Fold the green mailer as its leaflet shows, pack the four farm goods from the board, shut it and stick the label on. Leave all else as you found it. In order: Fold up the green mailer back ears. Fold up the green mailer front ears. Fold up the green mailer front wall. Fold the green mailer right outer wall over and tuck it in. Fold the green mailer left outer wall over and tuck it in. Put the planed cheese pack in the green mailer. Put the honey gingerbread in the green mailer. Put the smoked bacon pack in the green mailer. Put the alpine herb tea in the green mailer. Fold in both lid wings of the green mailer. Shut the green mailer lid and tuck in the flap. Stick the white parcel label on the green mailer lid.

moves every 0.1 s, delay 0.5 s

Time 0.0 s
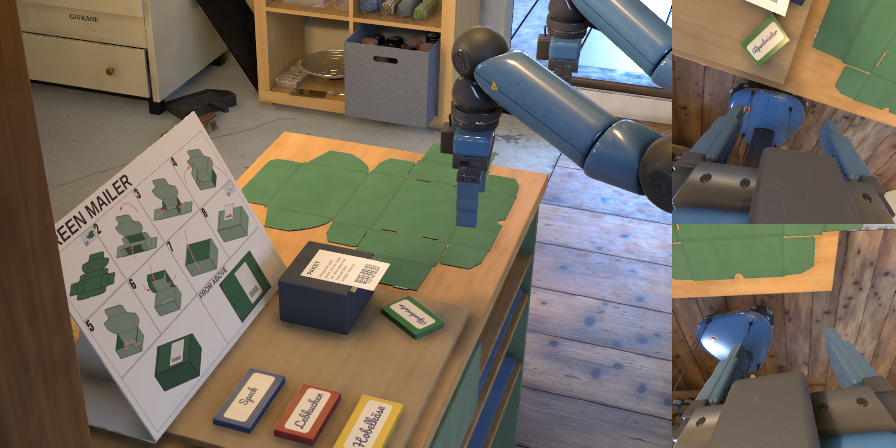C531 R595689669500600500522500597094e646656613 L549690585500600500522500598094e603646528

hold
B502497499
B507490496
B513480493
B519470489
B524462486
B528456484
B531452482
B532450481
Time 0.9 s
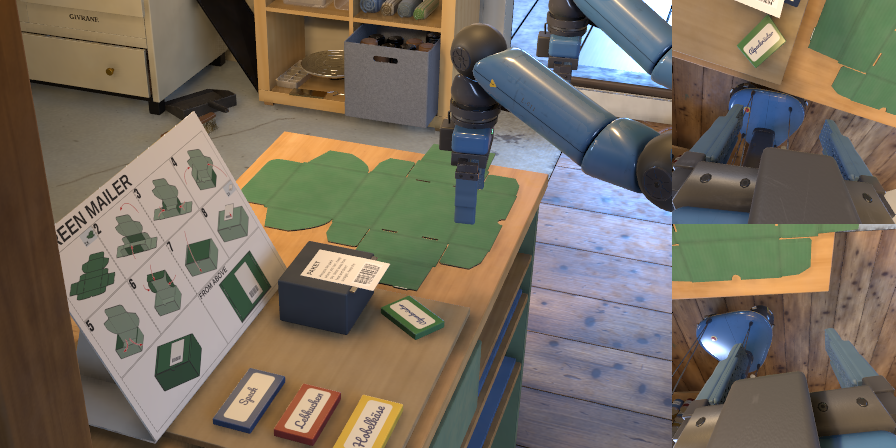C531 R596689672500600501523500597094e646656615 L548689587500600501523499597094e602646530

B532450481
B531451482
B529455483
B525461485
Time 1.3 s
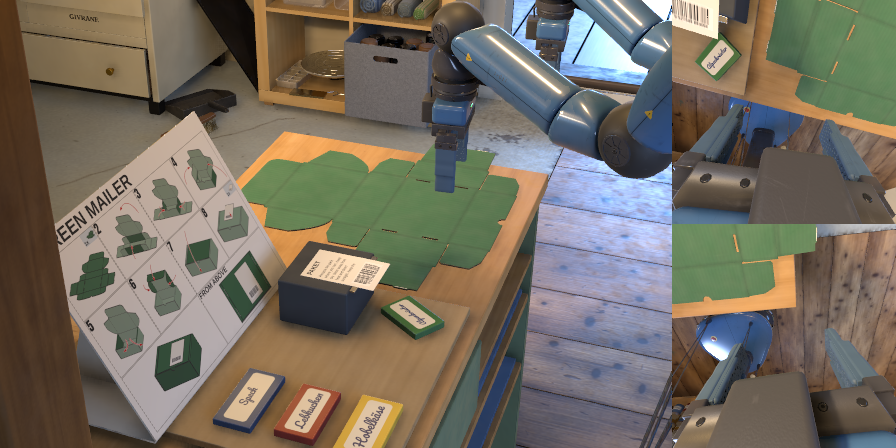C531 R594690696500600500527500596094e642656634 L543690614500600500527500596094e595646550

B520468488
B515476491
B509486495
hold
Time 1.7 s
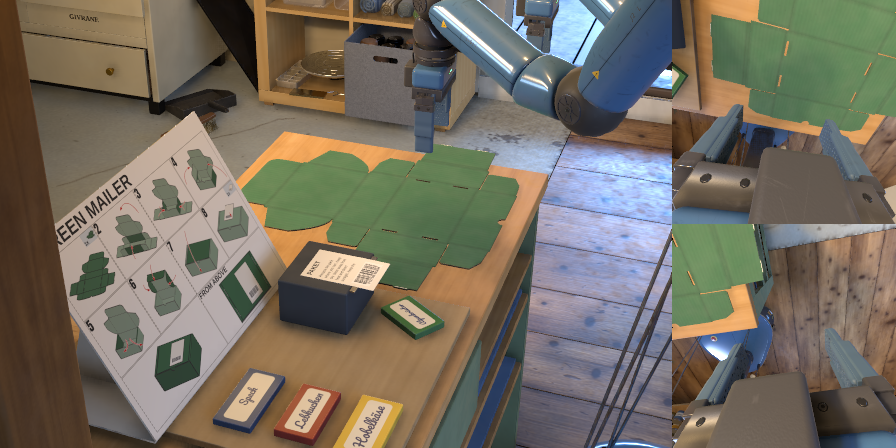C531 R594690725500600500533500594094e639656660 L539690646500600500533500594094e587646580

hold
hold
hold
hold
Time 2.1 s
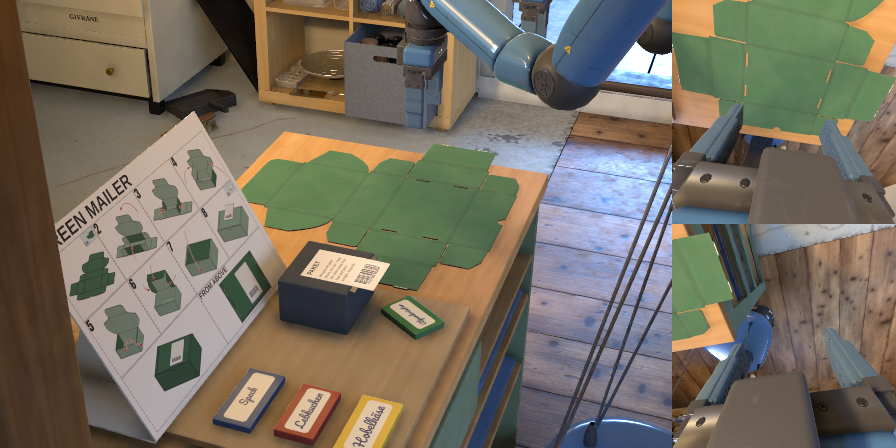C531 R595690743500600499536501593094e638656678 L537690666500600499536501593094e583646600

hold
R500501502
hold
hold
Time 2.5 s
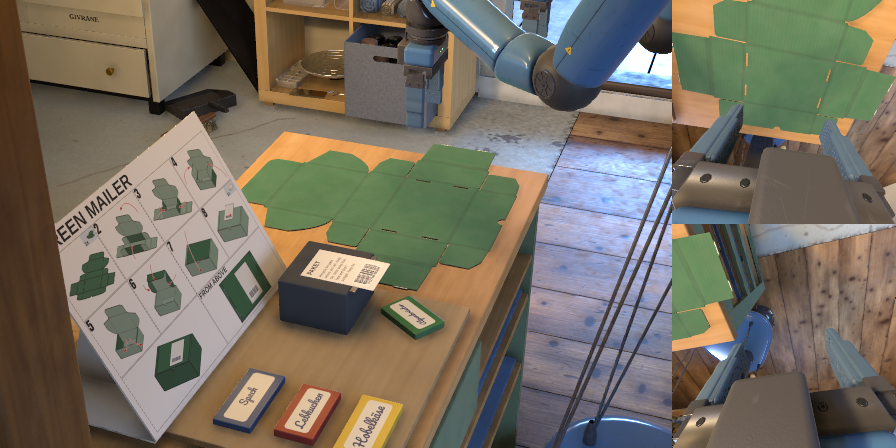C531 R596689741500600500536500593094e638656679 L537690664500600500536500593094e582646601

hold
R500500499 L500500499
R500506501e500506500 L500506501e500506500
R500515501e500515500 L500514501e500514500
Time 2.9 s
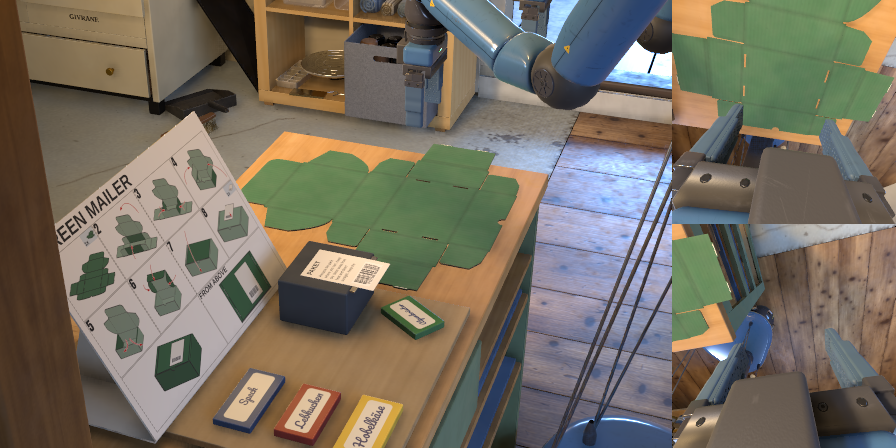C531 R596690743500600500536500593094e638656679 L537690666500600500536500593094e582646601

R500520500e500520500 L500520501e500520500
R500520500e500521500 L500520500e500521500
R500515500e500518501 L500516499e500518500
R500507499e500510501 L500508499e500510500
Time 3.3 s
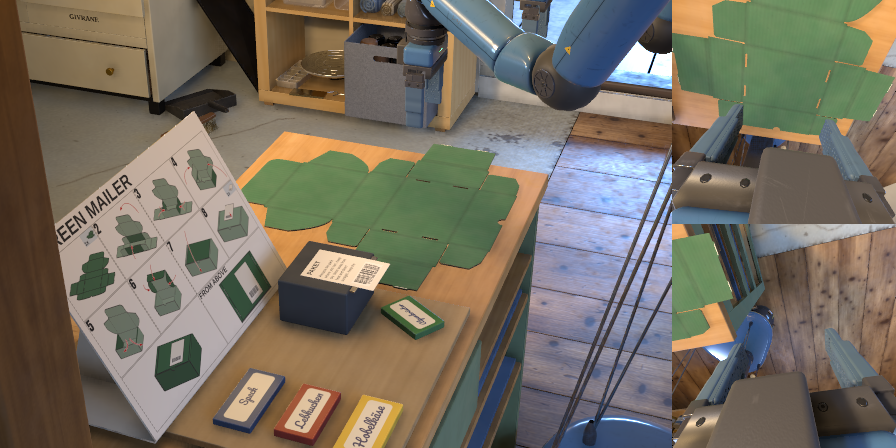C531 R596690742500600500536500593094e638656679 L537690665500600500536500593094e582646601

hold
hold
hold
hold
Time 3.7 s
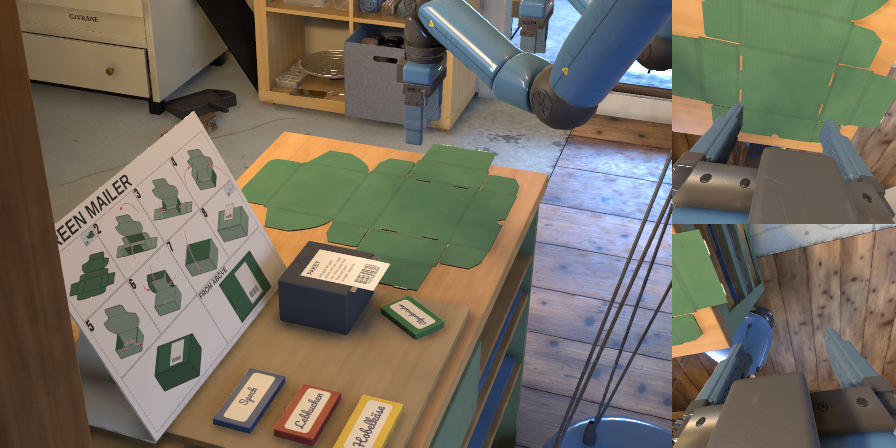C531 R596699743500600500536500593094e638664679 L537699665500600500536500593094e582654601

R489509493500500500470 L496507487500500500470
R477518485 L491514472
R468525478499499501500 L486520460501500499500
R461529474498499501500 L484523453
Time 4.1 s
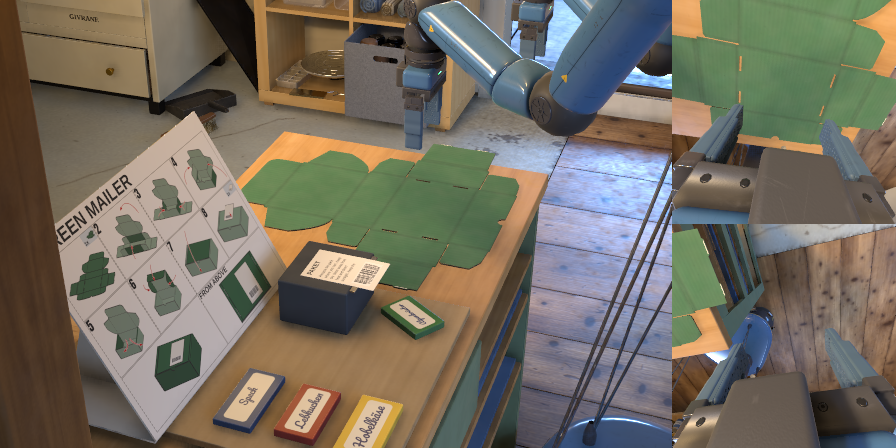C531 R596699742500600500536500593094e637666679 L537700665500600500536500593094e582656601

R459531472498500501500 L483525450502500499500
R459532472498500502500 L483526450
R460532473 L483525451501500500500
R462533475498500501500 L484525451501500500500
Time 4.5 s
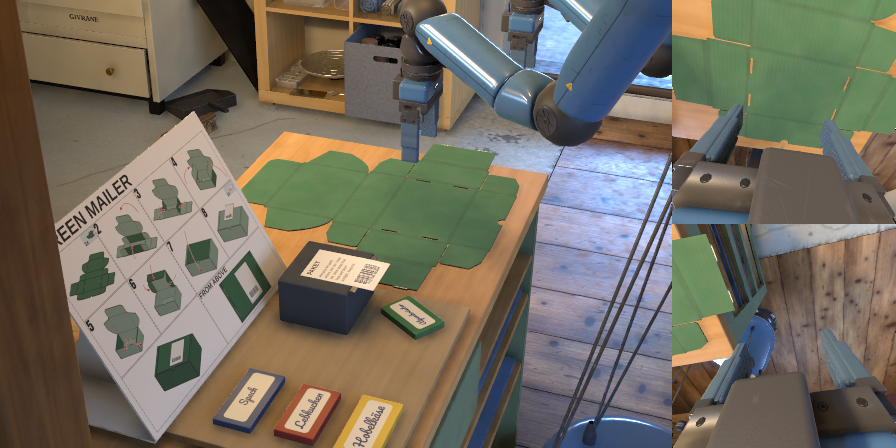C531 R589705738500600500536500593079e637667678 L534704657500600500536500593094e583658597

R472533482 L484526452502500500500
R483530489499500501500 L485528456
R492518495499500501500 L489528469
R498506499 L494526483500499500500
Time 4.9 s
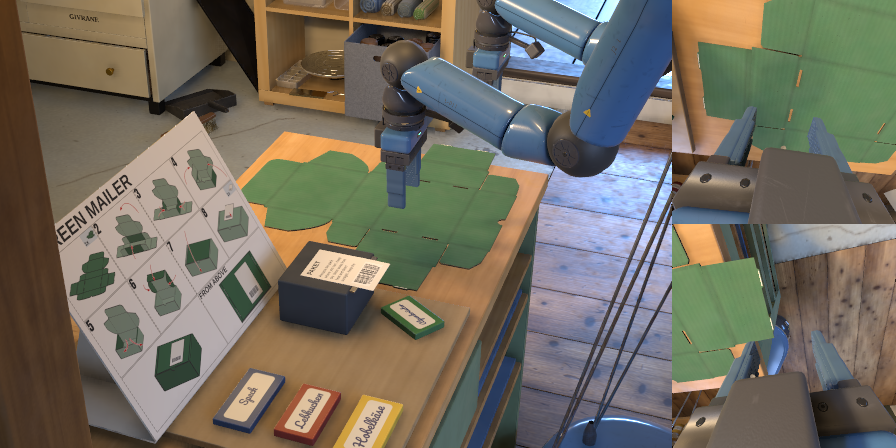C531 R569721724499600497536504593064e632666677 L526717632502600503536496593064e587664581

L498515493
L500504498
hold
hold
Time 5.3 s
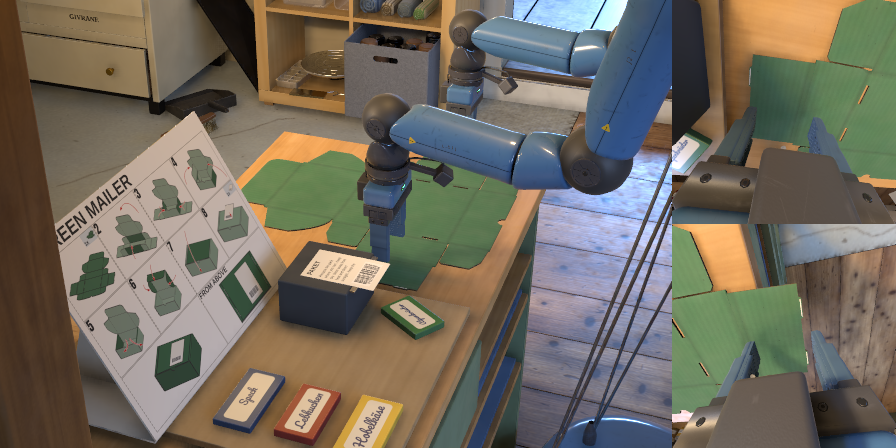C531 R560734718498600494536506593064e627665678 L520730614502600506536494593064e589666574

R500505498 L501505501500500501500
R499509497 L501509502
R499507495 L502507503
R498502495 L501503505
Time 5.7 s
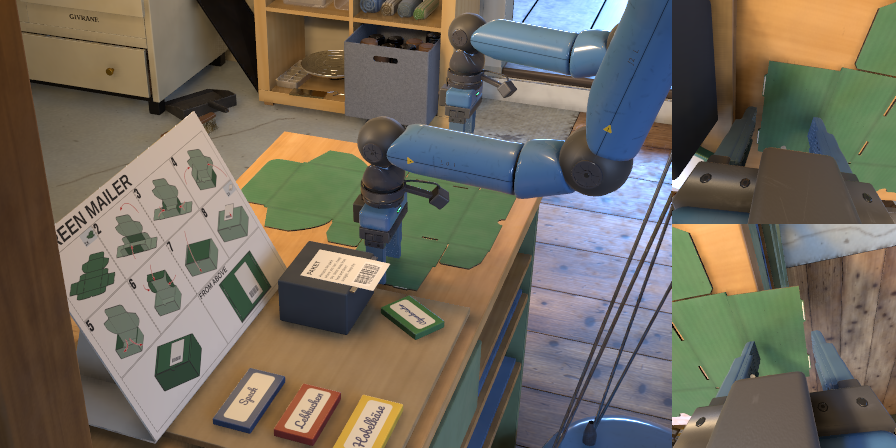C531 R560734718498600494536506593064e627665678 L519734612503600506535494593064e589666574

R498500495 L502501505
R498500496 L502500505501500500500
R498500495 L502500505
R499499495 L502499505
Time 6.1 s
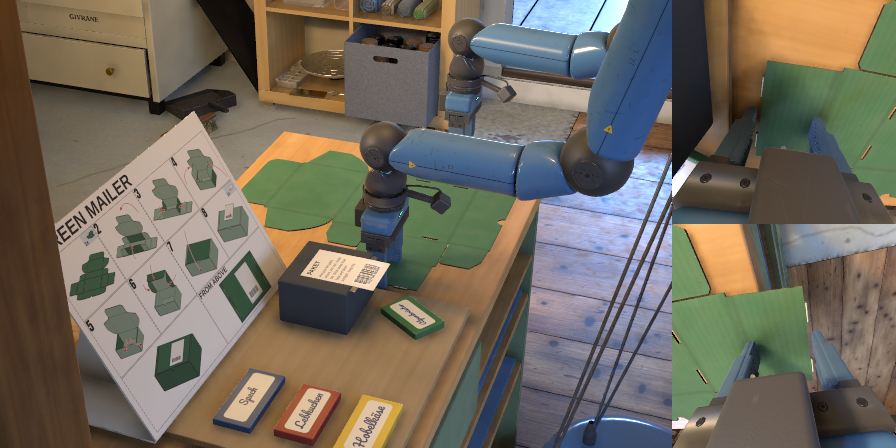C531 R559736717498600494536506593064e627665678 L520736613502600506535494593064e589666574

R499496495 L502496504
R499492495 L502491505
R498485493 L503484507
R497480490 L504479510
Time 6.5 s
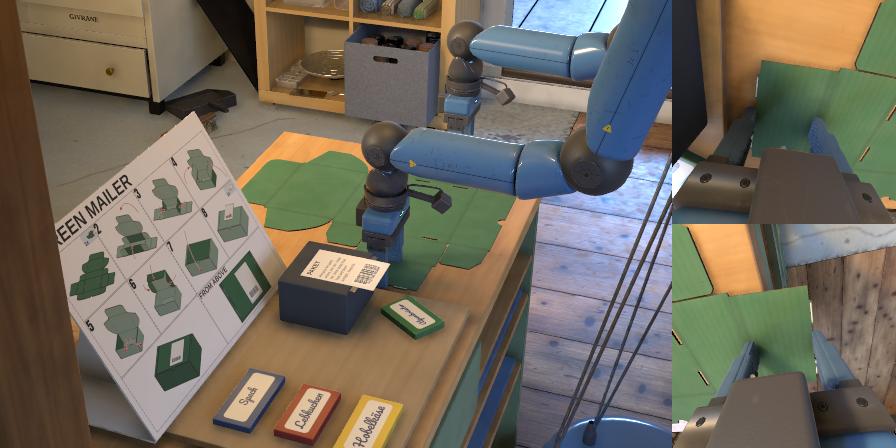C531 R559736717498600495536505593066e627665677 L520736613501600504535495593066e589666574

R496479486 L505479513
R495482485 L506482514
R496491489 L505490511
L503498507
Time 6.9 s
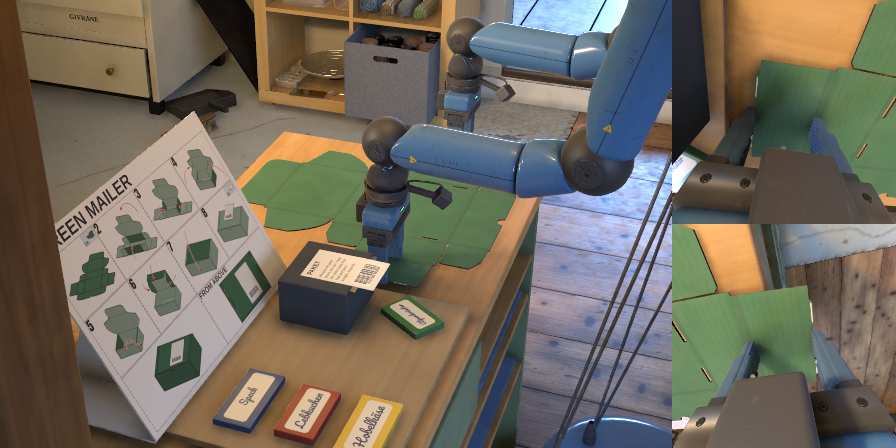C531 R559734716498600496536504593066e627665677 L520734613501600504535496593066e590666574

hold
R500501498
hold
hold
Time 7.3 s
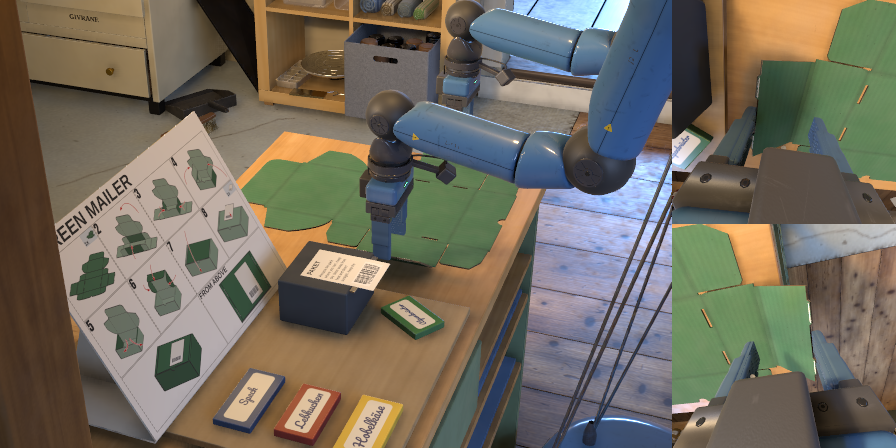C531 R558725712498600496536504593065e628665676 L521725617501600504535496593065e590666575

hold
hold
R504507510 L496507489
R508516520 L492516480
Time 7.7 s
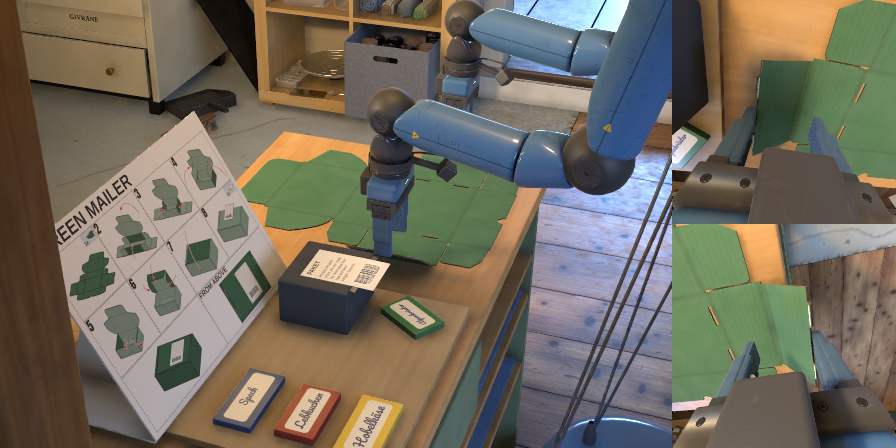C531 R557725712498600495536505593064e628665676 L522725618501600505535495593064e590666575

R506523516 L494523484
R503525508 L497525493
R500518500 L500517500
R498508495 L502507505
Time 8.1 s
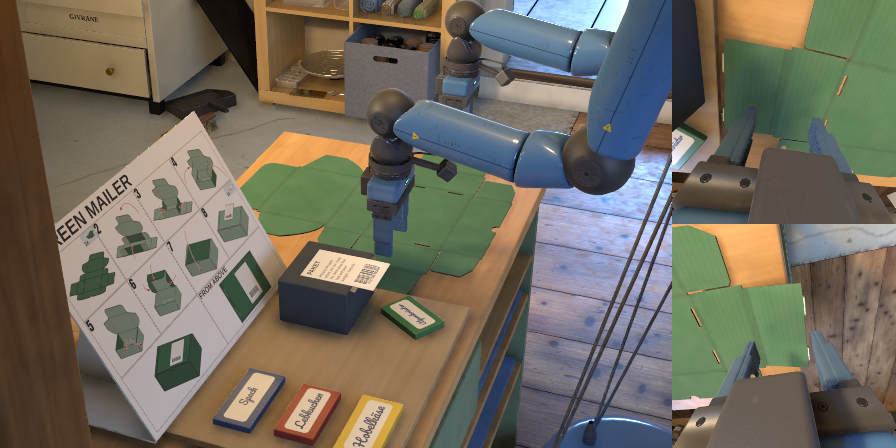C531 R557725712498600494535506593064e628665676 L522725618501600506535494593064e590666575

R498501494 L502502506
R499499495 L503501506
R498493496 L503495505
R498487496 L502489505
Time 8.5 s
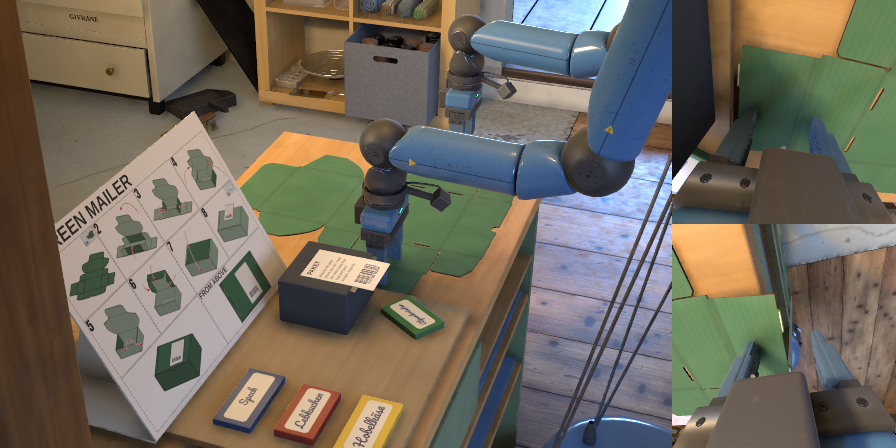C531 R560736718498600494536506593064e627665678 L519736612502600506535494593065e589666574

R498482496 L502482505
R498479494 L503478506
R497474492 L504474507
R496471490 L504471510
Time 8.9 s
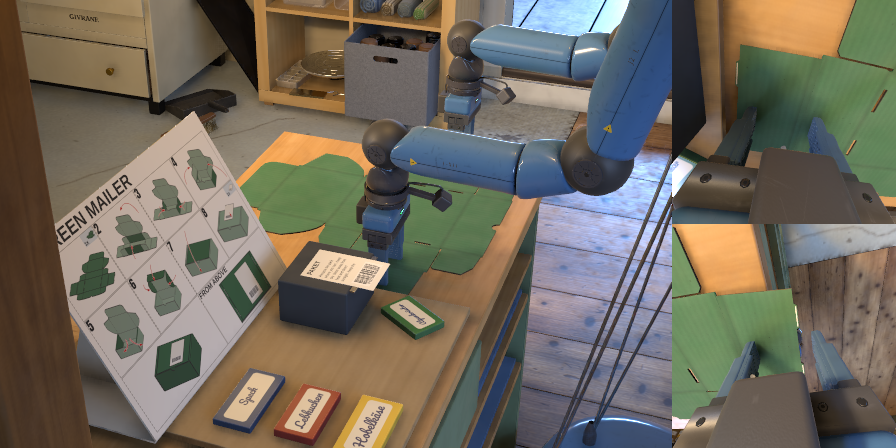C531 R559736715498600494535506593064e627665677 L520735614501600505535494593064e589665574

R495470486 L506470514
R493471482 L507470519
R491472477 L508472522
R490474474 L510474525
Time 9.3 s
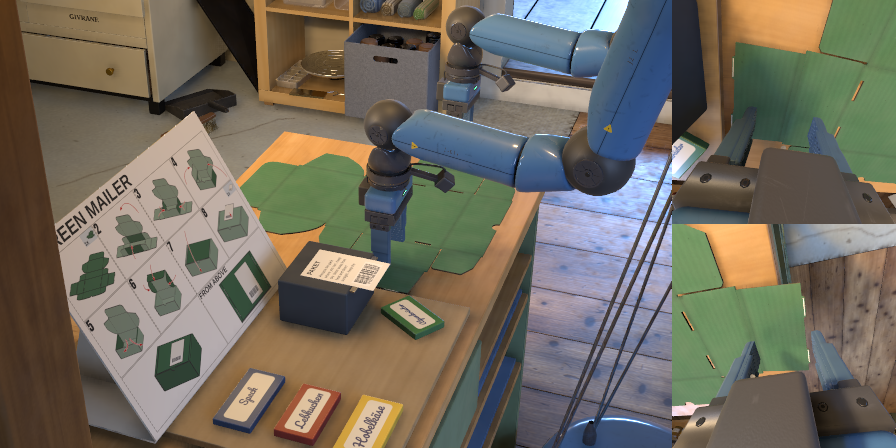C531 R558725713498600494536506593064e628665676 L521725617501600506535494593064e590666574

R489478472 L511478529
R489483473 L511483527
R496494490 L504494510
R504506511 L496507489
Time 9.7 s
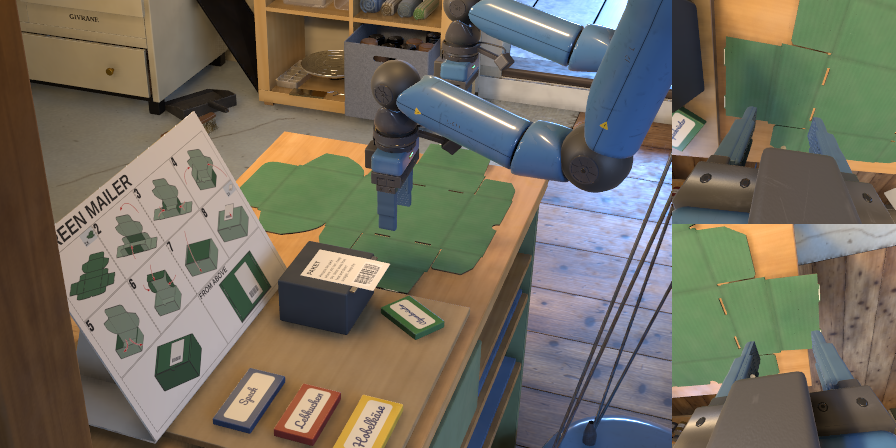C531 R555712704498600495536506593064e628665674 L524712625501600506535494593064e589665577

R510518525 L490518475
R513526531 L488525469
R512530530 L488529470
R511529527 L490530472
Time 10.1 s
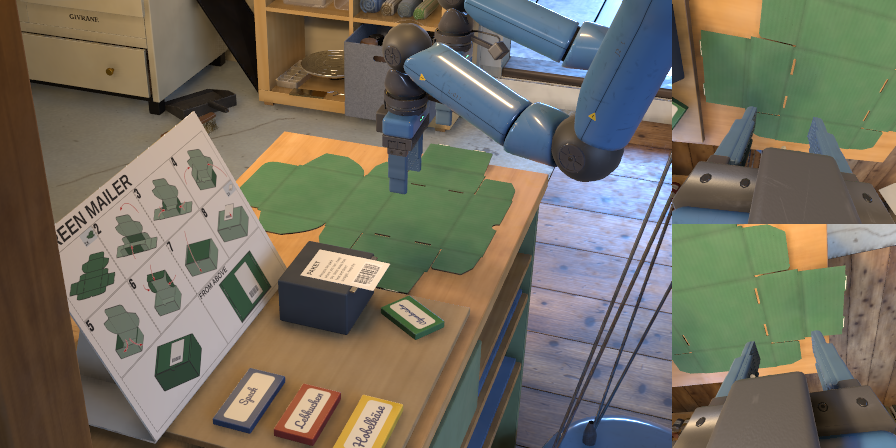C531 R551705695498600495535506593064e626665672 L528705635501600506535494593064e588664581

R510523526 L490524474
R507516525 L489516476
R496507521 L483506486
R483500518 L475499499
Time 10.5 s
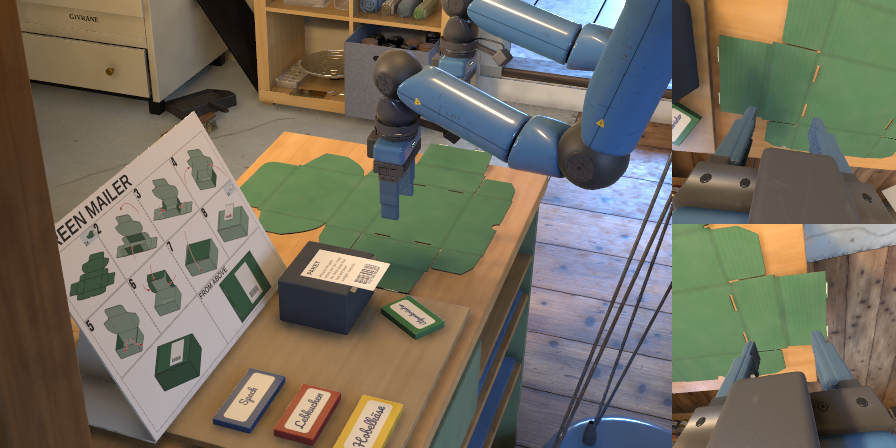C531 R556716707498600494536507593064e628665675 L523716622502600506535494593064e589665576

R467498516 L464498511
R457499514500500500480 L457499518500500500480
R454501507 L462500525
R458503496 L475503532
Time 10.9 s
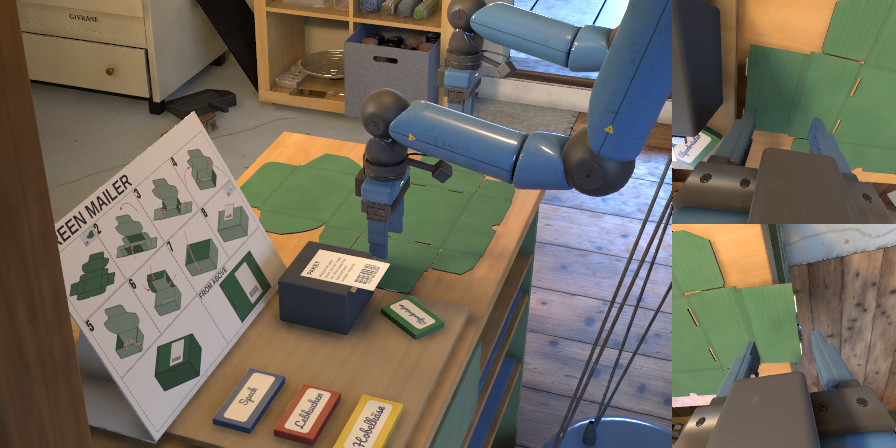C531 R558723718498600494535507593064e626665678 L518723613502600506535493593064e588665574

R469507477499500501500 L494508539501500500500
R480513462 L509513542502500500500
R490520465499500501500 L514519533502500500500
R496522478499500501500 L512522520
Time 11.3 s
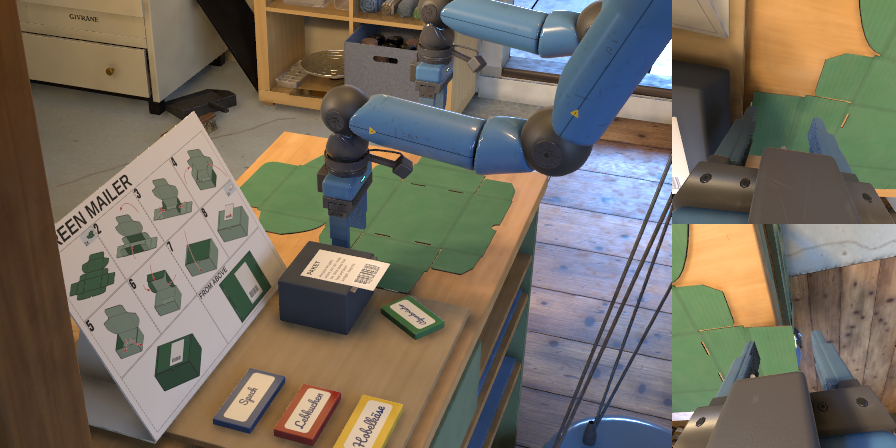C531 R543723724498600494535507593064e615660685 L503723618502600506535493593064e576661579

R498514490 L507515509
R499504497
R500500500
hold
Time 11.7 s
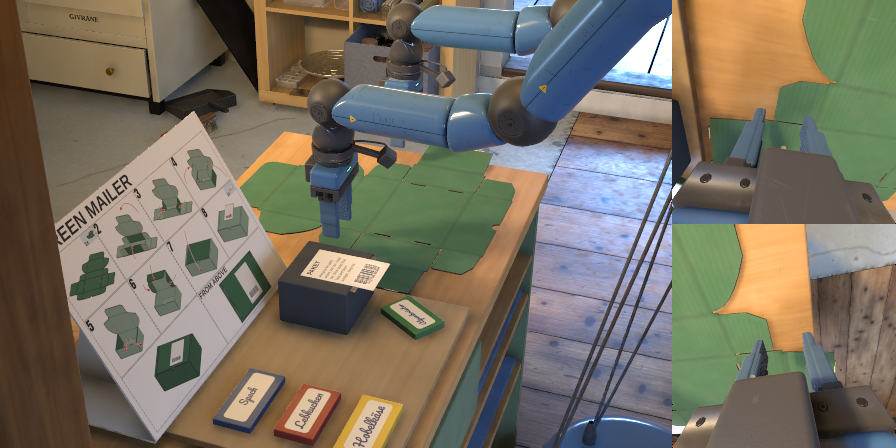C531 R530728712498600493535508593044e604654685 L501728635503600507535492593044e566654589

hold
hold
L500500500
R501499501
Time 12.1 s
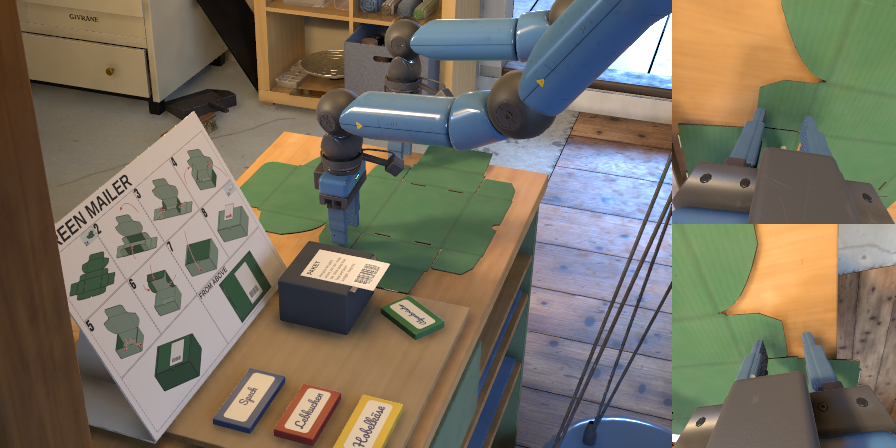C531 R529733708497600492535508593044e603654683 L503733639503600508535492593044e566653592

hold
hold
hold
R495502492500501500500 L493501494500501500500
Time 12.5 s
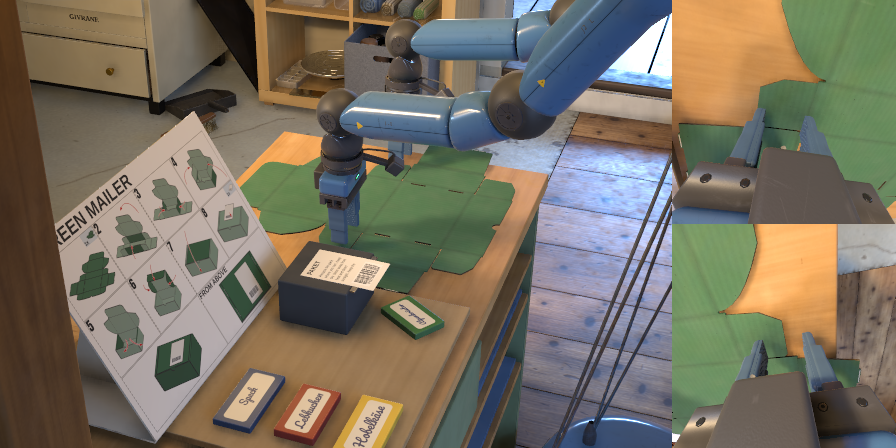C531 R530733708497600492535509593044e603654683 L503733639503600508535492593044e566653592

R491504486500502500500 L488503489500502500500
R493506489 L491506493
R497508495 L498509499
R499507497 L501506503
R499503496 L503502505
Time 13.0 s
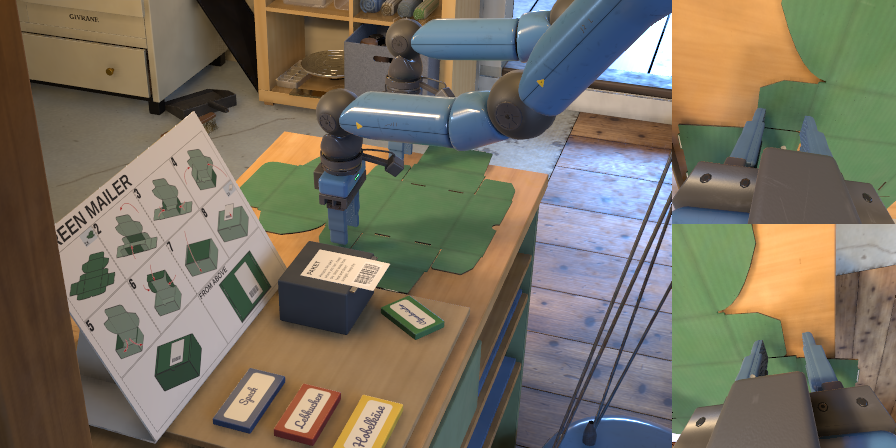C531 R530733709497600492535509593044e603655683 L503733639503600508535492593044e566653592

R499502495 L503502506
R499502495499500500500 L502501505
R500502497 L503501506501500499500
R503502501 L506501508
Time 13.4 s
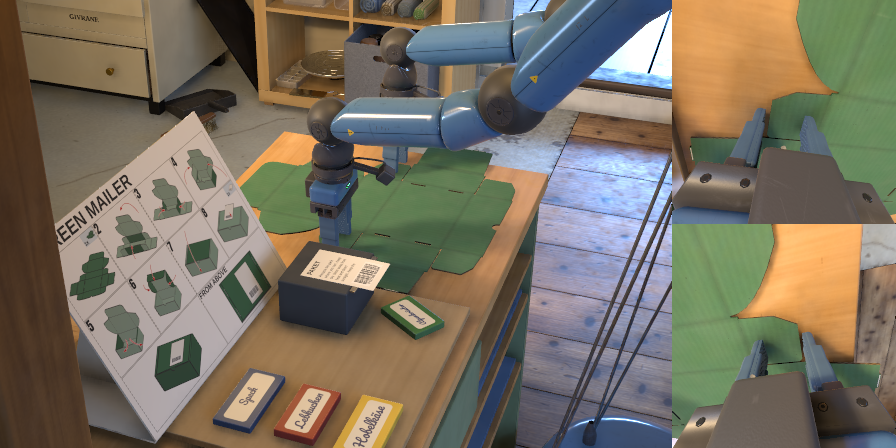C531 R527736704497600492537508593044e600653682 L500736636503600508537491592044e562651592

R508502506 L512501513
R512502511498499500500 L517501517502499499500
R512502511 L516501517
R508502507 L512501514
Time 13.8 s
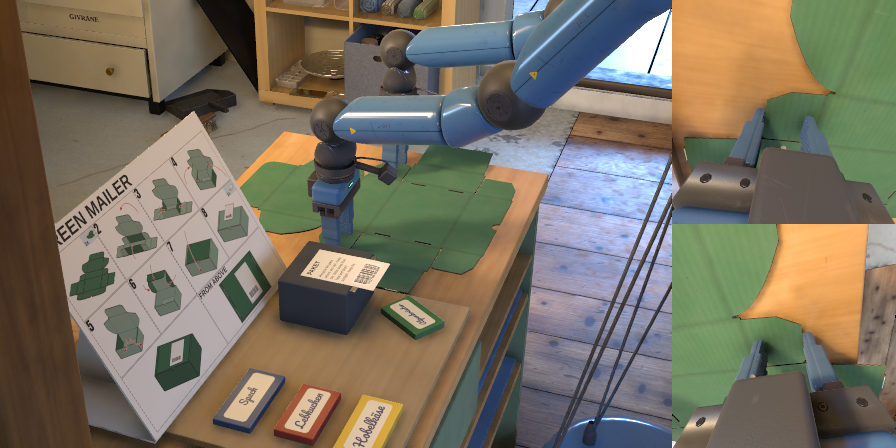C531 R527736704497600493537508593045e600653682 L500736638502600507537493593045e562650593

R504502502
R501502499499500500500 L504501506
hold
hold
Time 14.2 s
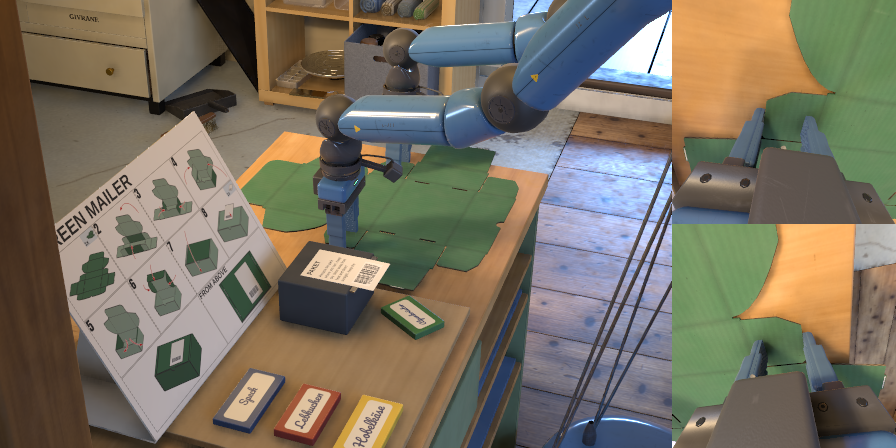C531 R529736706497600493537508593045e602654683 L503736640502600506537493593046e565651594

R499501497 L502500505
R498500496 L502499505
R498497495 L502496505
R498493495 L502492505
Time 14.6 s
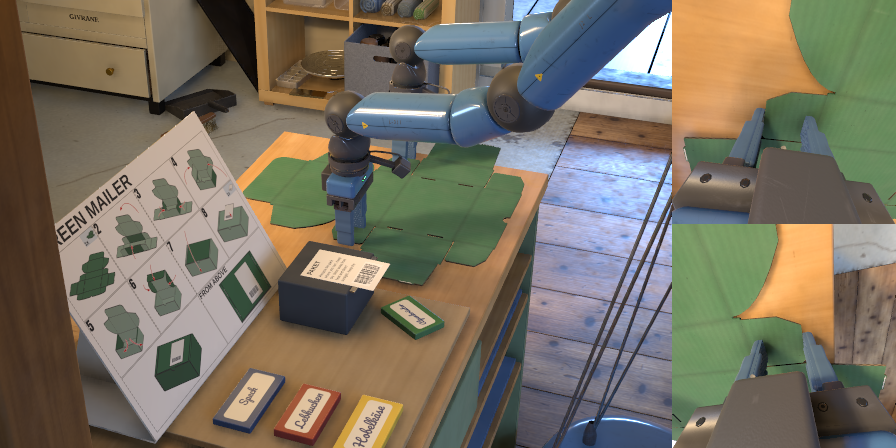C531 R532736709497600493536508593045e604655683 L506736643502600507536493593046e566652595

R498487493 L503486506
R497482490 L504482508
R496481487498499501500 L505481511
R496485488 L505484512
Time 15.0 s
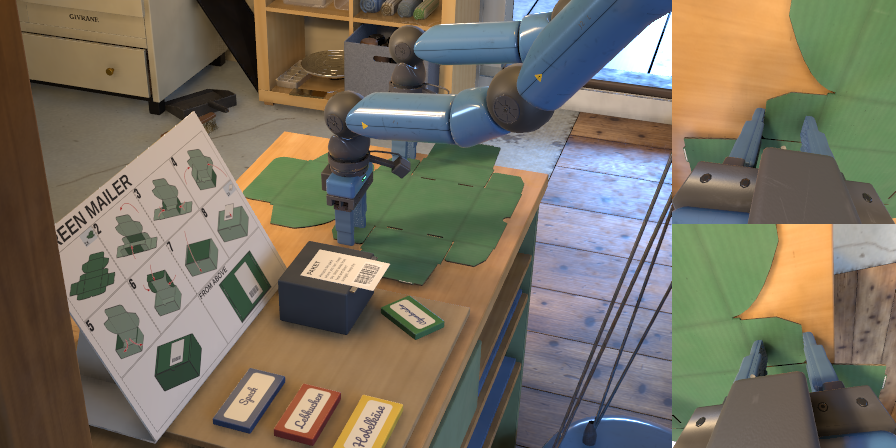C531 R532736709497600493536507593046e604655683 L506736643503600507536493593046e566652595

R500496499 L500495501
R505508510 L496507489
R505518512 L495518487
R503523507 L497523493
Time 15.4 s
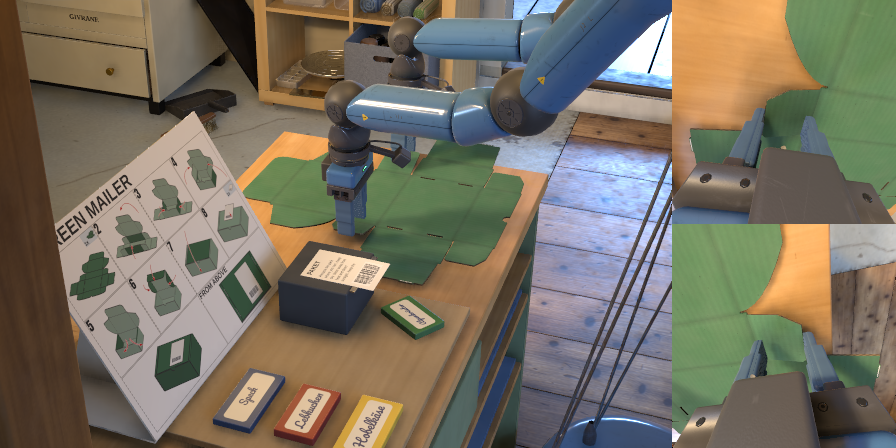C531 R531731708498600494537507593046e605656682 L506731644503600507536493593046e567653594

R500517498 L501517501
R497506493 L504506507
R497496492 L503495508
R498489492 L503489507
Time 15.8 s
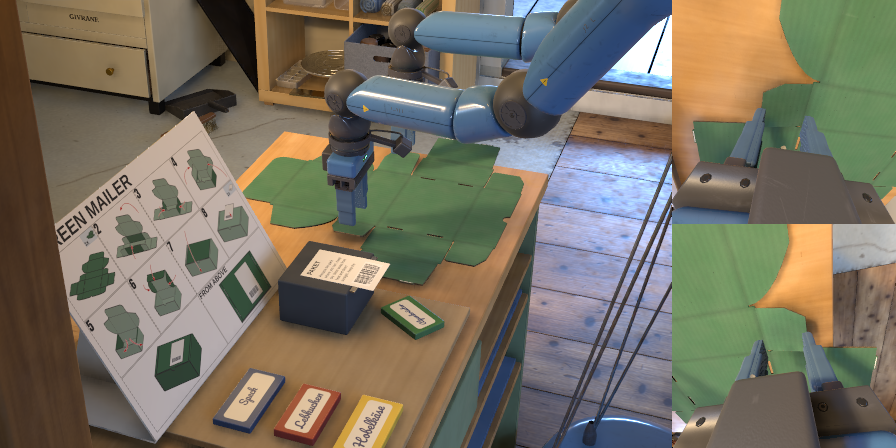C531 R532730709497600492536509593044e605656683 L506729643503600508536491593044e567653593

R497487489 L504487510
R495488486 L506487514501500500500
R493489481497500501500 L508488519503500499500
R492490479495500501500 L509490522505500498500
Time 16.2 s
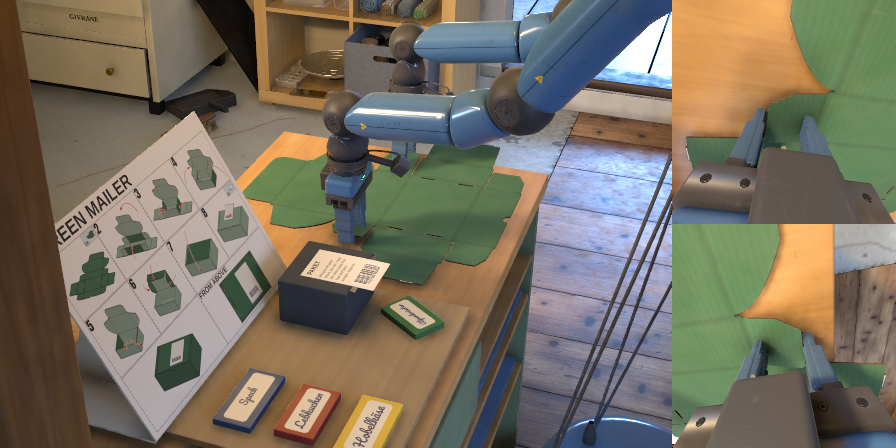C531 R531736709497600492536509593045e604655683 L506735643504600508536491593045e566652594

R491491477493500502500 L509490524506500497500
R490493475492500503500 L510492526508500497500
R491501474491500504500 L510501525509500497500
R492511476491500504500 L509511522509500496500
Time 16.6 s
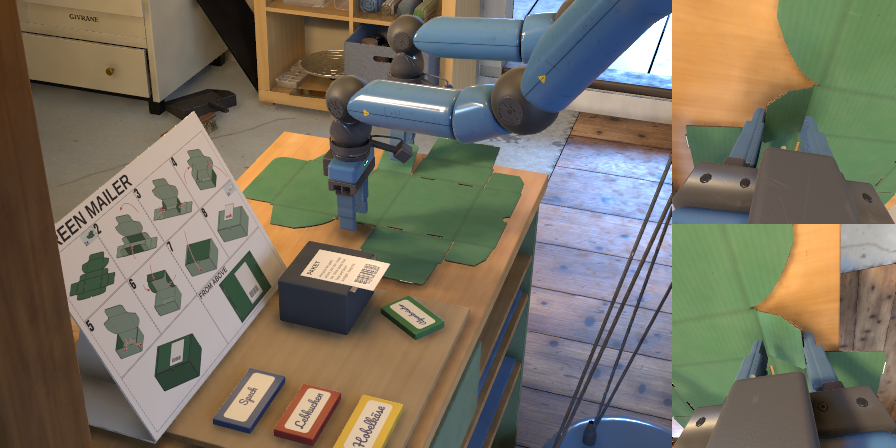C531 R530730705497600492536508593045e605656681 L507730646503600508536492593045e568653595

R494517483493500503500 L506516516507500497500
R496518491495500501500 L503517509505500498500
R498511497 L502512504
R500502501 L500503500
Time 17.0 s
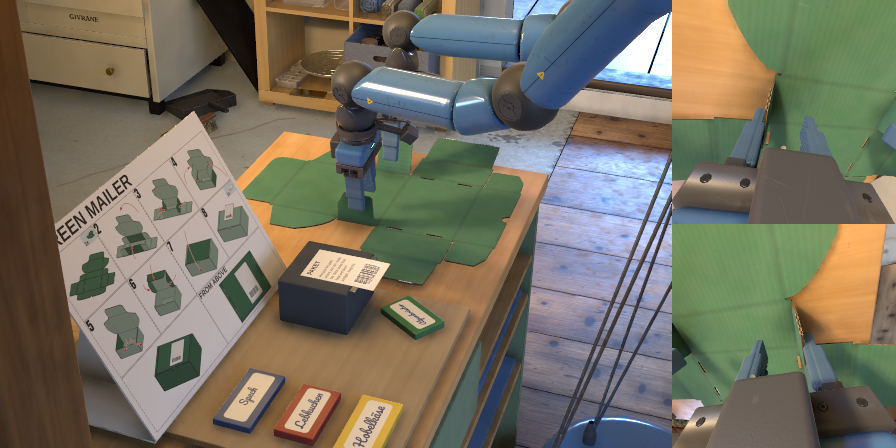C531 R526726695494598483536518592044e605656679 L511726657506598517535482592044e568652597

R503488507503500500500 L497488493498500501500
R507477515505500499500 L494477484495500503500
R513478524507500497500 L493478472493500503500
R520485528508500497500 L495485465492500503500
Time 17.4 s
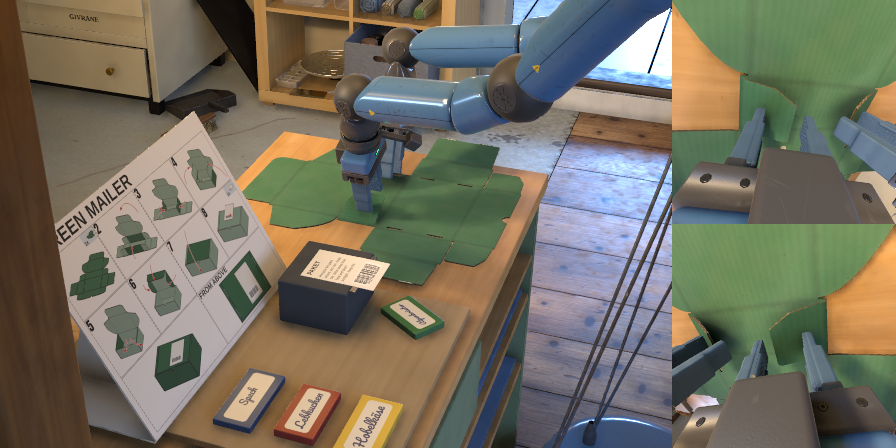C531 R523733687490596473535529589044e602655680 L514732664511596527534471589044e566649600

R531493515507500499500 L513493468494500504500
R540498501506500501520 L531498473496500504520
R544500502505500500500 L532500468497500503500
R542501511504500499500 L522501461496500502500
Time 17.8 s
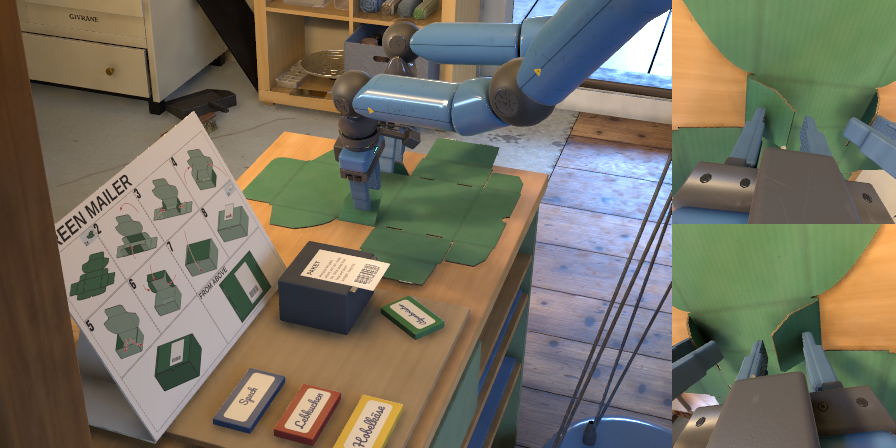C531 R525726692491597478535524591044e606657680 L512726660508597523535476590044e569653596

R537503525503500498500 L509503456496500501500
R532506536503500496500 L499506452496500500500
R528509540502500496500 L494510452495500499500
R524513537502500497500 L493513457496500499500
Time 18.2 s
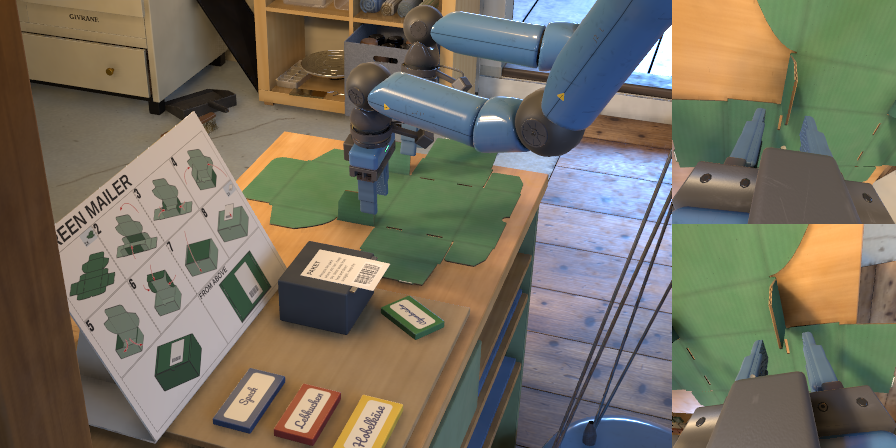C531 R540724698492599488535514592044e621664675 L520724646503599515536485592044e582662585

R517517526 L495516470
R509518513501500499500 L499519484499500500500
R504512505 L500512494499500500500
hold
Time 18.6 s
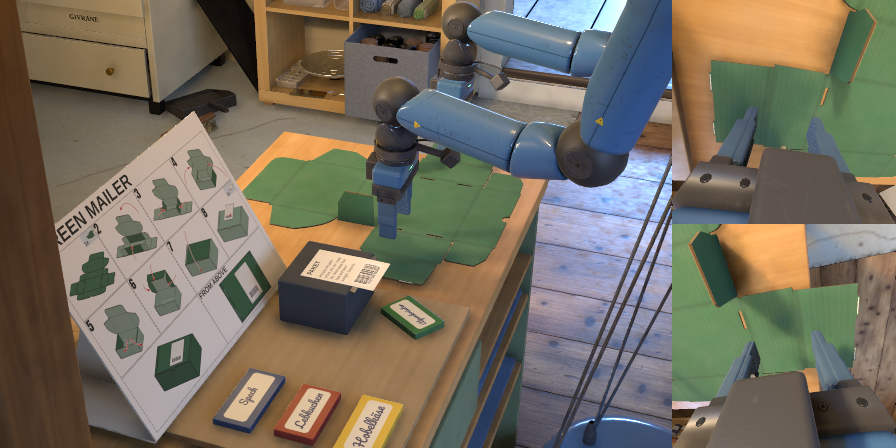C531 R556725710496600493536509593064e628665676 L523725625501600509536491593064e590665576

hold
hold
L500500500
L500500500
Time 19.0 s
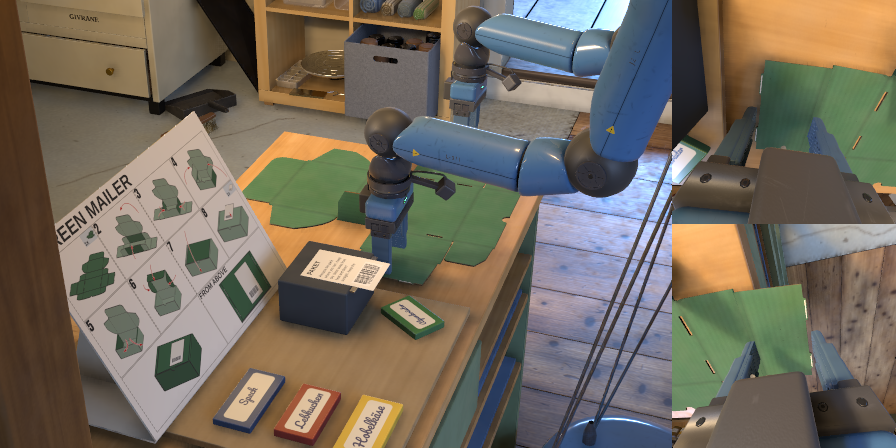C531 R562732720498600494536507593064e629665678 L522732614502600507536493593064e591666573

R499501499 L500503500
R498505497 L500510501
R498506496 L500511502
R498503495 L501506504
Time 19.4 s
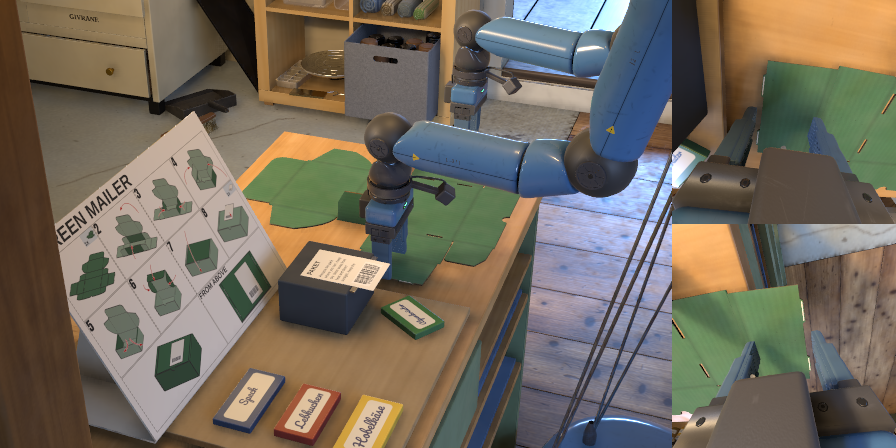C531 R562733720498600494536506593064e629665678 L521733614502600506536494593064e591666573

R498501495 L502501505
R498500495 L503501505500500500500
R498498495 L503499505
R498496495 L502495505
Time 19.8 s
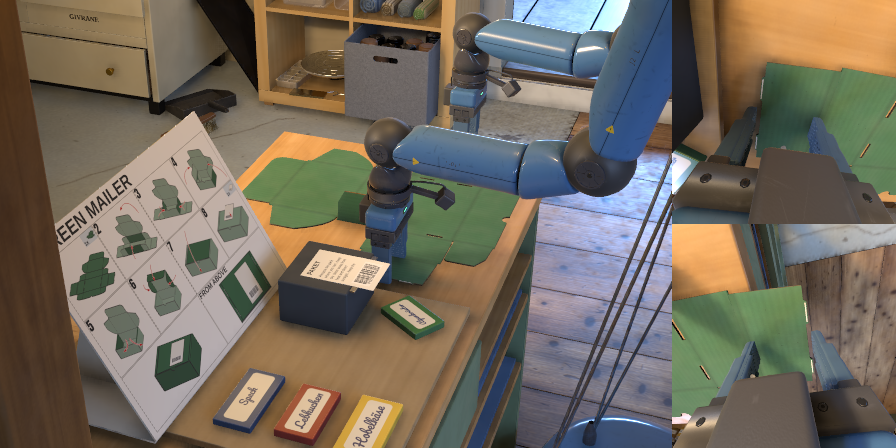C531 R562735719498600494536506593064e628665678 L521736614502600506536494593064e590666574

R498492494 L503489506
R498488492 L504483509
R497486489 L505480512
R495485486 L506481515
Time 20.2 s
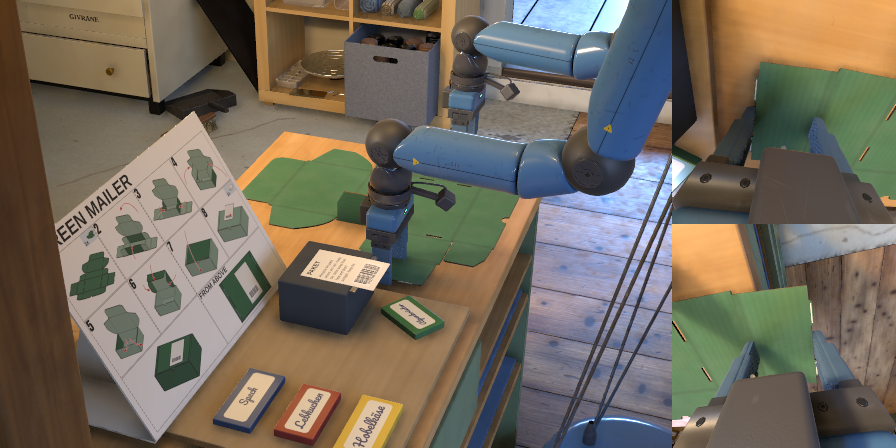C531 R561735718498600495536505593066e628665677 L522736615502600505536495593066e590666574

R498493492 L503491508
R503508507 L498507494
R506519516 L495519485
R505524513 L495524487
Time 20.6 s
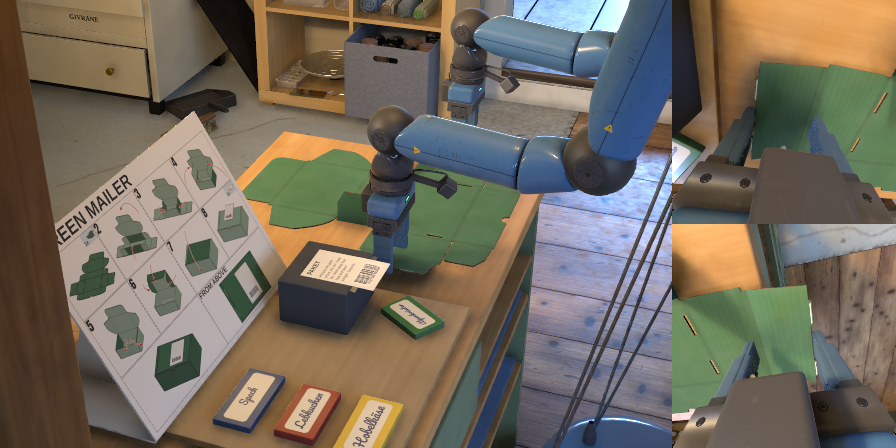C531 R561730717498600496536504593066e629665677 L522730617501600504536496593066e590666574

R503519507 L498519493
R502508502 L500508497
R501501500
L500500500
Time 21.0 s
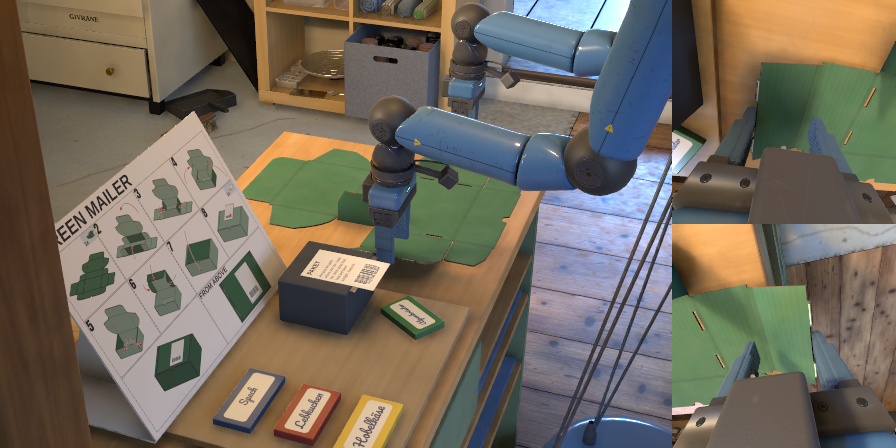C531 R561729717498600495536506593064e629666676 L522729616502600505536495593064e591666575

hold
hold
hold
hold
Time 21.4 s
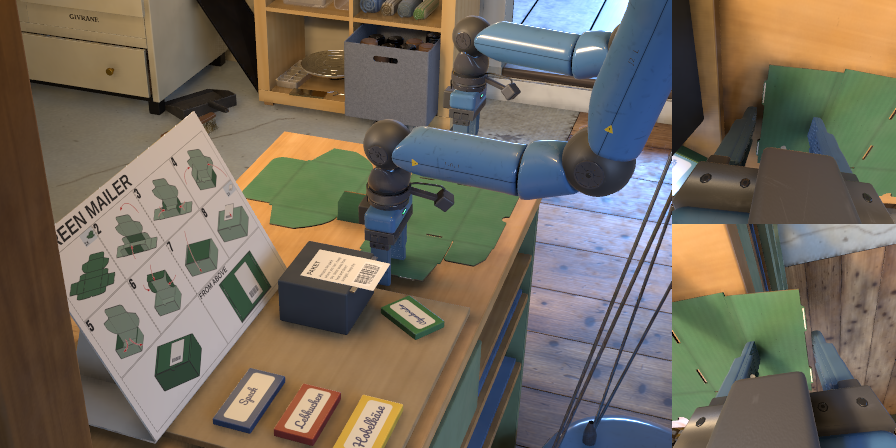C531 R562736720498600494536506593064e628665678 L521736614502600506536494593064e590666574

R500500500 L500499500
hold
hold
hold
R498501498 L502501503
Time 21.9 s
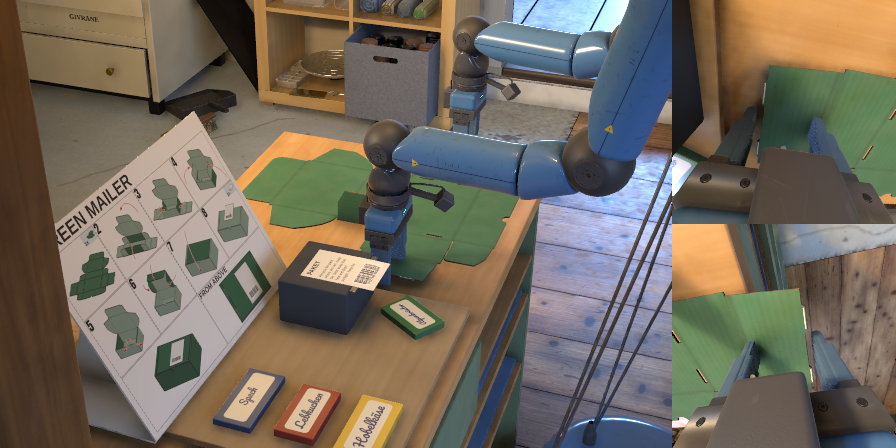C531 R562736720498600494536506593064e628665678 L521736614502600506536494593064e590666574

R497502495 L503502507
R498501494 L503502507
R499499495 L502499505
R498494495 L503494504
R498489494 L503488505
R498484493 L503483507501500499500
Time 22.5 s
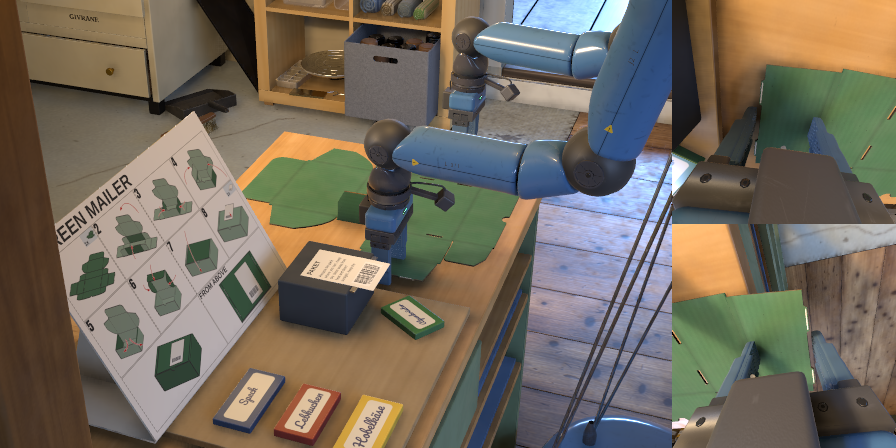C531 R561736719498600494536506593064e628665678 L522736615502600506536494593064e590666574

R498480492 L503479508
R497475491 L504475509
R496471489 L505472511
R494470485 L506470515
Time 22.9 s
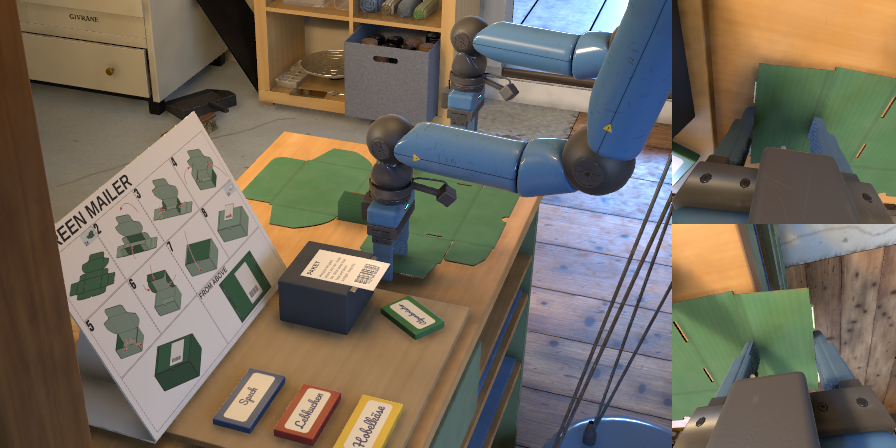C531 R561734718498600495536505593065e628665677 L522734616502600505536495593065e590666575

R493470481 L507469519
R491471477 L509471522
R490474474 L510474526
R489477471 L511477529
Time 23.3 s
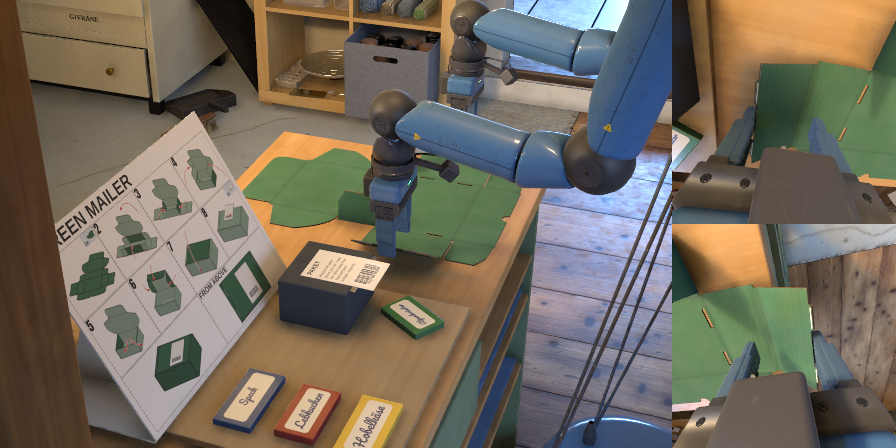C531 R559723714498600495536506593064e629666676 L524723620502600505536494593064e591666575

R490482473 L511482528
R496494490 L504493511
R503506509 L496506490
R509517523 L491518476
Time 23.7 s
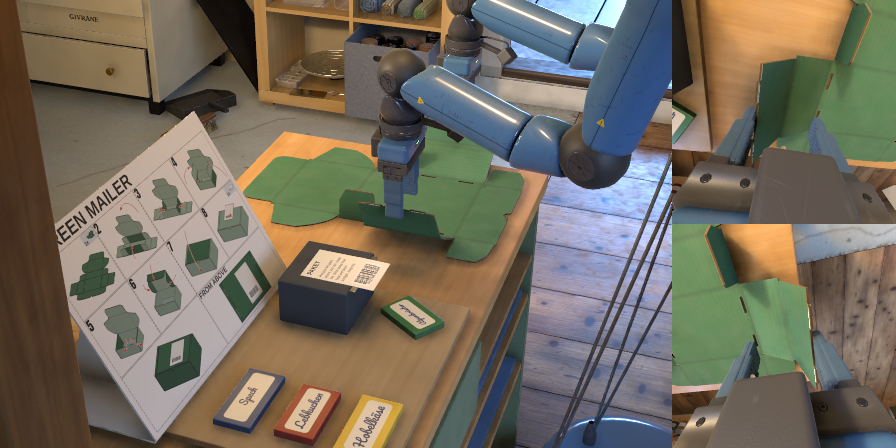C531 R556711706498600495536506593064e629666674 L527711629502600506536494593064e589665578

R512525531 L489525469
R512529531 L488529469
R511530528 L489530472
R510525527 L490525474
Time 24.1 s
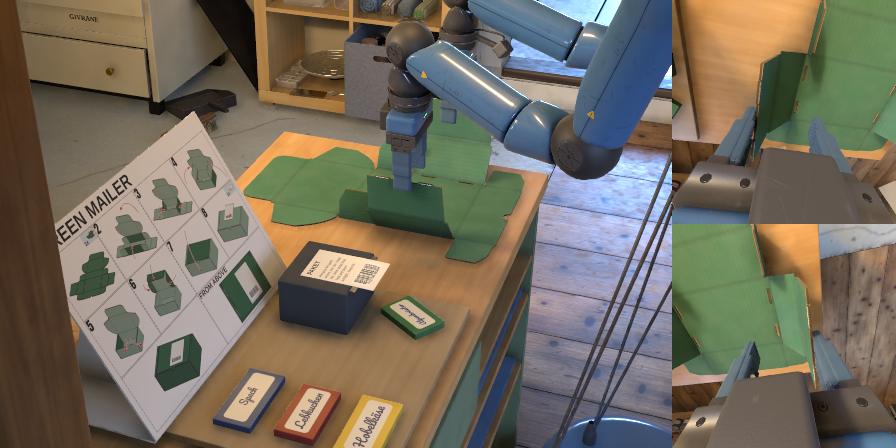C531 R554706699498600494536506593064e627665673 L530706636502600505536494593064e587664582

R511517525 L493516475
R517507514 L504506478
R526500501 L517500482
R538498490 L533498484
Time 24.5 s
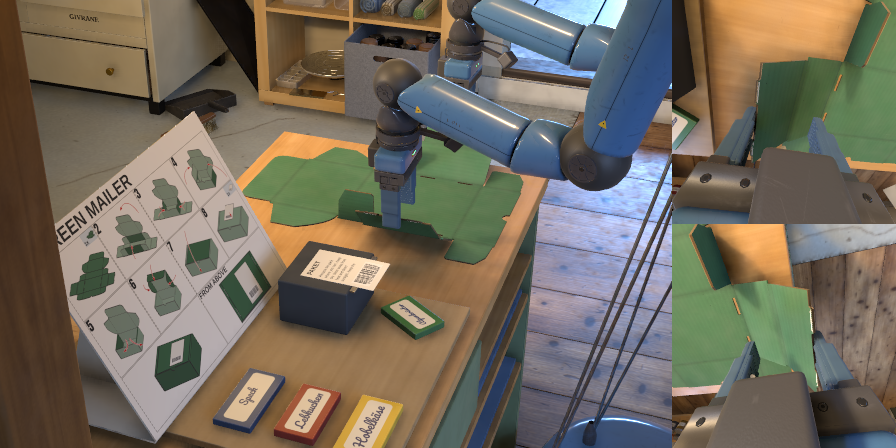C531 R559719713498600494536507593064e629666676 L524719622503600506536493593064e590665576

R544498482501499500480 L544498486500500500480
R538500474 L546500493
R525503467500500500500 L542503503
R506510461498500500500 L532510522
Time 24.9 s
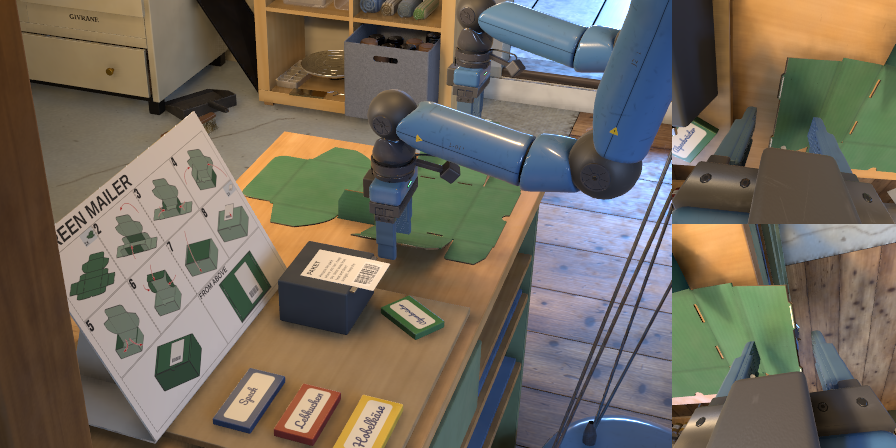C531 R565724719498600494536507593064e630666677 L524723613503600506536493593064e592666573

R491516459498500501500 L521516537502500499500
R487522468498500501500 L510521535
R489524480 L504523524
R493515491 L502515512501500499500
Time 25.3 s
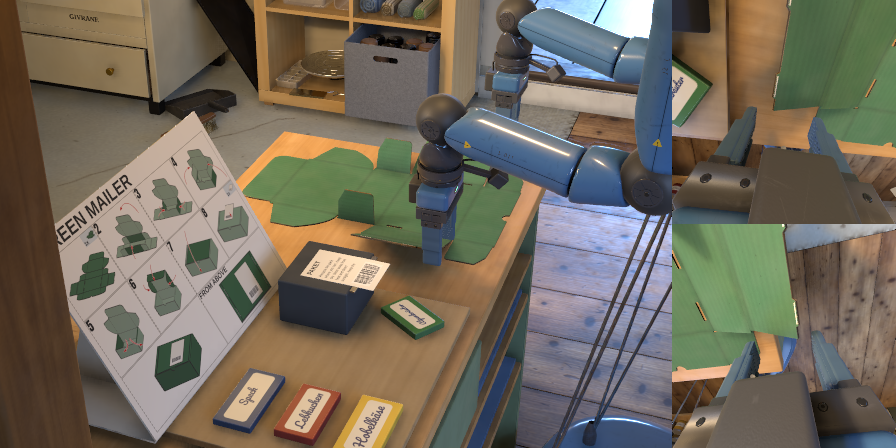C531 R582723710497600495535506593064e645668667 L543723609502600506536494593064e608668565

R498504497
hold
hold
hold
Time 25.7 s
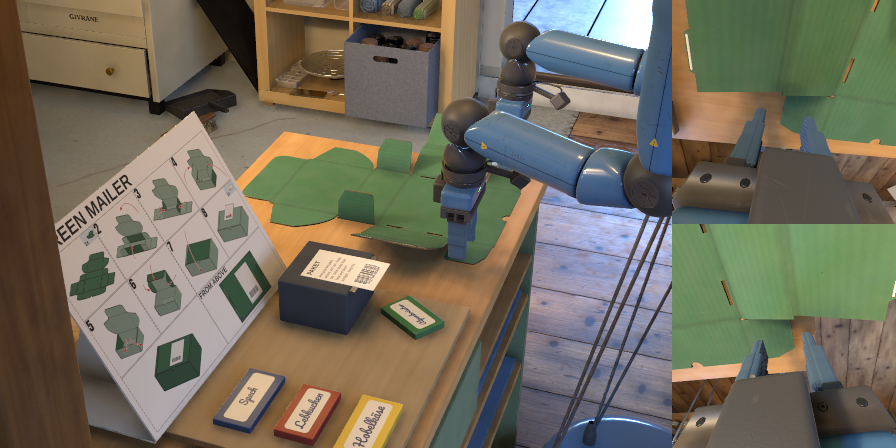C531 R579731695497600493535508593044e652668662 L551731622503600507536492593044e609668563

hold
R500506502499501500500 L500506503
R500510502499501499500 L501511506501500501500
R499507499 L502508507
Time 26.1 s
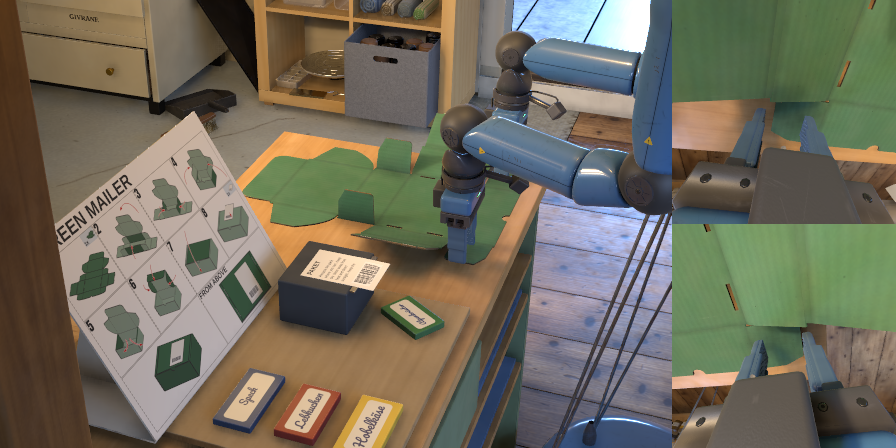C531 R578734693496600492535508593044e652668663 L552733624504600508536491593044e608668565

R498503496 L502503506500500500500
R498502494 L502502505
R498502494 L502502506
R498501496 L502501505
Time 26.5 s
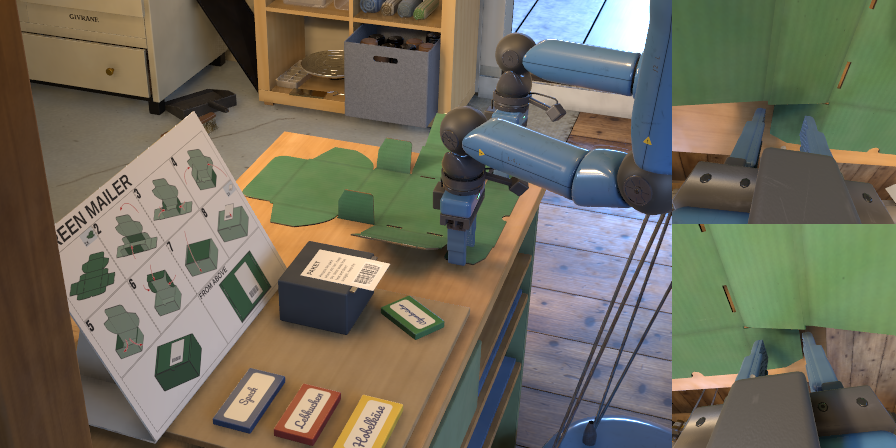C531 R578735694497600491536509593044e651668663 L551735625503600508536491593044e607668565

L502500505
R498498496 L502497505
R498493496 L502493505
R498487494 L502486507
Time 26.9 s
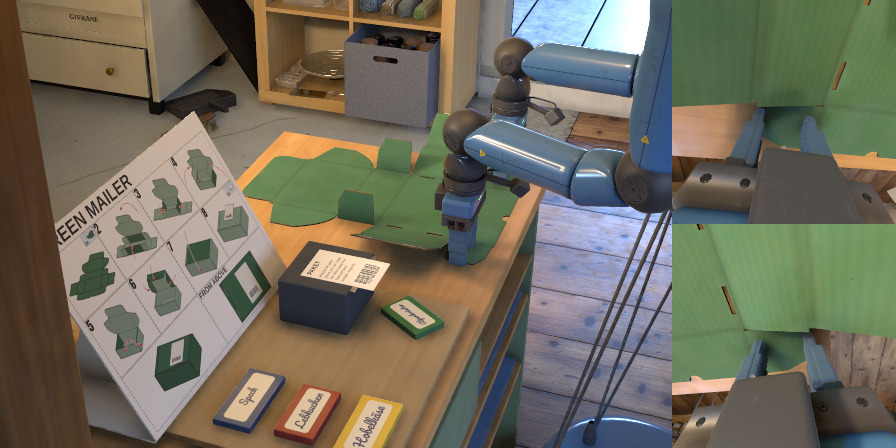C531 R578736693497600493536508593045e651668663 L552736626502600507536492593045e607668566

R497482492 L503481509
R496482489 L504480512
R496485489 L504484512
R500495499 L500494501
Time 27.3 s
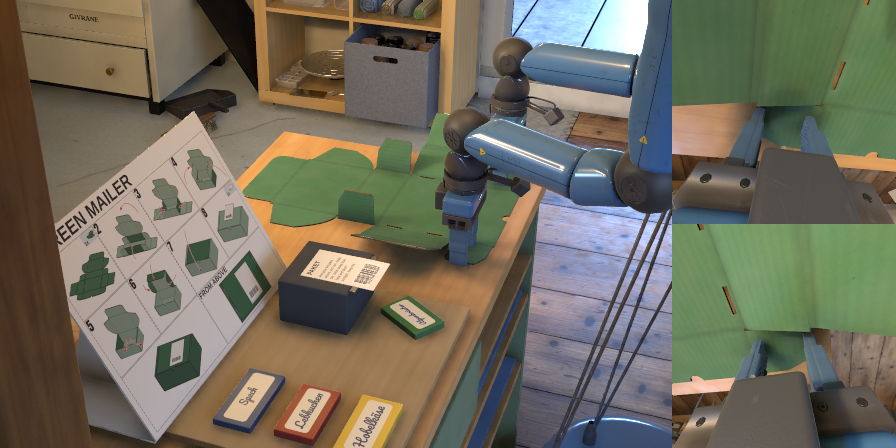C531 R577736692498600493536507593046e651668663 L552736626502600506536493593046e607668566

R505507511 L495506490
R505517512 L495517488
R502523506 L498523494
R500517498 L501518501
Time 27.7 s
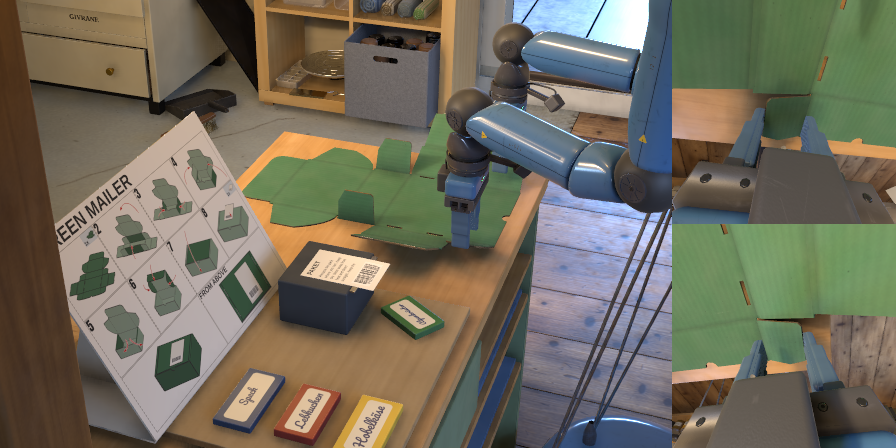C531 R577728690498600493536507593045e651668663 L553728628502600506536493593046e606668566

R497506492 L503507507
R497496492 L503496508
R497490493 L503489507
R496487490 L504486511
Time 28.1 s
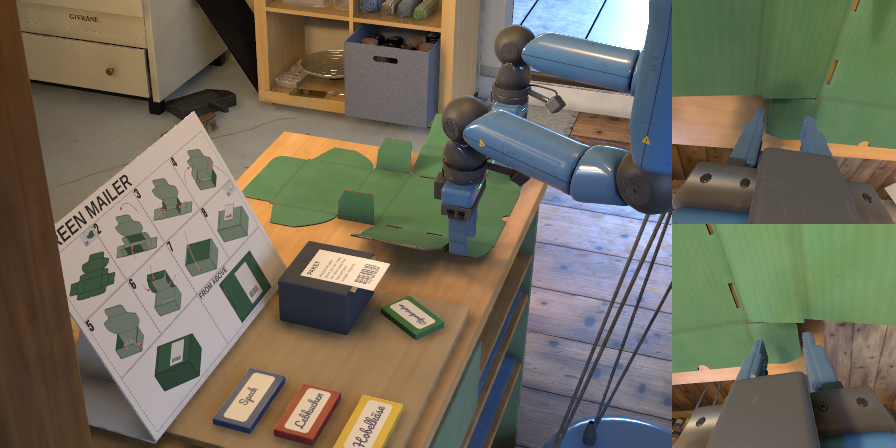C531 R578734694497600491536509593044e651668663 L552734625503600508536491593044e607668565

R495487487 L505486514
R493489481496500502500 L507487520504500499500
R491490477494500502500 L508489524506500498500
R490491475493500503500 L509490526507500497500
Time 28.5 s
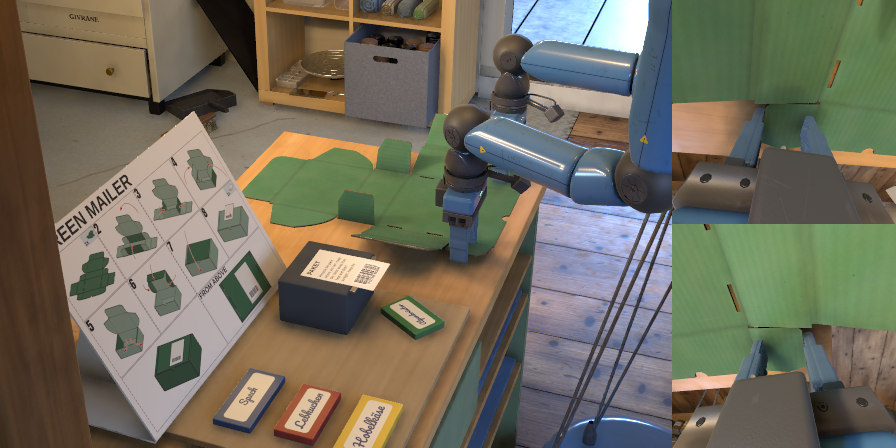C531 R577734692498600492536508593046e651668663 L553734627503600507536492593046e607668566

R489493474492500504500 L511493527508500496500
R490503474490500504500 L511503526510500496500
R491514476490500504500 L509514523510500496500
R494517484493500503500 L505517516507500497500
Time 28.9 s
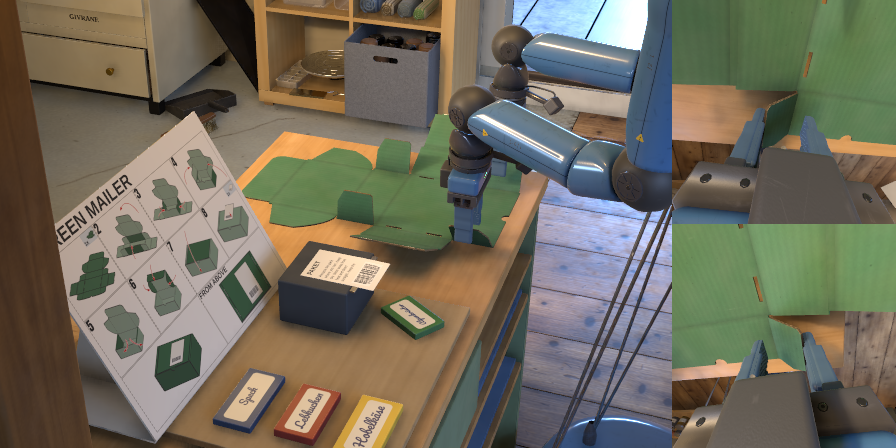C531 R575728686496599490536511593044e652668663 L555728633503599510535489593044e606668567

R497516493496500501500 L502516508504500499500
R499509498
R501499502 L500499498500500500500
R504486511504500500500 L496486488497500502500
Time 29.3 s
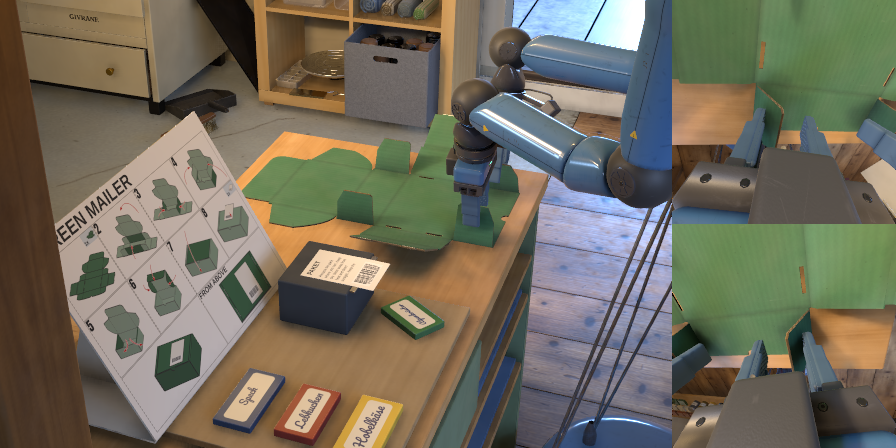C531 R571728674491597477535524591044e652668663 L559728645508597522534476591044e604668569

R508477520508500499500 L493477479494500505500
R510481524511501502500 L491481475493500509500
R510490524513501505500 L490491475494499512500
R507496515508500504500 L494497485496499508500
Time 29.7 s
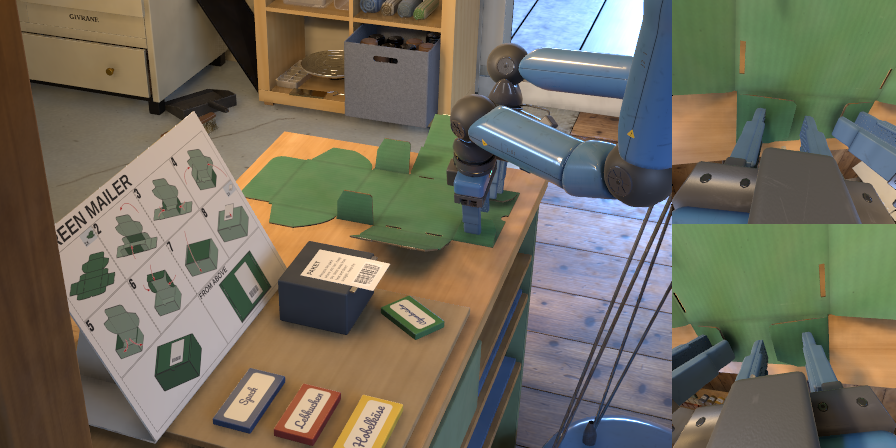C531 R569733671490596472535529589044e651668664 L560733648510596527534471589044e604668570

R502499505503500501500 L499499495498500503500
hold
L499500501
hold
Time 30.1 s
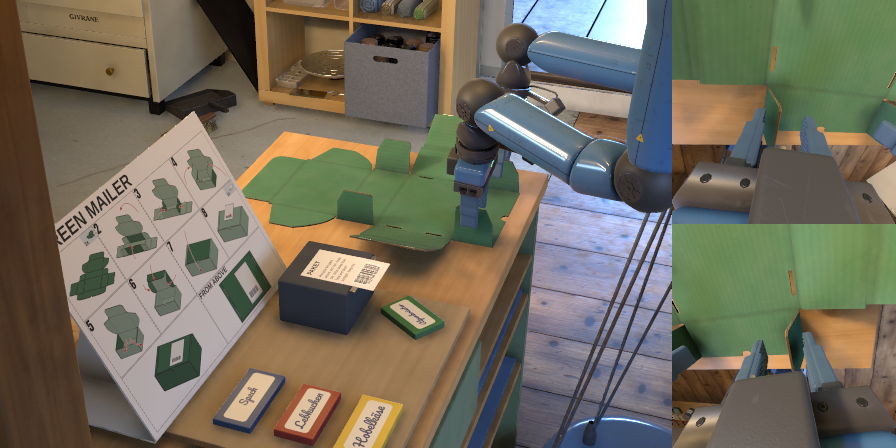C531 R573725680487598485535518592044e654668662 L557725639500598519536482591044e607668566

hold
R501502500503500504500 L497483500497500501500
R501505500507501508500 L493469501493502503500
R501508500510501513500 L488476509494511503500
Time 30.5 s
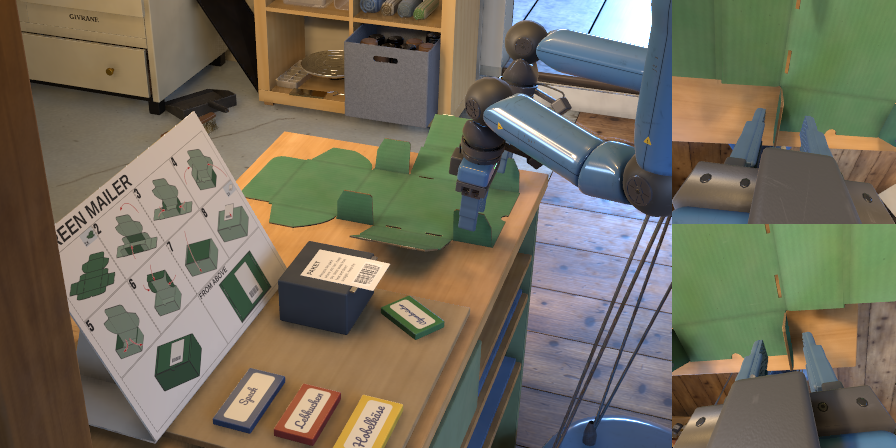C531 R574725683485598490535514593044e658667661 L556725636495598517537486592044e609668564

R502511500513502516500 L484490519495523502532
R502510500514502517500 L481496527496534501500
R501508500512501516500 L479498532497541501500
R501505500507501510500 L479500531497541501500
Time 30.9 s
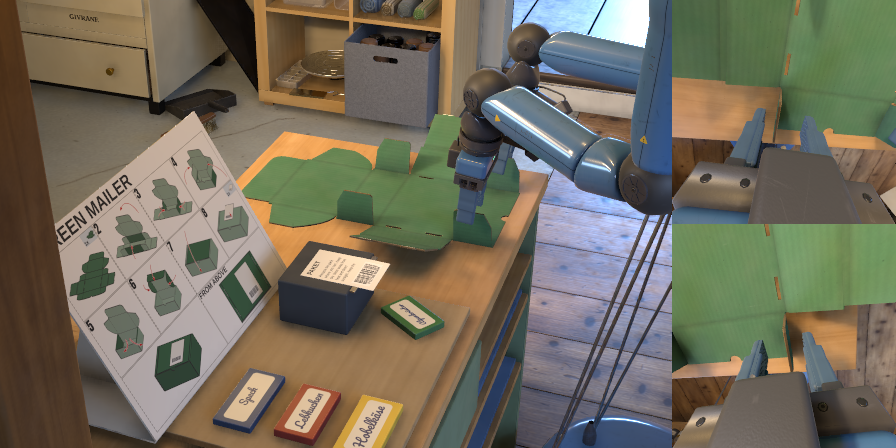C531 R574726683482598494534512593044e659667661 L555720636494599514537490592044e608668565

R501502499503500505500 L479501529496540502500
R500501499502500502500 L479504528496541503500
L479508528497542502500
L480512527497541502500
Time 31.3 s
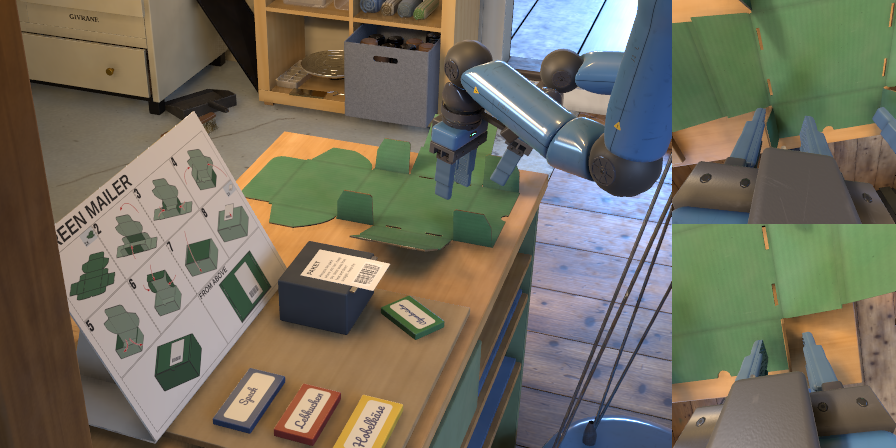C531 R574730683457589514535502594044e677663659 L546715647496600509577498564044e597666579

L481514524497537502500
L485517518497525501500
L490521513498514500500
L494526508499506499500
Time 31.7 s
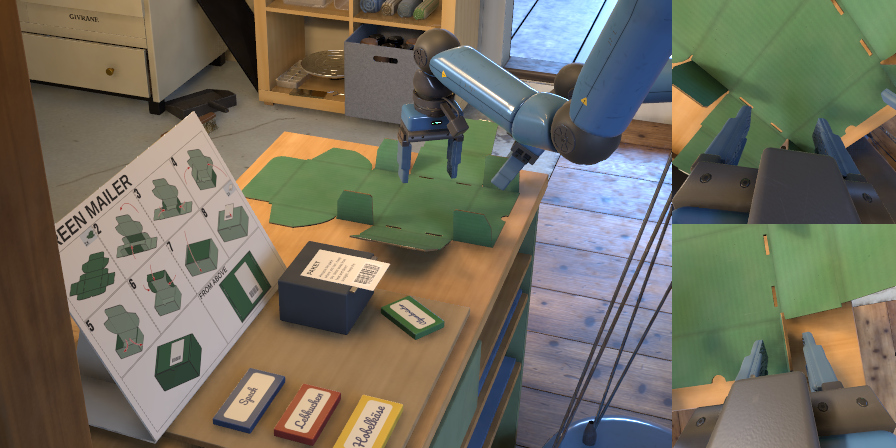C531 R575731682453587518535500594044e679662660 L538717659497600505599502514076e589662590

L496527505500501498500
L498517502500500498500
L500505500
hold
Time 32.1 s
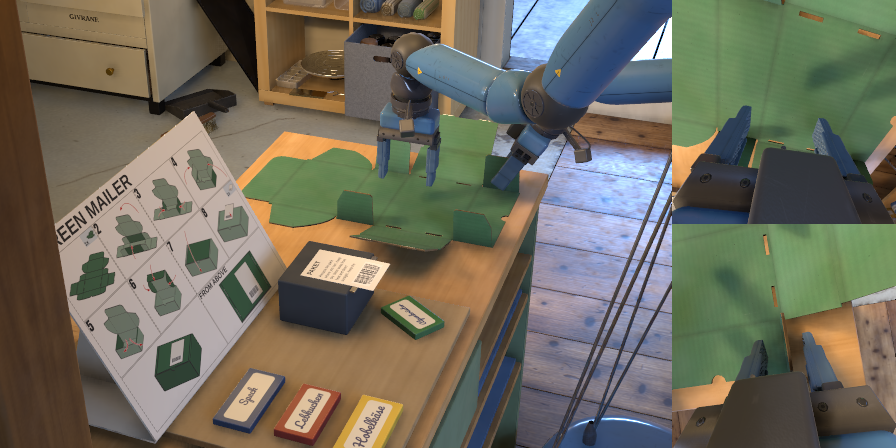C531 R575731683453587518535500594044e679662660 L530724668498600501594503467076e579654603

hold
hold
hold
L501500500
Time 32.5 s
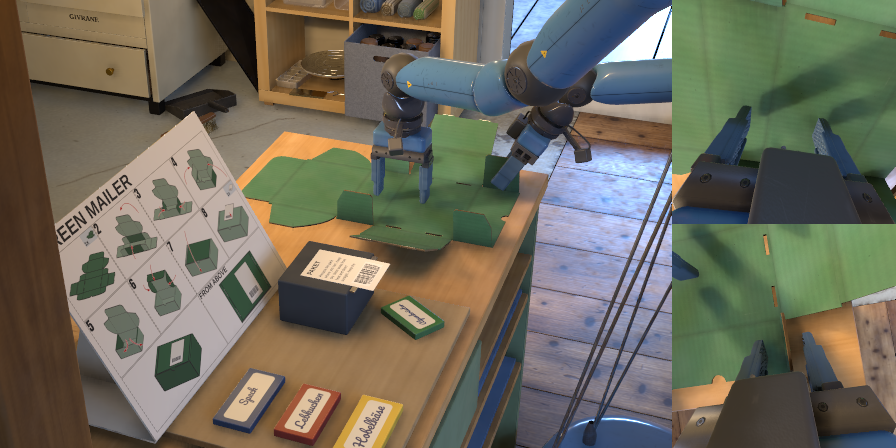C531 R575731682453587518535500594044e679662660 L528733670500600500593500464076e574648610

hold
hold
hold
R500500500500500500460 L499504499
R500500500500500500460 L498508499499499501500
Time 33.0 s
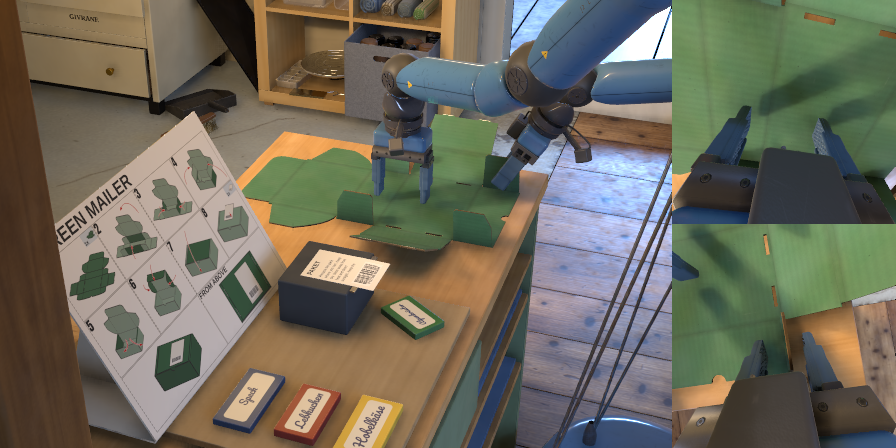C531 R575731682453587518535500594044e679662660 L529733670500600501593500464076e574649609

R499500500500500500460 L499510500
L500509500500500500500
L500507500
R500500500500500500467 L500509499
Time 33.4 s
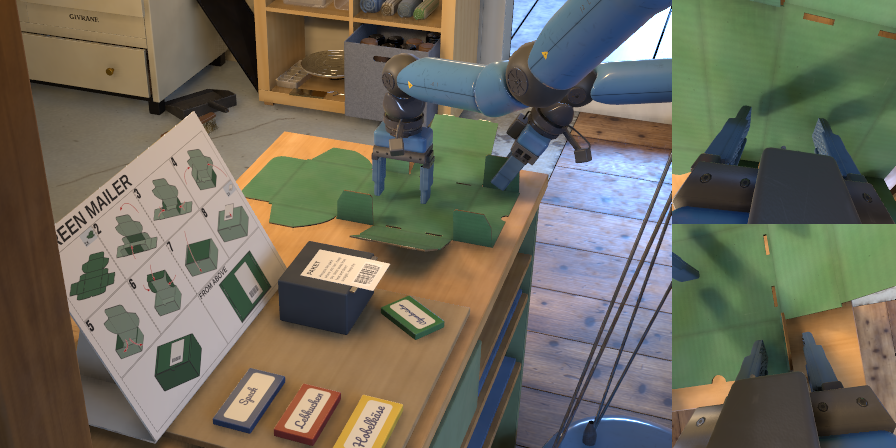C531 R575731682453587518535500594044e679662660 L529733670500600501593500464076e574649609

R498500501
R497500502499500499500 L500510499
R496499502498500497500
R494497503498500494500
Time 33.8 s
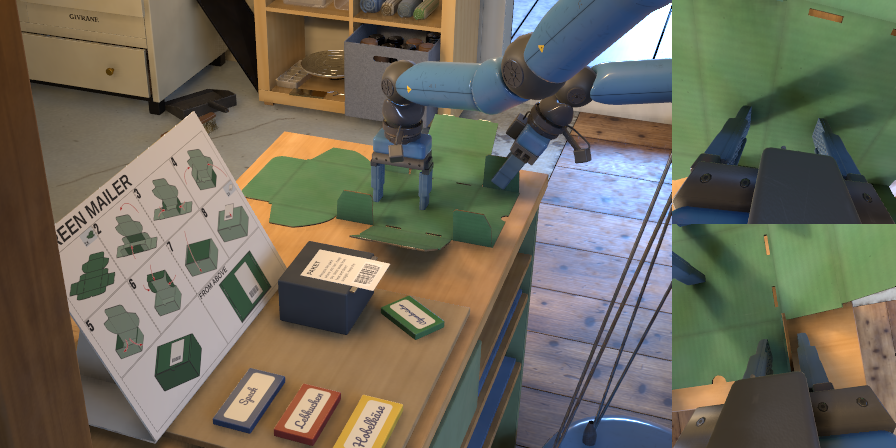C531 R575731682453587518535500594026e679662660 L528736670500600500594500465076e573646611

R492495504496500489500
R489493505495500487500
R487493505494500487500
R486493505494501487500
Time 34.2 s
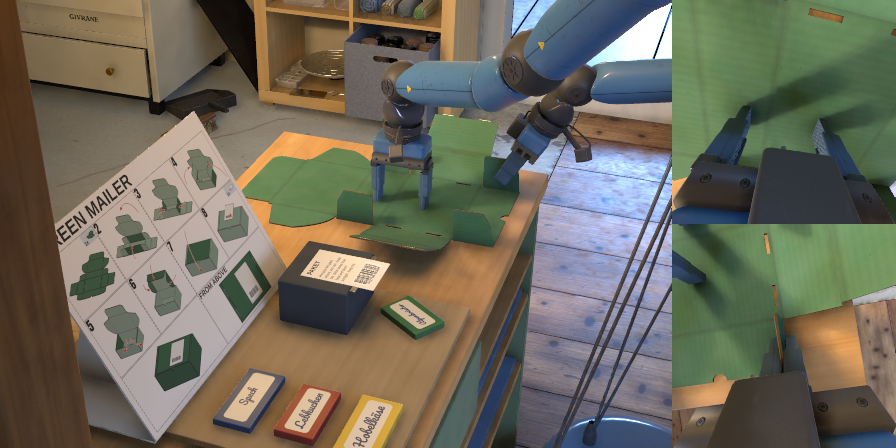C531 R575731682454587517535500594006e678662660 L528736670500600500594500465076e572645612

R484494505494501486500
R483495505494501486500 L502510498
R483497505494501487500
R483499505494501487500
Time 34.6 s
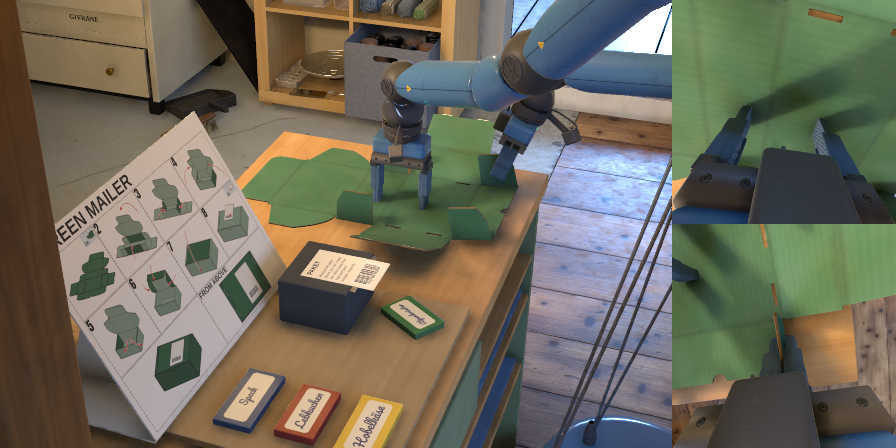C531 R573729683472595511535500594006e669665661 L528736670500600500594500466076e572645612

R482501506494501485500
R481503506494501485500
R485504505496502490500
R491505503499502496540
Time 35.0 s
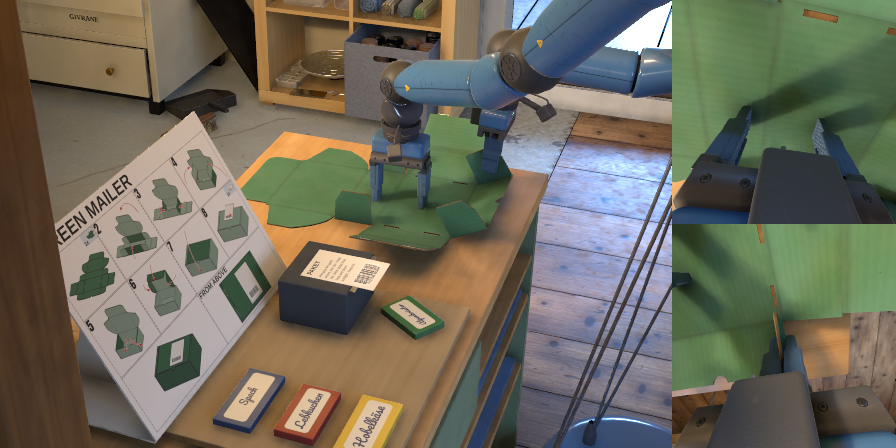C531 R569727685498600501534500594007e647668665 L528736671500600500594500465075e571645613

R496504501501501503540
R499504499503501508540
R502503498504501511540
R506499498504501512537
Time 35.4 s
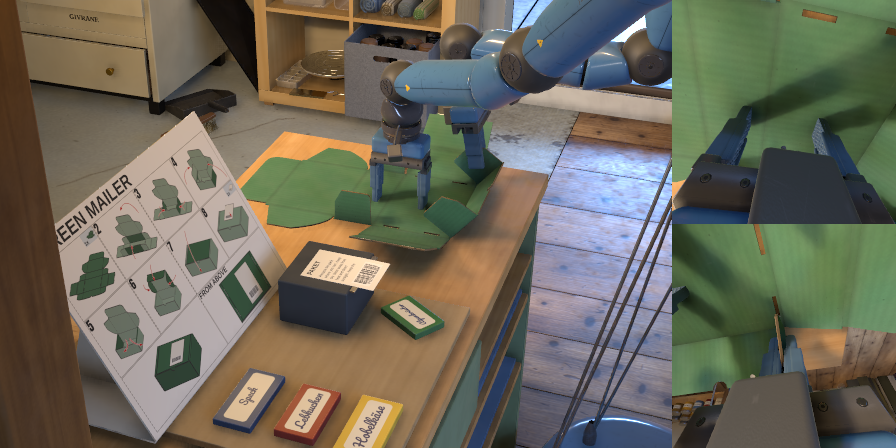C531 R564726687519598493534500594007e631666669 L528736671500600500594500465075e571645613

R507494498504501510500
R506487498503500508500
R505472497502500506500
R506462496502498504500
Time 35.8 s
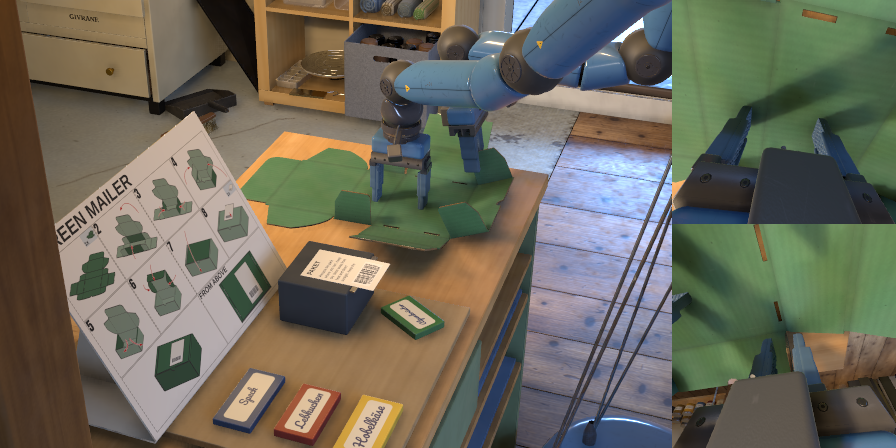C531 R564727686512599495535500594038e633667669 L528736671500600500594500465075e572645612

R507472495502490504500
R508489495501480504500
R509498495500467503500
R508500495501458503500
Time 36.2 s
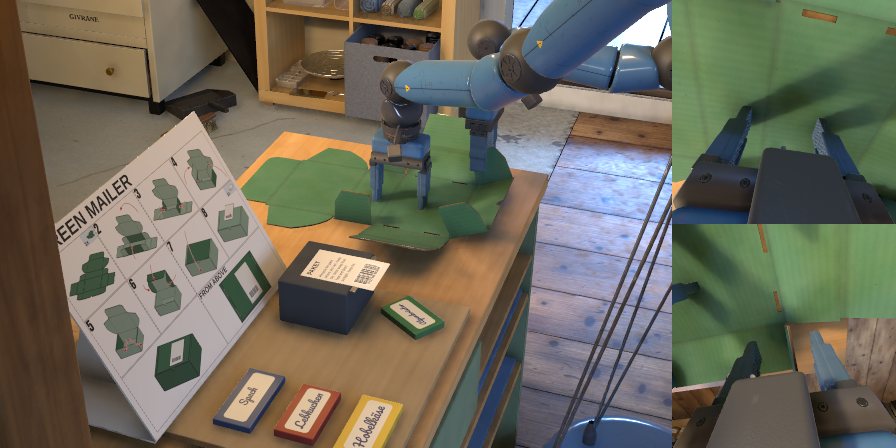C531 R567720685499600500536501593061e645668666 L528736671500600500594500465075e572645613

R505500492501456503500
R502502488501457503500
R499505482501456504500
R497507476501454505500
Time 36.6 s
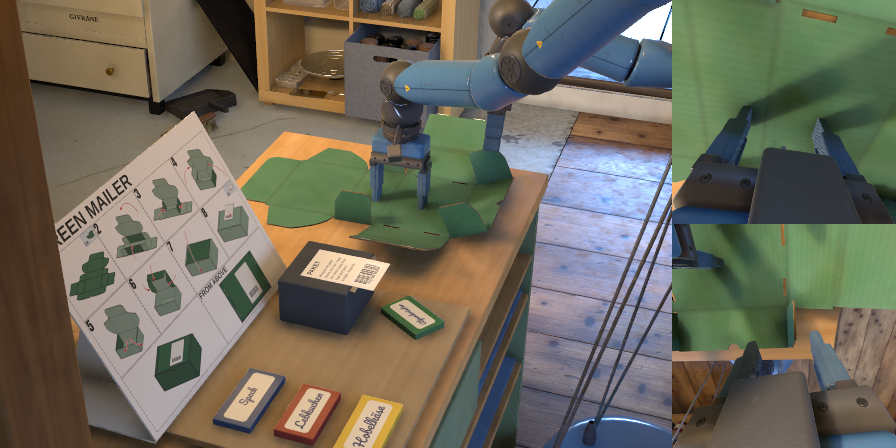C531 R571712682492600500505500600061e652668664 L528736671500600500594500465075e572645613

R497509474501457505500
R497513475500463504500
R496518481500476502500
R495524488500489500500
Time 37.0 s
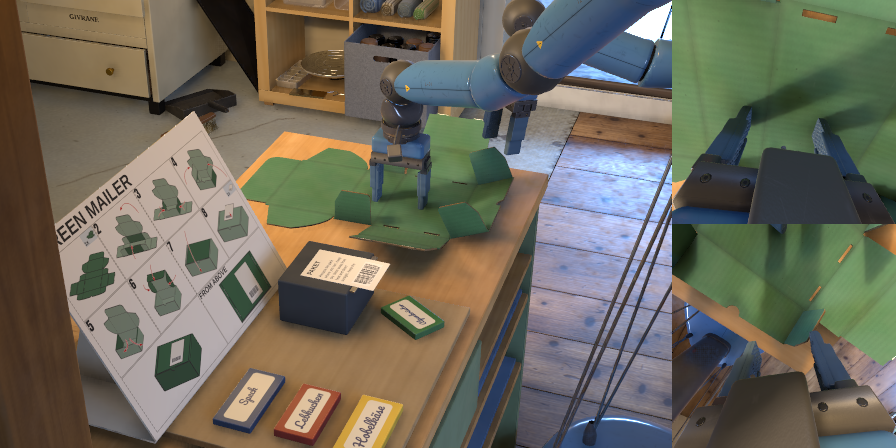C531 R573712678488599496449497586061e656668663 L528736671500600500594500465075e572645613

R494531494499496499500
R494534497
R497522499
R499507501
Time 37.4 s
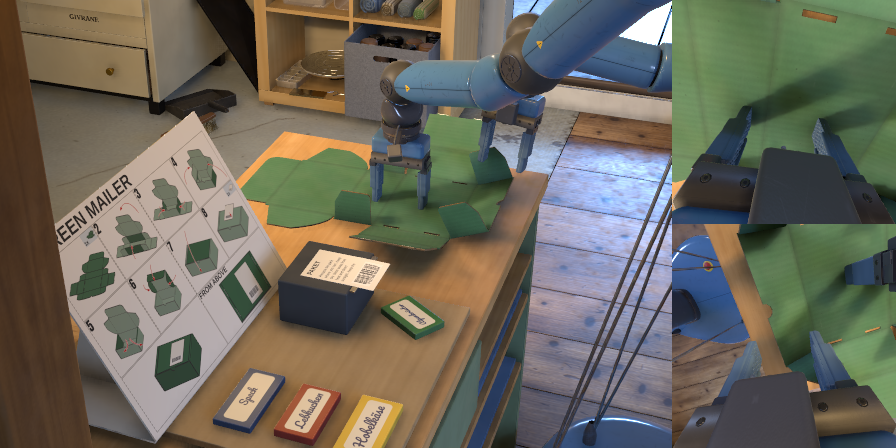C531 R572718666486598489408491539061e659667664 L528736671500600500594500465075e572645613

hold
R499500501
hold
hold
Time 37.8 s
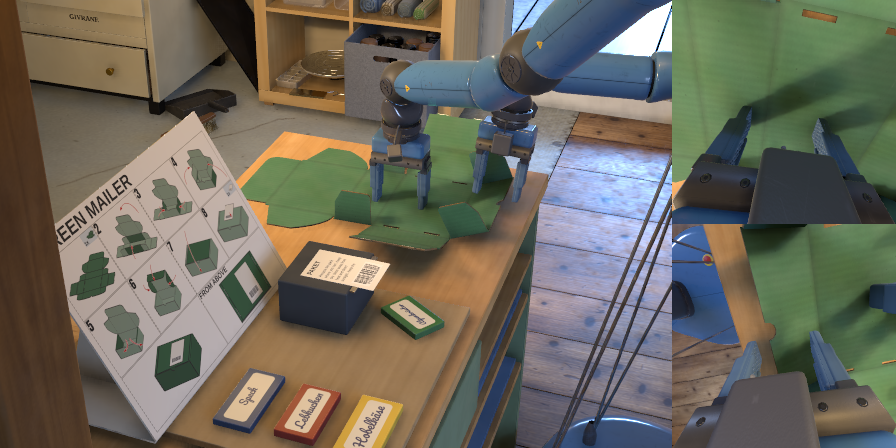C531 R570730664488599488407493535061e657667664 L528736671500600500594500465075e572645613

R498501501
R497501501
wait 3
R494501505500499499500
R489501508500498499500
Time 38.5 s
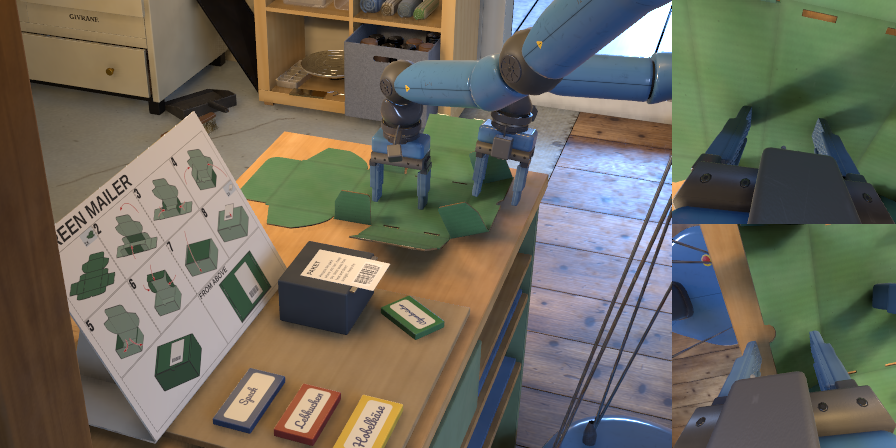C531 R570731664487598488407492536061e656667664 L528736671500600500594500465075e572645613

R487499508500498499500
R486496507
R484491507
R481488507500500501460
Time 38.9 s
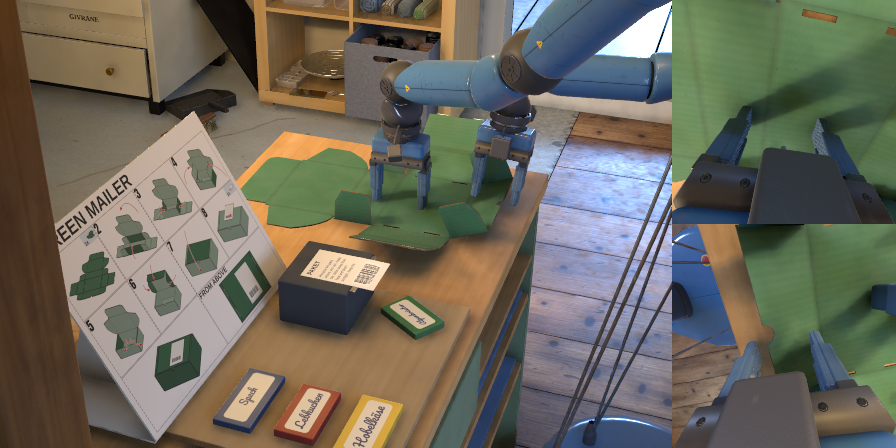C531 R569731664488599488407493535061e655668664 L528736671500600500594500465075e572645613

R481489507500500501460
R482492506500500500460
R487495505500501498460
R492496503499501497463
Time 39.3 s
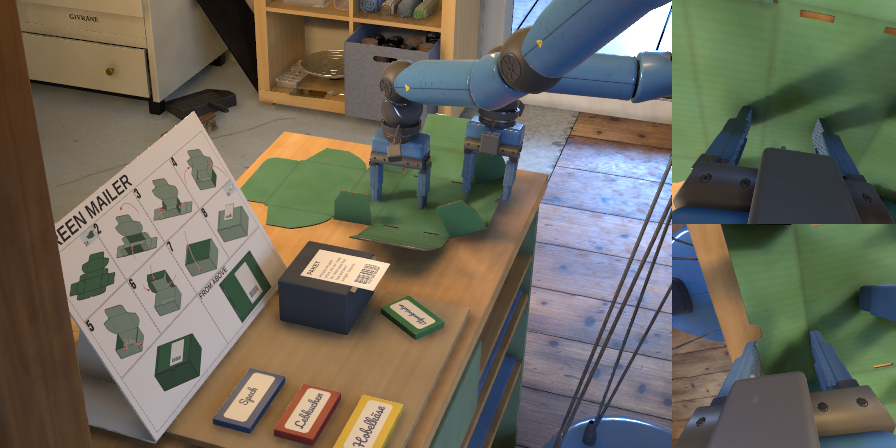C531 R565729667491599487406495533062e649668665 L528736671500600500594500465075e571645613

R496499502499500498500
hold
hold
R500501501500501499500
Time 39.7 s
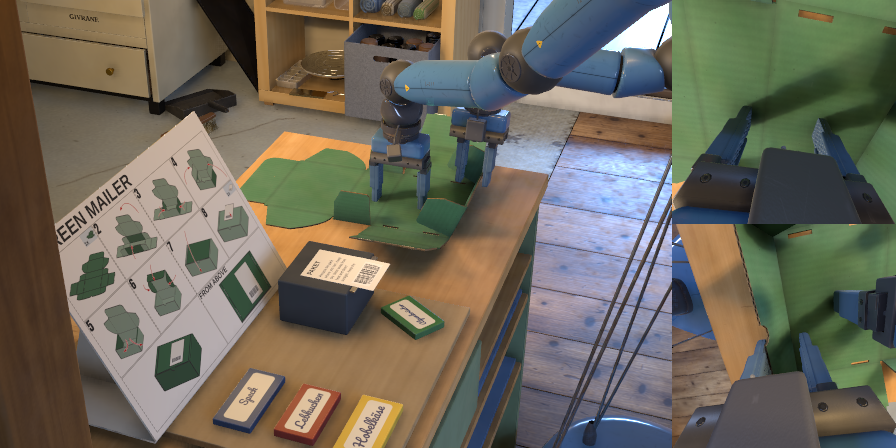C531 R559724668492599486406497533030e644668665 L528736671500600500594500465075e571645613

hold
L502508497
L502498497
R500502501 L500487496
R500503500500500499500 L489477495501500502500
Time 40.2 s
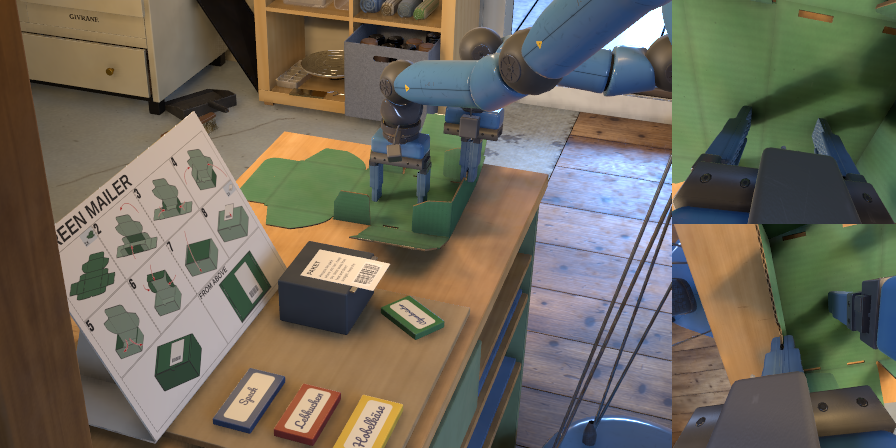C531 R558724669494599485406499533003e640668666 L528736671500600500594500465075e572645613

R501504500 L478476492501499502500
L465484488501498503500
L457491484501498504500
L464498478
L475501474
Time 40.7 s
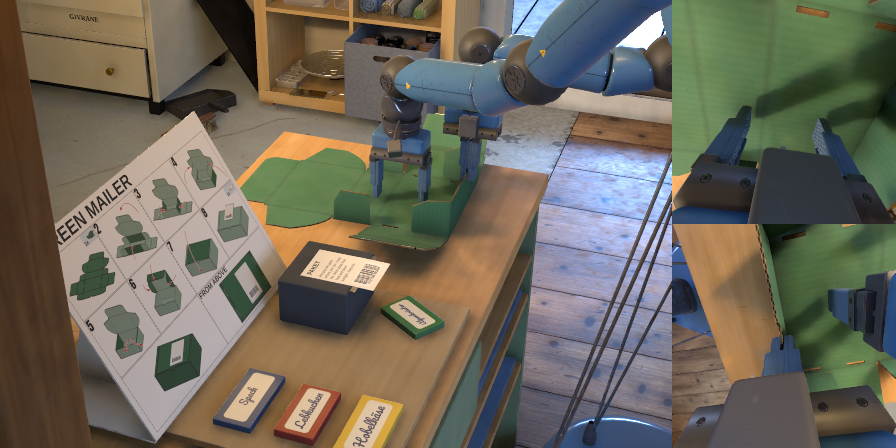C531 R558724669495599485406500533003e640668666 L526731669499600500594501465076e574649608

L486502475
L494502480
L498501489
hold
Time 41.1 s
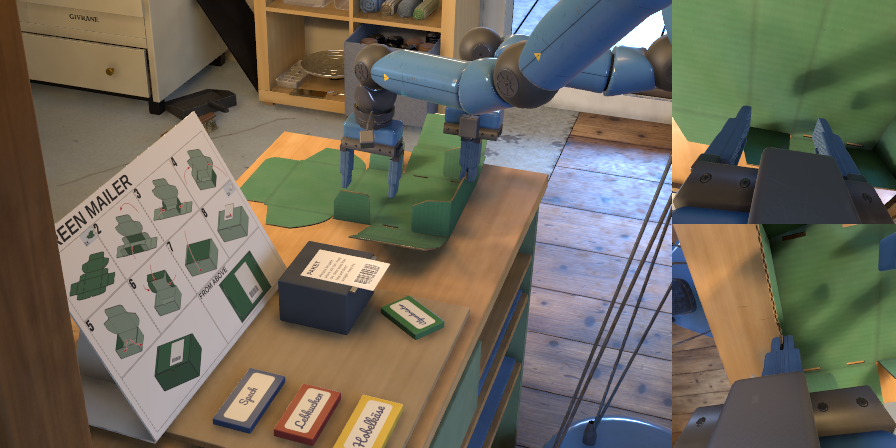C531 R558724669494599485406499533003e640668666 L512726663495600502594505467076e569648607

hold
hold
hold
hold
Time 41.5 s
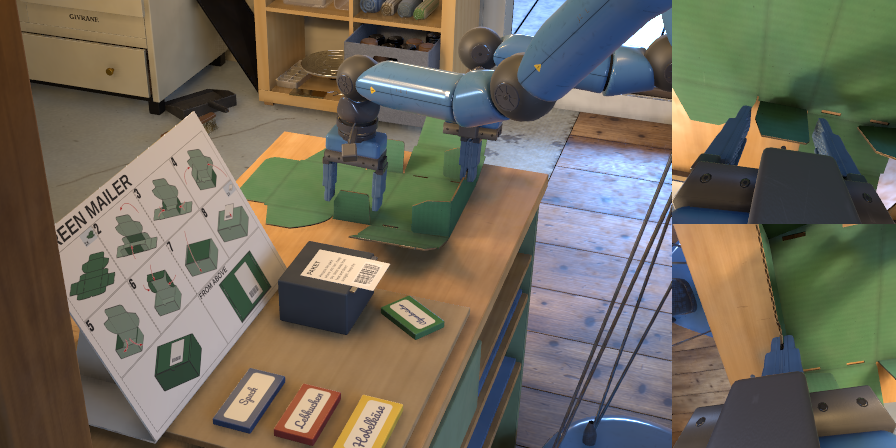C531 R558724669494599485406499533003e640668666 L507727653495600502594505467076e568650601

L499501501
hold
hold
hold
L502501499
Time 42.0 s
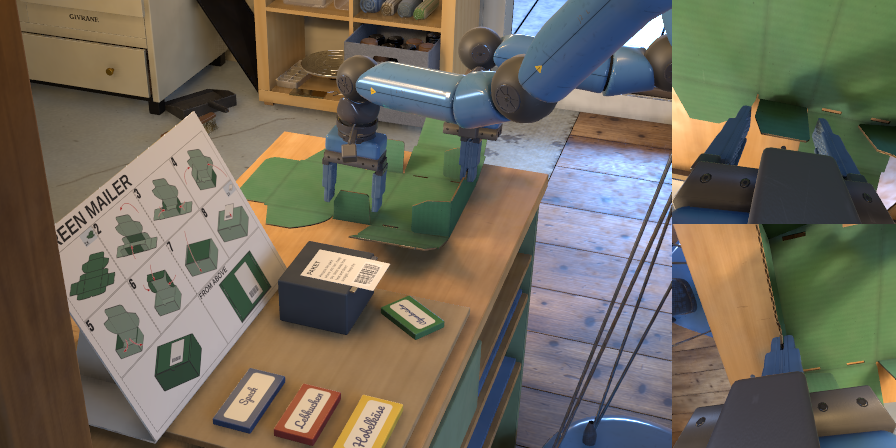C531 R558724669494599485406499533003e640668666 L507727653495600502594505467076e568650600

L506502498
L509503497
L510503497
L510503496
L509501497
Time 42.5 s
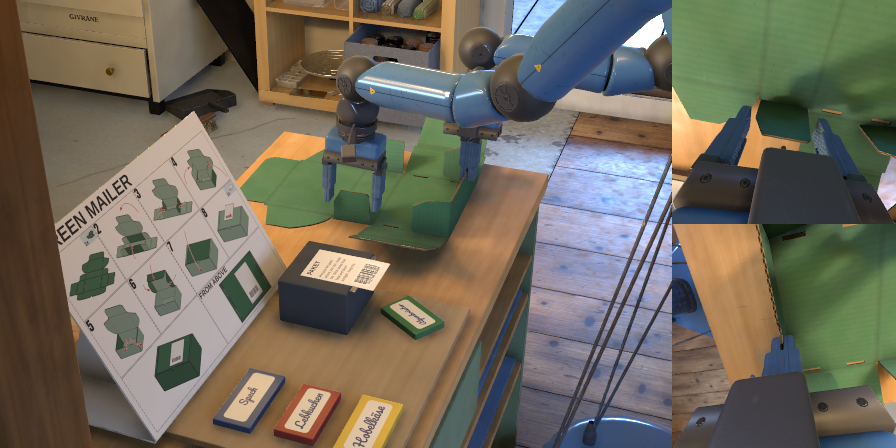C531 R558724669494599485406499533003e640668666 L507727653495600502594505467076e568650600

R499504500500502500500 L511497496
L515494495
L519492493
L522493491
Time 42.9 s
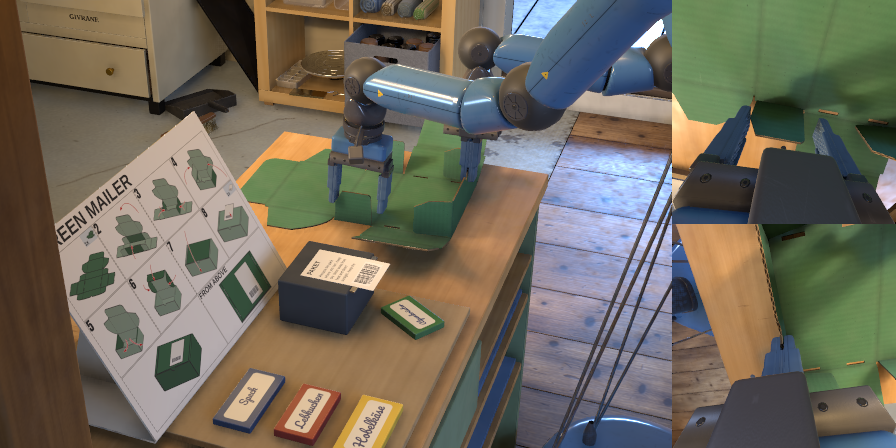C531 R558724669495599485405500531003e640668666 L509727652493600502594507467077e571653598

L525495491498500495500
L527498490497500492500
L529501489496500490500
L529505489496500489500
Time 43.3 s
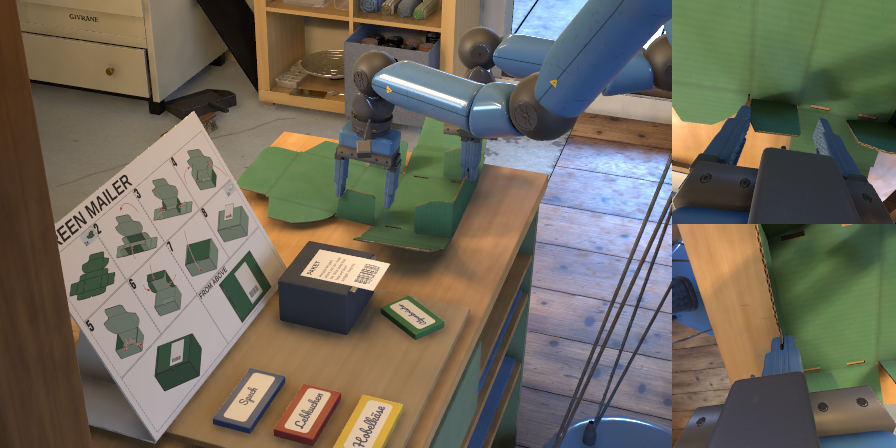C531 R558724669495599485405500531003e640668666 L513722651492600503594509467078e576657595

L527511490496500489500
L524514490496500490477
L519517492
R498504500 L512517494
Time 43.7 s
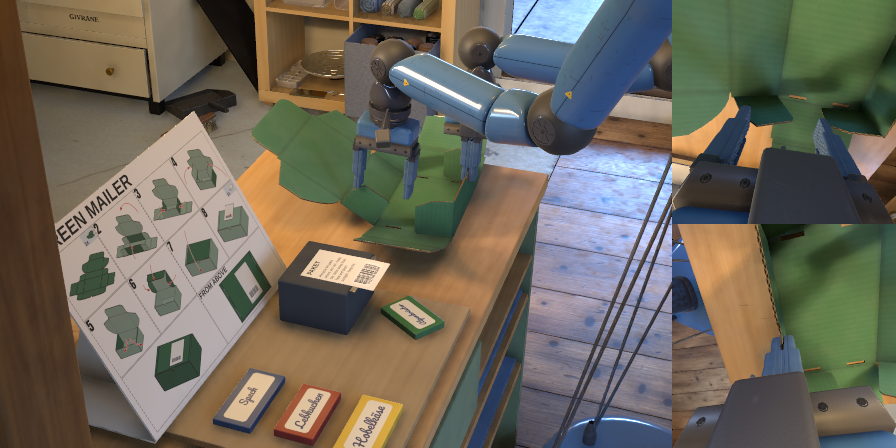C531 R558724669495599485405500531003e640668666 L522717648496600501594504468077e581660591

L506515496499500496500
R498504500500502499540 L500511498500500499500
R498504500500502499540 L497510499500500501500
R498504500500502499540 L497509500500500501500
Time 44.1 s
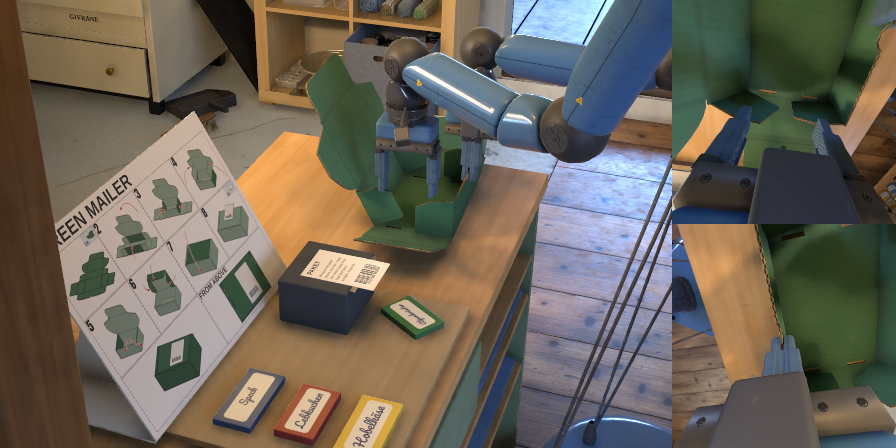C531 R559724669494599485405499532003e640668666 L531717645503600499594497467075e584661589

R498504500500502499540 L497509500500500500500
R498502501500501500540 L497509500500500499500
R498499501500501500526 L498509500
R498494502500501501500
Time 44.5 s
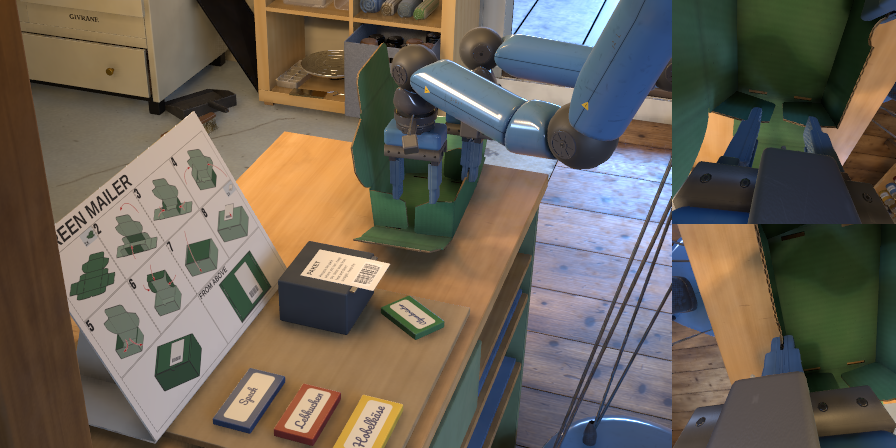C531 R559724669495599485405500532003e640668666 L533719644502600499594497467053e586662587

R498479506501500504500
R499468509503500507500
R499478506502500505500
R498494503
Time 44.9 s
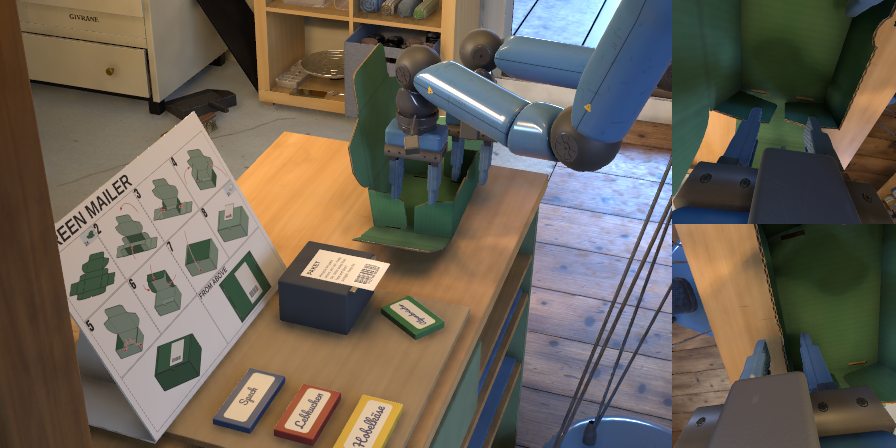C531 R559724669495599485406500533043e640668666 L533719644500600500594500467053e587663586

hold
hold
hold
hold
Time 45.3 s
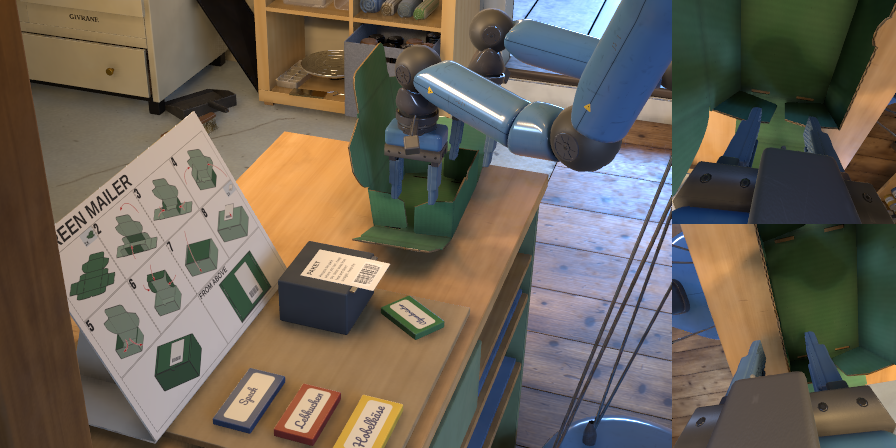C531 R559714671487598488406492533050e643668666 L533719644500600500594500467053e587663586

hold
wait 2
R496499510499507501460
R495497522497516502460
R493495537494527503460
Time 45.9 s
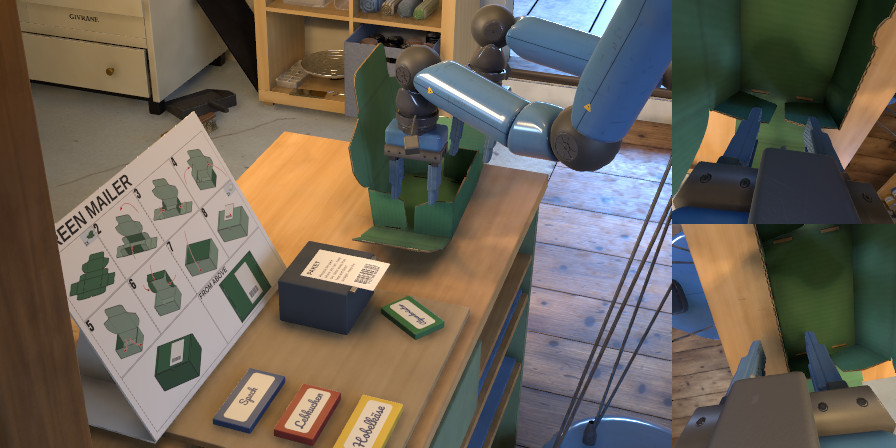C531 R559714671487598488406492533050e644668666 L533719644500600500594500467053e587663586

R492494550493536504500
R493494557492540505500
R494494560492542506460
R497496558493541506500
R500499555493538505500
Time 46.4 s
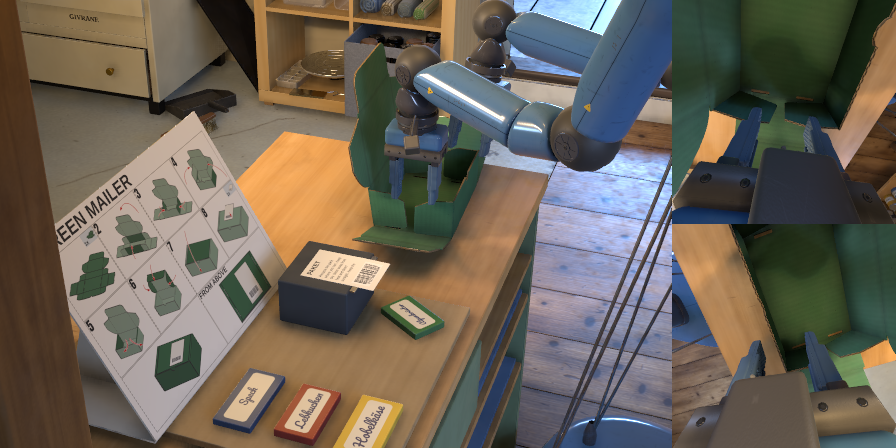C531 R557712681481597487417491555050e643668666 L533719644500600500594500467053e587663586

R503503554492539505500
R505506553493540505500
R504510544494532504500
R501515533495522503500
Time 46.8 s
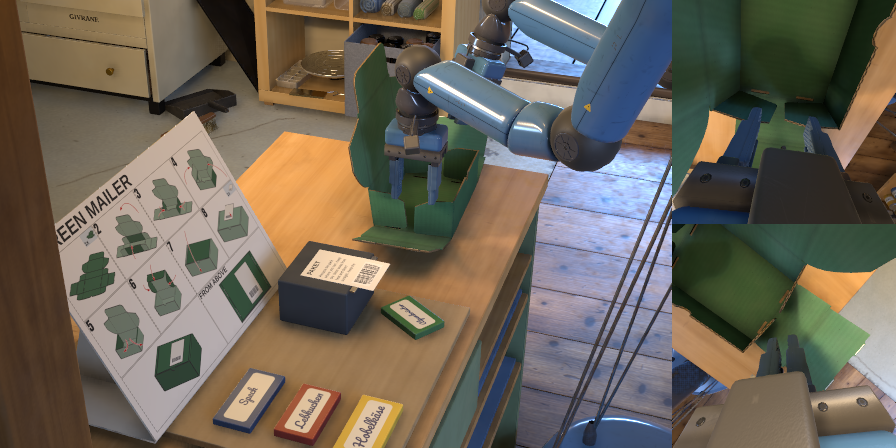C531 R555709706465593492466496594003e642668669 L533719644500600500594500467053e587663586

R496530520496511501500
R493542510497503501500
R495544503498500501500
R497537499
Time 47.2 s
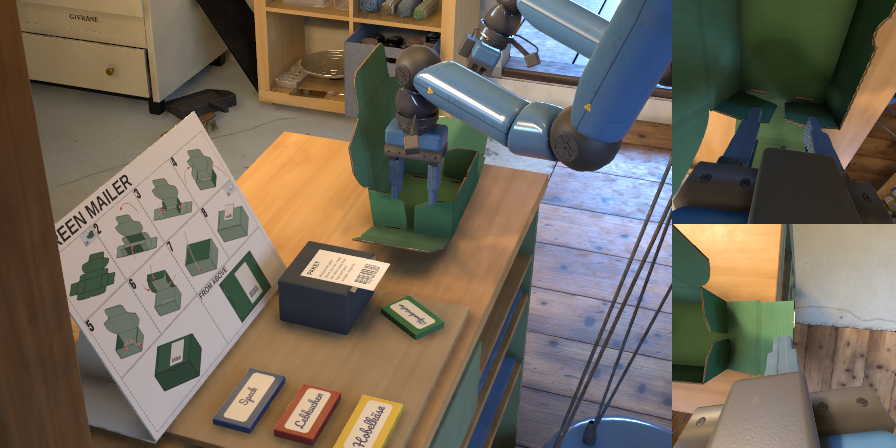C531 R558711726457590502517506598000e640668671 L533719644500600500594500467053e587663586

R498521498499500500500
R498507499
hold
hold
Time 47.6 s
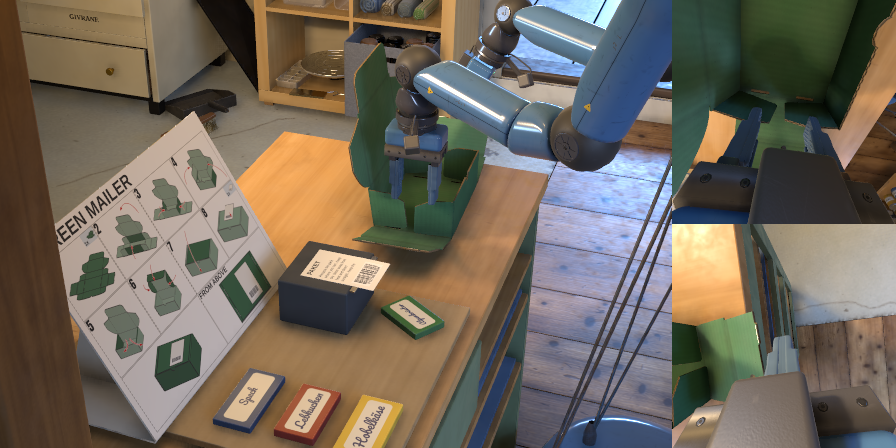C531 R557725734455589503531513594000e638667675 L533719644500600500594500467053e587663586

R496495494497499501500
R494489487494499502540
R493484483492500502540
R491481481490500503540
R490486478487500504540
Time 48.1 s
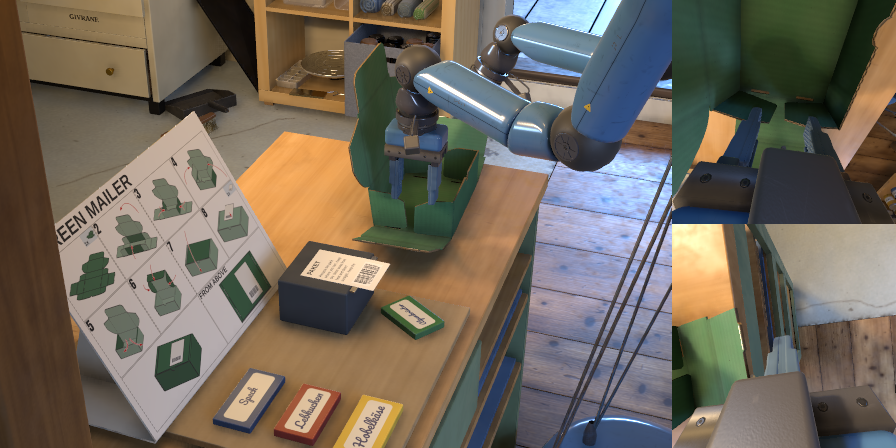C531 R557732734454589501531514594000e637667676 L533719644500600500594500467053e587663586

R490495475484500505540
R490504476483499505540
R490509478482500505535
R490509477482500506500
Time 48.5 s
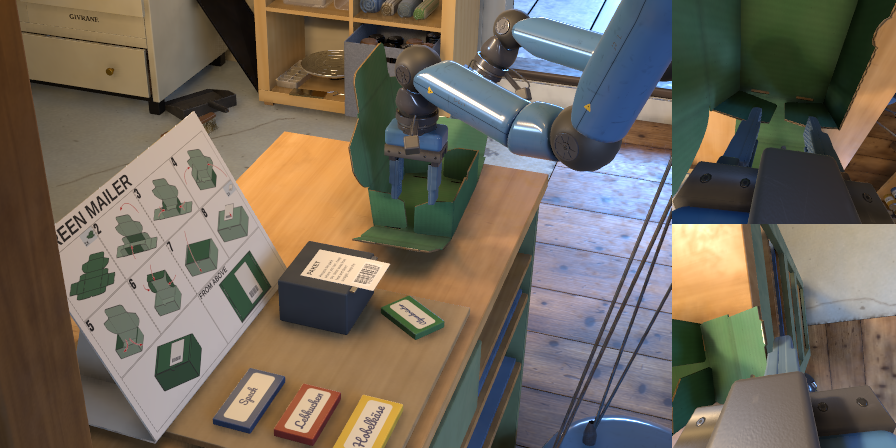C531 R555726727452587493530524592000e638667675 L533719644500600500594500467053e587663586

R491506475483500506500
R490499475486500504500
R490492475489500503500
R491484477493500502500
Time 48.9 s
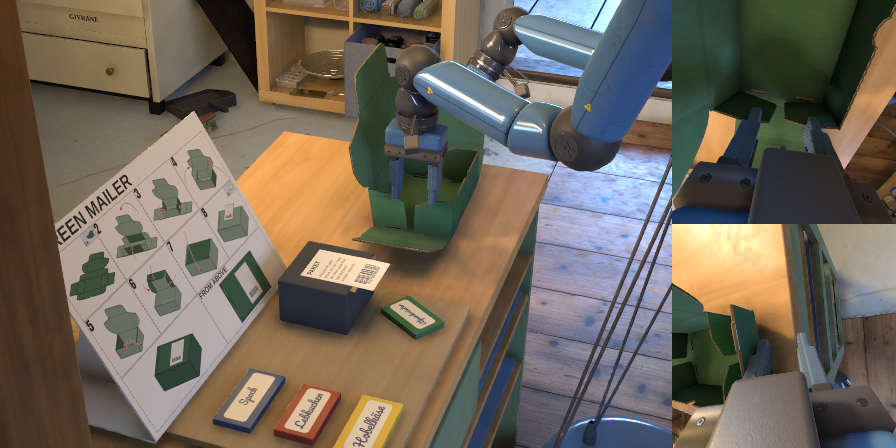C531 R552724718446581475527544585039e637667675 L533719644500600500594500467053e587663586

R492478480
R491480479502499500500
R491487477505499498500
R491497476510500496500
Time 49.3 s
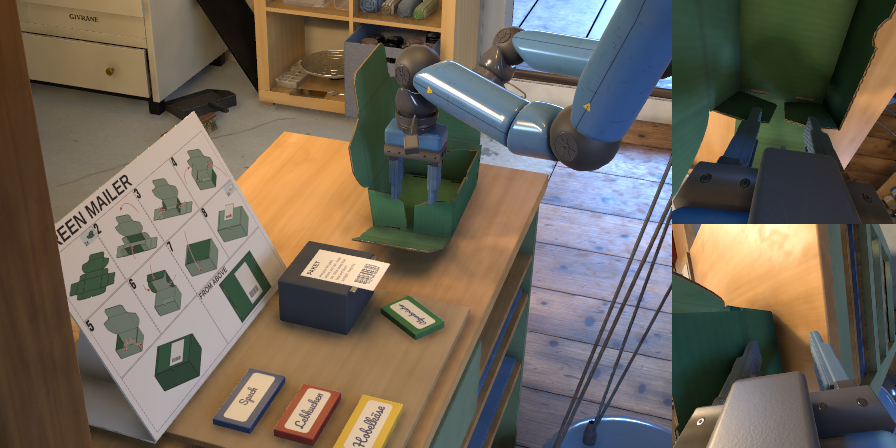C531 R548726707440567456523567571060e636667677 L533719644500600499594500467053e587663587

R491503478515500494500
R493509480517499493500
R495513482517498493500
R497515483517498493500
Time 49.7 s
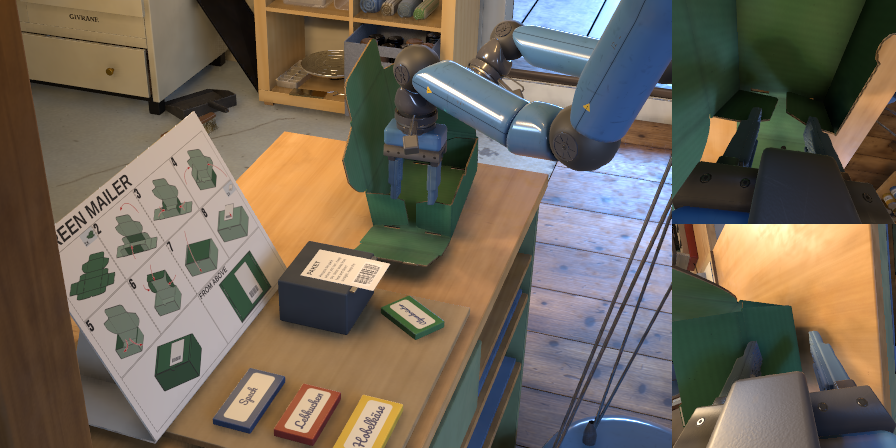C531 R545717698439564454522570568059e639667672 L533719644500600499594499467054e587663587

R497515484517498492500
R498515485516497492500
R498514487515497493500
R498514489515498494500
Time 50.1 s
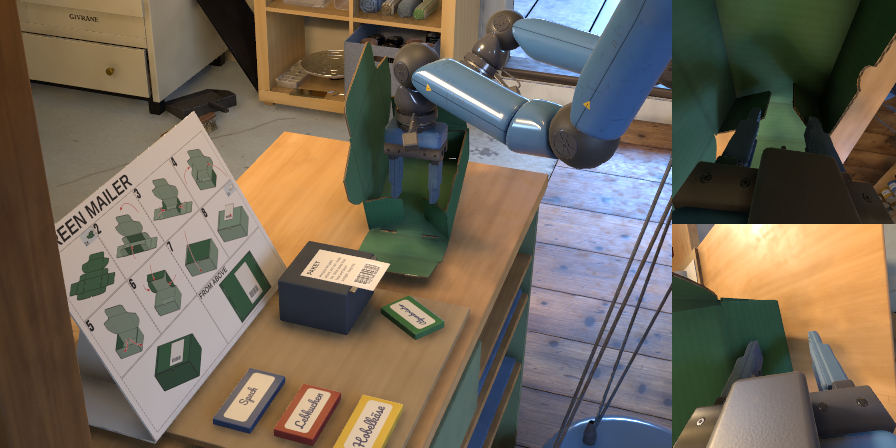C531 R542715693443577472528551582057e644668667 L533719643502600496594497466055e586662587

R498516490515498494474
R499516495511498496500
R500513503506499499500
R502512507503499501500
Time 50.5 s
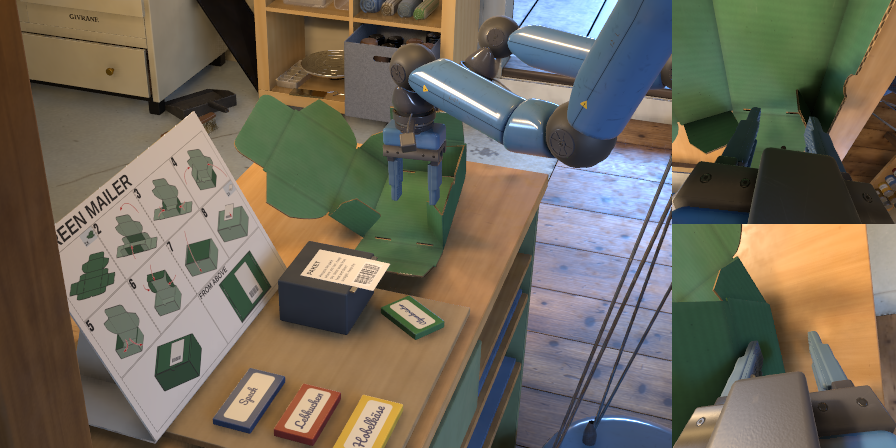C531 R542719690451587494531524592056e645668666 L533719642504600495594495466055e586662588

R502510509502499502500
R502510509503500503500
R502509508503501503470
R502508506502501503500
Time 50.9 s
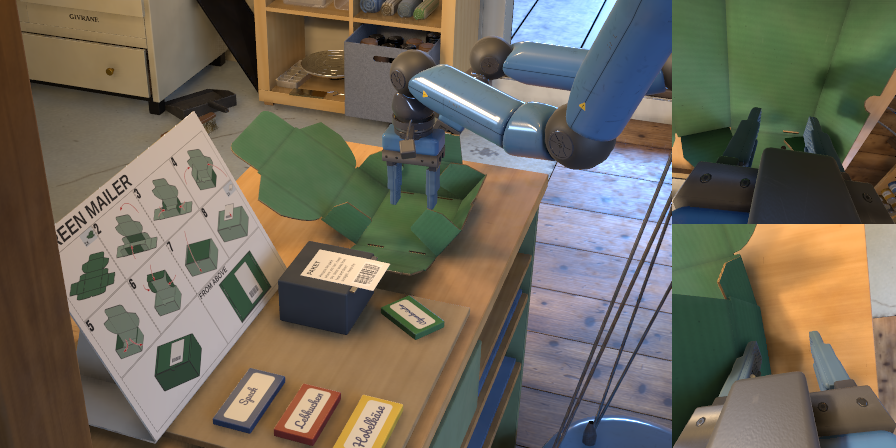C531 R541726688457590510530504595054e645668665 L532722644502600498594497466054e587663587

R501505504502501503500
R501501502502500503500
R500498501
R499496501501500502500
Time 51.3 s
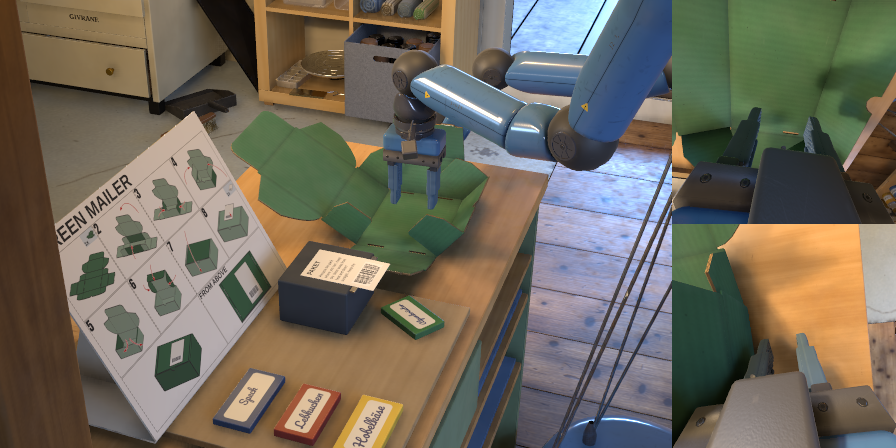C531 R542730691454588513529501596031e646668665 L532722644501600499594498467054e587663587

R500495500
R500496500500500501500
R500497500500500501500
hold
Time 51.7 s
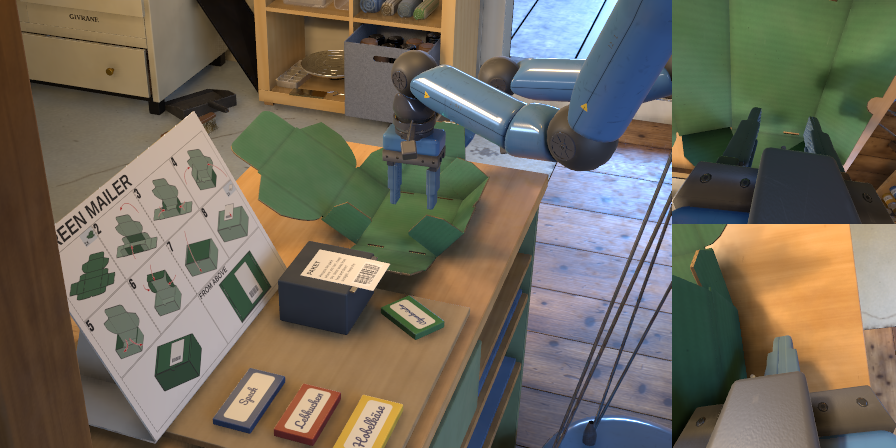C531 R543732693451585516530500595000e648668665 L532722644501600499594498467054e587663587

hold
hold
hold
hold
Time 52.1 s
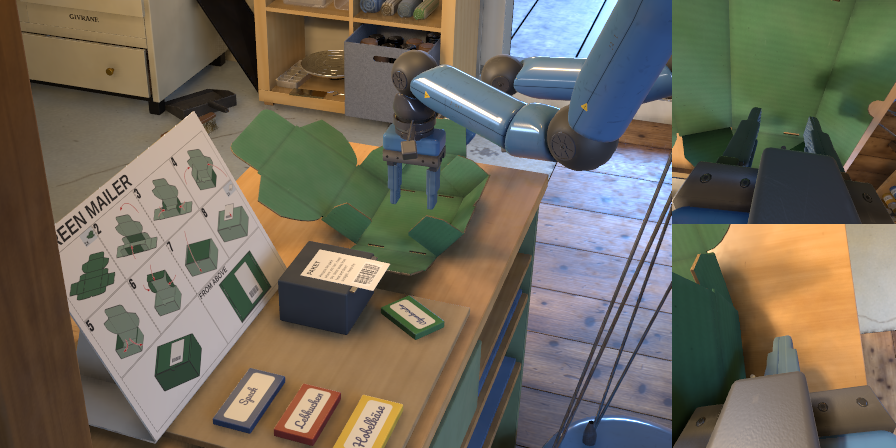C531 R542730694448584516530500595000e649668664 L532722644501600499594498467054e587663587

R501499499
R502499498
hold
R500499500
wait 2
R504499505497499500500 L493507501
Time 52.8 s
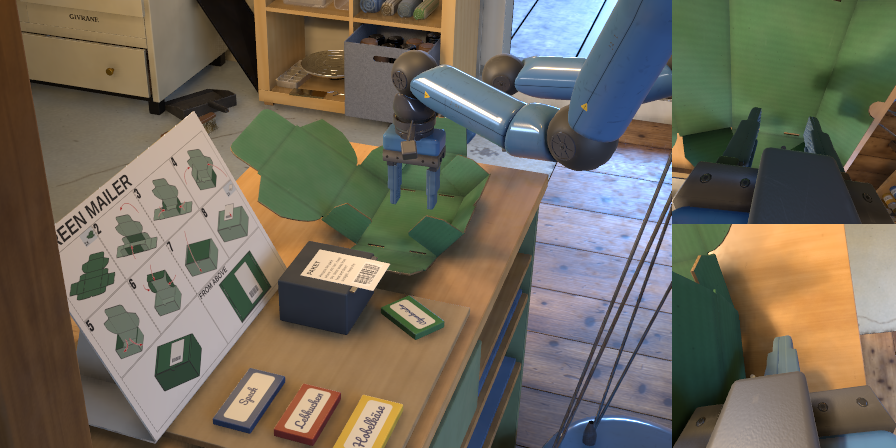C531 R543730693448584516530500595000e650668664 L532722644501600499594498467054e587663587

R510498511494498501500 L485514502500499501500
R515498517492497500500 L482520503
R519497520490496500500 L483523503501499501500
R524493520489495500500 L488521502
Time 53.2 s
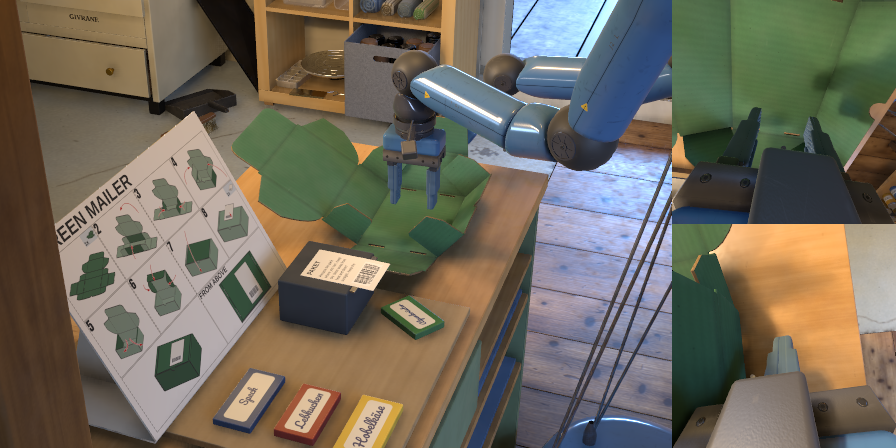C531 R543729693448584516530500595000e650668664 L532722644501600499594498467054e587663587

R529490517490495498500 L493518501
R535488504494497494500 L498514500
R540486489497500491500 L500510499
R539483479500501490500 L501507499
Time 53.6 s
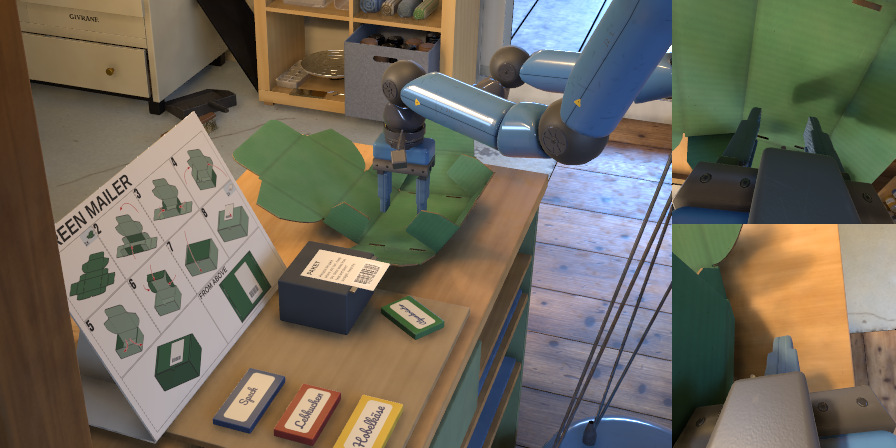C531 R548729699448585506526510596000e651668663 L526729645501600499595499468054e582660590

R534482474502499490540 L501508499
R523483469504488492540
R512484466506475495540
R504486463508465498540
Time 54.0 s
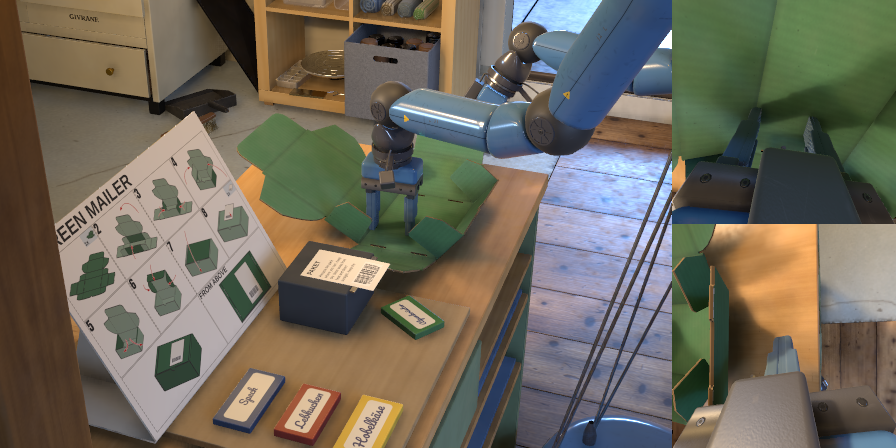C531 R560725704451587492521521595000e653668661 L523736646500600500595500468054e580659592

R498488461509460499540
R490493462508462498540
R483497465508465498531
R475499467508466498500
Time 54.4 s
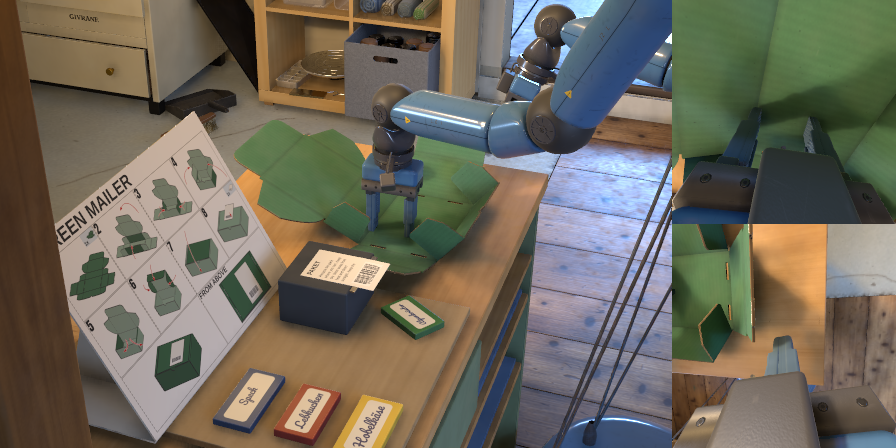C531 R575716692463592492517515597000e663666655 L523736646499600501595501468054e579659592

R471501467507466498500
R472504467507464498500
R476509467508464498500
R482518473506472499500
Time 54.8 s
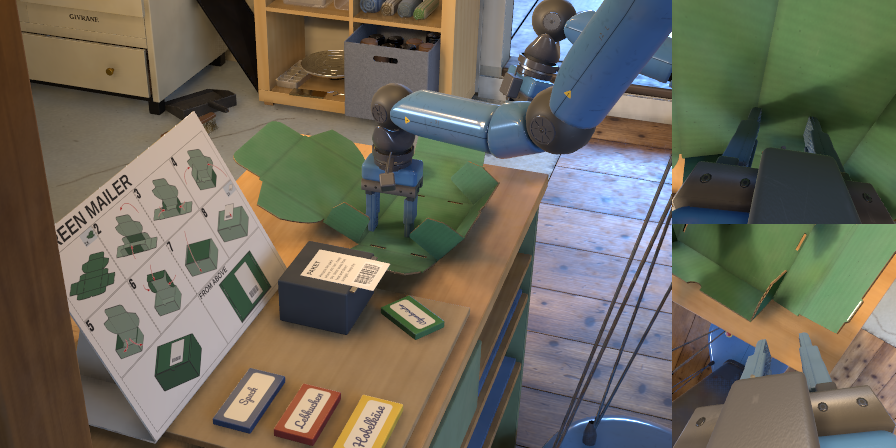C531 R574711674473595485457502590051e664666661 L523736646499600501595501468054e579659592

R487525482504482499500
R492529491502491500500
R495528497
R497518501
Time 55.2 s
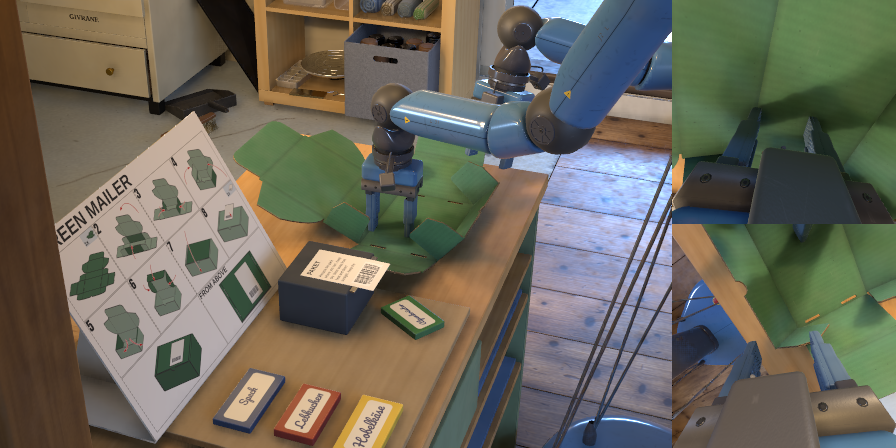C531 R564712661483597485420495560060e652668665 L523736646499600500595501468054e579659592

hold
hold
R499501501
hold
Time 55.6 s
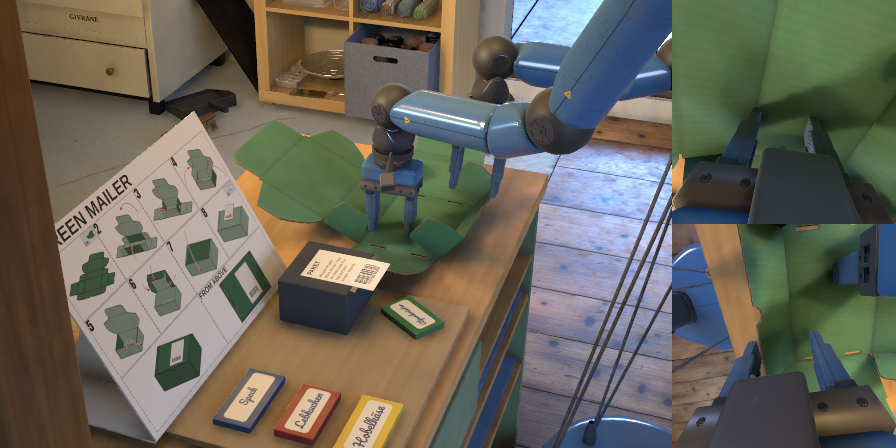C531 R558723651489599488405493531061e644668665 L523736646499600501595501468054e579659592

hold
hold
R499501501
hold
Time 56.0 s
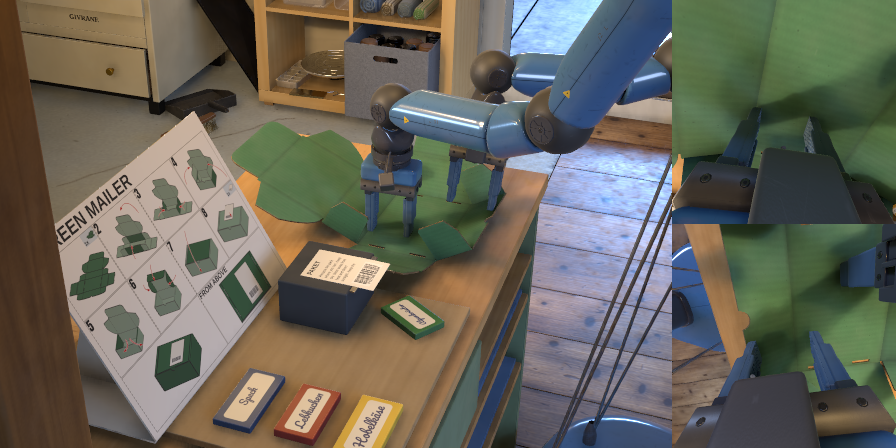C531 R557726651488599488406493532060e644668665 L523736646500600500595501468054e579659592

hold
R505496497499504499500
R512494494499507499500
R515500493500505499500
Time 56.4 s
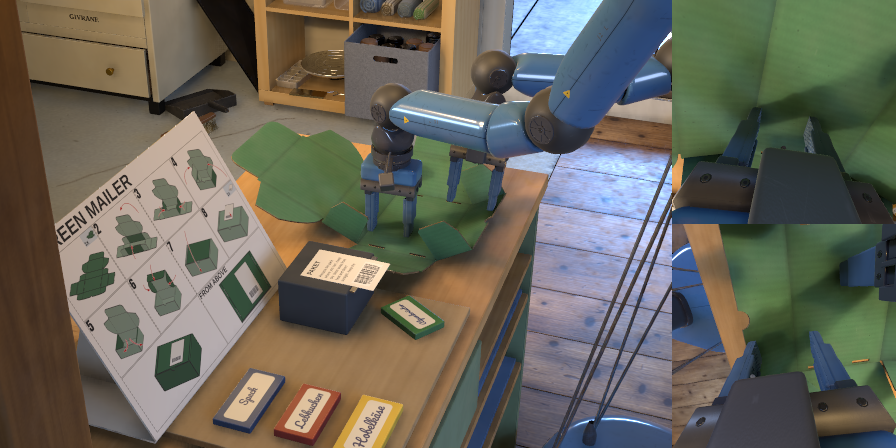C531 R558726651488599488406492532060e644668665 L523736646499600500595501468054e579659592

R513507494
R506511497
R498513501
R490508504
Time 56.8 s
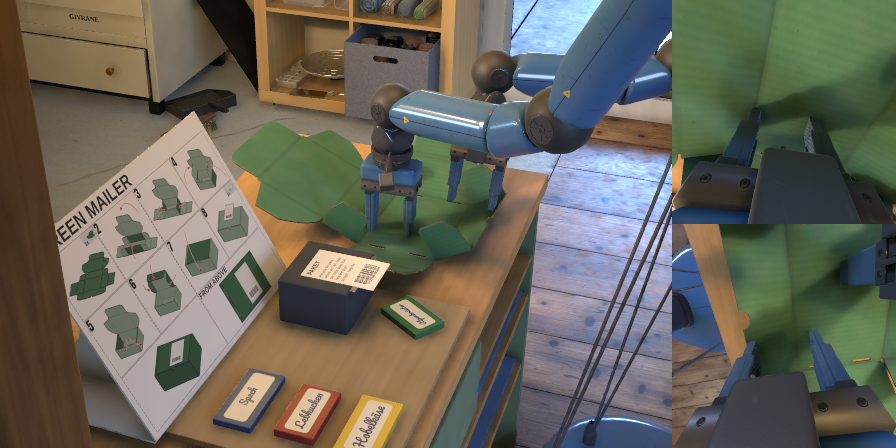C531 R559726651488599488406493535060e645668665 L523736646499600500595501468054e579659592

R484501507
R484494507
R486490506
R486489506
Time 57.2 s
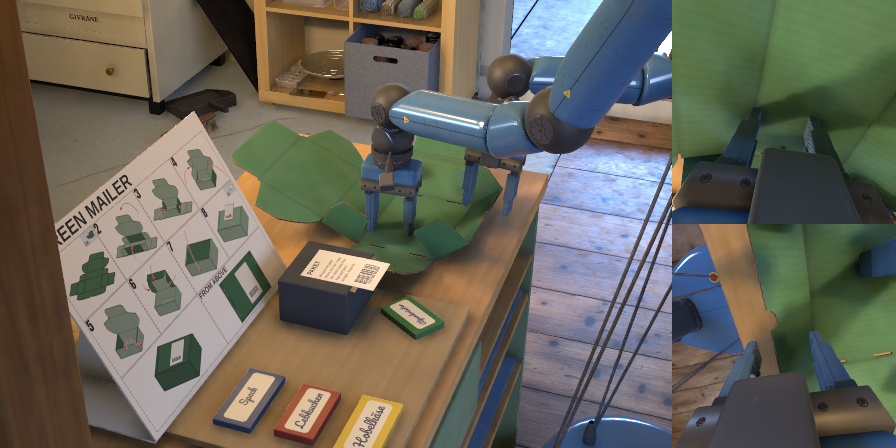C531 R564729649488599488408494539060e649668665 L523736646499600501595501468054e579659592

R487491505499500499460
R490493503498500497460
R493495501498500496460
R496498500499500497500
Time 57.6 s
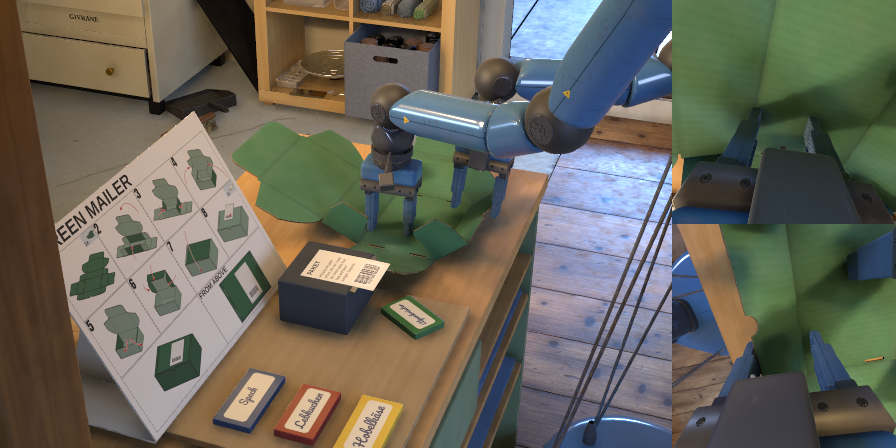C531 R559729651489599488408494539060e645668665 L523736646499600500595501468054e579659592

R498500500499500498460
R499501501500500499470
R499501501 L503506498
L502496498
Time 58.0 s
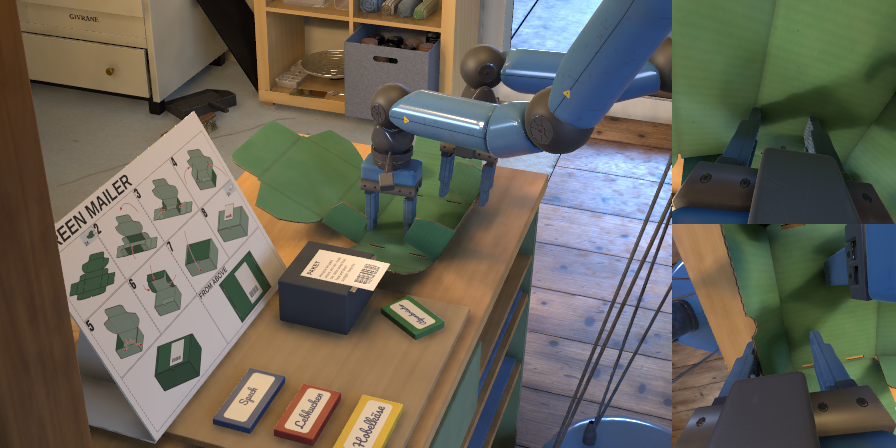C531 R554724653490599487408496539060e639668665 L523736646499600501595501468054e579659592

R498500501499500500500 L501484499499500499522
R499500500 L495473503500501500500
R501501500 L490468505500501501500
R502501502 L482469510501502502500
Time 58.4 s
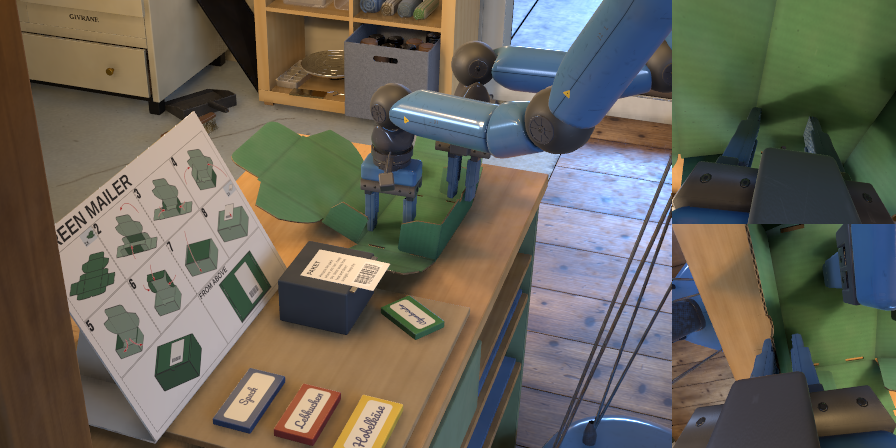C531 R553724653494599486408500539010e637667665 L523736646499600501595501468054e579659592

R503501507 L476474514501503503500
R506501517500499499500 L479483513501502503500
R509501525 L487491510500501502500
R512501529 L496497506500501501500
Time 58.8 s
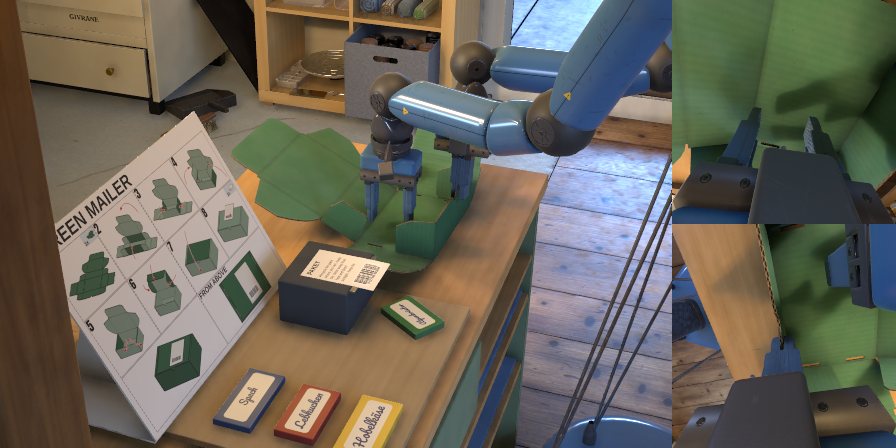C531 R553724653494599485408500539003e636667665 L522730646500600500595500468054e580659591

R513501529500499499500 L502501503
R510500523 L504503501
R506501516500500500500
R503503508
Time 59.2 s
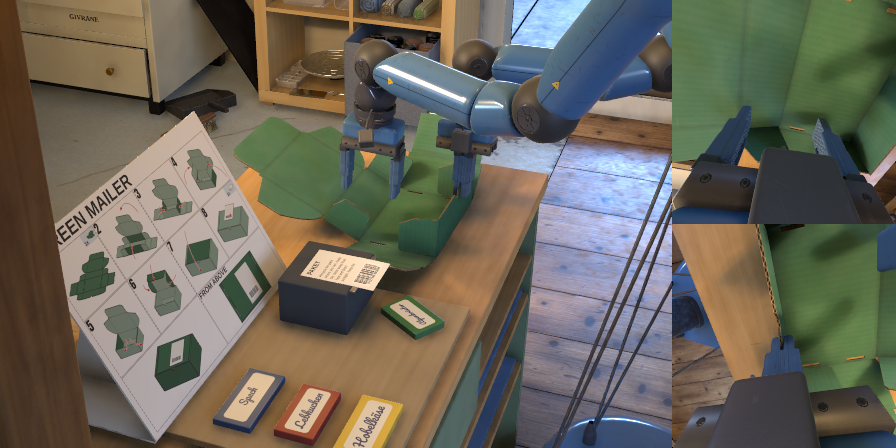C531 R555724658494599486407500537003e639668665 L513718651496600502594505465076e574655596

R501503502
R500504500
hold
hold
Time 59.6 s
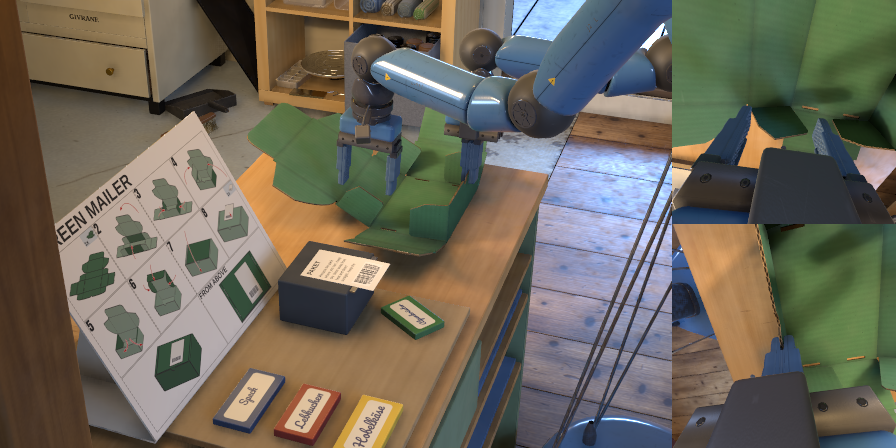C531 R559724669495599486407500536003e641668666 L513718653495600502593506464076e574655597

L503503499
L506506497
L506507497
L504506499
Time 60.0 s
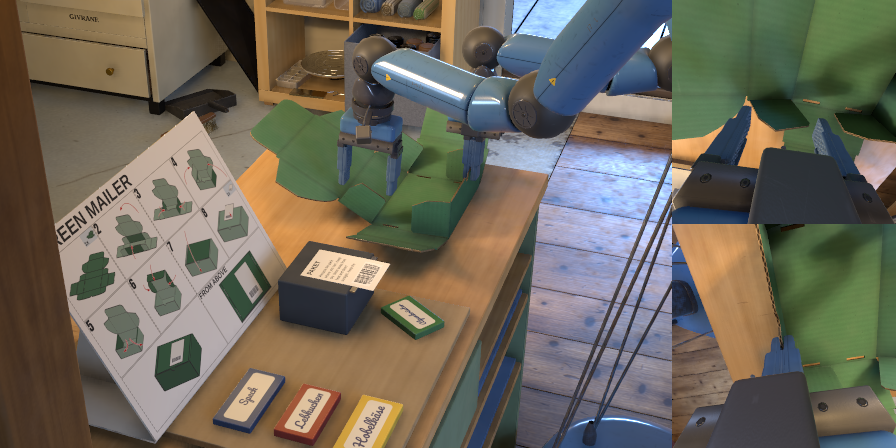C531 R559724670494599486407500536003e642668666 L513718653495600502593506464076e574655597

L506506498
L510506496499500498500
L517503494498500496500
L524500492497500493500
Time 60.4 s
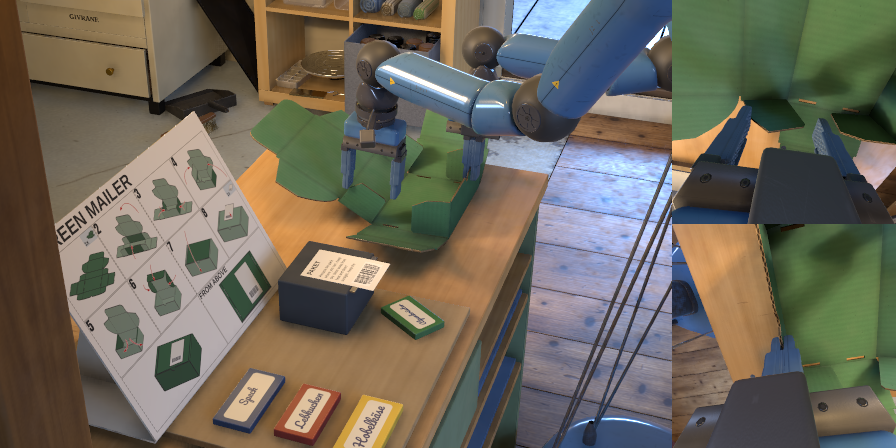C531 R559724670494599486407500536003e642668666 L515720652494600502593506464076e576656595

L528502491496500490500
L529505491496500489500
L527510491496500490500
L522513492496500492478
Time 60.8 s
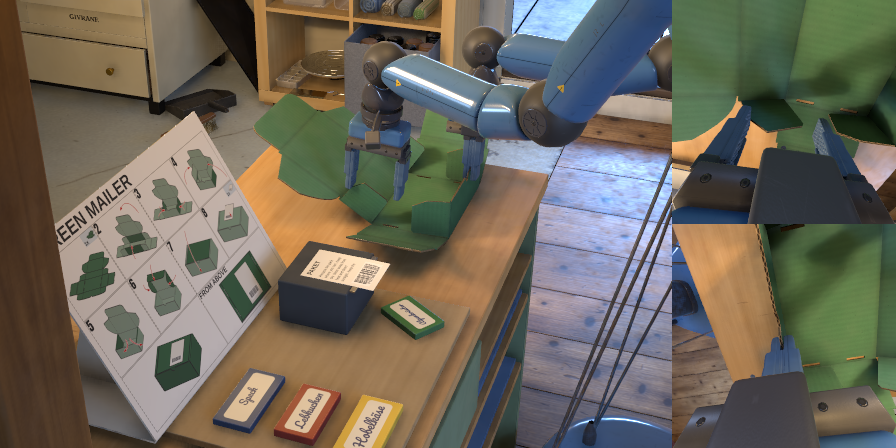C531 R559724670494599486407500536003e642668666 L516719651493600503593507464077e577657594

L516514494
L510514496
L504512498500501498500
L499511500501501500500
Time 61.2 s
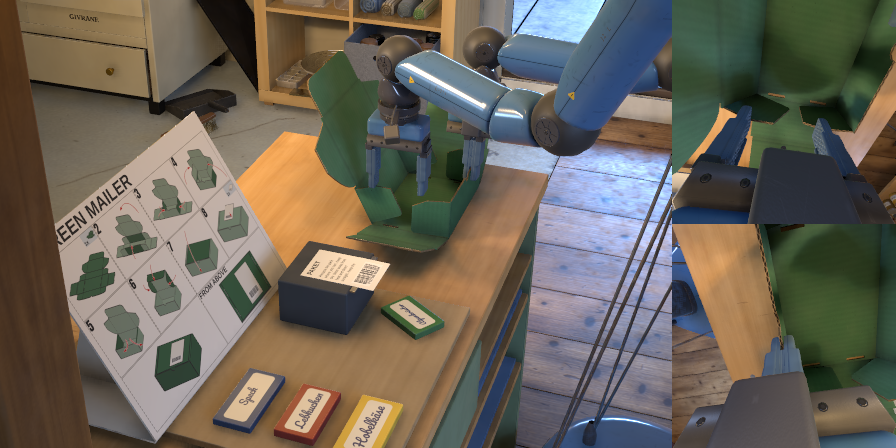C531 R559724670494599486407499536003e642668666 L527717648502600500594498465076e581659592

L500508501501500501500
R500504500499500499540 L502508501500500501500
R500503500500500500540 L503508503
R500503500500501500540 L504509504
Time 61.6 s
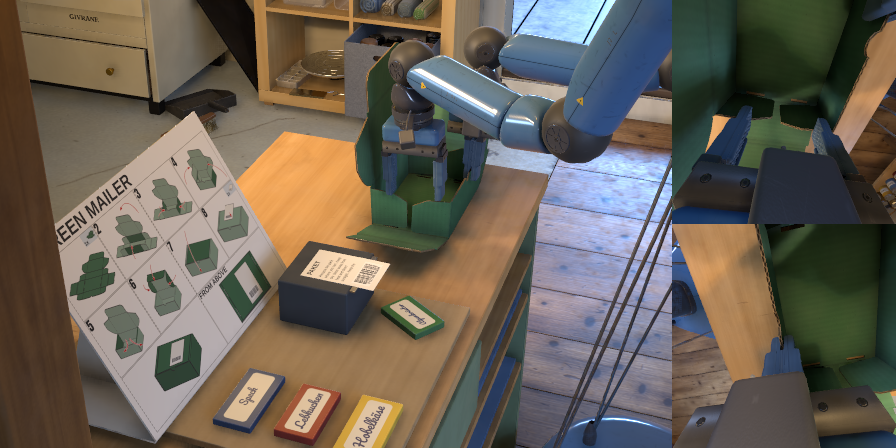C531 R560724670493599486407499536003e642668666 L533719646505600498594495465068e584661590

R500502500500501499540 L504509504
R499495502500500500536
R498479506501499505500
R498467509503499508500
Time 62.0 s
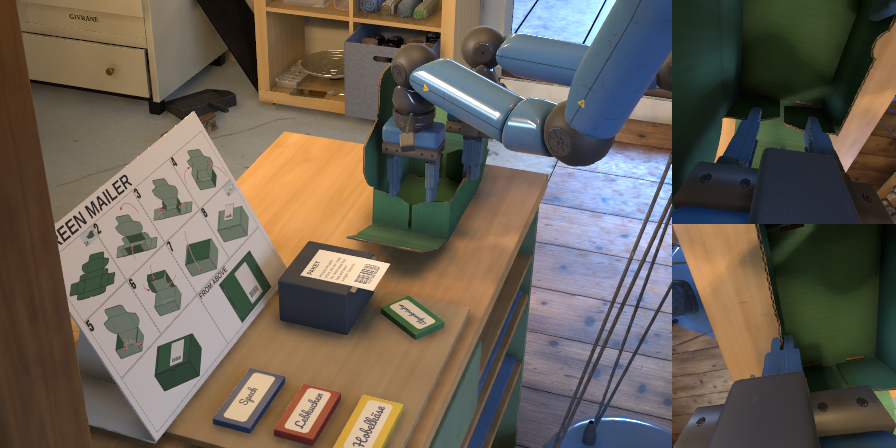C531 R559724670494599486407500536002e641668666 L532720647501600499594499465054e585662589

R498476507
R499492503
R499500501500500500500
R499501500
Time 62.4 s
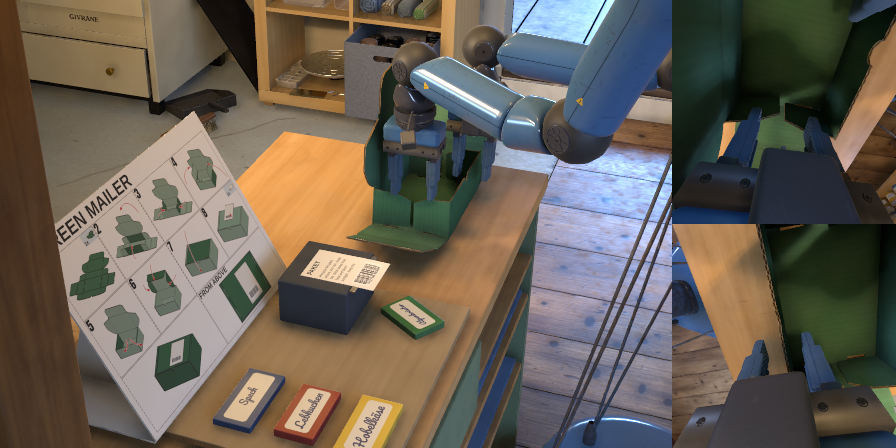C531 R560722671493599486407499536042e642668666 L533720648501600499594498465053e585662590

hold
hold
hold
R509496512496511501492 L501508499500500499505
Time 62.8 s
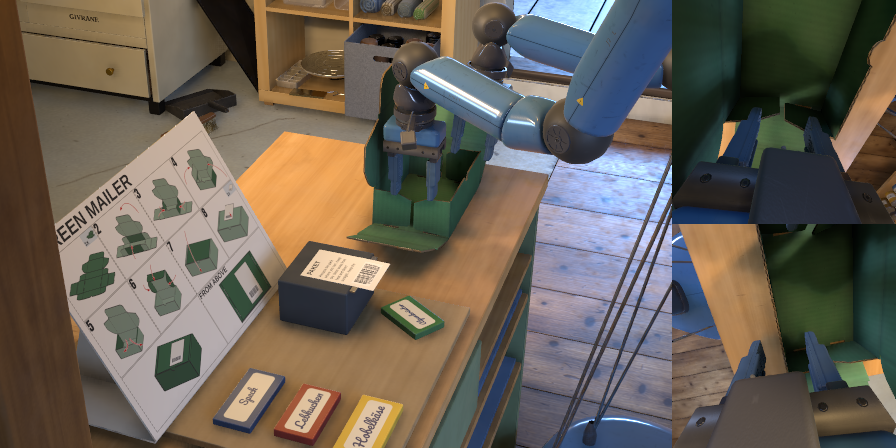C531 R559714673487598488407492536050e644668666 L533720648501600499594498465054e585661590

R518490525491523502500 L500508500
R523486537488533503500 L499508500
R523484545486538502500
R517485547486538502500 L498509500
R510486546488535501500
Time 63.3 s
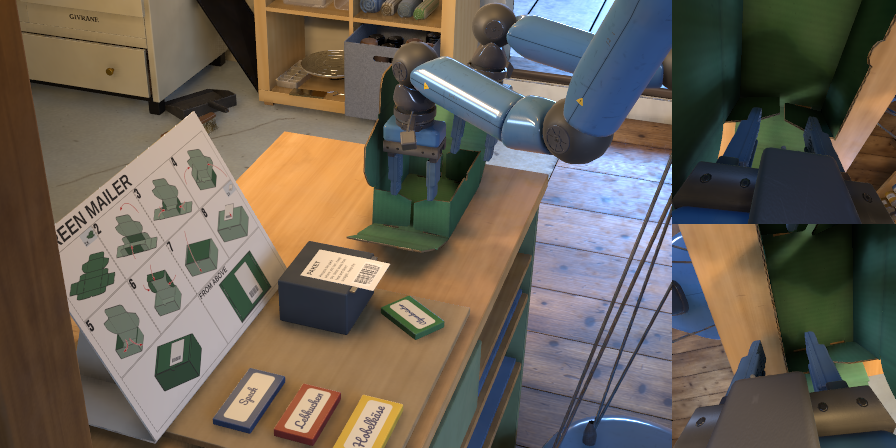C531 R561713675486598487410492542050e646668665 L533720648502600499594498465053e585661590

R506488545488534501500
R504491545488534502500
R499497548487536502500
R493503549487538502500
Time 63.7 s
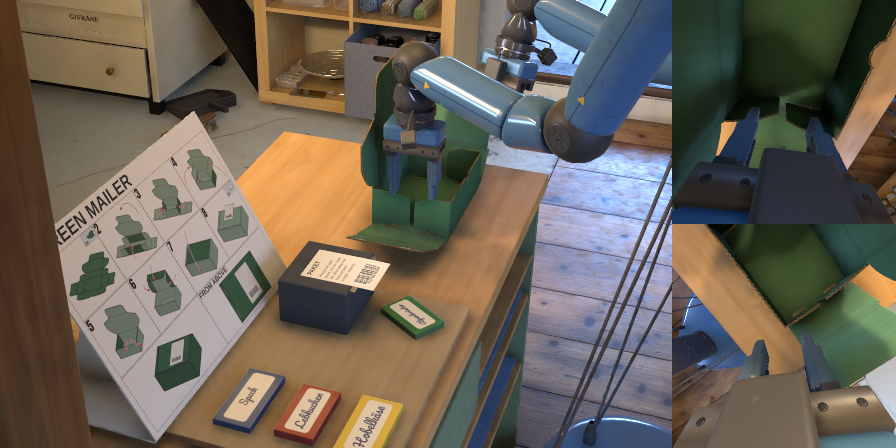C531 R570707691474594479439501579042e651668663 L533719648501600499594499465058e585661590

R485508545488534502500
R478513537490527502500 L499509500500500499500
R475523522492516501500
R475532509494505501500
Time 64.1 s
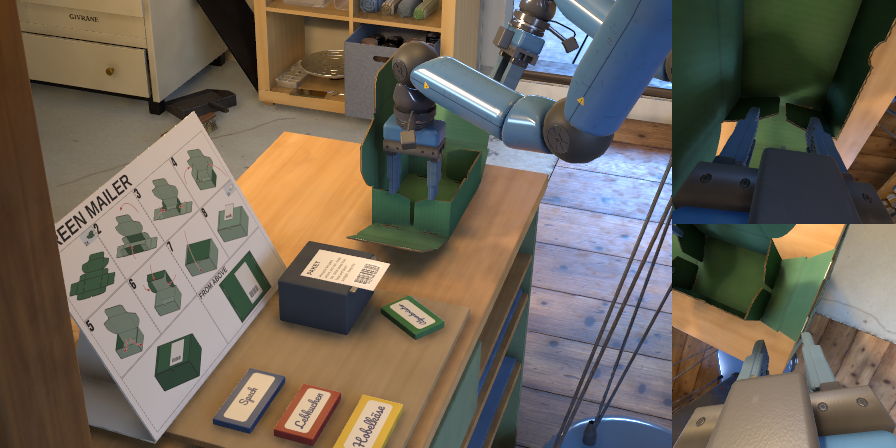C531 R574702711459589479488517598042e648668664 L532719648501600499594499465058e585661590

R479534503496500501500
R484530502498500501500
R490518500
R496506499500499500500
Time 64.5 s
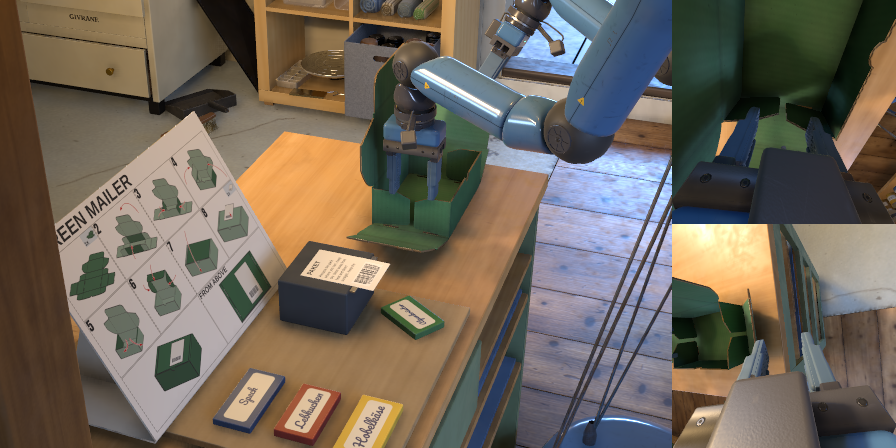C531 R566708729447584485533536587042e641667673 L532719648501600499594499465058e585661590

R498502500
hold
R498501500499500500518
R496503495495500502500
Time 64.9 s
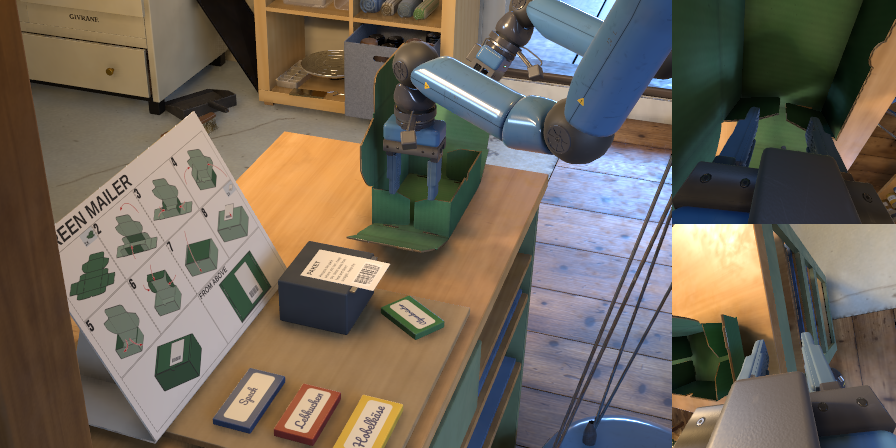C531 R559719730446582482533541585042e638667677 L532719648501600499594499465058e585661589

R493505489491500503500
R492504485488500504500
R491503484486500505500
R491502483486500505500
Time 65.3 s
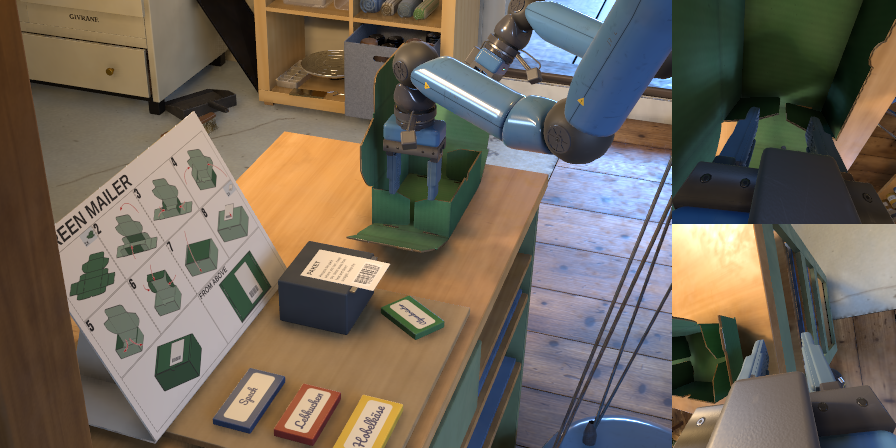C531 R559720730446582481532541585042e638667677 L532719648501600499594499465058e585661590

R491500482486500505500
R491498479486500505500
R490497477488500505500
R489497476491499503500
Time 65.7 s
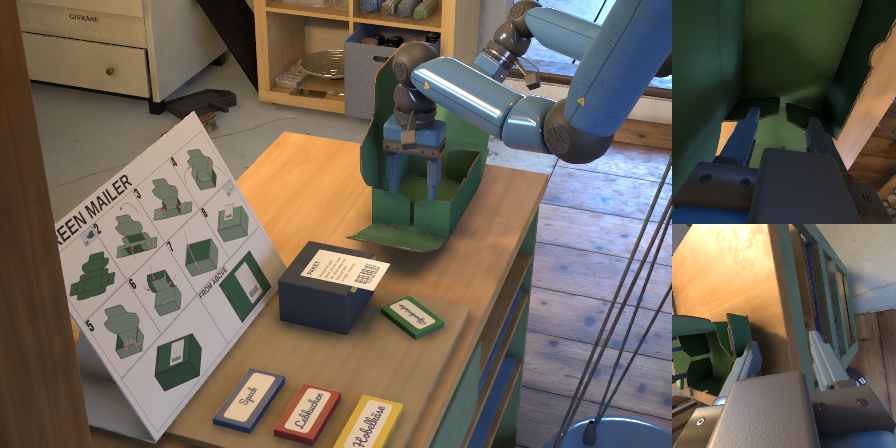C531 R557721725441575469530555578060e637666678 L532719648500600499594499465058e585661590

R490498478494499502500
R493499487
hold
R498501500
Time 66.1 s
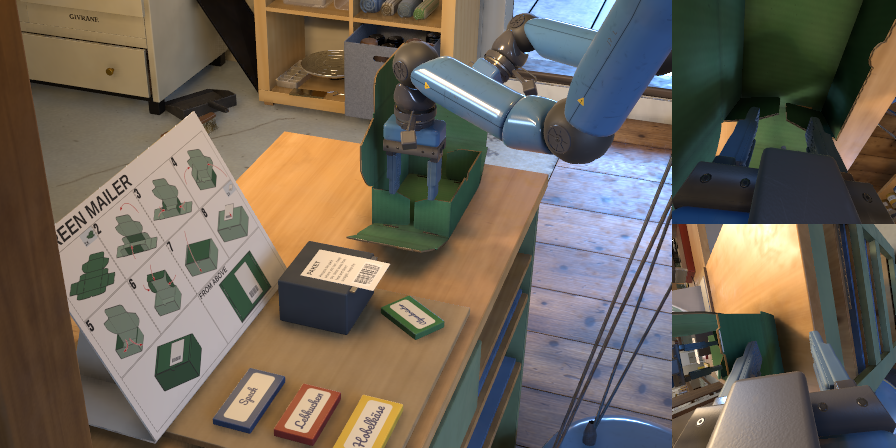C531 R553720714435560454524574563060e637666679 L532719648500600499594499465058e585661590

hold
hold
hold
R498502501
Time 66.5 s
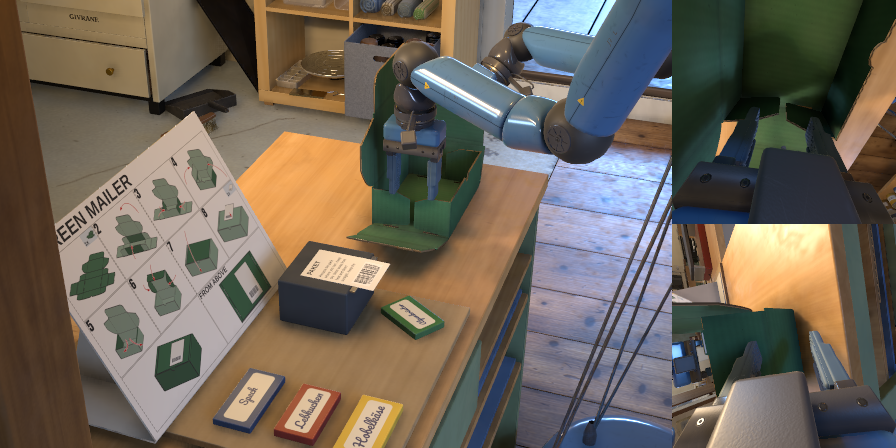C531 R550719708434557450522578559060e637667677 L532719648500600500594499465058e585661590

R497502501
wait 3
R498494501499500500500
R498486501498500500500 L499510499
R497484498
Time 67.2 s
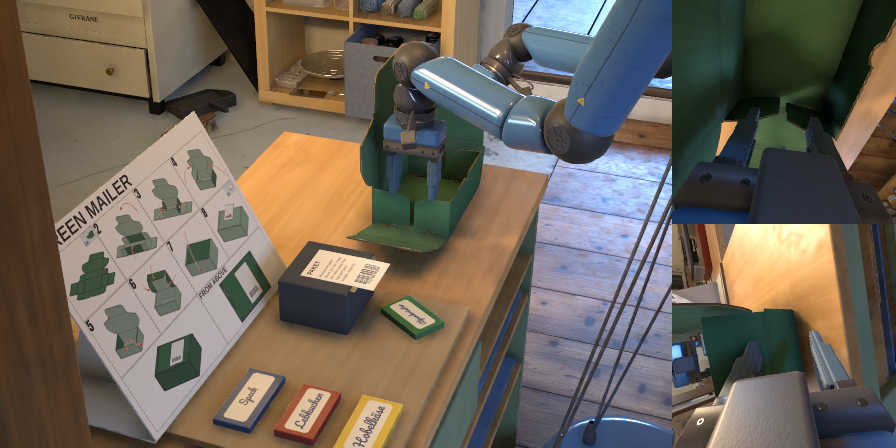C531 R550719708434557450522578559060e637667677 L532719648500600499594499465058e585661590

R496486494
R494490490
R493494487501500500500
R492498486502500499500
R492501486503500498500
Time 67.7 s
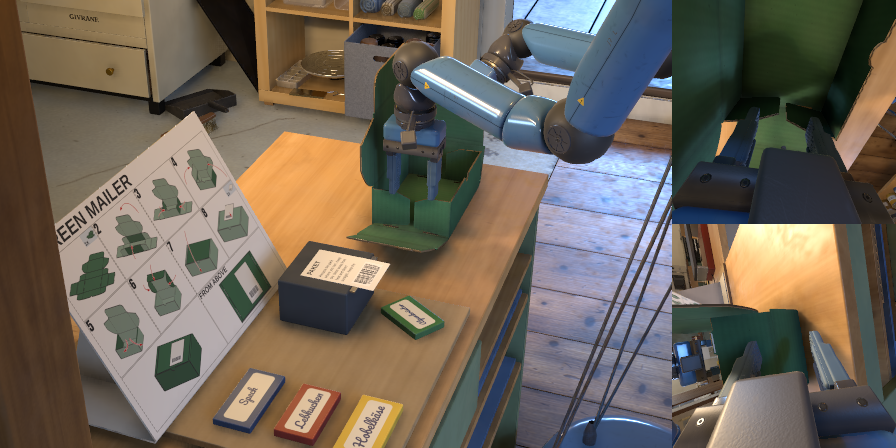C531 R550715708434556449522579558060e637667677 L532719648500600500594499465058e585661590

R492502486506500498500
R493504485508500498500
R493506486508500497500
R493507488507500497500
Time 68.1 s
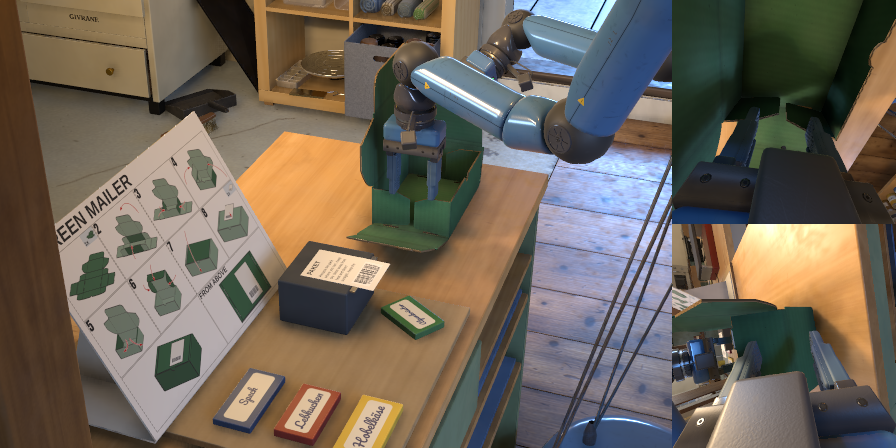C531 R548711703434557450522578559060e639667673 L532719648500600500594499465058e585661590

R495505493504500498500
hold
hold
R496508495506500497500
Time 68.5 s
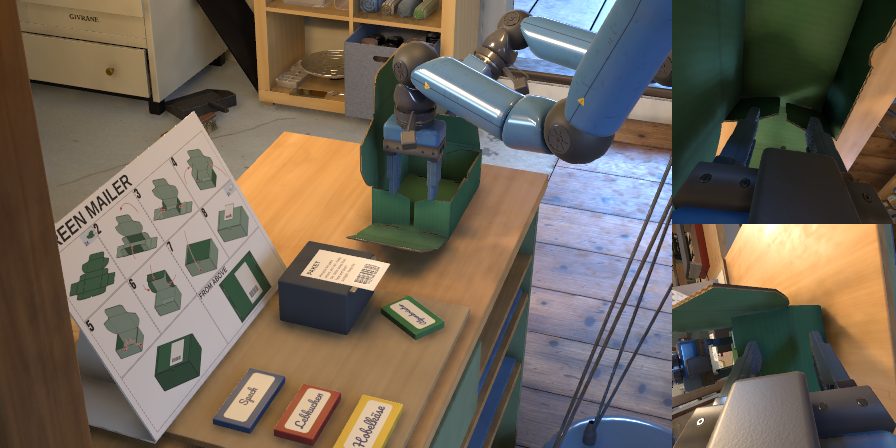C531 R546711696436563456525571566060e642668669 L532719648500600500594499465058e585661590

R494513490512500495500
R495512491515500494500
R496509494516500493500
R496508496517500493500
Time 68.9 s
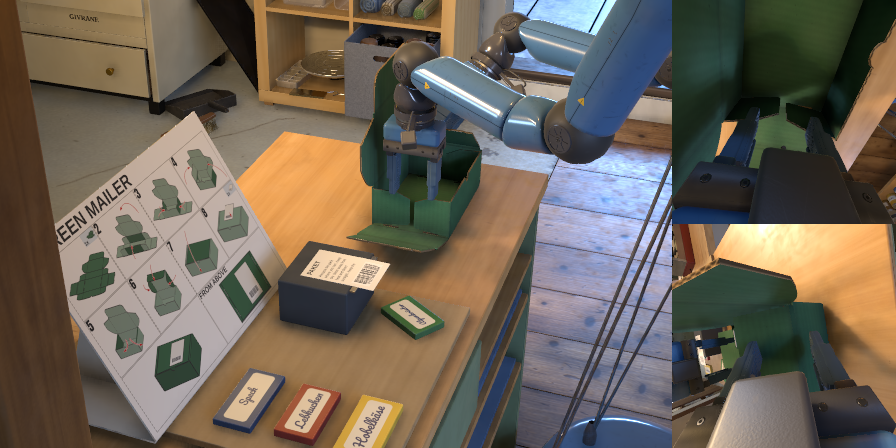C531 R545713694438567460526567570060e643668668 L532719648500600500594499465058e585661590

R497508497517500493500
R497509498517500493500
R497511498517500493500
R497513499516500494500
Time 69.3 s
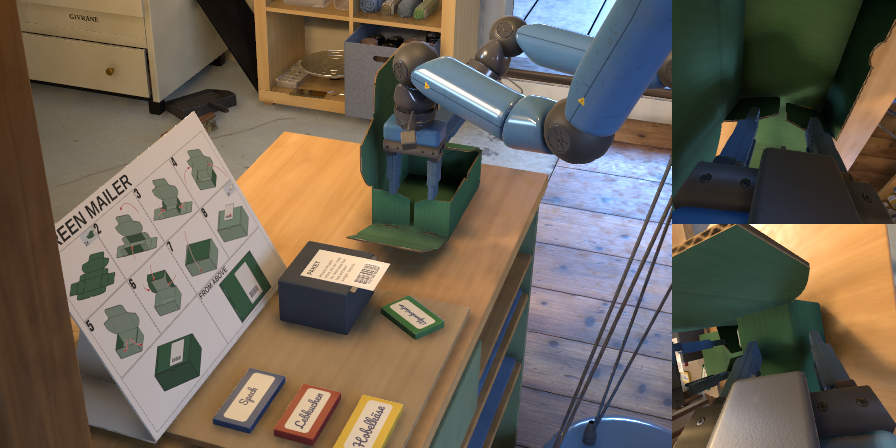C531 R544717691443577473530551581060e646668666 L532719648500600500594499465058e585661590

R498515500515500494470
R499515502511500496500
R499515504507499498500
R500514507504499500500
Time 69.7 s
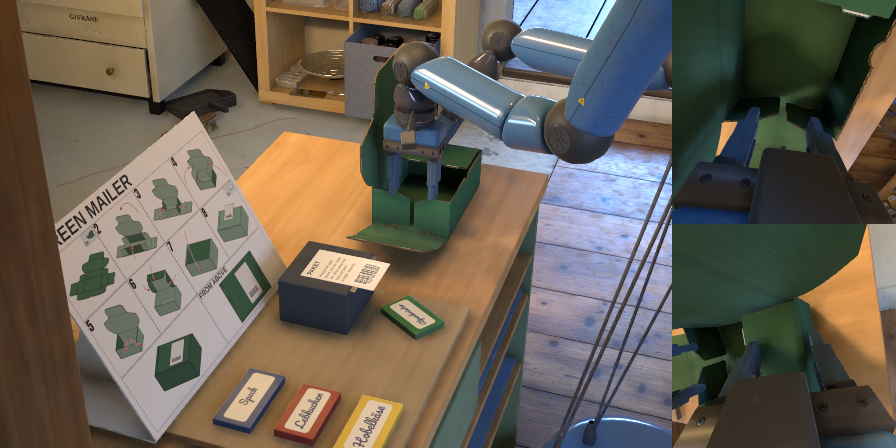C531 R543719689450586492534528590060e646668665 L532719648500600500594499465058e585661589

R501512509502500502500
R501513507502500502500
R500513505502500502490
R499509506502501503470 L499510499
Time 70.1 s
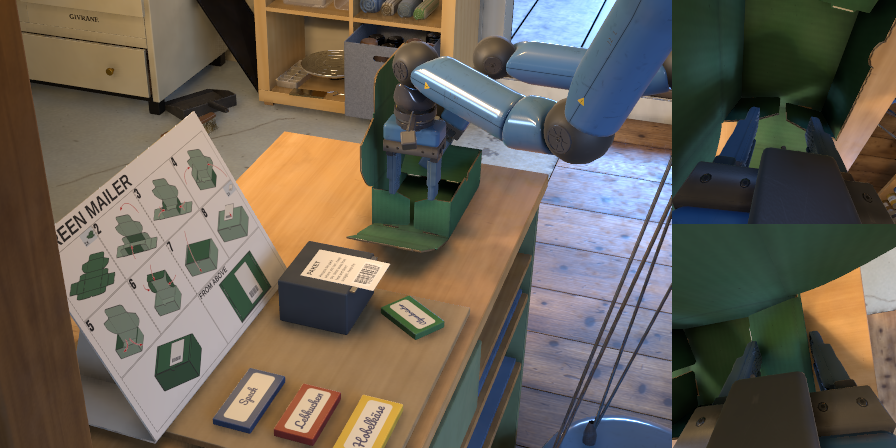C531 R543726689457589513535504593060e646668665 L532719648501600500594499465058e585661589

R500510507503501502500 L499511499
R500509505503501501500
R499508503503500500500
R499506502502500501500
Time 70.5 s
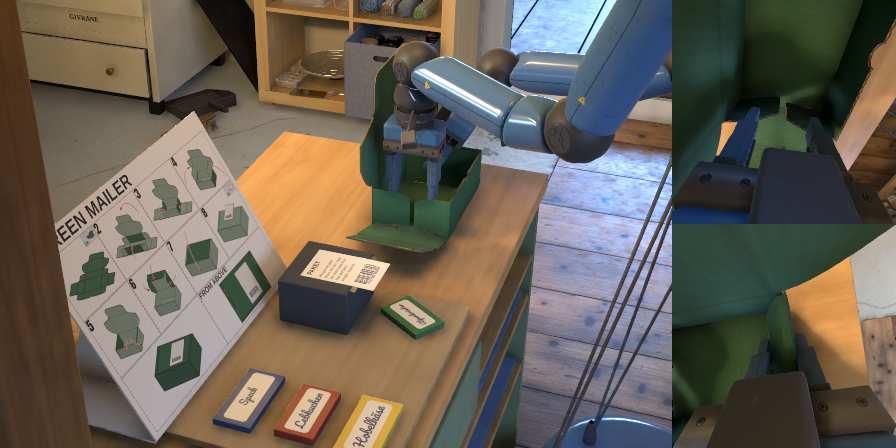C531 R544730692454587516535501594028e647668665 L532719648500600500594500465058e585661590

R499504502
R499502502501499502500
R499501501
hold
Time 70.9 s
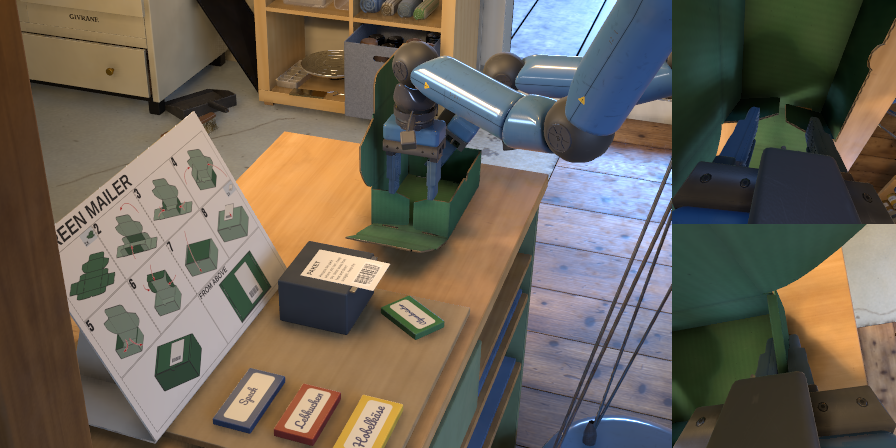C531 R544730694451585518536501593013e649668665 L532719648501600500594499465058e585661590

hold
R498508502501499502506
R497515502
R497522502
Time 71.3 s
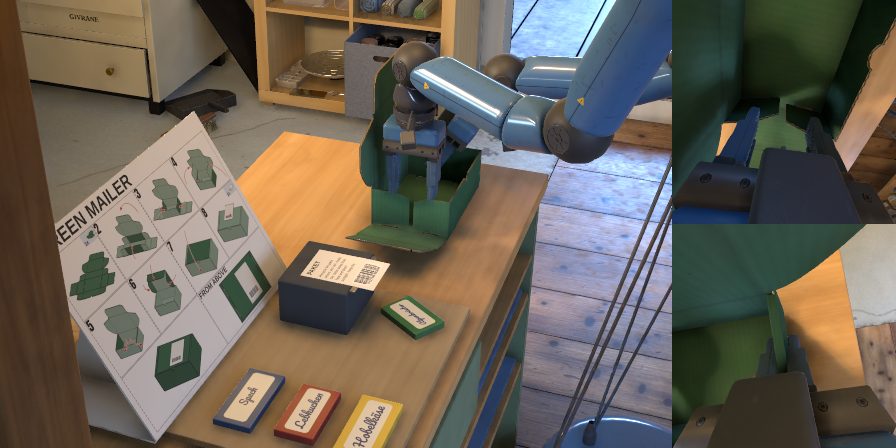C531 R544730694451585519536500593013e649668664 L532720648501600500594499465058e585661590

R497528503
R498528503499500499506
R498523502
hold
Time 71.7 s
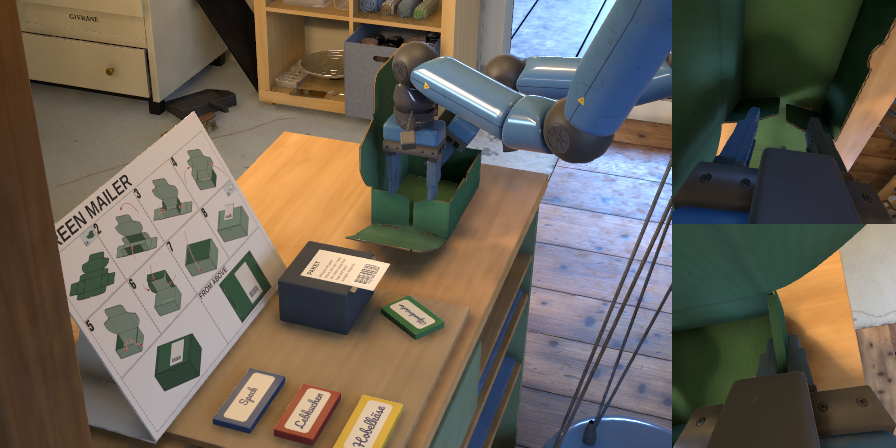C531 R544730694449584520536500593013e649668664 L532719648500600500594500465058e585661590

R497521503
hold
hold
R497516503501499502490 L499499497
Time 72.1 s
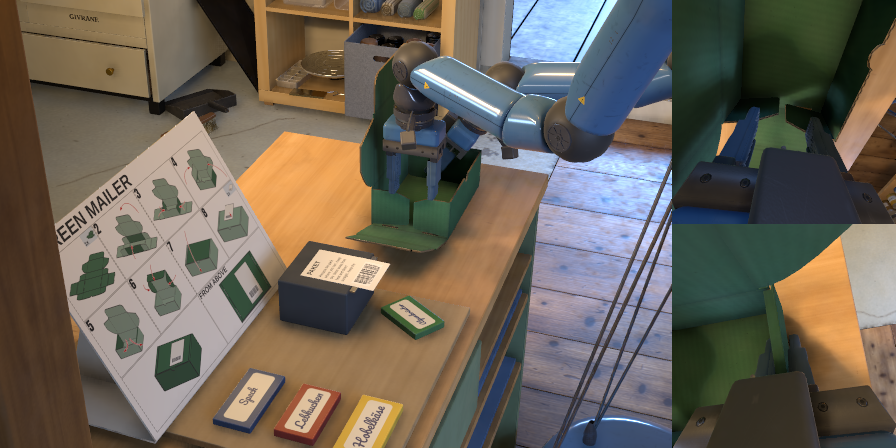C531 R544733694450584519536500593014e649668665 L532719648501600500594499465058e585661590

R497513503 L499488493500498499460
R497510502 L496482487503489501460
R496509502 L493483480506479502460
L491487473509468503500
L489490467511461504500
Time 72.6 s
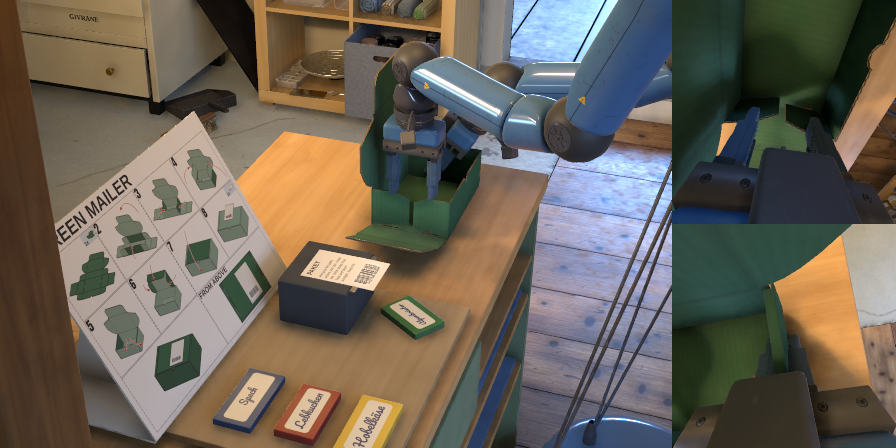C531 R544733694450585519536500593014e648668665 L533719647501600499594499465058e585661590

R497509502500500502500 L487495467512461505500
L486499468511462505500
L483501467511461505460
L480502466512459505464
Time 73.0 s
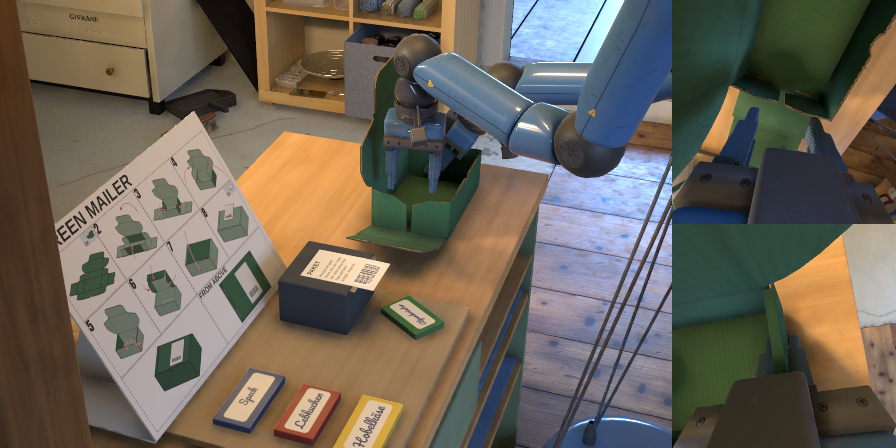C531 R544733694450585519535500594013e649668665 L531712640498600506599503488058e588664584

L478504467512459505500
L478505470511463504500
L481506478508472503500
L484511488505482502500
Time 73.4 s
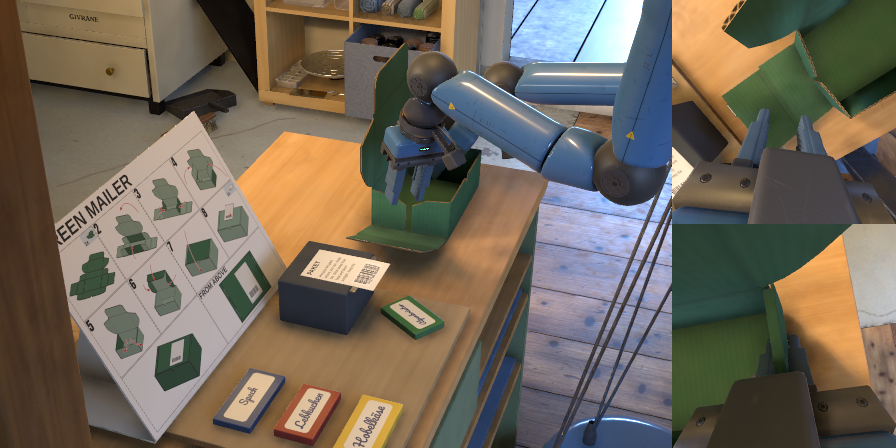C531 R544733694450585519535500594013e649668665 L525709623480596520584506554021e602668568

L487527496502491501500
L490541501
L495541504
L498533505
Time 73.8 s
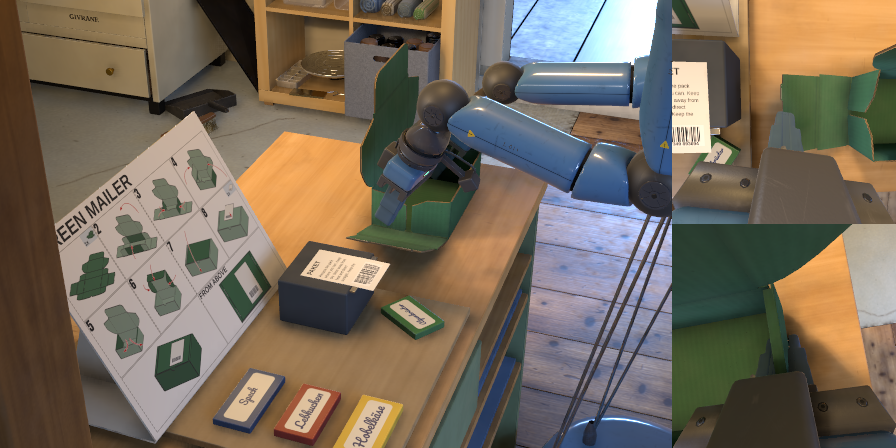C531 R544733694450585519535500594013e649668665 L517711609463591520543498590000e610668564

L500519504
hold
hold
hold
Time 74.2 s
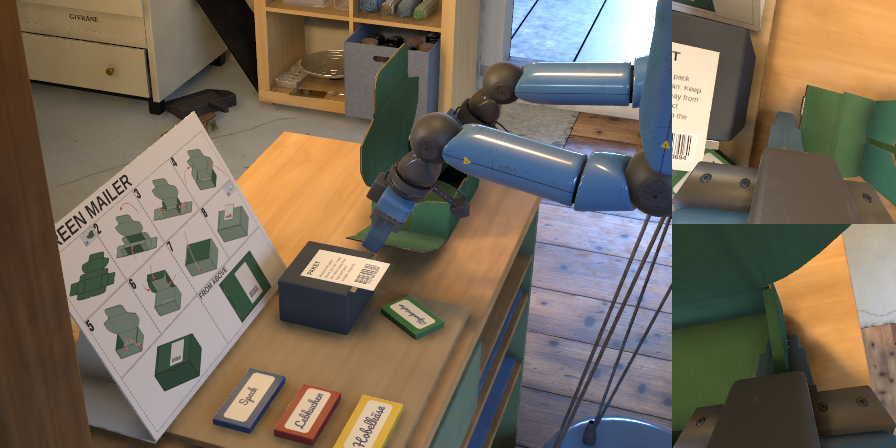C531 R544733694450585519535500594013e649668665 L513723608460590519535496594000e609668564

hold
hold
L497502502
L496502502
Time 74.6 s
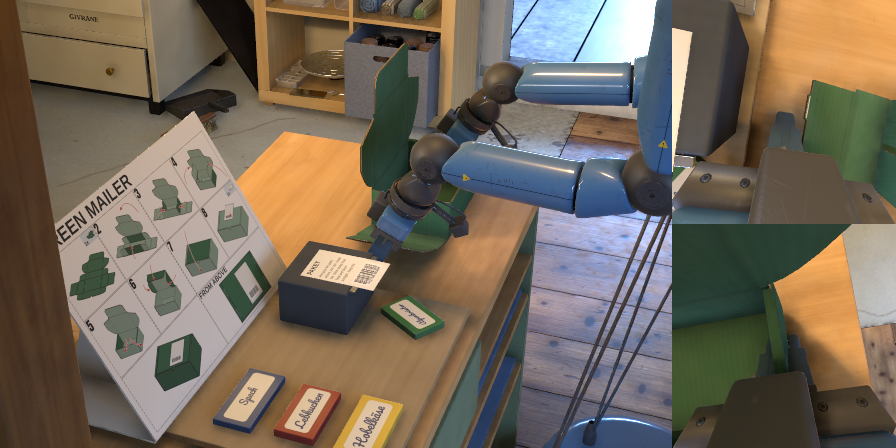C531 R544733694450585519535500594013e649668665 L513730609460590519535496593000e608668564

hold
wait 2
L502497509505500498500
L504492516510500496500
L505487518512500495500
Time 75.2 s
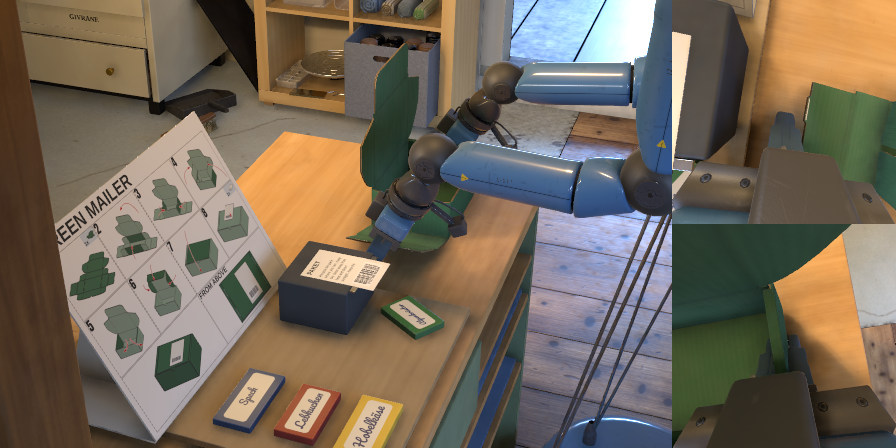C531 R544733694450585519535500594013e649668665 L513730609460590519535496593000e607668565

L506485520513500494500
L505486519515500494500
L503488516517500494540
L502491513517500493540
L502493510516500493540
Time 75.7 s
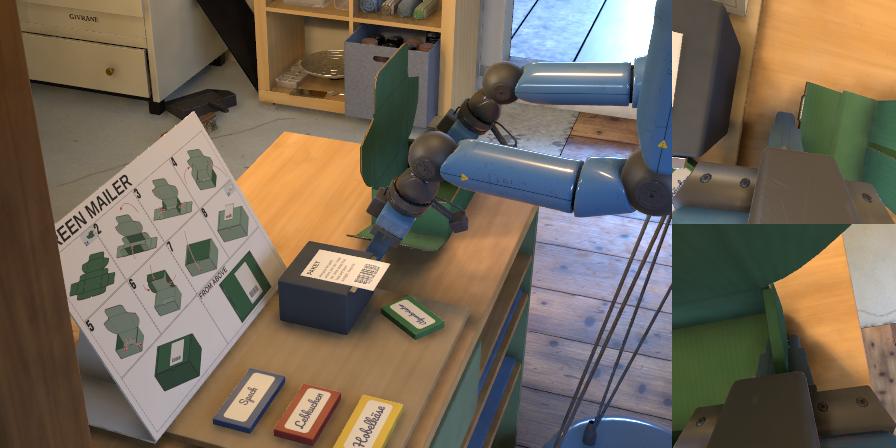C531 R544733694450585519535500594013e649668665 L514727613463589528535486593000e608668564

L502493510517500494540
L502493512517500494540
L503492515516500493538
L505491518515500494500
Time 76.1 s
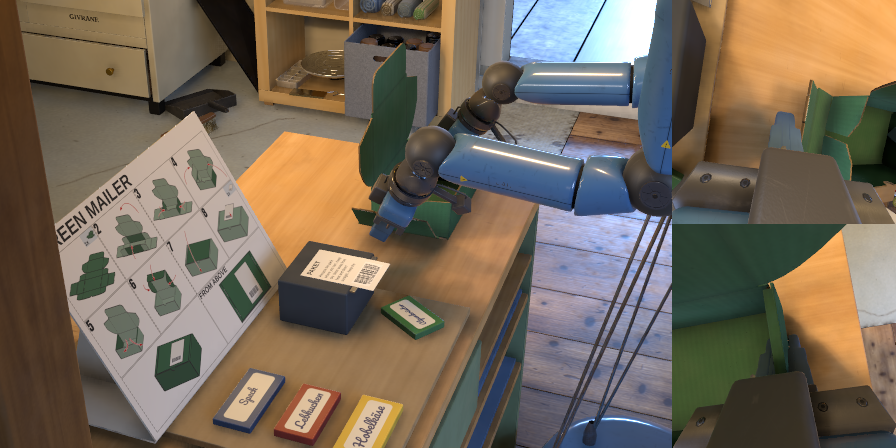C531 R544733694450585519535500594013e649668665 L517721620470584546533464587000e608668564

L507489522513500495500
L508488525510501496500
L508490526506501497500
L508493525
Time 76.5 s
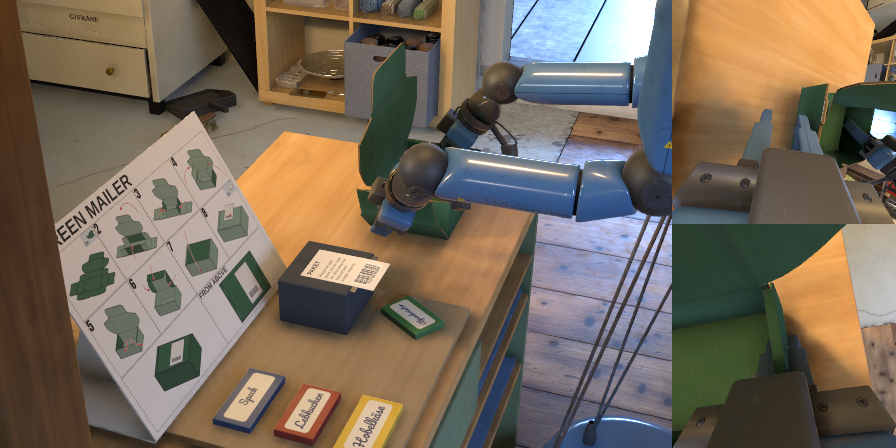C531 R544733694450585519535500594013e649668665 L518718624478572566528440575036e608668565

L507497524497500501500
L506501522493500503500
L506505520491500503500
L505508518491500503500
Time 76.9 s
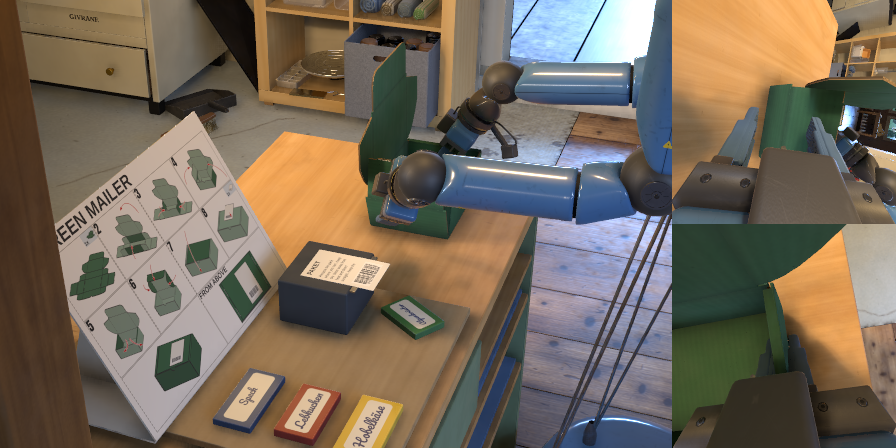C531 R544733694450585518535500594013e649668665 L522712633483559579524424561060e607668565

L502506511495500502500
hold
hold
hold
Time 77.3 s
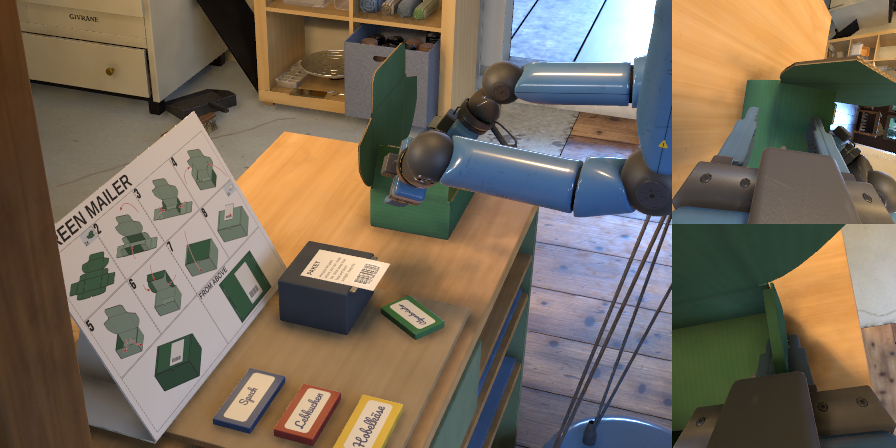C531 R544733694450585519535500594013e649668665 L526711644482562576525428565060e607668565

L499502502499500500500
L499503503498500500500
L501508507493500502500
L503513511487501504500
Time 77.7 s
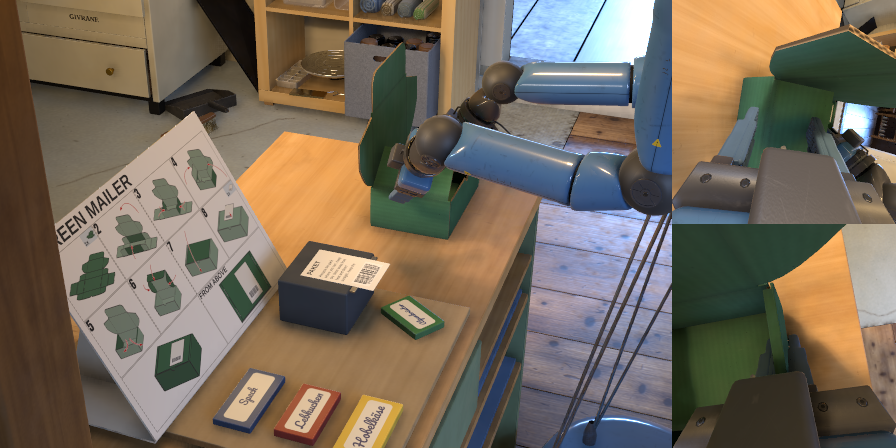C531 R544733694450585519535500594013e649668665 L527712648480566572526433569060e607668565

L503512510484501505500
L502509508484500506500
L501508506483500506500
L500508505483500506500
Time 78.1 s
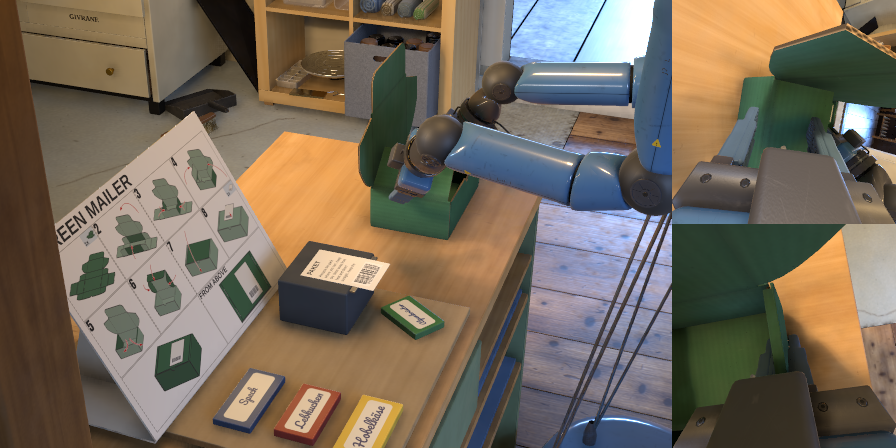C531 R544733694450585519535500594013e648668665 L527713648480568570527435571060e607668565

L499510505483500506500
L499512504483501506500
L499514504484501506500
L499516503485500506470
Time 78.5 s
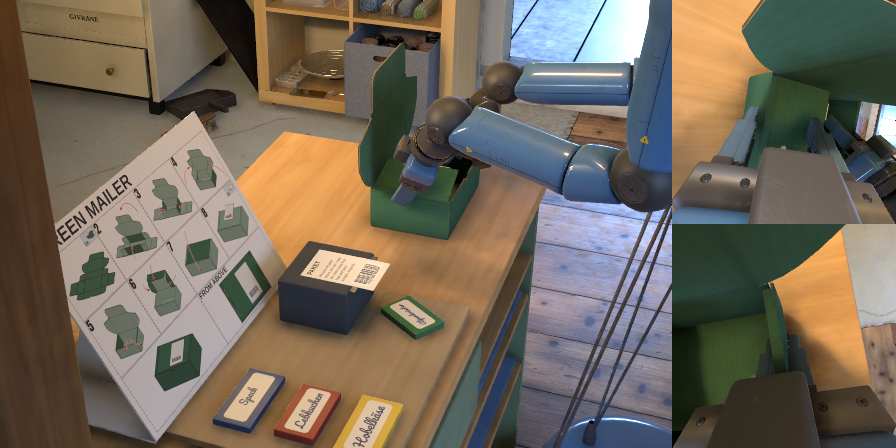C531 R544733694450585519535500594013e649668665 L529717651474579555531453582060e605668567

L498516501489500504500
L497516499494501502500
L495515496498501502500
R497508502501500502500 L495514494500500503500
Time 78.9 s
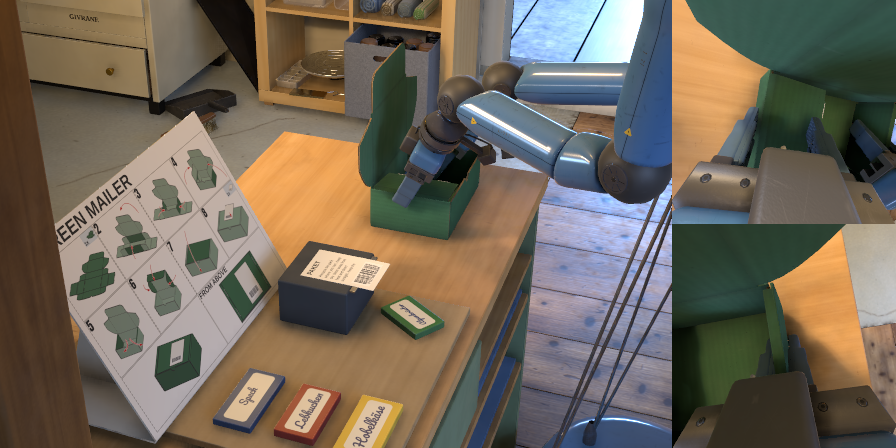C531 R544733694450585519535500594013e648668665 L529720652466588533535480591060e601667573

L497515497501500503500
L497514499501500503490
L497512498500500503469
L497512497499500502500
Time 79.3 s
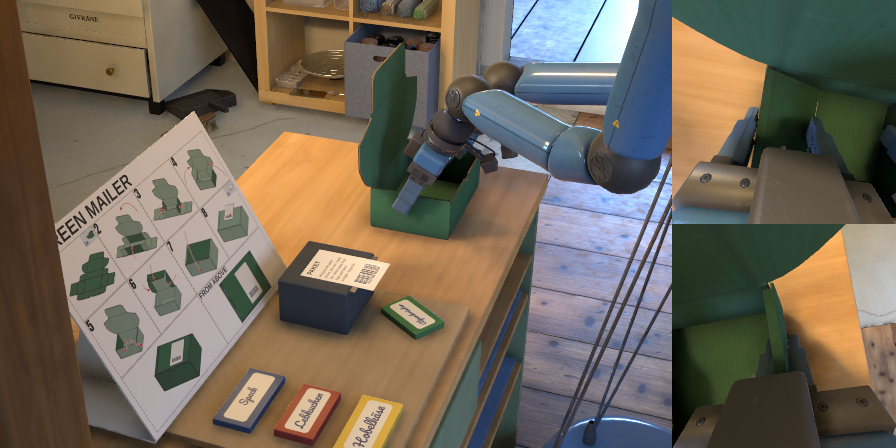C531 R544733694450585519535500594013e648668665 L529726651459589517536499593049e599667577

L497511497498499502500
L497510498497499503500
L498508499497499503500
L498506501
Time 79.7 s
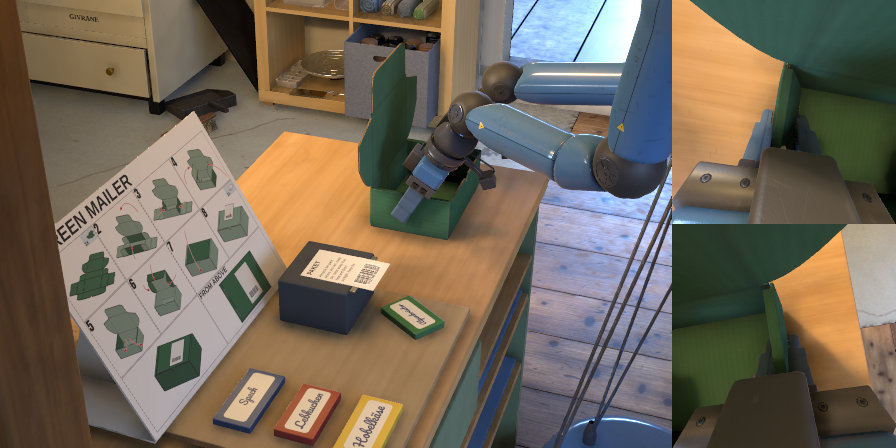C531 R544733694451585519535499594013e648668665 L527729649454587519536499593026e601667574

L499505501498500502500
L499504501
hold
hold
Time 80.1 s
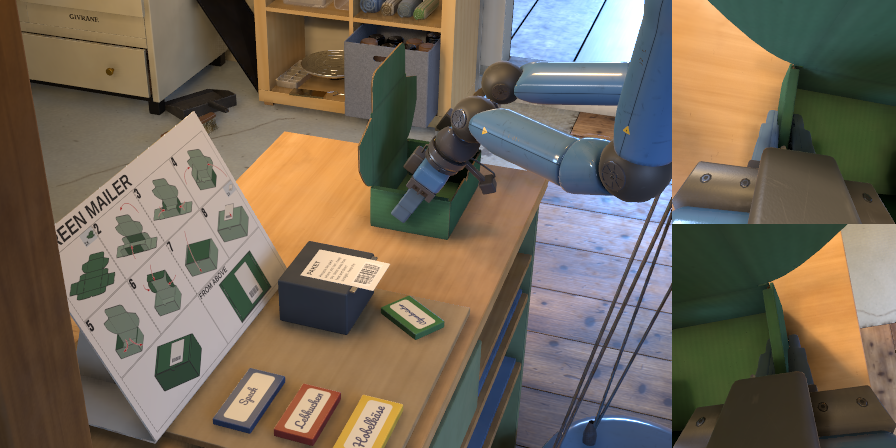C531 R544733694451585519535499594013e648668665 L527729648452585521536498593015e602667573

L499511503500500501506
L498518503
L497524503
L497529502500500499506
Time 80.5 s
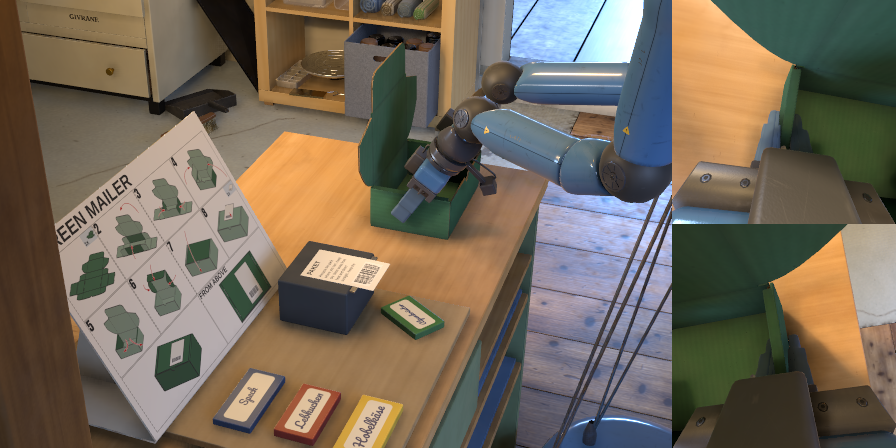C531 R544733694451585519535499594013e648668665 L527729647450584519535500593013e602667573

L497526502
L498522502
L497521502
L497520502500500501500
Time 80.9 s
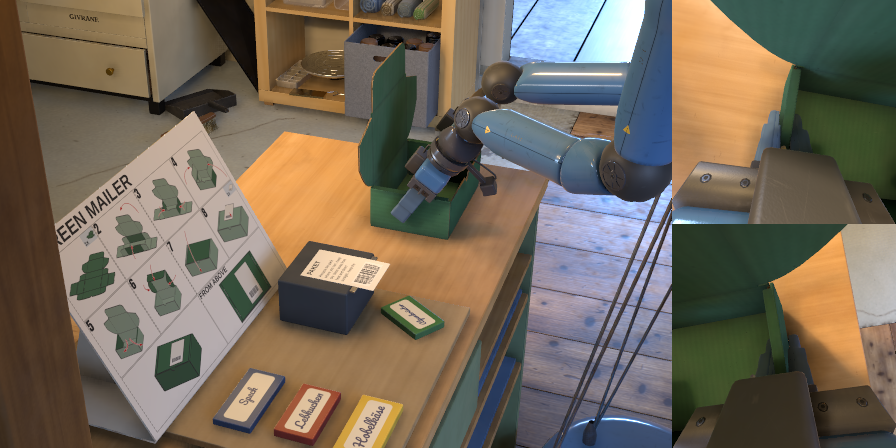C531 R544733694451585519535499594013e648668665 L527730647448584519535501594015e602667573

R497508501 L496520502
hold
hold
R497506501500500502521 L496513502501500502520
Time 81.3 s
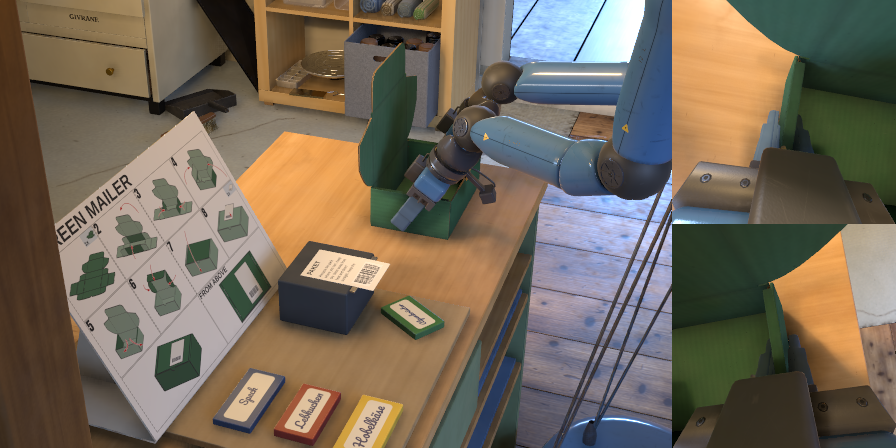C531 R544733694451585519535499594013e648668665 L527733647450585519536500593014e601667574

R497503501 L497507502
R498500501 L497501502
R499497501 L498496502
R501496500 L500495501
R504492498 L504491499500500501500
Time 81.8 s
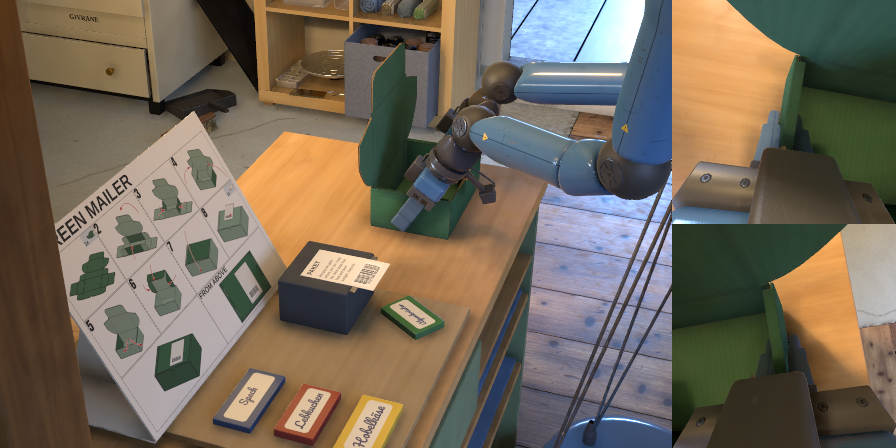C531 R544733694451585519535499594013e648668665 L527733647451585518536501593014e601667574

R511480495500500500500 L512480496500500499500
R517469493499500498500 L519469493500500498500
R523461491499500497500 L522461490499500497500
R528458493499500497500 L520460484498498497537
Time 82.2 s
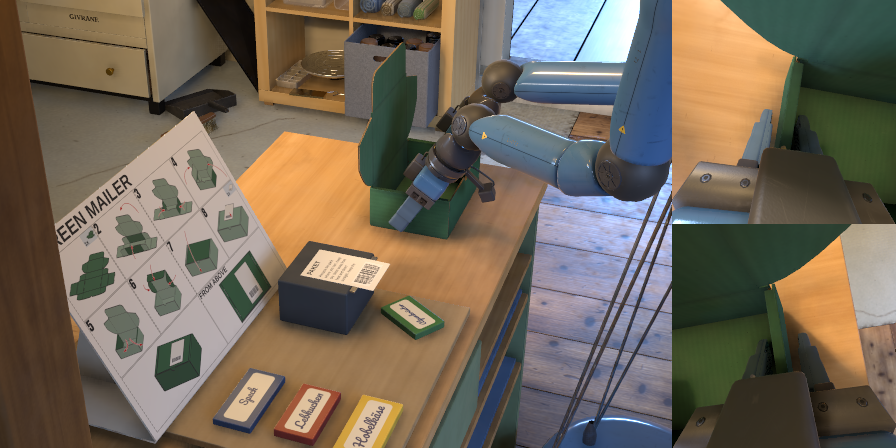C531 R544732695450585519535500594034e650668664 L526732648450585519536501593034e602668573

R536463502499501497500 L509469467499492497500
R543470511 L497480450500487497500
R544476514499500498500 L489490441500483496500
R540481514499500498500 L485496437500480495500
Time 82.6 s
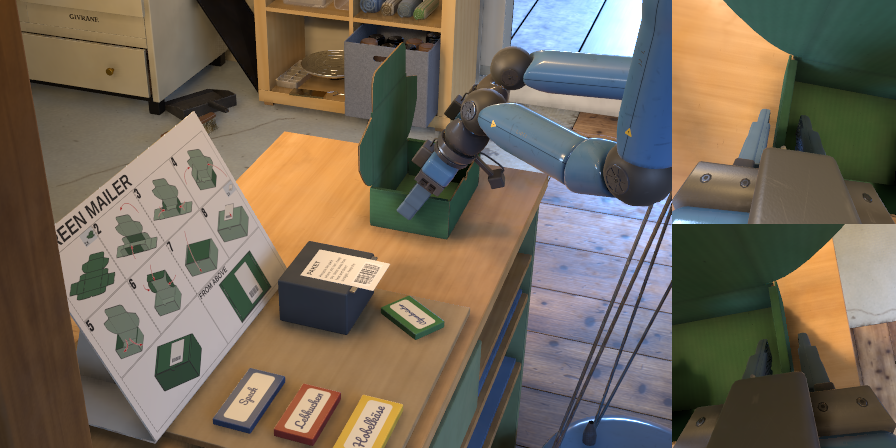C531 R549722692451585518535500594034e657667663 L533722646452586518536500593034e606668568

R527489511 L484499435500479495500
R514495506500500499500 L484500435500478495500
R505499503 L484501436500476495500
L485502436500475494500
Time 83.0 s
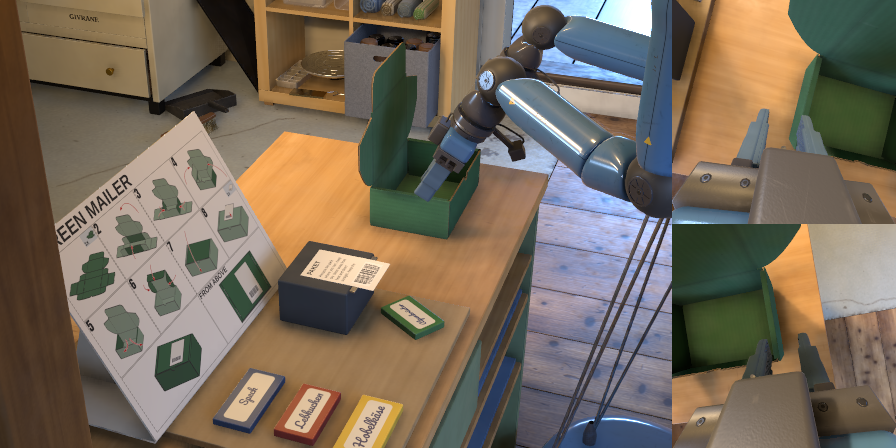C531 R566706694455587518536500593034e669665657 L535709629454588511522499597051e612668559

L486501436501475494500
L486502436501475495500
L487504436501474495500
L487504436502474495500
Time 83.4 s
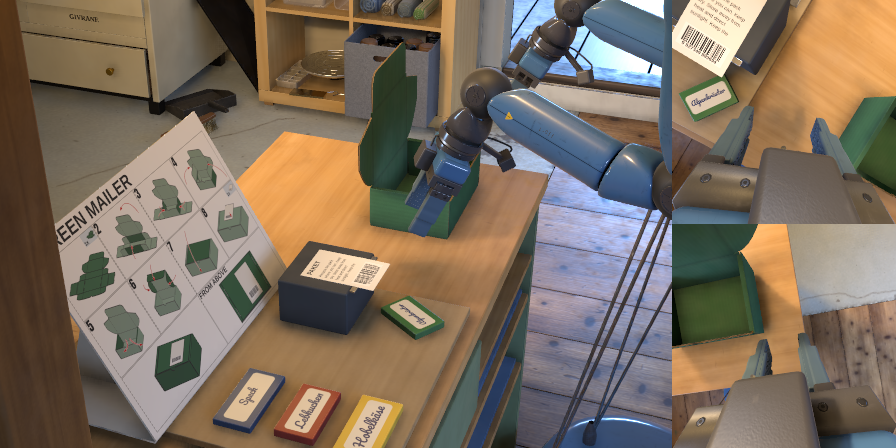C531 R577701698456588517536500593034e672663652 L529708600460592498490498599071e618667558

L486505437503475496500
L485506437503476496500
L485507437503478496500
L486507438503479496500
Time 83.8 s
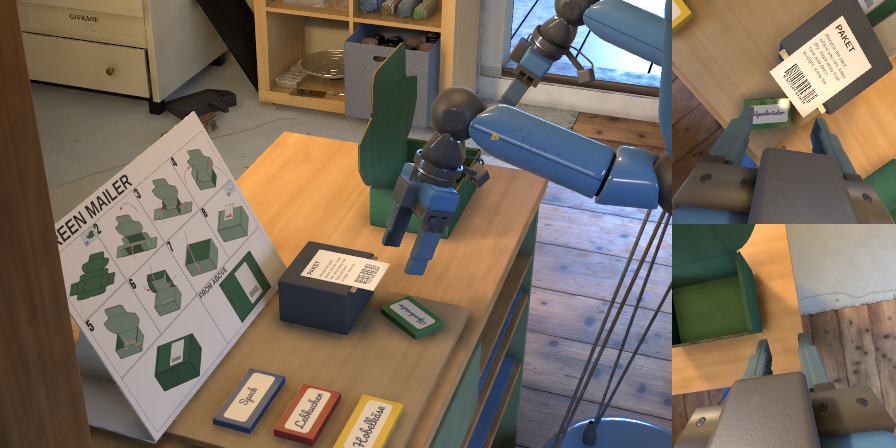C531 R577702698456588517536500593034e672663652 L523709576469594488458498591071e617668562

L486508439502480497500
L486510441502482497500
L489515453502486498500
L492517467501491499500
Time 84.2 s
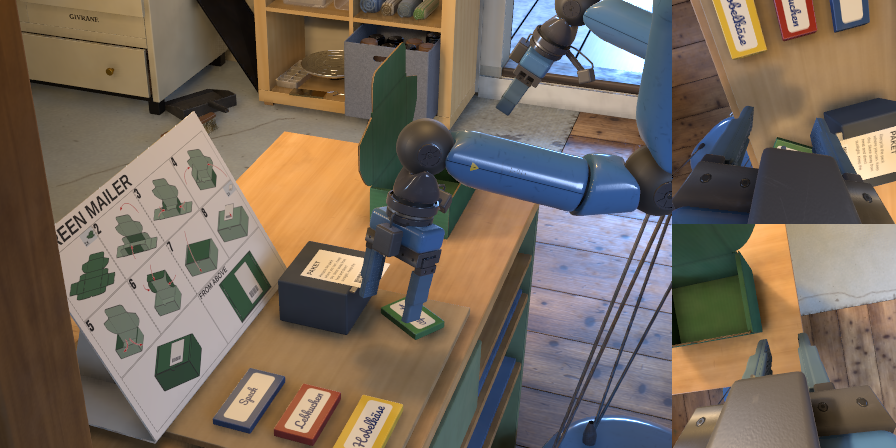C531 R577702698456588517536500593034e672663652 L518711548482597484427498569071e607668564

L496511482500495499500
hold
hold
hold
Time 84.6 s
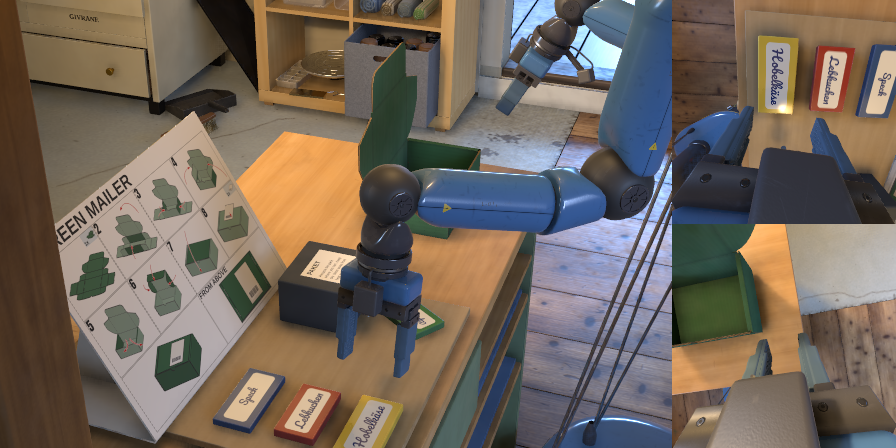C531 R577702698456588517536500593034e672663652 L511716519493599485409500542071e588665556

hold
hold
R501499499 L500500499
L501500498
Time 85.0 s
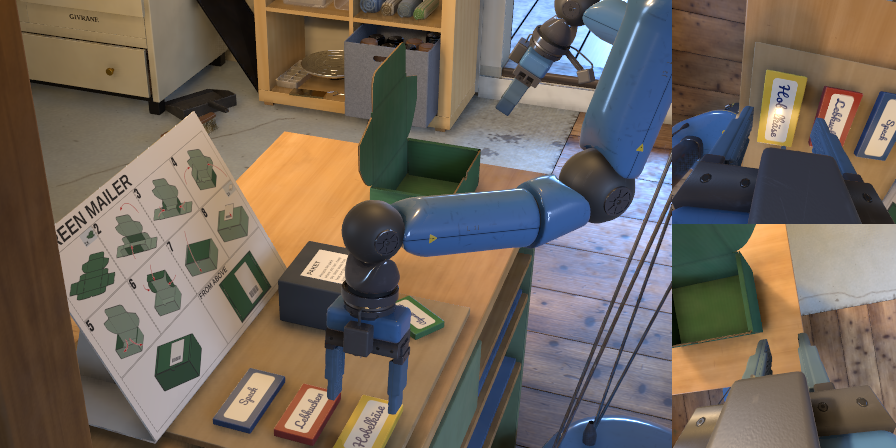C531 R577702698456588517536500593034e672663652 L509720513495599485407501536071e585665554

R501499500
L501499500
hold
hold
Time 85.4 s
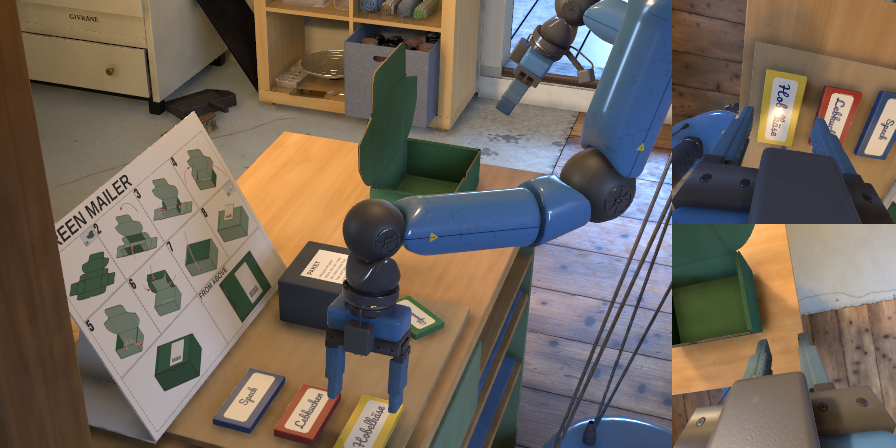C531 R577702698456588517536500593034e672663652 L509720513495599485407501536071e585665554

L501512501500500501500
L502524501501500501497
L502526501
L501521500
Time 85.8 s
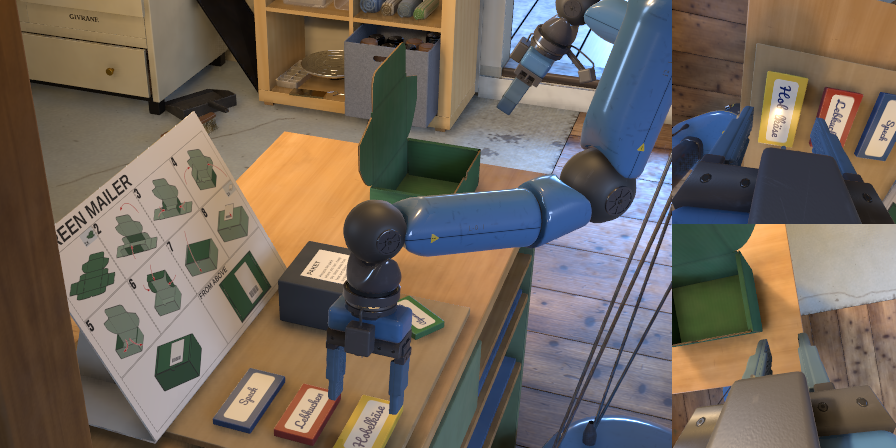C531 R577701698456588517536500593034e673663652 L510720513495599485407501536071e586665554

L500514500
L500507500500499500497
L500503500
L500501500500500500497
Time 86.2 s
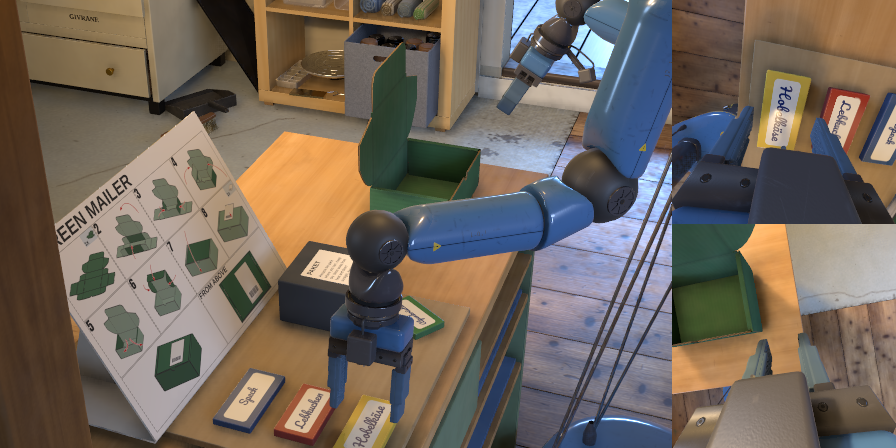C531 R577701698456588517536500593034e673663652 L510725513494599485407500536071e586665555

hold
L500500500500500500497
hold
L500499500500500500497
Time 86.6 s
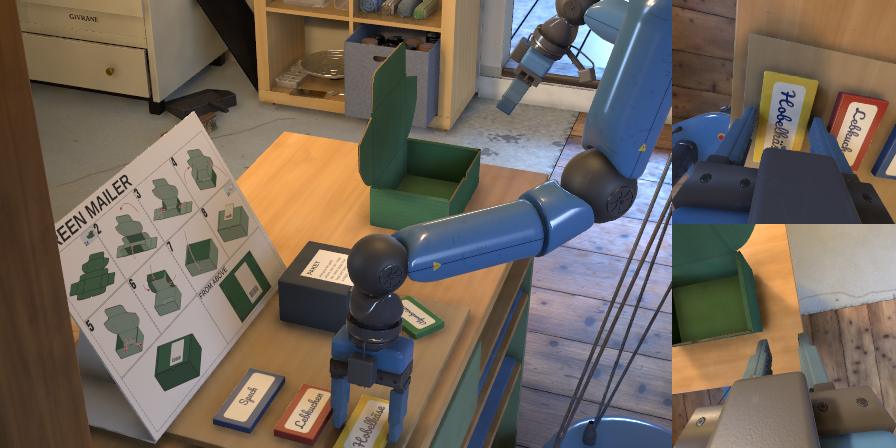C531 R577701698456588517536500593034e673663652 L510732513494599486406500535066e586665554

hold
L500500500500500500497
L500499500
L500493500
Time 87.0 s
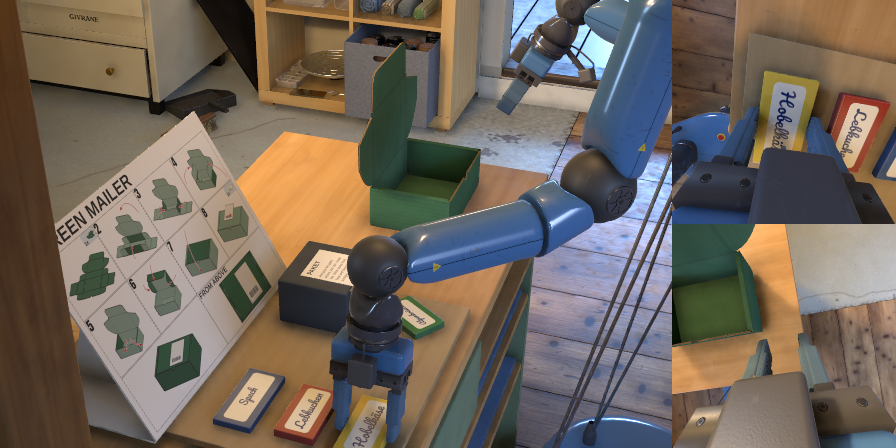C531 R577701698456588517536500593034e673663652 L510732513494599486406500535060e586665554

L501485501
L501474503500501500500
L502465509500503500500
L505466528500508500500
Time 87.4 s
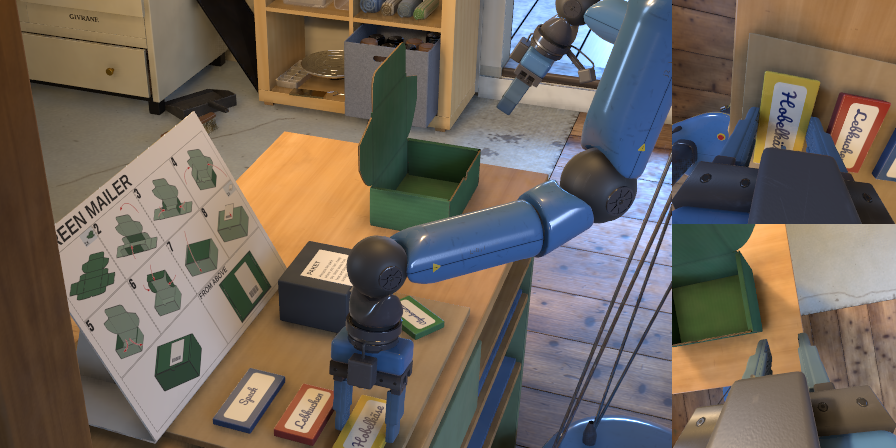C531 R577701698456588517536500593034e673663652 L510732513494599486406500535058e586665554

L509472547500512500500
L511479557500515500500
L511484561500517500500
L511487562500519500500
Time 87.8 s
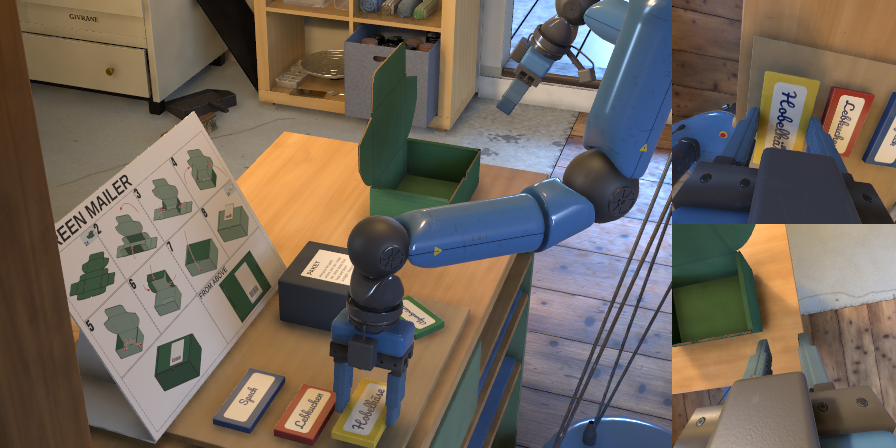C531 R577701698456588517536500593034e673663652 L511721515494599486407500537058e587665555

L511489562501520500500
L511490562501520500500
L511491563501521500500
L512493564501522500500
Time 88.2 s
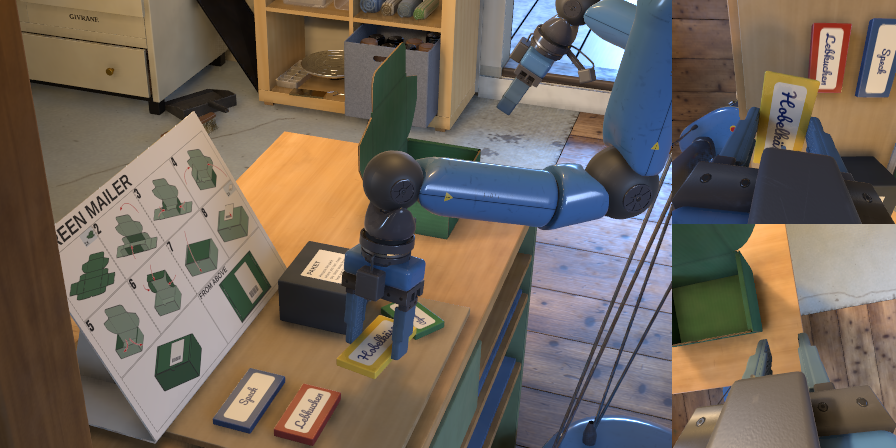C531 R577701698456588517536500593034e673663652 L514712535491599487416500554058e595667561

L513495564500523500500
L513496564500523500500
L514498564501523500500
L514499564501522500500
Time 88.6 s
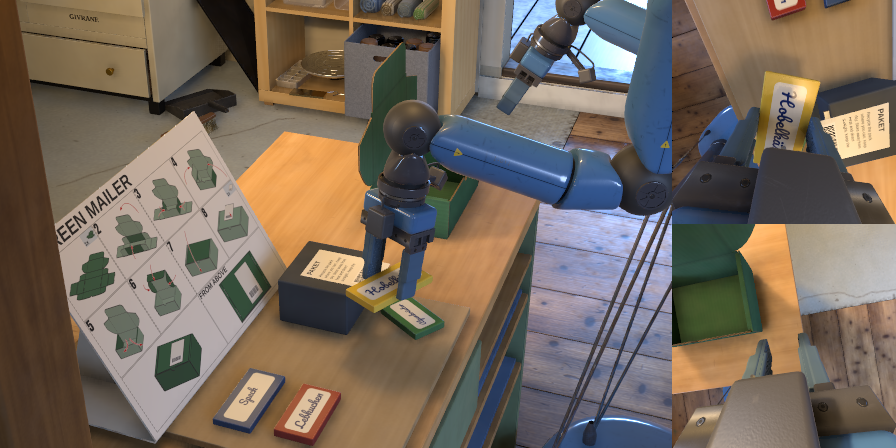C531 R577701698456588517536500593034e673663652 L519706562487599490436499577058e603668565

L514501564500522499500
L513502564500522499500
L512502565501521500500
L512502565501520500500
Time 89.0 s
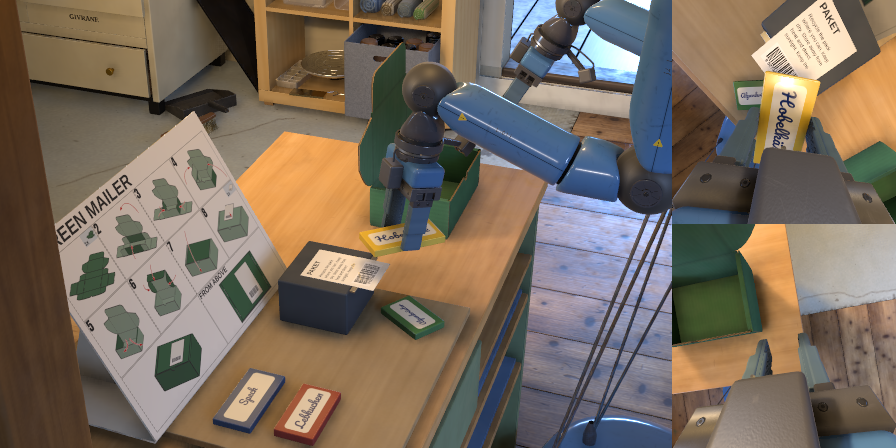C531 R577701698456588517536500593034e673663652 L524704591484599494466500594058e606668565

L511503565501519499500
L509504565500517499500
L508506562500515499500
L507509551501512500500
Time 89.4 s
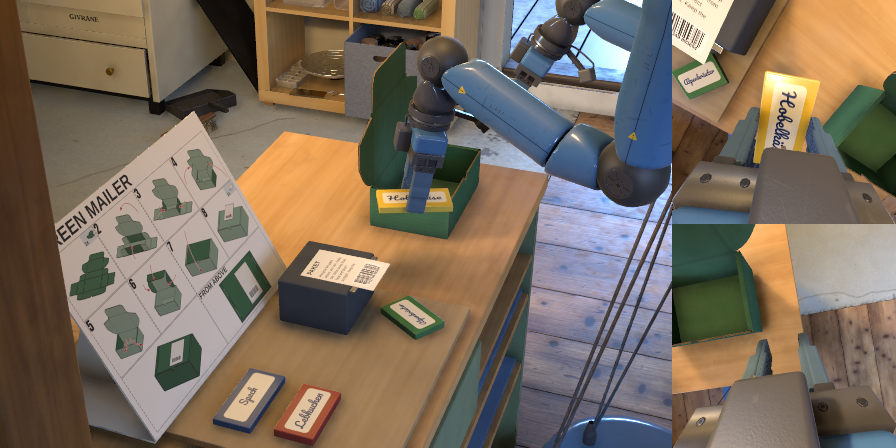C531 R577701698456588517536500593034e673663652 L531705622483599500502501600058e599667572

L505512538501509500500
L502508520
L500502506
hold
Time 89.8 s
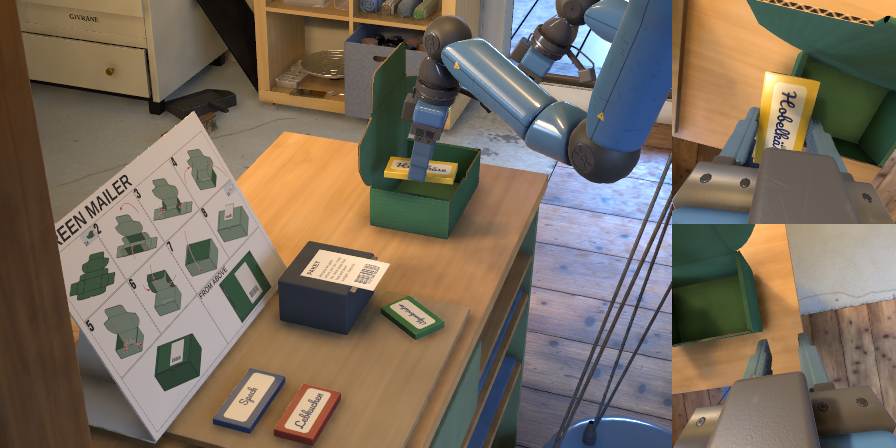C531 R577701698456588517536500593034e673663652 L535706650485599503528501596058e592664586

hold
L498509501501500500500
L496521501
L497531501
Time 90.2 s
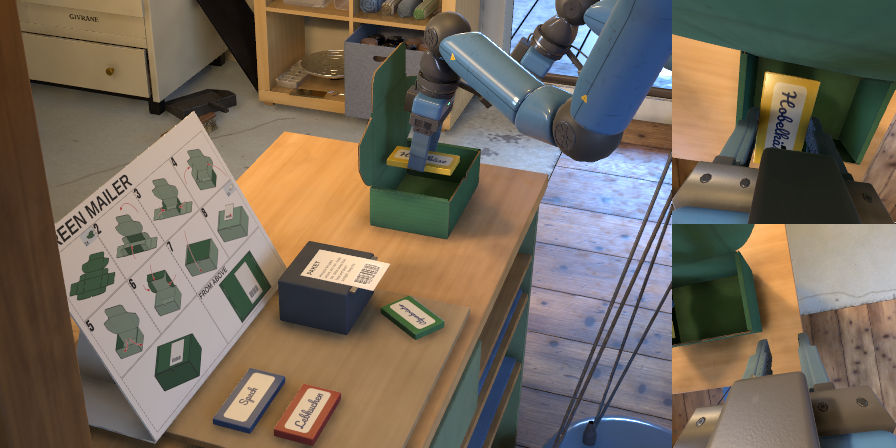C531 R577701698456588517536500593034e673663652 L536710660485599505535501593058e590662592

L499537501
L501536500
L501530500
L500521500
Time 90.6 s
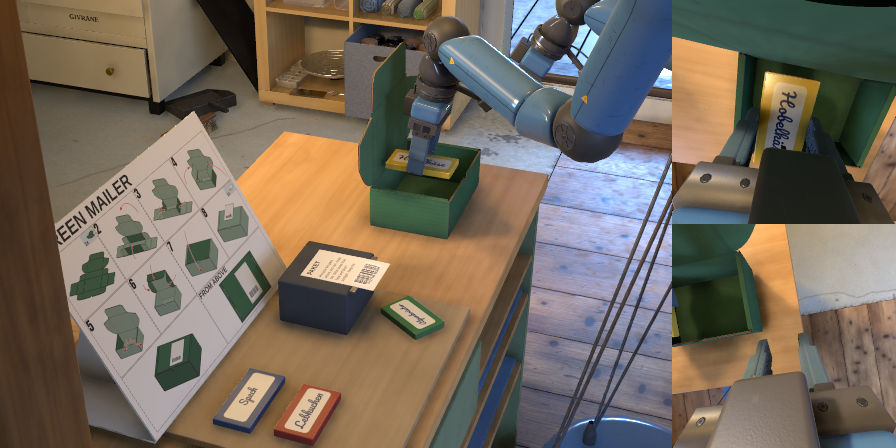C531 R577701698456588517536500593034e673663652 L536713660485599506535500594058e590662591

L500514500500500500510
L500508500
L500504500
hold
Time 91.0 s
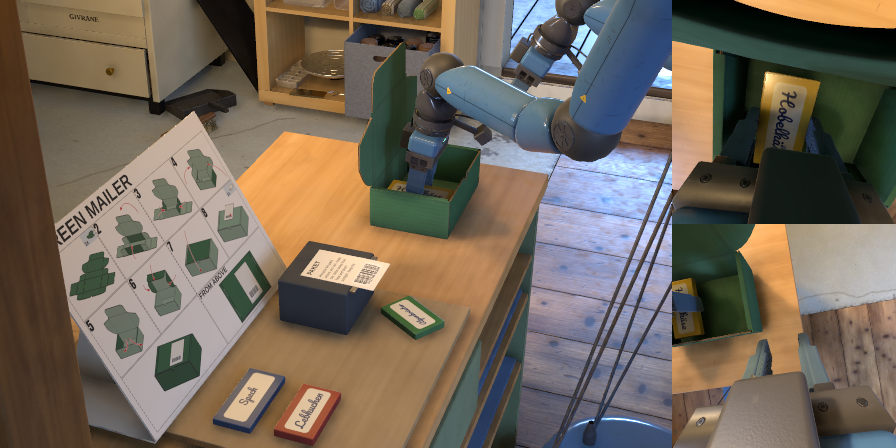C531 R577701698456588517536500593034e673663652 L535730661485599506535500594058e589662592

hold
hold
hold
hold
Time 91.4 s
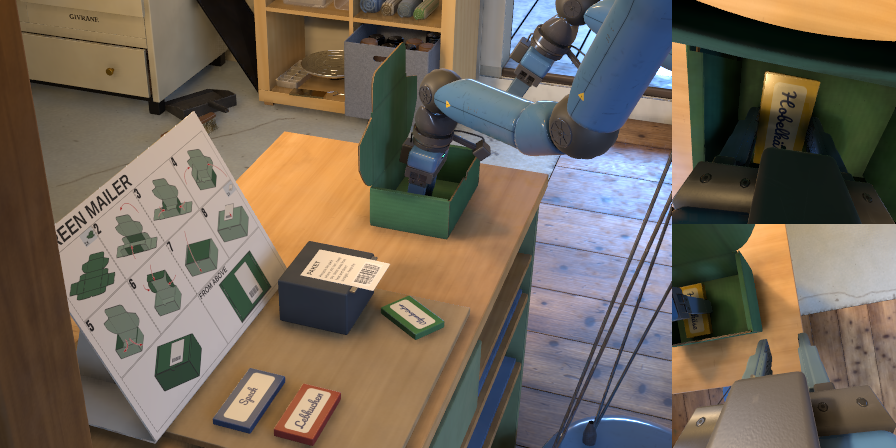C531 R577701698456588517536500593034e673663652 L535734661485599506535500594058e588661593

hold
L501492500
L501482499
L500468499
L499457499
L497455493500498500500
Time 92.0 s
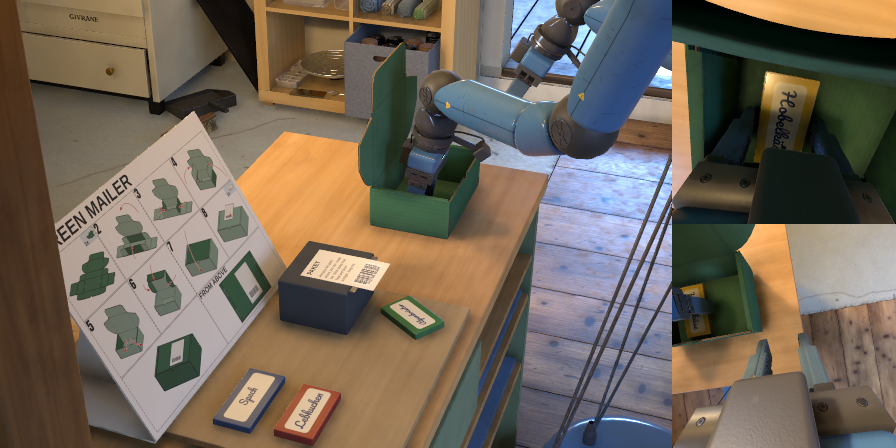C531 R577701698456588517536500593034e673663652 L535735661485599506535500594068e588661593

L494460483500495500500
L488473465500491499500
L483485449499487499500
L481492441499484500500
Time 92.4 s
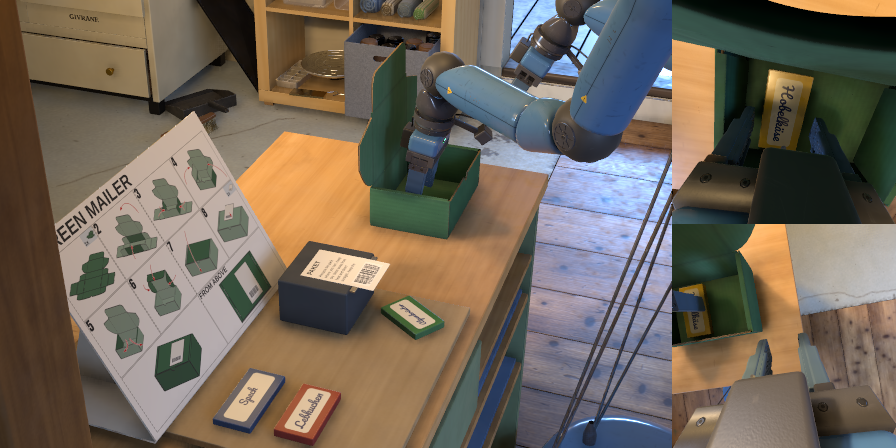C531 R577701698456588517536500593034e673663652 L535724660485599506535500594068e589662591

L480496440500482500500
L480498440500481500500
L480499440499481500500
L480500440499480500500
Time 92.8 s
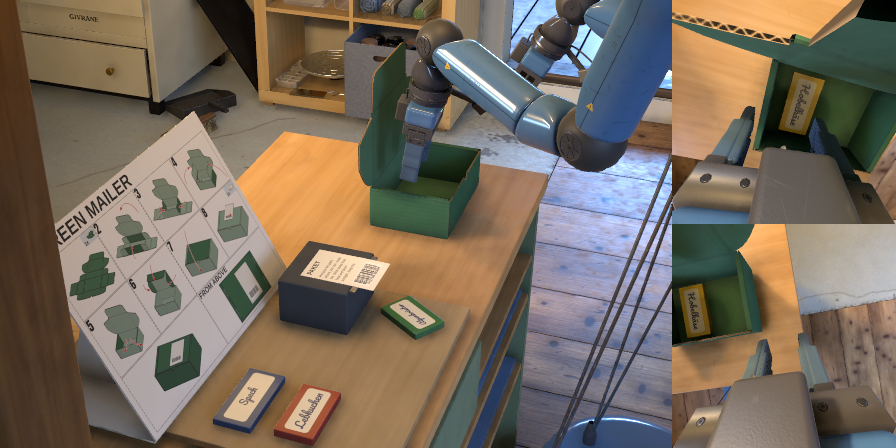C531 R577701698456588517536500593034e673663652 L530709646485599504523499597068e591664584

L480500440499478500500
L480500440499478500500
L480502440499478500500
L480503440499478500500
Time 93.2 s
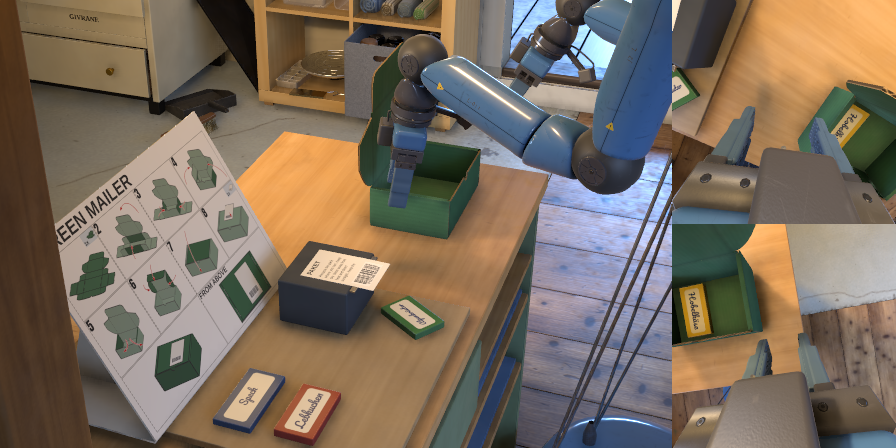C531 R577701698456588517536500593034e673663652 L522707619485599500495499600068e594666574

L480504441499478500500
L480505441499478501500
L480505440499478501500
L480506440499479500500
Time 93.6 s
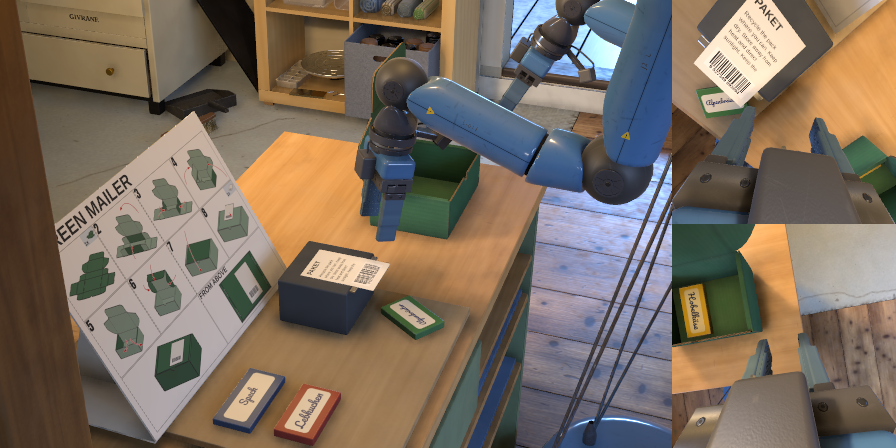C531 R577701698456588517536500593034e673663652 L514707596486599496467499594068e595667570

L480507441499480500500
L480508441499481500500
L481509441500482500500
L481510442500483501500
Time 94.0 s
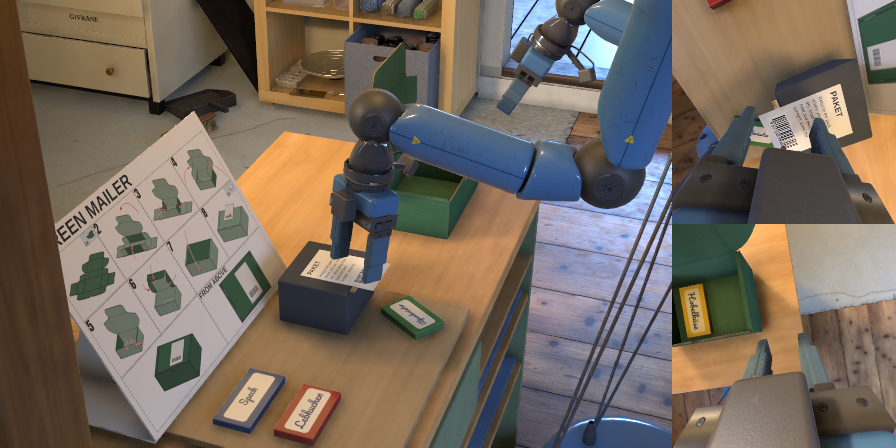C531 R577701698456588517536500593034e673663652 L506709570488599491438499578068e592666567

L482512445499485501500
L485516456499488500500
L490517469499492500500
L495511484499496500500
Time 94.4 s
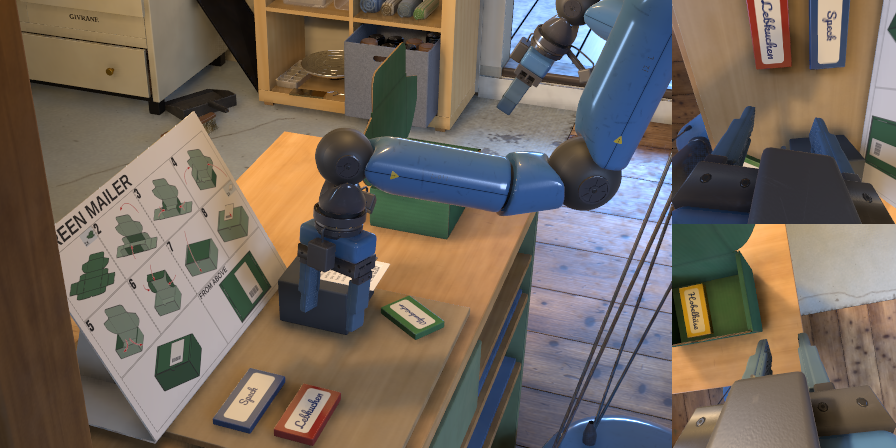C531 R577701698456588517536500593034e673663652 L497712544492599488417500556068e583664562

L498503495
hold
hold
hold
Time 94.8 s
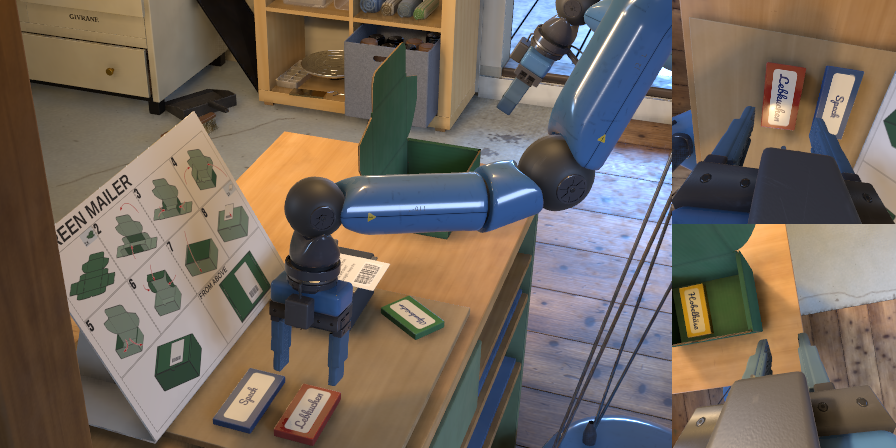C531 R577701698456588517536500593034e673663652 L491719523494599487408500538068e572660554

hold
L501512500
L502523500500499501497
L502523500
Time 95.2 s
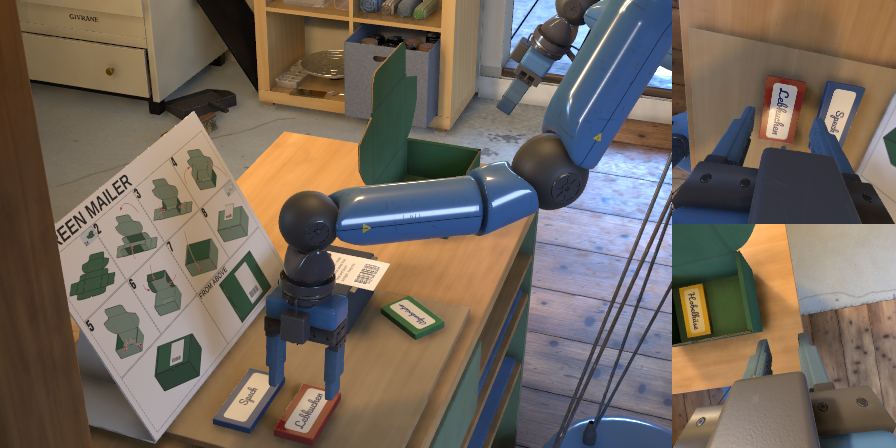C531 R577701698456588517536500593034e673663652 L490720521495599486407500536068e569658552

L501519500
L500513500499500500497
L500507500
L500502500500500500497
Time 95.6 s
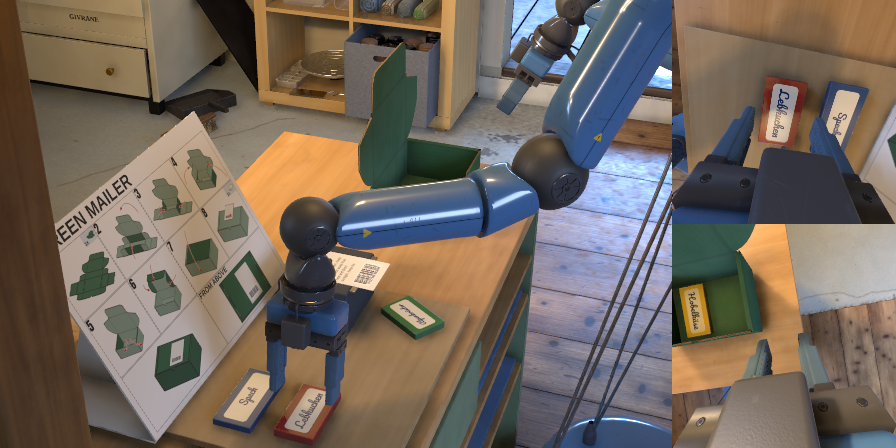C531 R577701698456588517536500593034e673663652 L490726521494599486407500536068e570659553

hold
L500499500500500500497
hold
L500500500500500500497
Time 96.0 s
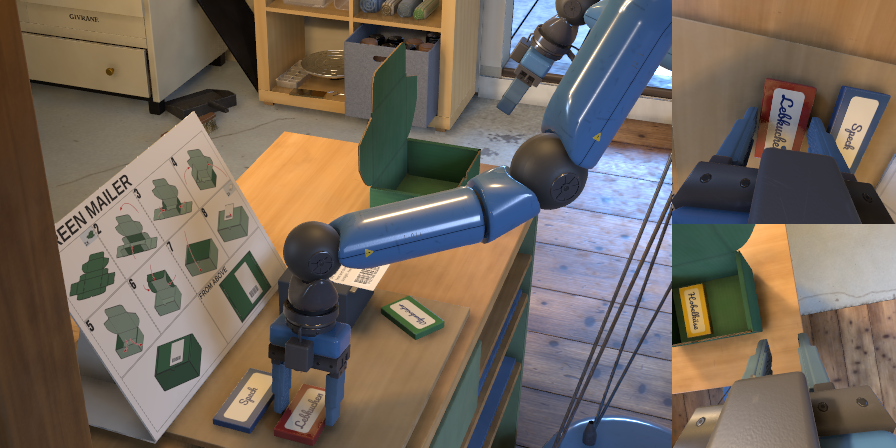C531 R577701698456588517536500593034e673663652 L490732521494599485406500535062e569658552

hold
hold
L500493500
L500485500
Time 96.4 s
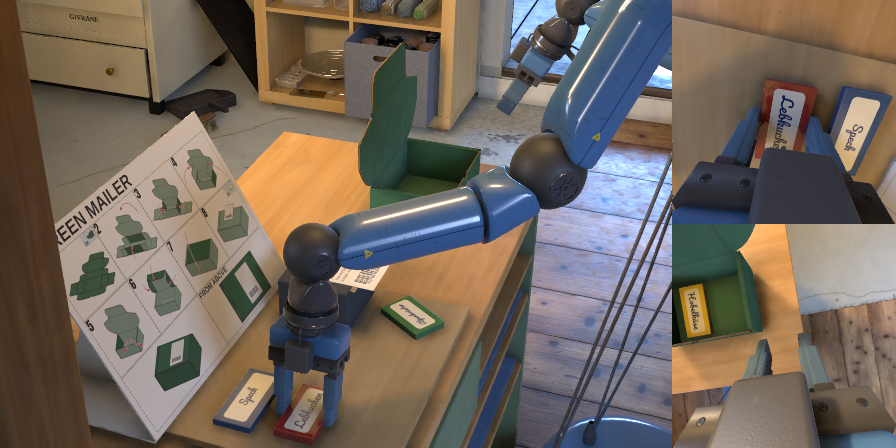C531 R577701698456588517536500593034e673663652 L490732521494599485406500535056e569658552

L501474502500501500500
L502465508500503500500
L506464526501508500500
L510468544501513500500
L513474554501517500500
L514479559502519500500
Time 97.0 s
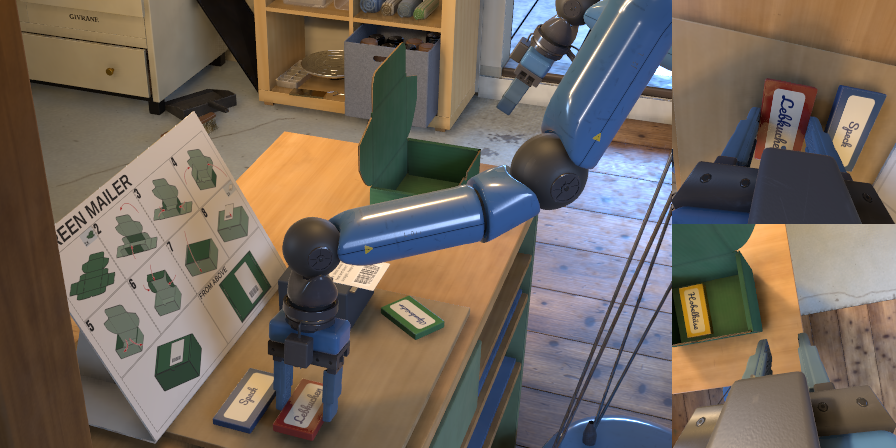C531 R577701698456588517536500593034e673663652 L490728521494599485406500535056e570659553

L515484561502520500500
L516488561502521501500
L517491561503522501500
L518494562502522500500
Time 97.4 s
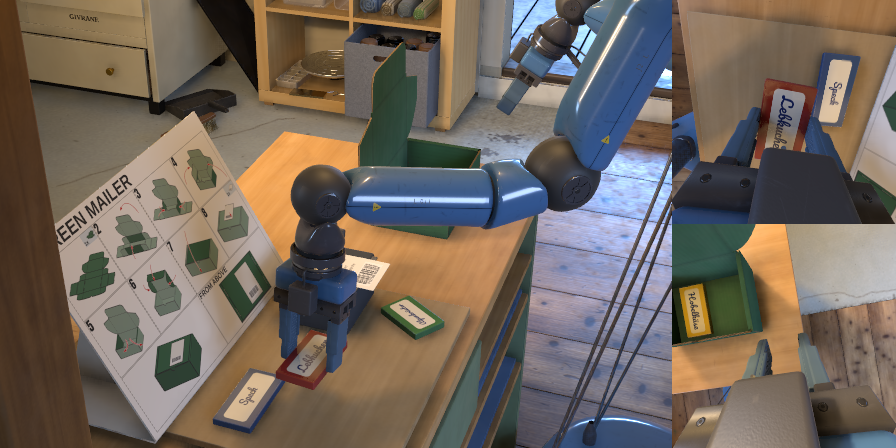C531 R577701698456588517536500593034e673663652 L493714531492599487411499546056e575662557

L520497562502523501500
L522499561502523501500
L525501560501523501500
L527503559500523501500
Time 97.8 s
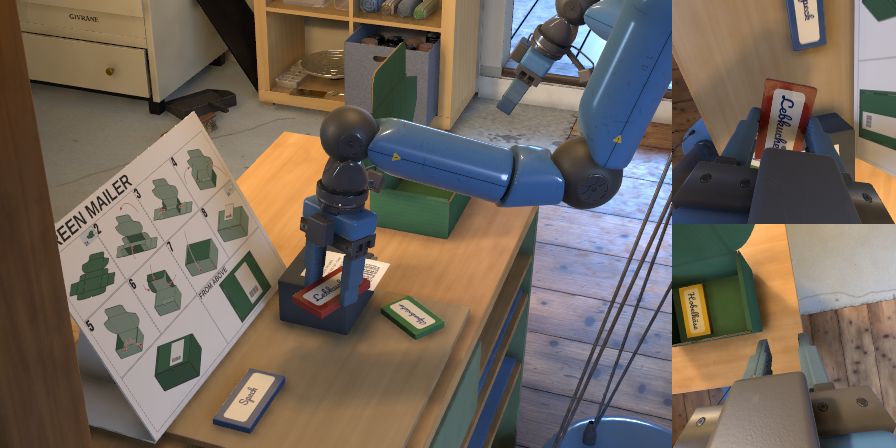C531 R577701698456588517536500593034e673663652 L499706558487599492429497571056e585665564

L529505558499522501500
L529505557499521501500
L529505557499520500500
L527505558498519500500
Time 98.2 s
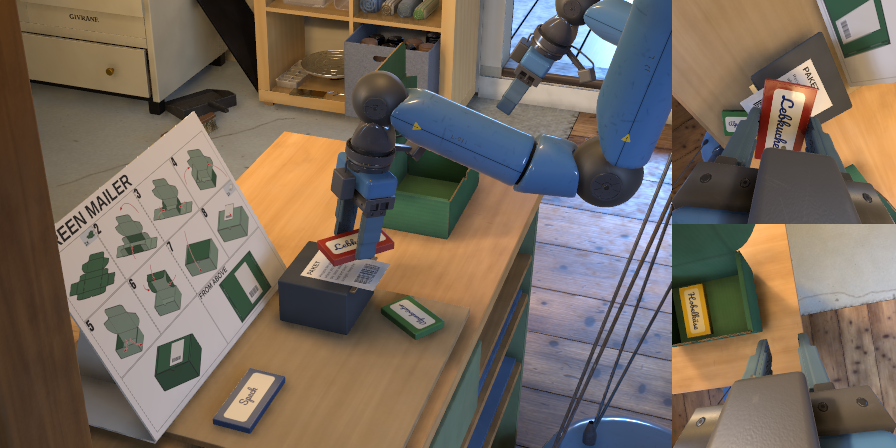C531 R577701698456588517536500593034e673663652 L509704588484599500462494592056e594667569

L523504560498518500500
L520502562498517500500
L517501562499516499500
L513502560499514499500
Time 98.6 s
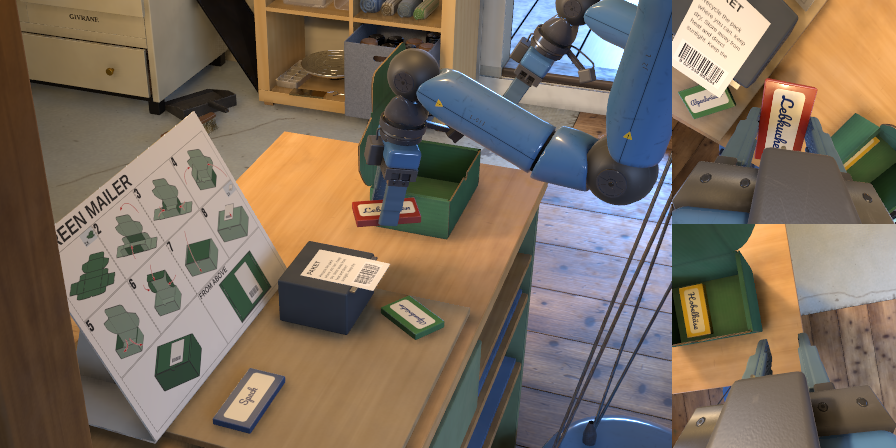C531 R577701698456588517536500593034e673663652 L520706611483599503490496599056e597667571

L509506551500511500500
L506509538501508500500
L503506520
L501502506500501500500
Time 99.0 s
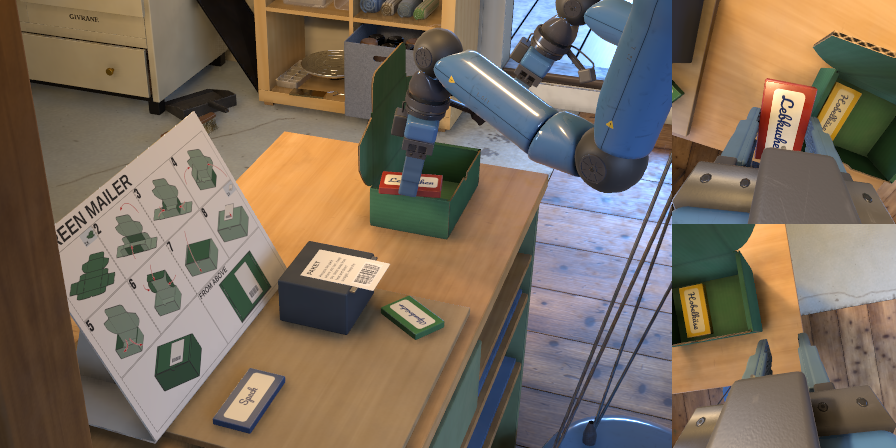C531 R577701698456588517536500593034e673663652 L530707637484599503517500598056e594666579

L500500501500501500500
L500500500
hold
L500502500
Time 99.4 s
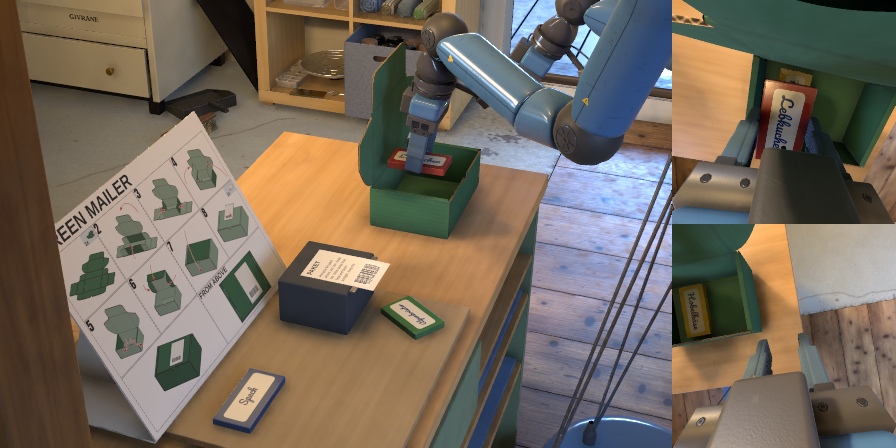C531 R577701698456588517536500593034e673663652 L535709659485599505534501594056e589662591

L501513500
L502526499501500499500
L501535499
L500538500
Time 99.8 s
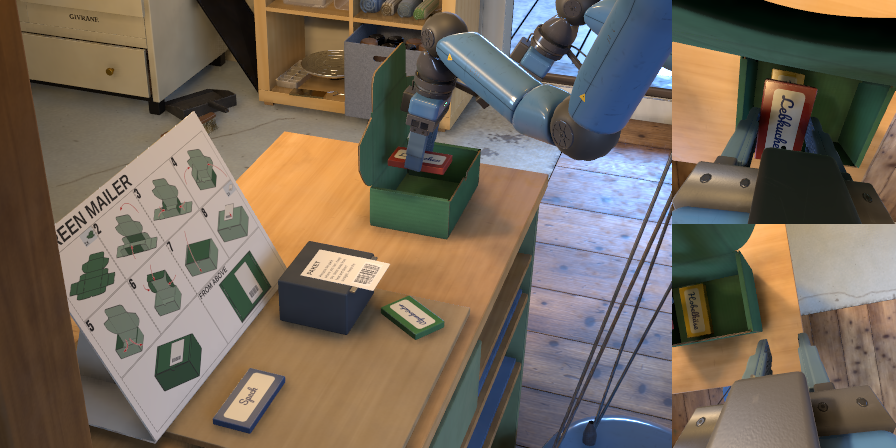C531 R577701698456588517536500593034e673663652 L535710661485599505535501593056e589662592

L500531500
L500521500500500501511
L500512500
L501505500
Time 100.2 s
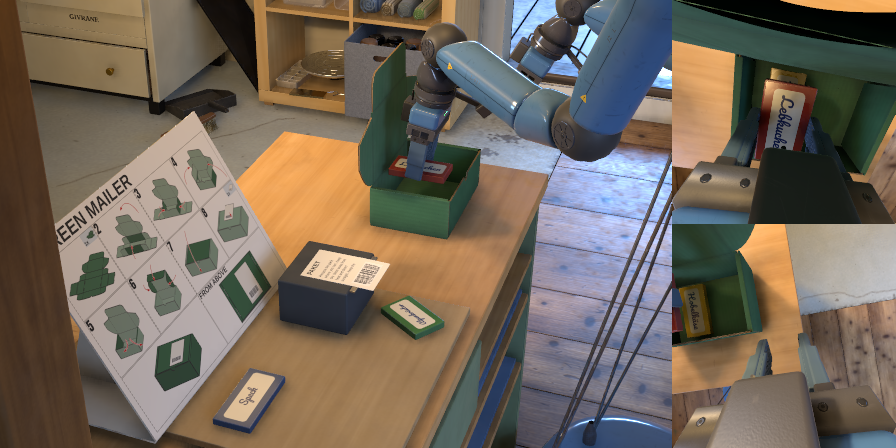C531 R577701698456588517536500593034e673663652 L535716660486599506536500593056e589662591

hold
hold
L500500500
hold
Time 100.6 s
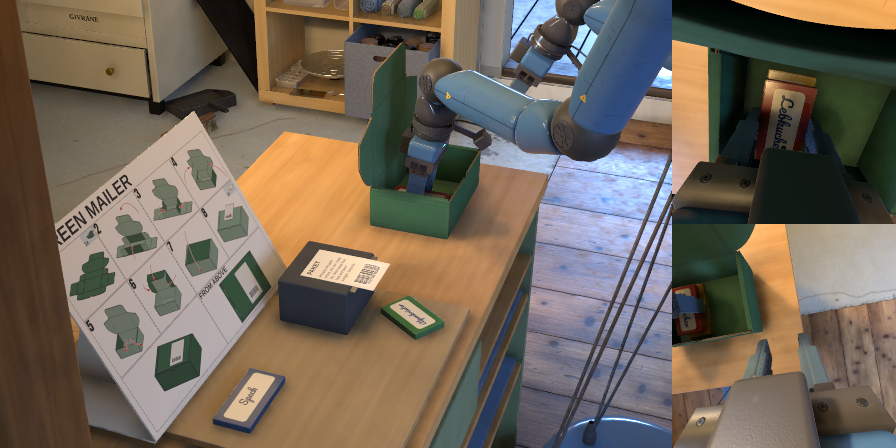C531 R577701698456588517536500593034e673663652 L535731660485599506535500594056e589662592

hold
hold
hold
hold
L500499500
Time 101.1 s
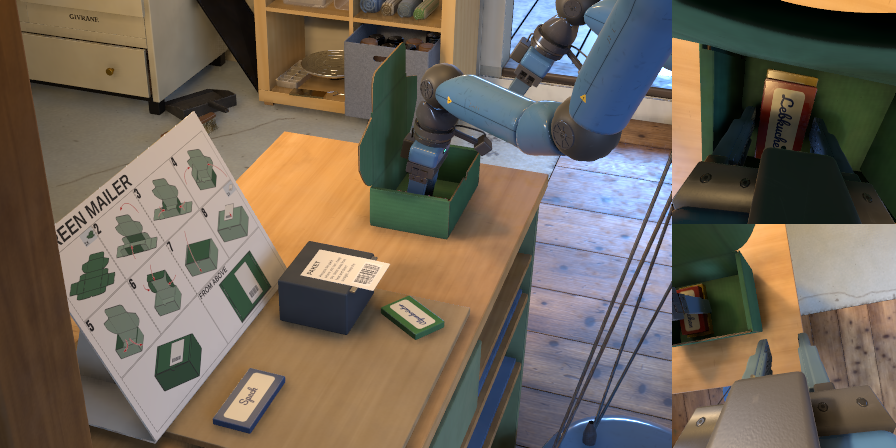C531 R577701698456588517536500593034e673663652 L535732660485599506535500594067e589662592

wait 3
L501492500
L501482500
L500469500
L499459498500499500500
L494459487500496500500
L488467474499493500500
L481479459499489500500
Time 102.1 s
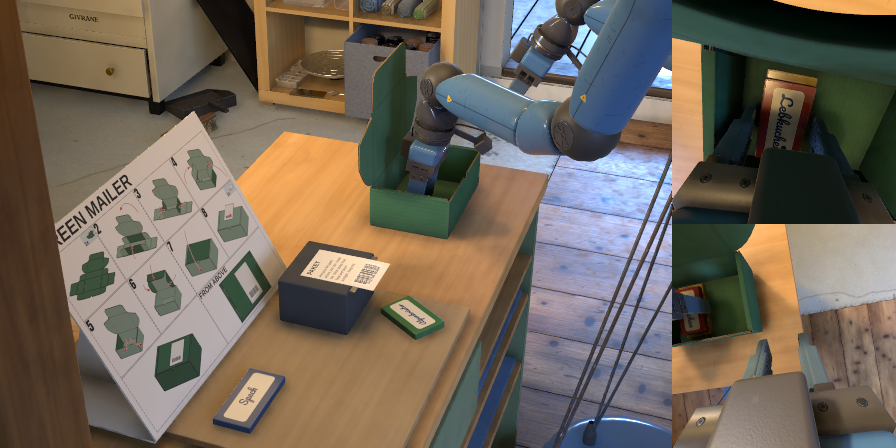C531 R577701698456588517536500593034e673663652 L536729661485599506535500594067e589662591

L475489449500486500500
L473496444500484501500
L473498444499482501500
L473498444499481501500
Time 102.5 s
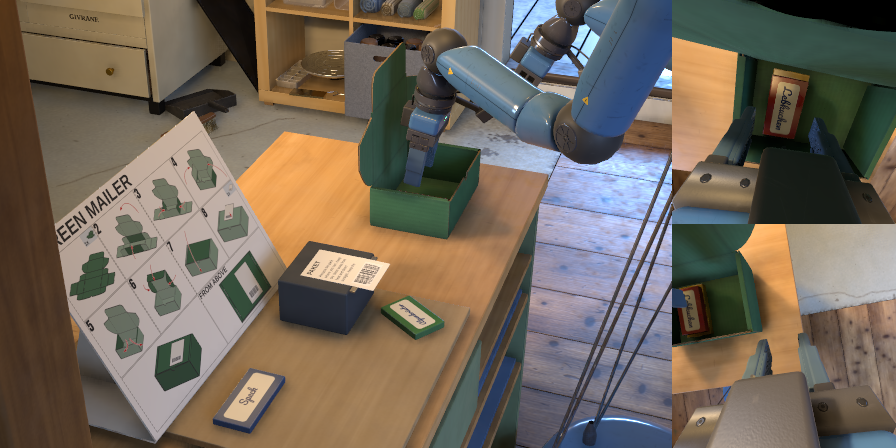C531 R577701698456588517536500593034e673663652 L534714658485599506533499594067e590662590

L473499444499481501500
L473500445498480501500
L473500445498479502500
L472501445499479502500
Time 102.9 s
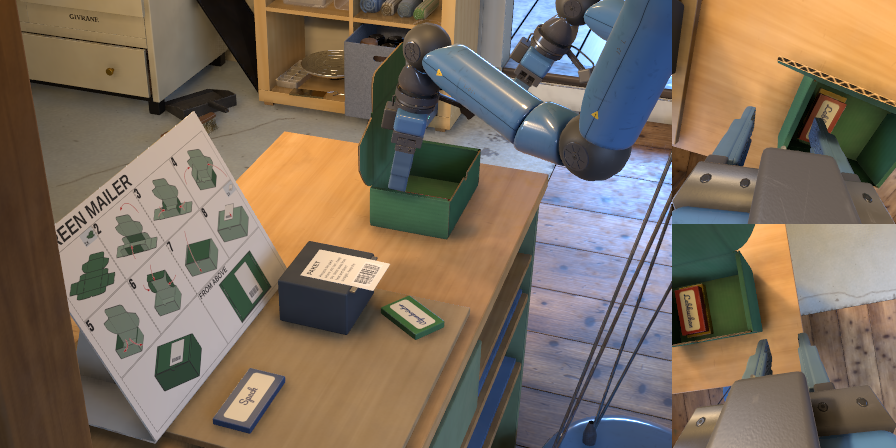C531 R577701698456588517536500593034e673663652 L524708637483599503513499599067e591665581

L472502444499478502500
L472503444498478502500
L473504445498478501500
L472505446499479501500
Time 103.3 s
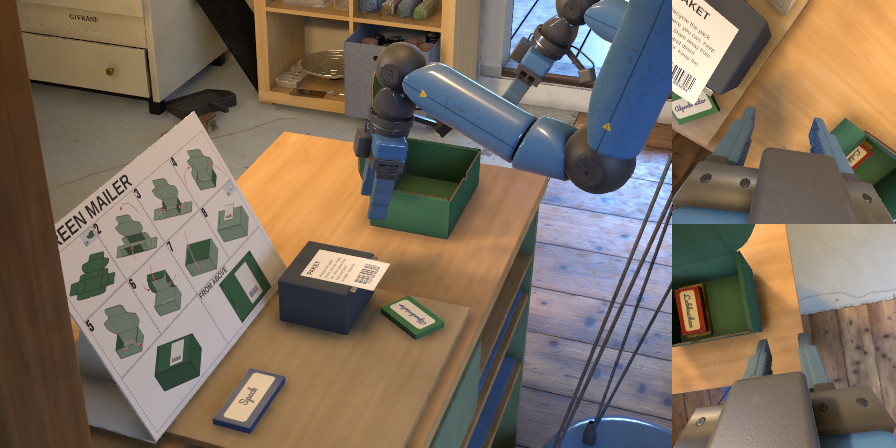C531 R577701698456588517536500593034e673663652 L513707613483598497484501599067e590666575

L472506446499479502500
L473506445498480502500
L472506445498481502500
L472507446499482502500
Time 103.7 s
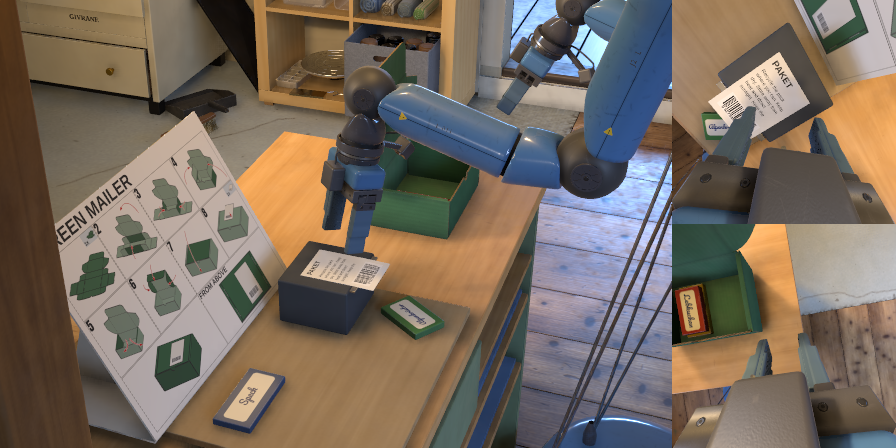C531 R577701698456588517536500593034e673663652 L501708588483598489453501588067e586665571

L473508446499483501500
L474510447499484501500
L475512451499486501500
L480515461499489501500
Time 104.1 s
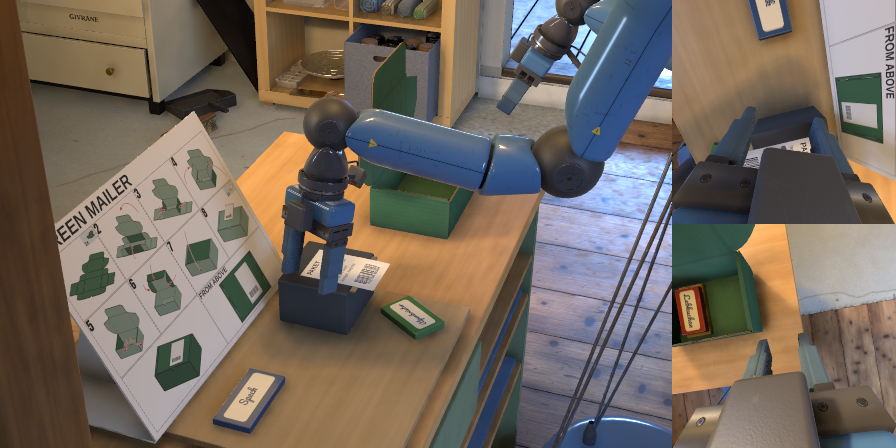C531 R577701698456588517536500593034e673663652 L489710564485597483427501569067e577662567

L486516473499492501500
L493510486499496501500
hold
hold
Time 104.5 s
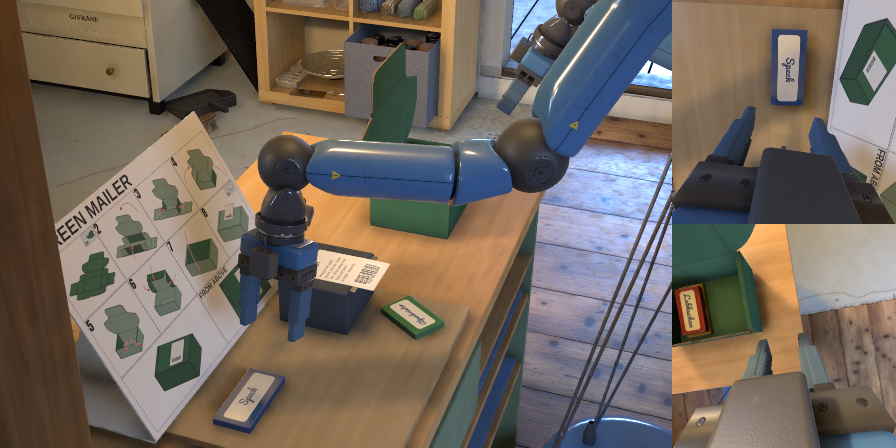C531 R577701698456588517536500593034e673663652 L477714540489597479412500547067e563656560

hold
hold
hold
L499501500
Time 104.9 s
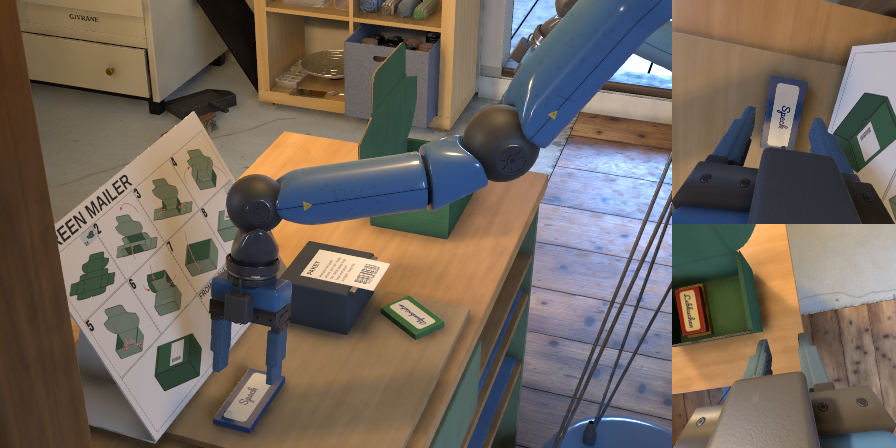C531 R577701698456588517536500593034e673663652 L471720527491597476407500535067e553649555

hold
hold
hold
L501512503
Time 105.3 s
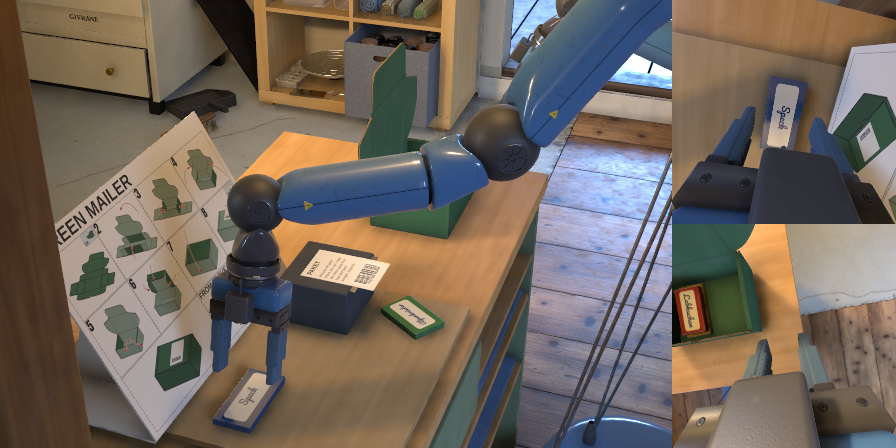C531 R577701698456588517536500593034e673663652 L471720527491597476407500536067e554649555

L501523505500500500497
L500523503
L500518501
L500512500
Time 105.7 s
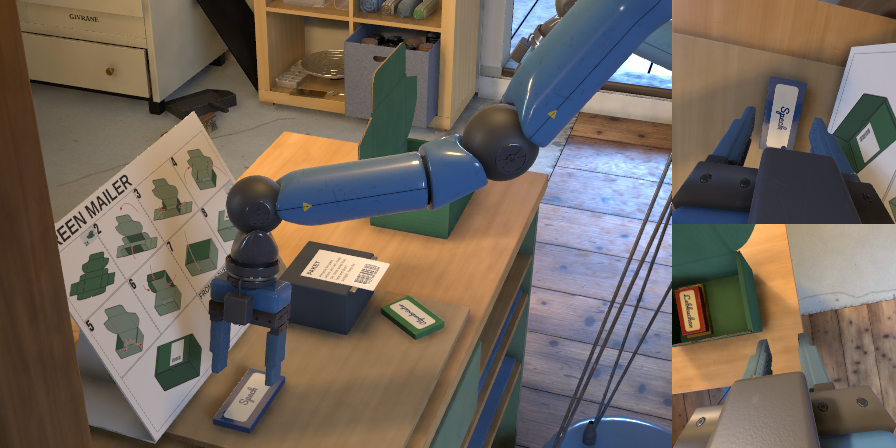C531 R577701698456588517536500593034e673663652 L470720527491597476407500536067e553649555

L500506500
L501502500500500500497
hold
L500500500500500500497
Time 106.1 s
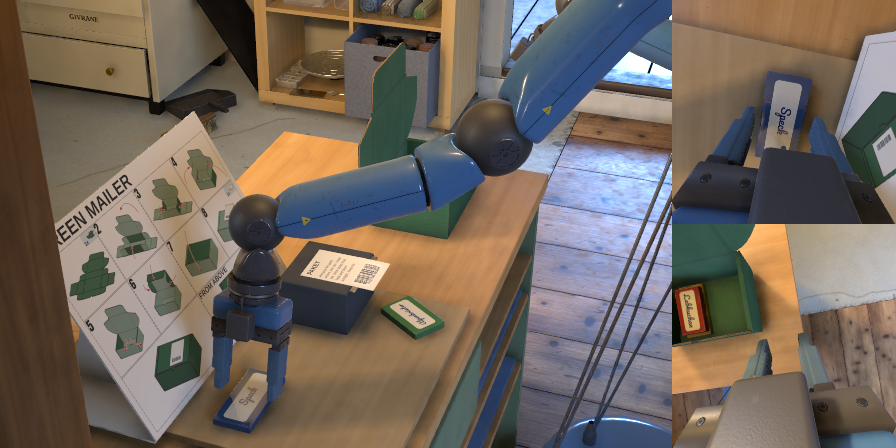C531 R577701698456588517536500593034e673663652 L471729528491597476407500536067e551647555

L500500500
L500500500500500500497
hold
L500500500500500500497
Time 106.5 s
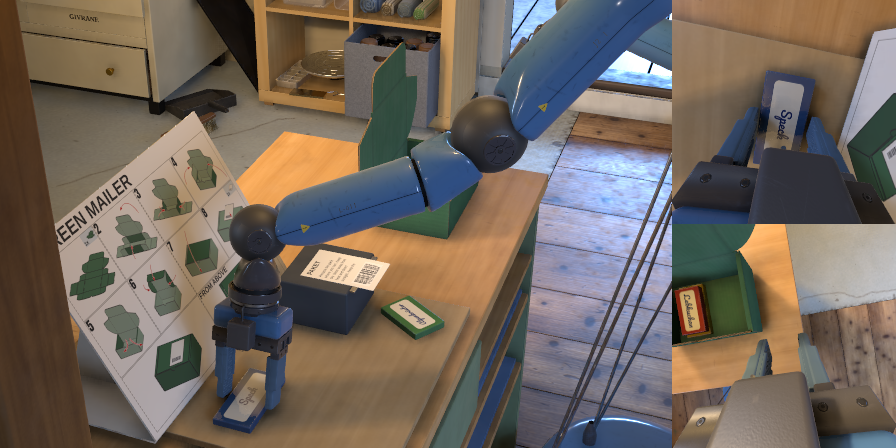C531 R577701698456588517536500593034e673663652 L471732528491597476407500536061e550646555

hold
L500499500
L500493500
L500486500
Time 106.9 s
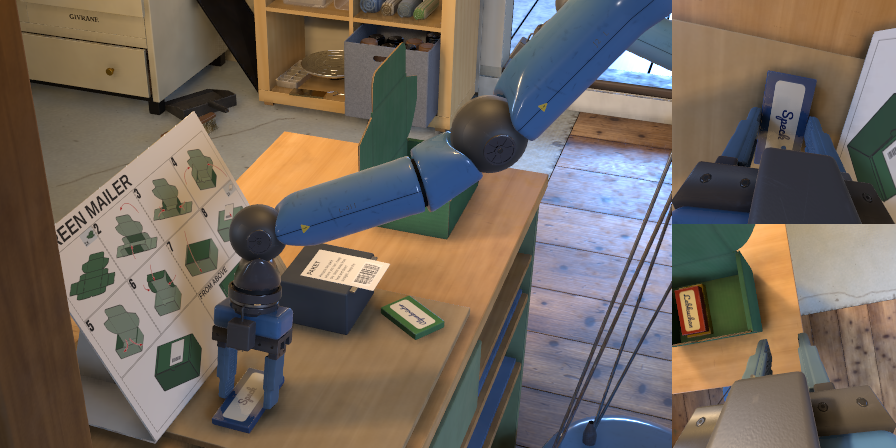C531 R577701698456588517536500593034e673663652 L471732528491597476407500536054e550646555

L502476501
L504467505500502500500
L510464520500505500500
L518467536500509500500
L524473547500512499500
L527478551500513499500
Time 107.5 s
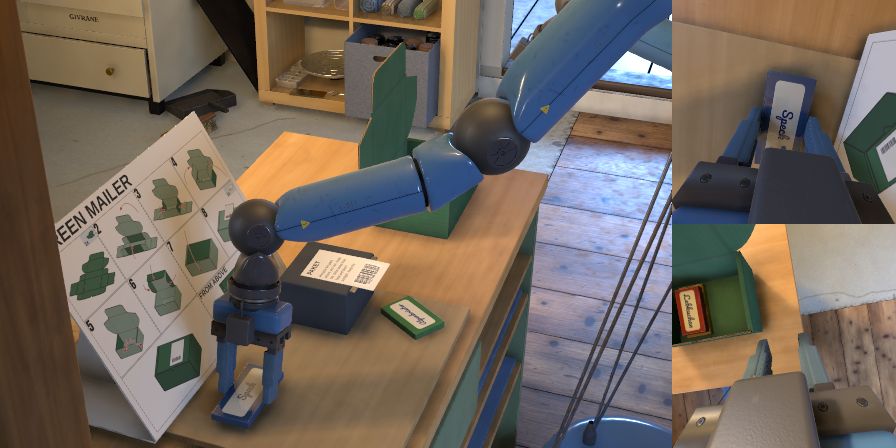C531 R577701698456588517536500593034e673663652 L470729528491597476407500536054e551647555

L528482552500513499500
L528485553500514499500
L528488554501516499500
L529490554501517498500
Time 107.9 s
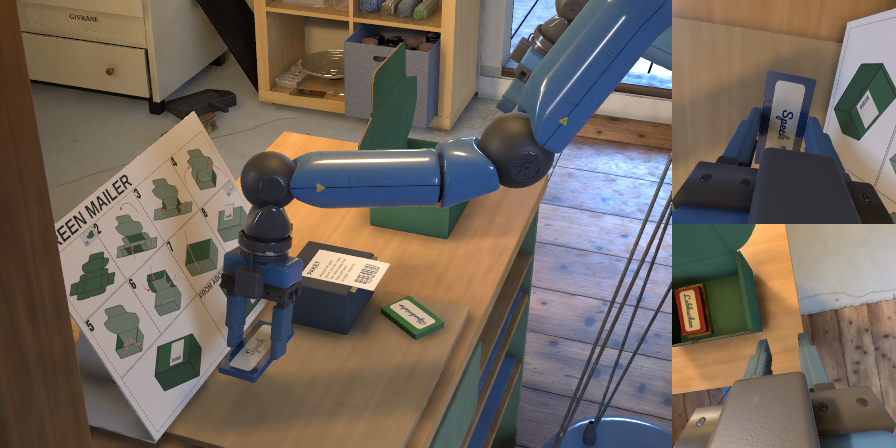C531 R577701698456588517536500593034e673663652 L476712540488597477411500545054e565657561

L530493554501517498500
L531496554501517499500
L532498554501518500500
L532500554501519500500
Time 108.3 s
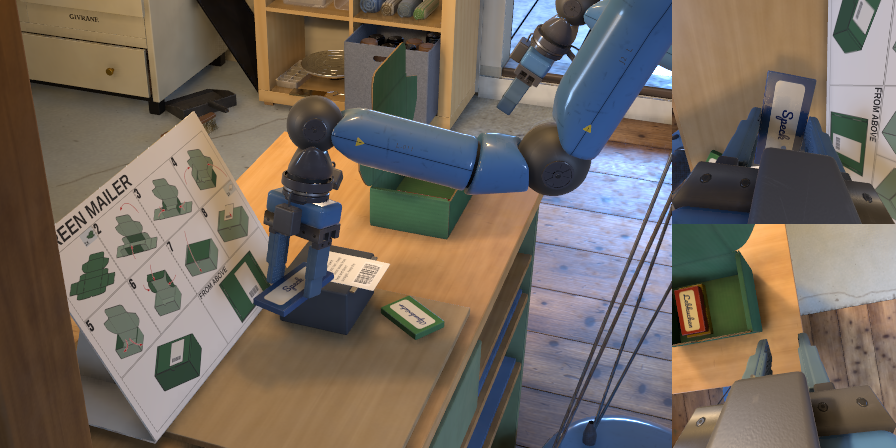C531 R577701698456588517536500593034e673663652 L487705560485597479420500560054e574662567

L534502553500519499500
L535503551500519499500
L535504551501520500500
L535504552501520500500
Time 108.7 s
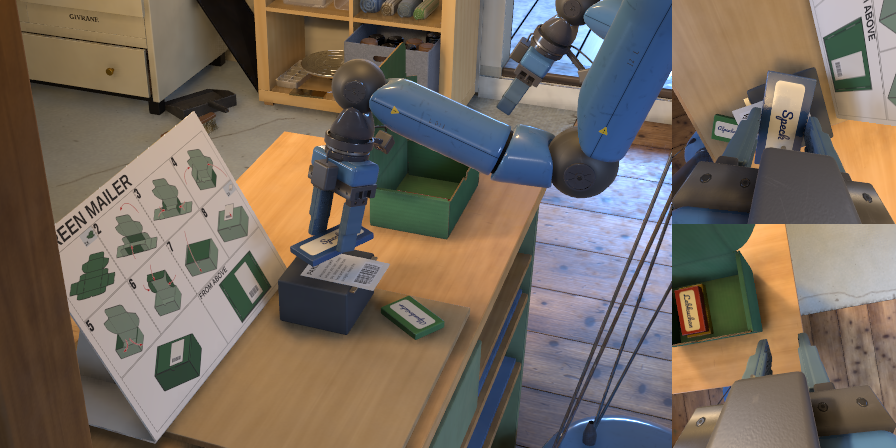C531 R577701698456588517536500593034e673663652 L500702584482597485439501579054e585665571

L533504554501519500500
L531505555501519501500
L528505557501519501500
L524504558500518500500
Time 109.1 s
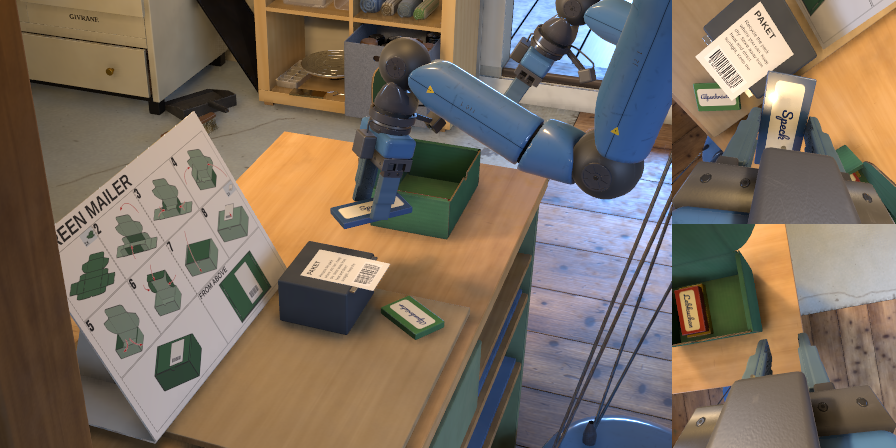C531 R577701698456588517536500593034e673663652 L515702607478597490464501593054e594666573

L519503560500517500500
L516503561500516500500
L513504562501515500500
L511505559501514500500
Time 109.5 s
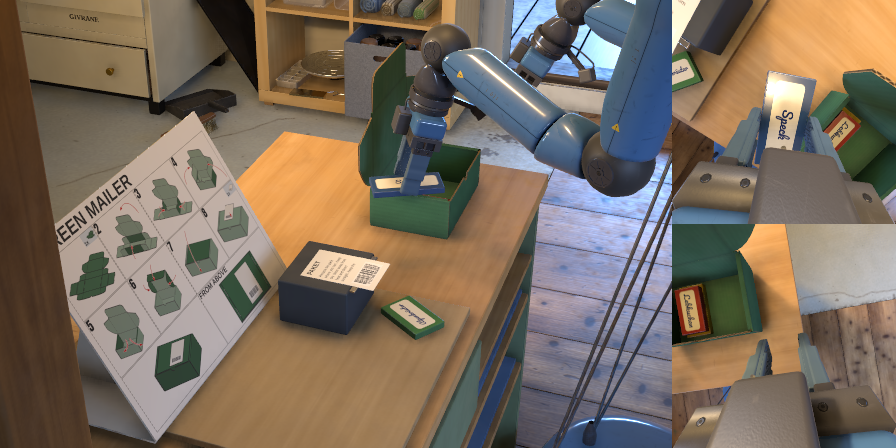C531 R577701698456588517536500593034e673663652 L531704633475597499496500600054e597666577

L508508548501511500500
L505511536501507500500
L502508519500504500500
L501502506
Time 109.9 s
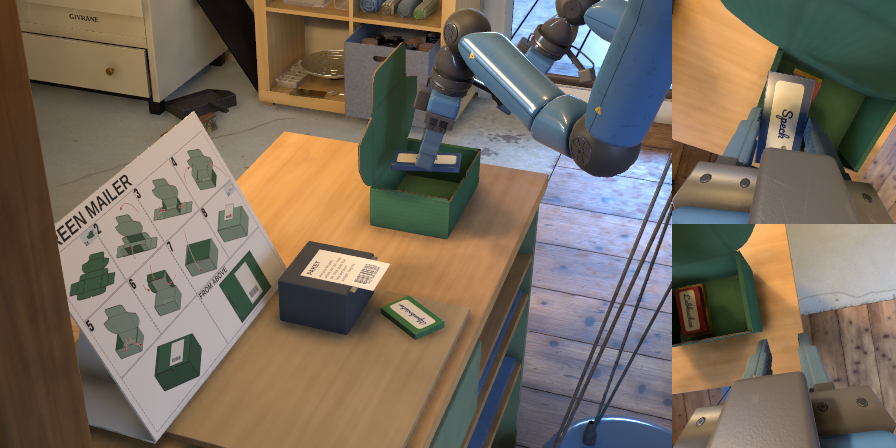C531 R577701698456588517536500593034e673663652 L538705656475597504518501598054e594664587

hold
L500500500501500500500
L500500500
L500501500
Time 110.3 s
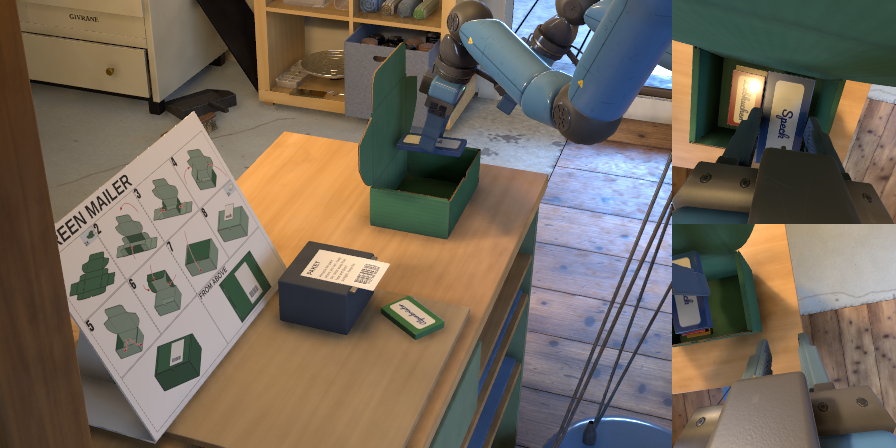C531 R577701698456588517536500593034e673663652 L542709679476597508535501594054e590658602

L501510500
L501521499501500500500
L501531499
L500537500
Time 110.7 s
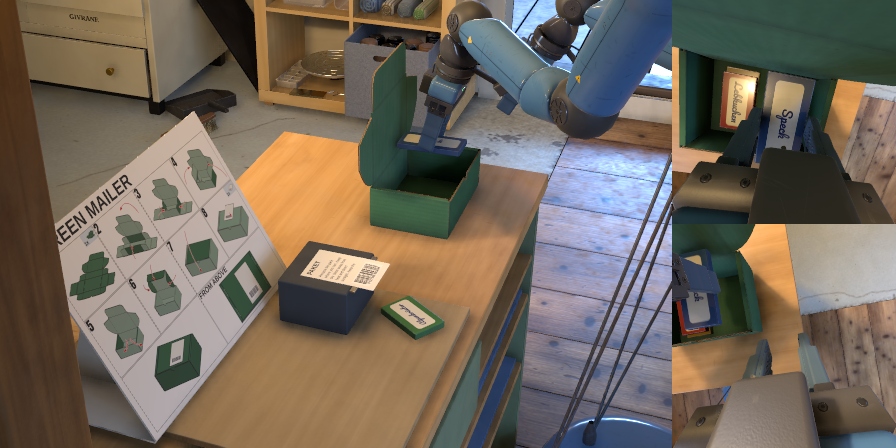C531 R577701698456588517536500593034e673663652 L542710679476597509535500594054e590658602

L500535500
L500529500
L500521500
L501514500500500500511
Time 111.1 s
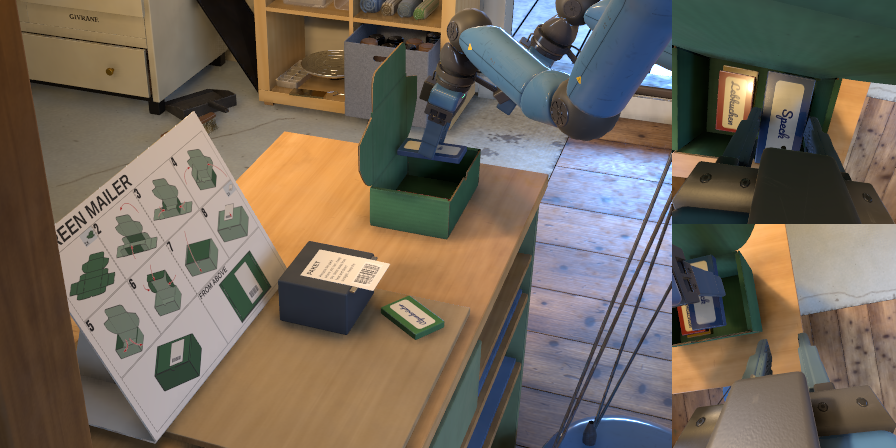C531 R577701698456588517536500593034e673663652 L542716679476597510535499594054e590658601

L501507500
L500503500
hold
hold
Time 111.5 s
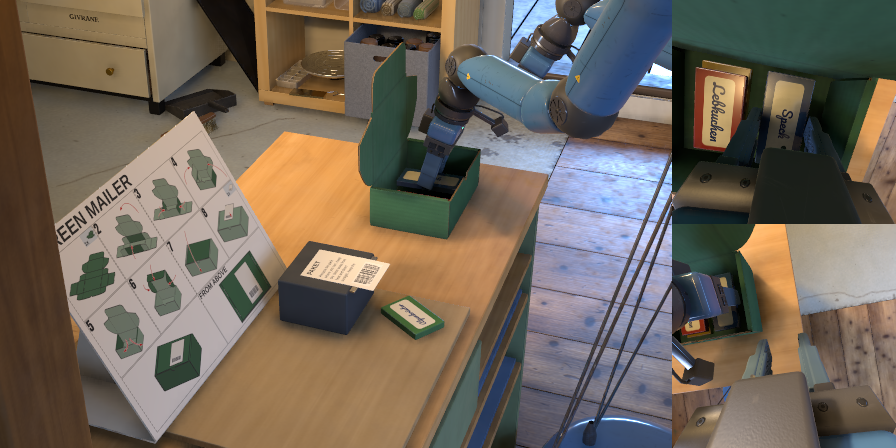C531 R577701698456588517536500593034e673663652 L542730679476597510535499594054e590658602

hold
hold
hold
hold
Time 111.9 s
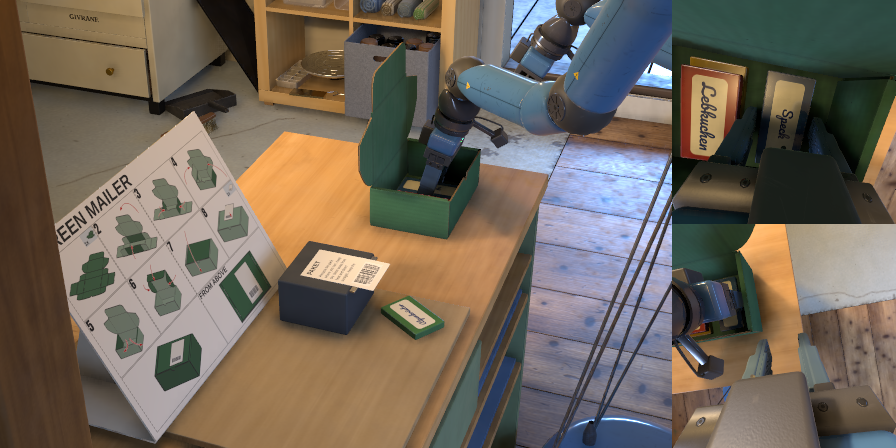C531 R577701698456588517536500593034e673663652 L542734679476597510535500594065e589657604

hold
hold
L501500500
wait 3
L500491500
L500481500
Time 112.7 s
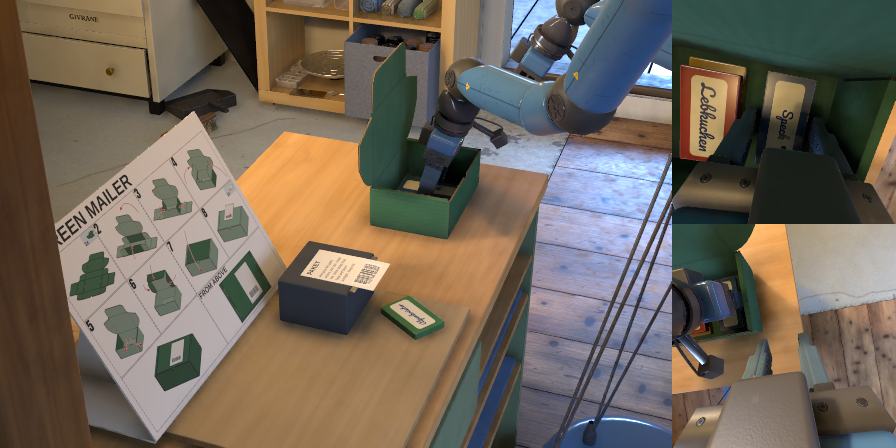C531 R577701698456588517536500593034e673663652 L542734679476597510535499594065e589657604

L500468500
L500457498500500500504
L499455490499501499500
L498462479498503499500
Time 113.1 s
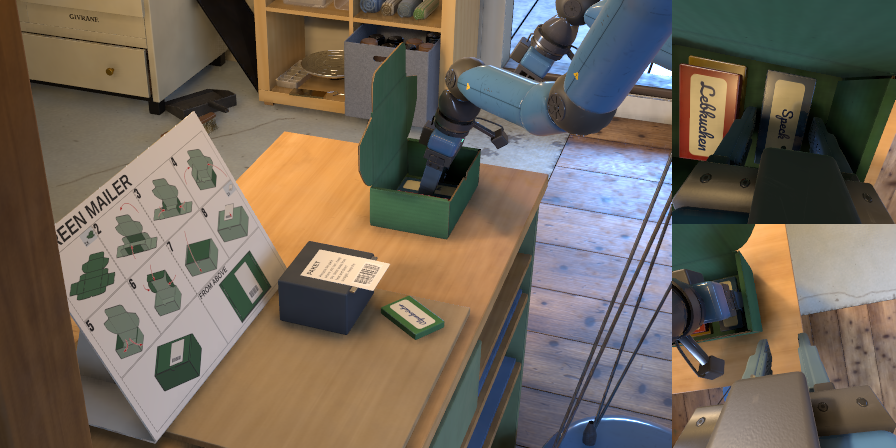C531 R577701698456588517536500593034e673663652 L542733679476597510535500594065e590657603

L497478460497505498500
L495493444497507497500
L495501437497508497500
L495503436498509497500
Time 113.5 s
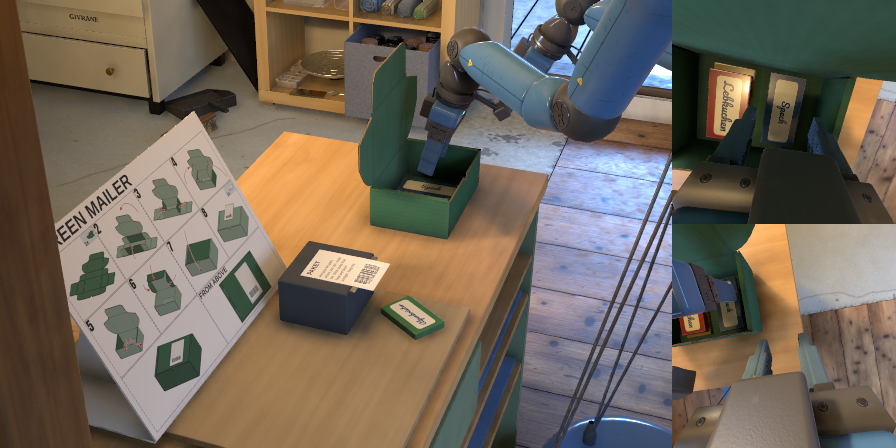C531 R577701698456588517536500593034e673663652 L542718678476597510536499593065e591659601

L495503437499510497500
L496501437499510498500
L496500438499511498500
L495499438500511499500
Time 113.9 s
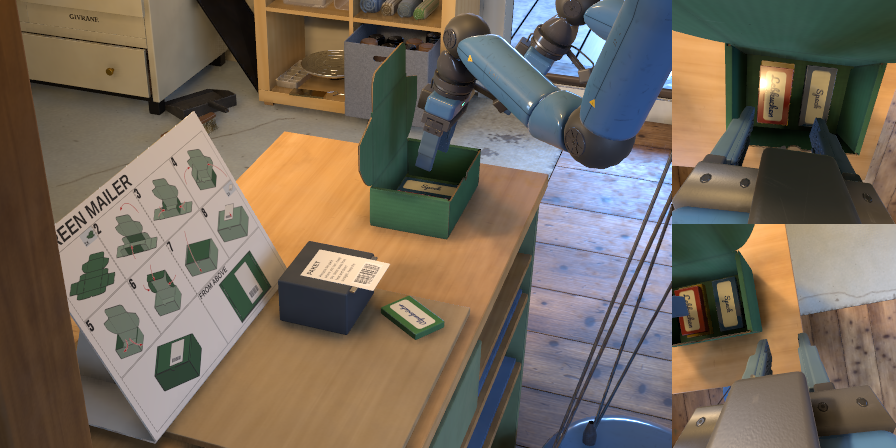C531 R577701698456588517536500593034e673663652 L540710659480598509544501590069e593663589

L494500438501511500500
L494502438502511501500
L493505439502511501500
L492507439502510502500
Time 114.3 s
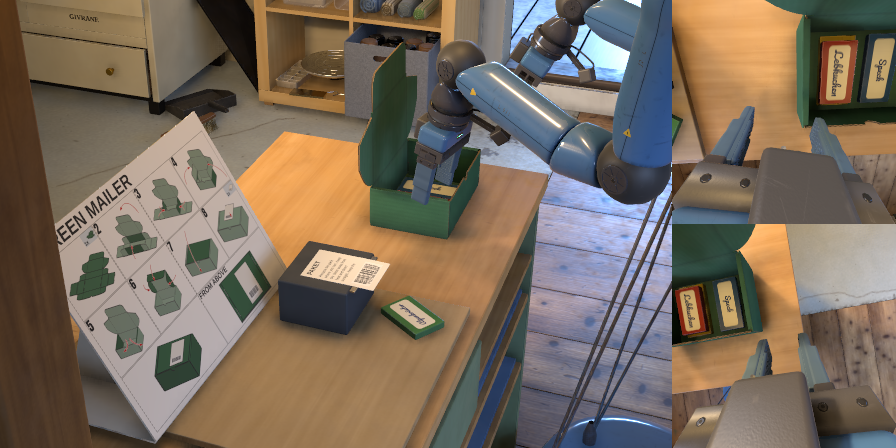C531 R577701698456588517536500593034e673663652 L538710628486598511559500581069e604668568

L491510440502509503500
L490513443501508504500
L491518456500506503500
L492520471500504502500
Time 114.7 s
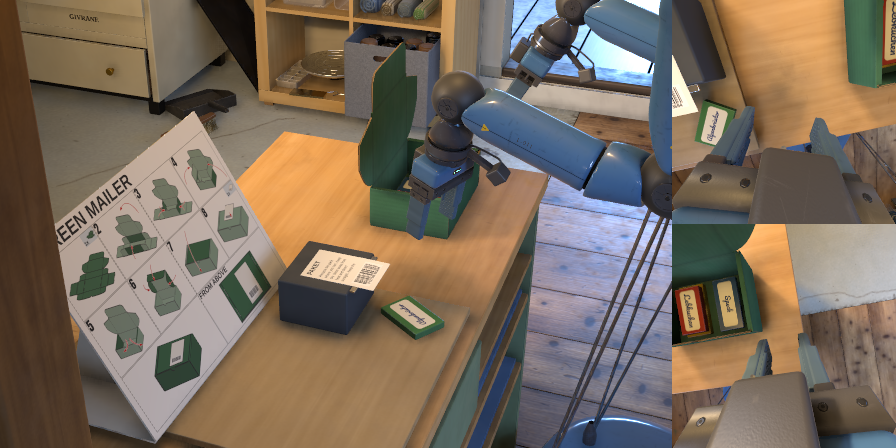C531 R577701698456588517536500593034e673663652 L536711603488598516570497571069e613668562

L495514484500502502500
hold
hold
hold
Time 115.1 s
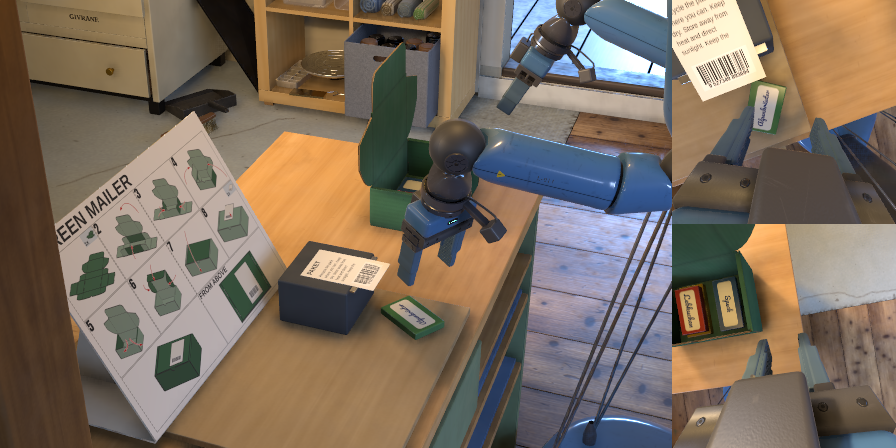C531 R577701698456588517536500593034e673663652 L533715578486597521579498561069e620667564

L496511503499500500500
L492522506499501500497
L492523506
L495519505
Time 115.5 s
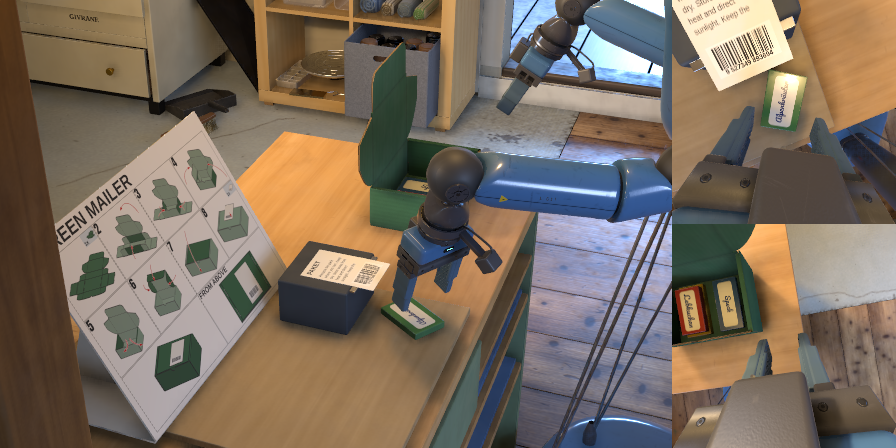C531 R577701698456588517536500593034e673663652 L531720573485596522581499558069e620667565

L498513503
L500507501500499500497
hold
L500500500500500500497
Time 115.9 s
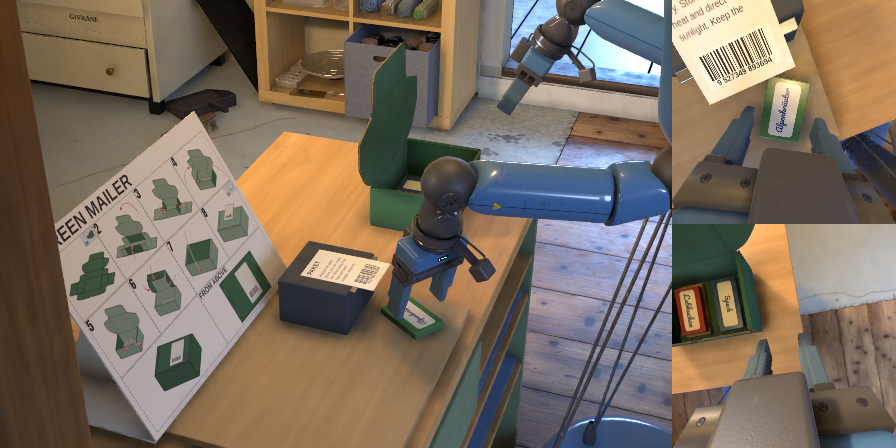C531 R577701698456588517536500593034e673663652 L529728575485597521582500558069e617668565

hold
L499500500500500500497
L500500500
L500500500500500500497
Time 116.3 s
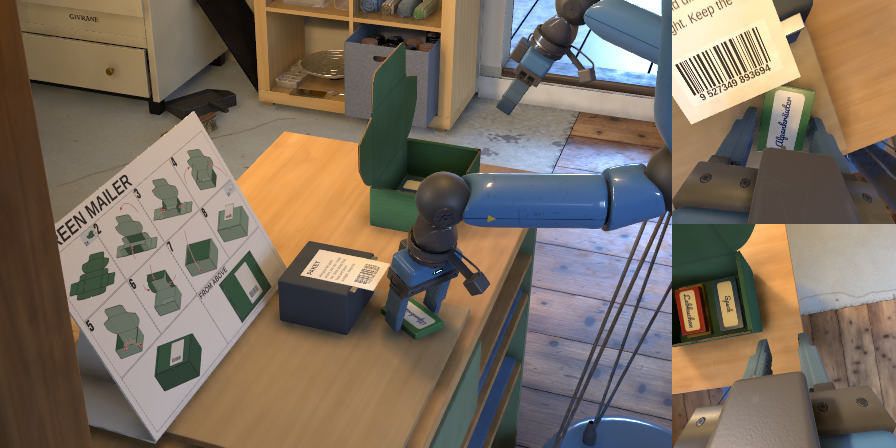C531 R577701698456588517536500593034e673663652 L528731575485597521581500558063e616668565

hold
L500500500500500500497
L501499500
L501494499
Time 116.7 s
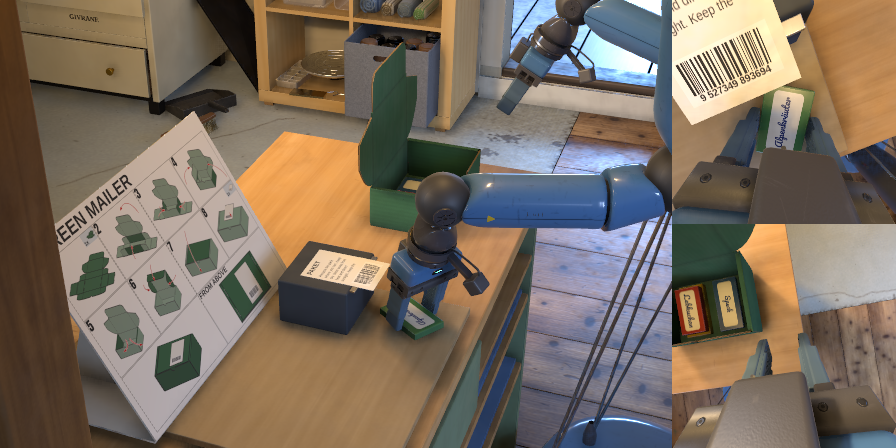C531 R577701698456588517536500593034e673663652 L528732575485597521581500558057e616668565

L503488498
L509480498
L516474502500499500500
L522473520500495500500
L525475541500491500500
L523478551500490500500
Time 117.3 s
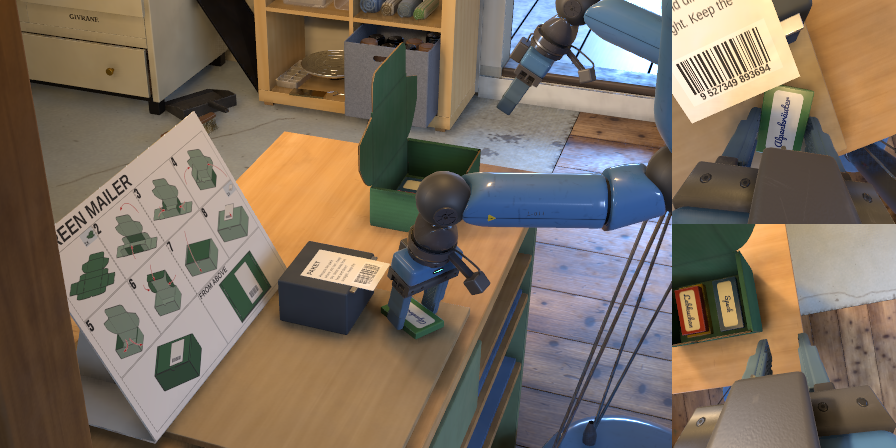C531 R577701698456588517536500593034e673663652 L528731575485597521581500558055e617668565

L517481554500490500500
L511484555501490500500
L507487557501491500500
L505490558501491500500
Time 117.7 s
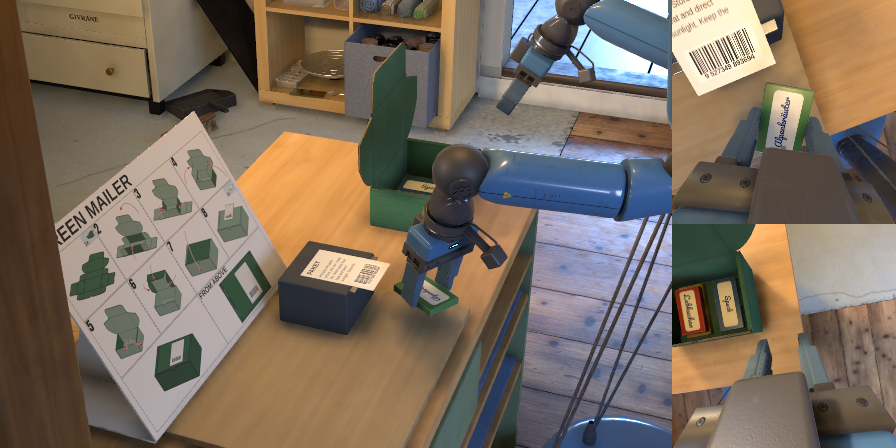C531 R577701698456588517536500593034e673663652 L535720579484597520579500561056e624667564

L503491559501490500500
L502492560501490499500
L501494561501490499500
L499496560500490500500
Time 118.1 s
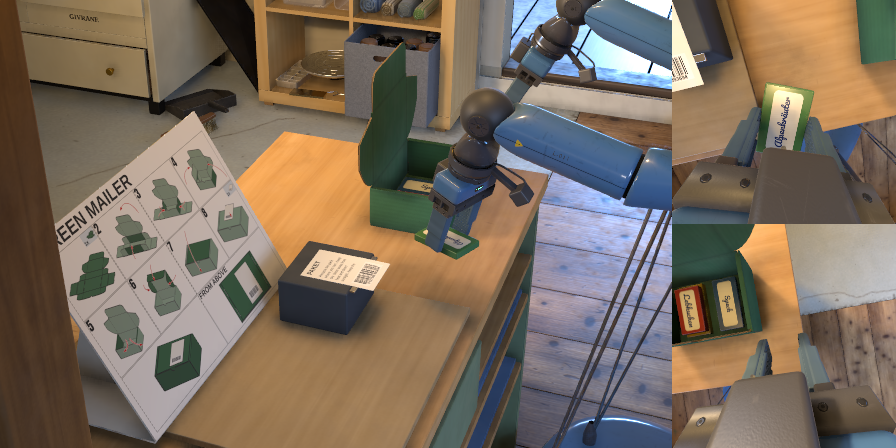C531 R577701698456588517536500593034e673663652 L543711605481597516567501574055e621667556

L498498560500490500500
L498500562501490500500
L498501561501490500500
L498502555501493500500
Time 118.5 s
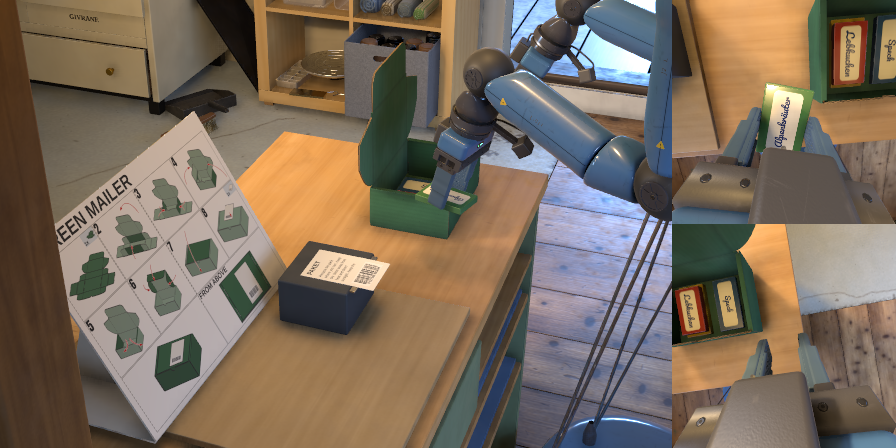C531 R577701698456588517536500593034e673663652 L544707628478597514557501582055e610668562

L497503546501496500500
L498506535
L498507525
L499505512
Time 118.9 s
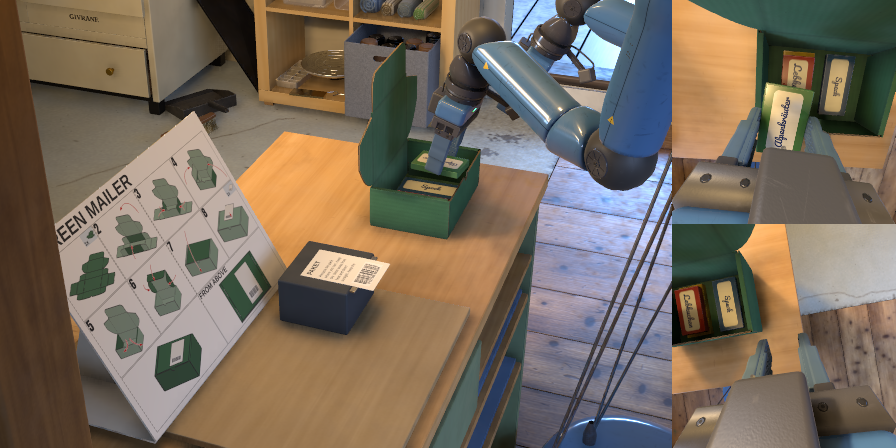C531 R577701698456588517536500593034e673663652 L543707658476597510541501591055e595664587

L499501503
hold
hold
L502513498
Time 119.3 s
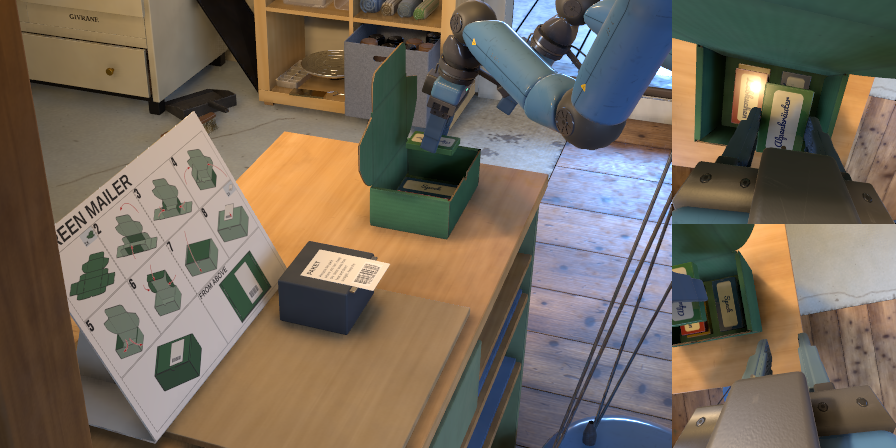C531 R577701698456588517536500593034e673663652 L542708676476597508535501593055e591660599

L503527498
L502536498
L501539499
L501532499
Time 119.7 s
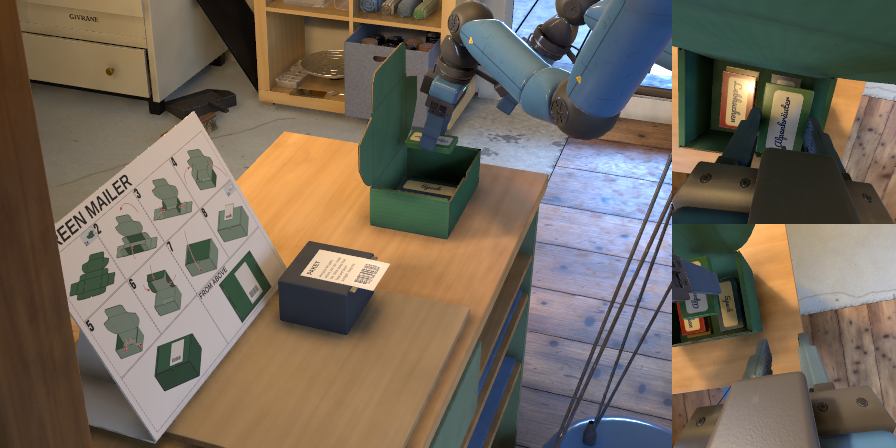C531 R577701698456588517536500593034e673663652 L542710679476597509536500593055e590658602

L500521500501499500512
L500511501
L500505500500500500500
hold
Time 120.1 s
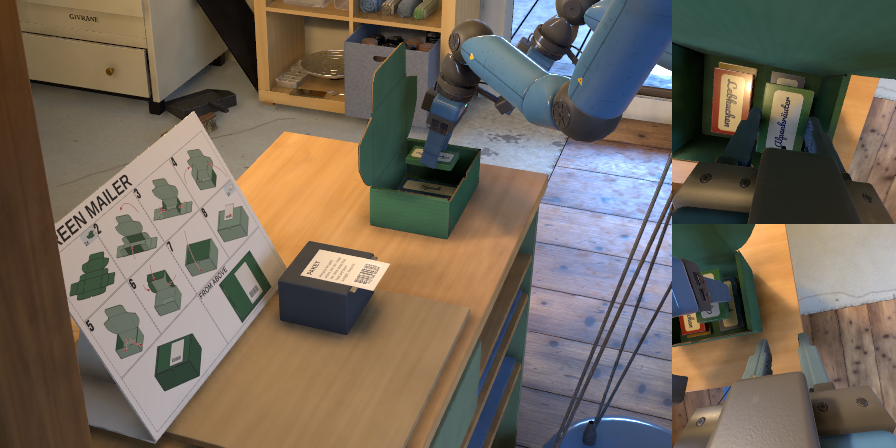C531 R577701698456588517536500593034e673663652 L543720678476597509536500593055e591659601

L500500500
hold
hold
hold
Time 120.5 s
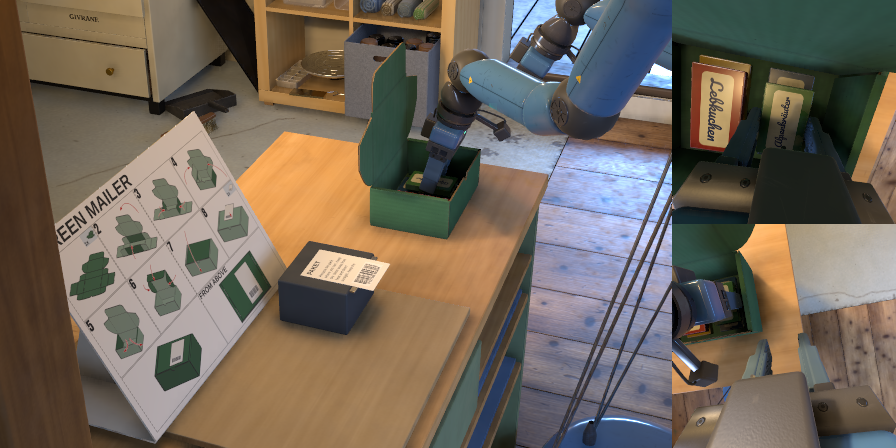C531 R577701698456588517536500593034e673663652 L543731678476597509535500594055e590658602

hold
L500492500
L500483500
L500470499
R499499500500499500503 L500458498500502500470
R491494503502493498500 L496455494499508499500
R480489506503485496500 L490457486497515499500
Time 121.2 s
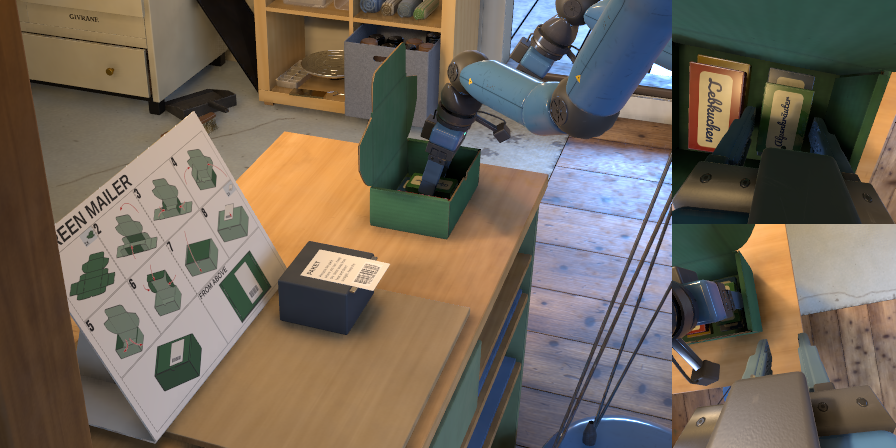C531 R577701698456588517536500593034e673663652 L543731678476597509535500594067e590658602

R472485507505476494500 L483462475496524500500
R469483508507470493500 L479469466495531501500
R470483508506468493500 L481474462496533502500
R473484507506468494500 L487476463497534502500
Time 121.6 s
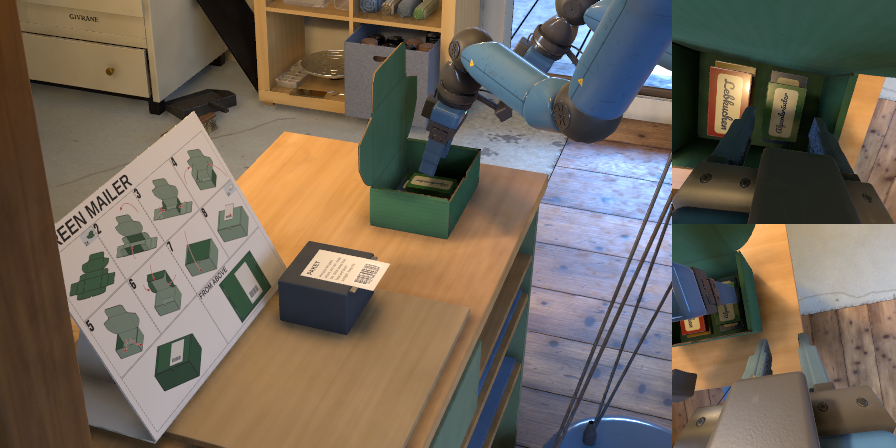C531 R577701698456588517535500594034e672663652 L543718678476597510536500593067e591659600

R475485507506467495500 L491477465498534502500
R475485507506466496500 L490477467498534503500
R475485507505467497500 L484479471499534504500
R474487507505467498500 L477482475500533504500
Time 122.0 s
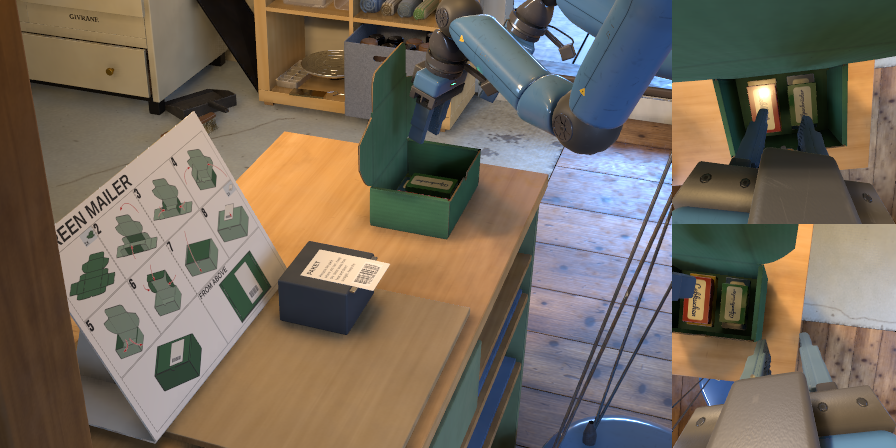C531 R564694701460591508495489599037e651668663 L535700666480597513570505571037e590662592

R470491507505467499500 L469486478500533505500
R468497506504468499500 L463491481501532506500
R472504504503474500500 L466502491501526506500
R480508502502482501500 L474509502500519505500
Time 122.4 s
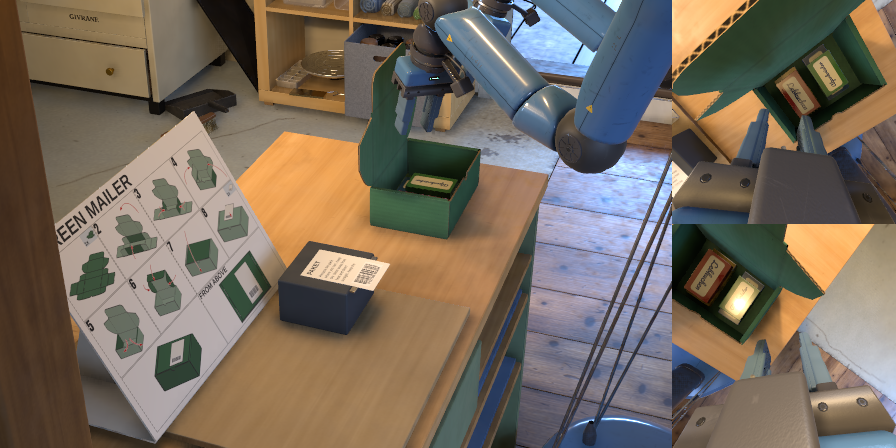C531 R552687705465594496446483582037e633667673 L530689651485597520596510526037e589664584

R490505501501491501500 L486507505500510503500
R498501500 L497501502500503501500
hold
R501499499500500500500
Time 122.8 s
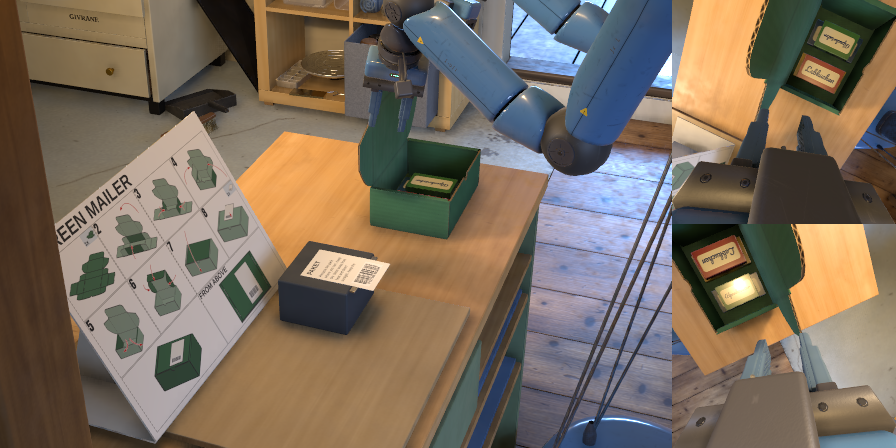C531 R541685707471595488416481550037e621663679 L518684642489596527597516482037e583662583

L500500500
R499502500 L499502501
R498512499 L500511504
R498520497500500500463 L501520506500500500464
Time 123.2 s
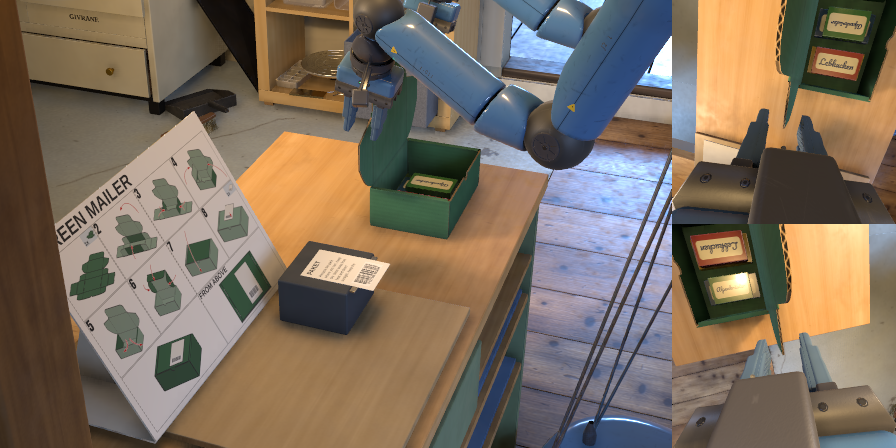C531 R535687708473595485408479535037e616661681 L511687643490595530592520465037e578661584

R499518496 L501519505
R500513497 L501514504
R501506498499500498500 L502508502500500499500
R502502499499500496500 L503503499499500497500
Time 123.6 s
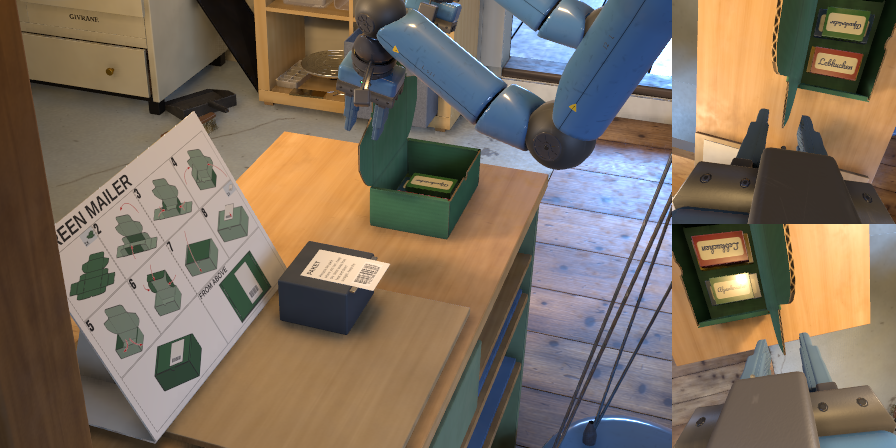C531 R535688708473595485408479534037e617661681 L511688643490595530592520465037e579661584

R503500499499500496500 L503500498499500496500
R504500498498500496500 L504500499499500496500
R505500498498501497500 L505500499499500497500
R507500497499504498500 L507500498500498498500
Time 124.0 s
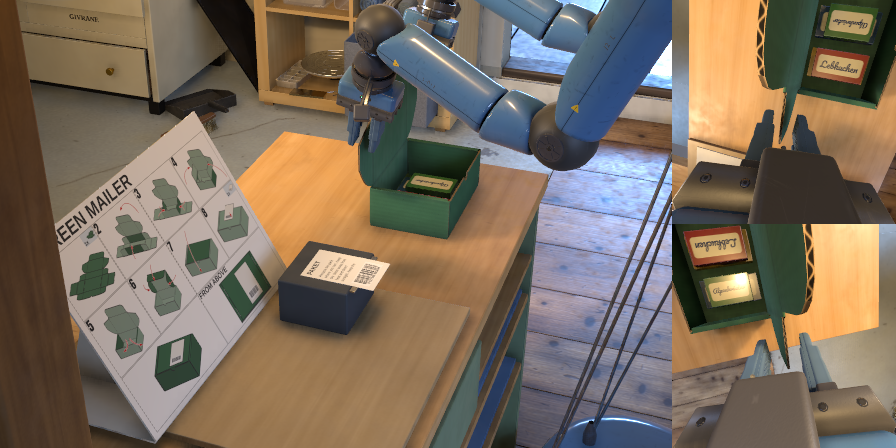C531 R534695706473595484408479534037e618662680 L511695645490595530592520465018e580661584

R509500496498515501500 L509501497502487499500
R510501494497526502500 L512501497504475500500
R510501493497529502500 L512502498505471499500
R508501493496529501500 L511502500505471498500
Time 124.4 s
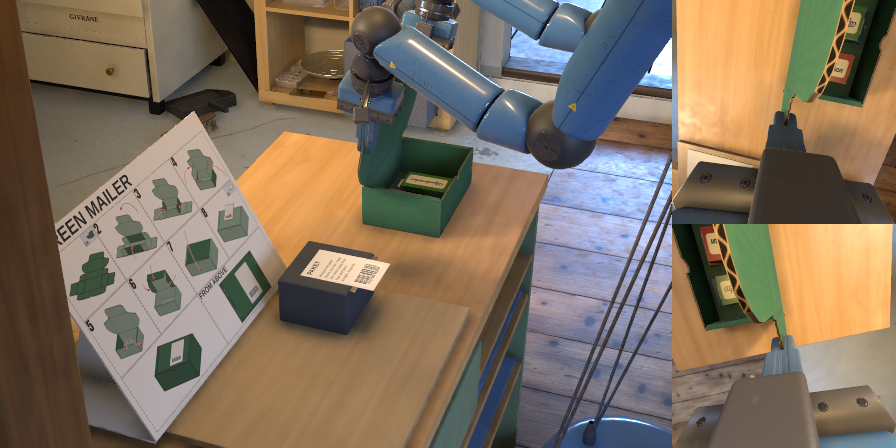C531 R535696706479596482407486535002e616661681 L512696645495596527593515465002e579661585

R506501492496530501500 L510501501504471498500
R505501492496529501500 L509501502504471498500
R504501492496529501500 L509501504504471499500
R503501491496529501500 L509501505504471499500
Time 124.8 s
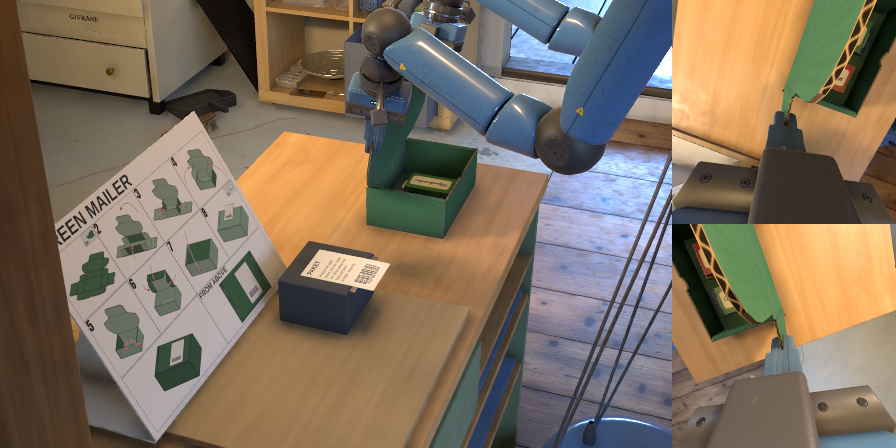C531 R540696704473595485421486559002e625664677 L517696644489595529599514490002e586664581

R503500490496529501500 L508501505504471499500
R502500490496529501500 L507501506504471499500
R500500490496529501500 L507501507504471499500
R499501490496528501500 L507501507505472499500
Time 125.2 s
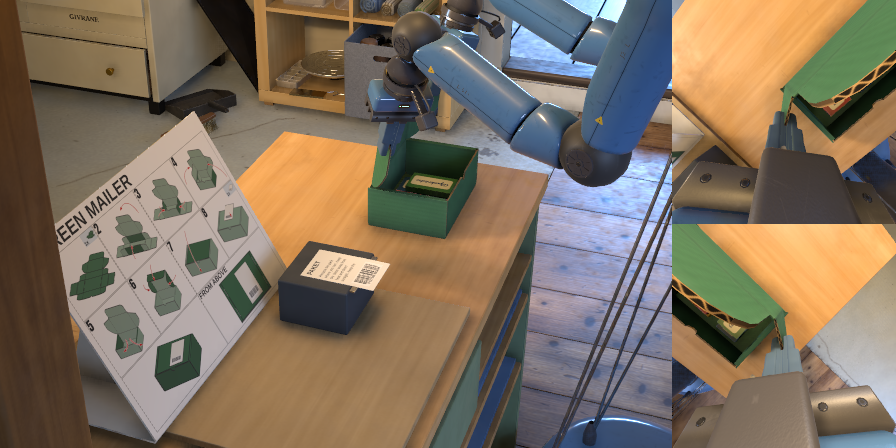C531 R542697701466594494455490589002e632667672 L521696644479594527593511535002e592665579

R500501490496527503500 L507502507505472500500
R503503490497525506500 L507503507506474503500
R507506491501517512500 L510506503508482509500
R511509492504508517500 L512510499509491515500
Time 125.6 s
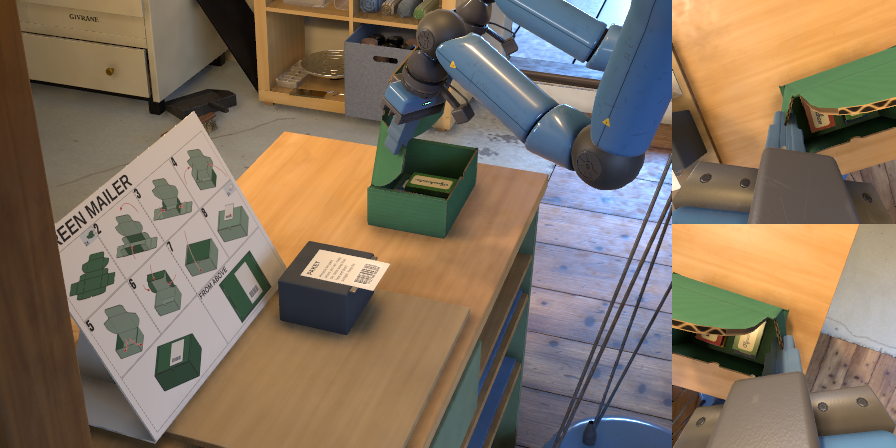C531 R543697696463593505499495600002e637667668 L524697647470593521568506573002e595666579

R513512494506502519500 L514512496508497518500
R512513495507500519500 L513513495507499518500
R511513496507499518500 L510514495506501518500
R508512497507498515500 L508513496506502517500
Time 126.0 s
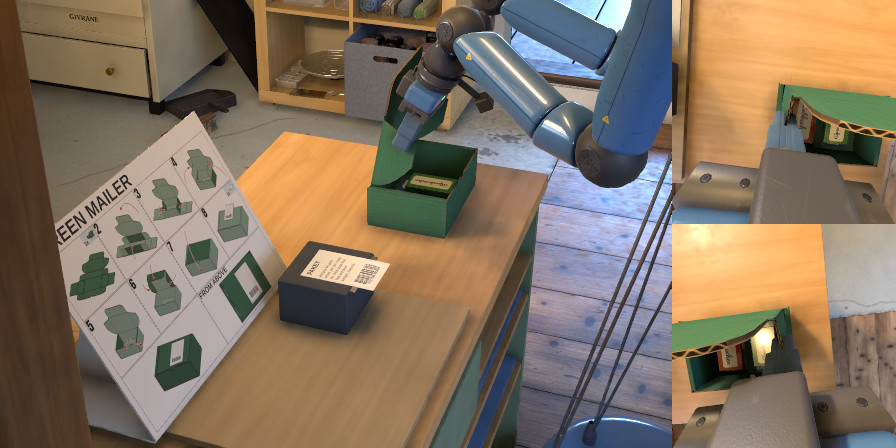C531 R544698692459590516538500593002e646668665 L527698650459590515534500594002e599667577

R505507498504499509500 L505509498503501511500
L502503500501500504500
hold
L499501500
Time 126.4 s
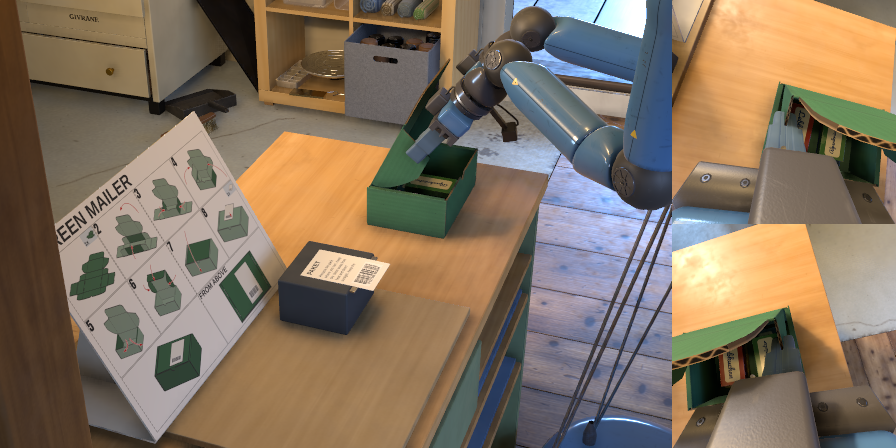C531 R549703690436572526541503591002e667666662 L533703648435573523529497596002e609668563

R500500500500500499518
hold
hold
hold
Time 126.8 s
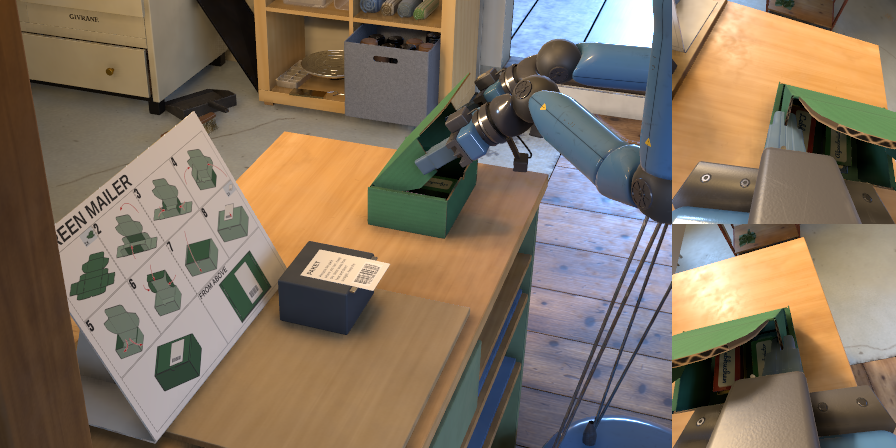C531 R551706689427562529540503592002e673664662 L535706647427563526531497595002e611668559

hold
hold
R500499500
hold
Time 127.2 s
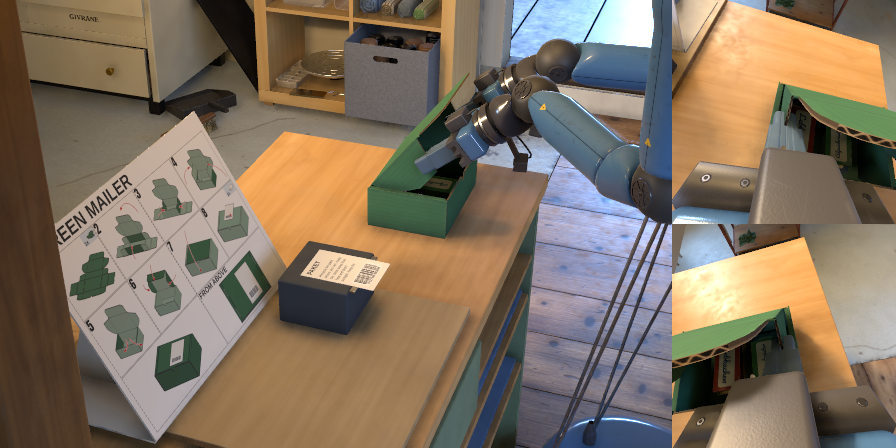C531 R551706689428562529539503592013e672664662 L535706647427563526531497595002e611668559

R503497499
R514488494
R525479489501499500536
R528477488505496499500
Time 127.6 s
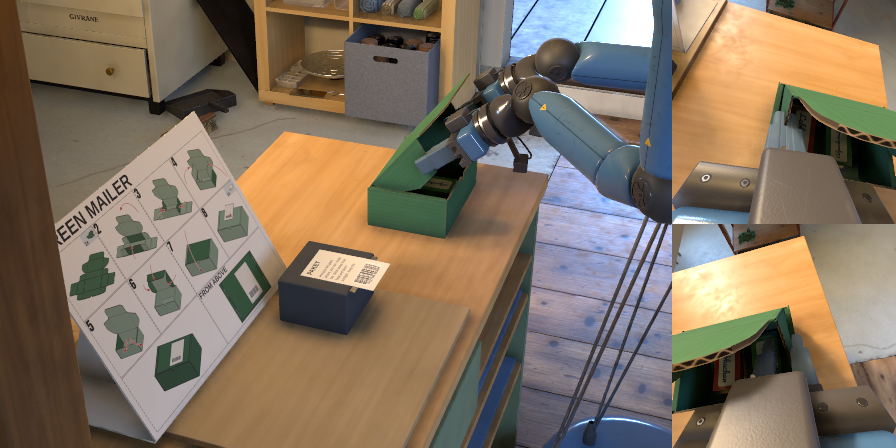C531 R551706689428563529539503592020e672664662 L535706647427563526531497595002e611668559

R525479490511493498500
R521482491521487496500
R518484491530480495500
R515484491536476494500
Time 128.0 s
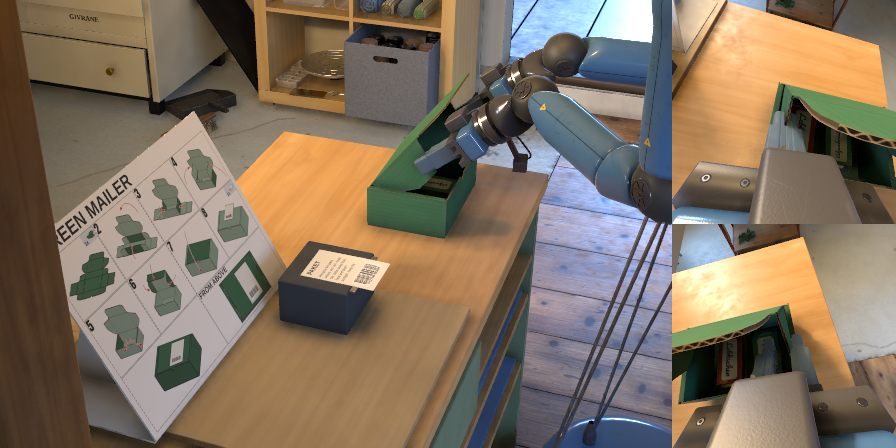C531 R555702687428563529539503592020e675663662 L535706647427563526531497595002e611668559

R512485491539475494500
R506485490537476494500
R499484490535478495500
R492483487536477495500
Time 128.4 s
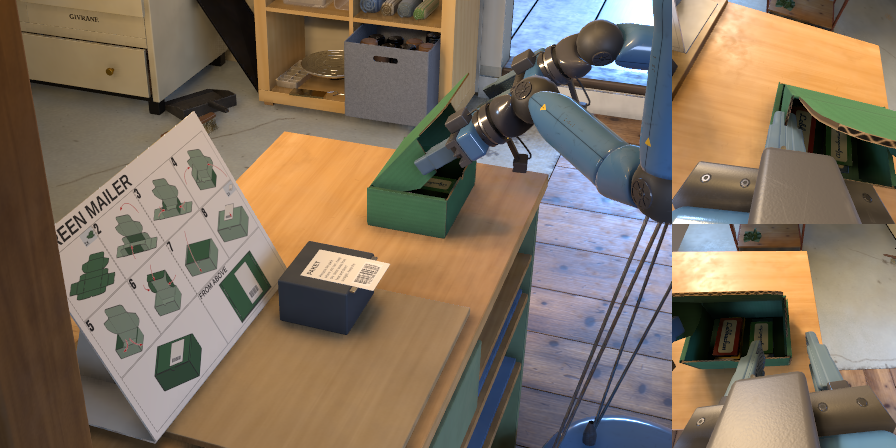C531 R567692682425557533519472594056e691657667 L535706647427563526531497595002e611668559

R487484485536477494500
R483486488530481495500
R482492494521487496500
R477500501510493498500
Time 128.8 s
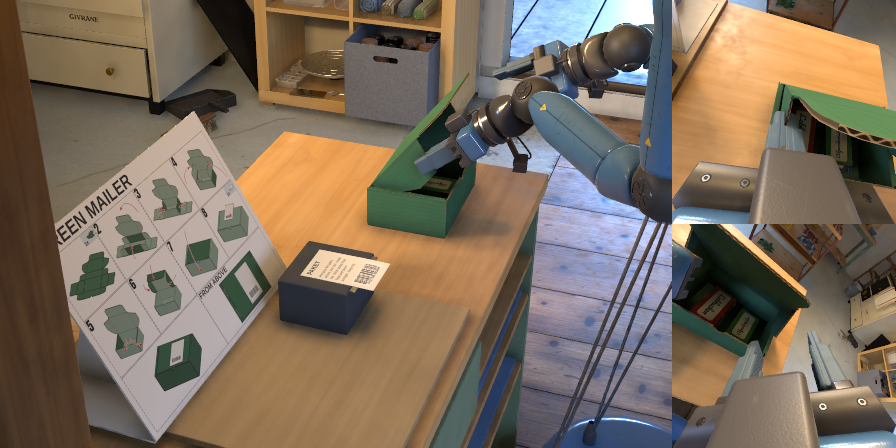C531 R570685678417545533484424563056e696653676 L535706647427563526531497595002e611668559

R473507508503498500500
R475509510
R480508509
R489504505
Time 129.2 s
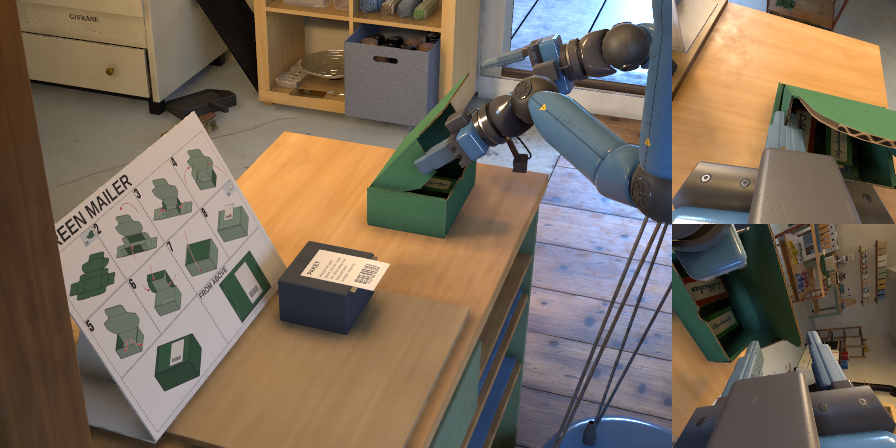C531 R564679673412538527466408520056e694654678 L535706647427563526531497595002e611668559

R497501501
hold
hold
L500500500500500500518
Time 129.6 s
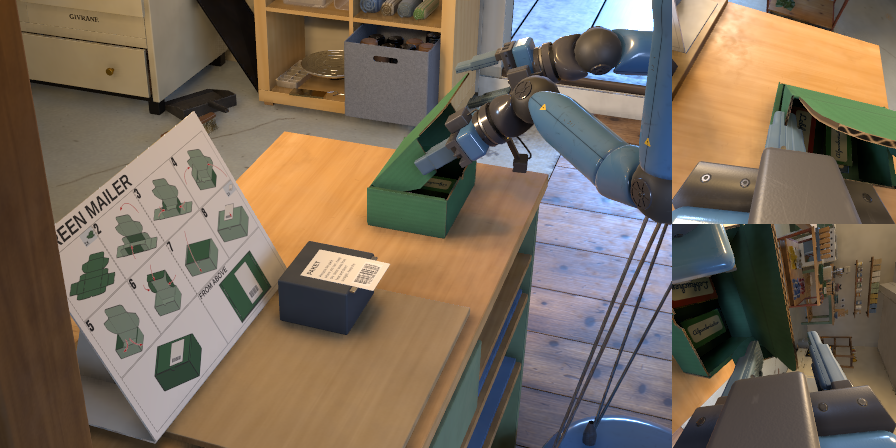C531 R553682676411537526465407513056e686659670 L535706647427563526531497595002e611668559

hold
hold
hold
hold
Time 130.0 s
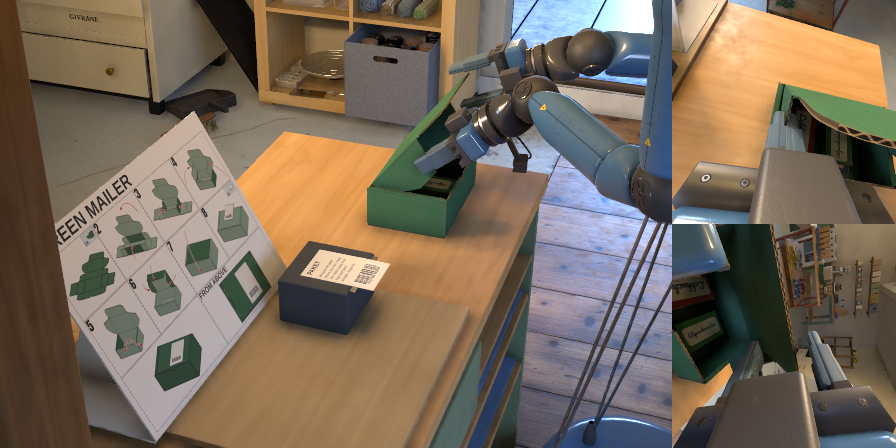C531 R552683677411537526465407513056e684660668 L535706647427563526531497595002e611668559

hold
hold
L501499500
L509492497
L522481492
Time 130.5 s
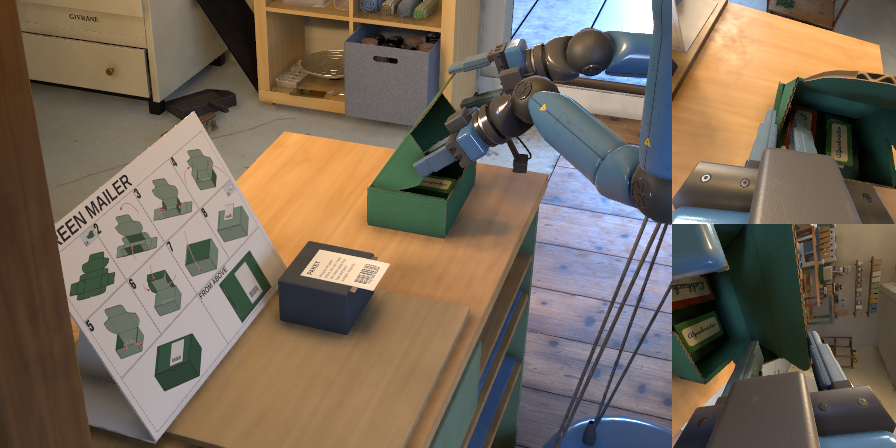C531 R552683677411537526465407513056e684660668 L535706647427563526531497595020e611668559

R500501500500500499460 L517479481500502497500
R501501500500500499460 L497487467500506492500
R501502499500500500460 L479492466498512491500
R501504499 L470491479493518494500
R501506500499500499460 L467490493489523496500
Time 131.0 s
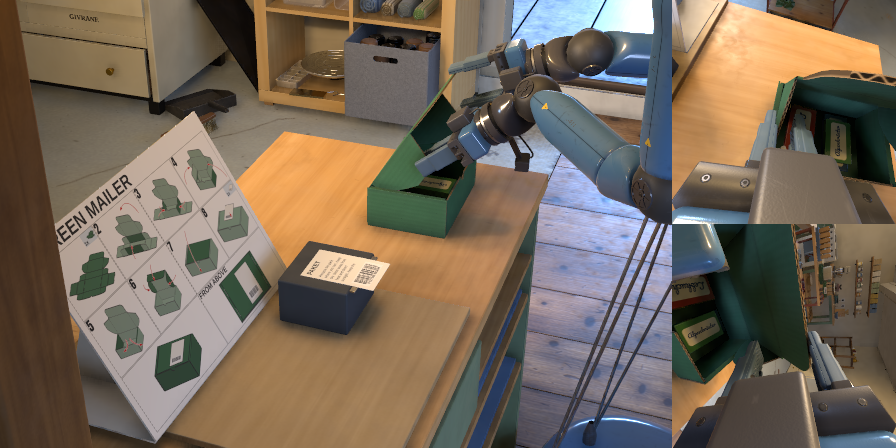C531 R552683677411537526465407513056e684660668 L537704647427563526531497595020e611668558

R501506501499499498471 L466489503487527498500
R501506501 L466489508485530499500
R501506500 L469489520484533498500
R501506500 L473490534484534498500
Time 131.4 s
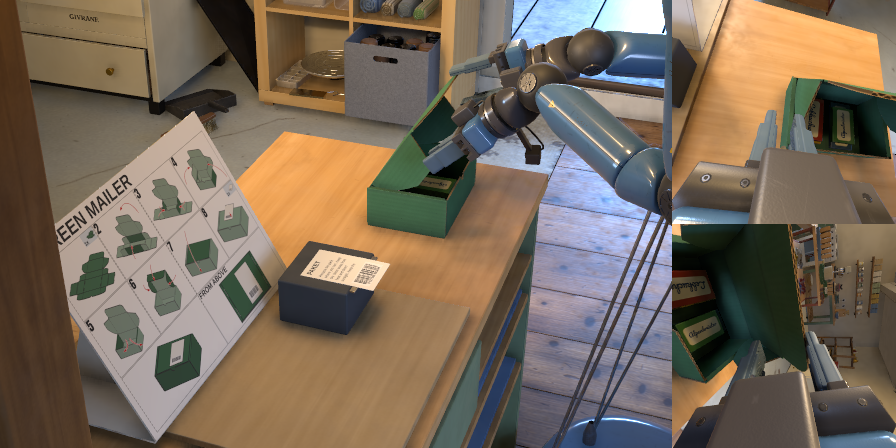C531 R552683677411537526465407513036e684660668 L535697634438571534543496590020e618666552

R500503500 L484493541483535498500
R501504500 L498497542482536498500
R502503500500500502500 L508502542481539498500
R502501500500500504500 L512507543481541498500
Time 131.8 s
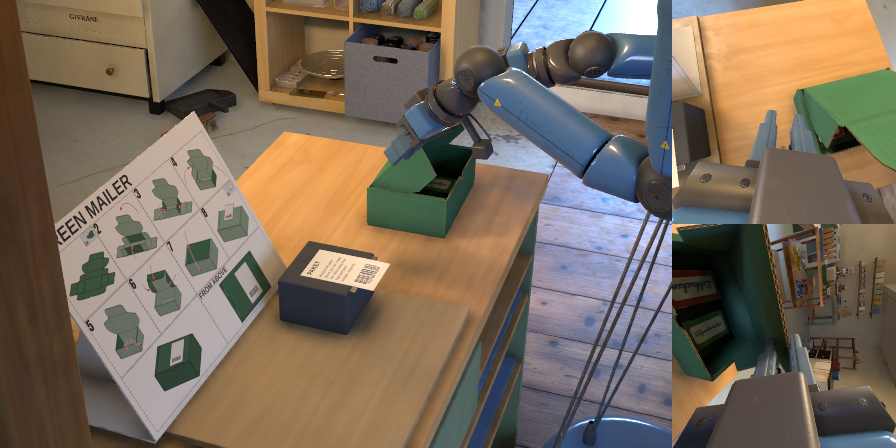C531 R553686677411539525463408513007e685660668 L520693635457581541577509563020e603668568

R501501500501500505500 L513510542485531498500
R500500500502500506500 L512513541491518499500
R500500500502500507500 L511520541496508500500
R500500499502500508500 L510526540499502500500
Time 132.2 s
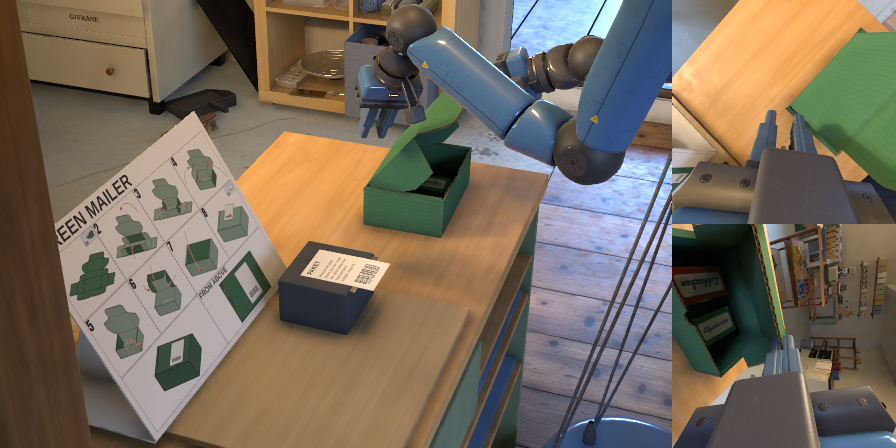C531 R553688676412539525463408513002e685660668 L514690651479591536597516517020e586663582

R500501499503500509500 L509525533501500500500
R500501500503500509500 L507520523
R499501501503500510500 L505513511
R499502501504500511500 L504507502
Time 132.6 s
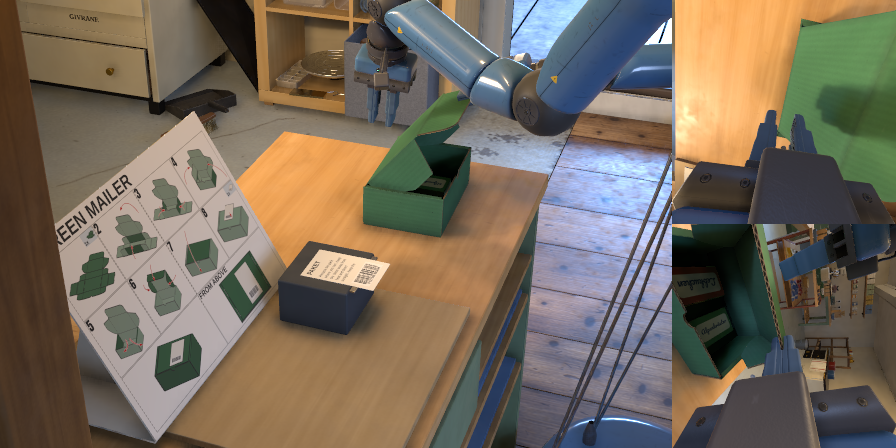C531 R553688677409532527470405511002e686659669 L520696672496598520594511467020e575652603

R499502500504500512500 L504504498
R499502500505500513500 L503502498
R499502500505500514500
R498502500506500515500 L502501499
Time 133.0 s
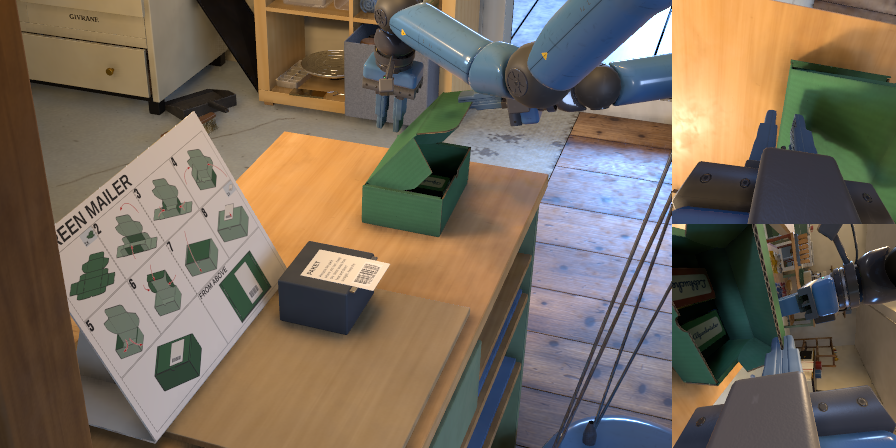C531 R554689676406521528480402507002e686659670 L524705685496598519593510465020e574648609

R498503500506500516500
R497502500506500517500
R497502500507500517512
R497503501506500514500
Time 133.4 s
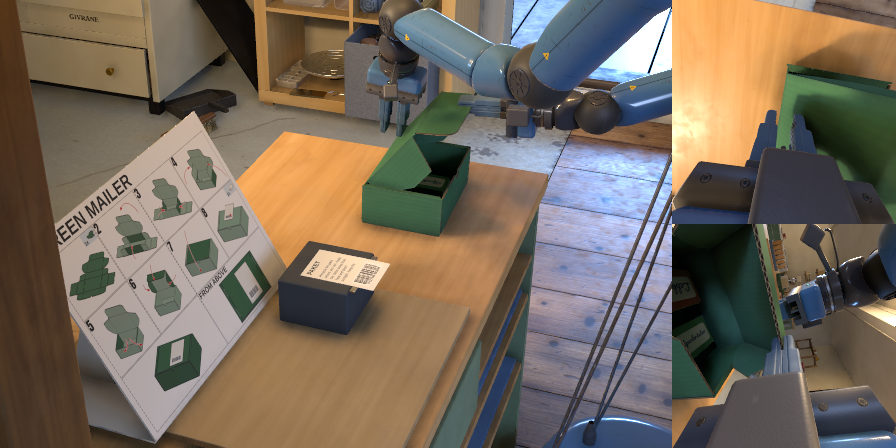C531 R553691677404502528498400501002e684660670 L525707685496598520593511466020e575649609

R497504501504500510500
R497505501
R498506501500500499500
R499504501
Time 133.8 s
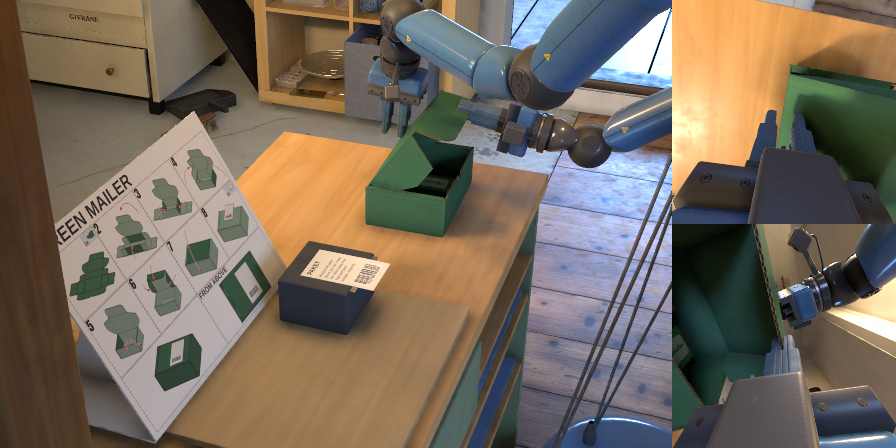C531 R553692677407477527521403493002e675664668 L525708685496598520593511466020e575650609

hold
hold
R499504501499499496510
R498506502497499492520 L499500500500499500500
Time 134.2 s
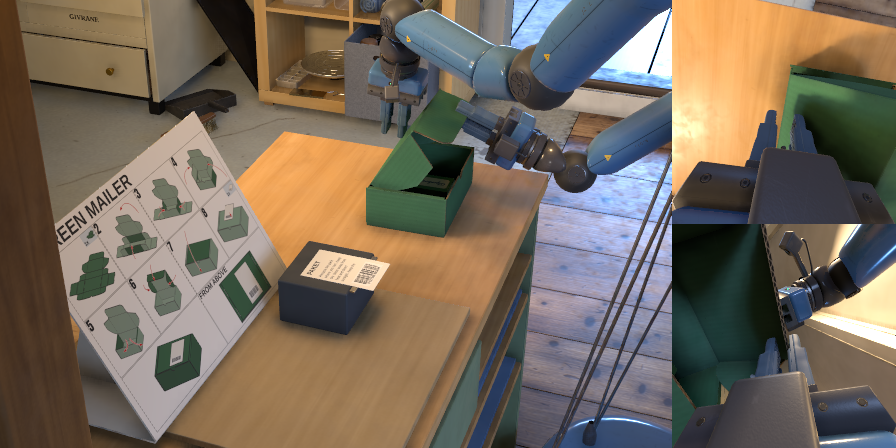C531 R551694677411461525537408487014e665666666 L525708685496598520593511466020e575650609

R498509502496500488500
R499511502495500485528
R499512502493500482500 L500500499
R499513501492500480500 L501501499
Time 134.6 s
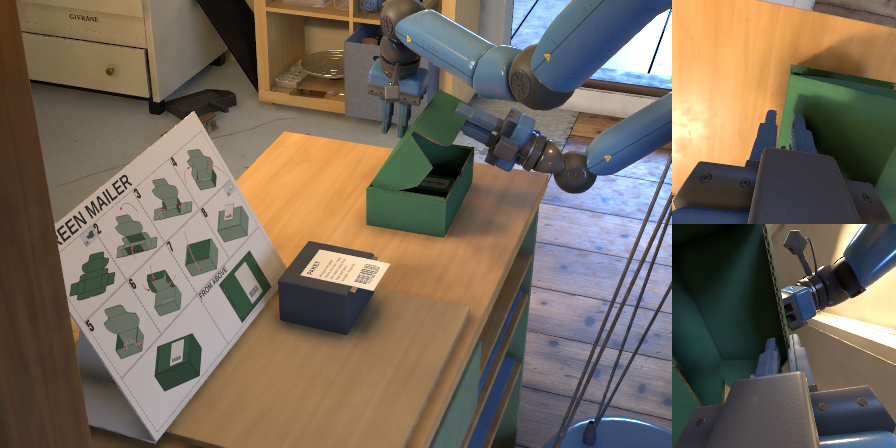C531 R551695677411463525535407487014e665666666 L525708685496598520593511466020e575650609

R500511500493500482500
R501509500495500485500 L502501499
R500507500495500487500
R500506500495500487500 L501502500
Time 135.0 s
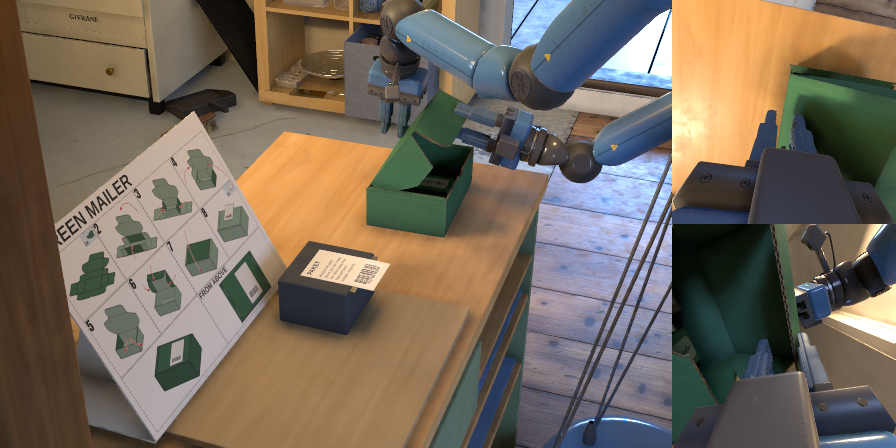C531 R551698678406479526519402493040e671665666 L525708685496598520594511467020e575649609

R500505500496500488500 L502502499
R501505500496500489500 L502502499
R501505500496500489500 L502502499
R501505500496500489500 L502503499
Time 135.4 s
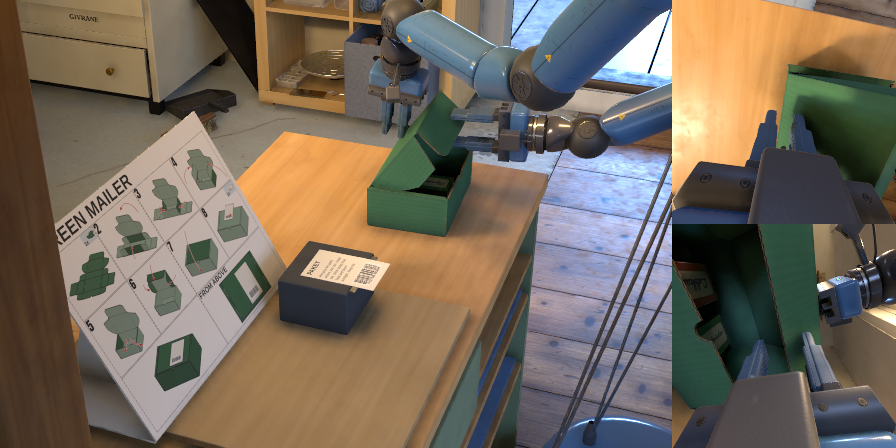C531 R551703678404507527493400502043e678662667 L526708685495598521594511467020e576650608

R502506500496500489500 L503503499
R505509499496501487500 L504504499
R508511498495501483500 L504505498
R509514497494500482500 L505506498
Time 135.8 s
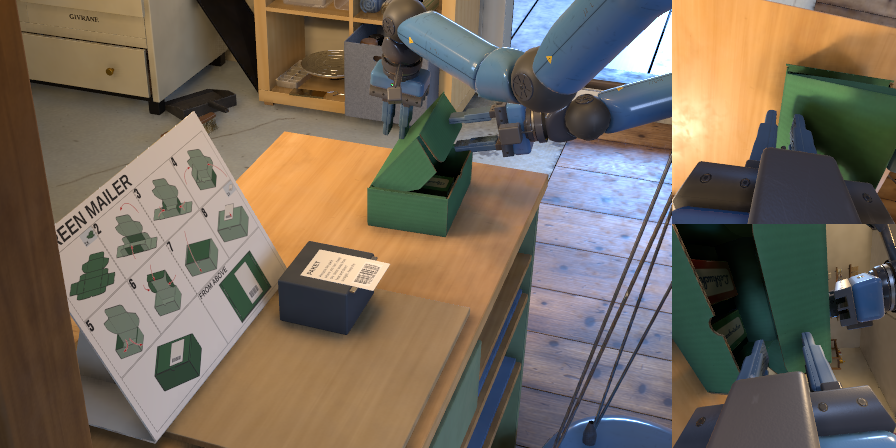C531 R551705678407526526476403509043e681661667 L526708685495598520594511467020e576650608

R510518496494499483500 L505507498
R510520496495500486500 L505508498
R508520497496500491500 L504508498
R506520497498500495500 L504508499
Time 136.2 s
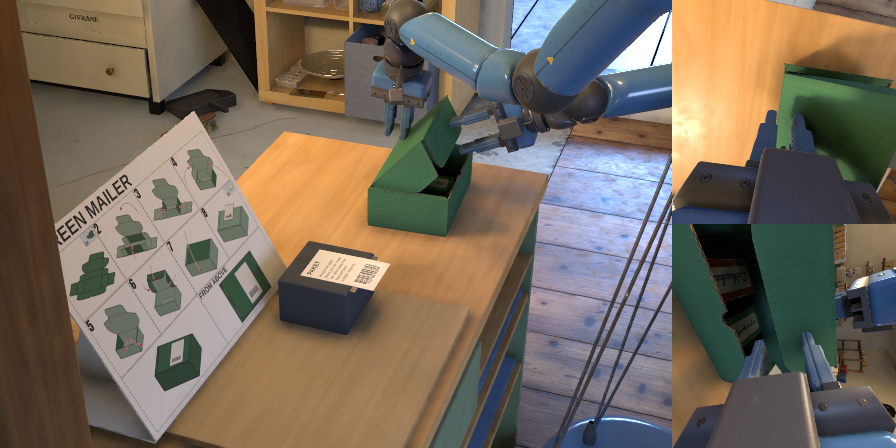C531 R554708677414545524457411515043e681661666 L527709684495598521594512467019e577651607

R505519498 L503507499
R502513499 L502506499
R501507500
R499502500500500499500
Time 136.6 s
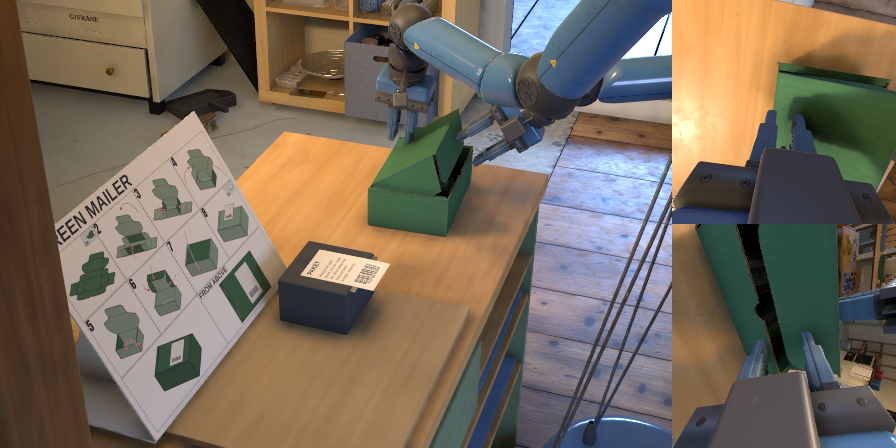C531 R558713675425563519440423521042e680662666 L529711684495598520594511467020e578652607

hold
hold
hold
R506496498 L501503500
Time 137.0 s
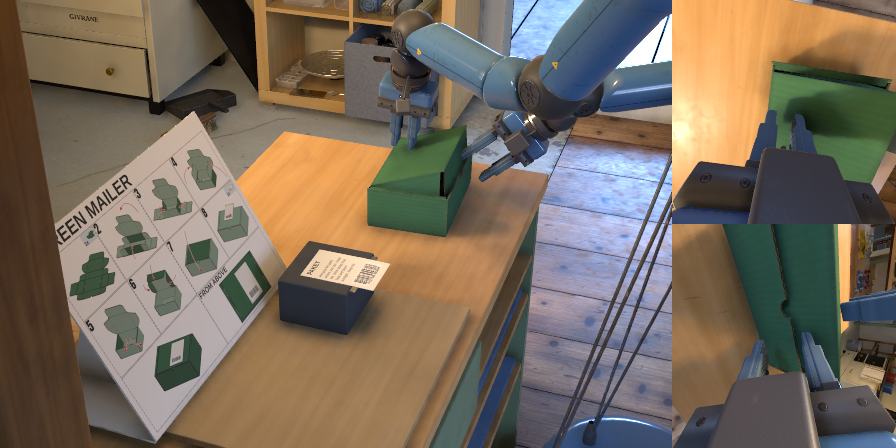C531 R560720674427566518438425523042e680662666 L530713683495598520594511467020e579652606

R515490496 L501505500
R524483502 L502509499
R529480508 L502512499
R520486507 L501513500
R508493504 L500512500
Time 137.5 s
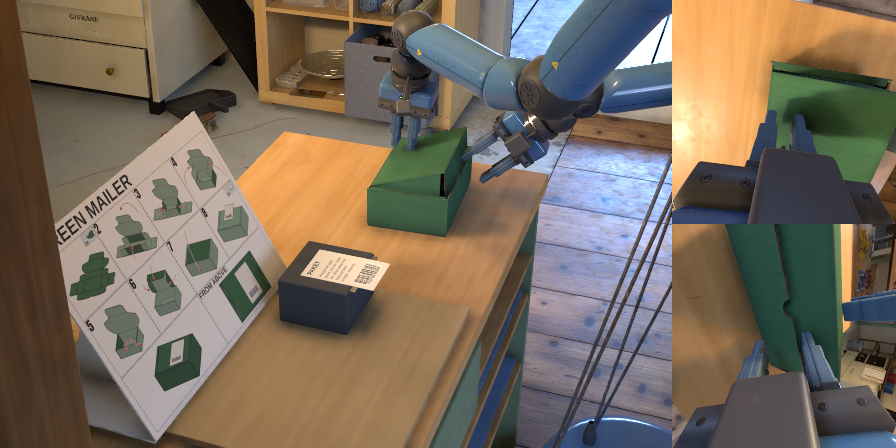C531 R560721674428567518437426523042e680662666 L530713683495598520594511467020e579652606

L499508500
R500501501 L499507500
hold
hold
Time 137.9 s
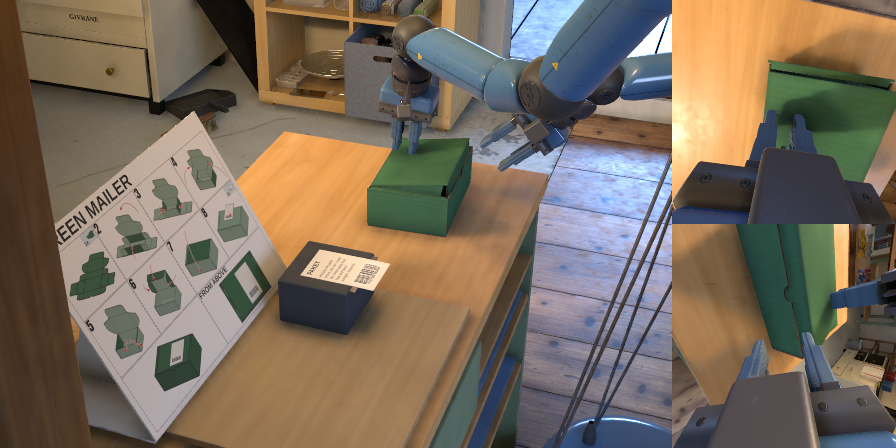C531 R571713675428567518437426523042e692656665 L530717683496598520594511467020e579652606

R499500501
L500507500500500500500
hold
hold
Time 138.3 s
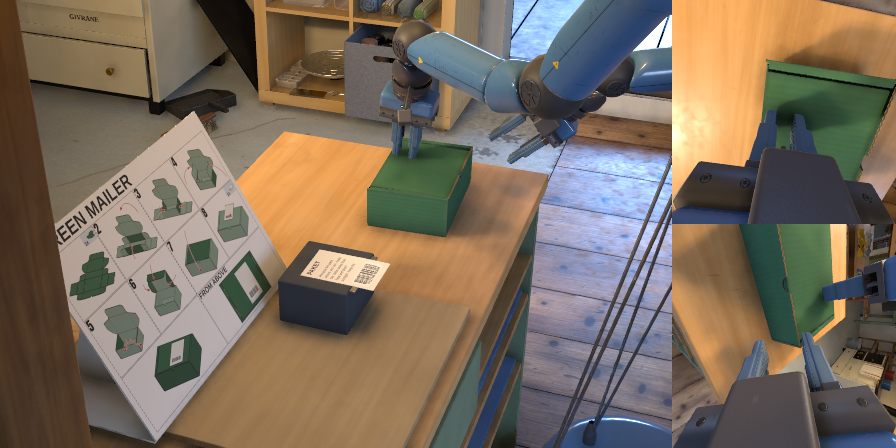C531 R573712675428567518437426523042e693656665 L530717683496598520594511467020e578652606

R498501502
hold
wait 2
L499502498
L498495495500499500506
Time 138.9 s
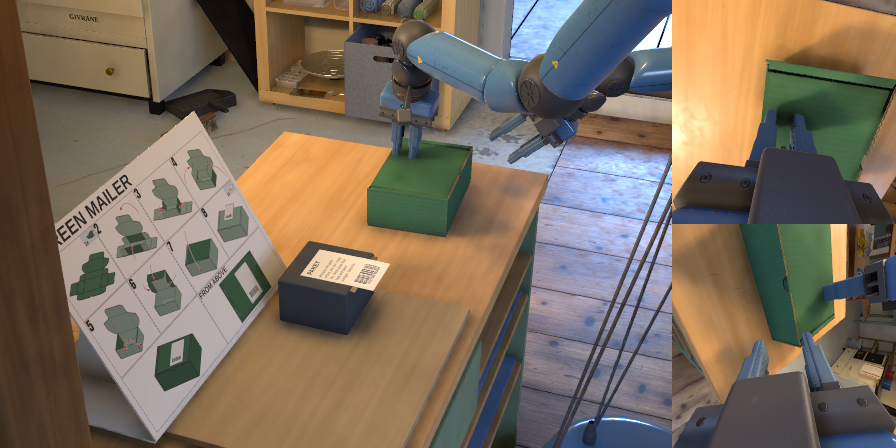C531 R572712676428567518437426523042e693656665 L530717683496598520594511467020e578652607

L496481488502496498500
L494470480504492497500
L490475464507484495500
L487485452510477492500
L485494447512474490500
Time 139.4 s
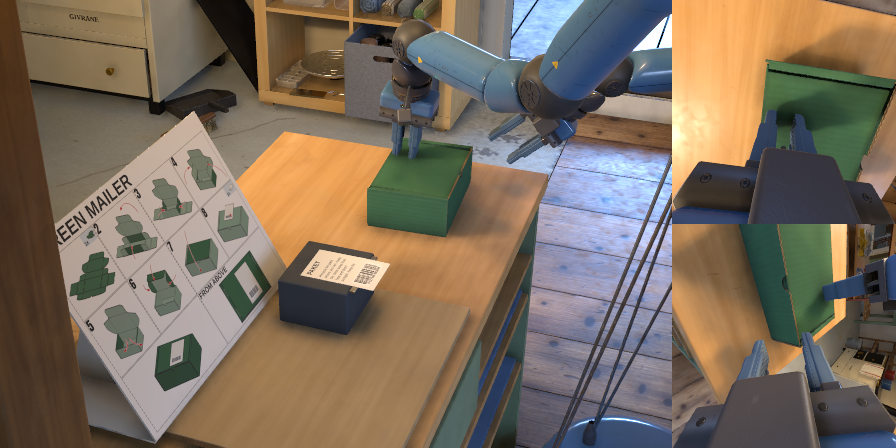C531 R572712676428567518437426523042e693656664 L530717682496598520594510467020e579653605

L484497448513472490500
L485498452513470490500
L486499455513470490500
L486499457514471490500
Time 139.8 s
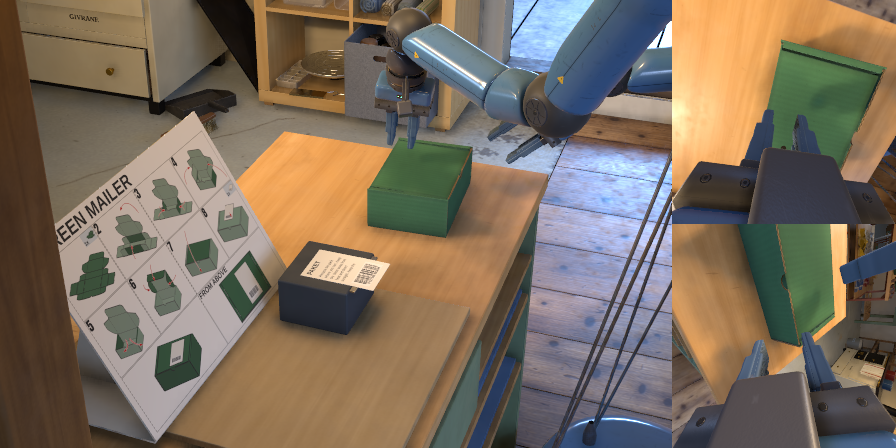C531 R572712676428567518437426523042e693656664 L527708673497597525598508481026e580657597

L486499458514472491500
L486499459514472491500
L486498460515471491500
L485498460515471492500
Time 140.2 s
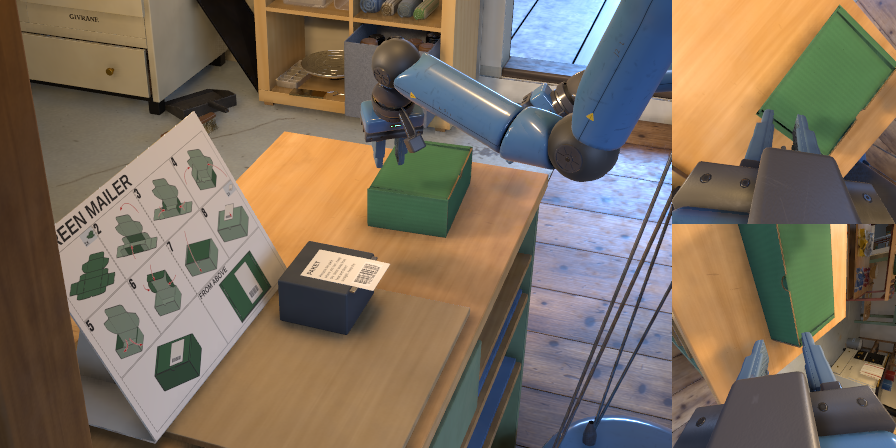C531 R572712676428567518437426523042e693656664 L521706650497590543597492524026e587664579

L485498460515472492500
L485498460516472493500
L485498459517472493500
L485498458517472493500
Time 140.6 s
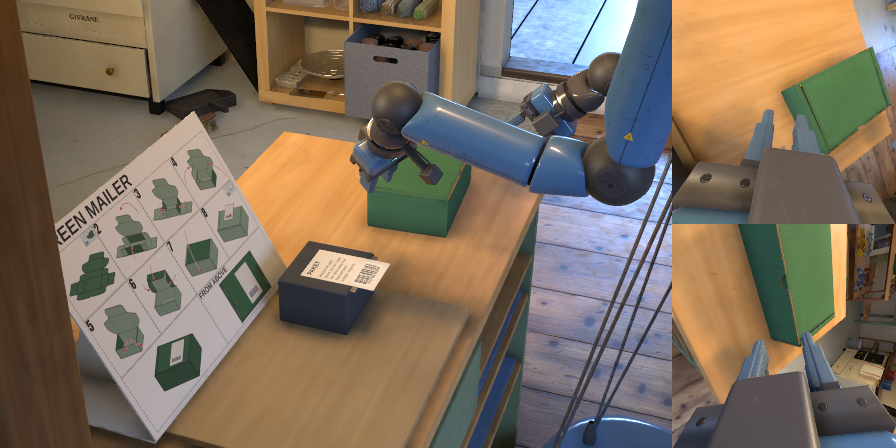C531 R572712676428567518437426523042e693656664 L515705631487580559575469559026e597667569

L484498457518472494500
L484499455518473495500
L483498453518473495500
L483498451519473496500
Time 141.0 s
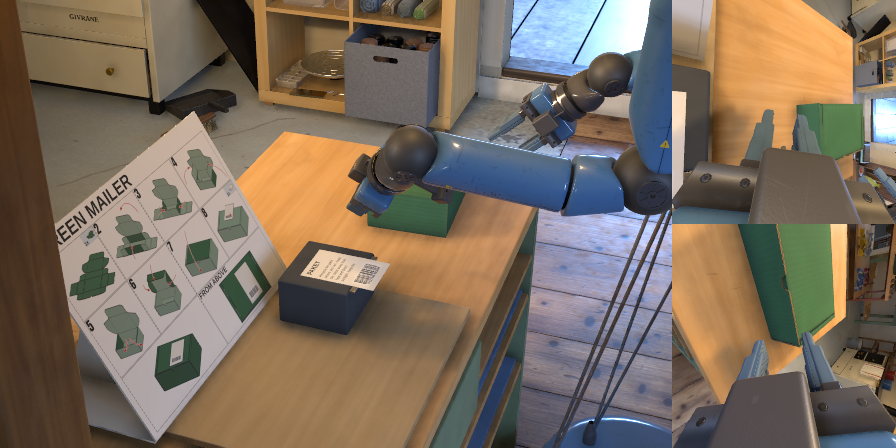C531 R572712676428567518437426523042e693656664 L507704611465565567535442574026e609668564

L482498448520474497500
L482498446519475498500
L482498446517477498500
L485498454514482499500
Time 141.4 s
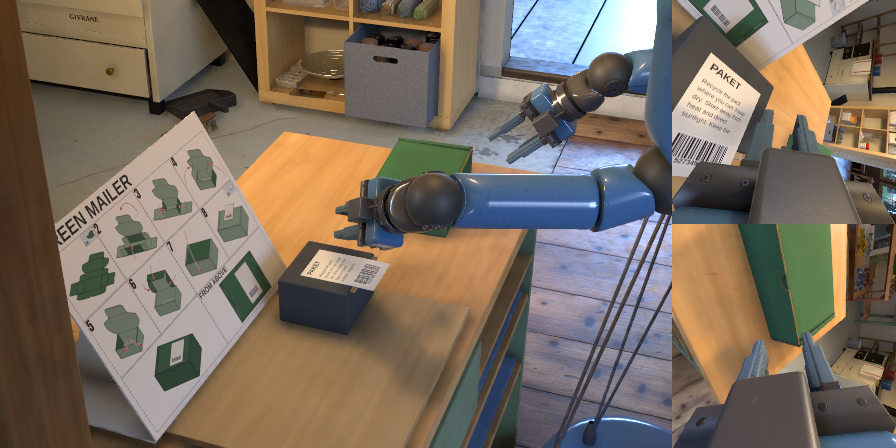C531 R572712676428567518437426523042e693656664 L501703593445552565503423564026e613668565

L489499466510487500500
L494499482504493500500
L498499495
hold
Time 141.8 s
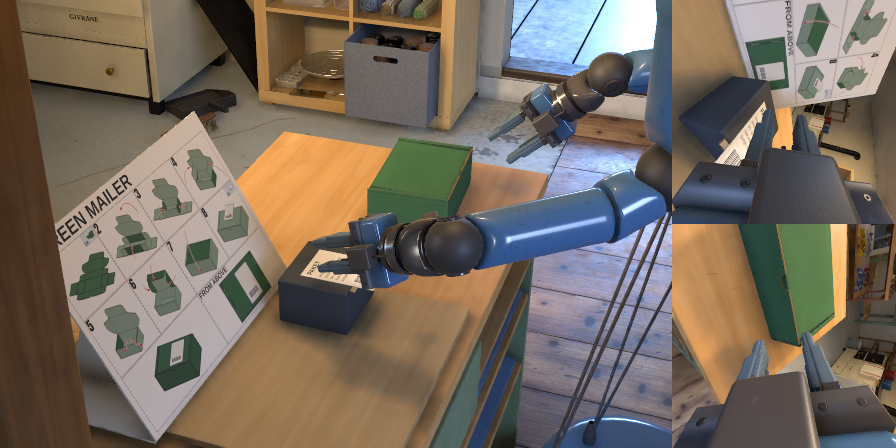C531 R572712676428567518437426523042e693656664 L493702567421536550476407529026e612668566

L500500501500500500500
B500499500
B498495501
B493488503
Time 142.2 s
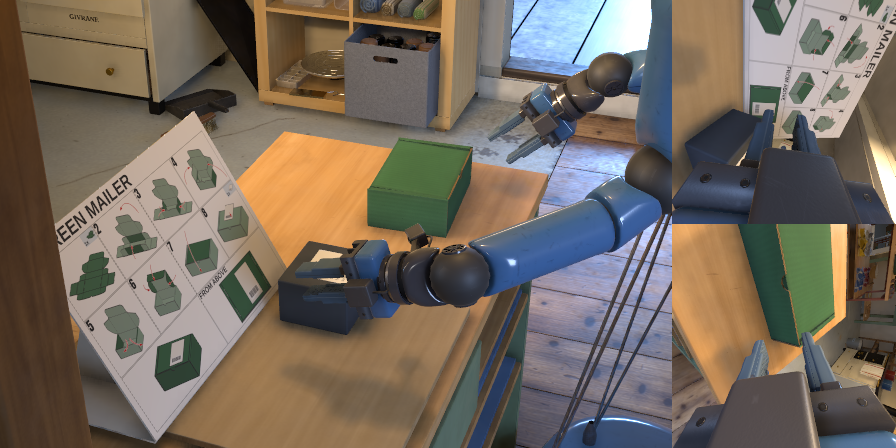C531 R572712676428567518437426523042e693656664 L489702554414531541472405513026e610668565

B488480505
B484473507
B481467509
B479463510
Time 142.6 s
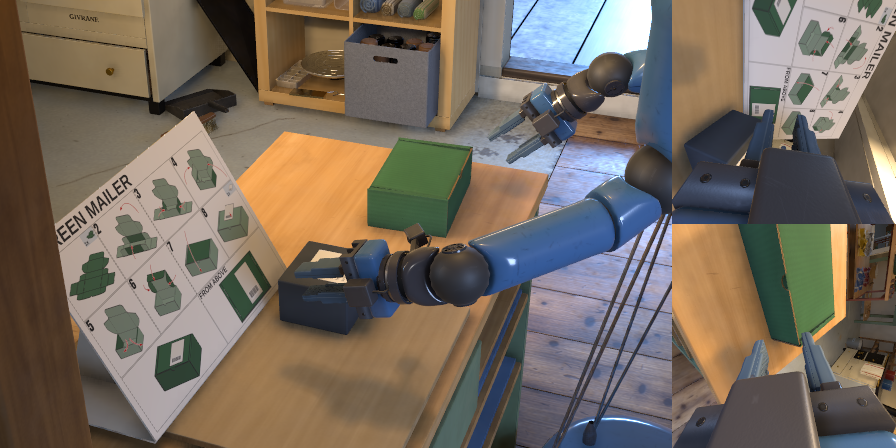C531 R572712676428567518437426523042e693656665 L489702554414531541472405513026e610668566

B478461510
B478462510
B479464510
B482467509
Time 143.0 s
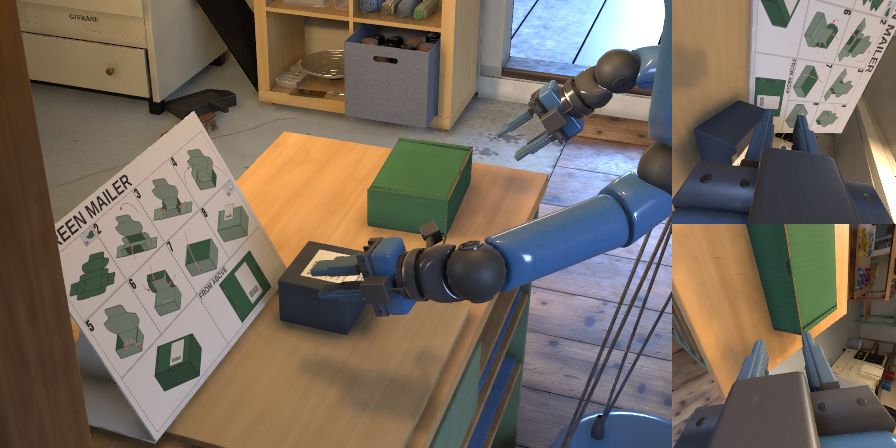C531 R579712682428567517436426521042e702656674 L499702558413531539472405513026e621668573

B485473508
B488480506
B492487504
hold
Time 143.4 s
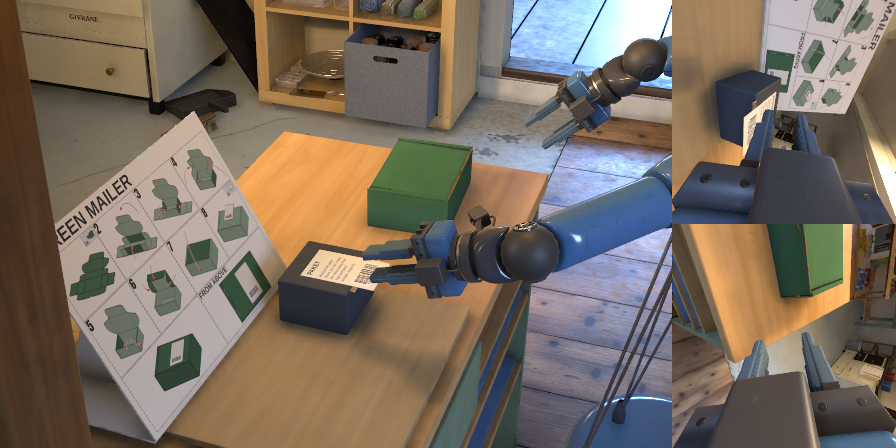C531 R591712691427567515436426520042e712656685 L514701566412531537471405512026e634668582

hold
hold
hold
hold
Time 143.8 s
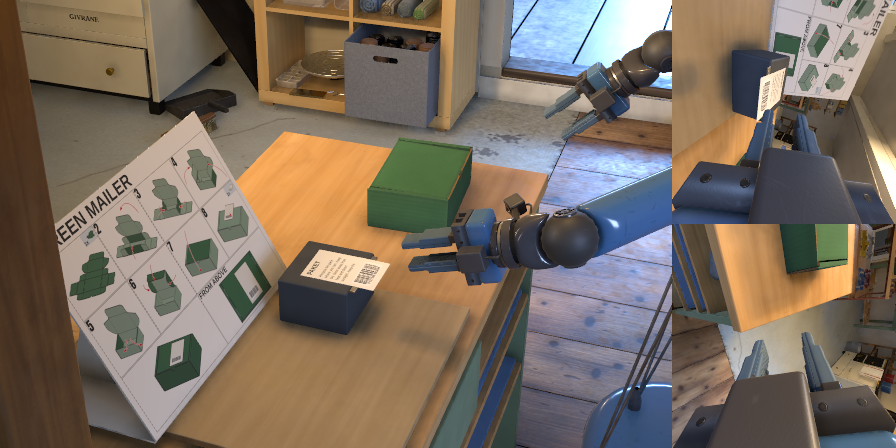C531 R602712700427567512436426518042e722656697 L528701573411531534471405511026e647668592

hold
hold
hold
hold
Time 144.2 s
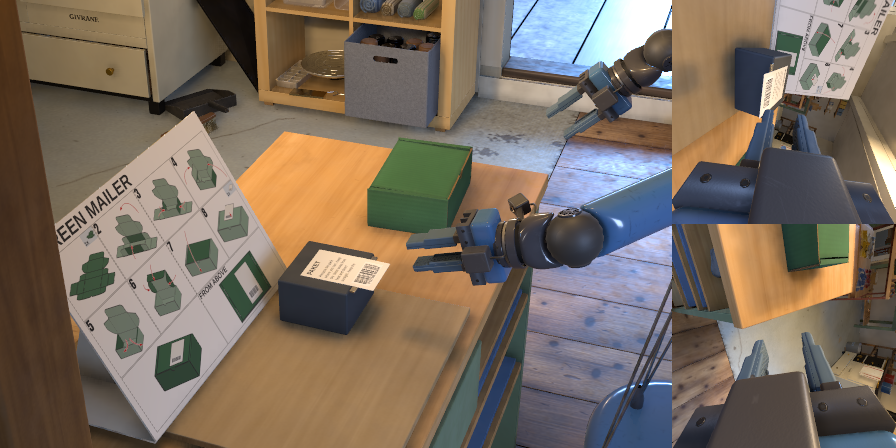C531 R601712699427567513435426518042e722656697 L527702572411531534471405511026e647668592

hold
L496511501502500504500
L492521504503500508500
L489524506504500511500
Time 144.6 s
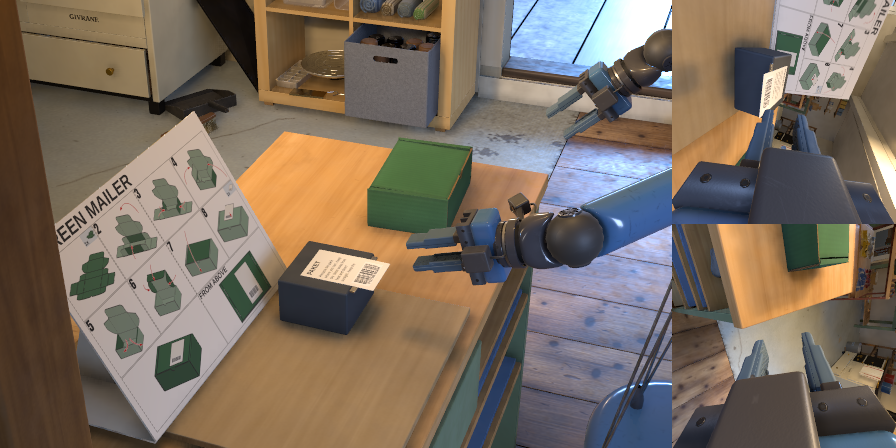C531 R601712700427567513435426518042e722656697 L528701572411531534471405511026e647668592

L486523506504499512500
L484518506504499510500
L482511506503500508500
L482505506
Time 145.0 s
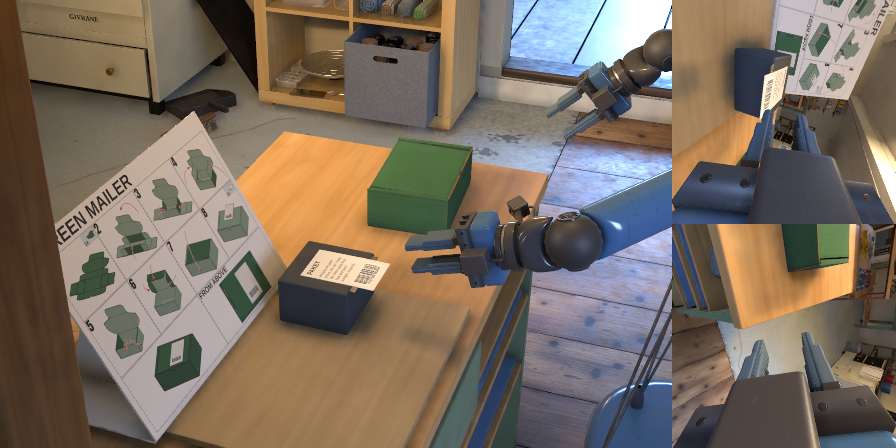C531 R601712700427567513435426518042e722656697 L527704572411528535473404510026e646668592

L484501507500500501474
L488500506
L492499504
L496500501
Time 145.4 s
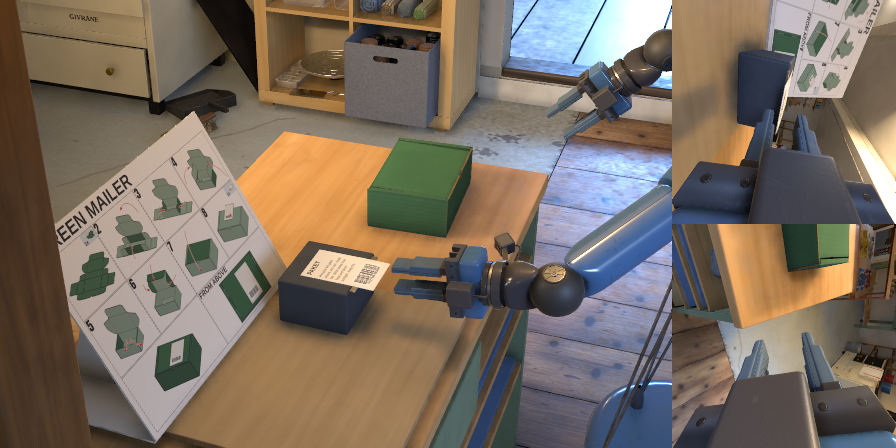C531 R601712700427567513435426518042e722656697 L521713575407511535490401504026e637667587

hold
L499502500
hold
hold
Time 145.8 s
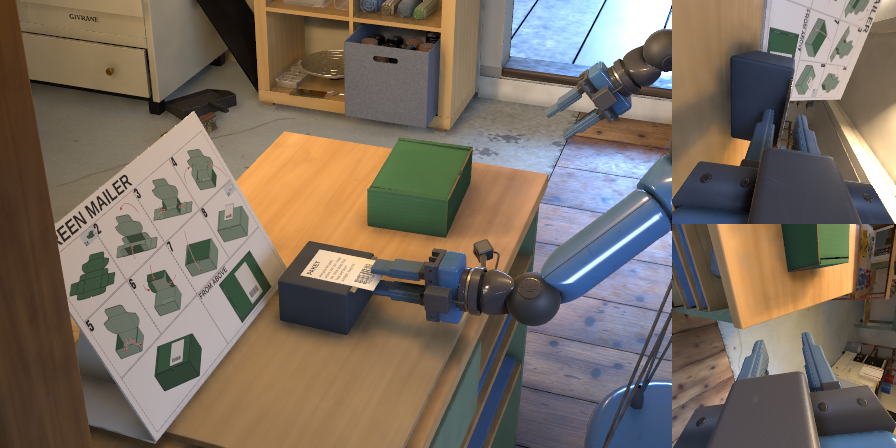C531 R601712700427567513435426518042e722656697 L513715578407507535494400503019e629666584

L499498500
L499493500
L499486500
L500483500
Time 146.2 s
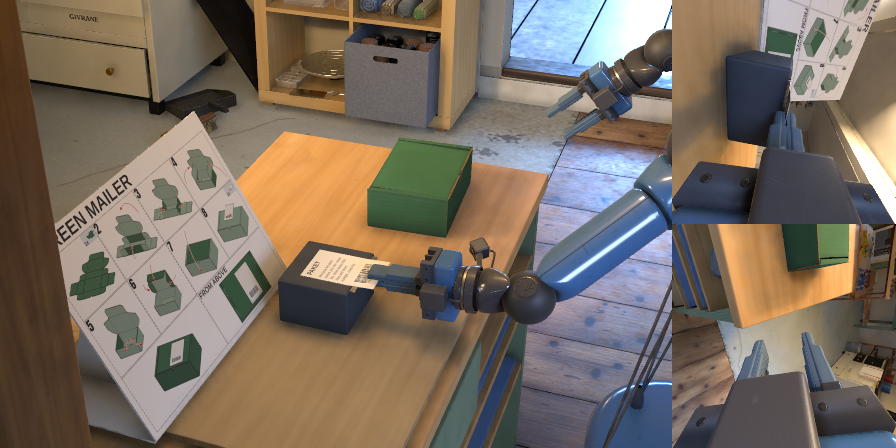C531 R602712700427567513435426518042e722656697 L513714578407506536494400502000e628666584

L501481500
L501478500
L499474500
L499470500
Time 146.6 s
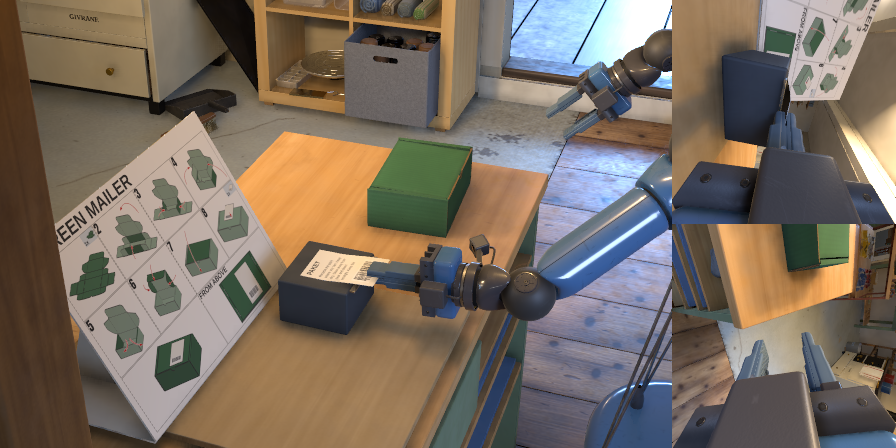C531 R601712700427567513435426518042e722656697 L512711578407507536493400503000e630667585

L498470501
L498474501
L499485501
hold
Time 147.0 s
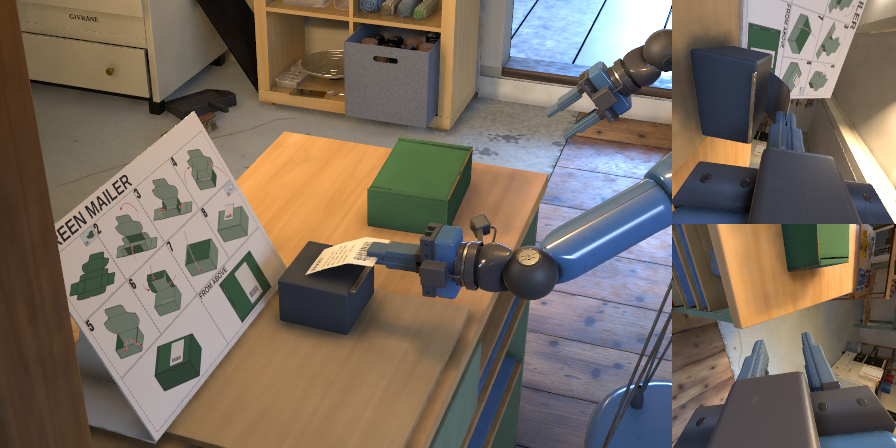C531 R601712700427567513435426518042e722656697 L512703578407507535493400503000e634667586

hold
hold
R486496497496504498494
R470493493490510496500 L501499502
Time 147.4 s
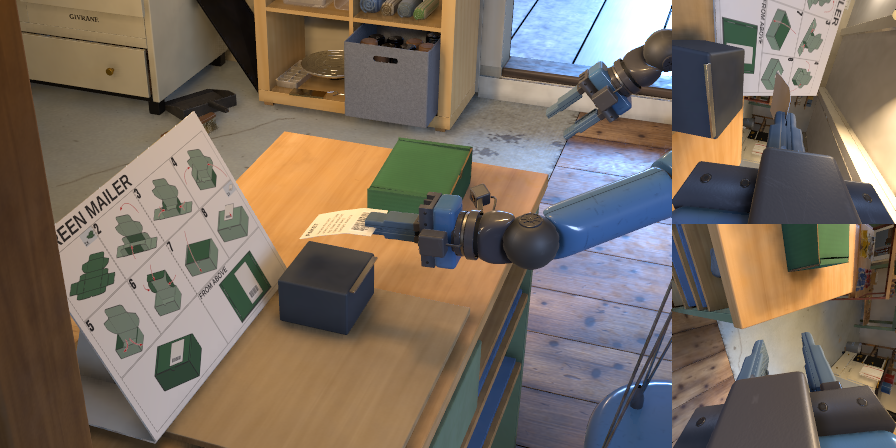C531 R601712700427567513435426518042e722656697 L512691579407507535493400503000e638668588

R457490490485516495500 L504500514500503496500
R450489489481521493500 L508502529501507491500
R449489489479524491500 L514502544501511487500
R452489489480525491500 L519501555500513483500
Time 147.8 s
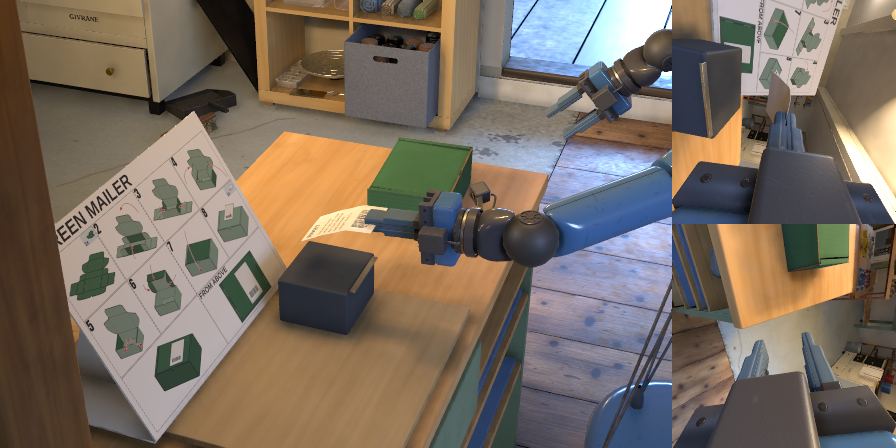C531 R599711699428568513435427521042e720657697 L512691579407507535494400503000e638668588

R456489489481526491500 L521500558498513481500
R458489489482526491500 L521499558496511480500
R457489490483527490500 L521498557493508481500
R456489490484528490500 L523498555490504483500
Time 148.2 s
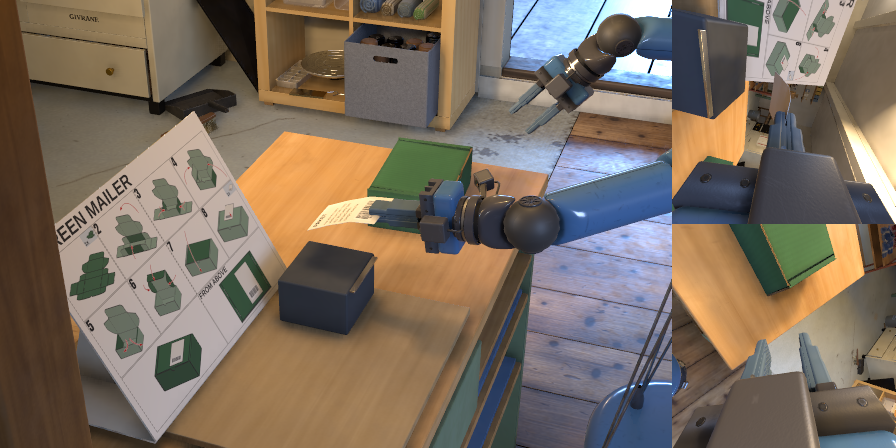C531 R581708695437577513439441553036e701665697 L514692588411515542485401503000e640668589

R454489489485528490500 L527498551489499487500
R453488488487528490500 L531497547488495491500
R453487488489527490500 L534497543489492496500
R453487488491525490500 L534497540491490501500
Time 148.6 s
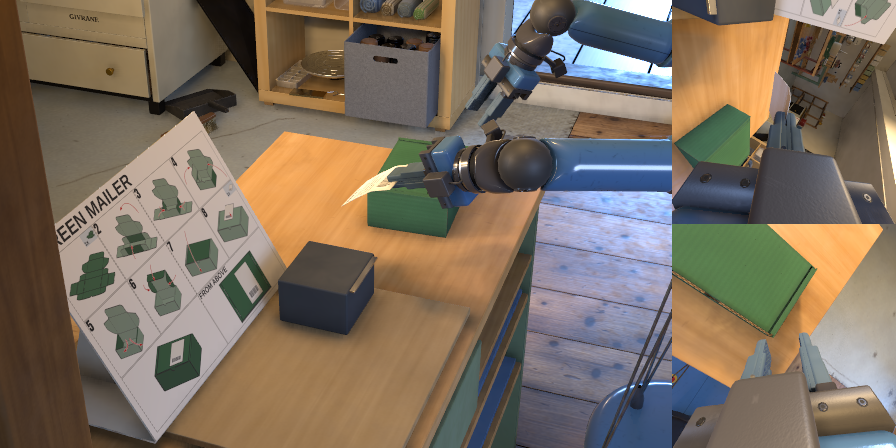C531 R561703690454588511462469587036e670668693 L523691613427541555458410512000e645668591

R457494489493521492500 L529500543494489505500
R465502491495516494500 L521501549497490509500
R480504495498509497500 L512504553501492512500
L504507554505494513500
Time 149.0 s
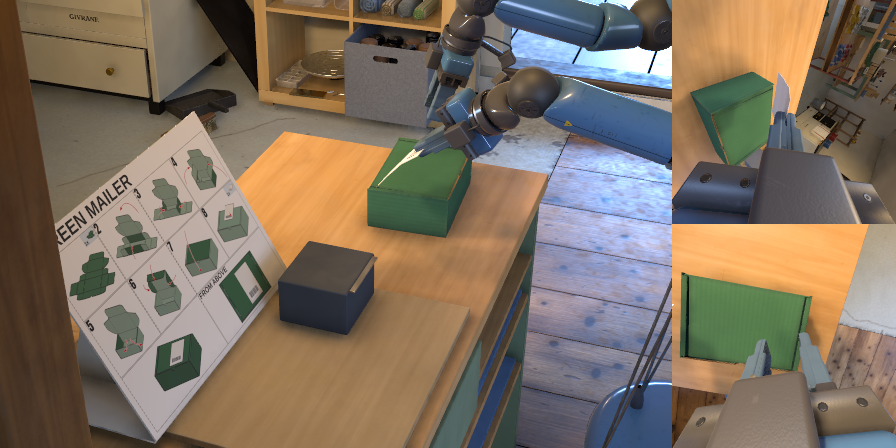C531 R537698684476597507506494600036e630655689 L537690638434563540442423525000e651668589

L497511544506497512500
R501500501 L493513529505499509500
L494510514503500505500
hold
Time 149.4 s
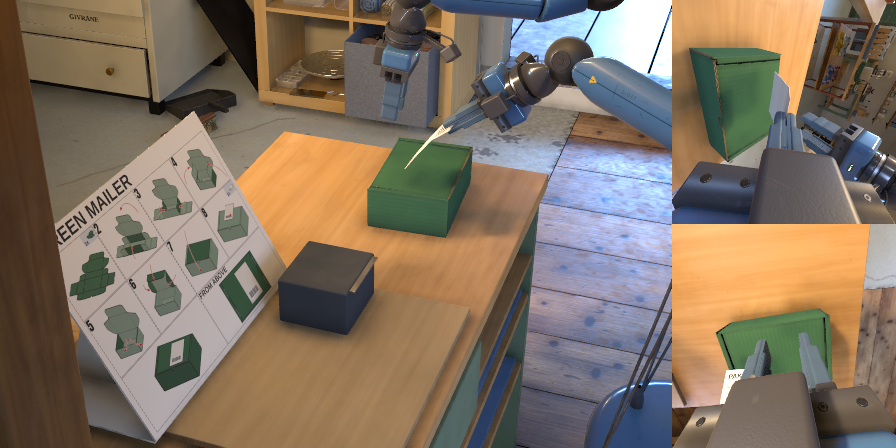C531 R522697680487599505530499595036e609638687 L547691659421556526448417521000e649668588

L499500499501500500500
hold
L500500499
hold
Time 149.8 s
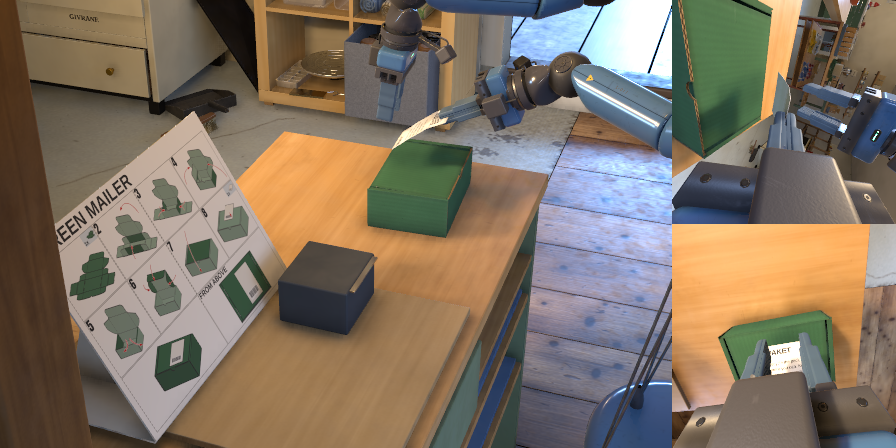C531 R522697681487599504530500595036e609638687 L545696674414543527459410514000e644668593

hold
hold
R502499499
hold
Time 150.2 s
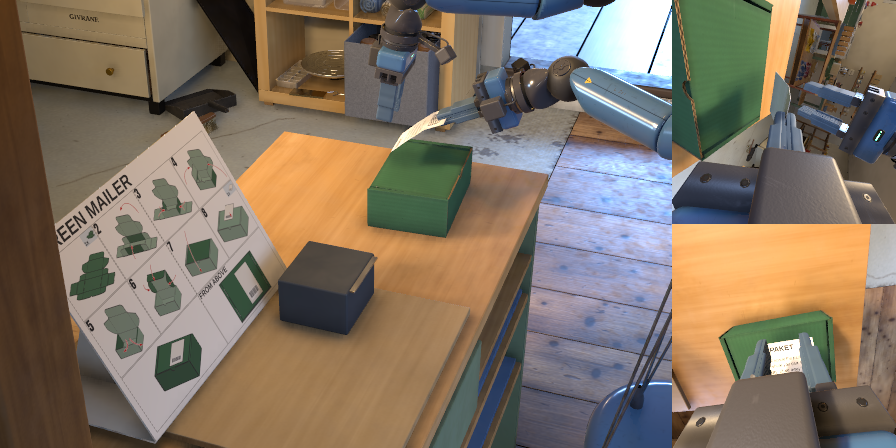C531 R522697681487599505530500595036e610638687 L545696674413542527460409513000e643668594

hold
hold
R501501499499500500500 L499509500
R501502498 L499518500
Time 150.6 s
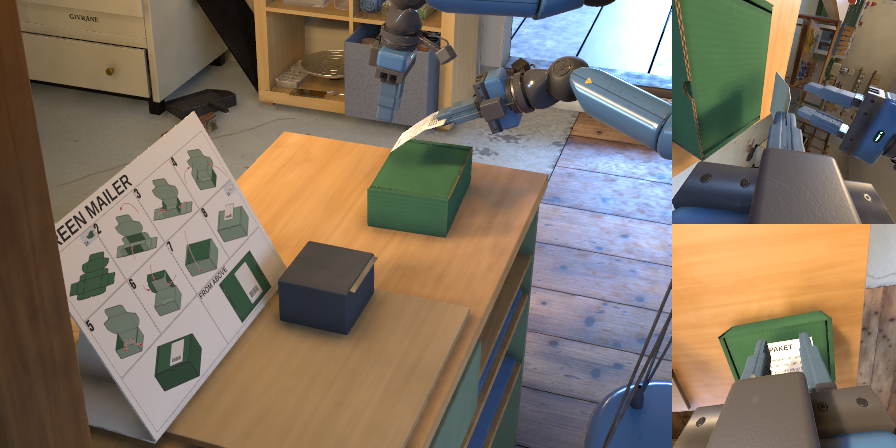C531 R522697681487599504530500595036e610638687 L545696674413542527460409513000e643668594

L500520499
R500501500 L502519499
R501502500 L504518498
R503506499 L506517498
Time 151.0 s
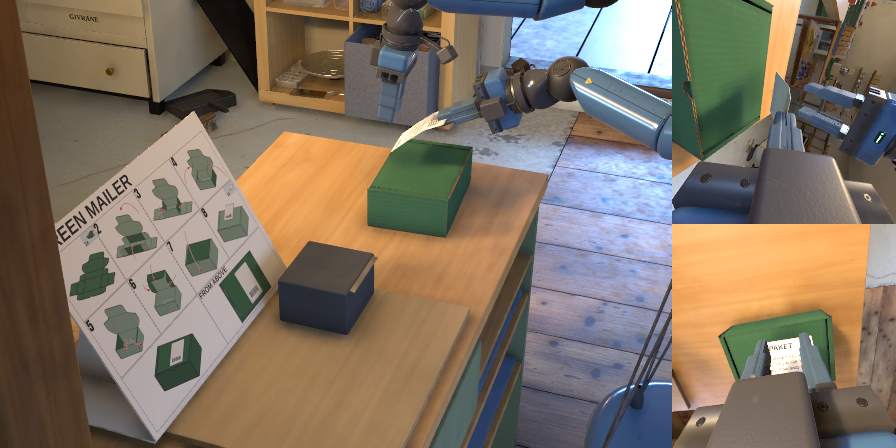C531 R523697680487599504530500595036e610639687 L545698674413542527460409513000e643668594

R508518497 L507516498
R512529496 L506514498
R513531496 L504514499
R511529497 L503513500
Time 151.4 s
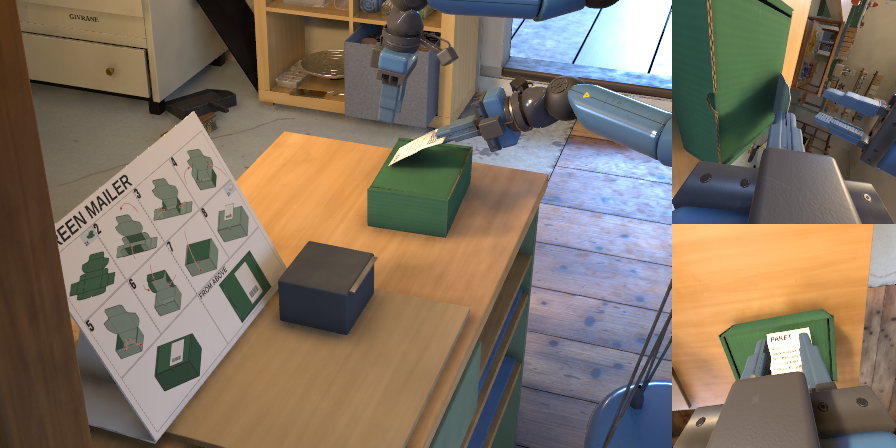C531 R523698680487599504530501595036e610639687 L545706673413542527460409513000e643668594

R508524498 L501509500
R505519499 L501504500
R502514499
R501509499
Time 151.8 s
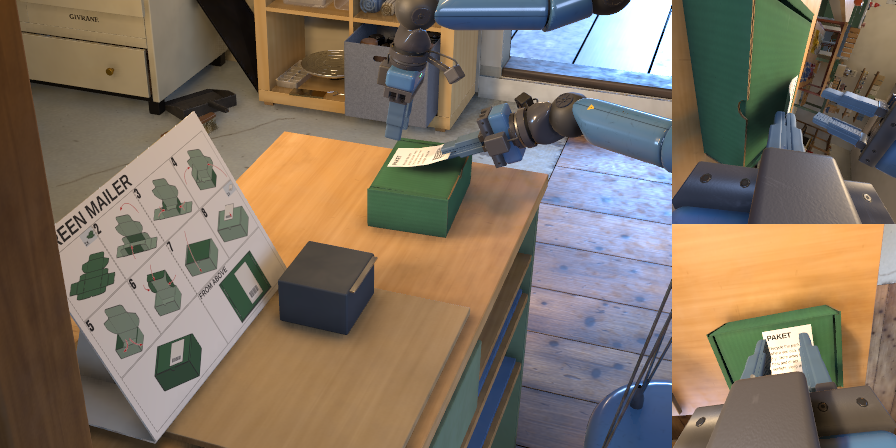C531 R527707679487599504530500595036e613641686 L547713672413542527460409513000e644668594

hold
hold
L499500500
hold
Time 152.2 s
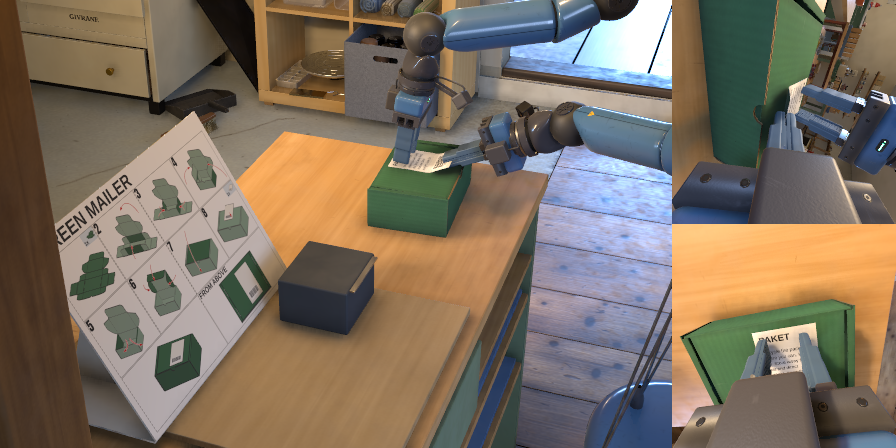C531 R530717678487599504530500595037e615643686 L548716672413542527460409513000e643668594

hold
hold
L499500500500500500514
L500500500
hold
L501501500
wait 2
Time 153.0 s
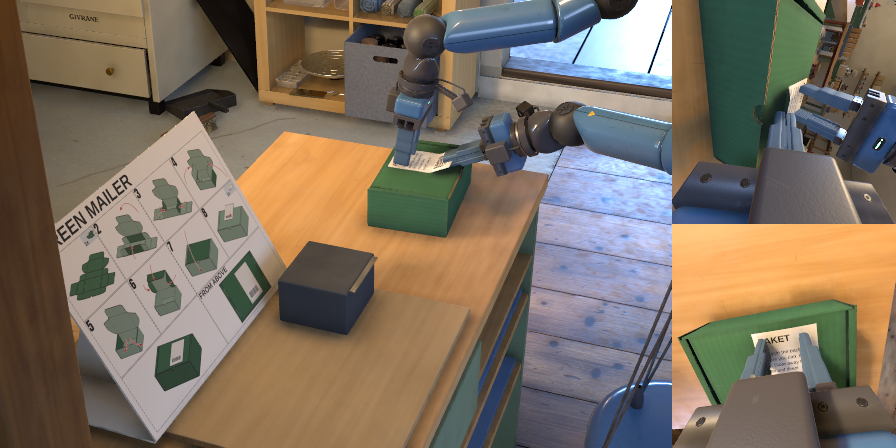C531 R530717678487599504530500595037e615643686 L548716672413542527460409513000e643668594

L502503499
L504503498
L506503498
L511501496
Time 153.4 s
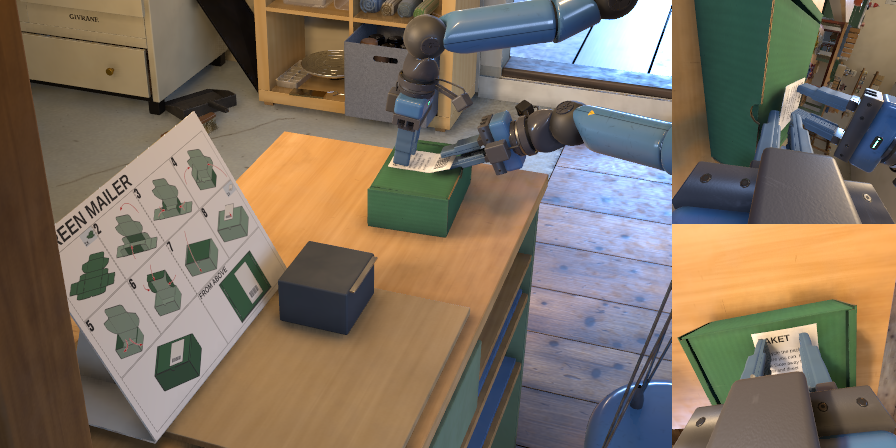C531 R530717678487599504530500595037e615643686 L548715672413541527461409512014e643668594

L516499494
R501501499 L514494489
R503495499 L507489483
R509493497 L499487469
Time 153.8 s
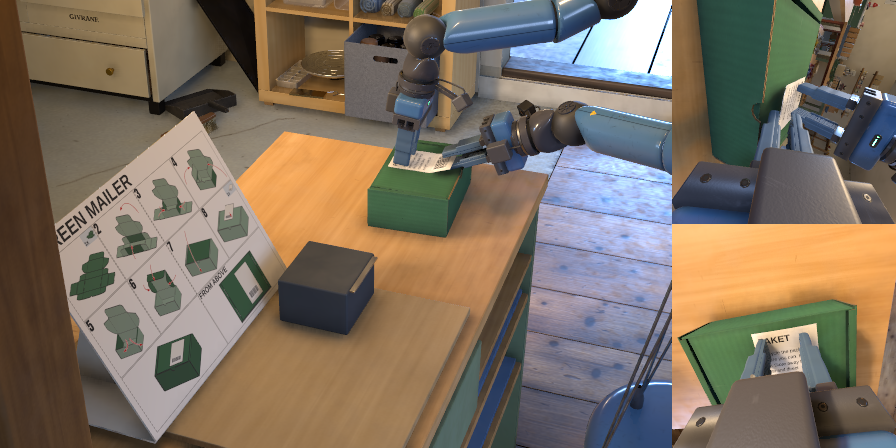C531 R530717678487599504530500595037e615643686 L549715672413541527461409512014e644668593

R516495495 L494487456
R519500494 L492488450
R517503494 L492488451
R510507497 L493491463
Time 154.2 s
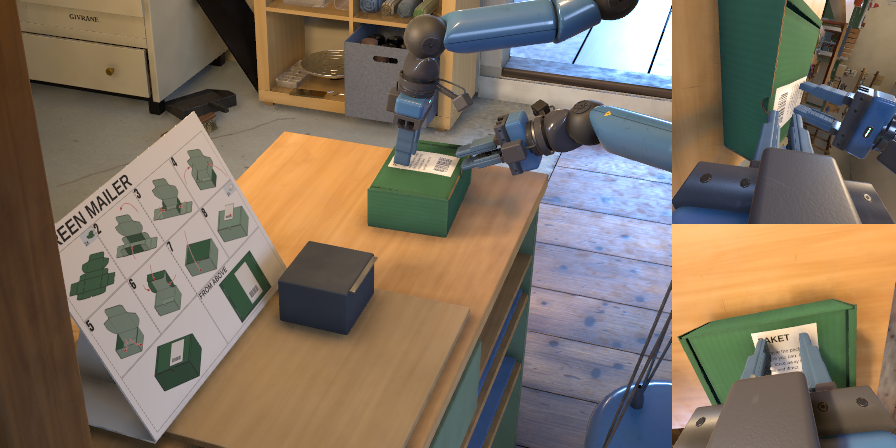C531 R530717678487599504530500595036e615644686 L554713668413542527460409513014e647668589

R504511500 L495496479
L497499492
R501502500
R505498499
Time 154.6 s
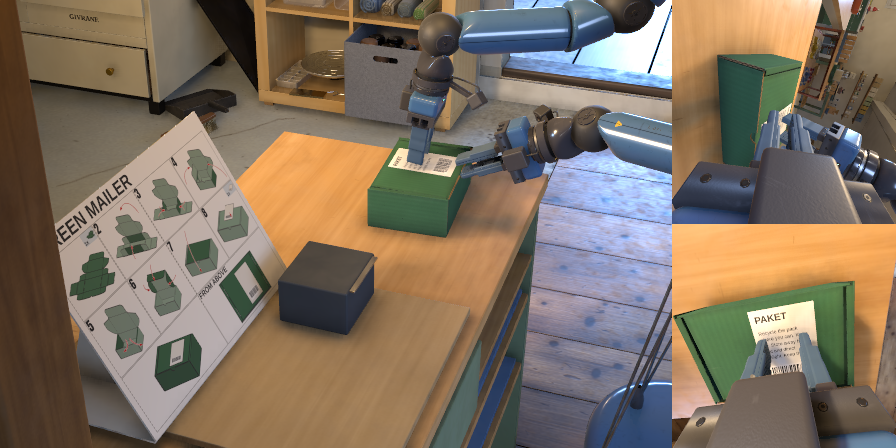C531 R537716676487599504530501595036e622649686 L552708649414542527459409513014e657667579

R511493497
R517493494
R522497493
R517505495
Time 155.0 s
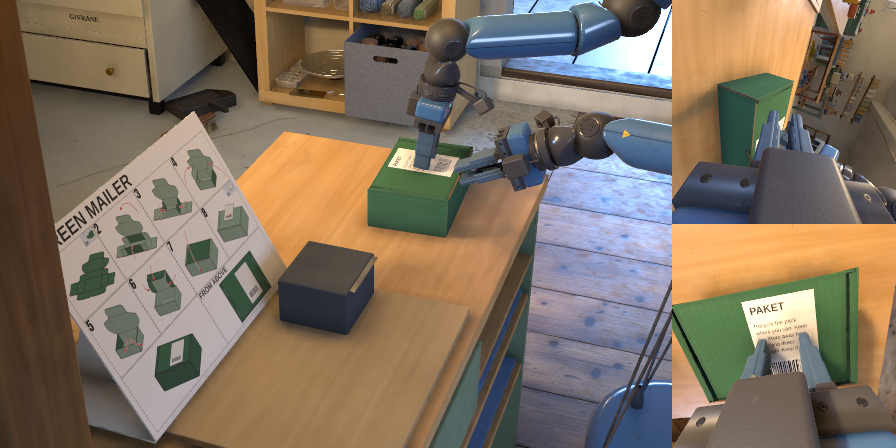C531 R539718675487599504530500595036e625651686 L550706641413542527460409513014e663665577

R508511498
R502510499
R499505500
hold
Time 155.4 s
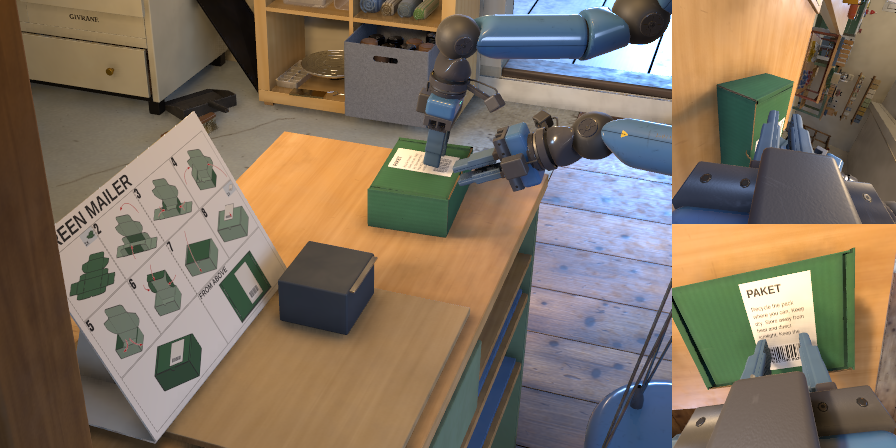C531 R544716673487599504530501595036e630654686 L550706641413542527460409513014e663665577

hold
hold
hold
L498501500
L497502500
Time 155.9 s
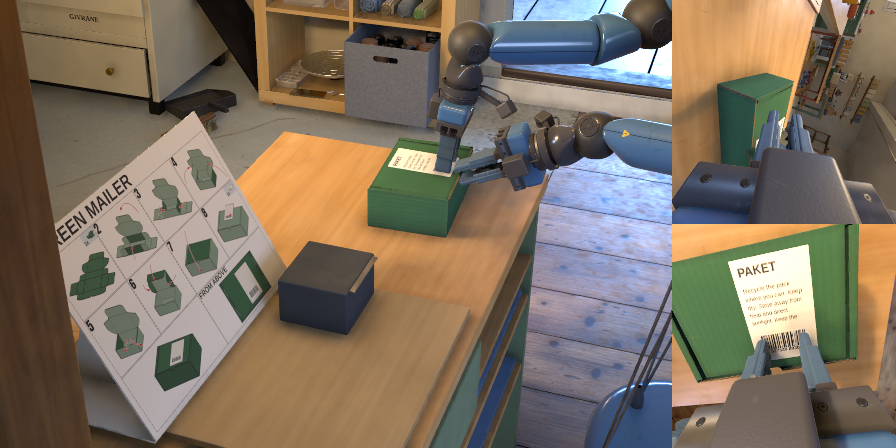C531 R548718672487599504530500595037e634657686 L550706641413542527460409513014e663665577

L498501500
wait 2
L499491490502501498540
R499504500 L498479480503501495540
R500497500 L489472478498499488540
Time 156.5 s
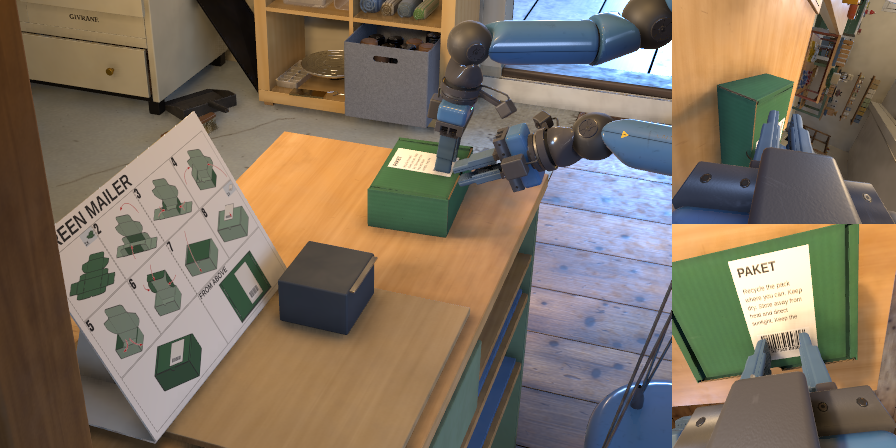C531 R548718672487599504530500595037e634657686 L550706641413542527460409513014e663665578

R500488500500499500540 L481471481492498482540
R499474503500500500540 L481476488492500484540
R500463509500500500540 L486484493494501489540
R505465526500500499540 L492492496497501494540
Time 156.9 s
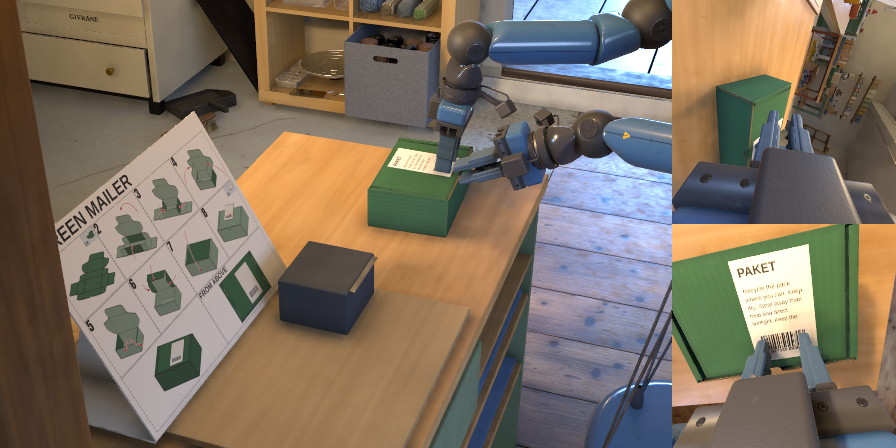C531 R548718672487599504530500595037e634657686 L550703637415544528458410511014e665665578

R510471543499500499540 L498497498499500498531
R513476551499500498540
R513480552500500498529
R509484544
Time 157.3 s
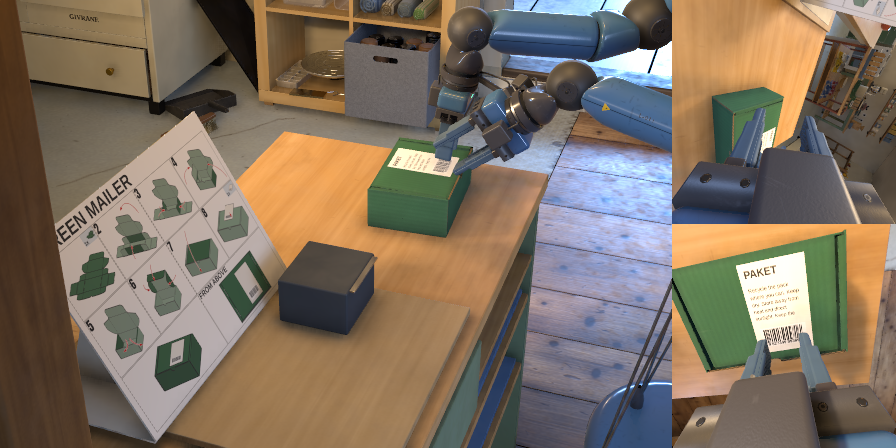C531 R548710673487599504530500595036e634657686 L543692630426563523439423518051e660667584

R506488534500500499500
R504494519
R502498506
hold
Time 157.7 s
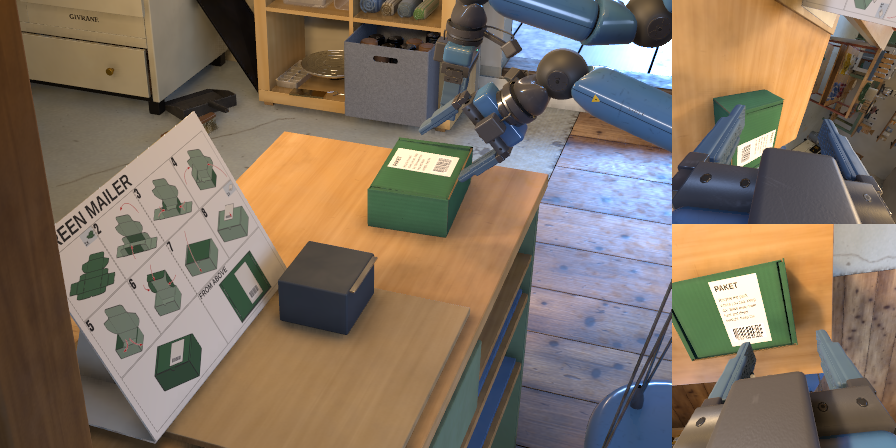C531 R553697695489599503529501596085e637659694 L542691630428566522437425520090e656667587

hold
hold
hold
R499500500
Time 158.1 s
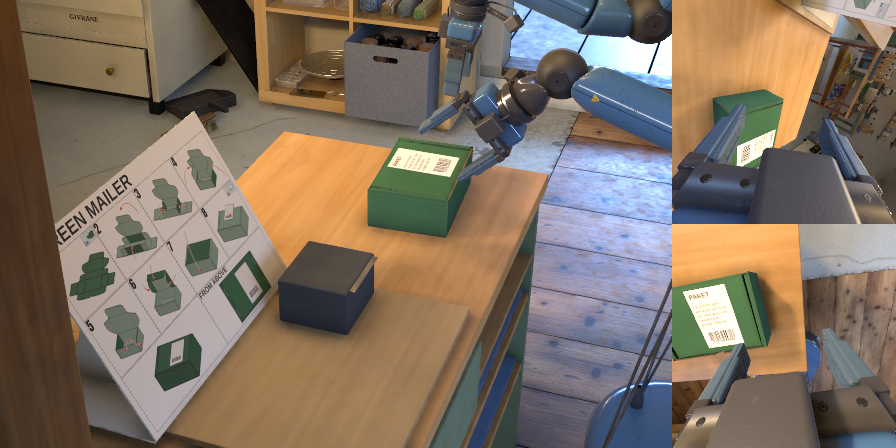C531 R555693704490599502529501596090e637659697 L542691630428566522437425520090e656667587

L501499500
R499500499 L501499500
hold
hold
hold
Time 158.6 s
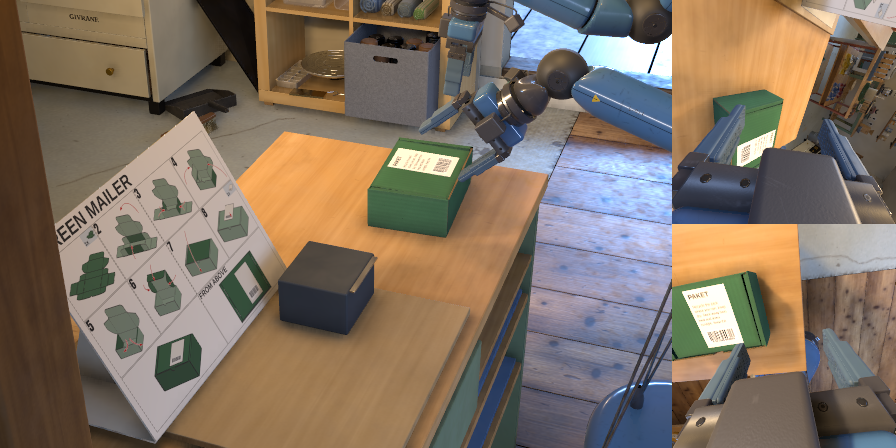C531 R555693704490599503529501596090e637659697 L542691630428566522437425520090e656667587

hold
hold
hold
hold
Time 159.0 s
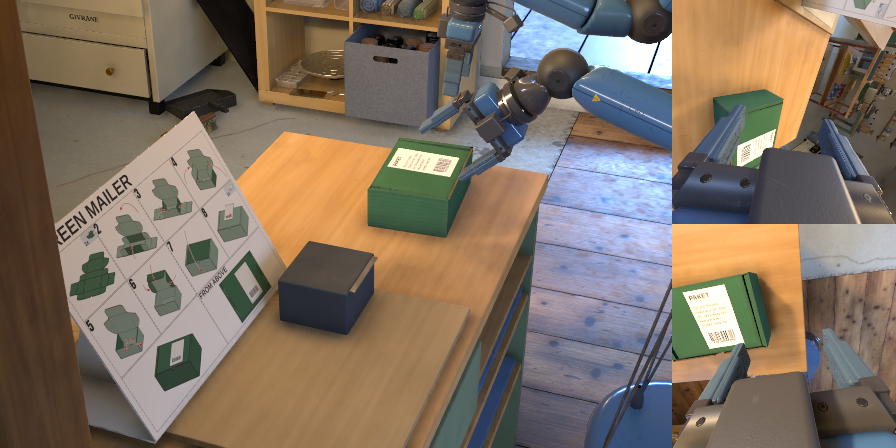C531 R554693704490599503529500596090e637659697 L542691630428566522437425520090e656667586

hold
hold
hold
hold
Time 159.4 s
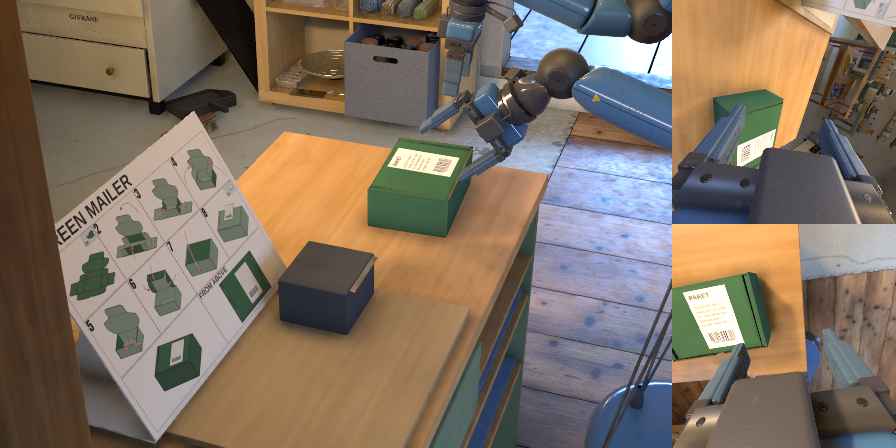C531 R554693704490599503529500596090e637659697 L542691630428566522437425520090e657667586

hold
hold
hold
hold
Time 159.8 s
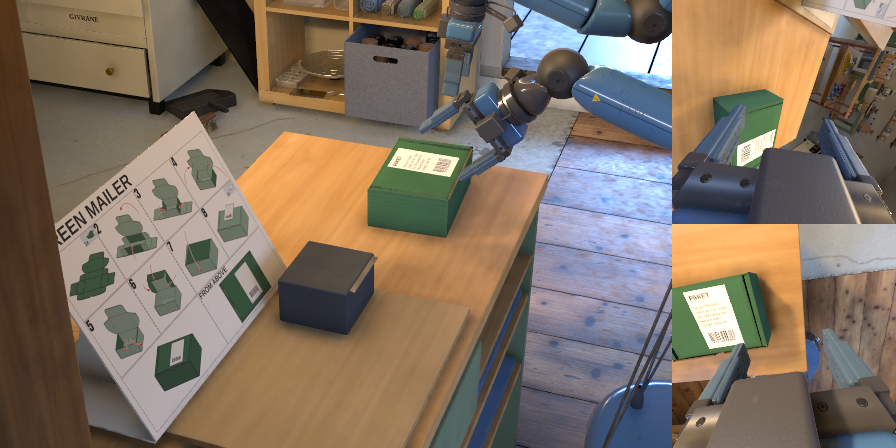C531 R554693704490599503529500596090e637659697 L542691630428566522437425520090e656667586

done
